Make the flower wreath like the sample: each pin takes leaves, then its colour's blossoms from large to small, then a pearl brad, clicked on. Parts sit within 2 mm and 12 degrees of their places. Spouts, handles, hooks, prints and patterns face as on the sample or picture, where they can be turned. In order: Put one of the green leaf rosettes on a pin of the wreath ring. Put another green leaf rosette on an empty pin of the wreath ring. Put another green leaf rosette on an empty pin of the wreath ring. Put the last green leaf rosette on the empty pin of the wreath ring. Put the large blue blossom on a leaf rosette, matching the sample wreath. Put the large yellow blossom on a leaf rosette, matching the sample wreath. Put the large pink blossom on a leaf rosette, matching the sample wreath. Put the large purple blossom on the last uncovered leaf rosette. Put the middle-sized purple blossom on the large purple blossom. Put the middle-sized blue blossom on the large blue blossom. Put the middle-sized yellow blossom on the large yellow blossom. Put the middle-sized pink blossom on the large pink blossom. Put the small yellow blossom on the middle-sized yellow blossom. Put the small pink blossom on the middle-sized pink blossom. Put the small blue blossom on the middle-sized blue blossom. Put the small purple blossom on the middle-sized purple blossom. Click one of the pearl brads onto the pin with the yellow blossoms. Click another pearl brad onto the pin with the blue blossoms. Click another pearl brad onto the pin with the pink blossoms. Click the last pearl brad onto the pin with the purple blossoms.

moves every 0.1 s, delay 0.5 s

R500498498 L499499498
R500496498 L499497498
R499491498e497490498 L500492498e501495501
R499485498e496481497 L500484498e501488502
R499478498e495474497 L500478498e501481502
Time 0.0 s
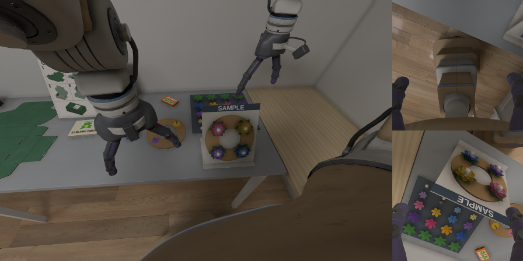C549 R549562350500600500412500453126t500426646i500574647e586486309 L472570291500600500588500547126t500575646i500426647e431490254

R500472498e495472496 L500473498e502478500
R500470499e494471496 L500471498e503476499
R500472499e495473497 L499473498e503477499
R499475498e496475499 L499475499e502478500
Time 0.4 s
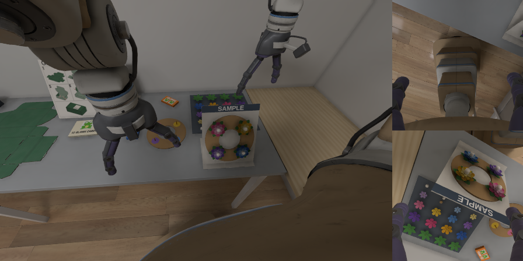C549 R549562350500600500412500453126t500426646i500574647e586486308 L472569291500600500588500547126t500575646i500426647e431491254

R499477498e497477500 L499477499e501480501
R499478498e497477500 L500478498e501481502
R500477498e498477500 L500479498e501480502
R500476498e498476500 L499477498e501479501
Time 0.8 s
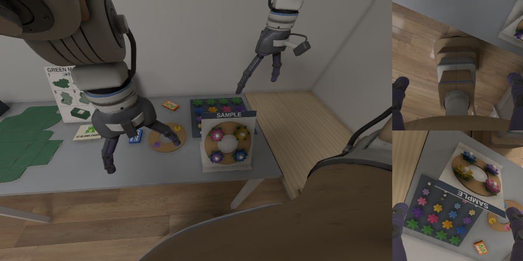C549 R549560350500600500412500453126t500426646i500574647e584484307 L472568291500600500588500547126t500575646i500426647e431491254

R500477498e497477500 L499478498e501480501
R499477498e496477500 L499477498e501480501
R499477498e497477500 L499478498e501480502
R499481498e498478502 L500481498e500482503
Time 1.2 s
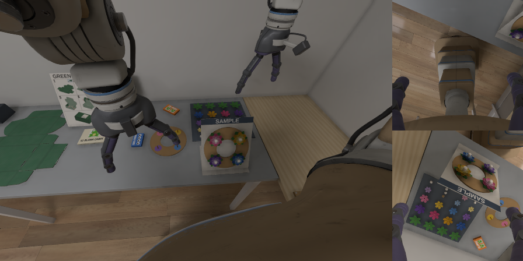C549 R549560350500600500412500453126t500426646i500574647e583483306 L472568291500600500588500547126t500575646i500426647e431492254

R500488498e499484502 L500488498e500488504
R500495498
hold
hold
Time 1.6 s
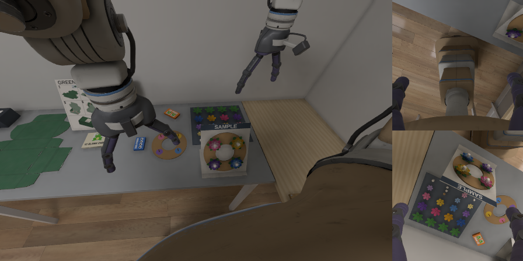C549 R548560350500600500412500453126t500426646i500574647e583482305 L472568292500600500588500547126t500575646i500426647e431492255

hold
hold
B501499502
B504496510
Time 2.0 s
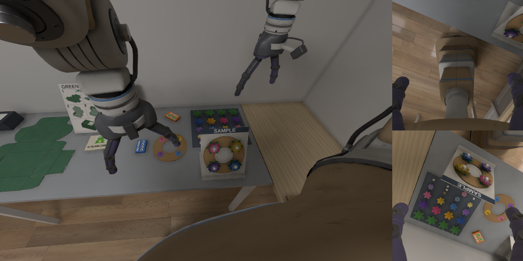C549 R549562351500600500412500453126t500426646i500574647e583481305 L472570292500600500588500547126t500575646i500426647e430492256

B508491524
B513486539
B519481551
B524477563
B527474572
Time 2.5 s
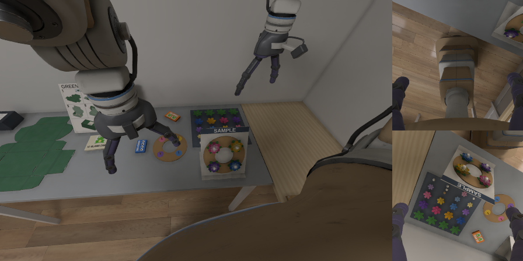C549 R549562351500600500412500453126t500426646i500574647e583481305 L472570292500600500588500547126t500575646i500426647e430492256

R499498499 B528473576
B529472579
B529472577
B528473575
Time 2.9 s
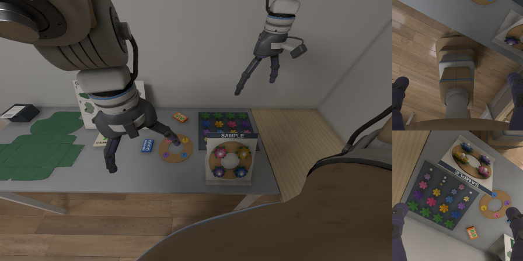C549 R548562351500600500412500453126t500426646i500574647e581481311 L472570292500600500588500547126t500575646i500426647e431492257

B525475568
B522478560
B517483547
B512488534
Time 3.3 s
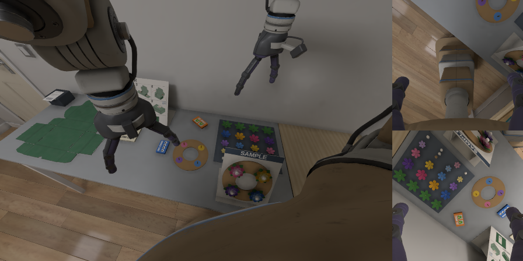C549 R548562351500600500412500453126t500426646i500574647e581481309 L471570292500600500588500547126t500575646i500426647e430492255

B506493518
hold
hold
hold
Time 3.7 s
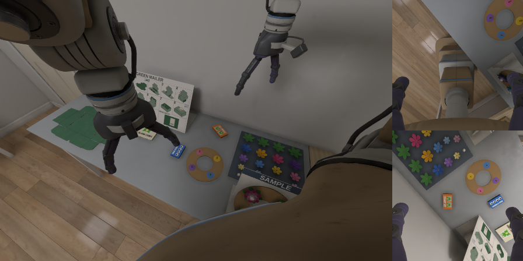C549 R548562350500600499412500453126t500426646i500574647e582481304 L471570291500600500588500547126t500575646i500426647e430492255

hold
hold
R500498499
R505497500501501500500
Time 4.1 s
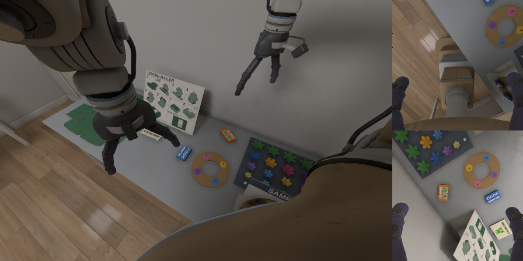C549 R548562350500600500412500453126t500426646i500574647e583481304 L472570291500600500588500547126t500575646i500426647e430492255

R513495503503502501500
R523493508505503502500
R533492511506504503500
R544493513507506504500
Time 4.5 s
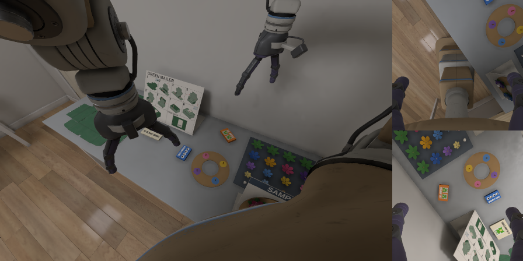C549 R548562351500600500412500453126t500426646i500574647e582481305 L472570292500600500588500547126t500575646i500426647e430492256

R553496512507507504500e533509484
R559501509508507504500e536513481
R562508505507507505500e538519481
R563518500506506505500e541527482
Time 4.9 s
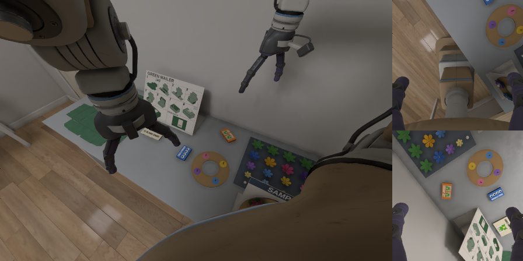C549 R555560354498600504410500456126t500426646i500574647e589482302 L472570292500600500588500547126t500575646i500426647e431492256

R560529495504504505500e540533485
R553542491502502504500e538540488
R542553488500499504500e534547493
R528561486499495504500e528552499
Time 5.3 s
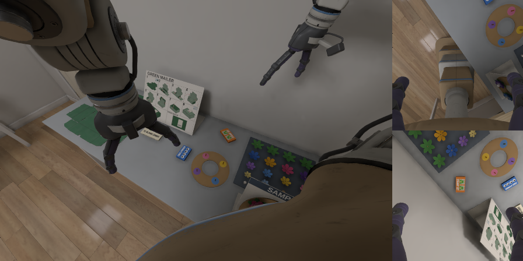C549 R574560359493599513407498463126t500426646i500574647e600485297 L472570292500600500588500547126t500575646i500426647e430492255

R513567486497490503500e522554505
R498568487497486502500e513553513
R485566489496481500500e505551520
R475560491497478499500e498548524
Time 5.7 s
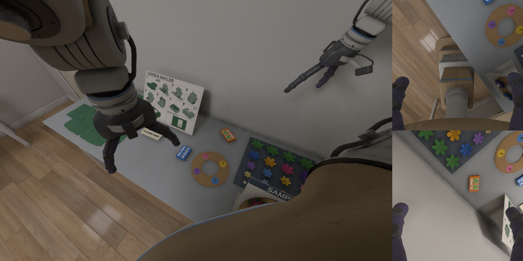C549 R598571358485597519406492468126t500426646i500574647e617499290 L471570292500600500588500547126t500575646i500426647e430492256

R471551494498475497500e492540528
R469542498499474496500e486531530
R470534501500472494500e482525532
R474526503501473492500e480521530
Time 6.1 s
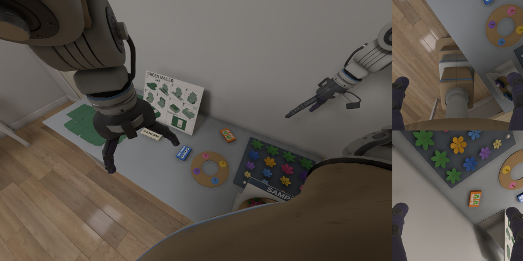C549 R604598353477596514411485457126t500426646i500574647e626520290 L471570292500600500588500547126t500575646i500426647e429492256

R478517506502474492500e480515528
R483510508502476491500e479508527
R489503510503479491500e481498523
R493500510503482491500e483495518
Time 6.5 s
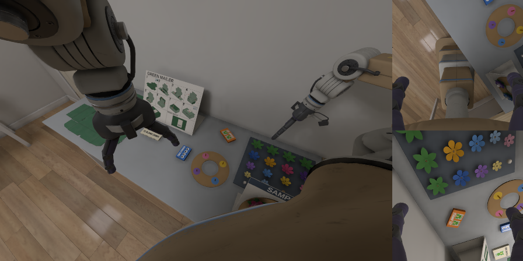C549 R593620352477597502430485430126t500426646i500574647e624536300 L471570292500600500588500547126t500575646i500426647e429492255

R495498509503486493500e486495515
R497498506502490494500e488497512
R499497503502494496500
R499498500
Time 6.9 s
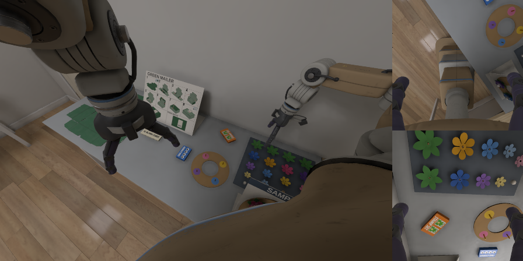C549 R585630354488599497459492409126t500426646i500574647e616542311 L471570292500600500588500547126t500575646i500426647e430492256

hold
R500498498500500500500
hold
Rt500502500i500498500
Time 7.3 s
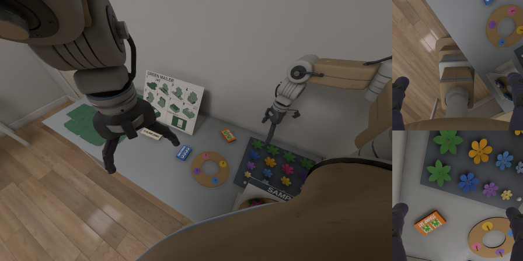C549 R583630358498600499479499402126t500426646i500574647e611540317 L471570292500600500588500547126t500575646i500426647e430492255

R500499499500499500500t500512500i500488500
R502501498500496500500
R504503498500494500500t500511500i500489500
R505503498500494500500t500507499i500490499
R507505498500494500500t500506500i500489500
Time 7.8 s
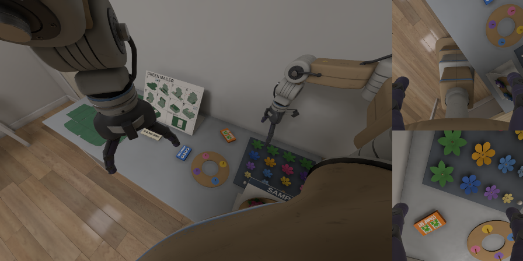C549 R583630359500600500481500402126t500426646i500574647e610540318 L471570292500600500588500547126t500575646i500426647e430492255

R509507498500493500500t500505500i500489500
R513510498501492500500t500506500i500488500
R516512497501492500500t500507500i500489500
R520516497500492500500t500508500i500489500
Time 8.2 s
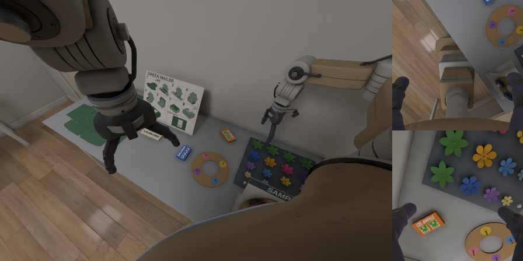C549 R584631359500600500487500401105t500439646i500561647e610540318 L471570292500600500588500547126t500575646i500426647e430492255

R523519497500492500500t500508500i500488500
R525521498501491500500t500508500i500488500
R525521497501491500500t500508500i500495500
R523521497501492500500t500508500i500495500
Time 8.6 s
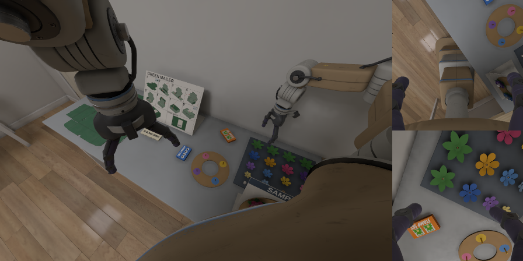C549 R588634359500600500496500400088t500445646i500549647e611541317 L471570292500600500588500547126t500575646i500426647e430492255

R521522497500492500500t500511500i500497500
R518521497500492500500t500501500
R514518498501492500500t500510498i500481495
R510514498501493499500t500505500i500499500
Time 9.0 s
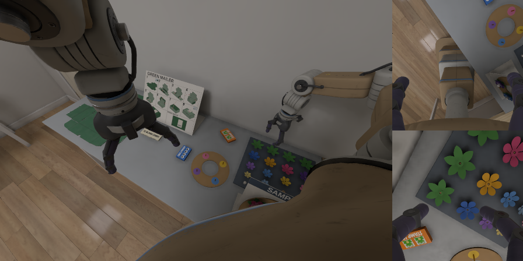C549 R597643358500600500508500400065t500454646i500536647e612543315 L471570292500600500588500547126t500575646i500426647e430492255

R506512498501493499500t500513498i500485496
R504510498501494500500t500501501i500508502
R503508498500495500500
R502506498500496500500
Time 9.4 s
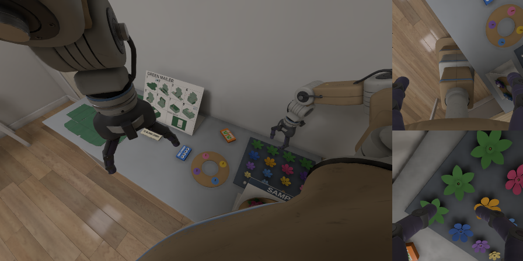C549 R606653358500600499521499402050t500464646i500531647e611548316 L471570292500600500588500547126t500575646i500426647e429492255

R500505499
R500503498
R500502498
R500501498
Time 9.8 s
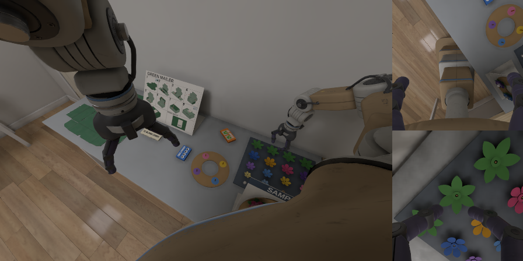C549 R609658358500600500529500404030t500474645i500520645e610550317 L471570292500600500588500547126t500575646i500426647e429492255

R499501498
R499500498
hold
hold
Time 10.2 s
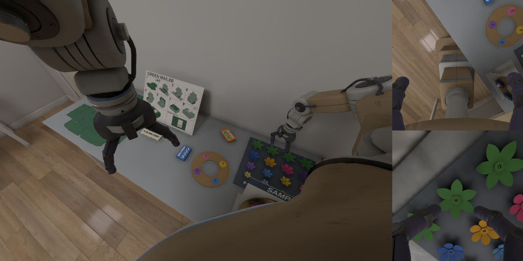C549 R610661358500600500532500405043t500470646i500529647e608551318 L471570292500600500588500547126t500575646i500426647e430492255

hold
hold
hold
R499496497
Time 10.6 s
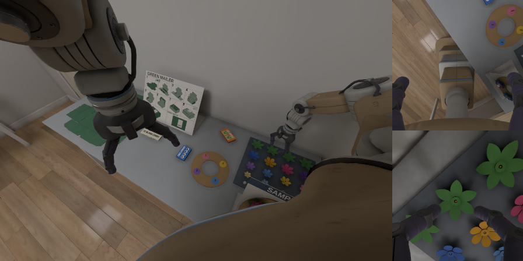C549 R610663358500600500532500405043t500470646i500530647e608552318 L471570292500600500588500547126t500575646i500426647e430492255

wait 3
R499500500
R498503500500501500500
R498506500
R499508500
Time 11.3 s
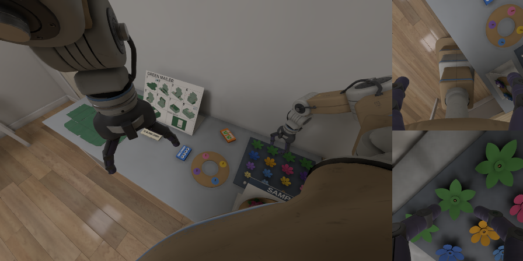C549 R610662357500600500532500405043t500470646i500530647e608552317 L471570292500600500588500547126t500575646i500426647e430492255

R499509500
R499510499
R499506498501500500500
R500503498
R500499499
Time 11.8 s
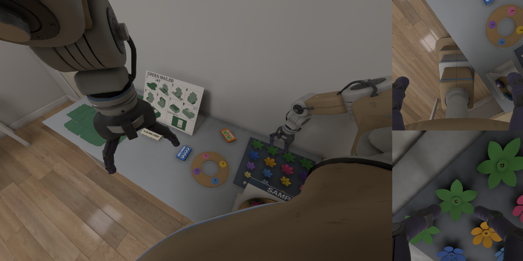C549 R609664358500600500531500405043t500470646i500530647e607553318 L471570292500600500588500547126t500575646i500426647e430492255

hold
hold
Rt500505500i500495500
hold
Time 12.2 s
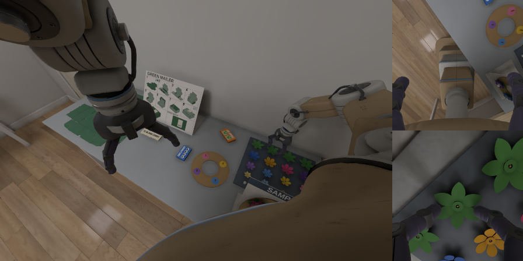C549 R609668358500600500532500405043t500470646i500530647e604557319 L471570292500600500588500547126t500575646i500426647e430492255

Rt500505500i500495500
Rt500506500i500495500
Ri500495500
Rt500506500i500498500
Rt500503499i500496499
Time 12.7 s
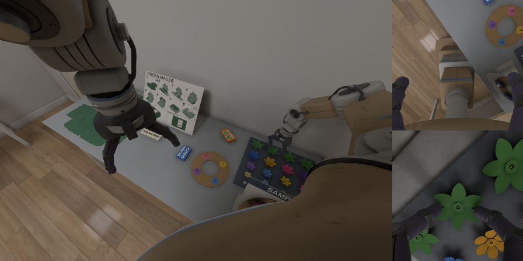C549 R609669358500600500531500405037t500473646i500527647e604557319 L471570292500600500588500547126t500575646i500426647e430492255

Rt500504498i500494498
hold
R500494498
R499489498
R495482497
R488479495500499500500
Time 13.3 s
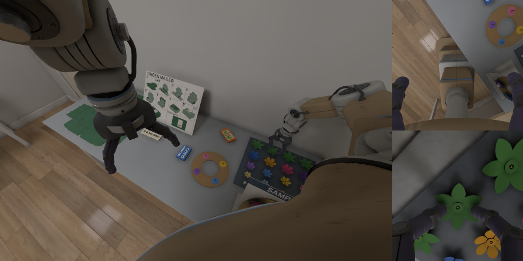C549 R609669358500600500531500405031t500478647i500525647e604557319 L471570292500600500588500547126t500575646i500426647e430492255

R473479491500498500500
R458484487500496500500
R447490484500495500500e496493505
R442495483500495500500
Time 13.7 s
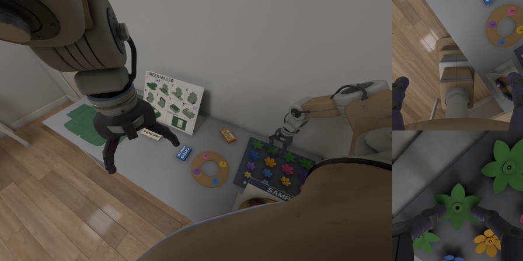C549 R609667358500600500531500405031t500477646i500525647e605555319 L471570292500600500588500547126t500575646i500426647e430492255

R443498484499495500500
R443499483499495500500
R442499483500495500500
R443498482500495501500
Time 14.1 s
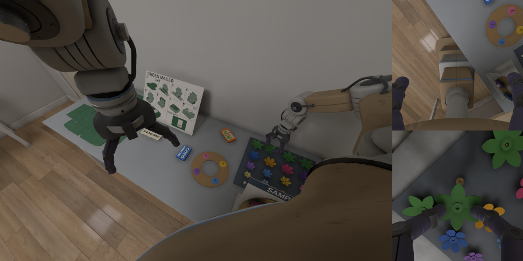C549 R600660356500600501534501406031t500477646i500525647e609550317 L471570292500600500588500547126t500575646i500426647e429492256

R441498482499495501500
R443498483499495500500e462507519
R448499485500495500500
R456499487500496500500
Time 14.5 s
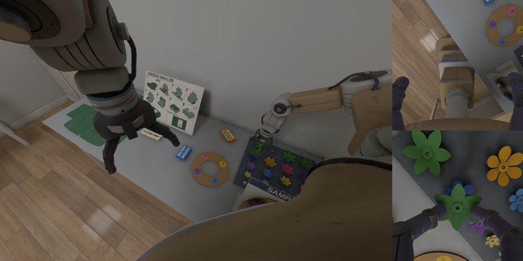C549 R574659349501600500541500409031t500477646i500525647e602551323 L471570292500600500588500547126t500575646i500426647e430492255

R465500489500497500500
R475501492
R486504495500499500500
R494506497
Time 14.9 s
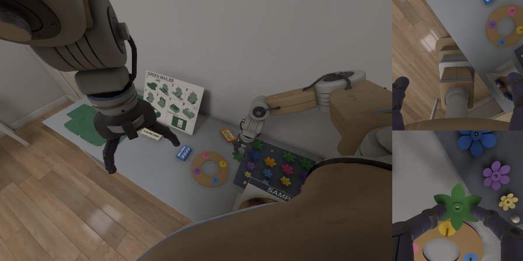C549 R553659343500600500547500412031t500477646i500525647e592554328 L471570292500600500588500547126t500575646i500426647e430492255

R498506498
R500504498
hold
R500500499
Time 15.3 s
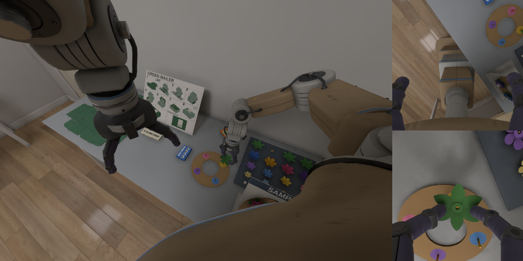C549 R538659339500600500551500414031t500477646i500525647e580556332 L472570292500600500588500547126t500575646i500426647e431492255

hold
hold
R500499499
R499501499
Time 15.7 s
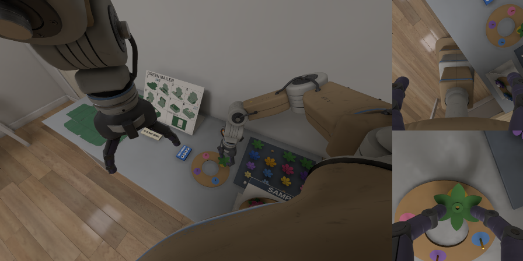C549 R537662338500600500551500414031t500477646i500525647e578558332 L472570292500600500588500547126t500575646i500426647e431492255

R499502499
R500502499
R500502498
R500503498
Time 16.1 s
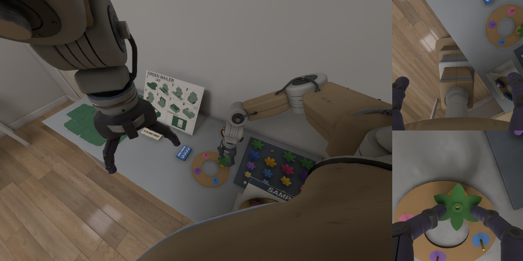C549 R537663339500600500551500414031t500477646i500525647e578558332 L472570292500600500588500547126t500575646i500426647e430492255

R499505499
R499507499
R499508499
R500508498
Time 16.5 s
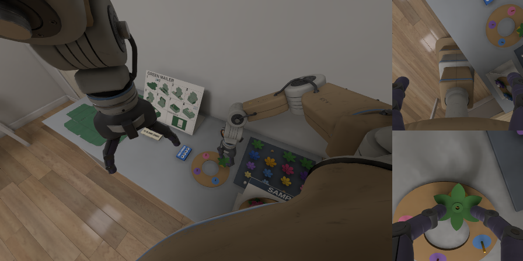C549 R537664339500600500551500414031t500477646i500525647e578559332 L472570292500600500588500547126t500575646i500426647e431492255

R500506498
R500503499t500503499
Rt500501500i500497499
Rt500496500i500502500
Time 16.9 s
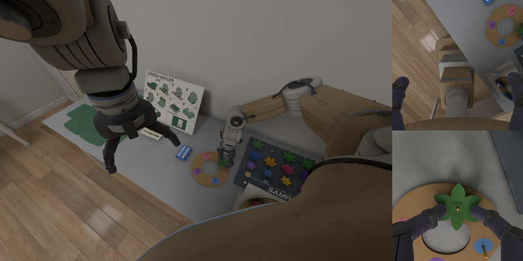C549 R537667339500600500551500414031t500477646i500525647e576561332 L472570292500600500588500547126t500575646i500426647e431492255

Rt500493500i500505500
Rt500492500i500506500
Rt500495500
hold
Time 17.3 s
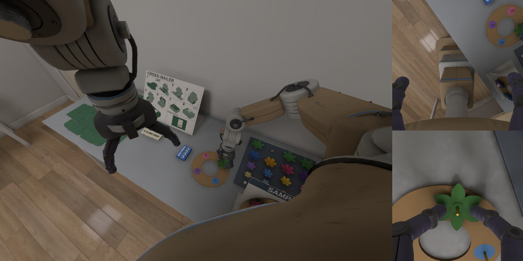C549 R537670339500600500551500414031t500477646i500524647e576562331 L472570292500600500588500547126t500575646i500426647e431492255

hold
hold
R499495498
R500490498
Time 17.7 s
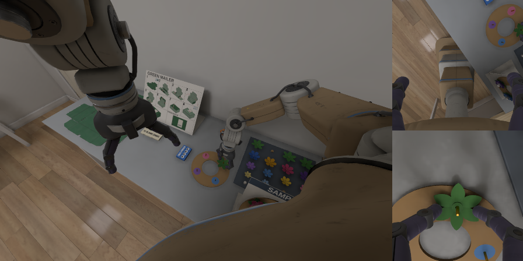C549 R537670339500600500551500414042t500470646i500529647e576562331 L472570292500600500588500547126t500575646i500426647e431492255

R500483499
R504480501500501500500
R517482509500506500500
R532486517500512500500
R543492522500516500500
R547496524500518500500
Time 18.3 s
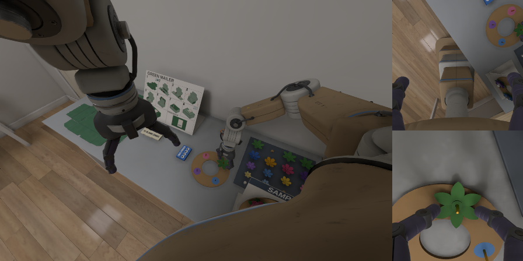C549 R537668339500600500551500414045t500469646i500530647e577562331 L472570292500600500588500547126t500575646i500426647e431492255

R549498525500518500500e521492493
R548498525501518500500
R547498526501518500500
R549498526500518500500
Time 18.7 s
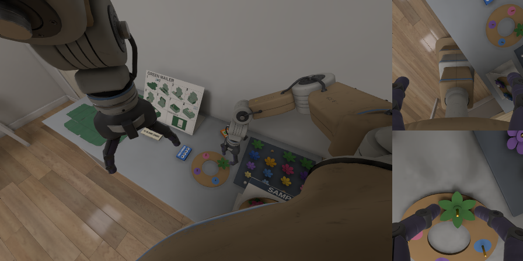C549 R544662343500600500544500410045t500469646i500530647e584557331 L472570292500600500588500547126t500575646i500426647e431492255

R546498524500517500500
R543499522501516499500
R535499518501514499500
R525499513501510499500
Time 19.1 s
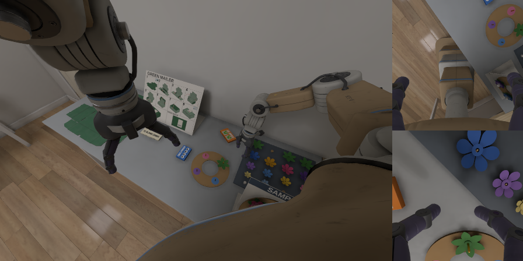C549 R562661353500600500521500402045t500469646i500530647e594554327 L471570292500600500588500547126t500575646i500426647e430492255

R517501508500507500500
R512503505500504500500
R506504502
R501504499501501499500
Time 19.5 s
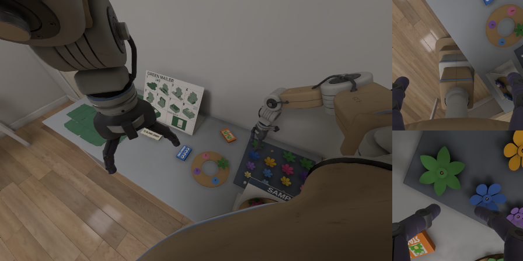C549 R582662364500600500496500400045t500469646i500530647e597554325 L471570292500600500588500547126t500575646i500426647e430492255

hold
R499499498
hold
hold
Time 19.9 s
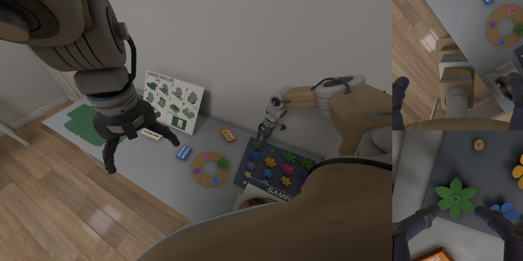C549 R590663368499600500485500401045t500469646i500530647e595556326 L471570292500600500588500547126t500575646i500426647e430492255

R500502498500499500500
R500505499
R500507499
R499507498
R499504498
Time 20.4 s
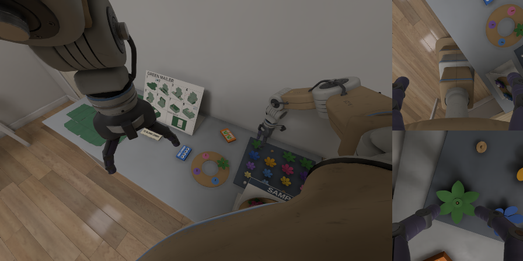C549 R591664369500600500484500401045t500469646i500530647e594558326 L471570292500600500588500547126t500575646i500426647e430492255

R500501498
hold
hold
R499498498
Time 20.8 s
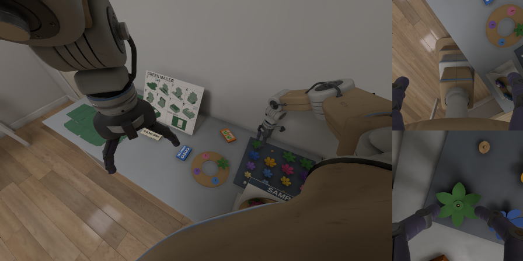C549 R591667369500600500485500401045t500469646i500530647e592560326 L471570292500600500588500547126t500575646i500426647e430492255

Rt500505500i500495500
hold
Rt500505500i500495500
Rt500505500i500495500
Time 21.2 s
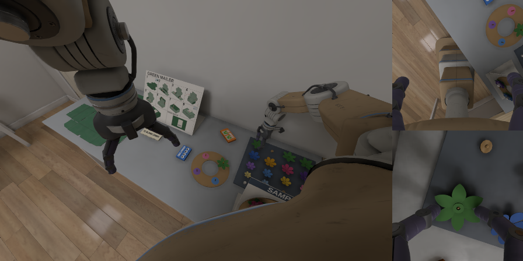C549 R591669369500600500485500401045t500469646i500530647e591561326 L471570292500600500588500547126t500575646i500426647e430492255

Rt500505500i500494500
Rt500506500
Rt500506500i500494500
Rt500502499i500497499
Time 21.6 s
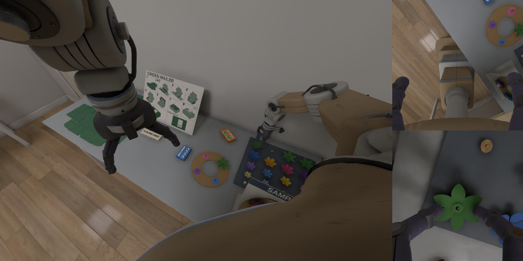C549 R591669369500600500485500401038t500473646i500527647e591561326 L471570292500600500588500547126t500575646i500426647e430492255

Rt500504499i500493498
Rt500503498
R499496497
R499492497
R498487498
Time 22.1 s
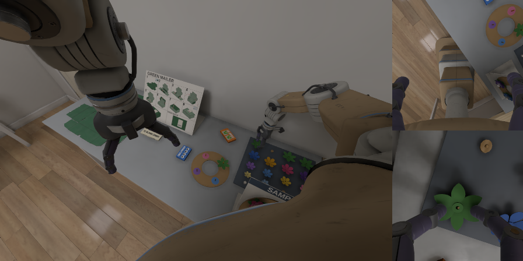C549 R591668369500600500485500401031t500478647i500525647e591561326 L471570292500600500588500547126t500575646i500426647e430492255

R496482497500501500500
R485479495500502500500
R470480491500504500500
R457486488500505500500
R449491487500506500500
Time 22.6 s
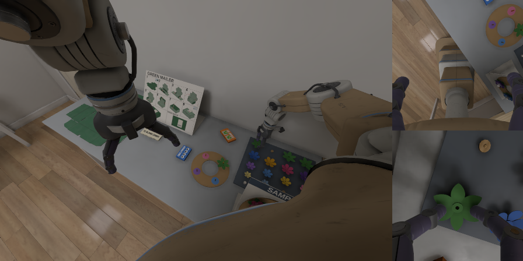C549 R591667369500600500485500401031t500477646i500524647e592560326 L471570292500600500588500547126t500575646i500426647e430492255

R445496486500507500500
R445498486500507500500
R444499485499507500500e471506511
R446498486499507501500e469505511
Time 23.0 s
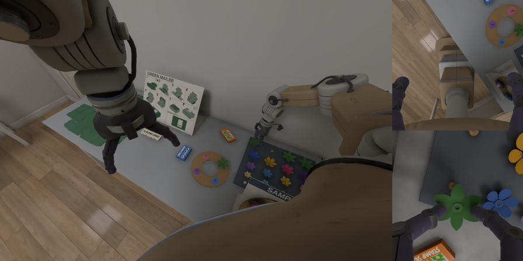C549 R583660367500600501481501402031t500477646i500524647e595555326 L471570292500600500588500547126t500575646i500426647e430492255

R445498486500507501500
R444498486500507500500
R445499485500507500500
R446498486500507500500
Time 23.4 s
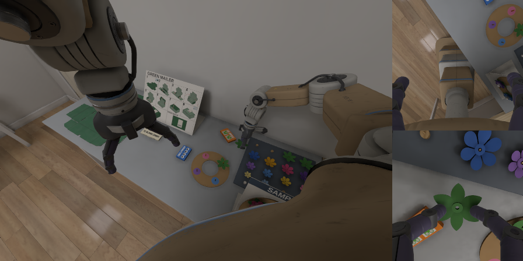C549 R561659362500600501472501404031t500477646i500524647e591556328 L471570292500600500588500547126t500575646i500426647e430492255

R451498487500507500500
R457499489500506500500
R467500491500504500500
R475501492500503500500
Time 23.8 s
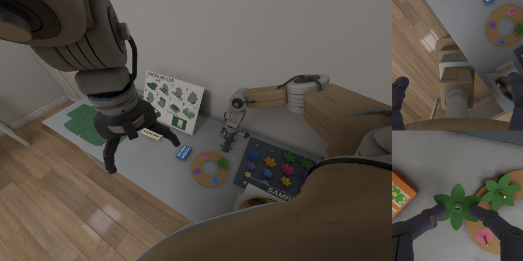C549 R538659357500600500462500407031t500477646i500524647e578558332 L472570292500600500588500547126t500575646i500426647e430492255

R484502494
R493505497
R498506498
R500505499
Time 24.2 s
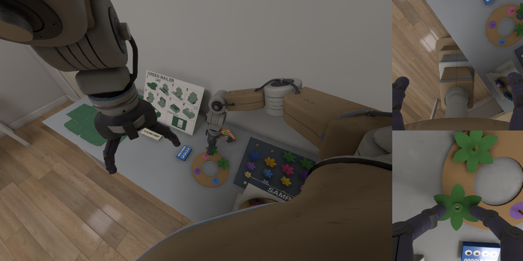C549 R520659353500600500454500411031t500477646i500524647e563562333 L472570292500600500588500547126t500575646i500426647e431492255

R500502498
R500500498
hold
hold
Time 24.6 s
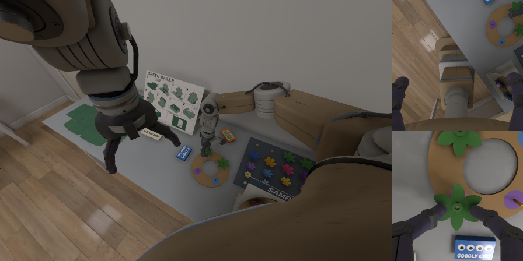C549 R514662351500600500452500412031t500477646i500524647e556564332 L472570292500600500588500547126t500575646i500426647e431492255

R500499498
R499500498
R499501498
R499502498
R500503498
R500503498
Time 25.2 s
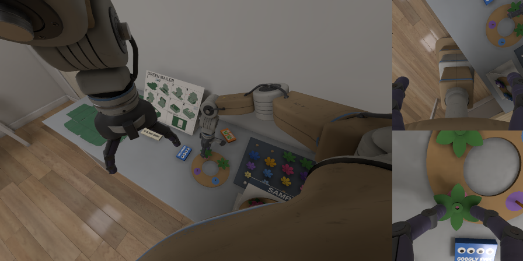C549 R514663351500600500452500412031t500477646i500524647e555565332 L472570292500600500588500547126t500575646i500426647e431492255

R500505499
R500507499
R500508498
R500507498
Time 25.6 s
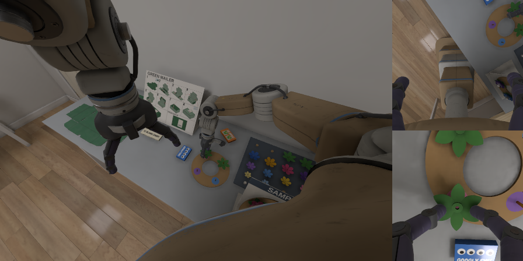C549 R514664351500600500452500412031t500477646i500524647e555565332 L472570292500600500588500547126t500575646i500426647e431492255

R500505498
R500503498
Rt500502500i500497499
R500499499t500497500i500502499
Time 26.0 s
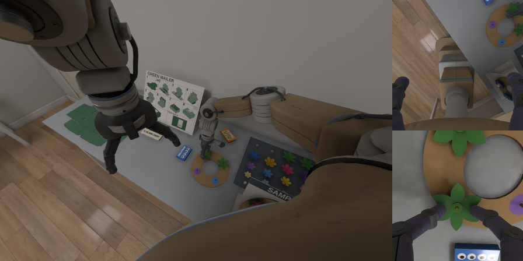C549 R514667351500600500452500412031t500476646i500524647e554567331 L472570292500600500588500547126t500575646i500426647e431492255

Rt500493500i500506500
Rt500493500i500507500
Ri500505500
hold
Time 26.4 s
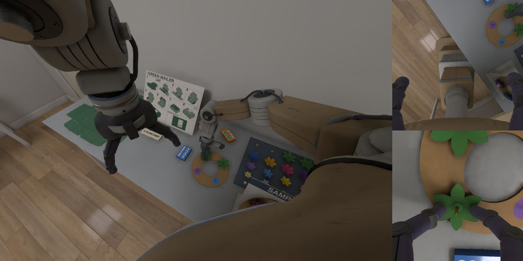C549 R514670351500600500452500412031t500476646i500524647e553568330 L472570292500600500588500547126t500575646i500426647e431492255

hold
hold
R500494498
R500489498
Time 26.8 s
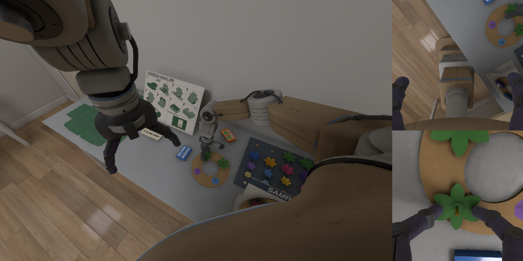C549 R514670351500600500452500412040t500471646i500528647e552569330 L472570292500600500588500547126t500575646i500426647e431492255

R502483498
R507479498
R523482498500498500500
R541487498500495500500e540487505
R554493497500494500500
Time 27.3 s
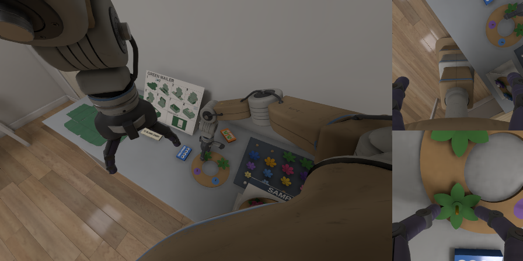C549 R514669351500600500452500412044t500469646i500530646e553568330 L472570292500600500588500547126t500575646i500426647e431492255

R557496496500493500500
R558498496500493500500
R558499497499493500500
R558499497499494500500
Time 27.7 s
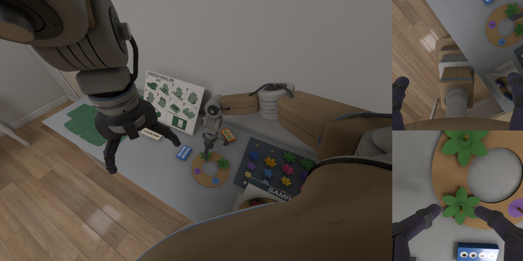C549 R520662351500600500454500411044t500469646i500530646e560564332 L472570292500600500588500547126t500575646i500426647e431492255

R558498497500494500500
R559498497500493500500
R559498497500493500500
R559499497500493500500
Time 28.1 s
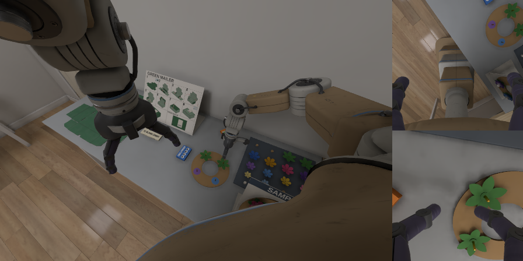C549 R543661350500600501462501407044t500469646i500530646e580560331 L472570292500600500588500547126t500575646i500426647e430492255

R558498497501494499500
R558498497501494499500
R557498497500493500500
R559498497500493500500
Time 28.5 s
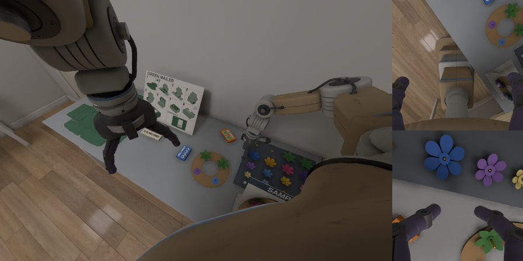C549 R567661349500600500471500404044t500469646i500530646e597556325 L472570292500600500588500547126t500575646i500426647e430492255

R558498497500493500500
R556498497500494500500
R552498497500494500500
R544499498501495499500
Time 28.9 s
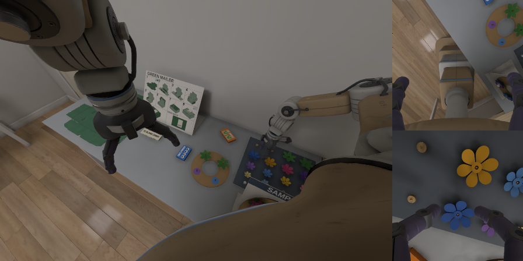C549 R590662349500600500480500402044t500469646i500530646e609552317 L471570292500600500588500547126t500575646i500426647e430492255

R535500498501496499500
R523501498
R515502498500498500500
R507504498
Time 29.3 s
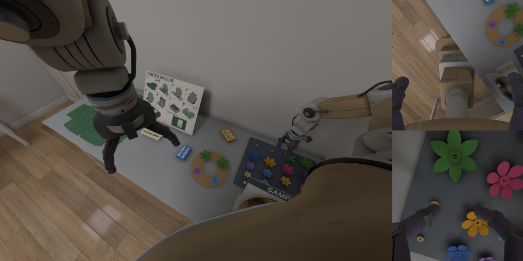C549 R614662348499600500489500401044t500469646i500530646e615549311 L471570292500600500588500547126t500575646i500426647e429492256

R502505498
hold
hold
hold
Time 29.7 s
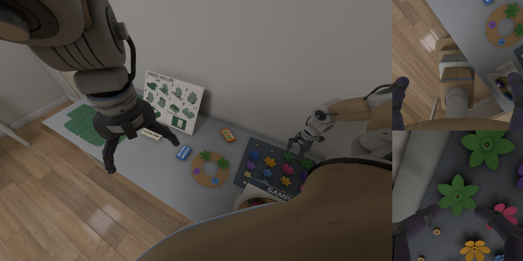C549 R627662348500600500494500400044t500469646i500530646e616550310 L471570292500600500588500547126t500575646i500426647e429492255

R499502499
R499506499
R499508499
R499506498
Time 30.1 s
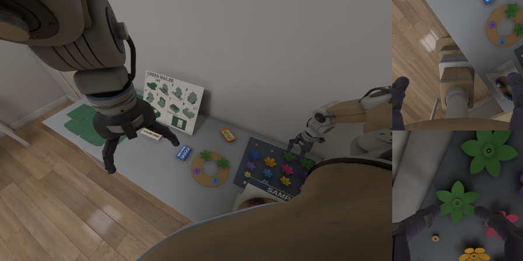C549 R628664348500600500495500400044t500469646i500530646e615552311 L471570292500600500588500547126t500575646i500426647e429492255

R500504498
hold
hold
hold
Rt500505500i500495500
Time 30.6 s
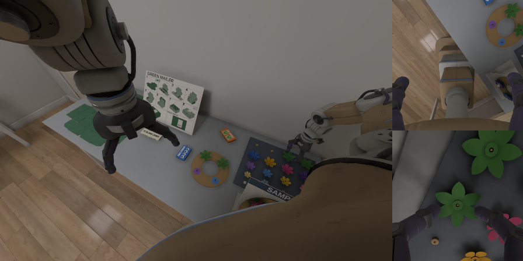C549 R628667348500600500495500400044t500469646i500530646e613555312 L471570292500600500588500547126t500575646i500426647e429492256

hold
Rt500505500
Rt500505500i500495500
Rt500505500i500495500
Rt500505500
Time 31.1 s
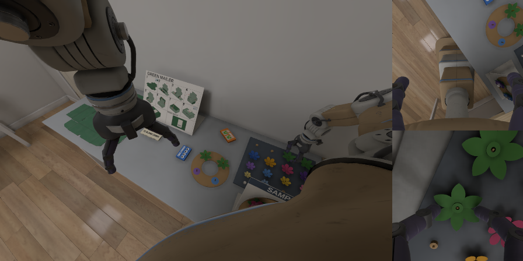C549 R628669348500600500495500400044t500469646i500530646e613556312 L471570292500600500588500547126t500575646i500426647e429492255

Rt500501500i500499500
Rt500504498i500495498
R499497498
R499493498
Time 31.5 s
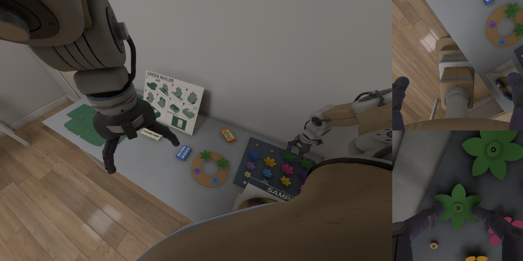C549 R628669348500600500495500400034t500475646i500526647e613556312 L471570292500600500588500547126t500575646i500426647e429492255

R497486498
R493480497500501500500
R482478495500503500500
R466481492500504500500
R452486488500506500500
R446493486500507500500
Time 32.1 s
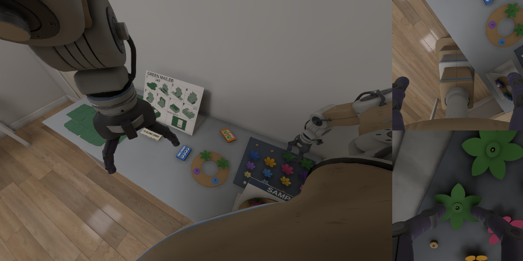C549 R628667348500600500495500400031t500477646i500525646e614554311 L471570292500600500588500547126t500575646i500426647e429492255

R443497486500507500500
R441499485500507500500e491503511
R443498485500507501500e488504514
R443498484500507501500
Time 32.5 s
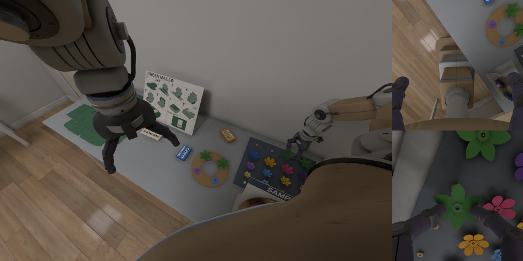C549 R618660346500600500491500400031t500477646i500525646e618547308 L471570292500600500588500547126t500575646i500426647e429492256

R443499483499507500500
R443499483499507500500
R444498483500507500500
R443498482500507501500
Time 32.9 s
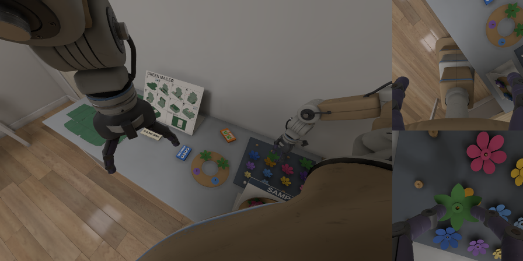C549 R596659341501600501481501402031t500477646i500525646e616548311 L471570292500600500588500547126t500575646i500426647e430492256

R444499482500507501500
R443499481499507500500
R443498480500507500500e452514522
R444498478500507500500e449514519
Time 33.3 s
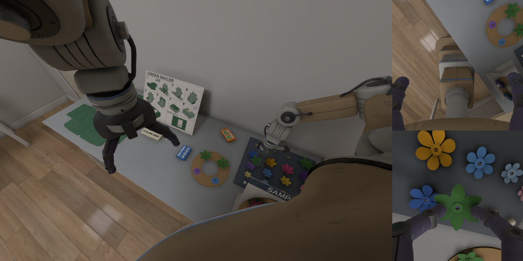C549 R576659335501600500473500404031t500477646i500525646e610551317 L471570292500600500588500547126t500575646i500426647e430492256

R449499477500507500500
R456500478500506500500
R465500481500505500500
R475500485500503500500
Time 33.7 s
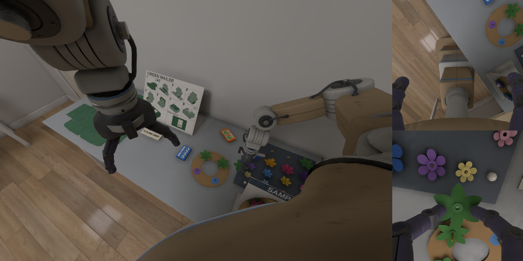C549 R553659329500600500464500407031t500477646i500525646e596558325 L471570292500600500588500547126t500575646i500426647e430492255

R484502490500502500500
R491505494
R496506497
R499506498
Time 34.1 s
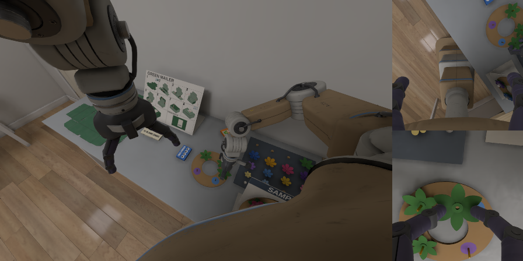C549 R532659320500600500455500411031t500477646i500525646e577563331 L472570292500600500588500547126t500575646i500426647e431492255

hold
hold
R500499499
hold
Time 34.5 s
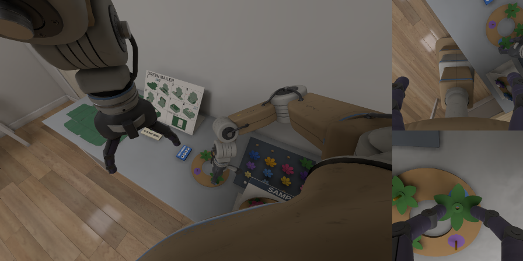C549 R524661316500600500452500412031t500477646i500525646e569567331 L472570292500600500588500547126t500575646i500426647e431492255

hold
hold
R500499499
R500500499
R500502499
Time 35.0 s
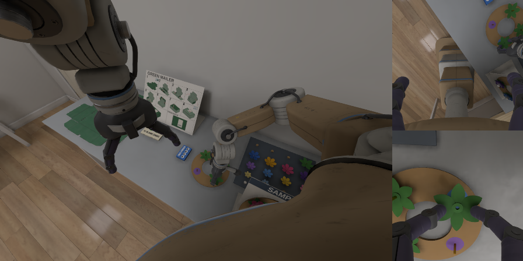C549 R524662316500600500452500412031t500477646i500525646e569568331 L472570292500600500588500547126t500575646i500426647e431492255

R499502499
R499503498
R499503498
R500505499
R500507499
R500508498
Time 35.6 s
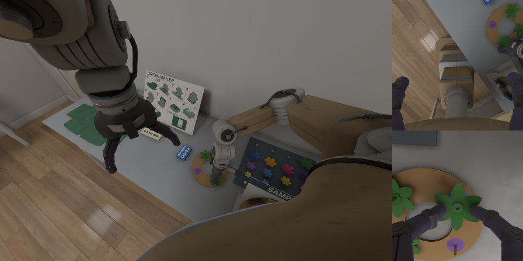C549 R524664316500600500452500412031t500477646i500525646e569568330 L472570292500600500588500547126t500575646i500426647e431492255

R499508498
R499506499
R500503499
Rt500501500i500497500
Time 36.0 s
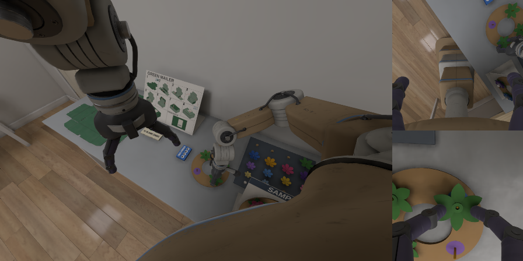C549 R524665316500600500452500412031t500477646i500525646e568569330 L472570292500600500588500547126t500575646i500426647e431492255

R500499498t500496500i500502500
Rt500493500i500505500
Rt500493500i500506500
hold
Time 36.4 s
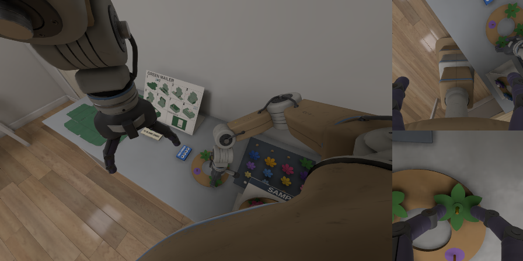C549 R524669316500600500452500412031t500477646i500525646e568571329 L472570292500600500588500547126t500575646i500426647e431492255

Ri500502500
hold
R500498499
R500495499
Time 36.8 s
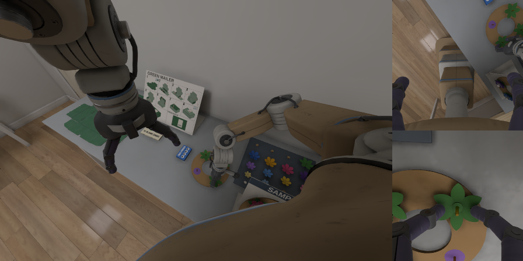C549 R524670316500600500452500412035t500474646i500526647e568572329 L472570292500600500588500547126t500575646i500426647e431492255

R500490499
R501483500
R505479502500499500500
R520482510500495500500
R537488518500491500500
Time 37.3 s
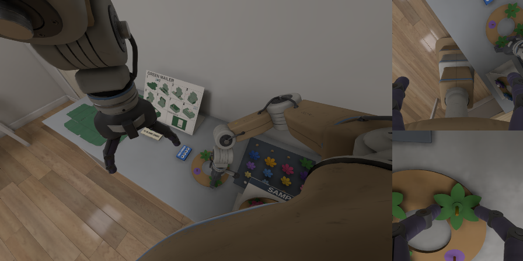C549 R524670316500600500452500412044t500470646i500530647e568571329 L472570292500600500588500547126t500575646i500426647e431492255

R547494522500490500500
R552496522500489500500e545479492
R555498519500488499500
R555498516500488500500
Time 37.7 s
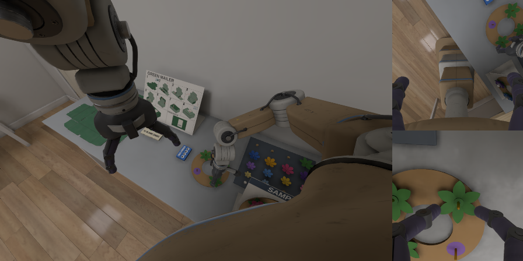C549 R525664316500600500453500412044t500470646i500530647e570569330 L472570292500600500588500547126t500575646i500426647e431492255

R556499512500488500500
R557498509500488500500
R558498508501488500500
R558498508501488500500
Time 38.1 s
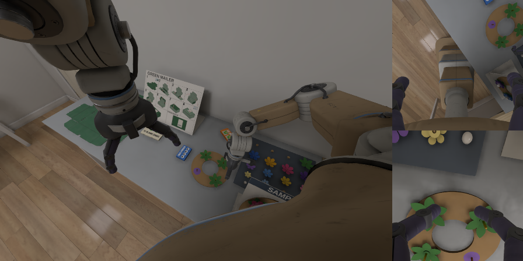C549 R542661325500600500465500406044t500469646i500530647e587561328 L472570292500600500588500547126t500575646i500426647e431492255

R557499507500488500500
R556498506500488499500
R558498505500488499500
R558498504501488500500
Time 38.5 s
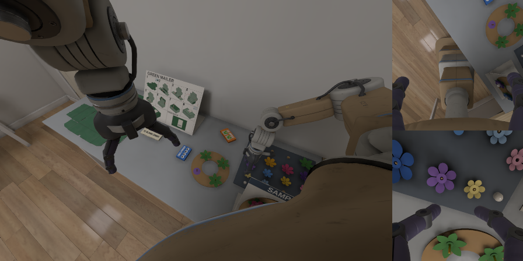C549 R565661331500600500481500402044t500469646i500530647e604554320 L471570292500600500588500547126t500575646i500426647e430492255

R557498504501488500500
R559498504501488500500
R558498503500488500500
R556498502500488500500
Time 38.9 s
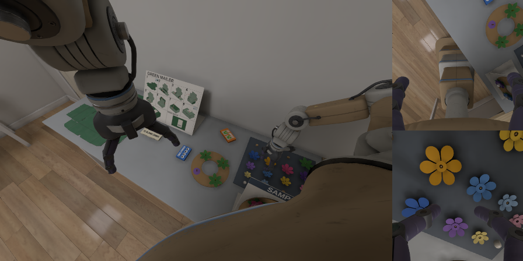C549 R588661334500600500498500400044t500469646i500530647e615549311 L471570292500600500588500547126t500575646i500426647e430492256

R556498501500489499500
R552499501501490499500
R543499500501491500500
R533500499501493500500
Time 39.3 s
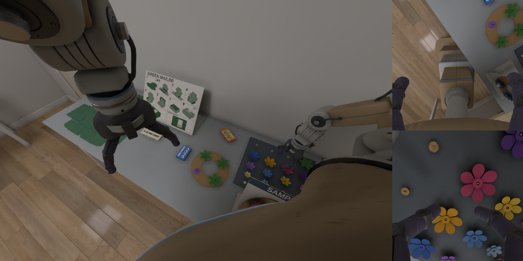C549 R615662337499600500516500401044t500469646i500530647e621545305 L471570292500600500588500547126t500575646i500426647e429492256

R523501499500495499500
R515503498500497499500
R507504499
R501505498
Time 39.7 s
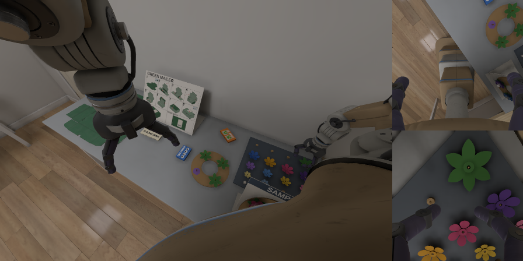C549 R638662337500600500531500405044t500469646i500530647e620548305 L471570292500600500588500547126t500575646i500426647e429492256

hold
hold
hold
R499498499
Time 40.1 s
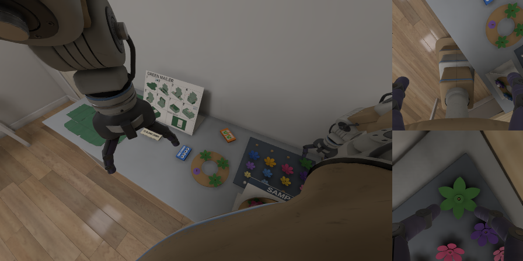C549 R646663338500600500537500407044t500469646i500530647e619551306 L471570292500600500588500547126t500575646i500426647e429492256

hold
R499500499
R499503498
R499505498
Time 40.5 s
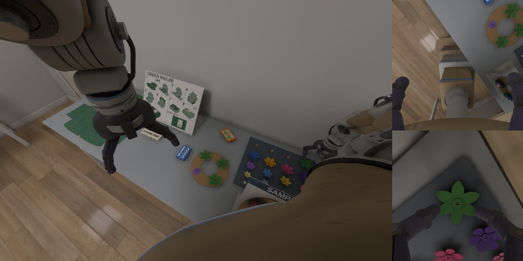C549 R647665338500600500537500407044t500469646i500530647e618553306 L471570292500600500588500547126t500575646i500426647e429492256

R499506498
R499505499
R499503498
R499500498
hold
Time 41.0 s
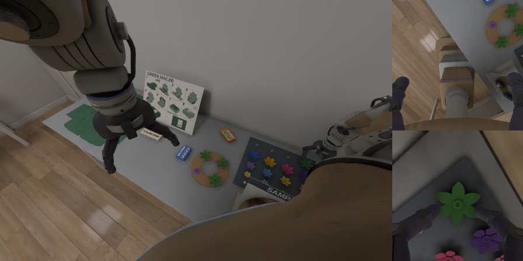C549 R647666338500600500537500407044t500469646i500530647e617554307 L471570292500600500588500547126t500575646i500426647e429492256

R499498499
Rt500505500i500495500
hold
R499498498i500495500
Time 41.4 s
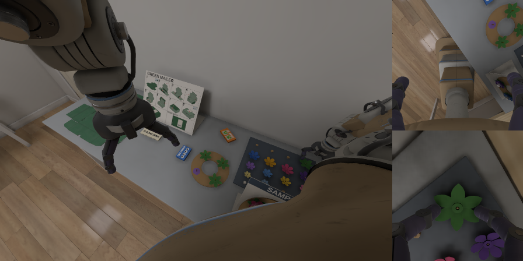C549 R647669337500600500537500407044t500469646i500530647e616557307 L471570292500600500588500547126t500575646i500426647e429492255

Rt500505500i500495500
Ri500495500
Rt500505500i500495500
Rt500505500i500494500
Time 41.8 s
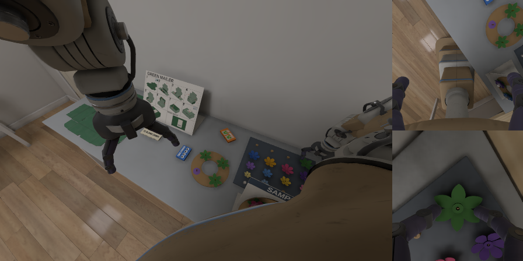C549 R647669338500600500537500407040t500472646i500528647e616557307 L471570292500600500588500547126t500575646i500426647e429492256

Rt500501500i500498500
Rt500503499i500494498
hold
R499498498
R499494499
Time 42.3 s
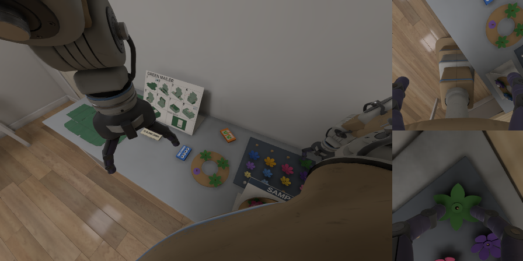C549 R647669338500600500537500407031t500476646i500524647e616557307 L471570292500600500588500547126t500575646i500426647e430492256

R498489499
R495482499
R489478497500499500500
R473479496
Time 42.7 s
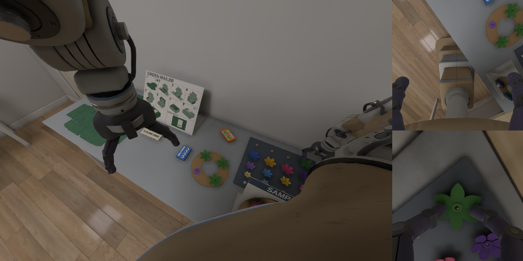C549 R647669338500600500537500407031t500476646i500524647e616557307 L471570292500600500588500547126t500575646i500426647e430492256

R457483495500498500500
R445490495
R441495495500498500500
R440498495
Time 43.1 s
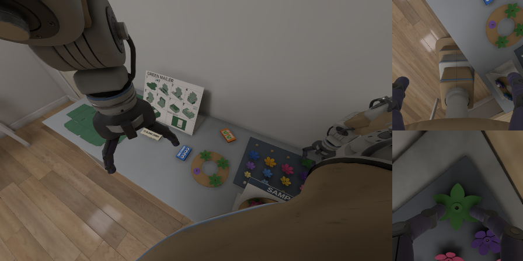C549 R646665338500600500537500407031t500476646i500524647e618553307 L471570292500600500588500547126t500575646i500426647e429492255

R441499495500498501500
R440499495499498501500
R441498494499498501500
R440498494500498500500e485508520
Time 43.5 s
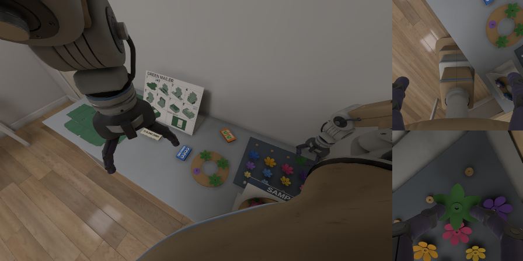C549 R628659337501600501539500408031t500476646i500524647e622543302 L471570292500600500588500547126t500575646i500426647e429492256

R441499495500498500500
R441498496500498500500
R440499494
R441499494500498500500
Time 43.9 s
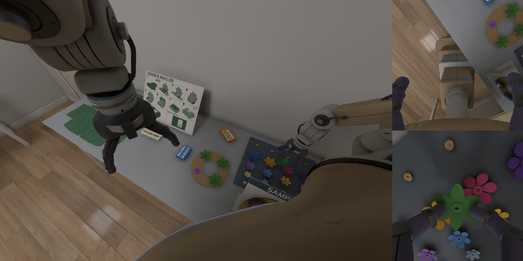C549 R608659335500600500542500409031t500476646i500524647e621544304 L471570292500600500588500547126t500575646i500426647e430492256

R441499495500498501500e463513528
R442498495500498501500
R440498495500498500500
R441498494
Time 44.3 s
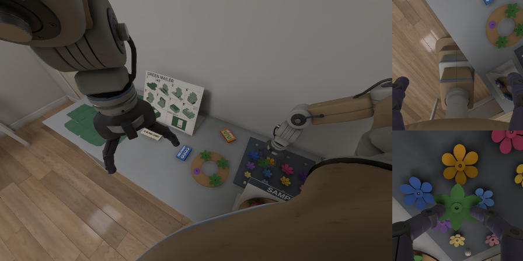C549 R583659334500600500544500410031t500476646i500524647e614548313 L471570292500600500588500547126t500575646i500426647e430492256

R441498495500498500500
R441498495
R441498495500498500500
R442499495500498500500
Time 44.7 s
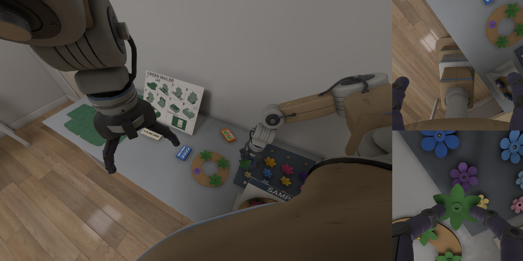C549 R557659332500600501547501412031t500476646i500524647e595555326 L471570292500600500588500547126t500575646i500426647e430492255

R442499495500498500500
R448499495
R455499495500498500500
R465500496
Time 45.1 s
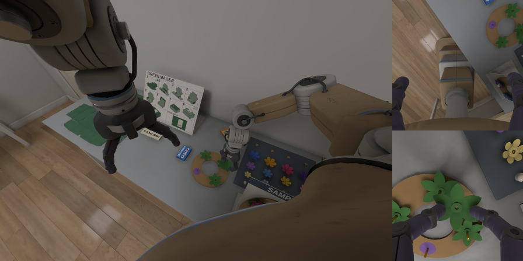C549 R536659331500600500549500413031t500476646i500524647e580559332 L472570292500600500588500547126t500575646i500426647e430492255

R476501497
R487503498501500501500
R494506498
R498506499
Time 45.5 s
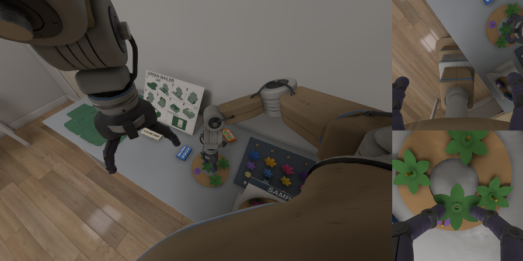C549 R513659329501600500551500414031t500476646i500524647e558562333 L472570292500600500588500547126t500575646i500426647e431492255

R500504499
R500502499
hold
hold
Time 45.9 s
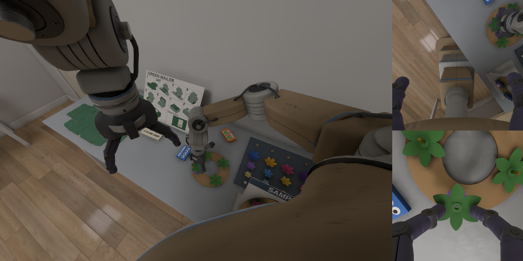C549 R502661328500600500552500415031t500476646i500524647e548564331 L472570292500600500588500547126t500575646i500426647e431492255

R500498498
hold
R500499498
R500500498
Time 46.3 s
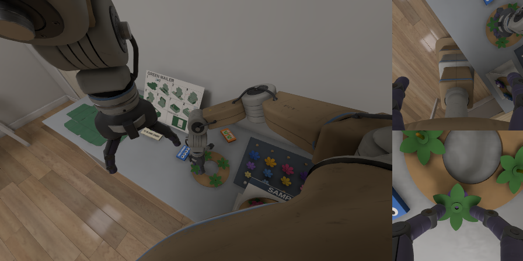C549 R502663328500600500552500415031t500476646i500524647e547565331 L472570292500600500588500547126t500575646i500426647e431492255

R500501498e496498500
R500502499
R500502499
R500503498
R500505498
R500507498
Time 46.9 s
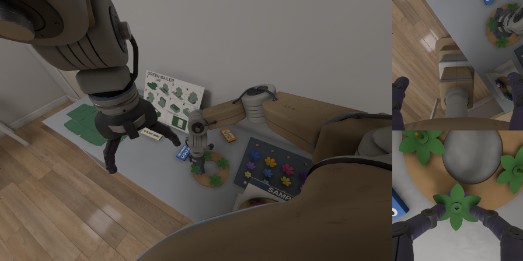C549 R502663328500600500552500415031t500476646i500524647e547565331 L472570292500600500588500547126t500575646i500426647e431492255

R500508498
R500508499
R500506499
R500503499
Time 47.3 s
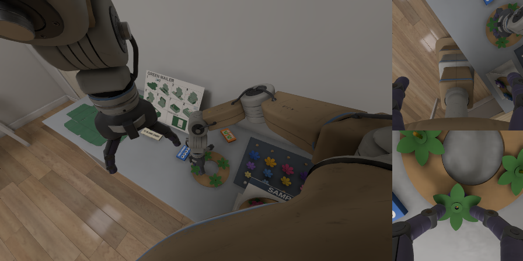C549 R502665328500600500552500415031t500476646i500524647e546566330 L472570292500600500588500547126t500575646i500426647e431492255

R500501498t500501499i500497499
Rt500497500i500503500
Rt500494500i500506500
R499498499t500494500i500507500
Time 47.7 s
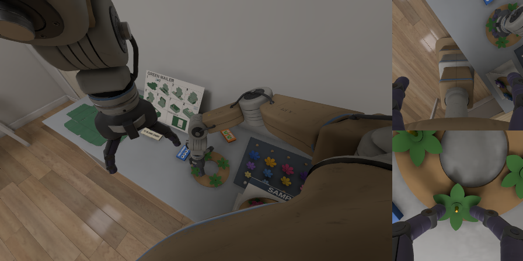C549 R502669328500600500552500415031t500476646i500524647e546568329 L472570292500600500588500547126t500575646i500426647e431492255

hold
hold
hold
R500498499
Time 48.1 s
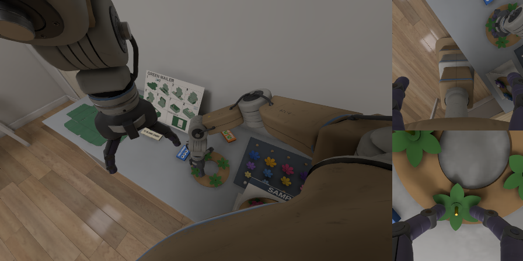C549 R502670328500600500552500415031t500475646i500523646e546568329 L472570292500600500588500547126t500575646i500426647e431492255

R500495499
R500491499
R500486498
R502483499500501500500t500501500i500499500
R513482502500505499500t500504499i500495499
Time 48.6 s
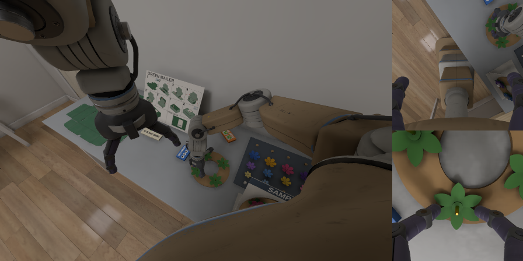C549 R502670328500600500552500415044t500469646i500530647e546568329 L472570292500600500588500547126t500575646i500426647e431492255

R525483506500509500500t500501500i500499500
R538489509500513500500
R545494511500516500500
R548498512499517500500
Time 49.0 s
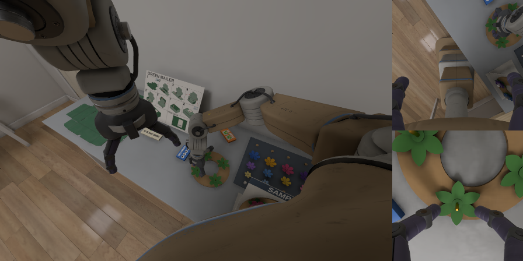C549 R502665328500600500552500414044t500469646i500530647e547566330 L472570292500600500588500547126t500575646i500426647e431492255

R549498512500518500500
R548499512500518499500
R548498512500518499500
R549498512500518500500
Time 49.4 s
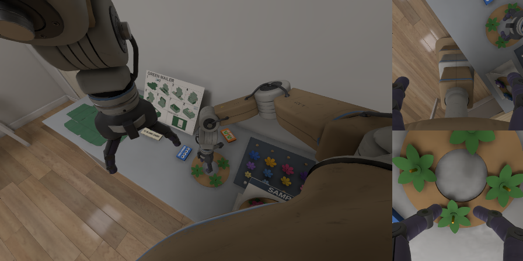C549 R513661331500600501539501408041t500471646i500529646e557563333 L472570292500600500588500547126t500575646i500426647e431492255

R549498512500518500500
R550499512500518500500
R549499513500517500500
R547499512500517500500
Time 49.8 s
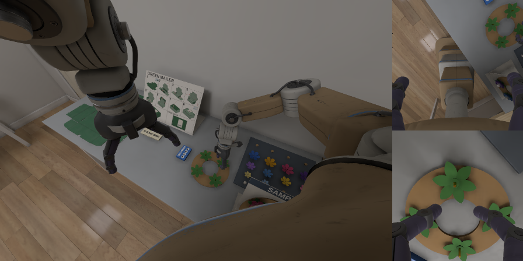C549 R533661337500600500515500401042t500471646i500529646e575561332 L472570292500600500588500547126t500575646i500426647e430492255

R547498512500517500500e523490489
R543498511500516500500
R537498510501514500500
R530499507501511499500
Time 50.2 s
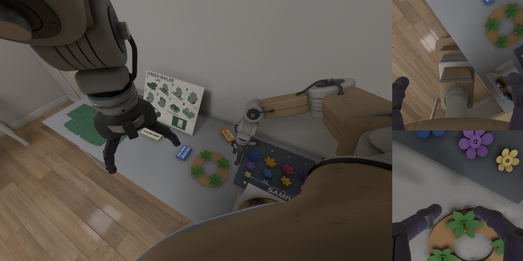C549 R553661342500600500490500401042t500471646i500529646e591558327 L472570292500600500588500547126t500575646i500426647e430492255

R523500504500508499500
R515502502500505500500
R510503502500504500500
R504504500
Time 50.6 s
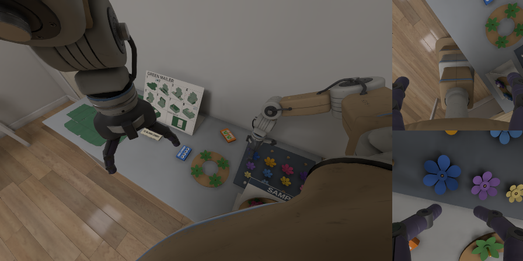C549 R571661348500600500467500405042t500471646i500529646e602555322 L471570292500600500588500547126t500575646i500426647e430492255

R501504499
hold
hold
hold
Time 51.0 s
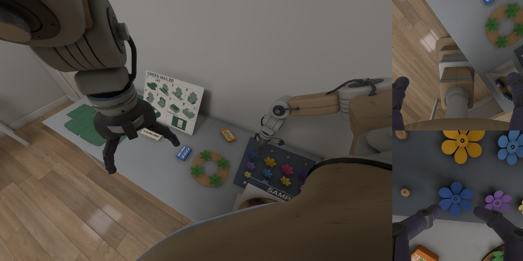C549 R580662350500600500458500409042t500471646i500529646e605554320 L471570292500600500588500547126t500575646i500426647e430492255

R499502498
R499506498
R499509498
R500508499
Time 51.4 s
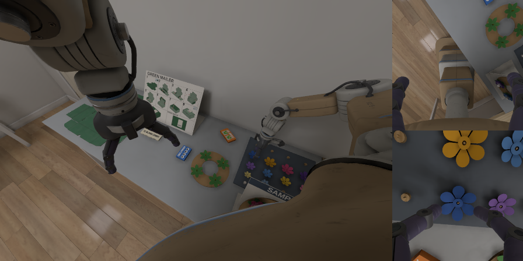C549 R581664350500600500456500410042t500471646i500529646e605555320 L471570292500600500588500547126t500575646i500426647e430492255

R500505499
hold
R499499498
Rt500505500i500495500
hold
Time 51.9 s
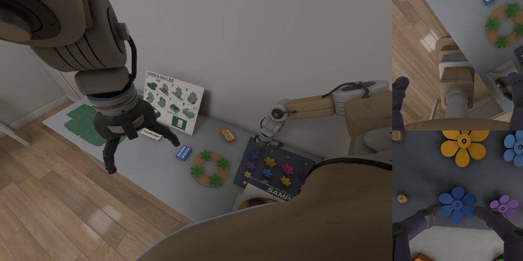C549 R580667350500600500456500410042t500471646i500529646e604556320 L471570292500600500588500547126t500575646i500426647e430492255

Rt500505500
Rt500506500i500495500
Ri500495500
Rt500505500i500495500
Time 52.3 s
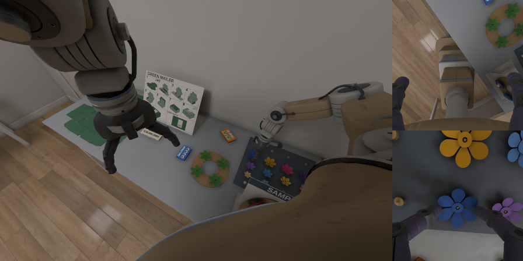C549 R581669350500600500456500410041t500471646i500529646e603557320 L471570292500600500588500547126t500575646i500426647e430492255

Rt500501500i500494500
hold
Ri500494500
Rt500505498i500495498
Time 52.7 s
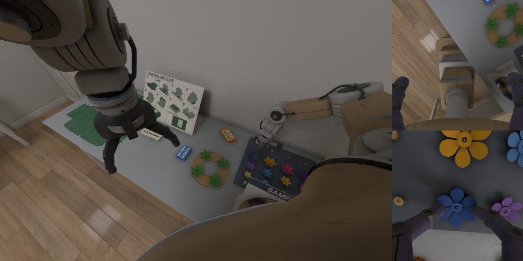C549 R580668350500600500456500410032t500477646i500525647e603557320 L471570292500600500588500547126t500575646i500426647e430492256

R500499499i500495498
R500495499
R500491498t500505499
R497485497
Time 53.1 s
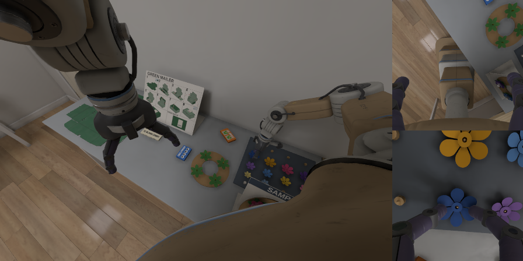C549 R581668350500600500456500410028t500477647i500522647e603557320 L471570292500600500588500547126t500575646i500426647e430492256

R493480494501498500500
R482480487500495500500
R469482480500493500500
R459489475500491500500
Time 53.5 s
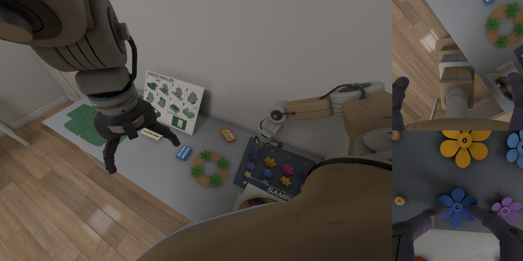C549 R581667350500600500456500410028t500478646i500523647e603557320 L471570292500600500588500547126t500575646i500426647e430492255

R454494472500489500500
R451497470499488500500e476508515
R452498470499488500500e471509516
R452499470500488500500e467511516
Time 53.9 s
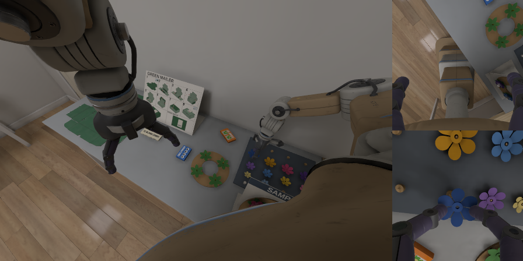C549 R574660346500600500462500408028t500478646i500523647e605554320 L471570292500600500588500547126t500575646i500426647e430492256

R452499469500489500500
R452499469500489500500
R454498471500489500500
R461499475500490500500
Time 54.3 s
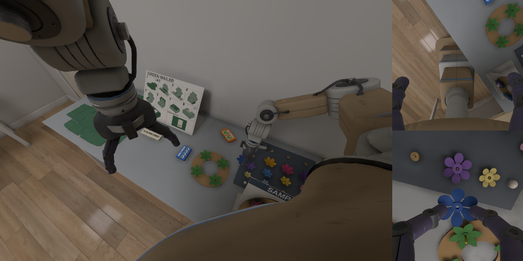C549 R555659335500600500477500403029t500478646i500523647e597556325 L471570292500600500588500547126t500575646i500426647e430492255

R467500479500492500500
R475501484499495500500
R482501488500496500500
R491503493
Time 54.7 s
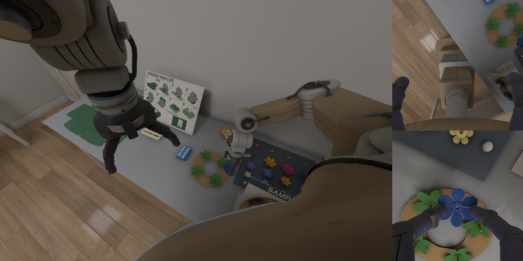C549 R536659323500600501493501400029t500478646i500523647e581562330 L472570292500600500588500547126t500575646i500426647e430492255

R496506496500499500500
R499506498
R500504498
R500501499
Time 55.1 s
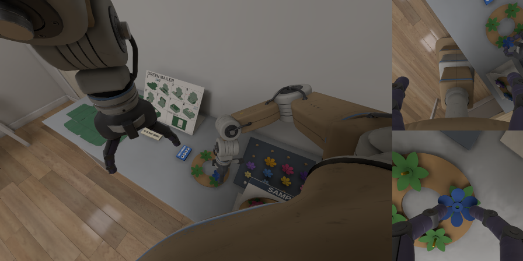C549 R526659317500600500501500400029t500478646i500523647e572565331 L472570292500600500588500547126t500575646i500426647e431492256

hold
hold
hold
R500499499
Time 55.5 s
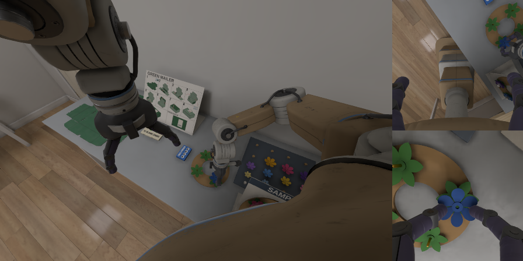C549 R524662316500600500502500400029t500478646i500523647e569567331 L472570292500600500588500547126t500575646i500426647e431492255

R500500499
R500501499
R500502499
R499503498
R499503498
R500505499
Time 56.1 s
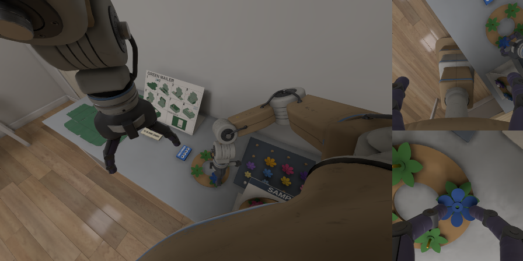C549 R524662316500600500502500400029t500478646i500523647e569568330 L472570292500600500588500547126t500575646i500426647e431492256

R500507499
R500507498
R499505498
R499503499
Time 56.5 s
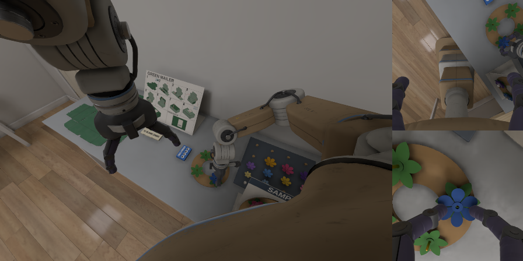C549 R524664316500600500502500400029t500478646i500523647e569568330 L472570292500600500588500547126t500575646i500426647e431492255

R500502499
Rt500502499i500496499
Rt500496499i500502499
Rt500493500i500505500
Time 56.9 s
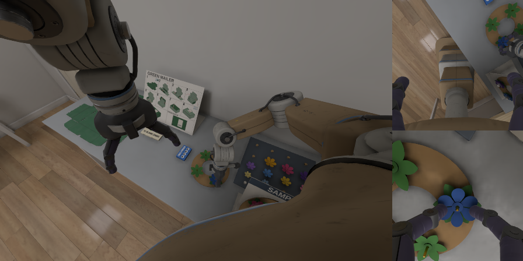C549 R524667316500600500502500400029t500478646i500523647e568570329 L472570292500600500588500547126t500575646i500426647e431492256

Rt500492500i500506500
Rt500495500i500506500
Rt500498500i500503500
Ri500501500
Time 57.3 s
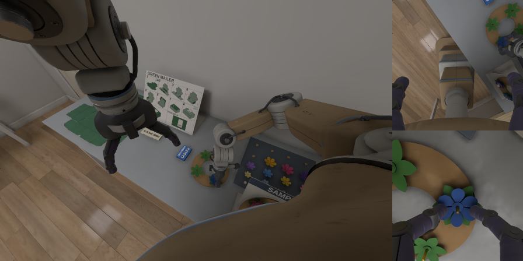C549 R524668316500600500502500400029t500478646i500523647e569571329 L472570292500600500588500547126t500575646i500426647e431492256

hold
R499494498
R500490499
R503485501500499500500
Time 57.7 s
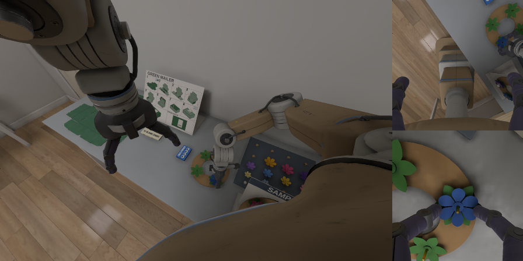C549 R524668316500600500502500400042t500470646i500529647e569571329 L472570292500600500588500547126t500575646i500426647e431492256

R510482504500497500500
R524485511500494500500
R538490517500492500500
R547495521500491500500e544480495
R552497522500489500500
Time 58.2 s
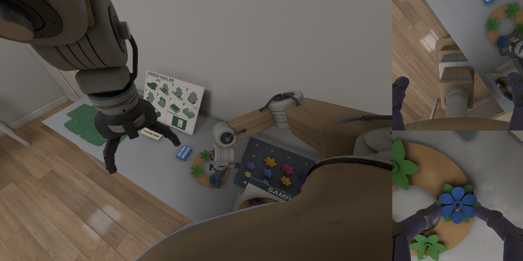C549 R524666316500600500502500400042t500470646i500529647e569570329 L472570292500600500588500547126t500575646i500426647e431492256

R553498520500489500500
R553498518500489500500
R555498518501489500500
R554498516501489500500
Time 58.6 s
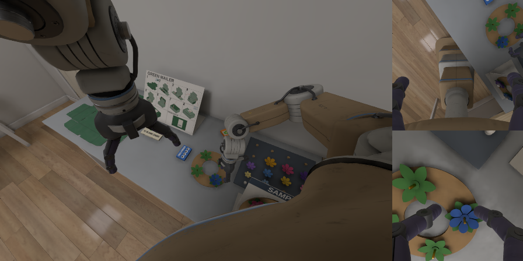C549 R536661322500600500511500401042t500470646i500529647e579565330 L472570292500600500588500547126t500575646i500426647e431492256

R557498514500488500500
R556498512500488500500
R554499511501489500500
R552499509501490499500
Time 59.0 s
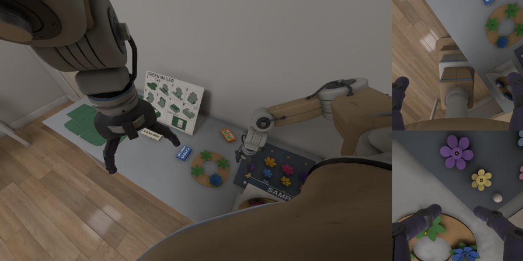C549 R557661330500600500526500403042t500470646i500529647e597557324 L472570292500600500588500547126t500575646i500426647e430492256

R543499506500492499500
R532499504500494500500
R522501502500495500500
R515503500
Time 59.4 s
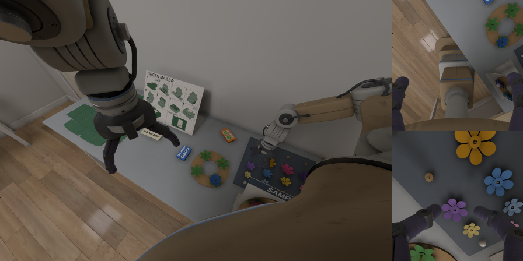C549 R580661336499600500541500409042t500470646i500529647e610551316 L471570292500600500588500547126t500575646i500426647e430492256

R507504500501498500500
R502505499
hold
hold
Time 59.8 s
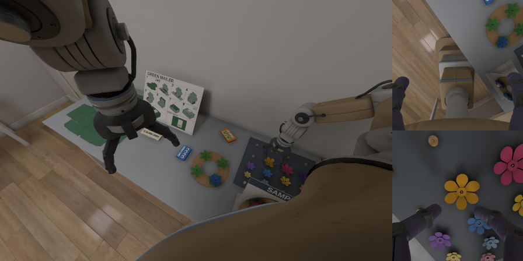C549 R596662339500600500551500414042t500470646i500529647e616548311 L471570292500600500588500547126t500575646i500426647e430492256

hold
R500502499
R499506499
R499508499
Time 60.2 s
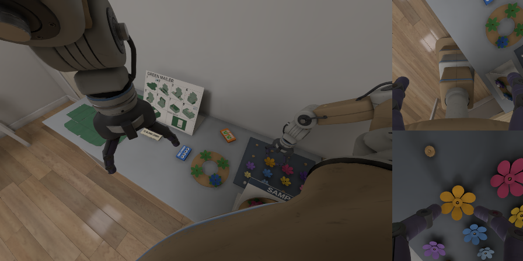C549 R599664340500600500553500415042t500470646i500529647e616549310 L471570292500600500588500547126t500575646i500426647e430492256

R499507498
R499505498
hold
hold
hold
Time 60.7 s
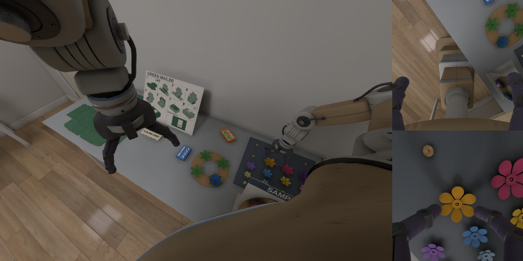C549 R599666340500600500553501415042t500470646i500529647e615551311 L471570292500600500588500547126t500575646i500426647e430492256

Rt500505500i500495500
R500499499
Rt500505500i500495500
Rt500505500i500494500
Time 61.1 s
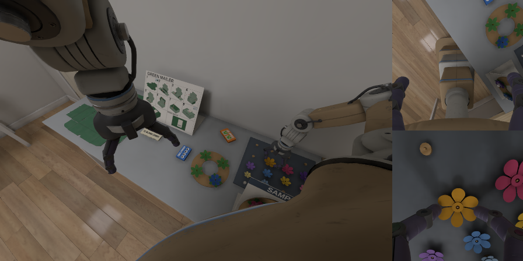C549 R599668340500600500553500415042t500470646i500529647e614552312 L471570292500600500588500547126t500575646i500426647e430492256

Rt500505500
Rt500505500i500494500
Rt500500499i500494499
Rt500499500i500494500
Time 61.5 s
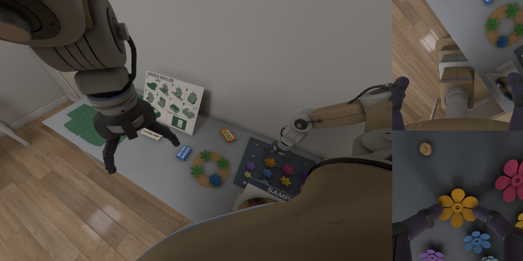C549 R599668340500600500553501415037t500473646i500527647e614552312 L471570292500600500588500547126t500575646i500426647e430492256

Rt500502499i500497499
Rt500505499i500494498
R499496499
R499492499
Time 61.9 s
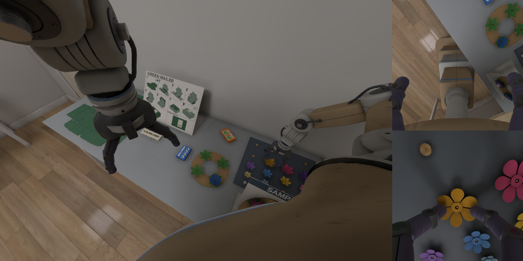C549 R599668340500600500553501415029t500478646i500523647e614552312 L471570292500600500588500547126t500575646i500426647e430492256

R497486499500501500500
R493481498500502500500
R482479498500505500500
R465481498500509500500
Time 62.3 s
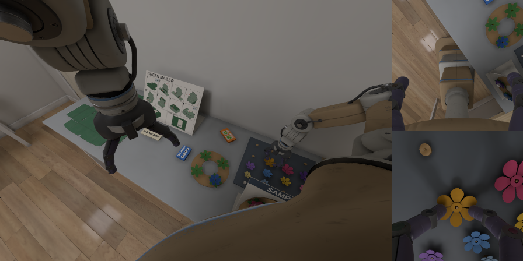C549 R599668340500600500553500415028t500477646i500522647e614552312 L471570292500600500588500547126t500575646i500426647e430492256

R449487498500512500500
R442493498500513500500e475508524
R441497498499514499500
R441498498499514500500
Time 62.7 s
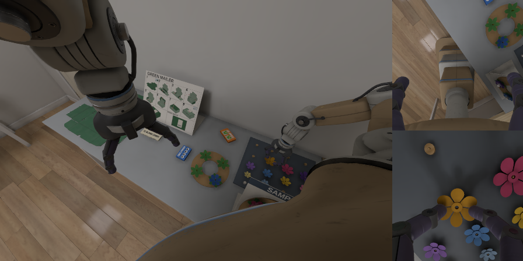C549 R598664340500600500552500415028t500477646i500522647e616549311 L471570292500600500588500547126t500575646i500426647e430492255

R441499497500514500500
R441499497500514500500
R444498498500514500500
R449499498500513500500
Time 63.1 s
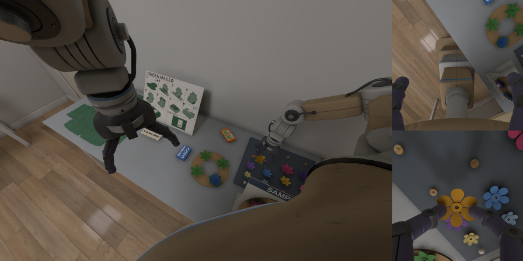C549 R580659339500600501538501408028t500477646i500522647e611550316 L471570292500600500588500547126t500575646i500426647e430492256

R459500498500510500500
R469501498500507500500
R481502498500505500500
R490505498
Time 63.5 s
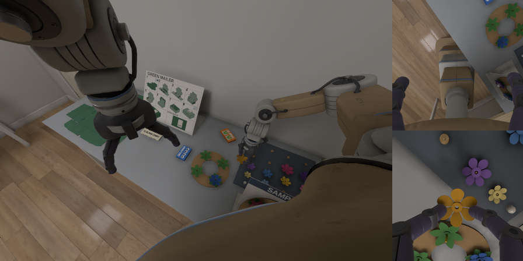C549 R556659339500600500520500402028t500477646i500522647e597555325 L471570292500600500588500547126t500575646i500426647e430492255

R496506498
R499505499
R499503499
hold
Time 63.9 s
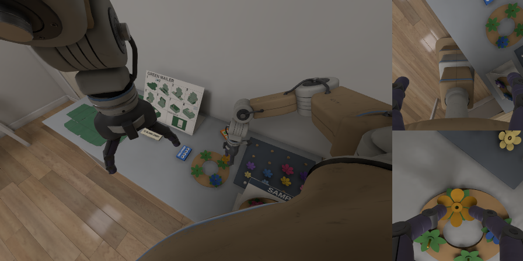C549 R538660339500600500504500400028t500477646i500522647e581560331 L472570292500600500588500547126t500575646i500426647e431492255

hold
hold
R500499498
R500501498
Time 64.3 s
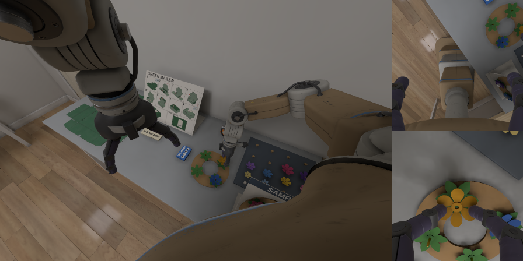C549 R537662339500600500503500400028t500477646i500522647e580562331 L472570292500600500588500547126t500575646i500426647e430492255

R500502498
R500502498
R500502498
R500503499
R500505499
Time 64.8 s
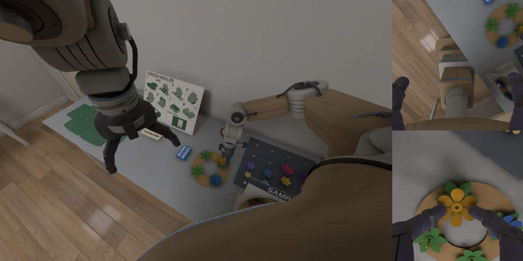C549 R536663339500600500503500400028t500477646i500522647e580562330 L472570292500600500588500547126t500575646i500426647e430492255

R499506499
R499506498
R499505498
R500503498
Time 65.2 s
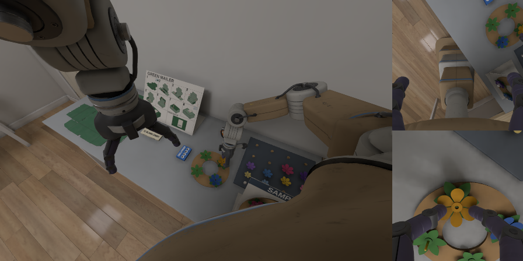C549 R537664339500600500503500400028t500477646i500522647e579563330 L472570292500600500588500547126t500575646i500426647e430492255

R500502499
Rt500502500i500497499
Rt500497500i500502500
Rt500493500i500506500
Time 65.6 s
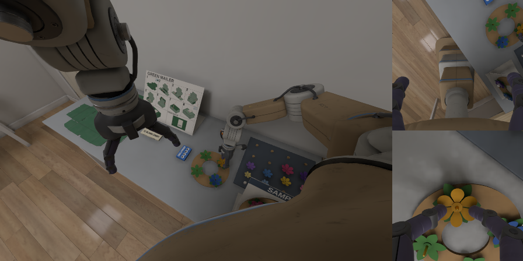C549 R536667339500600500503500400028t500477646i500522647e579564330 L472570292500600500588500547126t500575646i500426647e430492255

Rt500493500i500507500
Ri500508500
Ri500507500
hold
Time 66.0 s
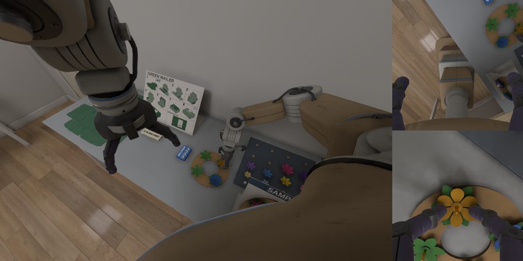C549 R537669339500600500503500400028t500477646i500522647e578565330 L472570292500600500588500547126t500575646i500426647e430492255

Ri500504500
R499494498
R500489498
R504484498
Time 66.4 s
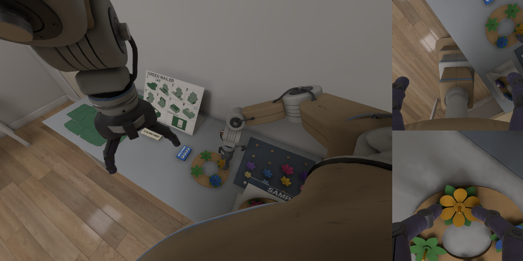C549 R537669339500600500503500400039t500471646i500527646e578565330 L472570292500600500588500547126t500575646i500426647e430492255

R512482497i500498500
R528485496500498500500e526485497
R544490494500497500500i500497500
R555495492500496500500
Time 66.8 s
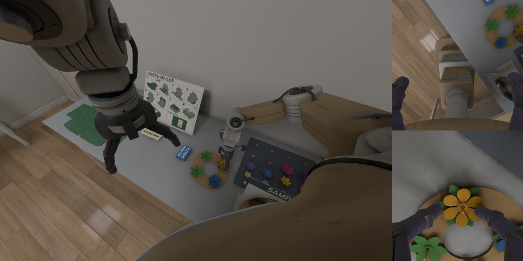C549 R537668338500600500503500400044t500470646i500531646e578565330 L472570292500600500588500547126t500575646i500426647e430492255

R559497492500496500500
R559498492500496500500
R557498492500497500500
R557498492500496500500
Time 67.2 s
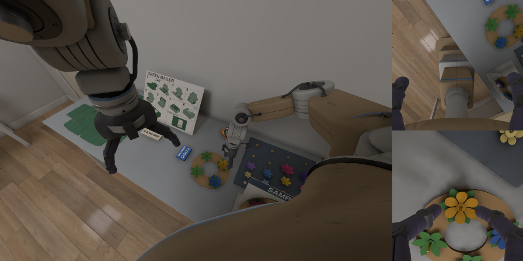C549 R542662338500600500504500400044t500470646i500531646e585561329 L472570292500600500588500547126t500575646i500426647e431492255

R560499492500496500500
R559499492500496500500
R558498492500497500500
R556498492500497499500
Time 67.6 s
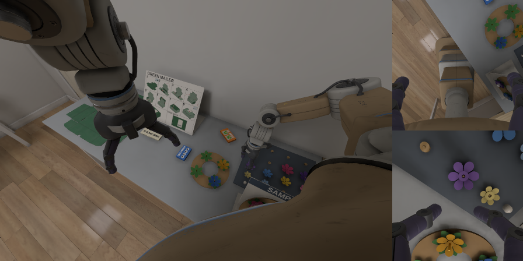C549 R565661335500600500509500400042t500470646i500529646e603555321 L472570292500600500588500547126t500575646i500426647e430492255

R555498493500497499500
R545499494501497500500
R536500495501497500500
R524501496
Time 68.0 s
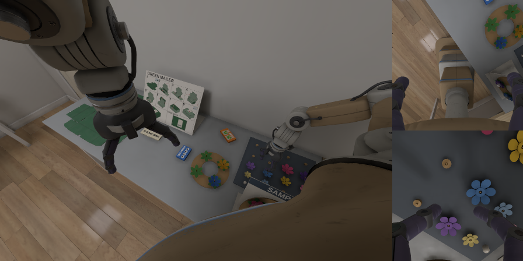C549 R589661333500600500515500401042t500470646i500529646e616549310 L471570292500600500588500547126t500575646i500426647e430492256

R515502497500499500500
R508504498
R502505498
R500503498
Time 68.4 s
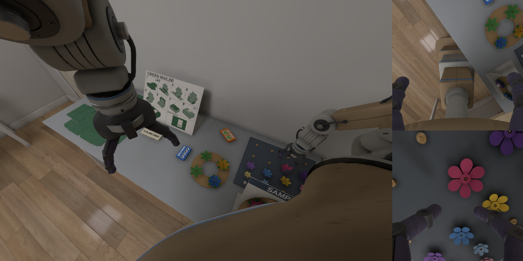C549 R610661330500600500519500402042t500470646i500529646e622544303 L471570292500600500588500547126t500575646i500426647e429492256

hold
hold
R499498499
hold
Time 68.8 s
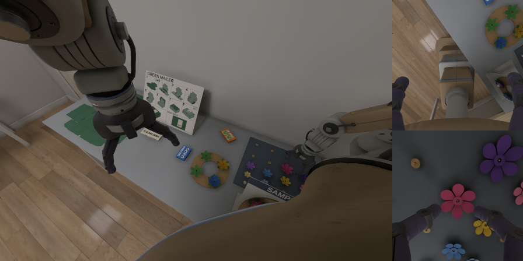C549 R618663329500600500521500402042t500470646i500529646e623544302 L471570292500600500588500547126t500575646i500426647e429492256

hold
R499499499
R499499500
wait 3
R500501499
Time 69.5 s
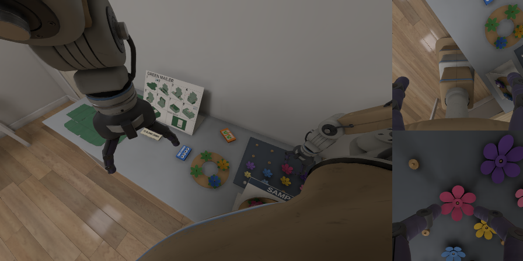C549 R618664329500600500521500402042t500470646i500529646e622544303 L471570292500600500588500547126t500575646i500426647e430492256

R500505499
R500507499
R499506498
R499503499
R499501498
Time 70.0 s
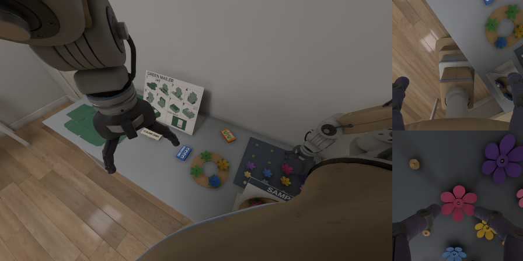C549 R618665330500600500521500402042t500470646i500529646e622545303 L471570292500600500588500547126t500575646i500426647e430492256

hold
hold
R500499499
Rt500505500i500495500
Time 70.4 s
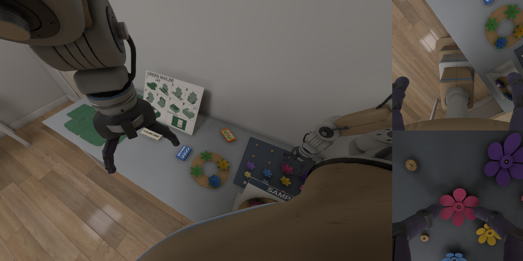C549 R618668330500600500521500402042t500470646i500529646e621547304 L471570292500600500588500547126t500575646i500426647e429492256

hold
Rt500505500
Rt500499500i500499500
Rt500504499i500495499
hold
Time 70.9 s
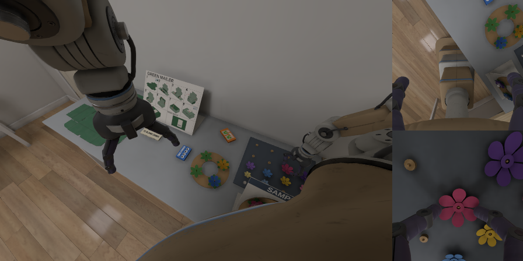C549 R618668330500600500521500402042t500470646i500529646e621547305 L471570292500600500588500547126t500575646i500426647e429492256

R499496499
R499492499t500503499i500496499
R497487499
R494482500
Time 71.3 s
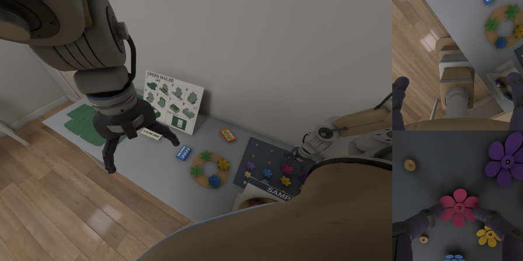C549 R618668330500600500521500402036t500474646i500526647e621547305 L471570292500600500588500547126t500575646i500426647e430492256

R483480502500501500500t500502500i500497500
R468482505500502500500
R454487507500503500500t500502501i500498501
R447492509500504500500t500503501i500497501
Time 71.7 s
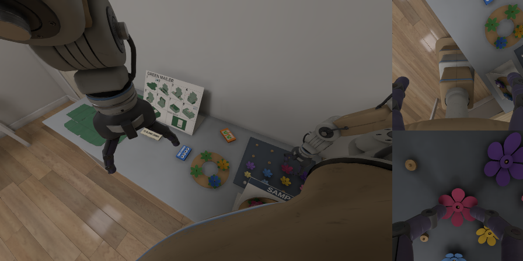C549 R618667330500600500521500402028t500478645i500523646e621546303 L471570292500600500588500547126t500575646i500426647e430492256

R444496510500504500500t500503501i500497501
R459498507t500504500i500496500
R482499502t500505500i500495500
Rt500505500i500495500
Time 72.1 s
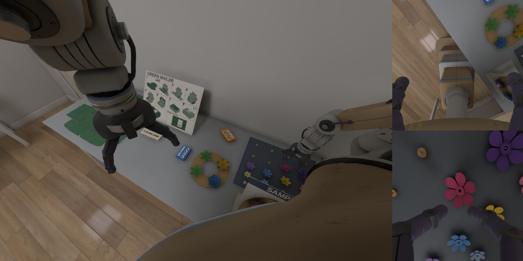C549 R611660331500600500519500402024t500479645i500520646e622543302 L471570292500600500588500547126t500575646i500426647e429492256

Rt500505500i500495500
Rt500505500i500495500
Rt500505500i500495500
Rt500505500i500495500
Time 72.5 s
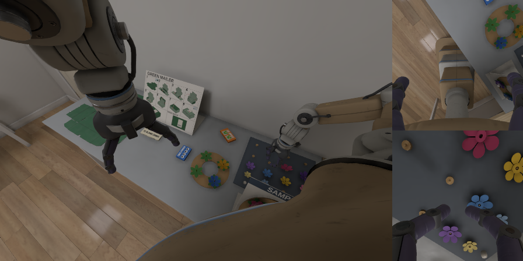C549 R591659335500600500515500401018t500483646i500517647e618547309 L471570292500600500588500547126t500575646i500426647e430492255

R500498499500501500500t500493500i500506500
R504498499498504498500t500479500i500519500
R508498500497508497500t500479500i500520500
R512499501495512496500
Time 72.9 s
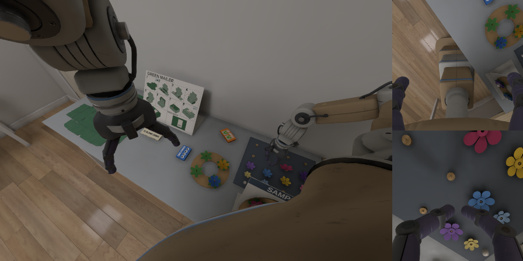C549 R590659335500600500515500401006t500489646i500512647e617548309 L471570292500600500588500547126t500575646i500426647e430492256

R515499501495513496500
R517499501494513495500
R519499501494514495500
R520500502494516494500
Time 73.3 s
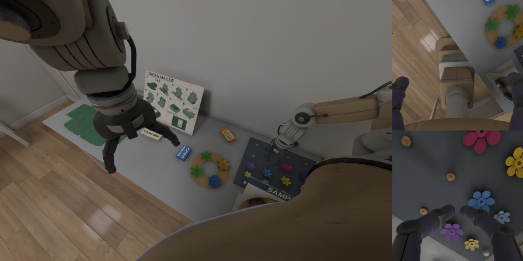C549 R592659335501600498511498401022t500480646i500518647e616548310 L471570292500600500588500547126t500575646i500426647e430492256

R520501501494516494500
R519501501493516494500
R518501500493516495500
R517501500494515494500
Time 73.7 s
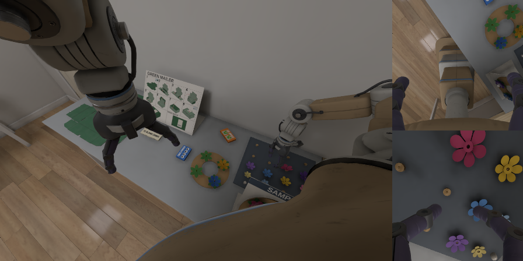C549 R597659336505599491495492400041t500471646i500528647e615549312 L471570292500600500588500547126t500575646i500426647e430492255

R517502499494516494500
R514503499493516494500
R512503498493515494500
R509503497493515494500
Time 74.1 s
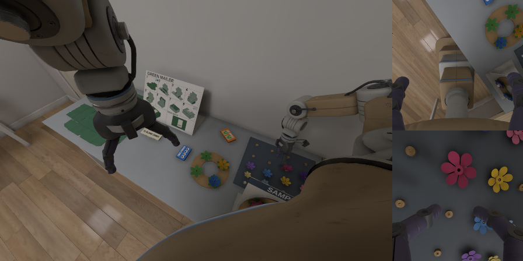C549 R606660337510597479470483406042t500471646i500529647e610553316 L471570292500600500588500547126t500575646i500426647e430492255

R508504495494515495500e453532513
R506504497495515495500e452536507
R505501501497513494500
R502500500496511495500
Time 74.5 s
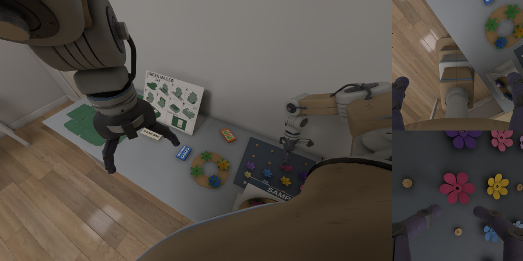C549 R613661337511594469450478416042t500471646i500529647e604558320 L471570292500600500588500547126t500575646i500426647e430492255

R501500495496509497500
hold
R500499495500503499500
hold
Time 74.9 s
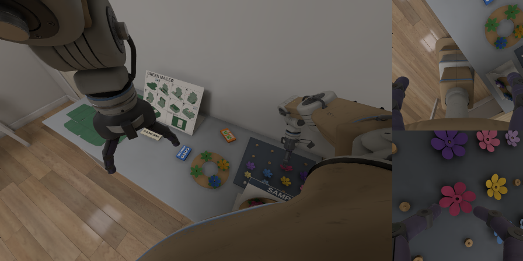C549 R616664336509590458432474431042t500471646i500529647e587569324 L471570292500600500588500547126t500575646i500426647e430492255

R499498497500500500500
hold
hold
R500497497
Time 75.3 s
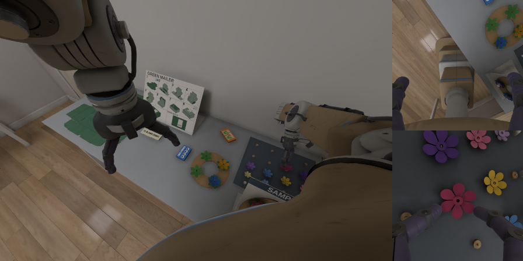C549 R617665336508587452423475441042t500471646i500529647e583574323 L471570292500600500588500547126t500575646i500426647e430492255

hold
R500498496
R501501494500502500500
R501503492
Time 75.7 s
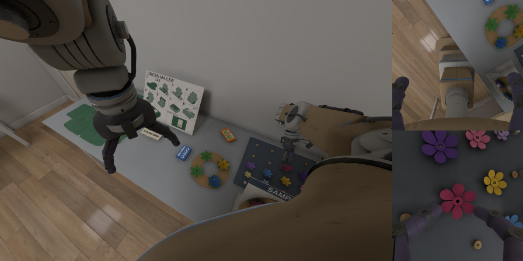C549 R617665336508587452423475442042t500471646i500529647e583575323 L471570292500600500588500547126t500575646i500426647e430492255

R501503493
R499501495
hold
hold
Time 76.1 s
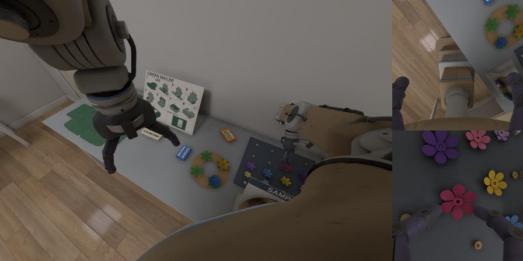C549 R617665335508587452423475442042t500471646i500529647e583575323 L471570292500600500588500547126t500575646i500426647e430492255

hold
hold
R500497497
R500496495
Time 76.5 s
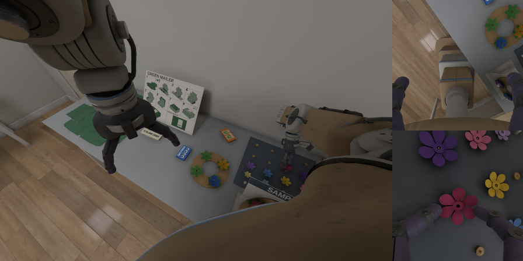C549 R618667334507587451422475443042t500471646i500529647e584576322 L471570292500600500588500547126t500575646i500426647e430492255

hold
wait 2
R498498497
R498499498
R498500498
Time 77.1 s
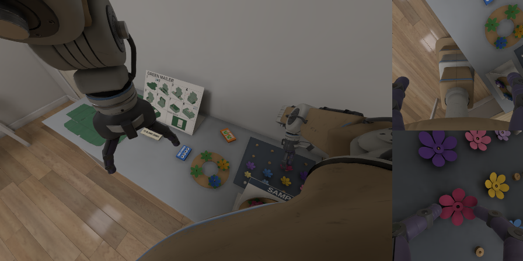C549 R618667333507587451422475443042t500471646i500529647e584576322 L471570292500600500588500547126t500575646i500426647e430492255

R498500497
hold
R499499497
R500499497
R499499496
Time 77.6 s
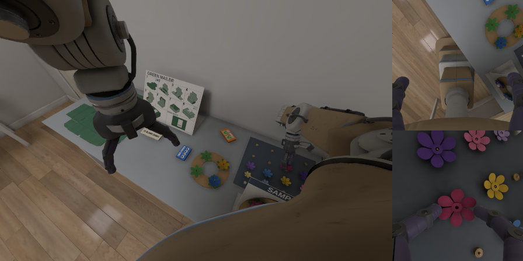C549 R617667333507587451422475443042t500471646i500529647e584576322 L471570292500600500588500547126t500575646i500426647e430492255

hold
R499498497
hold
Rt500505500i500495500
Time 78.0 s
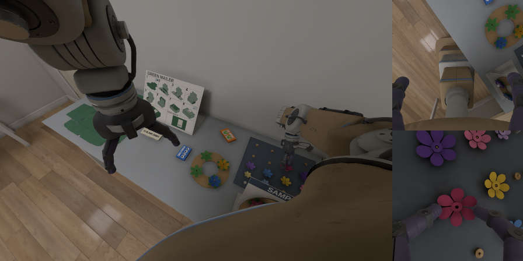C549 R617668333507587451422475443042t500471646i500529647e584576322 L471570292500600500588500547126t500575646i500426647e430492255

hold
Rt500505500i500495500
Rt500505500i500500499
Rt500505500i500501500
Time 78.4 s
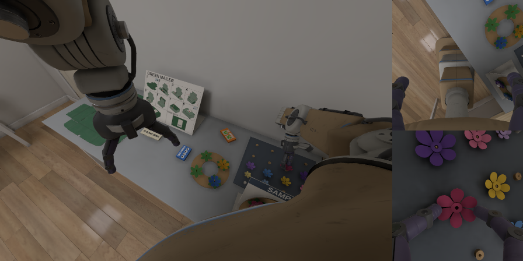C549 R617668333507587451422475443042t500471646i500529647e584577322 L471570292500600500588500547126t500575646i500426647e430492255

Rt500501499i500497499
Rt500502499i500493499
Rt500502499
R499495497
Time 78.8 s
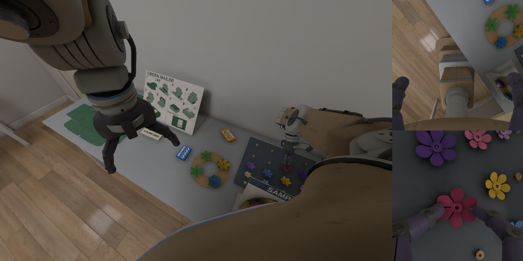C549 R617668333507587451422475443034t500475646i500526647e584577322 L471570292500600500588500547126t500575646i500426647e430492255

R499492497
R498486498501500500500
R494481498
R485480498502498501500e511473510
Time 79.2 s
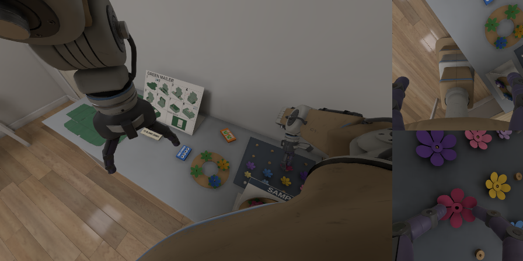C549 R617668333507587451422475443033t500477646i500526646e584577321 L471570292500600500588500547126t500575646i500426647e430492255

R474482498502494502500e524462508
R463483501503491503500
R453487504505489504500
R445492506507487504500
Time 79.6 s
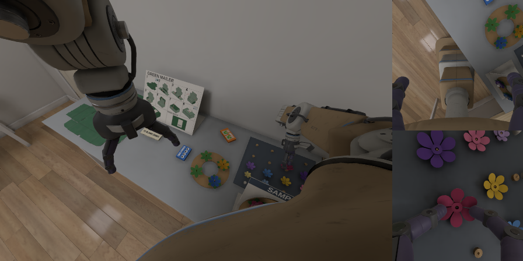C549 R617666333507587452422475443029t500477646i500523646e584574323 L471570292500600500588500547126t500575646i500426647e430492255

R442497506507486505500
R442498506507487505500
R442498506506487505500
R444498505506488505500
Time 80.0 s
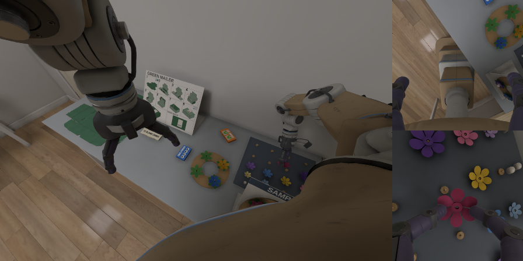C549 R608660334508589456426475437029t500477646i500523646e593561325 L471570292500600500588500547126t500575646i500426647e430492255

R445498506507488505500
R443498506507487505500
R443498507507487505500
R444499507507487505500
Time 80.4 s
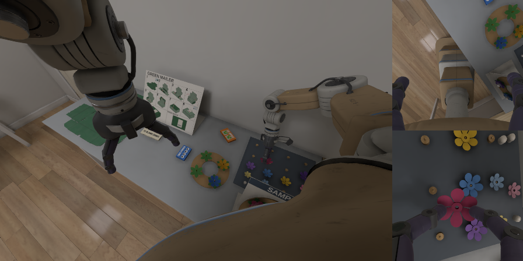C549 R586659338510594467441479422029t500477646i500523646e595556326 L471570292500600500588500547126t500575646i500426647e430492255

R444499507507487505500
R444498506507487505500
R444498506507487504500
R446498506508487504500
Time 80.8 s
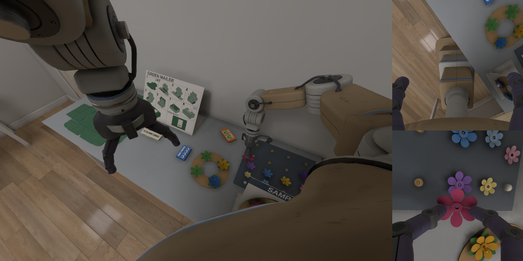C549 R563658342509597477457483411029t500477646i500523646e588557329 L471570292500600500588500547126t500575646i500426647e430492255

R452499506507489504500
R461499504505491504500
R470500503504493503500
R479501502503495502500
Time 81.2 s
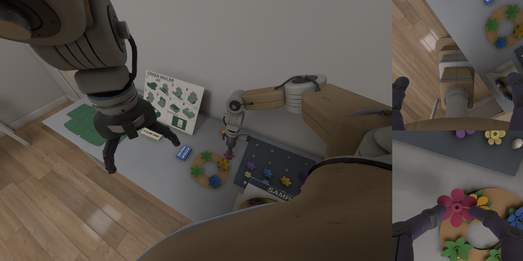C549 R540659345505599488475489404029t500477646i500523646e575559333 L472570292500600500588500547126t500575646i500426647e430492255

R488504500502497501500
R495506499
R499506499
R500504499
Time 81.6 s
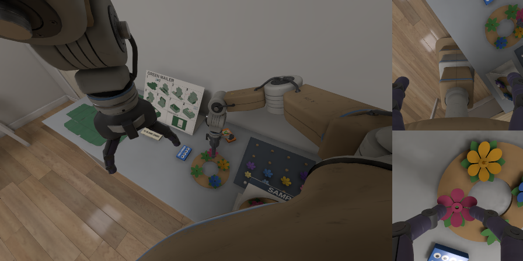C549 R521659349501600497492497400029t500477646i500523646e562560334 L472570292500600500588500547126t500575646i500426647e431492255

hold
hold
hold
hold
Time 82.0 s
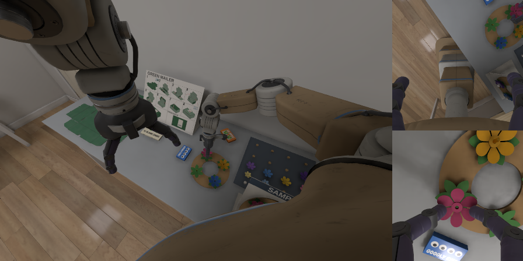C549 R515661350500600500497500400029t500477646i500523646e557562333 L472570292500600500588500547126t500575646i500426647e431492255

hold
R500499499
hold
R500499499
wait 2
R501499499500499500500
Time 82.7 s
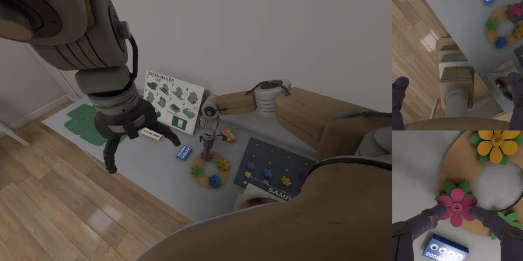C549 R514662350500600500497500400029t500477646i500523646e556562333 L472570292500600500588500547126t500575646i500426647e431492255

hold
R501500499
R500502498
R500503498
R500503498
R500504498
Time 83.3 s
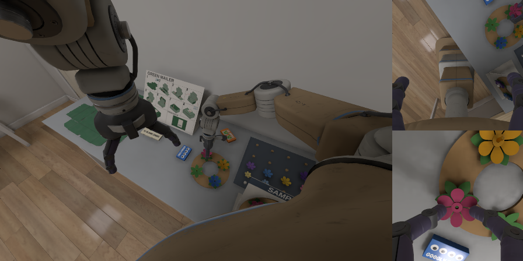C549 R515663350500600500497500400029t500477646i500523646e556563333 L472570292500600500588500547126t500575646i500426647e431492255

R500506498
R500506498
R499505498
R500503499
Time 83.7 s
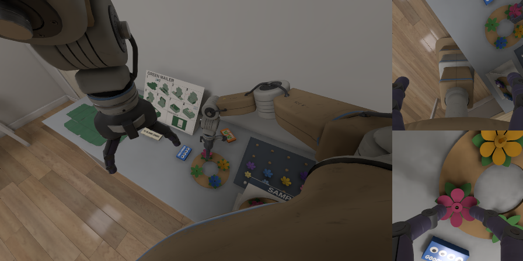C549 R515664350500600500497500400029t500477646i500523646e556563332 L472570292500600500588500547126t500575646i500426647e431492255

R500502499
Rt500499500i500499500
Rt500496500i500503500
Rt500493500i500506500
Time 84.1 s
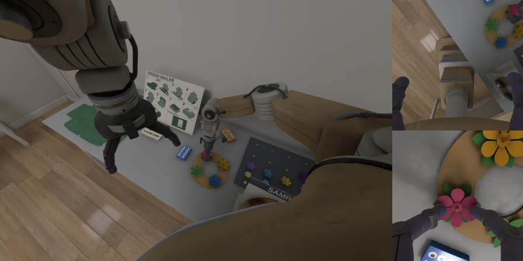C549 R515667350500600500497500400029t500477646i500523646e555565332 L472570292500600500588500547126t500575646i500426647e431492255

hold
hold
hold
R500494498
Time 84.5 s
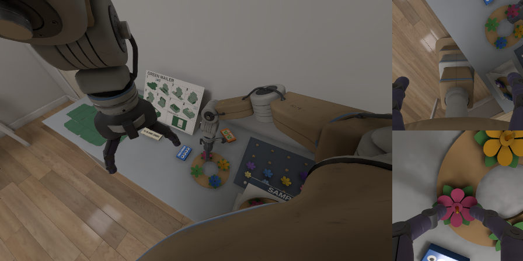C549 R515668350500600500498500400029t500477646i500523646e554566331 L472570292500600500588500547126t500575646i500426647e431492255

R501490498
R504484497
R510482496
R525484492500499500500
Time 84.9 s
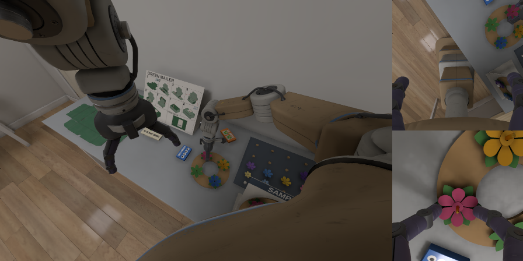C549 R515668350500600500497500400042t500470646i500529646e554566331 L472570292500600500588500547126t500575646i500426647e431492255

R541489488500498500500
R551494486500497500500
R554497485
R556499484500497499500
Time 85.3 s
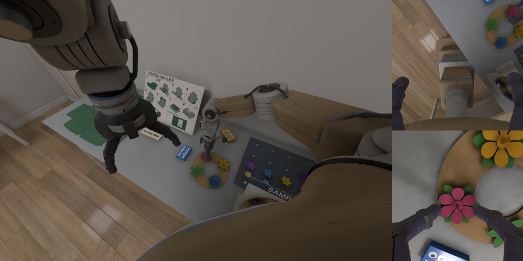C549 R516665350500600500497500400042t500470646i500529646e557564332 L472570292500600500588500547126t500575646i500426647e431492255

R556499484
R555498484500497500500
R555498484
R555499485499498500500
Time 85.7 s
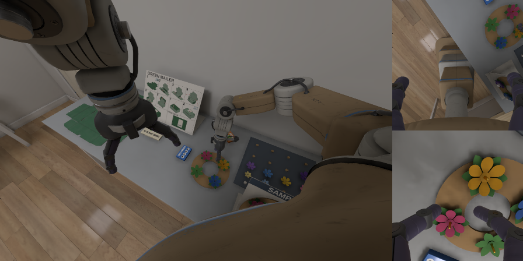C549 R530661346499600501500501400042t500470646i500529646e573561333 L472570292500600500588500547126t500575646i500426647e431492255

R555499485499498500500
R556498485500497500500
R555498485500497500500
R556498484500498500500
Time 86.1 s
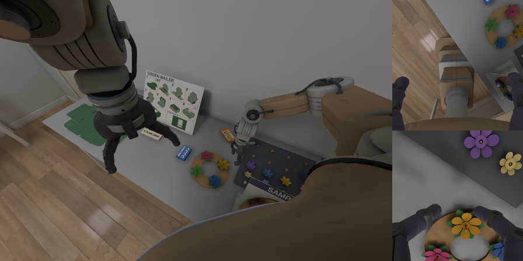C549 R553661340500600501503501400042t500470646i500529646e593557327 L472570292500600500588500547126t500575646i500426647e430492255

R556498485500498500500
R556498485500498500500
R555499485500497500500
R556499485
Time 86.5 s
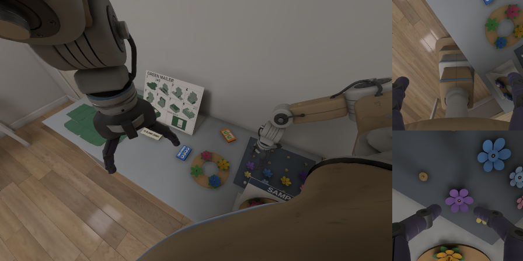C549 R575661335500600500507500400042t500470646i500529646e610552316 L471570292500600500588500547126t500575646i500426647e430492255

R554498485501498500500
R553498485501498500500
R550498485500497499500
R543499488
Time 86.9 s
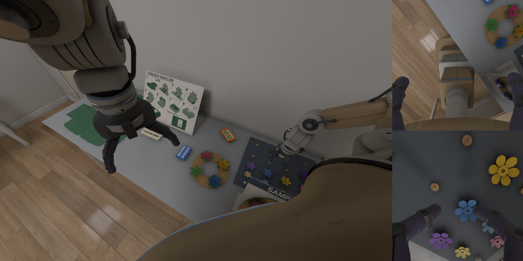C549 R601661328500600500510500401042t500470646i500529646e622544303 L471570292500600500588500547126t500575646i500426647e430492256

R533500491500499500500
R522501493501499500500
R513502495
R506504496
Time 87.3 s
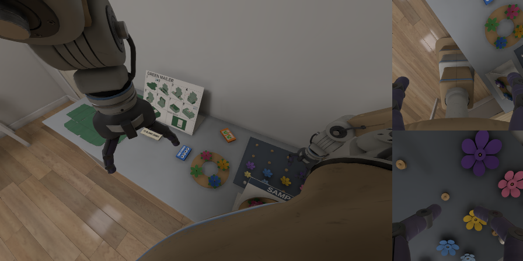C549 R620661323499600500513500401042t500470646i500529646e625540298 L471570292500600500588500547126t500575646i500426647e429492256

R502505498500500500500
R500503499
hold
hold
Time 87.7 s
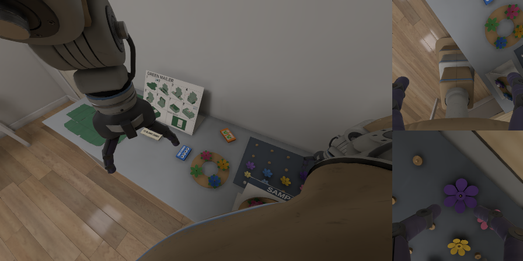C549 R635662320500600500516500401042t500470646i500529646e626540297 L471570292500600500588500547126t500575646i500426647e429492256

R499498498
hold
hold
R499502499
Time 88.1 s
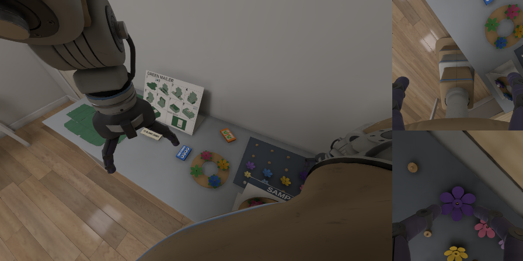C549 R637664319500600500516500401042t500470646i500529646e625541298 L471570292500600500588500547126t500575646i500426647e429492256

R498505498
R498507498
R499507499
R500505499
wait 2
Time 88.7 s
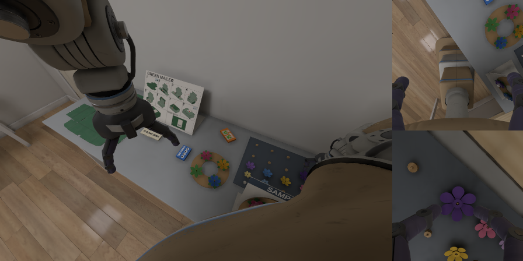C549 R637664319500600500516500401042t500470646i500529646e625542298 L471570292500600500588500547126t500575646i500426647e429492256

hold
Rt500504500i500496500
hold
Rt500504500i500496500
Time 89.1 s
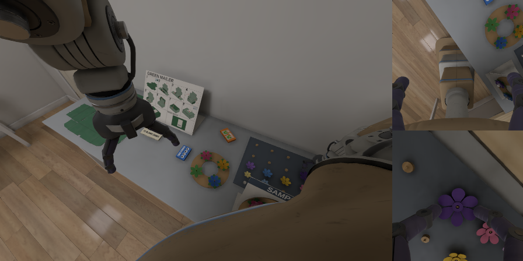C549 R637668319500600500516500401042t500470646i500529646e623545300 L471570292500600500588500547126t500575646i500426647e429492256

Rt500504500i500496500
Rt500504500i500496500
R499499498t500504500i500496500
Rt500504500i500496500
Rt500501500i500499500
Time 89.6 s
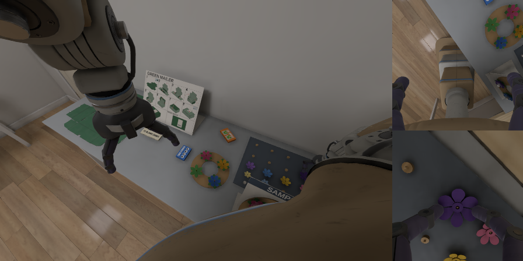C549 R637668319500600500516500401036t500474646i500526646e624545300 L471570292500600500588500547126t500575646i500426647e429492256

Rt500503499i500495499
hold
R499496499
R499492499
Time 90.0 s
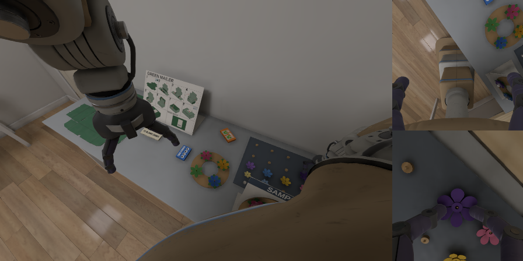C549 R637668319500600500516500401029t500477646i500523646e623545300 L471570292500600500588500547126t500575646i500426647e429492256

R497486499
R493480499500501500500
R481479500
R464482501500502500500
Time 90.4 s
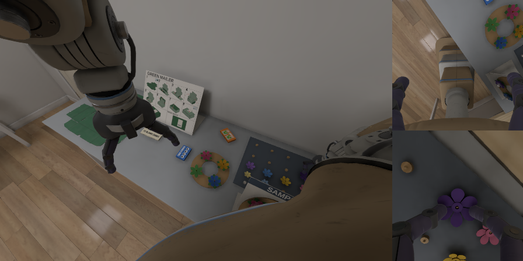C549 R637668319500600500516500401029t500478646i500523647e623545300 L471570292500600500588500547126t500575646i500426647e429492256

R449488502500502500500
R443493503500502500500
R441497503500502500500
R439499503500502500500
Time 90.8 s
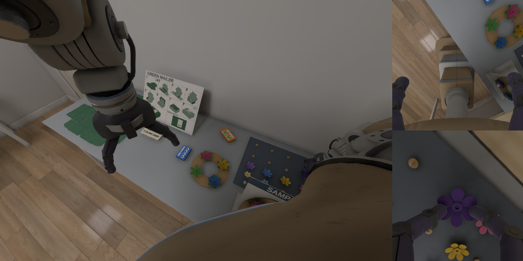C549 R635662319500600500515500401029t500477646i500523647e625541298 L471570292500600500588500547126t500575646i500426647e429492256

R439499502499502500500
R440499502499502500500
R439498503500502500500
R440498503500503500500
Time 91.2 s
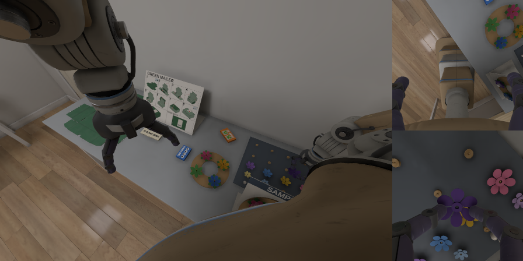C549 R615658321500600501513501401029t500477646i500523647e626538296 L471570292500600500588500547126t500575646i500426647e430492256

R439499502e471522531
R440499502500502501500e464521532
R440499503500502500500
R440498502500503500500
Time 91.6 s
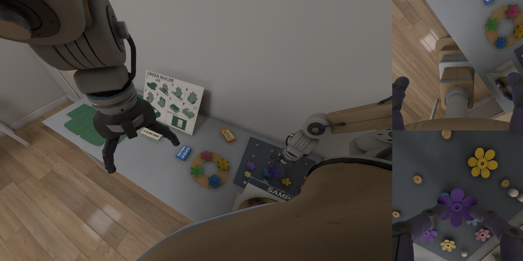C549 R588659322500600500509500400029t500477646i500523647e620546306 L471570292500600500588500547126t500575646i500426647e430492256

R440498502500503500500
R440498503
R440499503500502500500
R439499502500503500500
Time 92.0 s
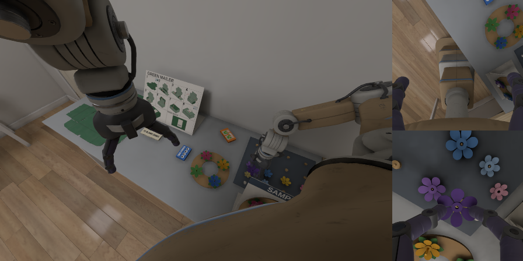C549 R563659324500600500506500400029t500477646i500523647e606555319 L471570292500600500588500547126t500575646i500426647e430492255

R440499502
R440498502500502500500
R445498502501502500500e445503504
R451499501501502500500
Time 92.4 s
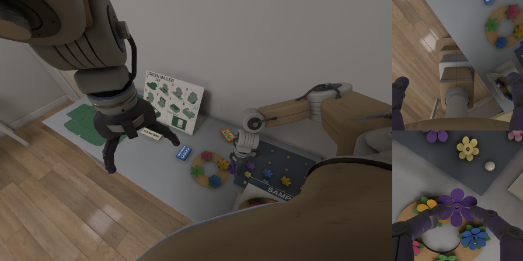C549 R539659326500600500503500400029t500477646i500523647e586563328 L471570292500600500588500547126t500575646i500426647e430492255

R459499501
R469500501500501501500
R481502500
R490505500
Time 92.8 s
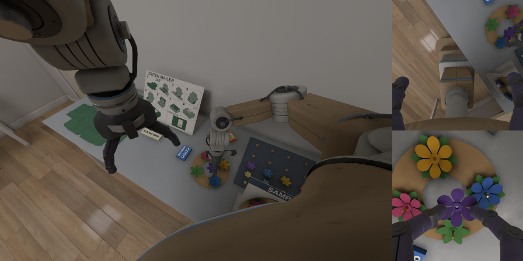C549 R518659327500600499500499400029t500477646i500523647e568566331 L472570292500600500588500547126t500575646i500426647e431492255

R496506499
R499505499
R500503498
R500501498
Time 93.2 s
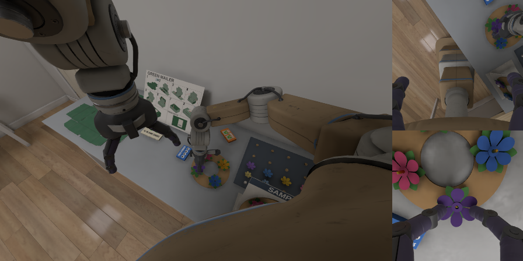C549 R503659328500600500498500400029t500477646i500523647e552566331 L472569292500600500588500547126t500575646i500426647e431492255

hold
hold
hold
R500499499500501499500
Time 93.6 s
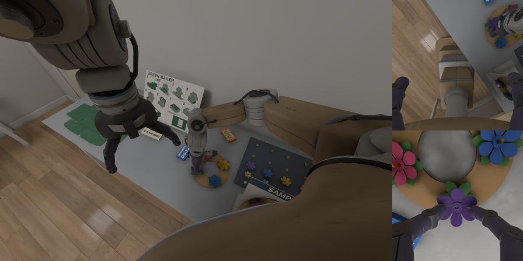C549 R501662328500600500498500400029t500477646i500523647e549568330 L472569292500600500588500547126t500575646i500426647e431492255

R500500498
R499501498
R500502498
R500503499
R500504499
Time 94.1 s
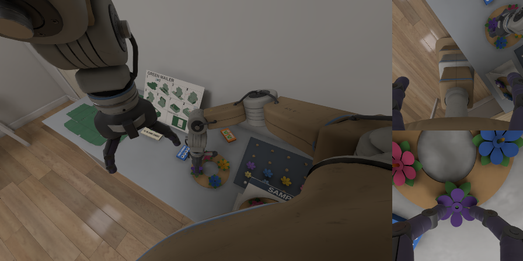C549 R501662328500600500498500400029t500477646i500523647e548568329 L472569292500600500588500547126t500575646i500426647e431492255

R500505499
R500506498
R500506499
R499505499
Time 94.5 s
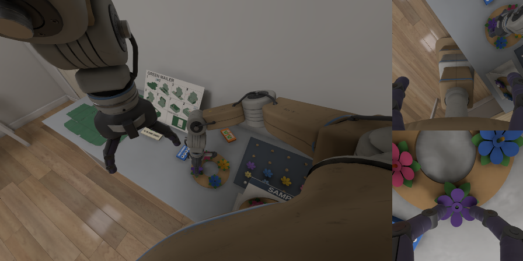C549 R501664328500600500497500400029t500477646i500523647e548569329 L472569292500600500588500547126t500575646i500426647e431492255

R500503498
R500502498
Rt500500499i500498499
Rt500496500i500503500
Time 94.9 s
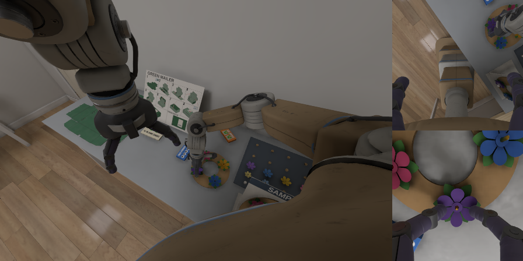C549 R501666328501600500497500400029t500477646i500523647e547570328 L472569292500600500588500547126t500575646i500426647e431492255

Rt500494500i500506500
Rt500494500i500507500
Rt500496500i500505500
Ri500502500
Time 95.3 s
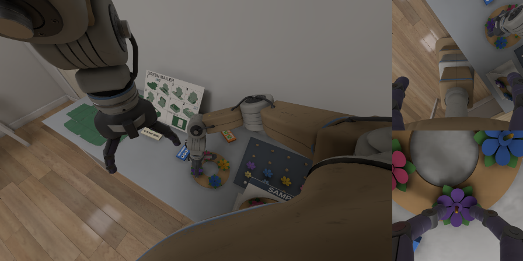C549 R501668328501600500497500400029t500477646i500523647e547571328 L472569292500600500588500547126t500575646i500426647e431492255

hold
hold
R500494499
R501489499
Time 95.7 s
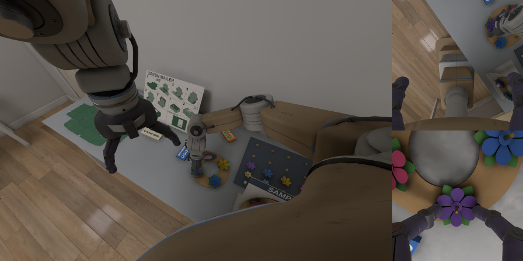C549 R501668328500600500497500400040t500471646i500528647e547571328 L472569292500600500588500547126t500575646i500426647e431492255

R505484499501499500500
R513483499500496500500t500504500i500495500
R530486501500492500500
R545491503500487500500t500501500i500499500
R556495504500484500500t500503500i500495499
R560497505500483500500t500499500i500499500
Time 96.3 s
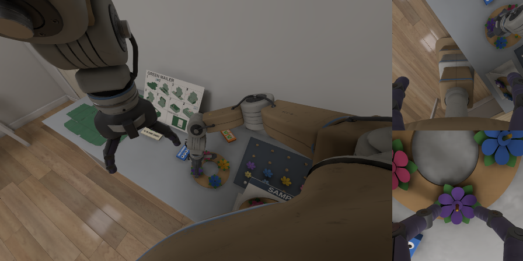C549 R501666328500600500497500400042t500470646i500529647e548570328 L472569292500600500588500547126t500575646i500426647e431492255

R559499504500484500500t500503500i500495499
R558499504500484499500t500501500i500501500
R559499504499483499500t500501500
R558498504499483500500e546482487
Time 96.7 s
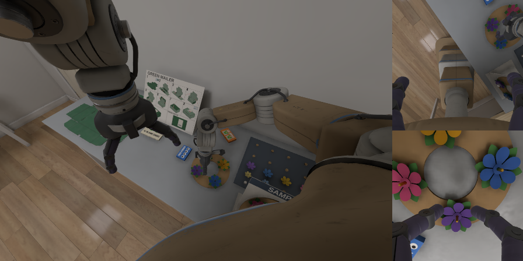C549 R515661329500600501511501401036t500473646i500526647e565566332 L472569292500600500588500547126t500575646i500426647e431492255

R559498504500483500500
R556498505501484500500
R547500503500487500500
R536500502500490500500
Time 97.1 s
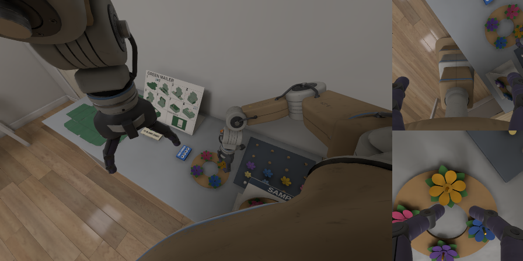C549 R536661331500600501531501405031t500475646i500523646e581562330 L472569292500600500588500547126t500575646i500426647e430492255

R525501501500492500500
R516503501500495499500
R508505500
R502505499500499500500
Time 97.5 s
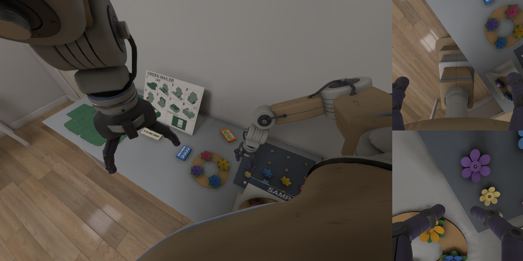C549 R562661334500600500554500416032t500475646i500524646e603555321 L471570292500600500588500547126t500575646i500426647e430492255

hold
hold
hold
hold
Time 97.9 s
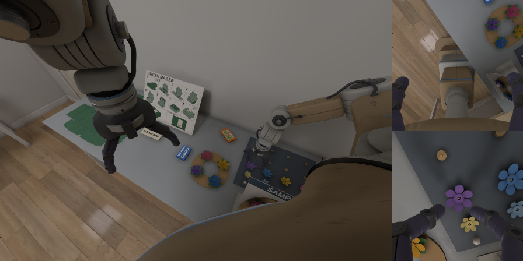C549 R571662335500600500562500421033t500475646i500524646e607553319 L471570292500600500588500547126t500575646i500426647e430492256

R499502499
R499506499
R499507498
R500506498
R500504499501500500500
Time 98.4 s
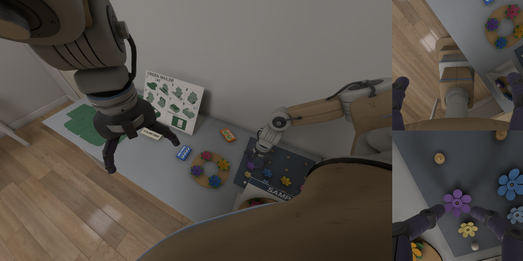C549 R572664335500600500562500422033t500475646i500524646e606554319 L471570292500600500588500547126t500575646i500426647e430492255

R500502499
hold
hold
hold
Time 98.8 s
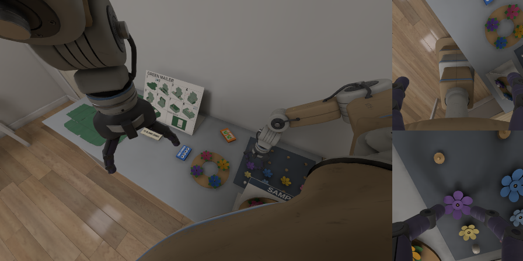C549 R572667335500600500562500422033t500475646i500524646e605555319 L471570292500600500588500547126t500575646i500426647e430492255

Rt500504500i500496500
hold
Rt500504500
Rt500504500i500496500
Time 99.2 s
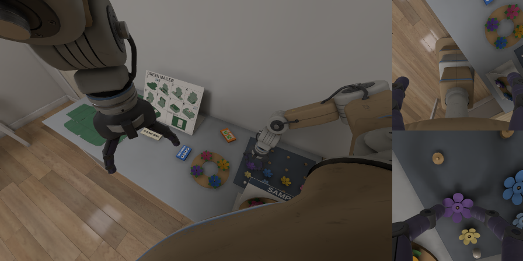C549 R572668335500600500562500422033t500475646i500524646e605556319 L471570292500600500588500547126t500575646i500426647e430492255

Rt500504500i500496500
Rt500504500
Rt500501500i500499500
Rt500502499i500496499
R499496499
R499492499
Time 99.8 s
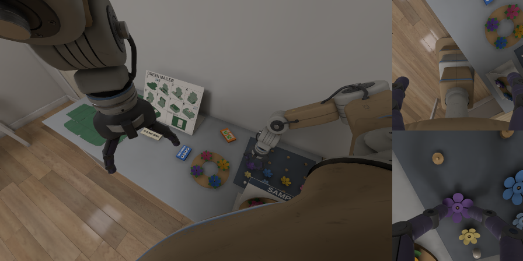C549 R572668335500600500562500422024t500480646i500520646e605556319 L471570292500600500588500547126t500575646i500426647e430492255

R497487498
R494481498
R483480497500501500500
R467482495500503500500
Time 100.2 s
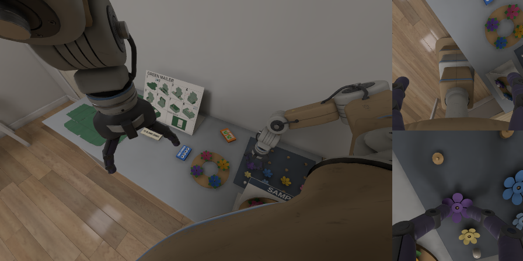C549 R572668335500600500562500422021t500482646i500519646e605556319 L471570292500600500588500547126t500575646i500426647e430492255

R452487494500504500500
R445493494500504499500
R442497493499504499500e453512523
R443498493499504500500e451510520
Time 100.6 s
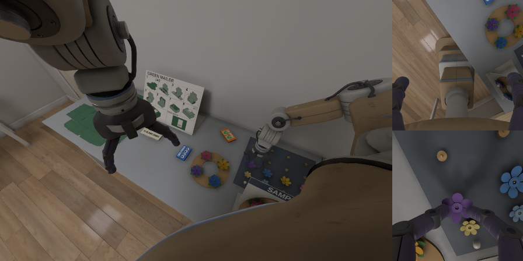C549 R571663335500600501562501422021t500482646i500519646e606554319 L471570292500600500588500547126t500575646i500426647e430492255

R443498493500504500500
R444499493501504500500
R441498493501504500500
R443498493500504500500
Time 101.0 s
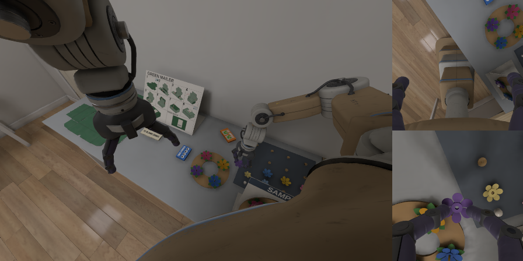C549 R548659332500600500557500418021t500482646i500519646e592558327 L471570292500600500588500547126t500575646i500426647e430492255

R447498493500504500500
R453499494500503500500
R464500495500502501500
R473501496500502501500
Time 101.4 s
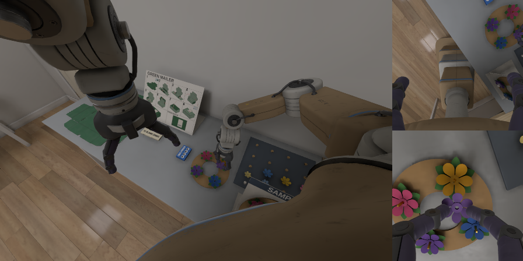C549 R528659331500600501553500415021t500482646i500519646e576561332 L472570292500600500588500547126t500575646i500426647e430492255

R483503497
R491505498
R497506498501500500500
R499505499
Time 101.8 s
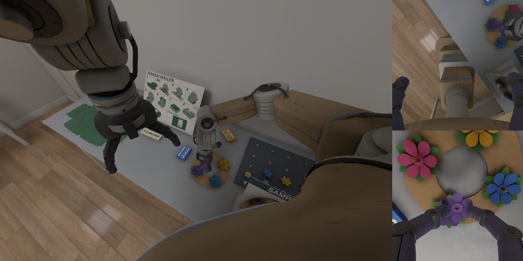C549 R508659329501600500549500413021t500482646i500519646e556564332 L472570292500600500588500547126t500575646i500426647e431492255

R500503499
hold
hold
hold
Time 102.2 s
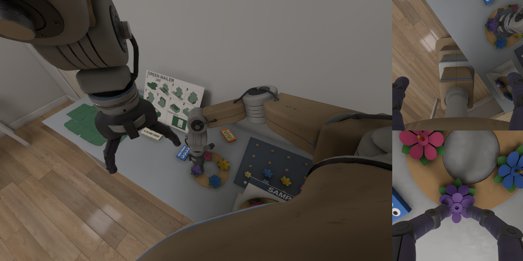C549 R501662328500600500548500412021t500482646i500519646e548566330 L472570292500600500588500547126t500575646i500426647e431492255

R500499498
R500500498
R500501498
R500502498
R500503499
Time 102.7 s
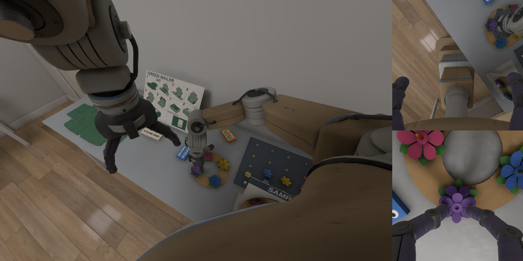C549 R501663328500600500548500412021t500482646i500519646e548567330 L472570292500600500588500547126t500575646i500426647e431492255

R500503499
R500505499
R500507498
R500506498
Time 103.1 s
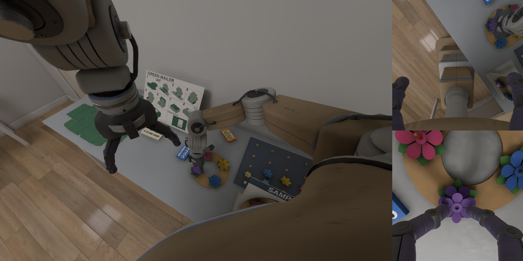C549 R501664328500600500548500412021t500482646i500519646e548568330 L472570292500600500588500547126t500575646i500426647e431492255

R500503498
R500501499t500500499i500498499
Rt500496500i500503500
Rt500494500i500505500
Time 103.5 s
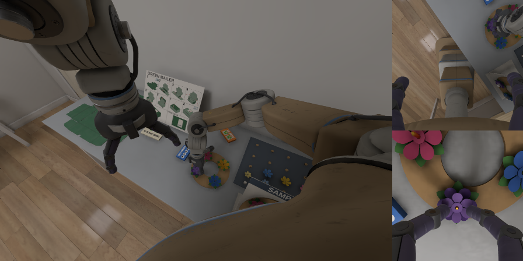C549 R501666328500600500548500412021t500482646i500519646e547568329 L472570292500600500588500547126t500575646i500426647e431492255

Rt500494501i500506501
hold
R499497498i500502500
R499494498
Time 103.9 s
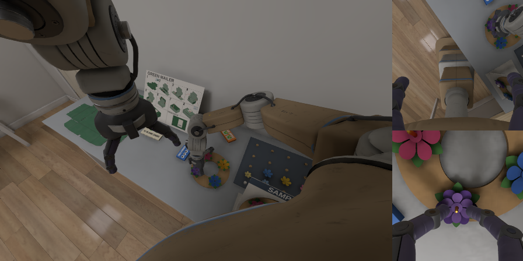C549 R502668328500600500548500412021t500481645i500519646e547570329 L472570292500600500588500547126t500575646i500426647e431492255

R500490499
R506486499
R513484498500499500500
R527487498500498500500
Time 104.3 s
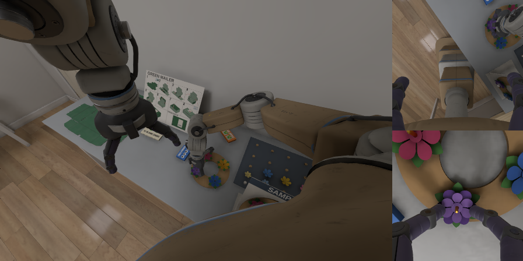C549 R501668328500600500548500412031t500475646i500524647e547570329 L472570292500600500588500547126t500575646i500426647e431492255

R541491497500496500500
R552495497500496500500e547491505
R557498496499495500500
R558499497499495499500
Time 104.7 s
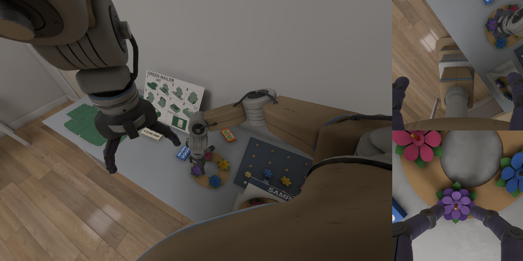C549 R503664328500600501548501412033t500475646i500524647e548568330 L472570292500600500588500547126t500575646i500426647e431492255

R556499496500495499500
R556498497500495500500
R556498496500495500500
R558499496500495500500
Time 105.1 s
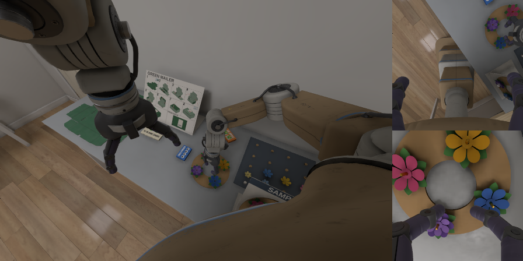C549 R520661327500600501552501415033t500475646i500524646e563565332 L472570292500600500588500547126t500575646i500426647e431492255

R557499497500495500500
R557499497500496500500
R555498496500496500500
R555498497500495499500
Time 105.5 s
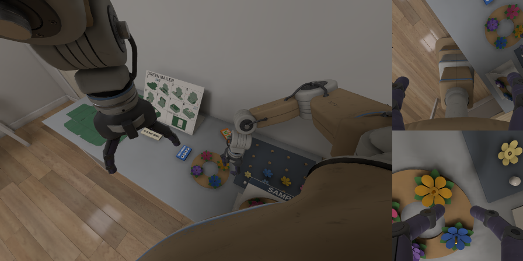C549 R543661326500600500558501419033t500475646i500524646e585561329 L472570292500600500588500547126t500575646i500426647e430492255

R552499497500495499500
R543500497500496500500
R532500498
R522501498500498500500
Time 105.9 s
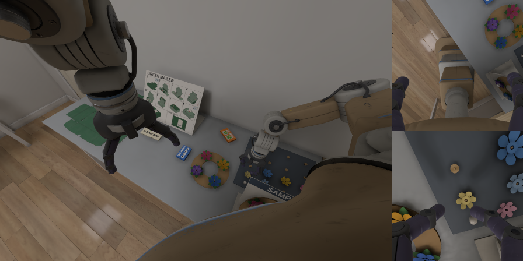C549 R569661325500600500564501423033t500475646i500524646e608553317 L471570292500600500588500547126t500575646i500426647e430492255

R514503498
R507504498
R502504499
R499503499
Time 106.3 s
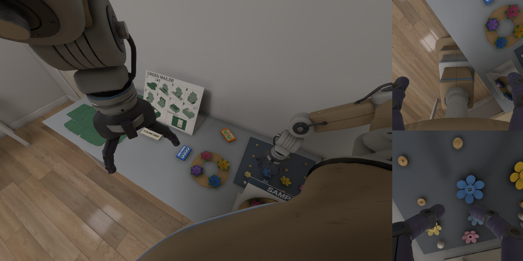C549 R585662325500600500568500427033t500475646i500524646e616549310 L471570292500600500588500547126t500575646i500426647e430492256

R499500499
hold
hold
hold
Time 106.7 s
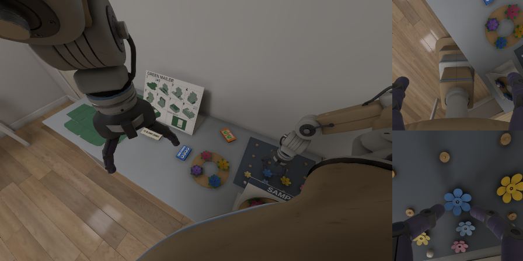C549 R591663324500600500569500427033t500475646i500524646e618548307 L471570292500600500588500547126t500575646i500426647e430492256

hold
R499499499
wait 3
R499502499
R499505499
R499507499
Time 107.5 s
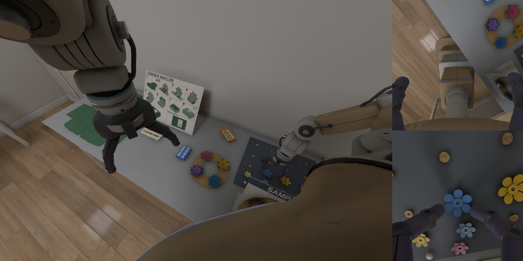C549 R591664325500600500569500427033t500475646i500524646e618548308 L471570292500600500588500547126t500575646i500426647e430492256

R500507498
R500505498
R500502498
hold
hold
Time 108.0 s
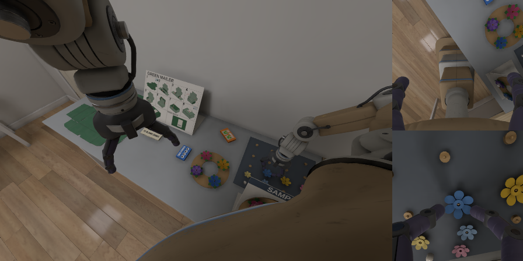C549 R590666325500600500569500427033t500475646i500524646e617549309 L471570292500600500588500547126t500575646i500426647e430492256

Rt500505500i500495500
hold
Rt500505500
Rt500505500i500495500
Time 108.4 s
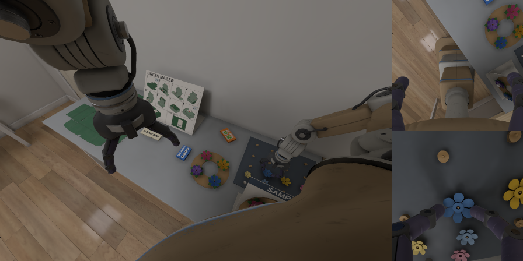C549 R591668325500600500569500427033t500475646i500524646e616551309 L471570292500600500588500547126t500575646i500426647e430492256

Rt500506500i500495500
Rt500506500i500495500
Rt500503500i500500499
Rt500504498i500494498
hold
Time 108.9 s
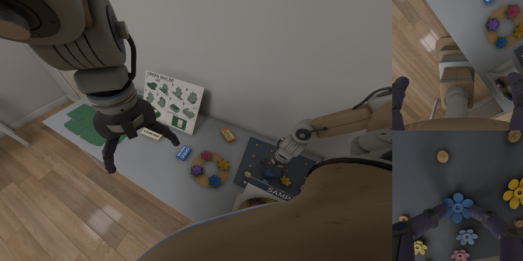C549 R591668325500600500569500427025t500479646i500521647e616551309 L471570292500600500588500547126t500575646i500426647e430492256

R499495498
R499490499
R496484500
R490480501501501500500
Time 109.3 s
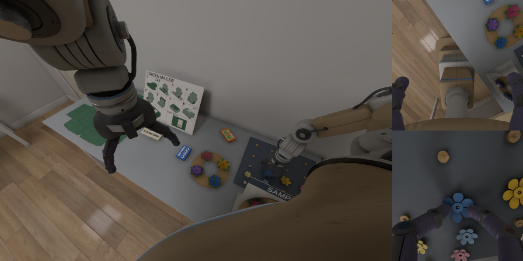C549 R591668325500600500569500427020t500483647i500520647e617551309 L471570292500600500588500547126t500575646i500426647e430492256

R475481504500503500500
R461484506500504500500
R449490506500505500500e474509527
R444495504500506500500e466513531
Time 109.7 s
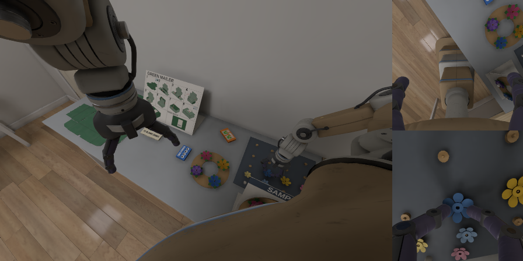C549 R590666325500600500569500427020t500483646i500520647e617549308 L471570292500600500588500547126t500575646i500426647e430492255

R443498501500506499500
R442498495500506500500
R442498491500506500500
R443498487500507500500
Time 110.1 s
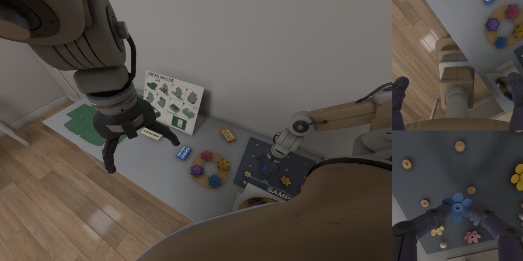C549 R581660327500600500566500425020t500483646i500520647e615549311 L471570292500600500588500547126t500575646i500426647e430492256

R444499483500507500500
R446499480500506500500
R454499479500505500500
R463499480500505500500
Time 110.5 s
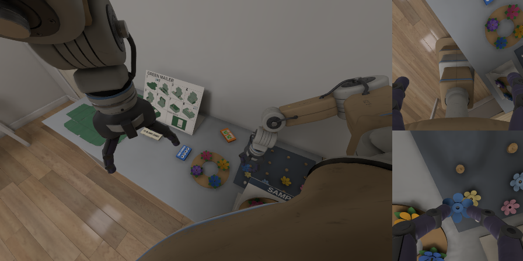C549 R559659327500600500560500420020t500483646i500520647e601555322 L471569292500600500588500547126t500575646i500426647e430492255

R473501484
R481502487500502500500
R490504492
R495506495500501500500
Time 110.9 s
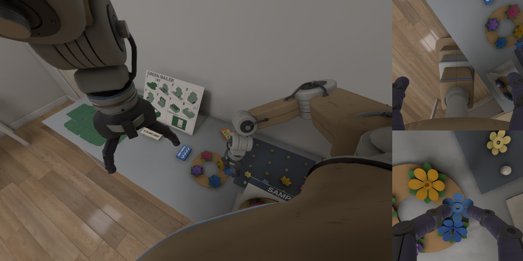C549 R536659321500600500553500415020t500483646i500520647e581562330 L472569292500600500588500547126t500575646i500426647e430492255

R498506498
R499504499
hold
hold
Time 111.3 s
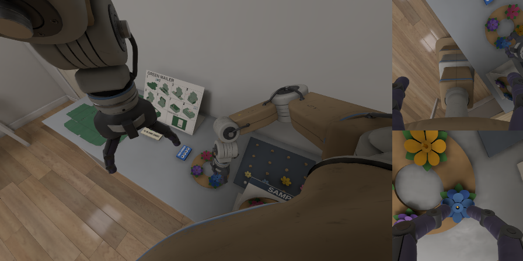C549 R524660315500600500548500412020t500483646i500520647e568567331 L472569292500600500588500547126t500575646i500426647e431492255

hold
R500500499
R499501499
R499501499
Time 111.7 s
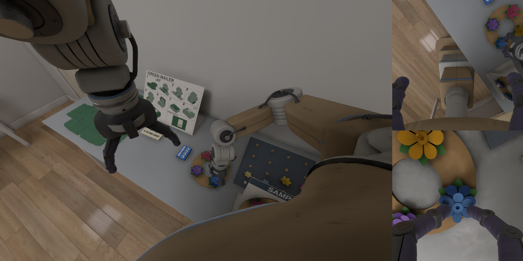C549 R523662314500600500548500412020t500483646i500520647e567568331 L472569292500600500588500547126t500575646i500426647e431492255

R499501499
R500502499
R500504499
R500505499
R500507499
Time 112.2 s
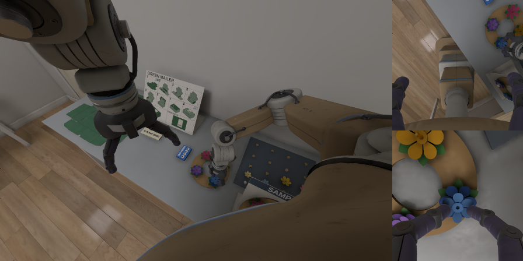C549 R523663315500600500548500412020t500483646i500520647e567568330 L472569292500600500588500547126t500575646i500426647e431492255

R500506498
R499504498t500503499
Rt500501499i500496498
R500499499t500496500i500501499
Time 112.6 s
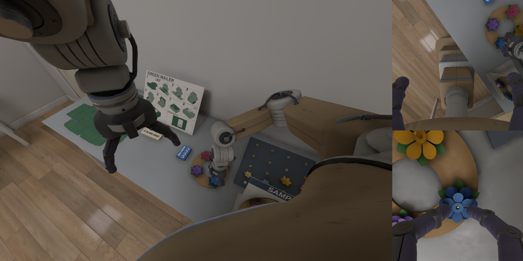C549 R523665315500600500548500412020t500483646i500520647e567570330 L472569292500600500588500547126t500575646i500426647e431492255

Rt500493500i500505500
Rt500492500
Rt500495500i500506500
Ri500503500
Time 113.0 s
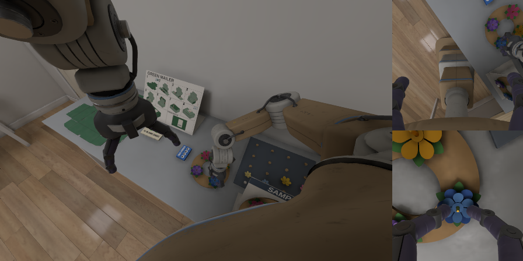C549 R523668315500600500548500412020t500483646i500520647e567571329 L472569292500600500588500547126t500575646i500426647e431492255

Ri500501500
hold
R499495499e498495502
R500490499e499492504
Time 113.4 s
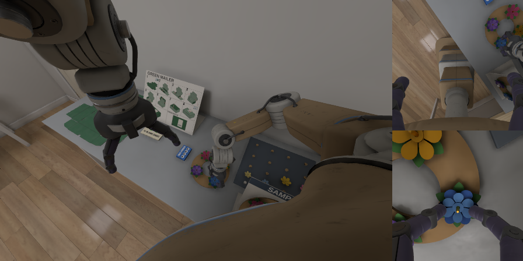C549 R523668315500600500548500412031t500476646i500523647e567571329 L472569292500600500588500547126t500575646i500426647e431492255

R504486502
R511485506
R523487515
R536492521
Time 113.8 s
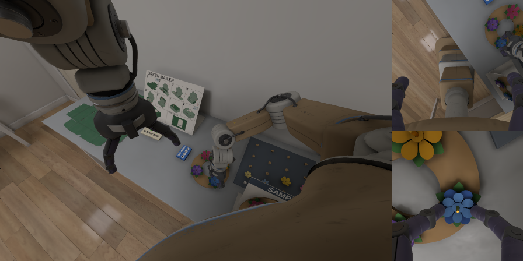C549 R523667315500600500548500412033t500475646i500525646e567571329 L472569292500600500588500547126t500575646i500426647e431492255

R546495522
R551497517500499500500
R556498509
R556498502
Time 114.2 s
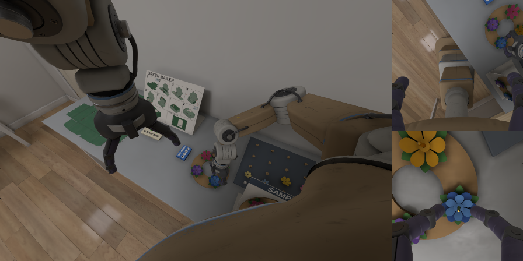C549 R528662318500600500548500412033t500475646i500525647e573566331 L472570292500600500588500547126t500575646i500426647e431492255

R557498497
R556499494
R556499492500499500500
R557499491
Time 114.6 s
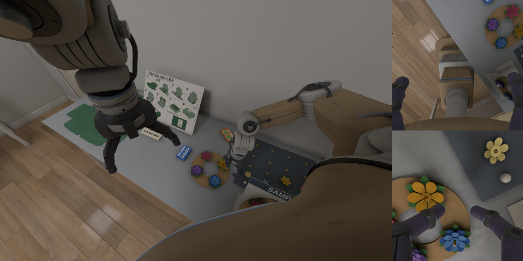C549 R545661325500600500548500412033t500475646i500525647e587561328 L472570292500600500588500547126t500575646i500426647e431492255

R556498489
R555498487
R553498485
R550499485500499500500
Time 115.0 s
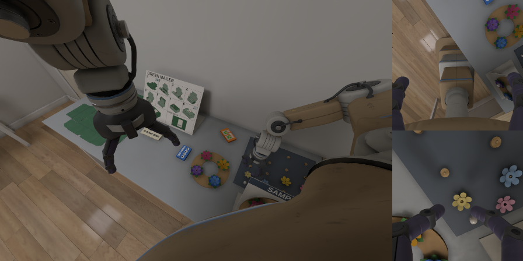C549 R571661324500600500549500413033t500475646i500525647e610553316 L471569292500600500588500547126t500575646i500426647e430492255

R541499486
R530500488
R520501491
R515503494
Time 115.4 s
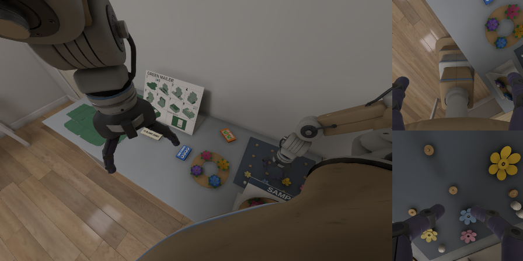C549 R591661320500600500549500413033t500475646i500525647e619547307 L471570292500600500588500547126t500575646i500426647e430492256

R507504496
R502505498
R499503499
hold
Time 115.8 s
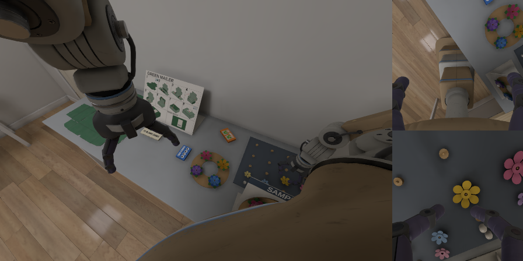C549 R607662315500600500550500413033t500475646i500525647e624541299 L471570292500600500588500547126t500575646i500426647e430492256

hold
R499502498
R499506498
R499508498
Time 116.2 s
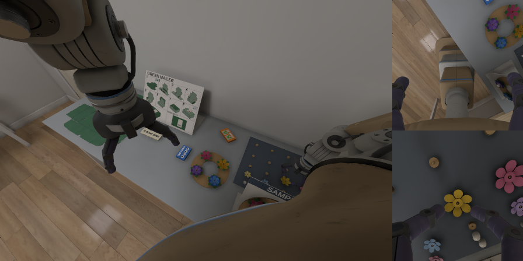C549 R609664314500600500550500413033t500475646i500525647e625541299 L471570292500600500588500547126t500575646i500426647e430492256

R500507499
R500504499
R499502499
hold
hold
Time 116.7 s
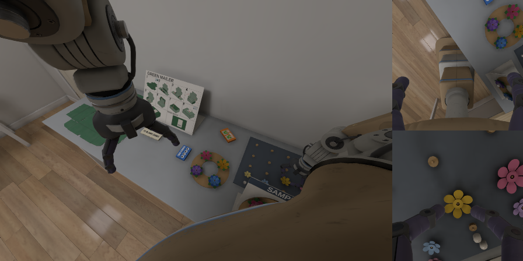C549 R609666314500600500550500413033t500475646i500525647e624543300 L471570292500600500588500547126t500575646i500426647e430492256

R500498499
Rt500505500i500495500
hold
Ri500495500
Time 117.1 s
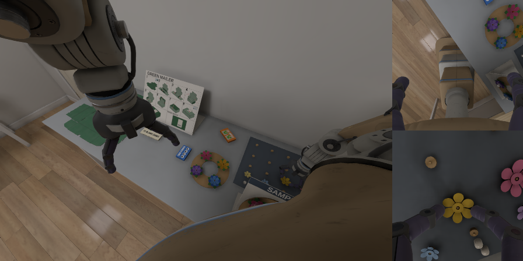C549 R609668314500600500550500413033t500475646i500525647e623545301 L471570292500600500588500547126t500575646i500426647e430492256

Rt500505500i500495500
Rt500505500i500494500
Rt500505500
Rt500505500i500493499
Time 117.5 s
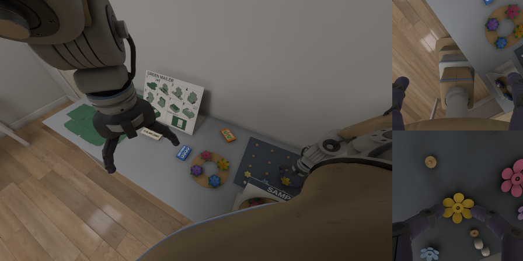C549 R609668314500600500550500413032t500476646i500524647e623545301 L471570292500600500588500547126t500575646i500426647e430492256

Rt500500499i500493500
Rt500503498i500495498
Rt500504498i500494497
R499498499i500494497
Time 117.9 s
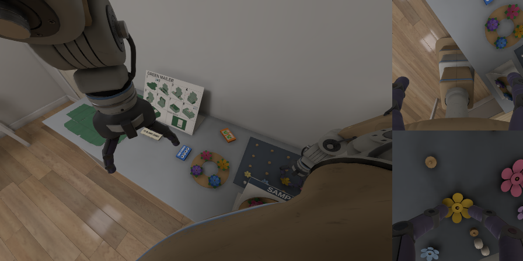C549 R609668314500600500550500413022t500482646i500520647e623545301 L471570292500600500588500547126t500575646i500426647e430492256

R499493499
R497486500
R493480501
R481479504
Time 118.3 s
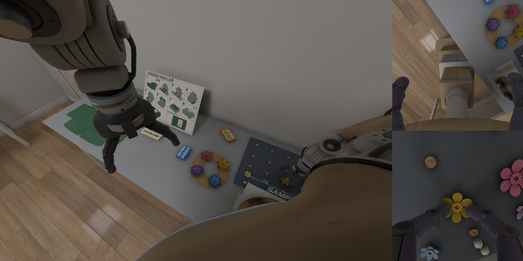C549 R610668314500600500550500413020t500482646i500518648e623545301 L471570292500600500588500547126t500575646i500426647e430492256

R465482509
R451488514
R444494516
R443498516500501500500e475521532
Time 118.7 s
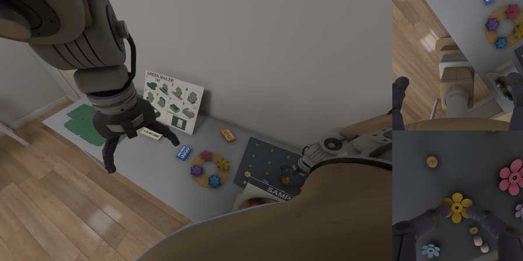C549 R609666314500600500550500413020t500482646i500519647e624543300 L471570292500600500588500547126t500575646i500426647e430492255

R443499516e469520535
R443498517
R443498515
R443498515500501500500
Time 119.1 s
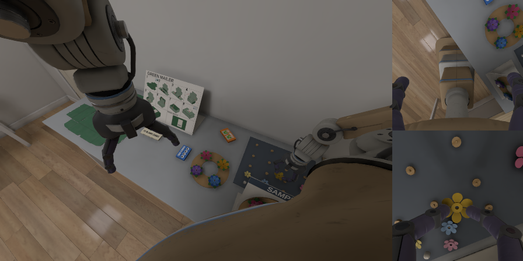C549 R596659318500600500550500413020t500482646i500519647e623543302 L471570292500600500588500547126t500575646i500426647e430492256

R443499515
R444499516
R451499513
R459499511
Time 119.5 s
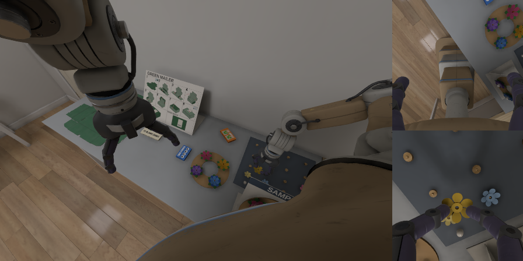C549 R573659325500600500549500413020t500482646i500519647e612551315 L471570292500600500588500547126t500575646i500426647e430492255

R469500507501501500500
R481502504
R490505501
R496507500
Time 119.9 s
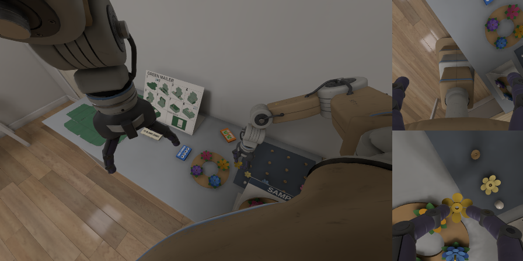C549 R551659332500600500548500412020t500482646i500519647e594557326 L471570292500600500588500547126t500575646i500426647e430492255

R499506499
R500503499
hold
hold
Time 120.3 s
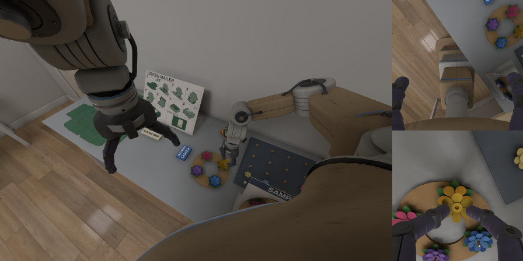C549 R538660336500600500547500412020t500482646i500519647e582560330 L472570292500600500588500547126t500575646i500426647e431492255

hold
hold
R500499498
hold
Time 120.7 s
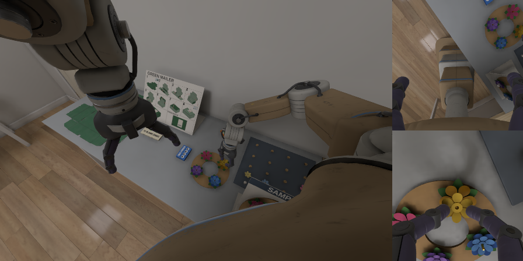C549 R537663337500600500548500412020t500482646i500519647e580562330 L472570292500600500588500547126t500575646i500426647e431492255

R500501498
R500502498
R500503498
R499503499
R499504499
R500506499
R500505499
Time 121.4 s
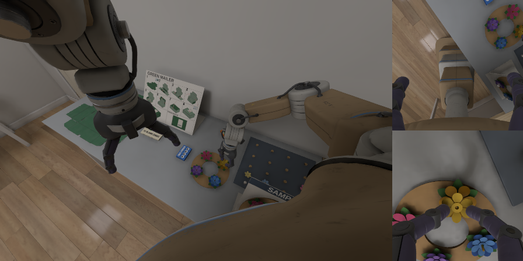C549 R537663336500600500548500412020t500482646i500519647e580562330 L472570292500600500588500547126t500575646i500426647e430492255

R500504499
Rt500502500i500497499
Rt500497500i500502500
Rt500494500i500505500
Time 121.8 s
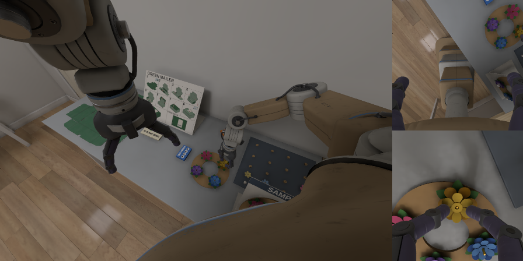C549 R537665336500600500548500412020t500482646i500519647e580563330 L472570292500600500588500547126t500575646i500426647e430492255

Rt500493500i500506500
hold
Rt500498500
hold
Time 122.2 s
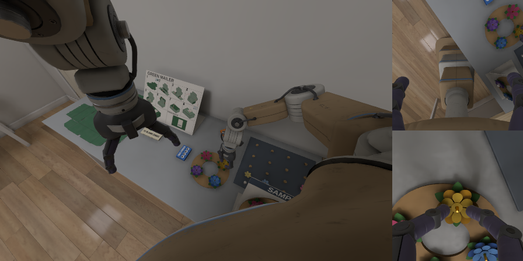C549 R537668337500600500548500412020t500482646i500519647e579565330 L472570292500600500588500547126t500575646i500426647e430492255

R499498498
R499494498
R501490498
R507486497
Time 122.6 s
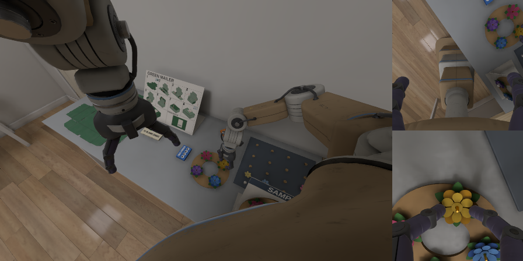C549 R537668337500600500548500412032t500475646i500524647e579565330 L472570292500600500588500547126t500575646i500426647e430492255

R515485493500499500500
R530487488500498500500e527486495
R544492483500498500500
R554496480500497500500
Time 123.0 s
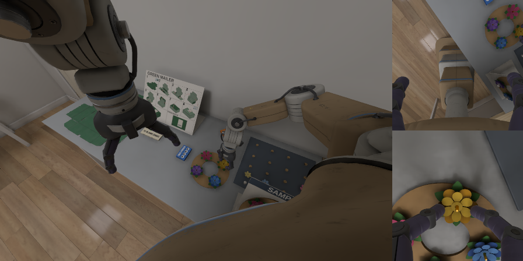C549 R536667336500600500548500412033t500475646i500525647e579564330 L472570292500600500588500547126t500575646i500426647e430492255

R556498479499497500500
R556498479499497500500
R555499478500497500500
R555499479500497500500
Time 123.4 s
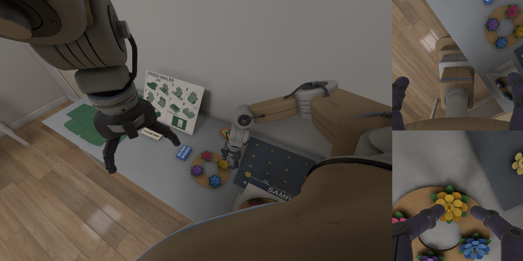C549 R543662334500600501549501413033t500475646i500525647e587560329 L472570292500600500588500547126t500575646i500426647e431492255

R557498478500496500500
R557498479500496500500
R556498479500497500500
R556499479500497500500
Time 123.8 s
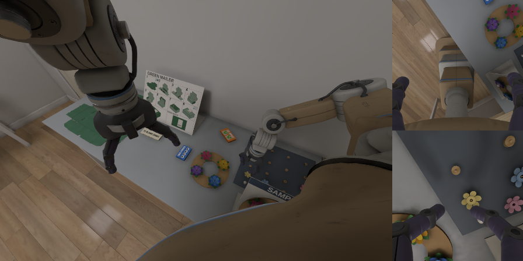C549 R565661326500600500552500415033t500475646i500525647e605555319 L472570292500600500588500547126t500575646i500426647e430492255

R555498479500497500500
R556498478500497499500
R553498480501497500500
R545499483501497500500
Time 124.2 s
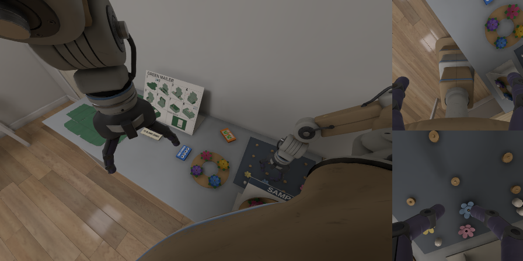C549 R591661317500600500557500418033t500475646i500525647e622545303 L471570292500600500588500547126t500575646i500426647e430492256

R534500487
R524502490500499500500
R515503493500499500500
R507504496
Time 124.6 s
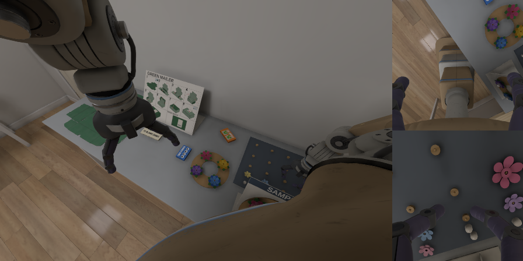C549 R611661310500600500560500420033t500475646i500525647e626539296 L471570292500600500588500547126t500575646i500426647e430492256

R502505498
R500503498
hold
hold
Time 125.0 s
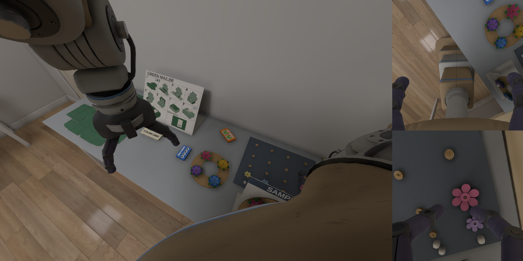C549 R626662305500600500562500421033t500475646i500525647e627536293 L471570292500600500588500547126t500575646i500426647e429492256

hold
R500502499
R500505498
R500507498
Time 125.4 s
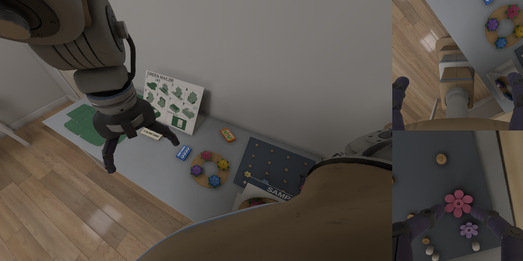C549 R628664304500600500563500422033t500475646i500525647e627538294 L471570292500600500588500547126t500575646i500426647e429492256

R499506499
R499505499
hold
hold
hold
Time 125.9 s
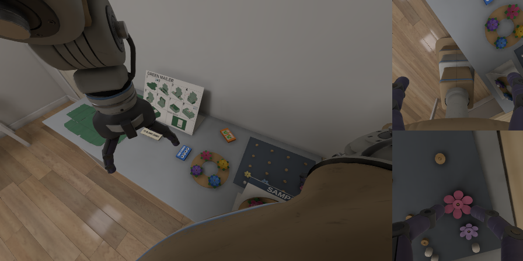C549 R628666304500600500563500422033t500475646i500525647e626539295 L471570292500600500588500547126t500575646i500426647e430492256

Rt500505500i500495500
hold
Rt500505500i500495500
Rt500505500i500494500
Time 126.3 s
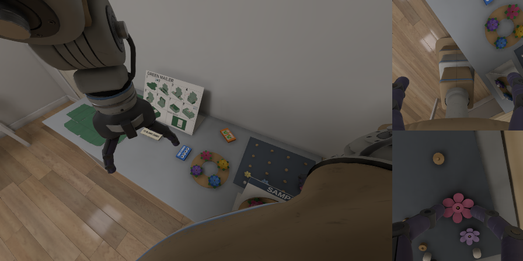C549 R628668304500600500562500422033t500475646i500525647e625542297 L471570292500600500588500547126t500575646i500426647e429492256

Rt500505500i500495500
Rt500505500i500495500
Rt500502499i500497499
Rt500503498i500494497
R500497498
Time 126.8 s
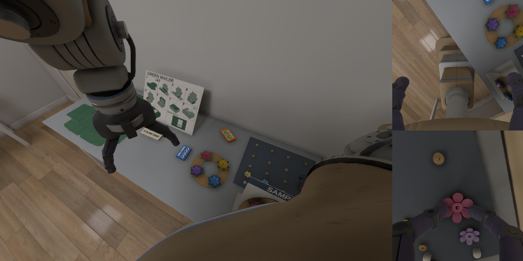C549 R628668304500600500562500422025t500479646i500521647e626541297 L471570292500600500588500547126t500575646i500426647e429492256

R499493498i500494498
R497486500t500504499
R493480501
R483479506500501500500
R467483512500502500500
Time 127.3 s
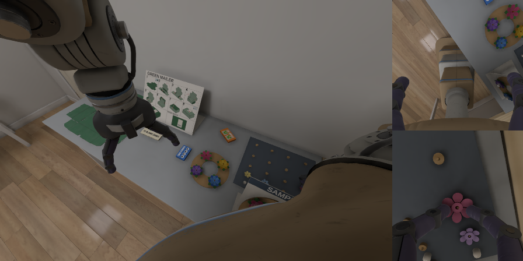C549 R628668304500600500562500422020t500482646i500519647e626541297 L471570292500600500588500547126t500575646i500426647e430492256

R454488517500502500500
R447494520500502500500
R446498521500502500500
R443499522500503500500
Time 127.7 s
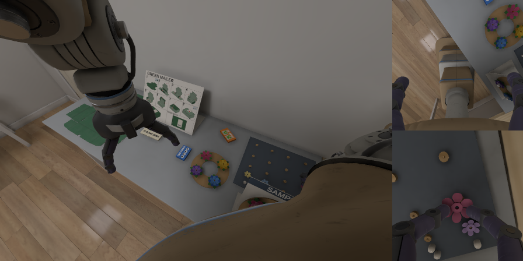C549 R626663304500600500562500422020t500482646i500519647e627537294 L471570292500600500588500547126t500575646i500426647e429492256

R443498521
R445498520500502500500
R444499521500502500500
R444499522500503500500
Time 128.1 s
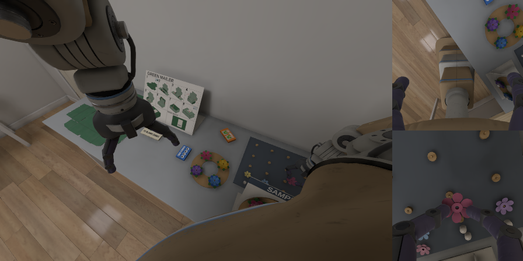C549 R608659312500600501560501420020t500482646i500519647e627537295 L471570292500600500588500547126t500575646i500426647e430492256

R444499521500503500500
R445498520500503500500
R446498520500502500500e456516531
R444498521500502500500
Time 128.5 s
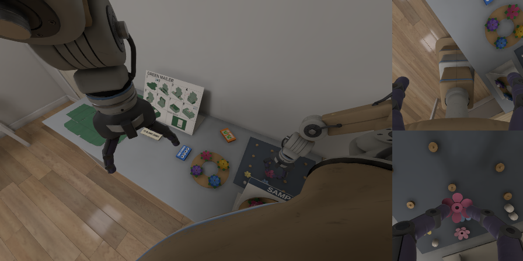C549 R583659322500600501557501418020t500482646i500519647e618548308 L471570292500600500588500547126t500575646i500426647e430492256

R445498521500502499500
R444499520500503500500
R444499521
R445498520500502500500
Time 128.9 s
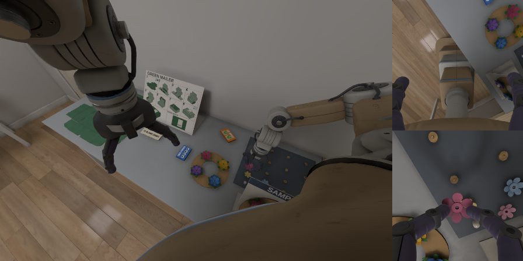C549 R563659330500600500554501416020t500482646i500519647e608555317 L471570292500600500588500547126t500575646i500426647e430492255

R448498520501502500500
R453499517501502500500
R462500513501502500500
R472500510
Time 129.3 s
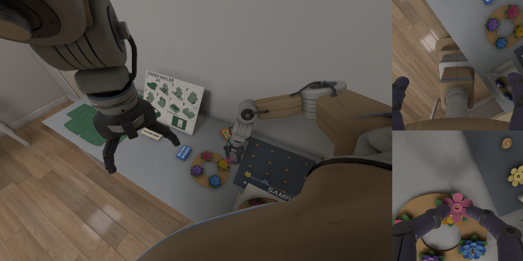C549 R541659339500600500551500414020t500482646i500519647e588561328 L471570292500600500588500547126t500575646i500426647e430492255

R482502506
R491505502
R497506500
R499505499
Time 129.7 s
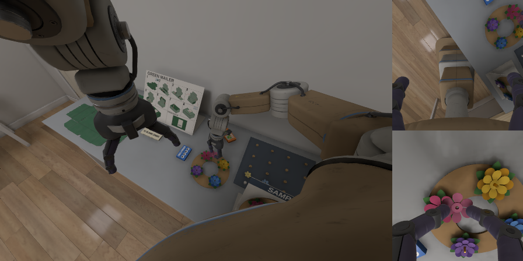C549 R521659347500600500549500413020t500482646i500519647e568563332 L472570292500600500588500547126t500575646i500426647e431492255

R500503498
R500501498500501500500
R500499499
hold
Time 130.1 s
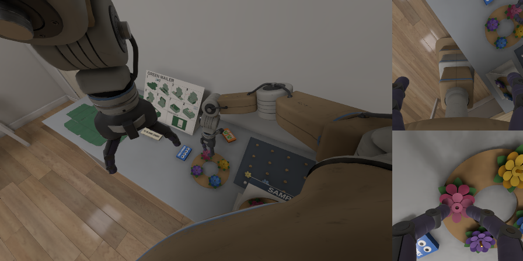C549 R515662350500600500548500412020t500482646i500519647e557565332 L472570292500600500588500547126t500575646i500426647e431492255

hold
hold
R500499499
R500500499
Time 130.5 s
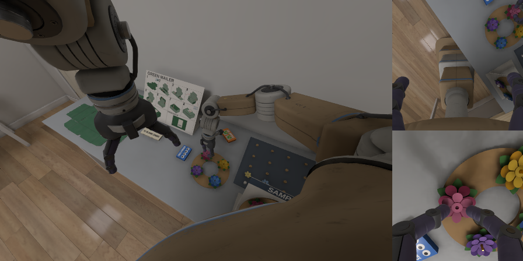C549 R515663350500600500548500412020t500482646i500519647e557566332 L472570292500600500588500547126t500575646i500426647e431492255

R500502498
R500502498
R500503498
R500505498
R500507498
R500506498
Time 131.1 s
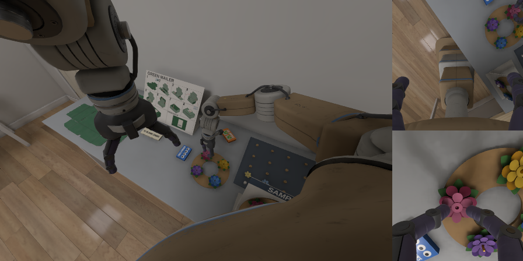C549 R515664350500600500547500412020t500482646i500519647e556566331 L472570292500600500588500547126t500575646i500426647e431492255

R500503499
R500500499t500501499i500497498
Rt500496499i500502499
Rt500493500i500505500
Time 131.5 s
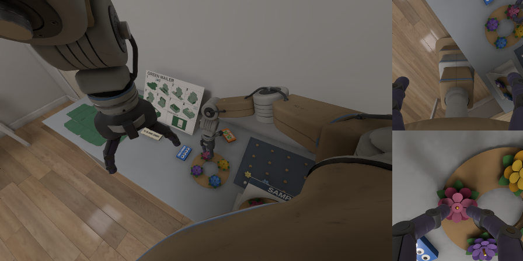C549 R515666350500600500548500412020t500482646i500519647e556567331 L472570292500600500588500547126t500575646i500426647e431492255

Rt500493500i500506500
hold
hold
R500494498i500501500
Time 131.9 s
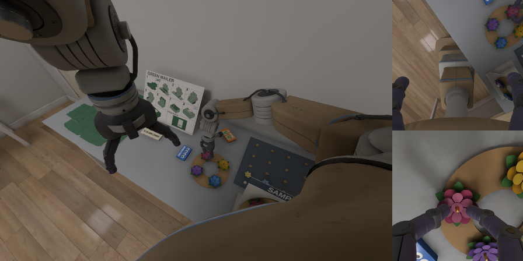C549 R515668350500600500548500412020t500482646i500519647e555568330 L472570292500600500588500547126t500575646i500426647e431492255

R501490498
R505486495500501500500
R512485491t500504500i500495500
R527487484500502500500
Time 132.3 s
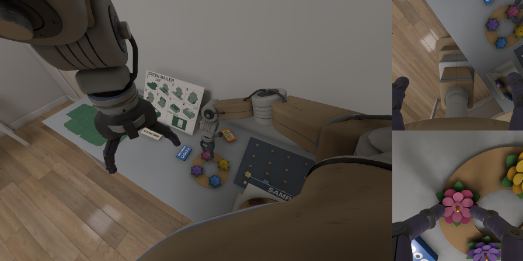C549 R515668350500600500548500412033t500475646i500524646e555568330 L472570292500600500588500547126t500575646i500426647e431492255

R540491478500503500500t500504500
R548496473500504500500t500501500
R550498471500504500500t500503500i500495499
R550499471500503500500t500501500i500498500
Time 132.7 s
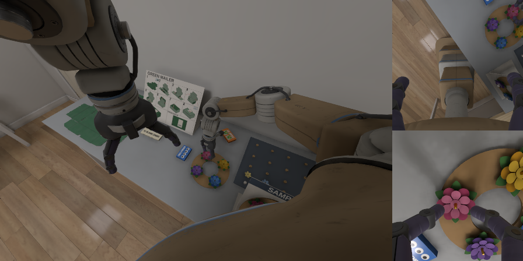C549 R516664349500600500547500412034t500475646i500525646e557567331 L472570292500600500588500547126t500575646i500426647e431492255

R551498471499503499500t500503499i500496499
R549498472499504499500t500501500i500498500
R547499473499504500500i500501501
R539500478t500499501
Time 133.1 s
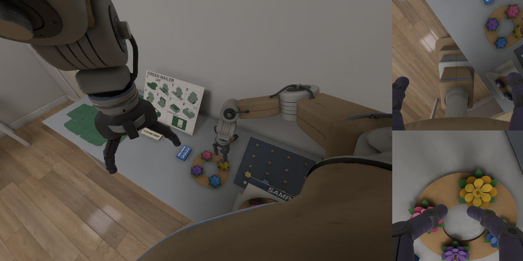C549 R532661341500600501543501410025t500479646i500520646e575565331 L472570292500600500588500547126t500575646i500426647e431492255

R530500482500502500500
R521501487
R514503491i500501500
R507505495
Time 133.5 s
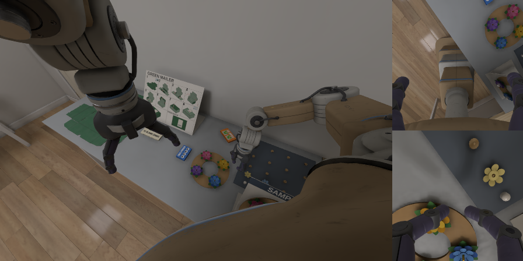C549 R553661329500600500538500408019t500481645i500516646e595562324 L472570292500600500588500547126t500575646i500426647e430492255

R502505498
R499503499
hold
hold
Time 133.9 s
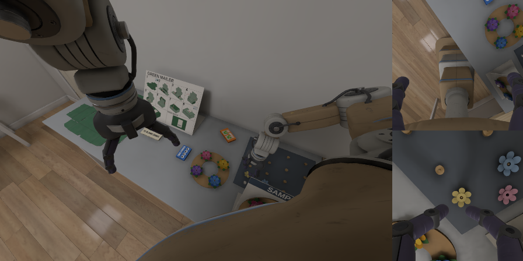C549 R564662323500600500536500407021t500480646i500518647e606559318 L471570292500600500588500547126t500575646i500426647e430492256

hold
R500502499
R500505499
R500507499e494502504
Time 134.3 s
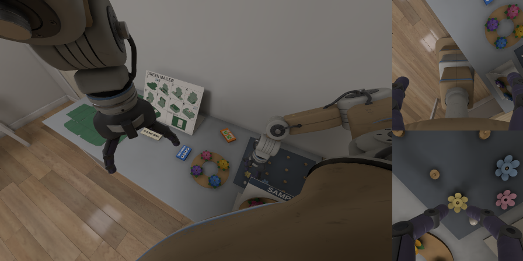C549 R565664323500600500536500407022t500480646i500519647e607559317 L471570292500600500588500547126t500575646i500426647e430492256

R500507498e495502503
R499505499
hold
hold
hold
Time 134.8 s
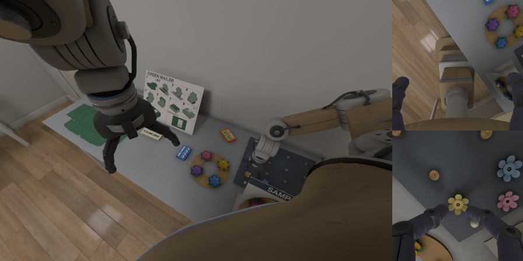C549 R565666323500600500536500407022t500480646i500519647e607560317 L471570292500600500588500547126t500575646i500426647e430492256

R500499499t500505500i500494500
hold
Rt500505500
Rt500505500i500494500
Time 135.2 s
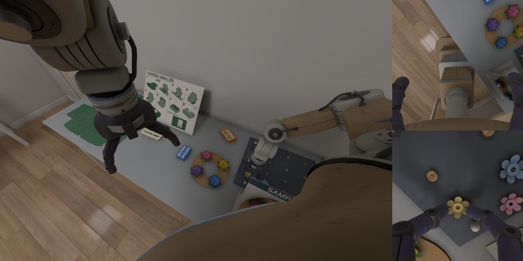C549 R565669323500600500536500407022t500480646i500519647e605561317 L471570292500600500588500547126t500575646i500426647e430492256

Rt500505500i500494500
Rt500505500i500499500
Rt500503498i500494497
Rt500503498i500493497
R500498498
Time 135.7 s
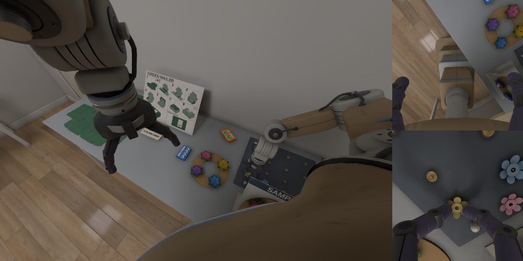C549 R565669323500600500536500407012t500485646i500514647e605561317 L471570292500600500588500547126t500575646i500426647e430492256

R499496499
R499493499
R499491499
R499489499
R498488500500499500500
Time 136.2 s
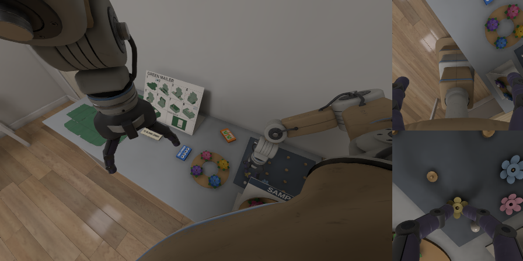C549 R565669323500600500536500407011t500487646i500514647e605561317 L471570292500600500588500547126t500575646i500426647e430492256

R493486502500496500500
R488486504500492500500
R481487507500488500500
R475490510500484500500
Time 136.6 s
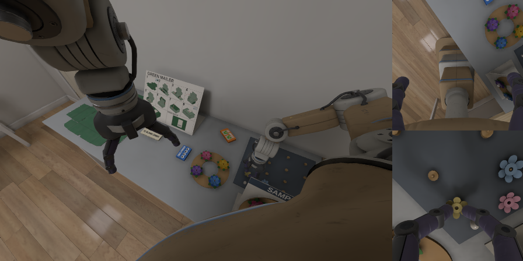C549 R565667323500600500536500407011t500486646i500513647e606560317 L471570292500600500588500547126t500575646i500426647e430492256

R470493513500482500500
R468496513500481499500
R470498513500481499500
R472499512500482500500
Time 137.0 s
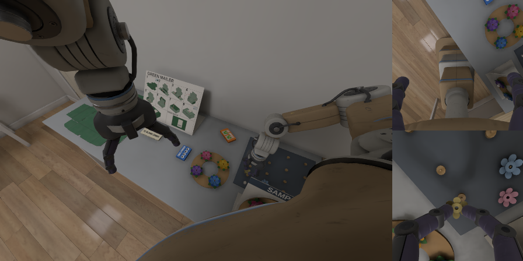C549 R563662324500600500541500409011t500486646i500513647e605558318 L471570292500600500588500547126t500575646i500426647e430492256

R476499510500484500500
R479499508501486500500
R483499507501489500500
R486499505500492500500
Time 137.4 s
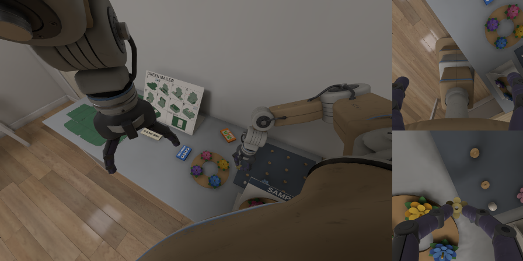C549 R552660329500600500561500421011t500486646i500513647e597560324 L471570292500600500588500547126t500575646i500426647e430492256

R488500504500493500500
R491501503500494500500
R495503502501496500500
R498503499
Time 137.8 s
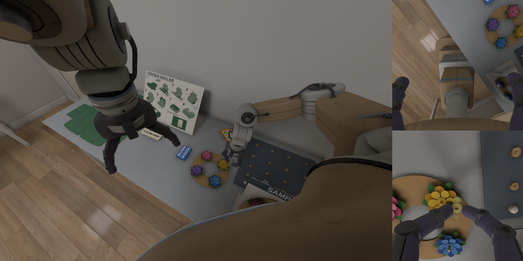C549 R542660334500600500578500438011t500486646i500513647e587562328 L472570292500600500588500547126t500575646i500426647e430492255

R499503498
R499503499
R500502499
R500501498
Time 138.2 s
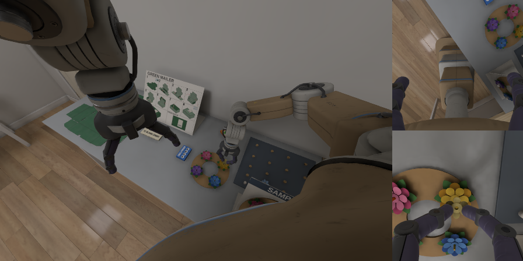C549 R537660336500600500584500446011t500486646i500513647e582563330 L472570292500600500588500547126t500575646i500426647e430492255

R500500498
hold
hold
hold
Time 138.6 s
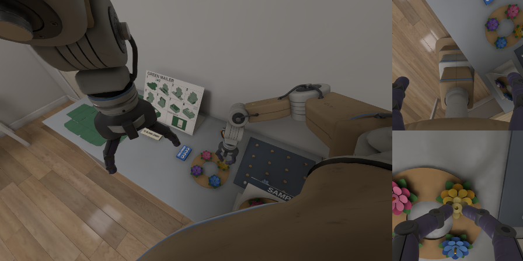C549 R537662337500600500585500448011t500486646i500513647e581564329 L472570292500600500588500547126t500575646i500426647e430492255

R500499499
R500500498
R500501498
R500502498
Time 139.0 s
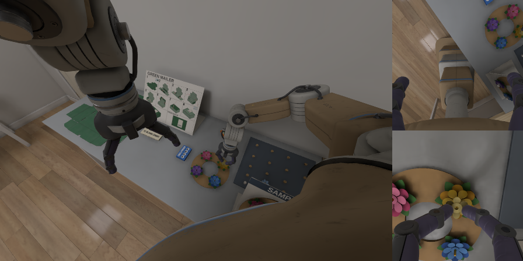C549 R537663337500600500585500448011t500486646i500513647e581564329 L472570292500600500588500547126t500575646i500426647e430492255

R500503499
R500503499
R500503498
R500504498
R500503499
R499502499
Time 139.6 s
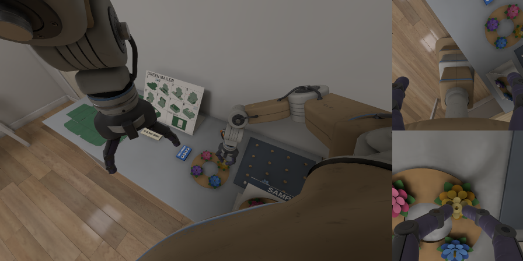C549 R537664336500600500585500448011t500486646i500513647e581565329 L472570292500600500588500547126t500575646i500426647e430492255

Rt500502499i500497498
Rt500497500i500502499
Rt500495500i500505500
Rt500494500i500506500
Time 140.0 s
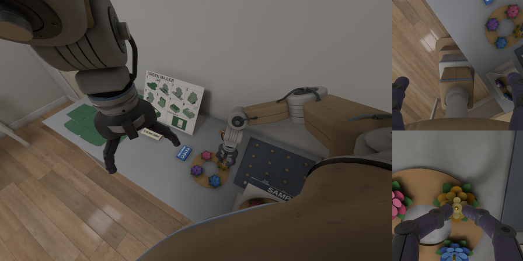C549 R537666336500600500585500448011t500486646i500513647e581566329 L472570292500600500588500547126t500575646i500426647e430492255

Rt500496500
hold
Ri500501500
R500498499
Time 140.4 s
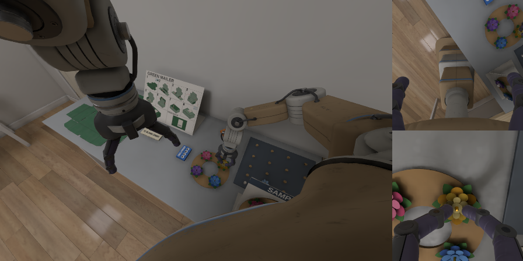C549 R537667336500600500585500448011t500486646i500514647e580566329 L472570292500600500588500547126t500575646i500426647e430492255

R500494499
R501490498
R506486493500498500500
R513486487500495500500
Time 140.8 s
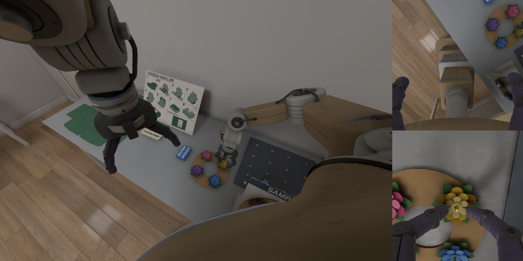C549 R537667336500600500585500448023t500480646i500519647e580566329 L472570292500600500588500547126t500575646i500426647e430492255

R526489477500491500500
R536494468500488500500
R543497463499486500500
R545498461499485500500
R545499461500485500500
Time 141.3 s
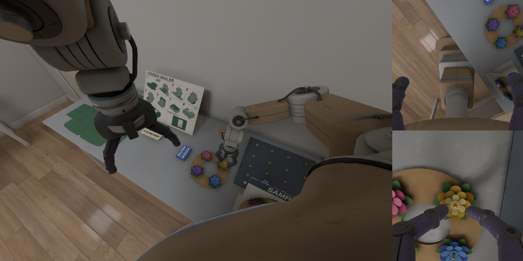C549 R538664336500600500586500448023t500480646i500519647e582565329 L472570292500600500588500547126t500575646i500426647e431492255

R542499462500485500500
R536500468500488500500
R528502475500491500500
R518505483500494500500
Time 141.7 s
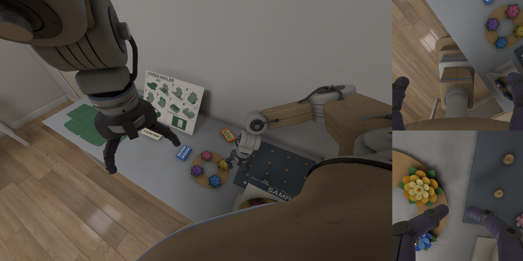C549 R551662325500600500593500462023t500480646i500519647e596561324 L472570292500600500588500547126t500575646i500426647e430492255

R511506489500496500500
R505507494
R502506498500499500500
R500504499
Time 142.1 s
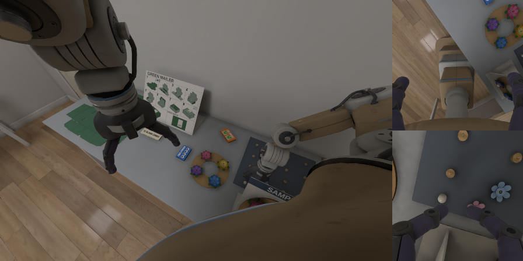C549 R569662309500600500599500483023t500480646i500519647e613556312 L471570292500600500588500547126t500575646i500426647e430492256

hold
hold
hold
R499501498
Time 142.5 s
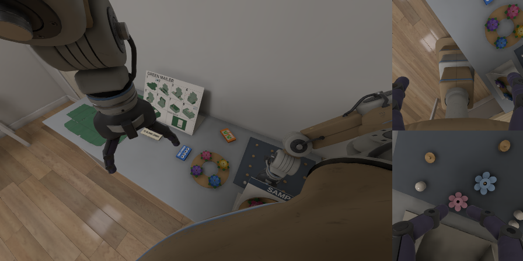C549 R574665305500600500599500488023t500480646i500519647e614556311 L471570292500600500588500547126t500575646i500426647e430492256

R499505498
R499507499
R500507499
R500505498e496502504
R500502498
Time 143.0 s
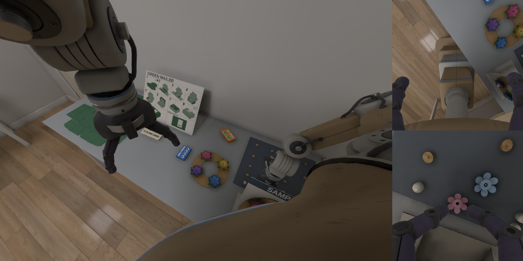C549 R574666305500600500599500488023t500480646i500519647e614556311 L471570292500600500588500547126t500575646i500426647e430492256

hold
hold
Rt500506500i500494500
hold
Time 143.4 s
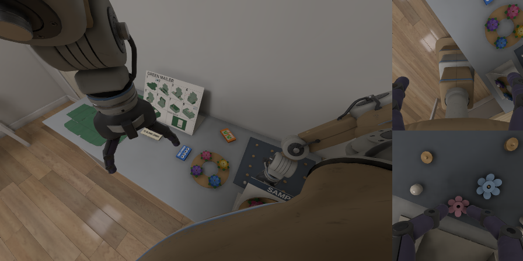C549 R574669305500600500599500488023t500480646i500519647e613558311 L471570292500600500588500547126t500575646i500426647e430492256

hold
Rt500506500i500494500
Rt500505500i500494500
Rt500502499i500498499
Rt500503498i500494497
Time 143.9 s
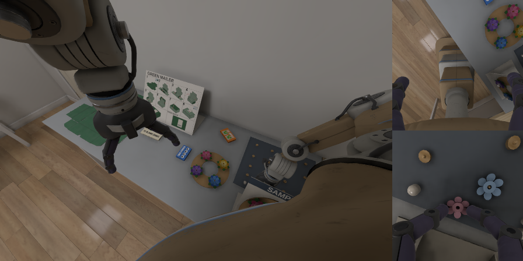C549 R574670305500600500599500488021t500481646i500519647e612558312 L471570292500600500588500547126t500575646i500426647e430492256

hold
hold
R499494499
R499489499
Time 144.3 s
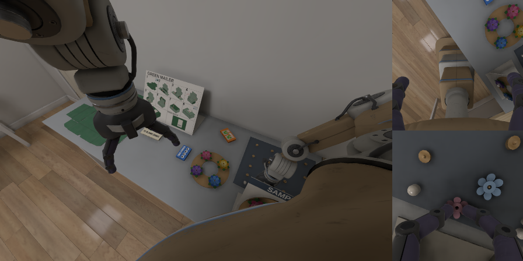C549 R574670305500600500599500488010t500487647i500514648e612558312 L471570292500600500588500547126t500575646i500426647e430492256

R497483501500501500500
R492479504500502500500
R480478514500504500500
R467482524500507500500
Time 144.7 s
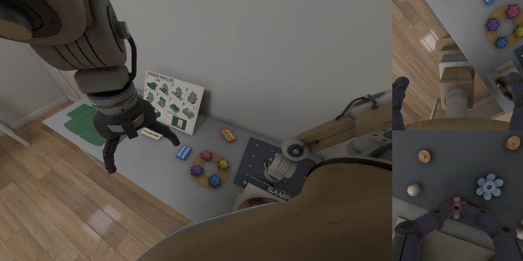C549 R574670305500600500599500488011t500486646i500513647e612558312 L471570292500600500588500547126t500575646i500426647e430492256

R457488531500509500500
R453494534500509499500
R451498535500510499500
R452499534500510500500
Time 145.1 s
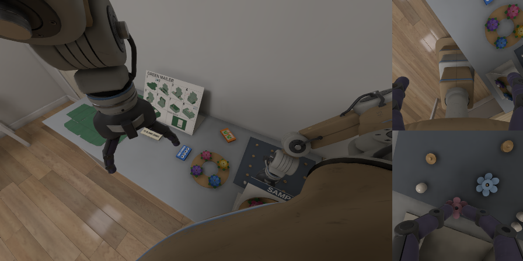C549 R572664306500600500599500487011t500486646i500513647e613555312 L471570292500600500588500547126t500575646i500426647e430492256

R453498534500510500500
R453498534500510500500e452504518
R452498534501510500500
R453498533501509500500
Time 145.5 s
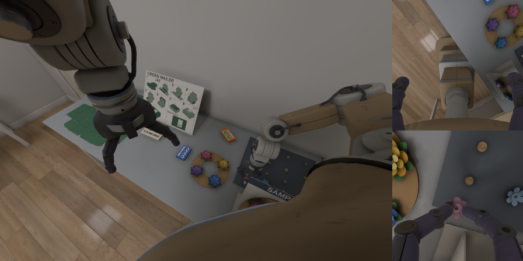C549 R554659320500600500597500475011t500486646i500513647e597560324 L471570292500600500588500547126t500575646i500426647e430492255

R458499529501508500500
R463499526501508500500
R472500520501506500500
R480501514501504500500
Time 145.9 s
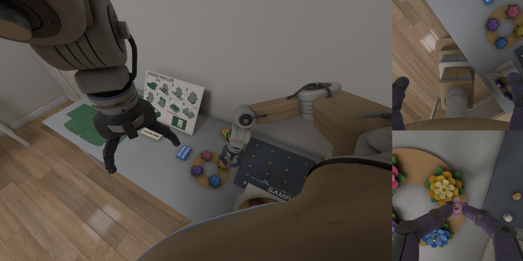C549 R538659333500600499593500463011t500486646i500513647e583562329 L472570292500600500588500547126t500575646i500426647e430492255

R489503508501502500500
R495506503
R499506500
R499504499
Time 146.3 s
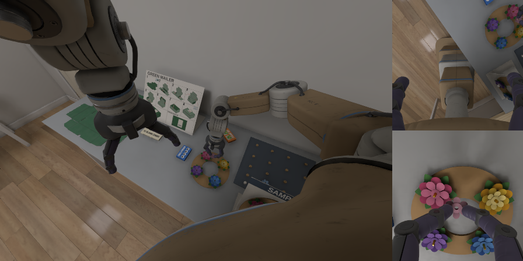C549 R519660347500600500587500450011t500486646i500513647e562563333 L472570292500600500588500547126t500575646i500426647e431492255

hold
R500500498
hold
hold
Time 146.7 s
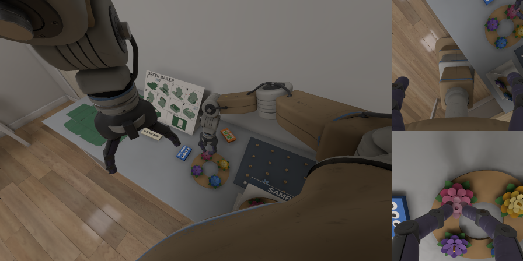C549 R515662350500600500586500448011t500486646i500513647e557564332 L472570292500600500588500547126t500575646i500426647e431492255

hold
hold
R500498498
hold
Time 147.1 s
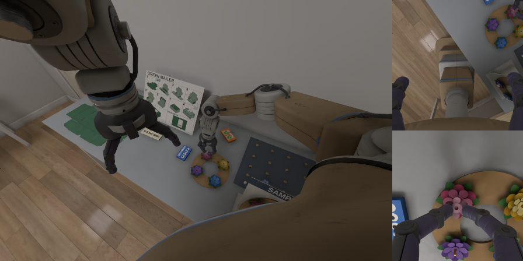C549 R515663350500600500586500448011t500486646i500513647e557565332 L472570292500600500588500547126t500575646i500426647e431492255

R501498498
hold
R500498498
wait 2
R501499498500501500500
R501500498
R501501498
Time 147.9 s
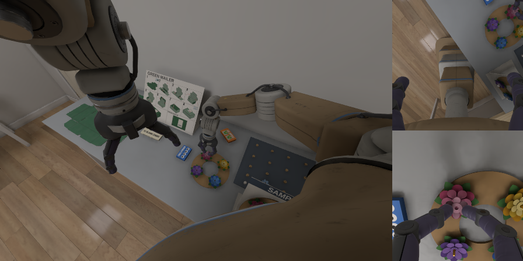C549 R515663350500600500586500448011t500486646i500513647e557565332 L472570292500600500588500547126t500575646i500426647e431492255

R500502499
R500503499
R499503499
R500504498
R500503498
R500502498
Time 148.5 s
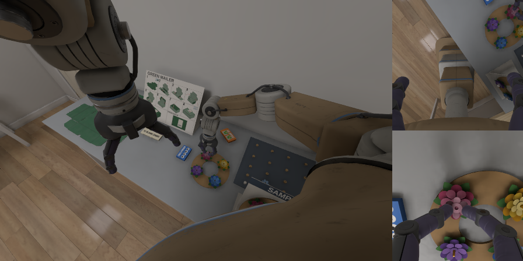C549 R515664350500600500585500447011t500486646i500513647e557566332 L472570292500600500588500547126t500575646i500426647e431492255

R500501498i500496498
Rt500500499i500500499
Rt500496500i500504500
Rt500495500i500506500
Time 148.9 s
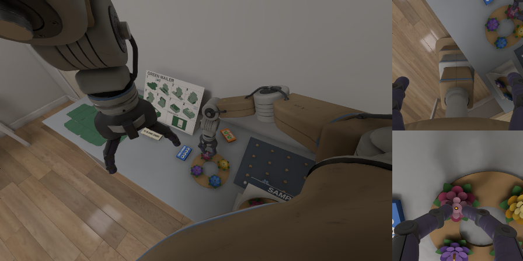C549 R515666350500600500585500447011t500486647i500513647e556567331 L472570292500600500588500547126t500575646i500426647e431492255

Rt500495500
hold
Rt500499500
hold
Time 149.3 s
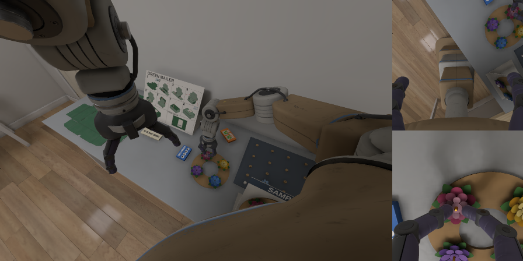C549 R515667350500600500585500447011t500485646i500513646e556567331 L472570292500600500588500547126t500575646i500426647e431492255

R500496499
R500492499
R503488497
R508486494500502500500
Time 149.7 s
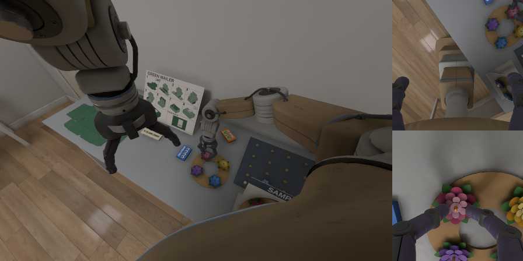C549 R515667350500600500585500447022t500480646i500519647e556567331 L472570292500600500588500547126t500575646i500426647e431492255

R519487488500505500500
R532491481500509500500
R543495475500511500500
R548497473500512500500
R549498472499513500500
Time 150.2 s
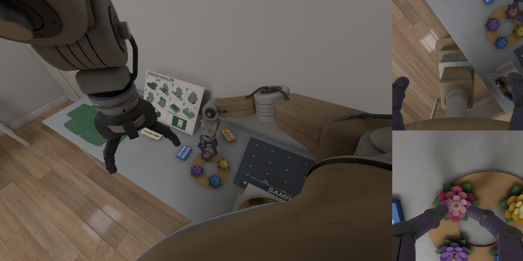C549 R516665350500600500585500448022t500480646i500519647e557566331 L472570292500600500588500547126t500575646i500426647e431492255

R549499471499513500500
R549499472499513500500
R549499472500513500500
R550498471500513500500
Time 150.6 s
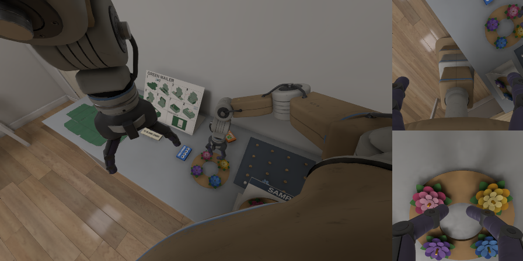C549 R528662343500600501579501439022t500480646i500519647e572565331 L472570292500600500588500547126t500575646i500426647e431492255

R550498471500513500500
R548499473499513500500
R548499473499513499500
R541499476500511500500
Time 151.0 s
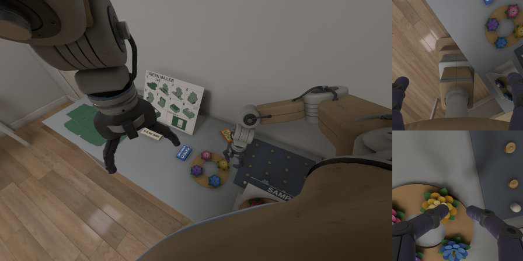C549 R547661332500600500567501425022t500480646i500519647e592563325 L472570292500600500588500547126t500575646i500426647e430492255

R532499481500508500500
R523501486500506500500
R516502490500504500500
R509504494500502500500
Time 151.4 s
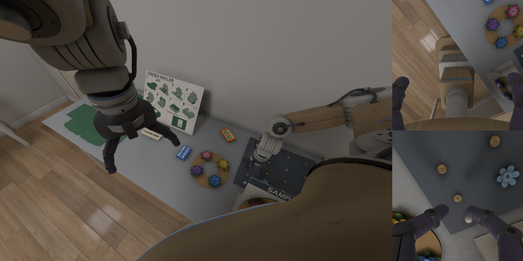C549 R568661321500600500551501414022t500480646i500519647e610557315 L471570292500600500588500547126t500575646i500426647e430492256

R504505496500501500500
R500504498
hold
hold
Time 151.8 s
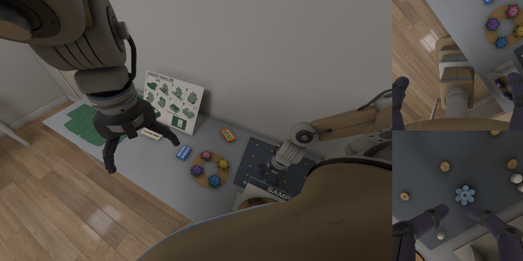C549 R582662313500600500539500408022t500480646i500519647e619550306 L471570292500600500588500547126t500575646i500426647e430492256

hold
hold
R499499499
hold
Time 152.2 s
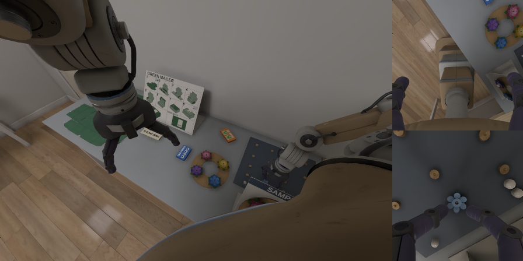C549 R584664312500600500538500407022t500480646i500519647e619550306 L471570292500600500588500547126t500575646i500426647e430492256

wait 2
R499502499
R499505499
R499507499
R500507499
R500505499
hold
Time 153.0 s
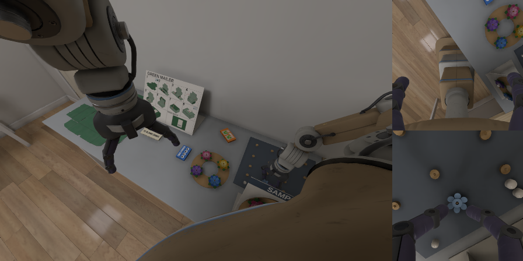C549 R584665312500600500538500407022t500480646i500519647e619551306 L471570292500600500588500547126t500575646i500426647e430492256

hold
hold
R500499499t500506500i500495500
hold
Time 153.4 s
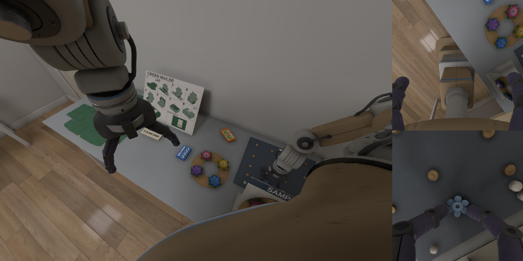C549 R584668312500600500538500407022t500480646i500519647e618553307 L471570292500600500588500547126t500575646i500426647e430492256

Rt500506500i500495500
Rt500506500i500495500
Rt500506500i500495500
Rt500502499i500499499
Rt500503498i500494498
Ri500494497
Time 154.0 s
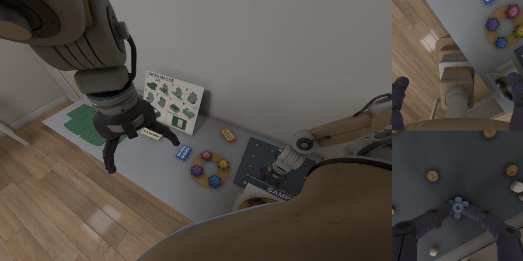C549 R584668313500600500538500407015t500484646i500516647e617553307 L471570292500600500588500547126t500575646i500426647e430492256

R499496498
R499492498
R497486500500499500500
R493481502500498500500
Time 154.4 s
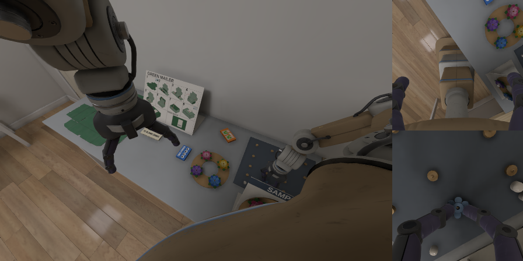C549 R584668313500600500538500407011t500488646i500515647e618553307 L471570292500600500588500547126t500575646i500426647e430492256

R481480506500494500500
R465484510500489500500
R452489513500485500500e473517526
R445494514500483500500
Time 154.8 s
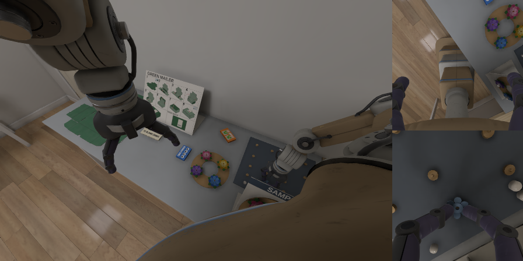C549 R584667312500600500538500407011t500487646i500514647e618553307 L471570292500600500588500547126t500575646i500426647e430492256

R442497512500483499500
R440498508500483499500
R440498504500482500500
R442498501500482500500
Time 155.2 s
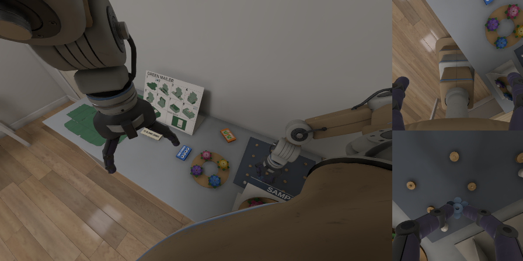C549 R574660316500600500548500412011t500487646i500514647e616552309 L471570292500600500588500547126t500575646i500426647e430492256

R445499495500484500500
R451499488501486500500
R462500483501489500500
R474501484500493500500e469503505
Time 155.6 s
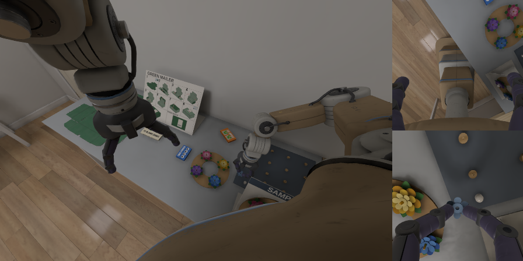C549 R551659320500600500568500426011t500487646i500514647e599561322 L471570292500600500588500547126t500575646i500426647e430492255

R484503488500496500500e478499504
R491505493500498500500e487498503
R496506497e494500501
R499505498
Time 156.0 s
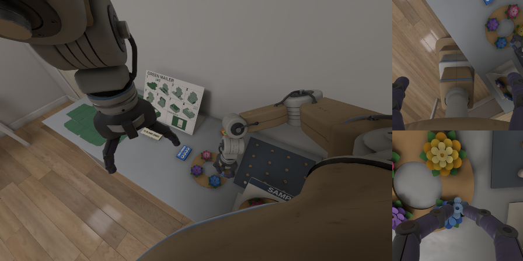C549 R530659318500600500582500443011t500487646i500514647e579568328 L472570292500600500588500547126t500575646i500426647e431492255

R500503498
hold
hold
hold
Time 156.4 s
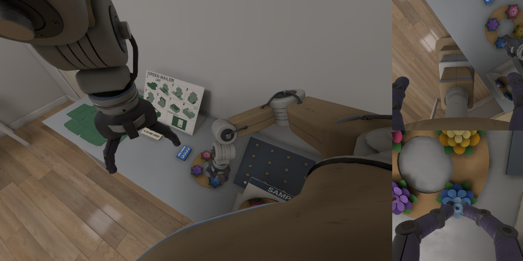C549 R524662315500600500585500448011t500487646i500514647e569569330 L472570292500600500588500547126t500575646i500426647e431492256

R499499499
R498501499
R499502499
R499502498
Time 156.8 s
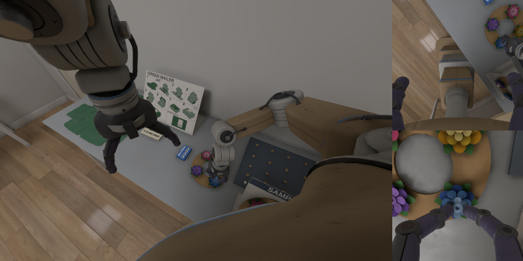C549 R524663315500600500585500448011t500487646i500514647e568569330 L472570292500600500588500547126t500575646i500426647e431492255

R500502498
R500503499
R500504499
R500504499
R499503498
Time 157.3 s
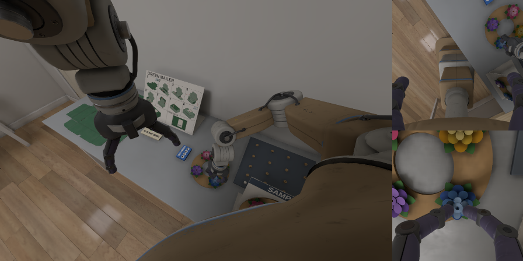C549 R523664315500600500585500448011t500487646i500514647e568570330 L472570292500600500588500547126t500575646i500426647e431492255

R500502499
R500500499t500501499i500497499
Rt500497499i500501499
Rt500494500i500504500
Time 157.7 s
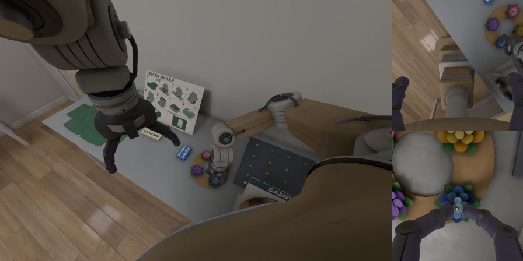C549 R523666315500600500585500448011t500487646i500514647e568571329 L472570292500600500588500547126t500575646i500426647e431492255

Rt500494500i500505500
hold
hold
hold
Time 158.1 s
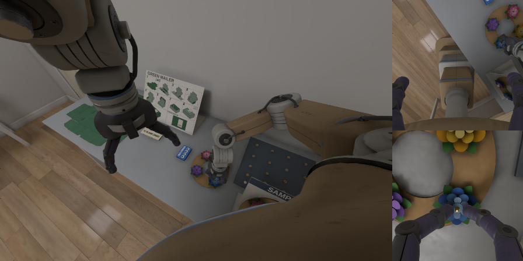C549 R523667315500600500585500448011t500487646i500514647e568571329 L472570292500600500588500547126t500575646i500426647e431492255

hold
R500494498
R501490499
R506487501
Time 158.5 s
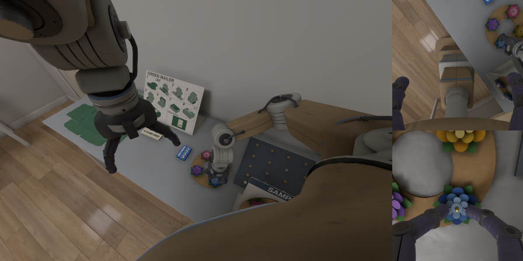C549 R523667315500600500585500448022t500480646i500519647e568571329 L472570292500600500588500547126t500575646i500426647e431492255

R513487504500501500500
R528489508500503500500
R543492511500504500500
R553496509500504500500
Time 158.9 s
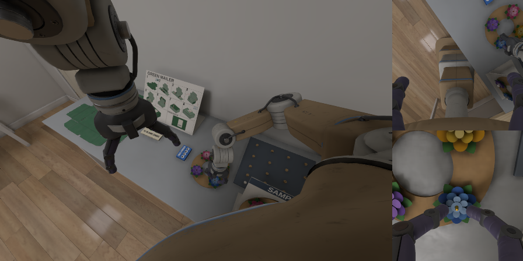C549 R524665315500600500585500448022t500480646i500519647e568570329 L472570292500600500588500547126t500575646i500426647e431492255

R556498504500504500500
R557498497500504500500
R556498491500504500500
R556499486500504500500
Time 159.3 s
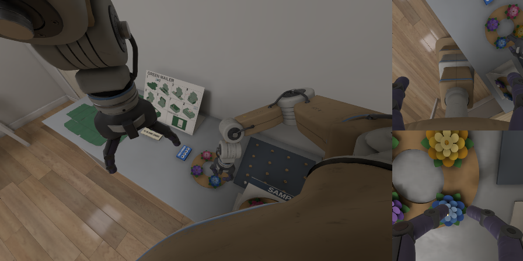C549 R532662317500600500584500445022t500480646i500519647e575567330 L472570292500600500588500547126t500575646i500426647e431492255

R557499484500505500500
R556498482500505500500
R554498481500504500500
R555498479500504500500
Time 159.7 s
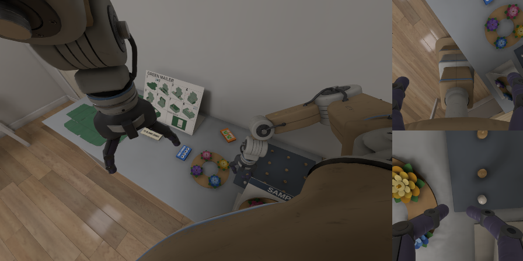C549 R554661319500600500581500441022t500480646i500519647e596561323 L472570292500600500588500547126t500575646i500426647e430492255

R553499478500504500500
R552499476501505500500
R552498475501505500500
R550498475500504500500
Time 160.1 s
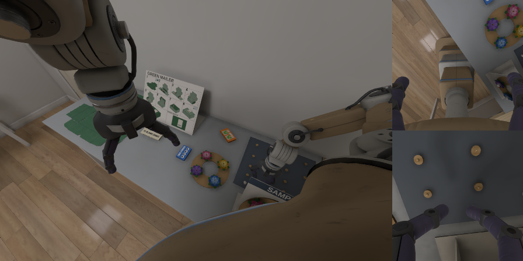C549 R577661312500600500576500436022t500480646i500519647e614553311 L471570292500600500588500547126t500575646i500426647e430492256

R547499475500504500500
R539499478500503500500
R530500483501503500500e504496493
R521501488
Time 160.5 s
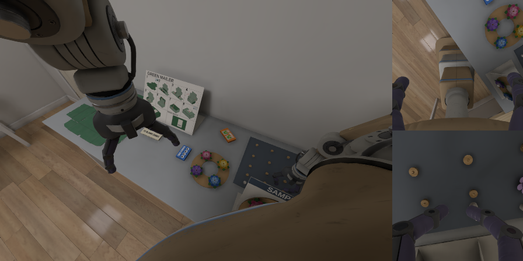C549 R599661303500600500572500431022t500480646i500519647e624542300 L471570292500600500588500547126t500575646i500426647e430492256

R513503491
R506505494
R501505497
R499503499
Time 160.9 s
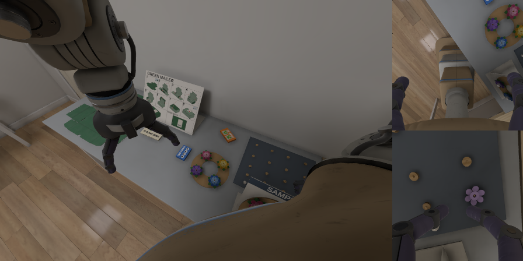C549 R617662295500600500569500428022t500480646i500519647e627536294 L471570292500600500588500547126t500575646i500426647e429492256

hold
R500499499500501500500
hold
hold
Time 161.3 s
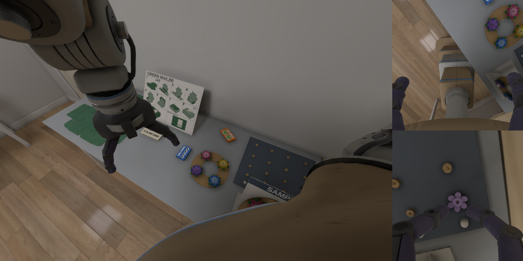C549 R622664292500600500568501427022t500480646i500519647e627537294 L471570292500600500588500547126t500575646i500426647e429492256

R499502499
R499505499
R499507499
R499507498
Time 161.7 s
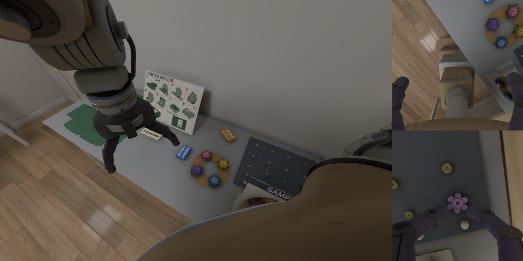C549 R622664292500600500567500426022t500480646i500519647e627538294 L471570292500600500588500547126t500575646i500426647e430492256

R500505498
hold
hold
hold
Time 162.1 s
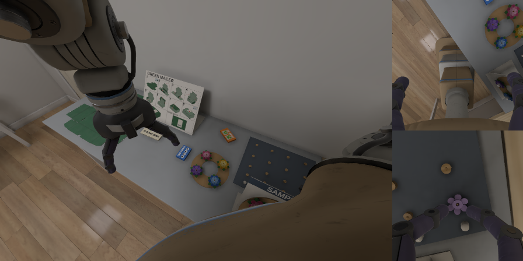C549 R622666292500600500567500426022t500480646i500519647e627539295 L471570292500600500588500547126t500575646i500426647e430492256

Rt500505500i500495500
hold
Rt500505500i500495500
Rt500505500i500495500
Rt500505500i500495500
R499499499t500502499i500496499
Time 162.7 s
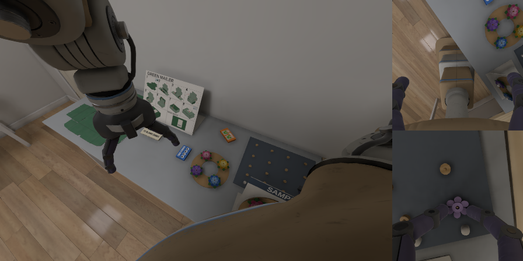C549 R621668292500600500567500426022t500480646i500519647e626542297 L471570292500600500588500547126t500575646i500426647e430492256

Rt500503498i500495497
hold
R500497499
R500493499
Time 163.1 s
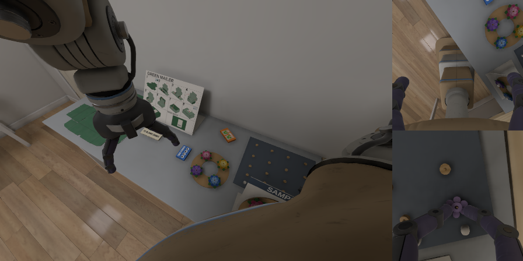C549 R622668292500600500567500426013t500485646i500515647e626542297 L471570292500600500588500547126t500575646i500426647e430492256

R498487499
R494482501
R485481507500499500500e502484495 Le503501501
R472482515500498500500
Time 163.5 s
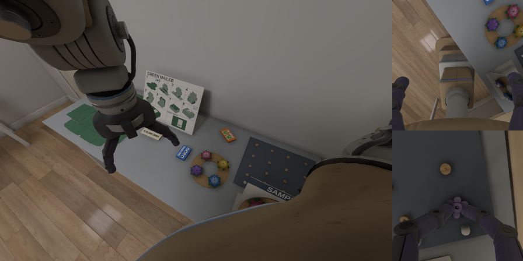C549 R621668292500600500567500426012t500486646i500514646e626542297 L471570292500600500588500547126t500575646i500426647e430492256

R460487520500497500500
R452493523500497500500
R449497523500496500500
R448499523500496500500
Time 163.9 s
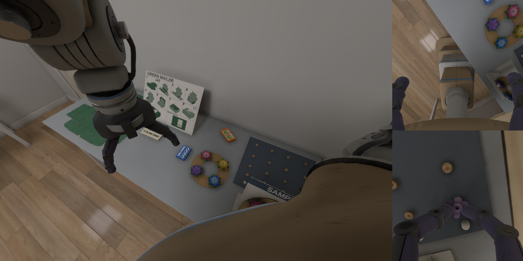C549 R621664292500600500567500426012t500486646i500514646e627538294 L471570292500600500588500547126t500575646i500426647e429492256

R447499522500496500500
R447499521500497500500
R447498519500497500500
R446499518500496500500
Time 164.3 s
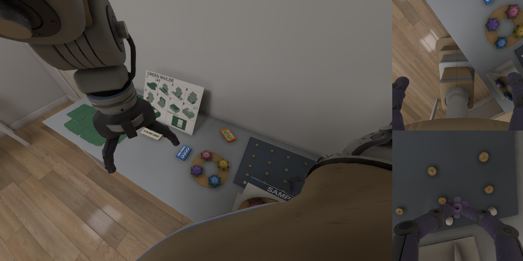C549 R604659301500600500570500429012t500486646i500514646e626538297 L471570292500600500588500547126t500575646i500426647e430492256

R446499517500496499500
R446499516500496499500
R445498514500496500500e455522531
R446498513500496500500
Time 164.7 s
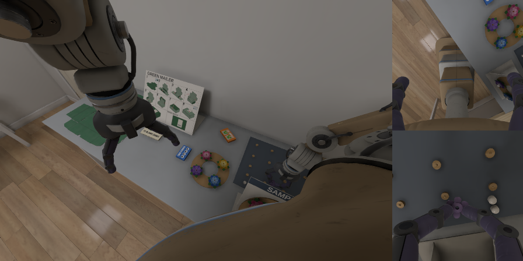C549 R585659309500600500574500432012t500486646i500514646e621546304 L471570292500600500588500547126t500575646i500426647e430492256

R446498512500496500500
R445499510500497500500
R444499509500497499500
R443498509500496500500
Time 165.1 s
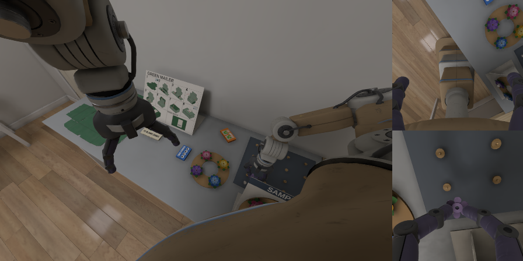C549 R563659317500600500577500436012t500486646i500514646e608558316 L471570292500600500588500547126t500575646i500426647e430492256

R444498507501496500500
R443498506501496500500e442498509
R447499504501497500500e444494506
R454499504500497500500
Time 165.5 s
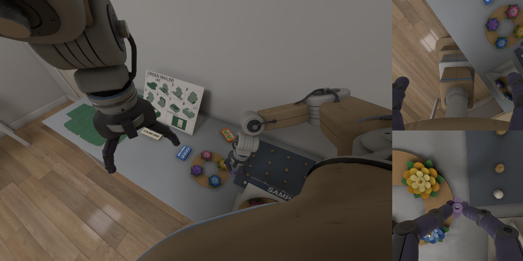C549 R542659322500600500580500440012t500486646i500514646e589565326 L471569292500600500588500547126t500575646i500426647e430492255

R466500501500498500500
R474500500
R484502500501499501500
R491505500
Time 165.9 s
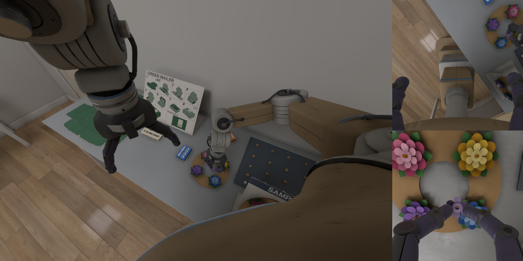C549 R519659326500600500583500445012t500486646i500514646e566568331 L472569292500600500588500547126t500575646i500426647e431492255

R497507499
R500505498
R500503498
hold
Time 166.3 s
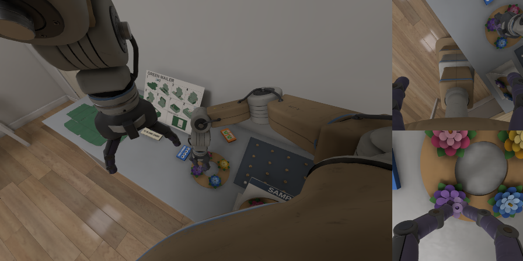C549 R503660328500600500585499447012t500486646i500514646e549567330 L472570292500600500588500547126t500575646i500426647e431492256

R500499499
hold
hold
hold
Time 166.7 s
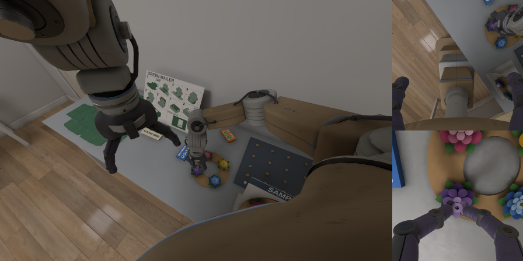C549 R501663328500600500585500448012t500486646i500514646e548568329 L472570292500600500588500547126t500575646i500426647e431492256

R500499499500499500500
hold
R500500499500499500500
R499501499
R499503499
R500503499
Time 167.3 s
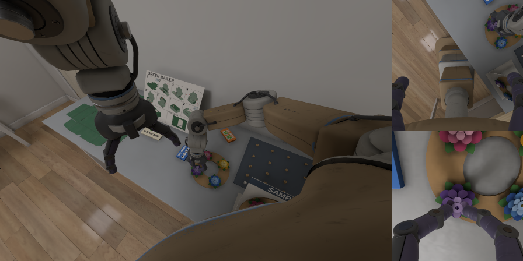C549 R501663328500600500585500448012t500486646i500514646e548569329 L472570292500600500588500547126t500575646i500426647e431492256

R500503498
R500504498
R500503499
R500502499t500503499
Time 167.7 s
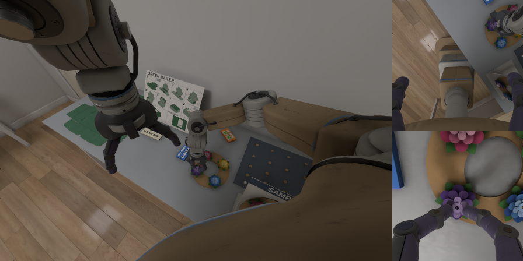C549 R501664328500600500586500449012t500486646i500514646e548569329 L472570292500600500588500547126t500575646i500426647e431492256

Rt500501499i500498499
Rt500497500i500502500
Rt500495500i500505500
Rt500494501i500505501
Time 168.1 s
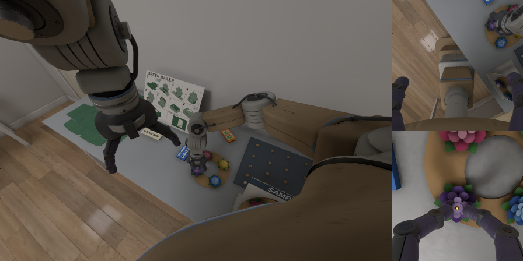C549 R501666328500600500586500449012t500486646i500514646e548570329 L472570292500600500588500547126t500575646i500426647e431492256

hold
Rt500498500
R500494499
R501490498
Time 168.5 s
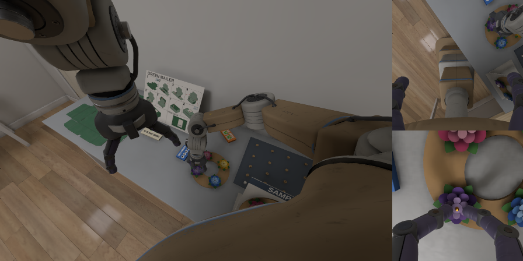C549 R501667328500600500586500449013t500485646i500515646e548570328 L472570292500600500588500547126t500575646i500426647e431492256

R507487497
R516487495500501499500
R532490491500503499500
R546493487500504500500
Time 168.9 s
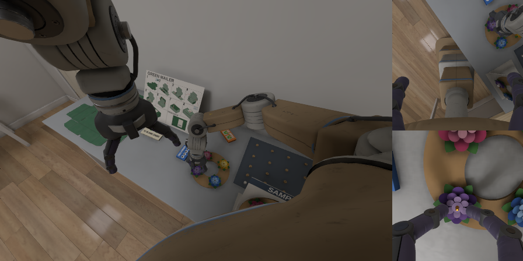C549 R501667328500600500586500449022t500480646i500519647e548570328 L472570292500600500588500547126t500575646i500426647e431492256

R554497484500505500500
R557498484500505500500
R558499483500505499500
R557499483499505499500
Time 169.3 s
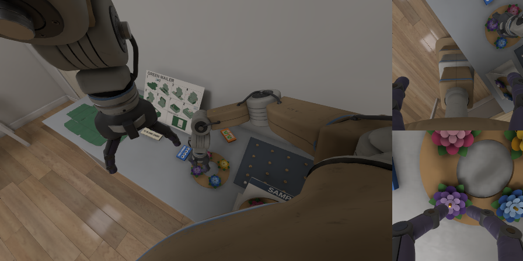C549 R506662327500600500586500448022t500480646i500519647e551569330 L472570292500600500588500547126t500575646i500426647e431492256

R557499484499505500500
R554499485500504500500
R548500486500504500500
R537501489500503500500
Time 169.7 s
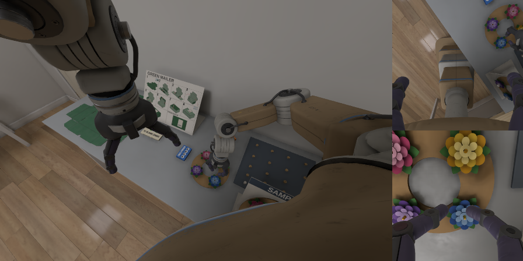C549 R527661322499600501582501442022t500480646i500519647e571568330 L472570292500600500588500547126t500575646i500426647e431492256

R526503492500502500500
R516505495
R507507497500501500500
R502507498
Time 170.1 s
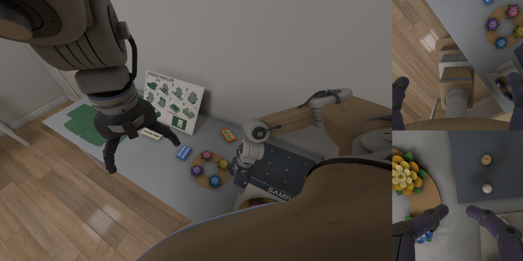C549 R552662315500600500577500437022t500480646i500519647e597563322 L472570292500600500588500547126t500575646i500426647e430492256

R500505498
R500503499
R499501499
hold
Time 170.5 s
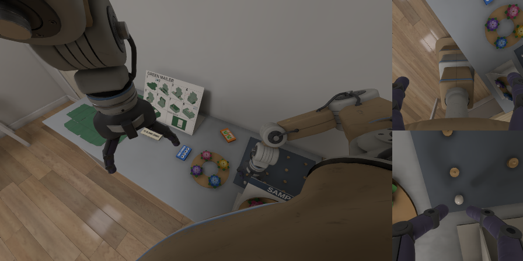C549 R560664313500600500576500435022t500480646i500519647e604561318 L471570292500600500588500547126t500575646i500426647e430492256

hold
hold
R500502499
R500506499
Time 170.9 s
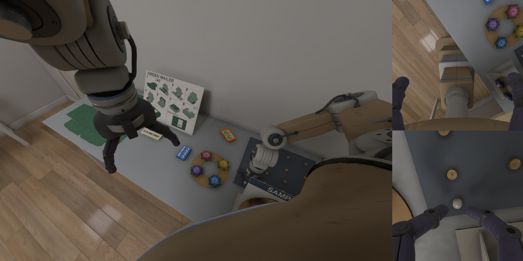C549 R560666313500600500576500435022t500480646i500519647e604562318 L471570292500600500588500547126t500575646i500426647e430492256

R500508499
R499507498
R499504499
R499501498
hold
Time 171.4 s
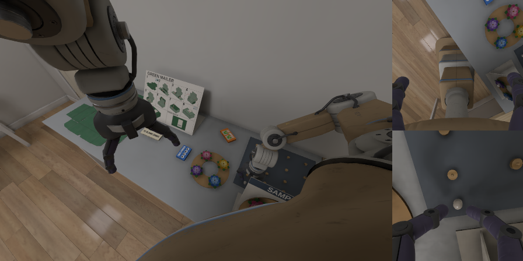C549 R560668313500600500576500435022t500480646i500519647e603563318 L471570292500600500588500547126t500575646i500426647e430492256

R500499499
R500499499t500505500i500494500
hold
Rt500505500
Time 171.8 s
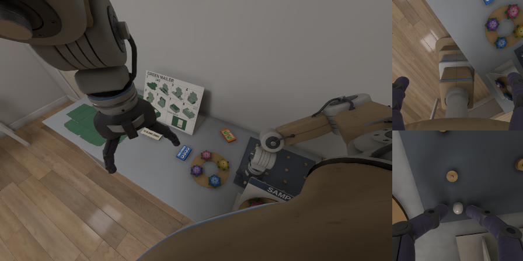C549 R560670313500600500576500435022t500480646i500519647e603565318 L471570292500600500588500547126t500575646i500426647e430492256

Rt500505500i500494500
Rt500505500i500494500
Rt500501500i500498499
Rt500503498i500493497
Rt500506497i500489495
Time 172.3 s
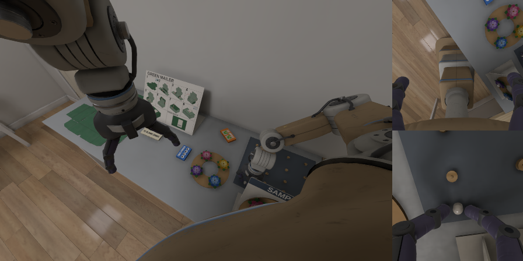C549 R560670313500600500576500435016t500483646i500516647e603565318 L471570292500600500588500547126t500575646i500426647e430492256

R500498499
R500494499t500507498
R499490499
R498483500
R495478503500499499500t500507497
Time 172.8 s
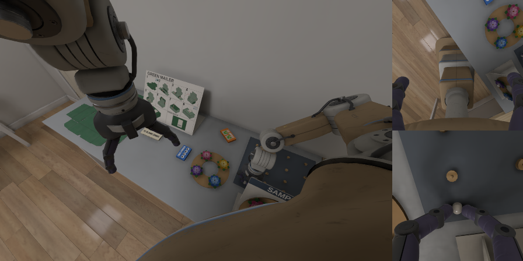C549 R560670313500600500576500435010t500486646i500512647e603565318 L471570292500600500588500547126t500575646i500426647e430492256

R486475513500497499500
R475476524500495500500
R466483533500494500500e470496521
R463492536500493499500
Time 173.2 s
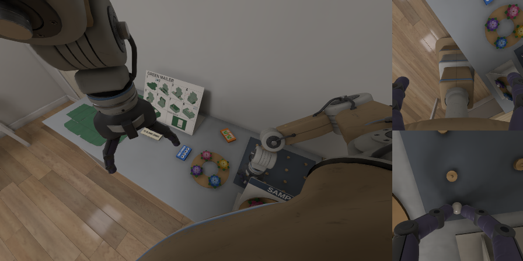C549 R560668313500600500576500435008t500487646i500511647e603563318 L471570292500600500588500547126t500575646i500426647e430492256

R465497534500493499500
R471499527500494500500
R479500520500495500500
R485501515
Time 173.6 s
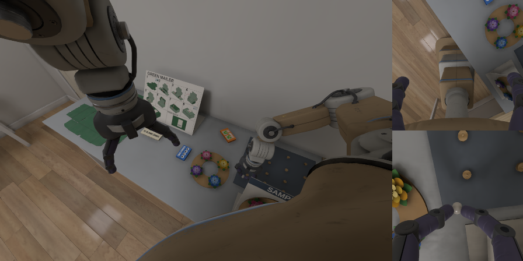C549 R554660318500600500578501438008t500487646i500511647e600561321 L471570292500600500588500547126t500575646i500426647e430492256

R491504508501498500500
R495506503
R499506499
R500504499
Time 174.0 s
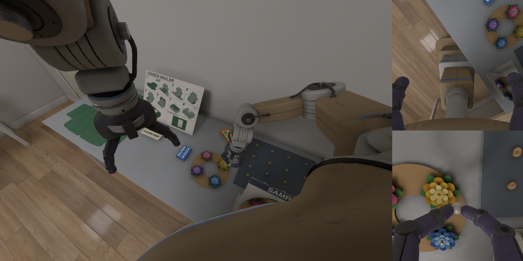C549 R541658332500600500584500445008t500487646i500511647e587561328 L472570292500600500588500547126t500575646i500426647e430492255

hold
hold
hold
R499501498
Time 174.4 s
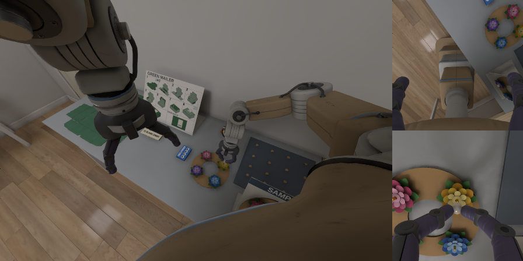C549 R537660337500600500585500448008t500487646i500511647e582563330 L472570292500600500588500547126t500575646i500426647e430492256

R499504497
R500505497
R500504498
R500502498
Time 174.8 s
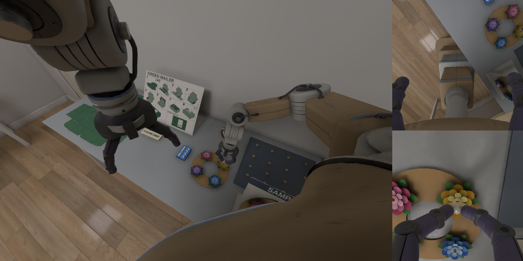C549 R537662337500600500586500448008t500487646i500511647e581563329 L472570292500600500588500547126t500575646i500426647e430492256

R499502498
R499502499
R499502499
R500500499
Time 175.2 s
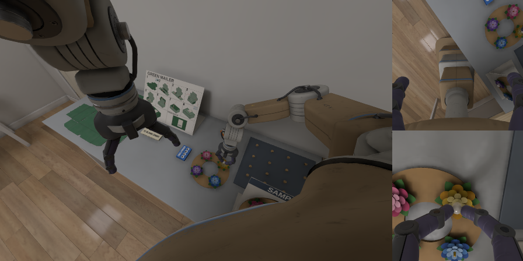C549 R537664337500600500585500448008t500487646i500511647e581564329 L472570292500600500588500547126t500575646i500426647e430492256

hold
hold
hold
Rt500509496i500487494
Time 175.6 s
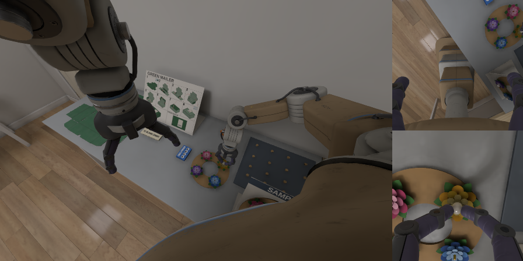C549 R536665337500600500586500448008t500487646i500512647e580565329 L472570292500600500588500547126t500575646i500426647e430492256

Rt500517492i500475487
R500499498t500526485i500463476
R500500498t500527484i500462474
R500502499t500526485
R500504500t500518490i500469480
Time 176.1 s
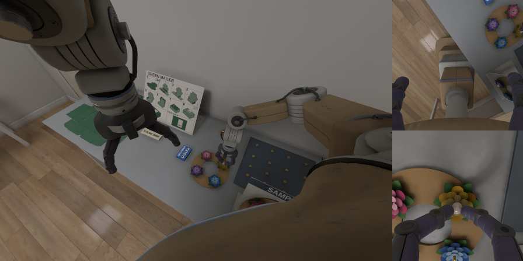C549 R537666337500600500585500448008t500487646i500511647e580566329 L472570292500600500588500547126t500575646i500426647e430492256

R500507500t500519489i500468479
R500509499i500467478
R500511499t500520488i500466477
R500512499
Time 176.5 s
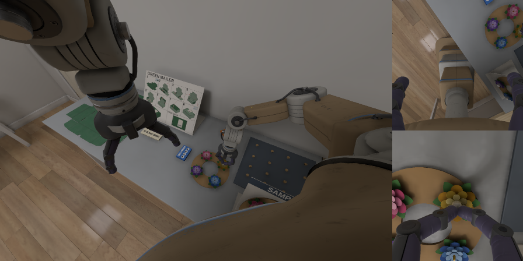C549 R537666336500600500585500448000t500493643i500507645e580566329 L472570292500600500588500547126t500575646i500426647e430492256

Rt500516491i500470482
R500510499t500511495i500478489
R500506499t500504499i500492498
R501502499t500499500i500501500
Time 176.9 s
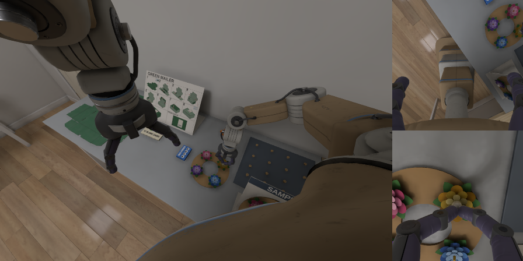C549 R537666338500600500585500448000t500493643i500508644e580566330 L472570292500600500588500547126t500575646i500426647e431492257

R501499499t500497500i500502500
R501497498t500499500i500501500
R500496498t500498500i500502501
R500497498t500497500i500503501
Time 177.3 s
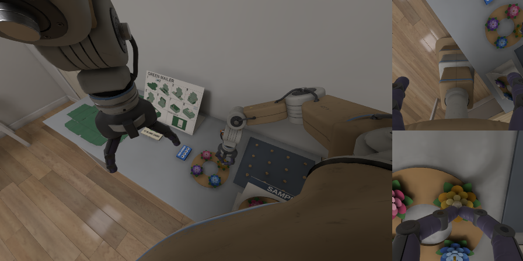C549 R537666338501600500585500448000t500493642i500508644e580566330 L472570293500600500588500547126t500575646i500426647e431493257

Rt500497500
Rt500497501i500504501
Rt500496502i500505501
Rt500495503
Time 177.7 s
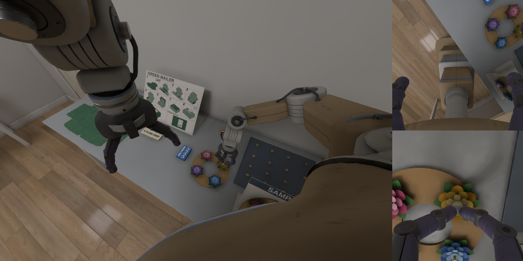C549 R537666337500600500585500448002t500491643i500510644e580566329 L472570292500600500588500547126t500575646i500426647e431492256

Ri500504501
Rt500497502
Rt500498501
hold
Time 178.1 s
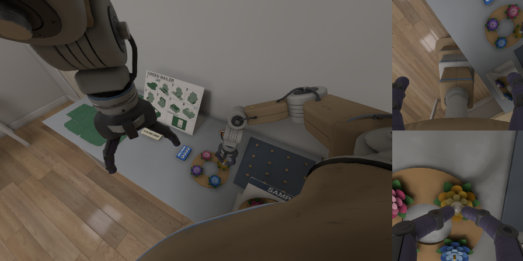C549 R537665337500600500585500448010t500487643i500514645e581565329 L472570292500600500588500547126t500575646i500426647e430492256

hold
R500500499
R500501499
R500502499
hold
R499500498
hold
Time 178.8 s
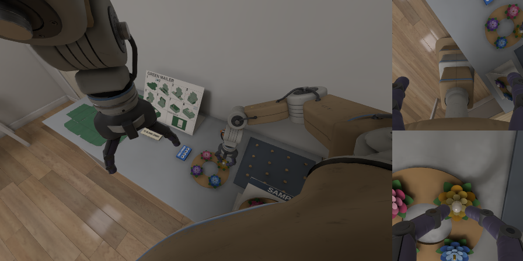C549 R537665336500600500585500448019t500482646i500517646e580565329 L472570292500600500588500547126t500575646i500426647e430492256

Rt500505500i500496501
R500498499
Rt500505500i500495500
Rt500501500i500494500
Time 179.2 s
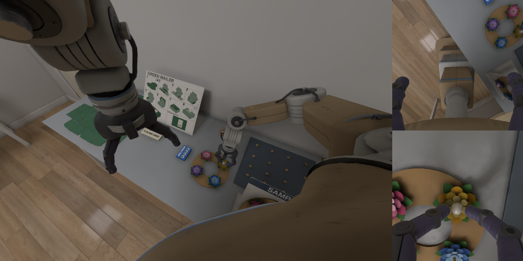C549 R537667337500600500585500448019t500482646i500517646e580566329 L472570292500600500588500547126t500575646i500426647e430492256

Rt500503499i500495498
Rt500506497i500491496
hold
R500497499t500507498i500492497
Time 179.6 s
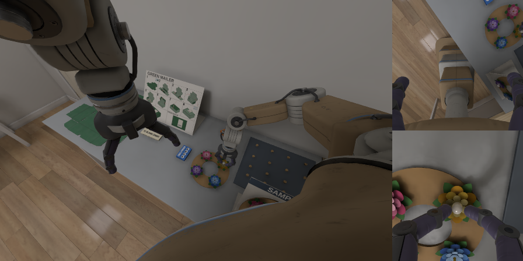C549 R536667337500600500585500448014t500485646i500515647e580566329 L472570292500600500588500547126t500575646i500426647e430492256

R500496498
hold
R500496499
hold
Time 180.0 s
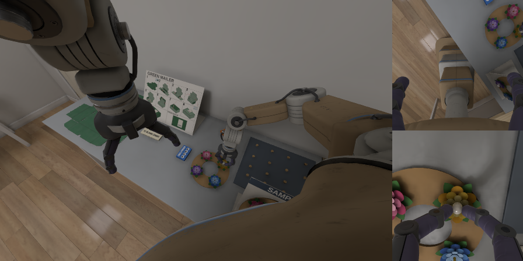C549 R537667337500600500585500448010t500486646i500512647e580566329 L472570292500600500588500547126t500575646i500426647e430492256

hold
hold
R499500498
R499501498t500504498i500494498
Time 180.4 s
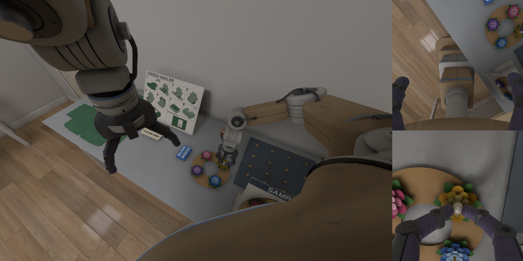C549 R537666336500600500586500448008t500487646i500512647e580566329 L472570292500600500588500547126t500575646i500426647e430492256

Rt500501499i500498499
R500499499t500499500i500501500
Rt500497500i500503500
Rt500495500i500505500
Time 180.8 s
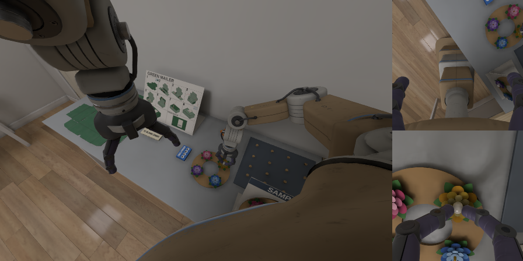C549 R537666337500600500585500448008t500488646i500513647e580566329 L472570292500600500588500547126t500575646i500426647e430492256

Rt500493500i500506500
Rt500496500i500504500
hold
hold
R499494498
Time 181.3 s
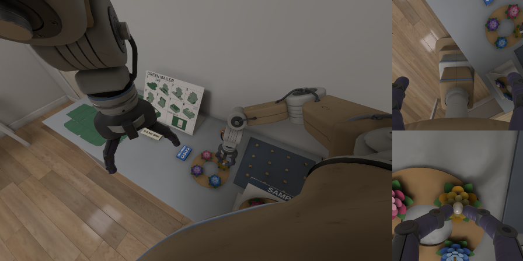C549 R537667337500600500585500448012t500486646i500514647e580566329 L472570292500600500588500547126t500575646i500426647e430492256

R501490498
R506487495
R515488489
R528491481
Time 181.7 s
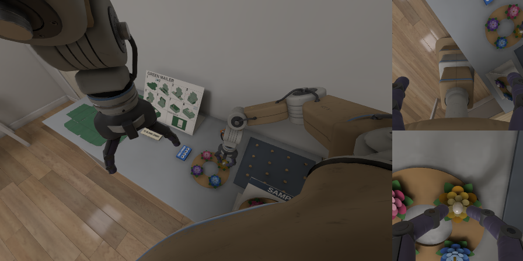C549 R537666337500600500585500448022t500480646i500519647e580566329 L472570292500600500588500547126t500575646i500426647e430492256

R540495473500499500500
R547497469
R551498466
R550499467499499500500
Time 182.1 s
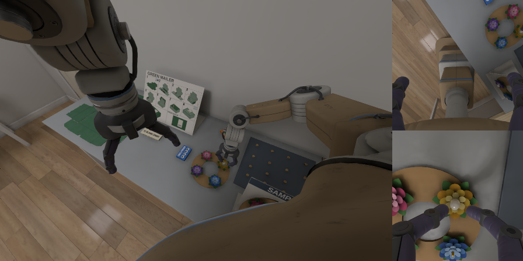C549 R538663335500600500585500448022t500480646i500519647e582565329 L472570292500600500588500547126t500575646i500426647e430492255

R550499467
R550498467500498500500
R550498467
R549498468
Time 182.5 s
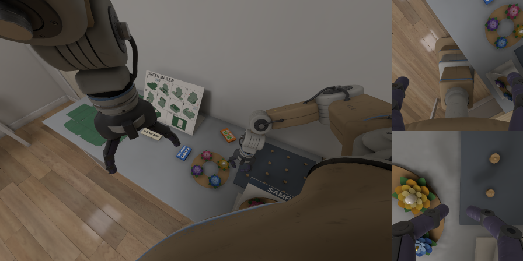C549 R555662325500600501586500449022t500480646i500519647e597561323 L472570292500600500588500547126t500575646i500426647e430492256

R549499469500499500500
R542500473
R533501479
R522503485
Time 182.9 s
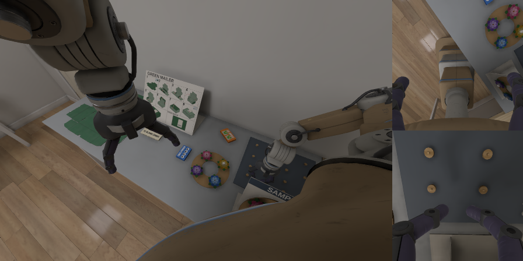C549 R578662311500600500587500451022t500480646i500519647e617552309 L471570292500600500588500547126t500575646i500426647e430492256

R514505490500499500500
R507507494
R502507497
R500505498
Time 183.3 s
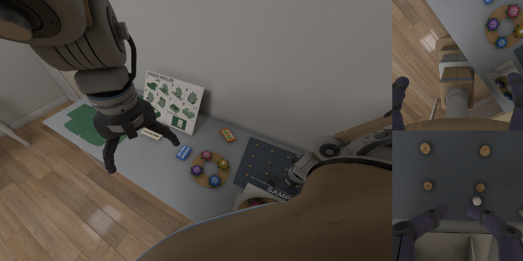C549 R594662301500600500587500451022t500480646i500519647e623544301 L471570292500600500588500547126t500575646i500426647e430492256

R500503498
R499501499
R499500499
hold
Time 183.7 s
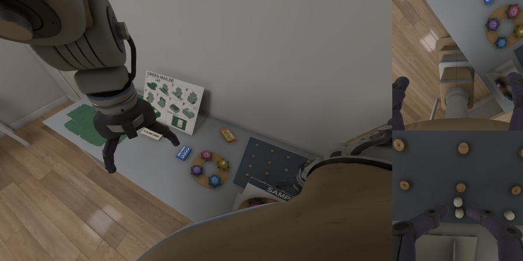C549 R599665297500600500588500452022t500480646i500519647e624543299 L471570292500600500588500547126t500575646i500426647e430492256

hold
R499502499
R499505498
R500507498
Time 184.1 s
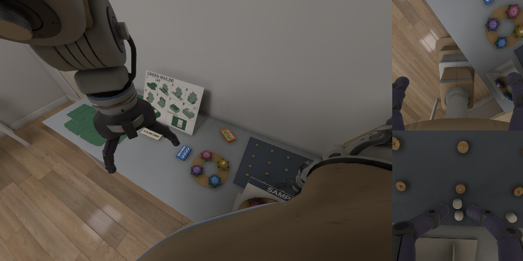C549 R599666297500600500588500452022t500480646i500519647e624545300 L471570292500600500588500547126t500575646i500426647e430492256

R500507499
R500505499
R500502499
hold
hold
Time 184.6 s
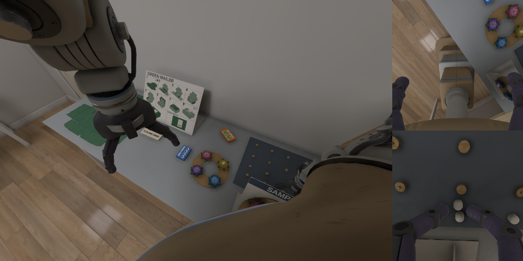C549 R599668297500600500588500452022t500480646i500519647e623546301 L471570292500600500588500547126t500575646i500426647e430492256

Rt500506500i500494500
hold
Rt500506500
Rt500506500i500494500
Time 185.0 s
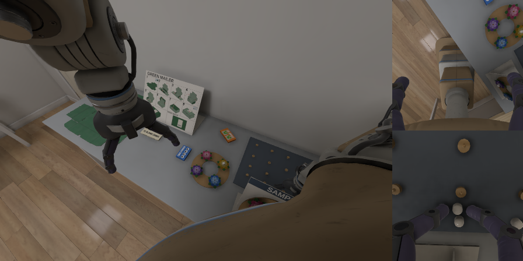C549 R599670297500600500588500452022t500480646i500519647e622548301 L471570292500600500588500547126t500575646i500426647e430492256

Rt500506500i500494500
Rt500503499i500495498
Rt500505496i500490495
Rt500506496i500489494
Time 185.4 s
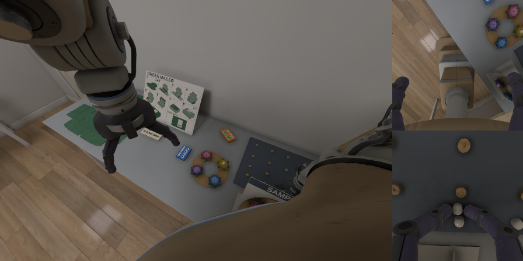C549 R599670297500600500588500452012t500486646i500515647e622548301 L471570292500600500588500547126t500575646i500426647e430492256

Rt500508497i500489496
R499495498
R499489499
R497482500
R494477503
R482476511500501500500
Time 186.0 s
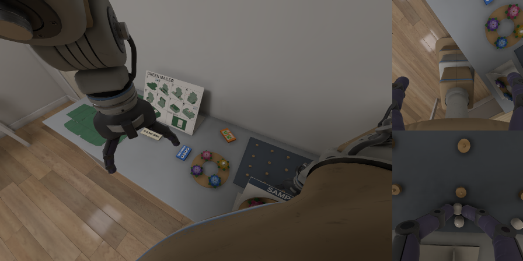C549 R599670297500600500588500452008t500487646i500512646e622548301 L471570292500600500588500547126t500575646i500426647e430492256

R469477519
R458484524500501500500
R450491527
R447497526500501500500e473528532
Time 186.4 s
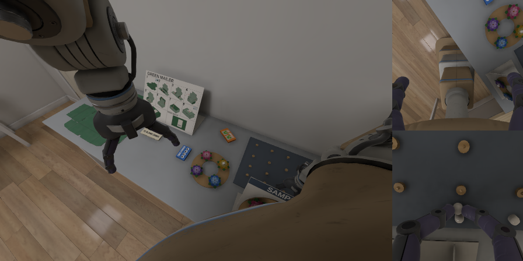C549 R599667297500600500588500452007t500488646i500512647e623545300 L471570292500600500588500547126t500575646i500426647e430492256

R447499524e465527536
R446499522500501500500
R446499518
R443498516500501500500
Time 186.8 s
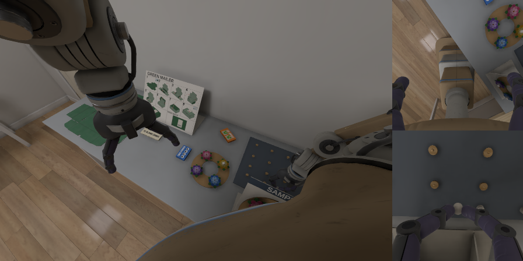C549 R588659304500600500587500451007t500488646i500512647e623544302 L471570292500600500588500547126t500575646i500426647e430492256

R443498513500501499500
R443498505500502499500
R443499498
R449499490
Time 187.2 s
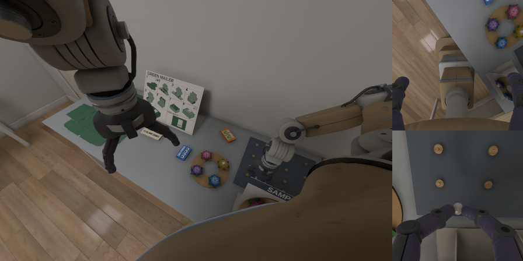C549 R564658316499600500587501450007t500488646i500512647e606557318 L471570292500600500588500547126t500575646i500426647e430492256

R458500486
R468500485e465504506
R478501488e473499505
R488504493e483499503
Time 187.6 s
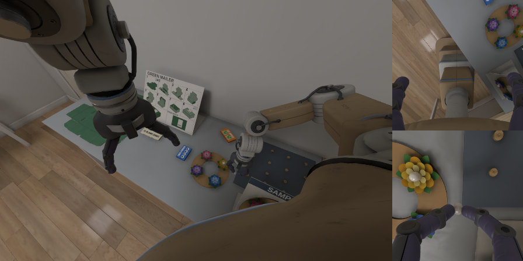C549 R544658320500600500586500449007t500488646i500512647e590563326 L471570292500600500588500547126t500575646i500426647e430492255

R495506495
R499506497
R499504498
hold
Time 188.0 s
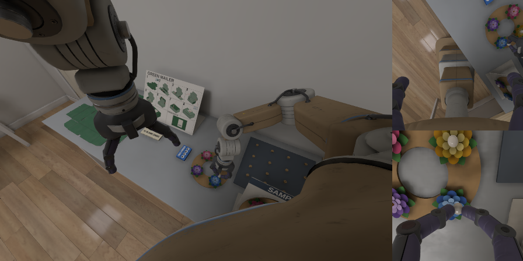C549 R526659316500600500586500448007t500488646i500512647e570567331 L472570292500600500588500547126t500575646i500426647e431492256

hold
R500499499
hold
hold
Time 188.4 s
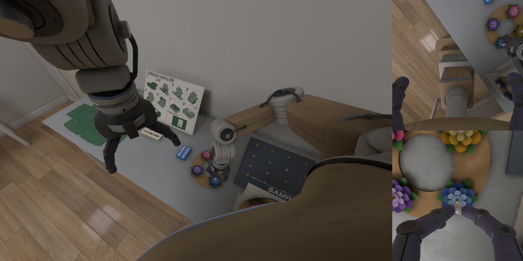C549 R523661315500600500585500448007t500488646i500512647e568568331 L472570292500600500588500547126t500575646i500426647e431492256

R500501500
R500503500
R500504499
R499503499
R499502499
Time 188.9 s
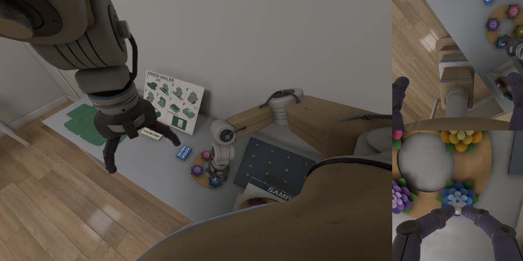C549 R523662315500600500586500448007t500488646i500512647e568568330 L472570292500600500588500547126t500575646i500426647e431492256

R500501499
R500502498
R500502498
hold
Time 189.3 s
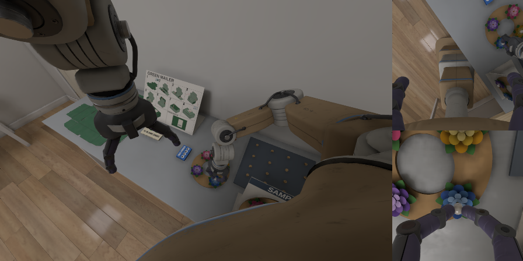C549 R523663315500600500585500448007t500488646i500512647e568569330 L472570292500600500588500547126t500575646i500426647e431492256

hold
hold
R499499499t500514494i500479490
Rt500522488i500467480
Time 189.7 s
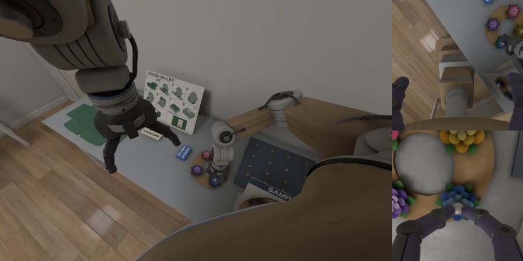C549 R523665315500600500586500448007t500488646i500512647e568570330 L472570292500600500588500547126t500575646i500426647e431492256

Rt500527483i500460473
R500499499t500525485i500464476
R500502499t500520488i500467478
R500505499i500466477
R500507499t500521487i500465476
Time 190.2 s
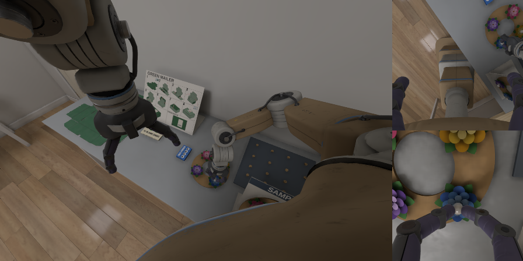C549 R523665315500600500586500448006t500489646i500512647e568570330 L472570292500600500588500547126t500575646i500426647e431492256

R500510499i500464475
R500511499
R500512499
hold
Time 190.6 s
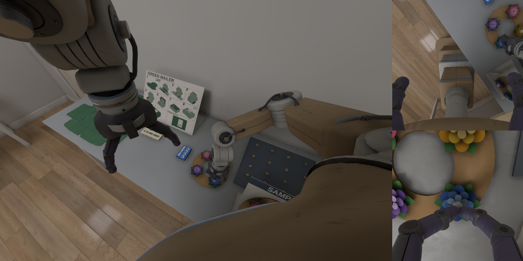C549 R523665315500600500586500448000t500494643i500509645e568570330 L472570292500600500588500547126t500575646i500426647e431492256

R501511499i500463476
R501507499t500513493i500471484
R501502499t500499500i500489496
R501499499t500489503i500504501
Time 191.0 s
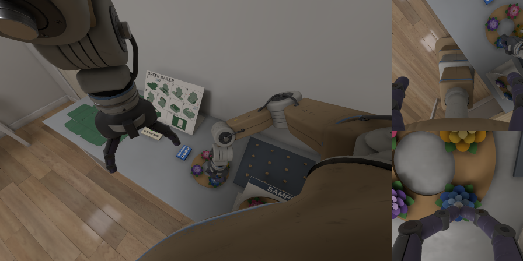C549 R523666316500600500586500448000t500495643i500510645e568570330 L472570292500600500588500547126t500575646i500426647e431492257

R501497499501501501500t500486504i500509502
R500497499t500485504i500511502
Rt500492502i500509502
Rt500499500i500503500
Ri500499500
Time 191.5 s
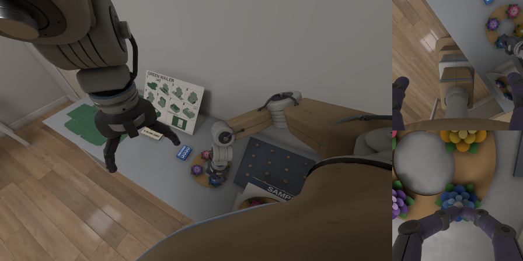C549 R523665316500600499586499448000t500495642i500510645e568570330 L472570292500600500588500547126t500575646i500426647e431492256

hold
hold
R500500499
R500501498
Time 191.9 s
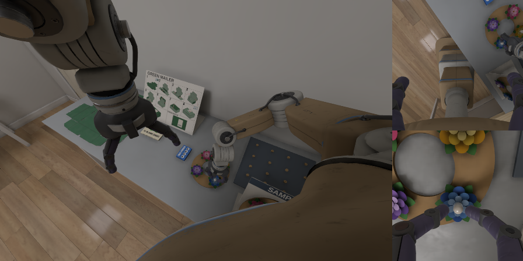C549 R523665315499600500585501448023t500480647i500519647e568570329 L472569292500600500588500547126t500575646i500426647e431492255

R499502498
hold
R500500499
hold
Rt500505500i500495500
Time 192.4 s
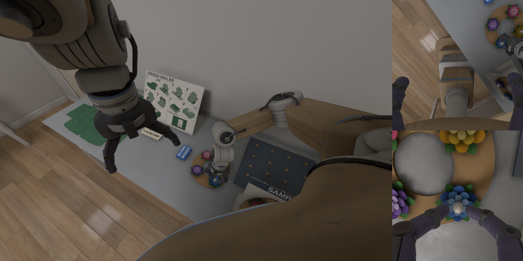C549 R523665315499600500585501448020t500481646i500518647e568570329 L472569292500600500588500547126t500575646i500426647e431492256

hold
Rt500505500i500495500
Rt500505500i500495500
Rt500505500i500499500
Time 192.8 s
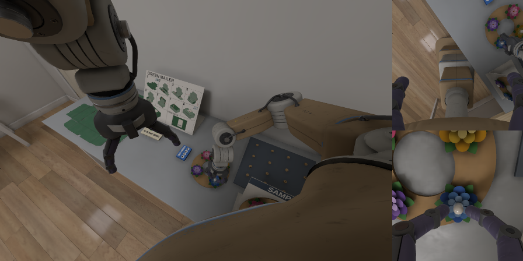C549 R523666315499600500585501448020t500481646i500518647e568571329 L472570292500600500588500547126t500575646i500426647e431492256

Rt500501499i500497499
Rt500504498i500492497
Rt500505497i500490496
hold
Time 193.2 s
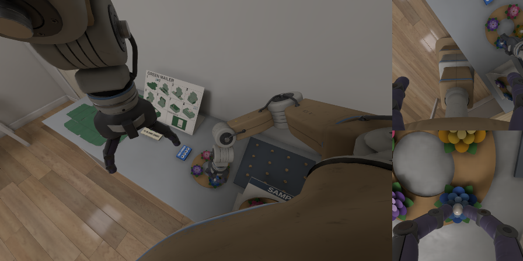C549 R523666315500600500585501448012t500486646i500514647e568571329 L472570292500600500588500547126t500575646i500426647e431492256

R499497498
R499496499
R499496499
hold
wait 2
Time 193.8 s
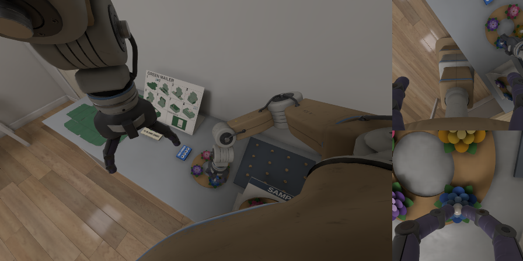C549 R523666315500600500585500448008t500488646i500512646e568571329 L472570292500600500588500547126t500575646i500426647e431492256

R500499498
R500501498t500504499i500494498
Rt500501499i500498499
Rt500499500i500501500
Rt500497500i500503500
Rt500495500i500505500
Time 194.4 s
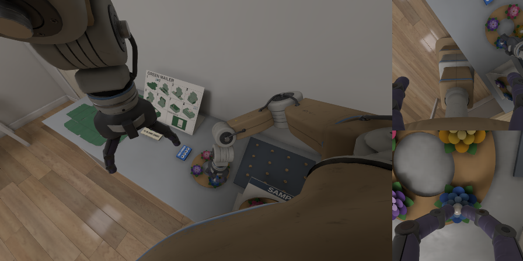C549 R523665315500600500585501448008t500488646i500512646e568570329 L472570292500600500588500547126t500575646i500426647e431492256

Rt500494500i500506500
Ri500504500
Rt500498500
R500498499
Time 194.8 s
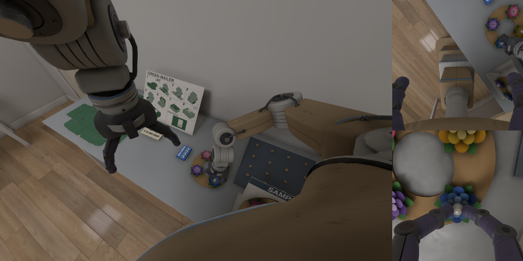C549 R523666315499600500585501448010t500487646i500513647e568571329 L472570292500600500588500547126t500575646i500426647e431492256

R500494499
R501490499
R506488500
R515489502
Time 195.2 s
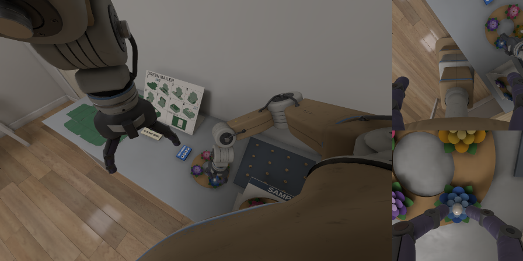C549 R523666315499600500585501448021t500481646i500518647e568571329 L472570292500600500588500547126t500575646i500426647e431492256

R531492504500499499500
R545495505
R553498502500499500500
R556498499500499500500
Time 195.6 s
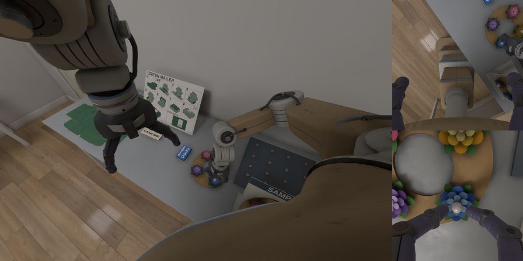C549 R524664315499600500585501448021t500480646i500519647e569570330 L472570292500600500588500547126t500575646i500426647e431492256

R557498495
R556498491500499500500
R556499485
R556499481500499500500
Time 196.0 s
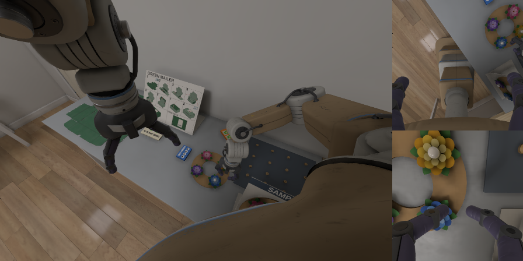C549 R538661317500600500586500449021t500480646i500519647e580566329 L472570292500600500588500547126t500575646i500426647e431492256

R552499476500499500500
R550498472
R547498469500499500500
R544499467
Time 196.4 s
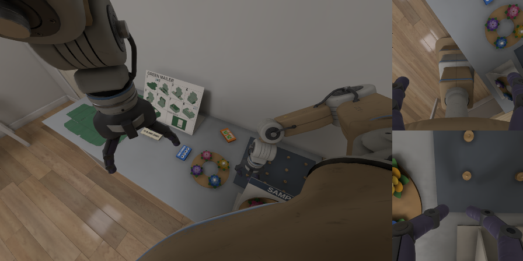C549 R561661315500600500586500450022t500480646i500519647e602559321 L471570292500600500588500547126t500575646i500426647e430492256

R536500470
R526501476
R517504482
R510506488500499500500
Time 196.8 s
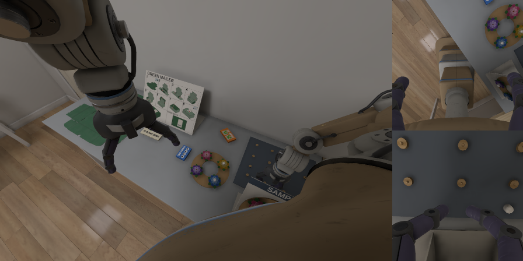C549 R582661305500600500587500450022t500480646i500519647e618550308 L471570292500600500588500547126t500575646i500426647e430492256

R504507493
R501506496
R500505498
R500503499
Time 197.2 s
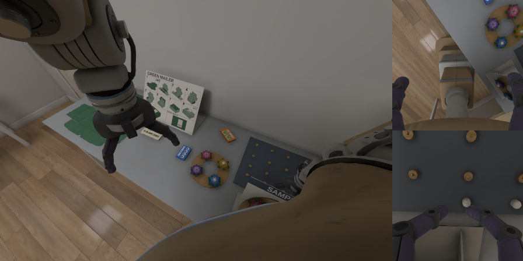C549 R595662295500600500587500451022t500480646i500519647e624543299 L471570292500600500588500547126t500575646i500426647e430492256

hold
R499499499
R499499499
hold
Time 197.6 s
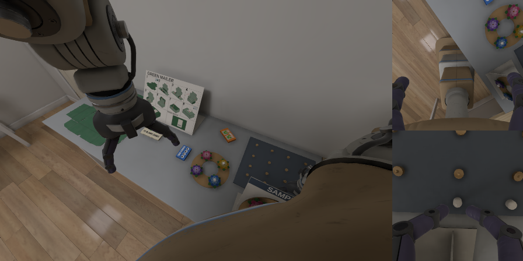C549 R597665292500600500588500452022t500480646i500519647e624544300 L471570292500600500588500547126t500575646i500426647e430492256

hold
R499502498
R499505498
R500507499
R500507499501500500500
R500505499
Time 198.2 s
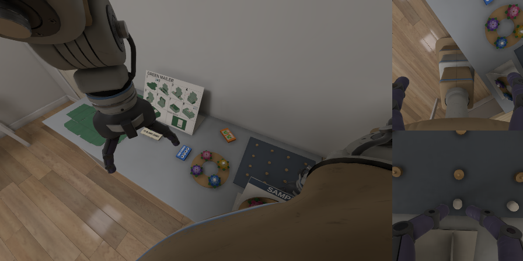C549 R597666292500600500588500452022t500480646i500519647e624546300 L471570292500600500588500547126t500575646i500426647e430492256

R499502498
hold
hold
R500499499
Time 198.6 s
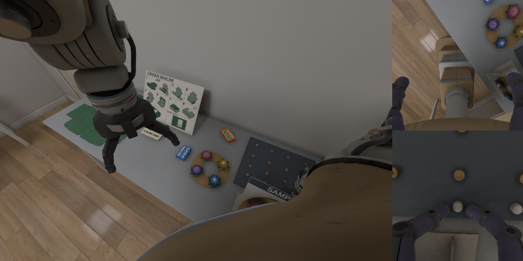C549 R597669292500600500588500452022t500480646i500519647e623548301 L471570292500600500588500547126t500575646i500426647e430492256

Rt500505500i500495500
hold
Ri500495500
Rt500505500i500495500
Ri500495500
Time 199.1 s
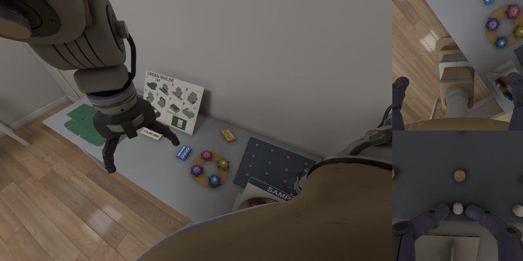C549 R597670292500600500588500452022t500480646i500519647e622549301 L471570292500600500588500547126t500575646i500426647e430492256

Rt500501500i500499500
Rt500502498i500494497
Rt500506497i500489495
R500497499
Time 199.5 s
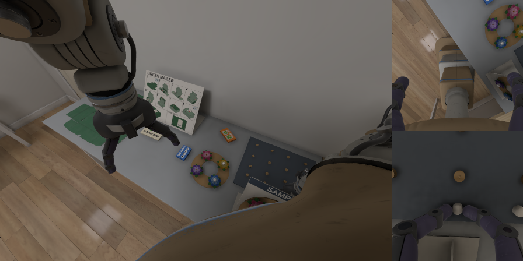C549 R597670292500600500588500452012t500486646i500514647e622549302 L471570292500600500588500547126t500575646i500426647e430492256

R500493499i500491497
R499487499
R497481500
R490476505
R478474514
R466479522500501500500
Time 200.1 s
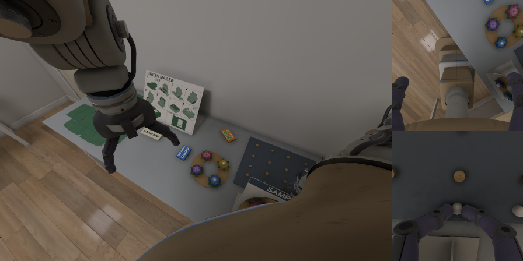C549 R597670292500600500588500452008t500487646i500512646e622549301 L471570292500600500588500547126t500575646i500426647e430492256

R458487528
R455495530
R454498531e472523534
R454499530499501500500
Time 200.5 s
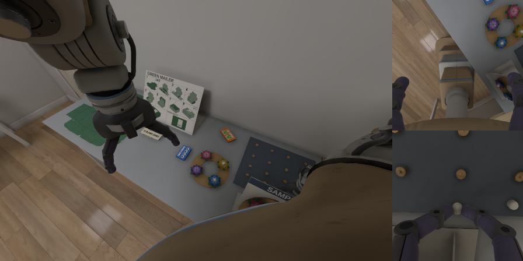C549 R596663293500600501588500452008t500487646i500512646e624544299 L471570292500600500588500547126t500575646i500426647e430492256

R454498531
R453499530
R453499531501501499500
R453498531
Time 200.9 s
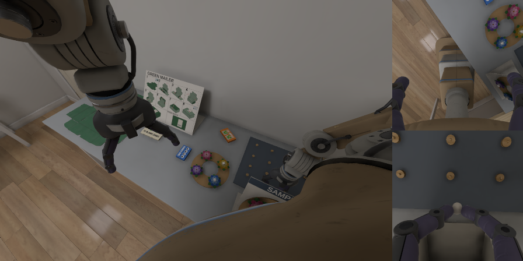C549 R580658304500600501587501451008t500487646i500512646e620548305 L471570292500600500588500547126t500575646i500426647e430492256

R453498531500501500500
R454498530
R453499531
R454499530501501500500
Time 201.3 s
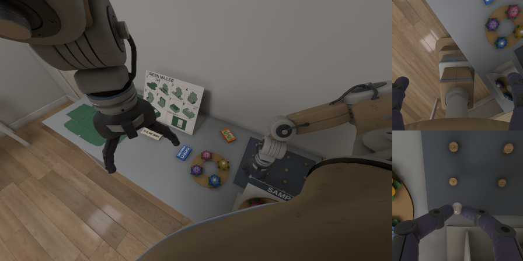C549 R562658317499600500587500450008t500487646i500512646e606556319 L471570292500600500588500547126t500575646i500426647e430492256

R454498530
R457498528
R464499523
R472500518
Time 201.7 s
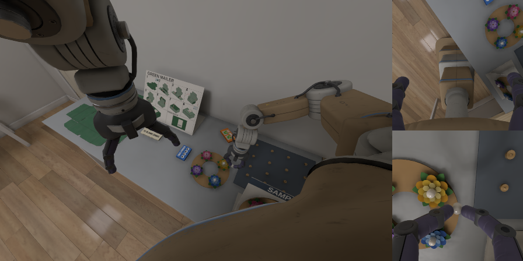C549 R543658331500600500586500449008t500487646i500512646e588560328 L472570292500600500588500547126t500575646i500426647e430492255

R479500514501501500500
R487502508
R493505503
R498506500
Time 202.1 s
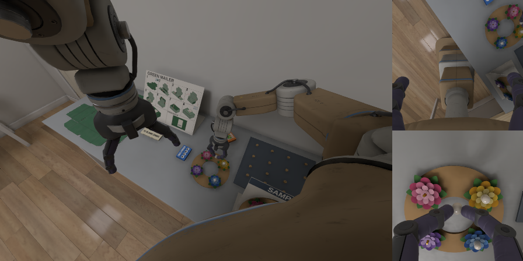C549 R523658345500600499586500448008t500487646i500512646e566562333 L472570292500600500588500547126t500575646i500426647e431492255

R500505499
R500503499
hold
hold
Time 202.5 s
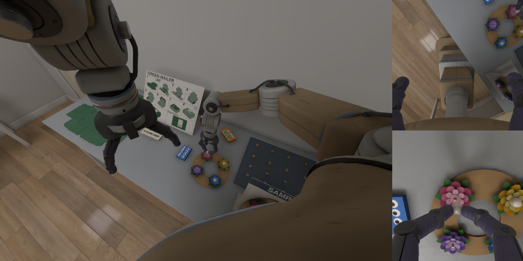C549 R515659350500600500585500448008t500487646i500512646e558562333 L472570292500600500588500547126t500575646i500426647e431492255

R500498498
hold
R500499498
R501502498
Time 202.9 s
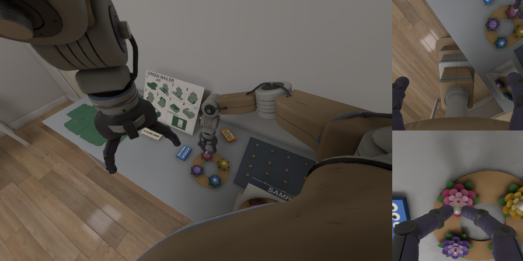C549 R515662351500600500585500448008t500487646i500512646e557564332 L472570292500600500588500547126t500575646i500426647e431492255

R501504498
R500503498500501500500
R499502498
R500502498
R500502498
R500501499
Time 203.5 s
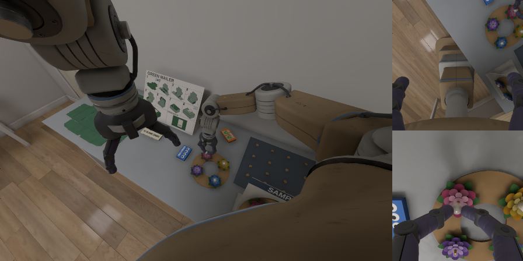C549 R515663350500600500585500448008t500487646i500512646e557564332 L472570292500600500588500547126t500575646i500426647e431492255

R500501499
hold
hold
hold
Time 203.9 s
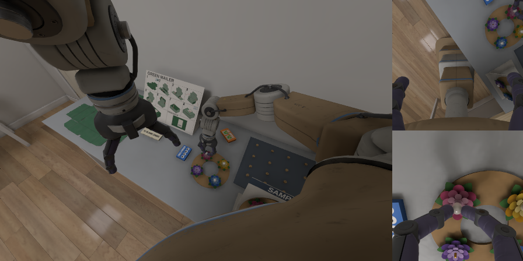C549 R515664350500600500585500447008t500487646i500512646e556565332 L472570292500600500588500547126t500575646i500426647e431492255

Rt500513494i500482491
Rt500521489i500469482
Rt500526485i500463475
R500499498
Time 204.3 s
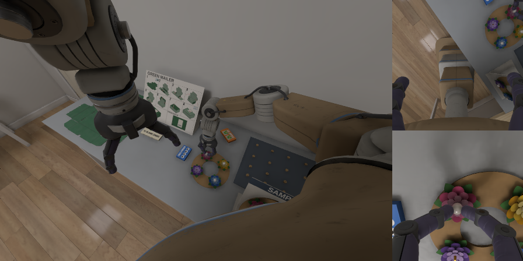C549 R515666350500600500585500447008t500487646i500512646e556566331 L472570292500600500588500547126t500575646i500426647e431492255

R500501498t500525486i500464476
R500504499t500520489
R500507499t500521488
R500509499
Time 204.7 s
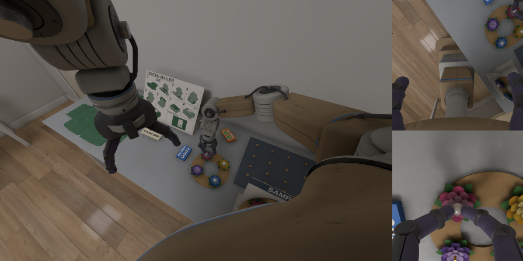C549 R515666350500600500585500447006t500488645i500511646e556566331 L472570292500600500588500547126t500575646i500426647e431492255

R500511498
R500512498
hold
R501511498t500519489
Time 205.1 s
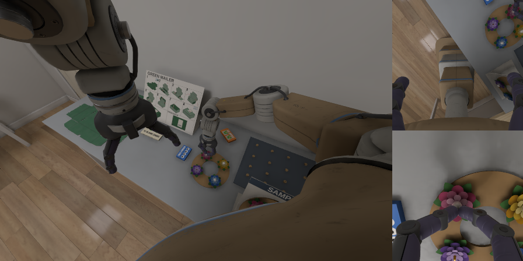C549 R515666351500600500585500447000t500493643i500508645e556566332 L472570292500600500588500547126t500575646i500426647e431492256

R501507498t500513494i500473485
R501502498t500500501i500491496
R501499498t500491504i500505502
R500497498t500487504i500510502
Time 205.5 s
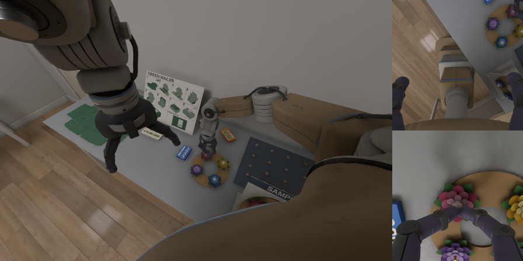C549 R515666352500600501585500447000t500494642i500509644e555566333 L472570292500600500588500547126t500575646i500426647e431492257

R500497498t500486503i500512502
Ri500511502
Rt500498500i500503501
Rt500502500i500499500
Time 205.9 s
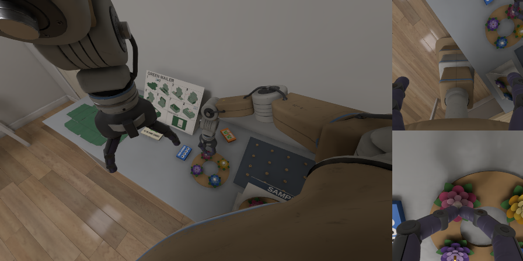C549 R515666351500600500585500447000t500493643i500509645e555566332 L472570292500600500588500547126t500575646i500426647e431492256

hold
hold
hold
hold
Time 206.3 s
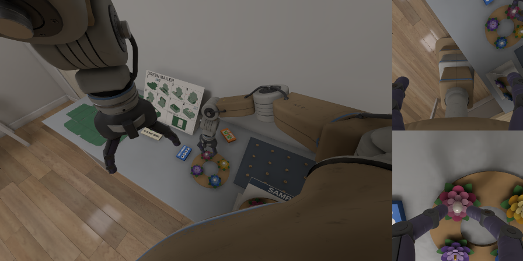C549 R515665350500600500585500447025t500479646i500521647e556566331 L472570292500600500588500547126t500575646i500426647e431492255

hold
R500498498
R501498498
hold
R500498498
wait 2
R500500499
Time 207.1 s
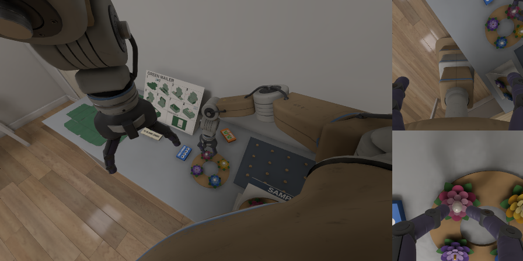C549 R515665350500600500585500447020t500481646i500519647e556566332 L472570292500600500588500547126t500575646i500426647e431492255

R500501499
R500502498
hold
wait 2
Rt500505500i500495500
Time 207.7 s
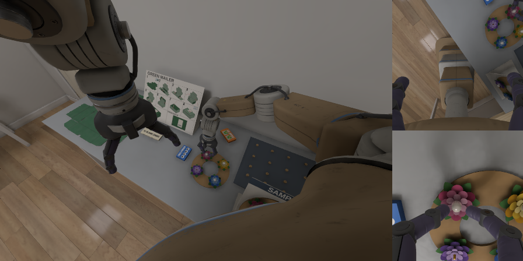C549 R515665350500600500585500447020t500481646i500519647e556566331 L472570292500600500588500547126t500575646i500426647e431492255

hold
Rt500505500i500495500
Rt500501500i500495500
Ri500495500
Ri500495500
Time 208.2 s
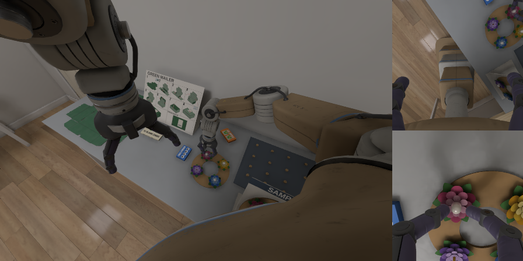C549 R515666350500600500585500447020t500481646i500519647e556566331 L472570292500600500588500547126t500575646i500426647e431492255

Rt500504499i500497499
Rt500506498i500495498
Ri500495497
R500498499t500506498i500494497
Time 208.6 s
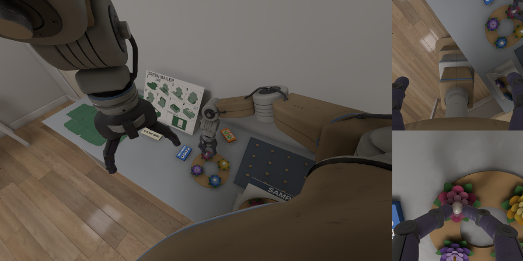C549 R515666350500600500585500447011t500485647i500512647e556566331 L472570292500600500588500547126t500575646i500426647e431492255

R500497499
R500496498
R500496498i500493497
hold
Ri500492497
hold
Rt500506498
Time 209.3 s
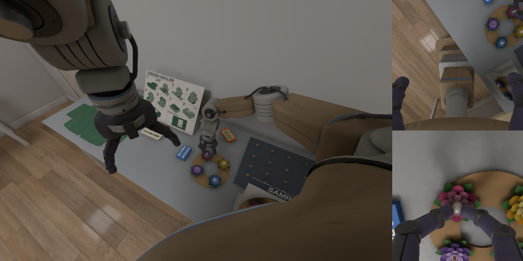C549 R515666350500600500585500447008t500487646i500512647e556566331 L472570292500600500588500547126t500575646i500426647e431492255

hold
R500500498
R500501498t500503499i500496499
Rt500499500i500499500
Rt500498500i500502500
Rt500496500i500504500
Rt500494500i500507500
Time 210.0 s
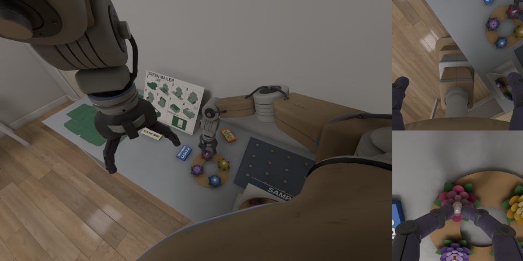C549 R515666350500600500585500447008t500488646i500512647e556566331 L472570292500600500588500547126t500575646i500426647e431492255

Ri500506500
hold
Ri500501500
R500496499
R500491499
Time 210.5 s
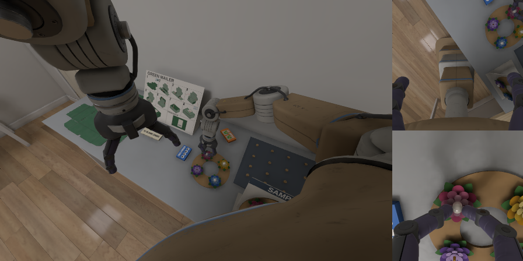C549 R515666350500600500585500447013t500484646i500514647e556566331 L472570292500600500588500547126t500575646i500426647e431492255

R503488497
R511488492
R523490485500499500500e527492503
R537493478
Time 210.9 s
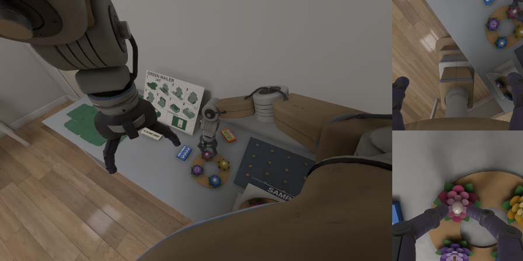C549 R515666350500600500585500447022t500480646i500519647e556566331 L472570292500600500588500547126t500575646i500426647e431492255

R546496472
R551498469
R552498468
R551499468499499500500
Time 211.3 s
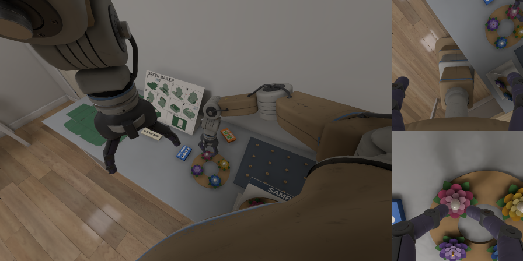C549 R517663349500600500585500447022t500480646i500519647e560565332 L472570292500600500588500547126t500575646i500426647e431492255

R550499468
R550499468500499500500
R549498468500499500500
R551498467
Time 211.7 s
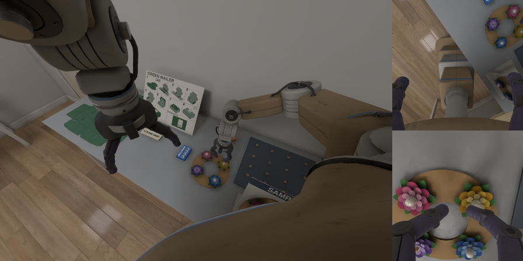C549 R534662339500600501585501448022t500480646i500519647e578562331 L472570292500600500588500547126t500575646i500426647e431492255

R551499466
R549499467500499500500
R549499466
R548498467500499500500
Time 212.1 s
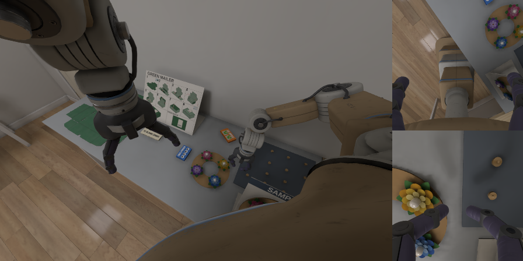C549 R554662327499600501586501449022t500480646i500519647e598559323 L472570292500600500588500547126t500575646i500426647e430492256

R549498465
R549498464500499500500
R548499463
R545499463500499500500
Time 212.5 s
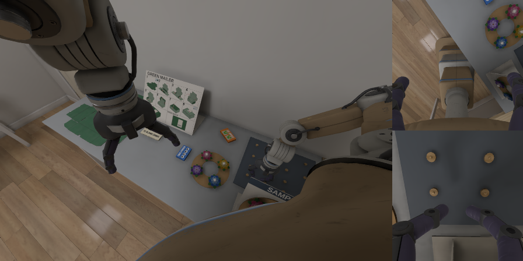C549 R575662314500600500586500450022t500480646i500519647e615552311 L471570292500600500588500547126t500575646i500426647e430492256

R539499465
R533500468
R524502477
R516504483
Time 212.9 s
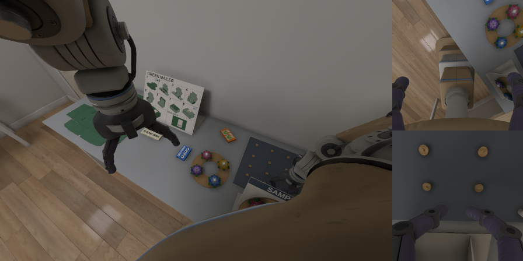C549 R598662298500600500587500451022t500480646i500519647e625540298 L471570292500600500588500547126t500575646i500426647e430492256

R509506490
R503507495
R500507498
R499505498
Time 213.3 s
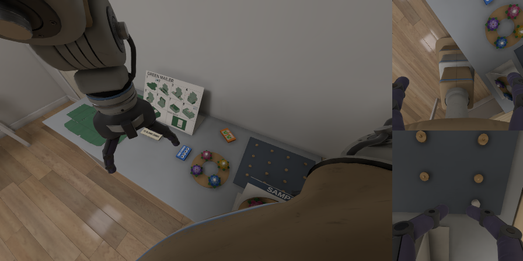C549 R611662286500600500587500451022t500480646i500519647e627537295 L471570292500600500588500547126t500575646i500426647e429492256

R499502498
hold
hold
hold
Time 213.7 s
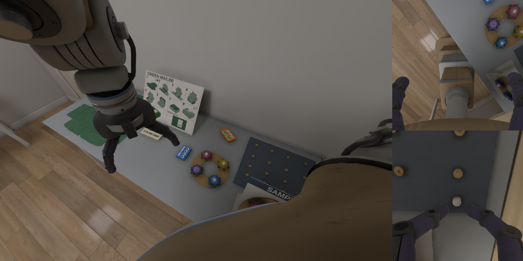C549 R616665282500600500587500451022t500480646i500519647e626540296 L471570292500600500588500547126t500575646i500426647e429492256

hold
hold
R499499500
hold
hold
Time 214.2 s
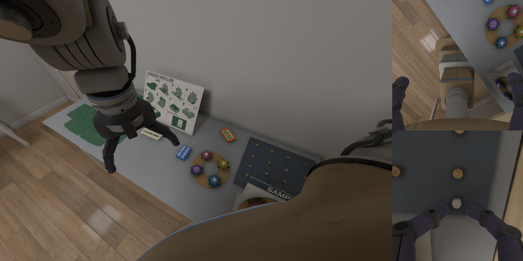C549 R616666282500600500587500451022t500480646i500519647e626542297 L471570292500600500588500547126t500575646i500426647e430492256

hold
R500502499
R500506499
R500508499
R499507499501499500500
R499505499
hold
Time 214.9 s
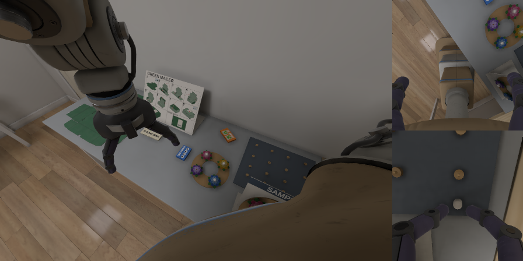C549 R616666282500600500587500451022t500480646i500519647e626542297 L471570292500600500588500547126t500575646i500426647e430492256

hold
hold
Rt500506500i500494500
hold
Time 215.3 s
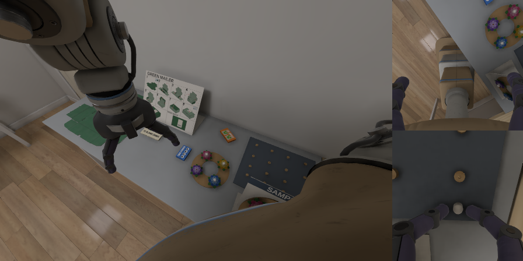C549 R616670282500600500588500452022t500480646i500519647e625546298 L471570292500600500588500547126t500575646i500426647e430492256

Rt500506500i500494500
Rt500506500i500494500
Rt500506500i500494500
Rt500504498i500495497
Rt500506497i500490495
Rt500506496i500489494
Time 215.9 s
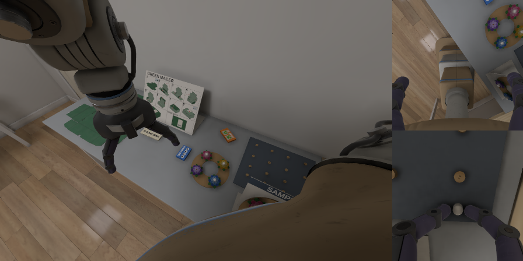C549 R616670282500600500588500452015t500484646i500515647e625547298 L471570292500600500588500547126t500575646i500426647e430492256

R500497499t500508497i500488496
R500493499i500489496
R498487500
R497481501
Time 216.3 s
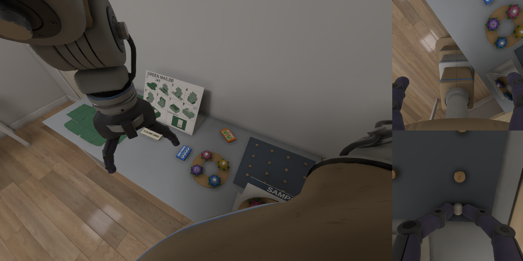C549 R616670282500600500588500452009t500487647i500513648e625547298 L471570292500600500588500547126t500575646i500426647e430492256

R490476506
R479475516500501500500
R468479525
R460488530
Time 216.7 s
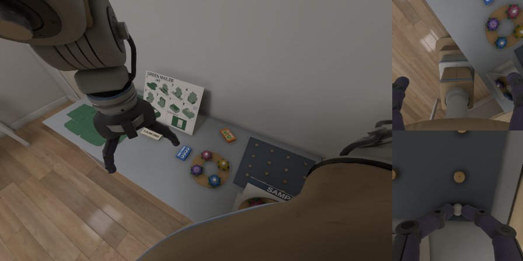C549 R616669282500600500588500452008t500488646i500512647e625544297 L471570292500600500588500547126t500575646i500426647e429492256

R454495533
R451498532500501500500
R451498531
R450499528
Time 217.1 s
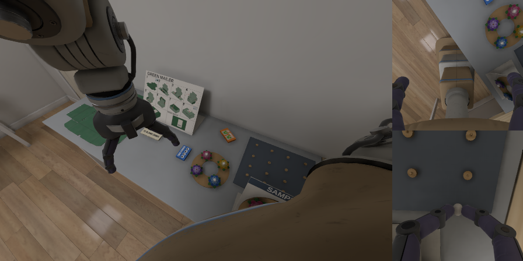C549 R612661286500600501588500452008t500488646i500512647e627537295 L471570292500600500588500547126t500575646i500426647e429492256

R450499527
R450499524500501500500
R448499523
R448499521
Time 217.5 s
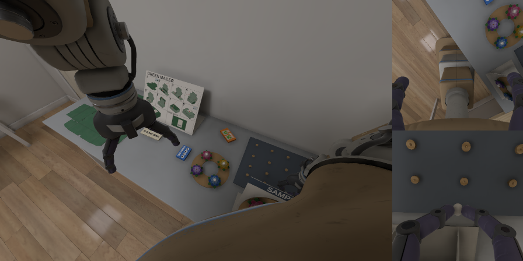C549 R592658300500600501587500451008t500488646i500512647e624542300 L471570292500600500588500547126t500575646i500426647e430492256

R447498520500501499500
R445498518
R445499515
R444499514500501500500
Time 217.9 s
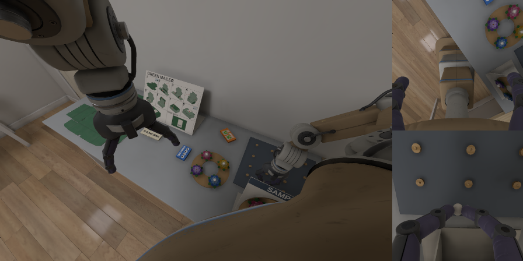C549 R572658312499600501587501450008t500488646i500512647e613555312 L471570292500600500588500547126t500575646i500426647e430492256

R445498511
R443498510e442501520
R444498508e440495517
R444498508e442496511
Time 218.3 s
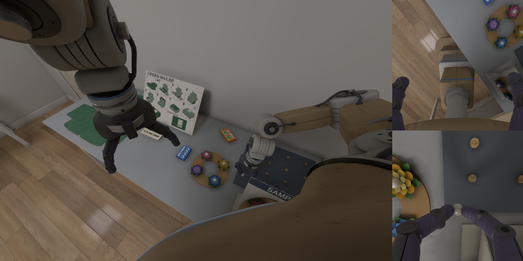C549 R553658319500600500586500449008t500488646i500512647e600562320 L471570292500600500588500547126t500575646i500426647e430492256

R447499505500501500500e445496506
R455500503e453496502
R464499502
R473500500
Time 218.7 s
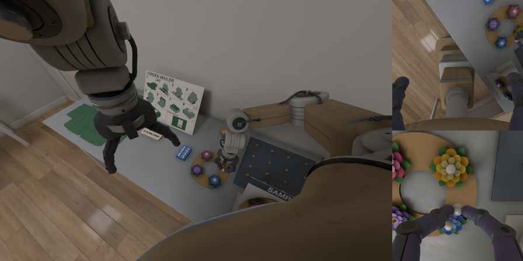C549 R530658325500600500586500448008t500488646i500512647e578567329 L472570292500600500588500547126t500575646i500426647e430492256

R483502499
R491505499
R497506499
R499505499
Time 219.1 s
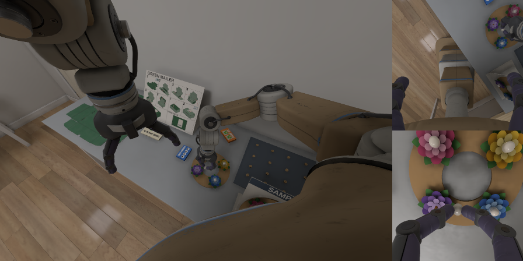C549 R508658328500600500585500448008t500488646i500512647e553565332 L472569292500600500588500547126t500575646i500426647e431492255

R500503498
hold
hold
R500499499
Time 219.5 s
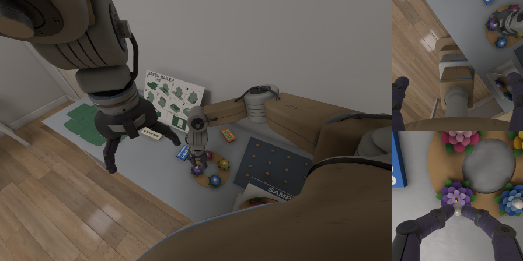C549 R502660328500600500585500448008t500488646i500512647e549566331 L472569292500600500588500547126t500575646i500426647e431492255

hold
hold
R500498500500501500500
R501499501
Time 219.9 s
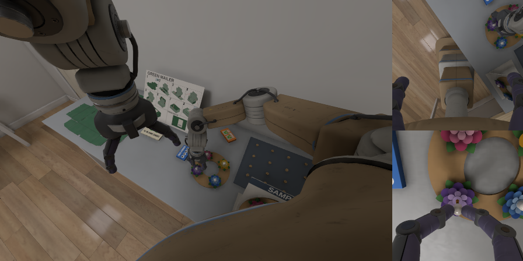C549 R501662328500600500585500448008t500488646i500512647e548567330 L472569292500600500588500547126t500575646i500426647e431492255

R501501501500501500500
R500503500
R499503499
R499503498
R500503498
R500502499
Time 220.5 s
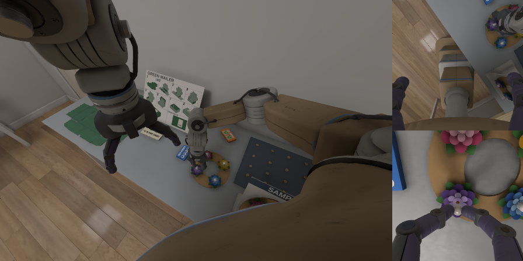C549 R502662329500600500585500447008t500488646i500512647e548567330 L472569292500600500588500547126t500575646i500426647e431492255

R500502499
R500501498
R500501498
hold
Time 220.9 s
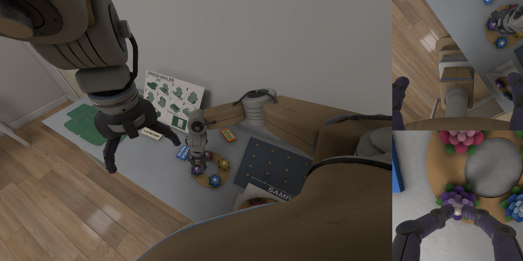C549 R501664329500600500584500446008t500488646i500512647e548568330 L472569292500600500588500547126t500575646i500426647e431492255

hold
hold
Rt500514494i500480491
Rt500523487i500467481
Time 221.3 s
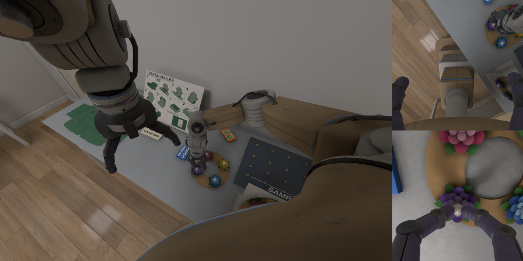C549 R502665329500600500585500447008t500488646i500512647e548568329 L472569292500600500588500547126t500575646i500426647e431492255

Rt500528483i500461474
R500499499i500461474
R500502499t500524486i500464476
R500505499t500521488
R500507498t500522487
R500510498
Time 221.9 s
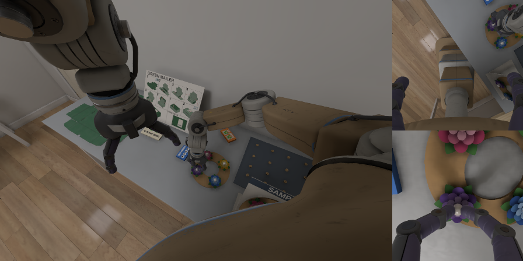C549 R502665329500600500585500447005t500489646i500511646e548569329 L472569292500600500588500547126t500575646i500426647e431492255

R500512498
hold
R501512498t500519490i500466479
Rt500516491i500469482
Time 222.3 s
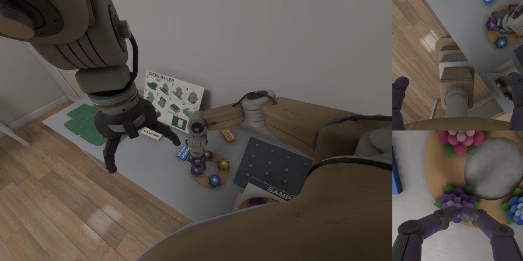C549 R501665330500600500585500447000t500494643i500509645e548569330 L472569292500600500588500547126t500575646i500426647e431492256

R501507498t500510495i500477488
R501503498t500499500i500493497
R501500498t500490503i500505501
R500497498t500487504i500509502
R500497498501500500500t500486503i500511502
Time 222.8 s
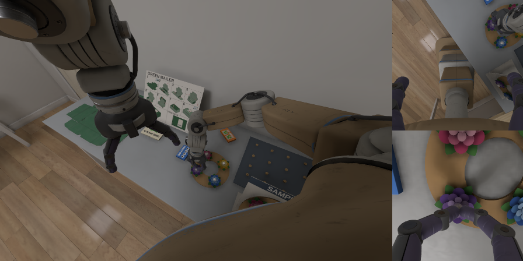C549 R501666330500600500585500447000t500494643i500510645e547569330 L472570292500600500588500547126t500575646i500426647e431492257

Rt500492502
Rt500499500i500503500
R500498498
Ri500499500
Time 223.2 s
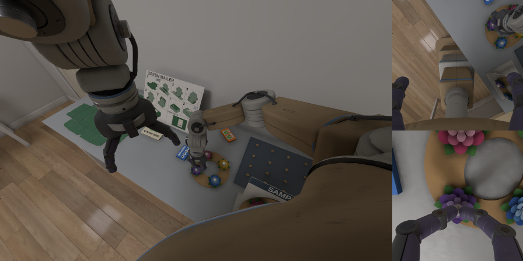C549 R502665329500600499585500447004t500490644i500510645e548569329 L472570292500600500588500547126t500575646i500426647e431492256

Ri500499500
hold
hold
R500500498
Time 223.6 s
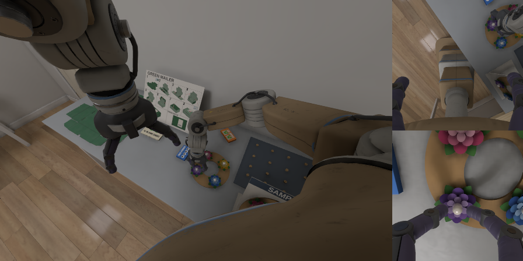C549 R502665329500600500584500446022t500481646i500519646e548568329 L472569292500600500588500547126t500575646i500426647e431492255

R500502498
R500502499
R499501499
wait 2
Rt500506500i500495500
hold
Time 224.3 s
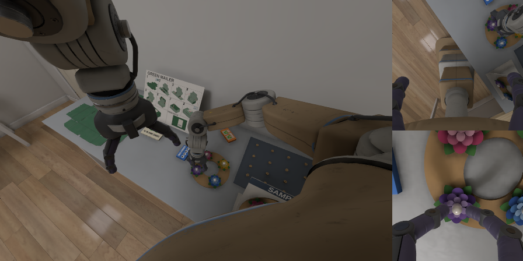C549 R502666329500600500585500447021t500481646i500518646e548569329 L472569292500600500588500547126t500575646i500426647e431492255

Rt500506500
Rt500506500i500495500
Rt500501500i500495500
Rt500502499i500498499
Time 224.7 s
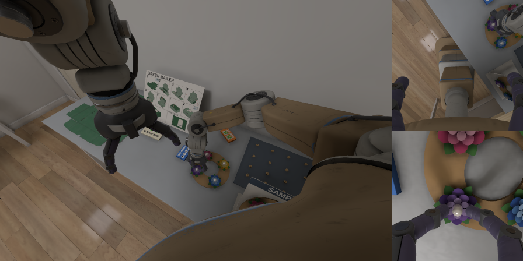C549 R502666329500600500584500447020t500481646i500518646e547569329 L472569292500600500588500547126t500575646i500426647e431492255

Rt500505497i500494497
Rt500507497i500492496
Rt500507497
R500498498
R500497498
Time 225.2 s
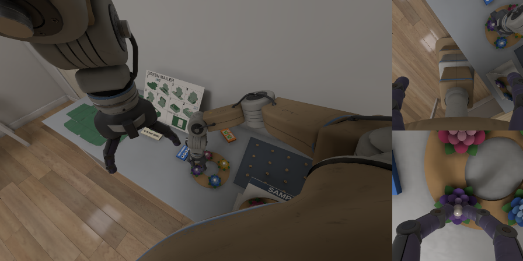C549 R501666329500600500585500447010t500487647i500513647e548569329 L472569292500600500588500547126t500575646i500426647e431492255

R500496499
R500496499
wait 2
R500499499
R500500499t500505498i500494498
Rt500502499i500498499
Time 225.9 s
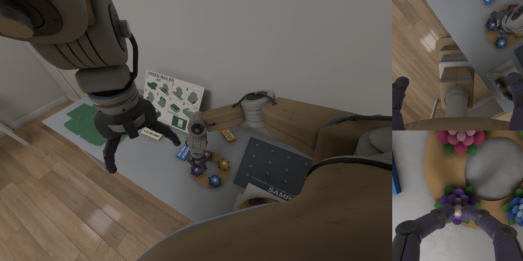C549 R502666329500600500585500447008t500488646i500513646e548569329 L472569292500600500588500547126t500575646i500426647e431492255

Rt500499500i500501500
R500499498t500497500i500503500
Rt500495500i500505500
Rt500493500i500506500
Rt500495500i500504500
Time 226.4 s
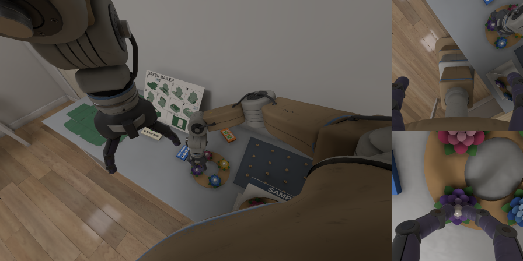C549 R502666329500600500584500447008t500488646i500513646e548569329 L472569292500600500588500547126t500575646i500426647e431492255

hold
R499498499t500497500i500503500
R500495499
R500492499t500494500i500506500
R500485499t500490500i500510500
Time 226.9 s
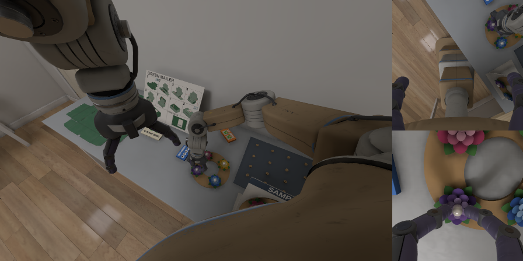C549 R502666329500600500584500447018t500483646i500517646e548569329 L472569292500600500588500547126t500575646i500426647e431492255

R500479499t500495500i500506500
R500470499t500486500i500515500
R499464498e499473510
R499461499e497465511
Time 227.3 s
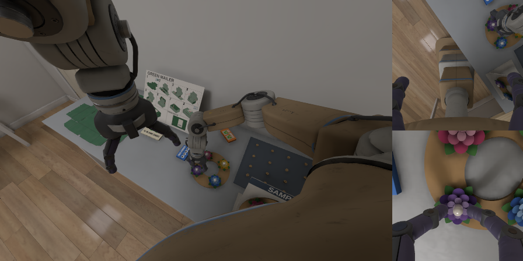C549 R502666329500600500585500447025t500479646i500521646e548569329 L472569292500600500588500547126t500575646i500426647e431492255

R500464499e497462510
R500471498e498469507
R500479498e498479504
R500486498e499487502
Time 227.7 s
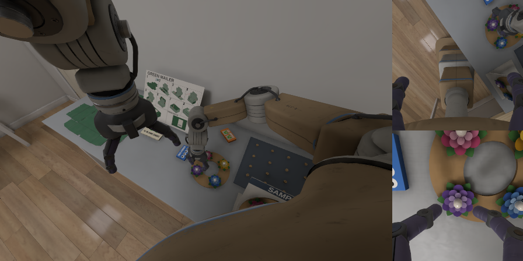C549 R502658329500600500584500446043t500470646i500529646e549565331 L472569292500600500588500547126t500575646i500426647e431492255

R500491499e499491501
hold
hold
hold
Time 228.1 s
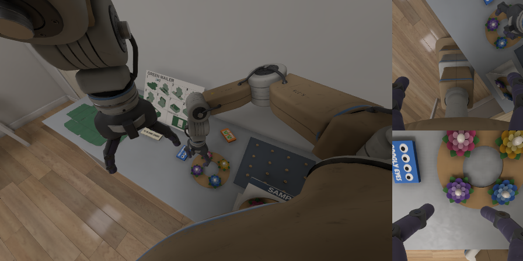C549 R502644329499600501584501446062t500461646i500539646e549551335 L472570292500600500588500547126t500575646i500426647e431492256

R499498498
hold
hold
hold
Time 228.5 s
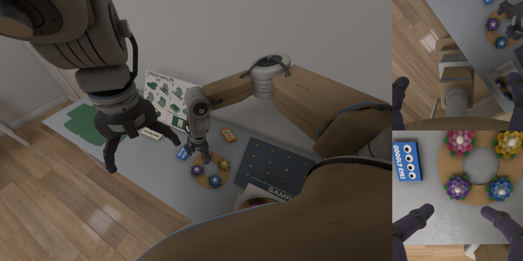C549 R502641329500600500584500447062t500460646i500539646e548547336 L472569292500600500588500547126t500575646i500426647e431492255

hold
hold
hold
hold
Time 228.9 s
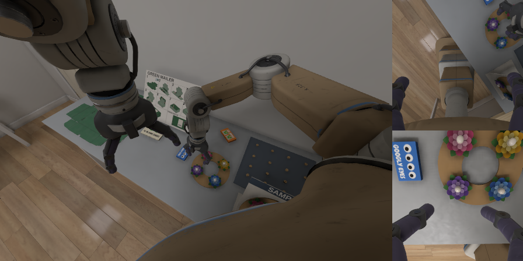C549 R502640329500600500585500447062t500460646i500539646e548547336 L472569292500600500588500547126t500575646i500426647e431492255

hold
hold
hold
hold
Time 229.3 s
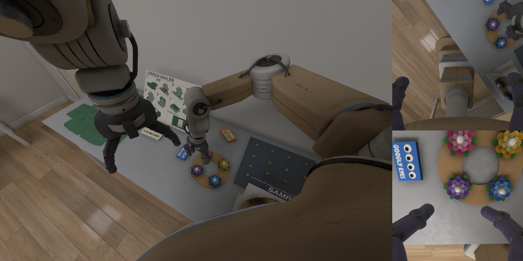C549 R502640329500600500585500447062t500460646i500539646e548547336 L472569292500600500588500547126t500575646i500426647e431492255

hold
hold
hold
hold
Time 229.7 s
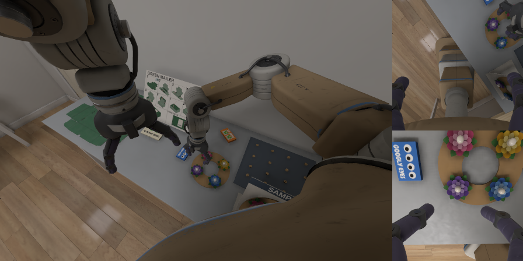C549 R502640329500600500585500447062t500460646i500539646e548547336 L472569292500600500588500547126t500575646i500426647e431492255

done
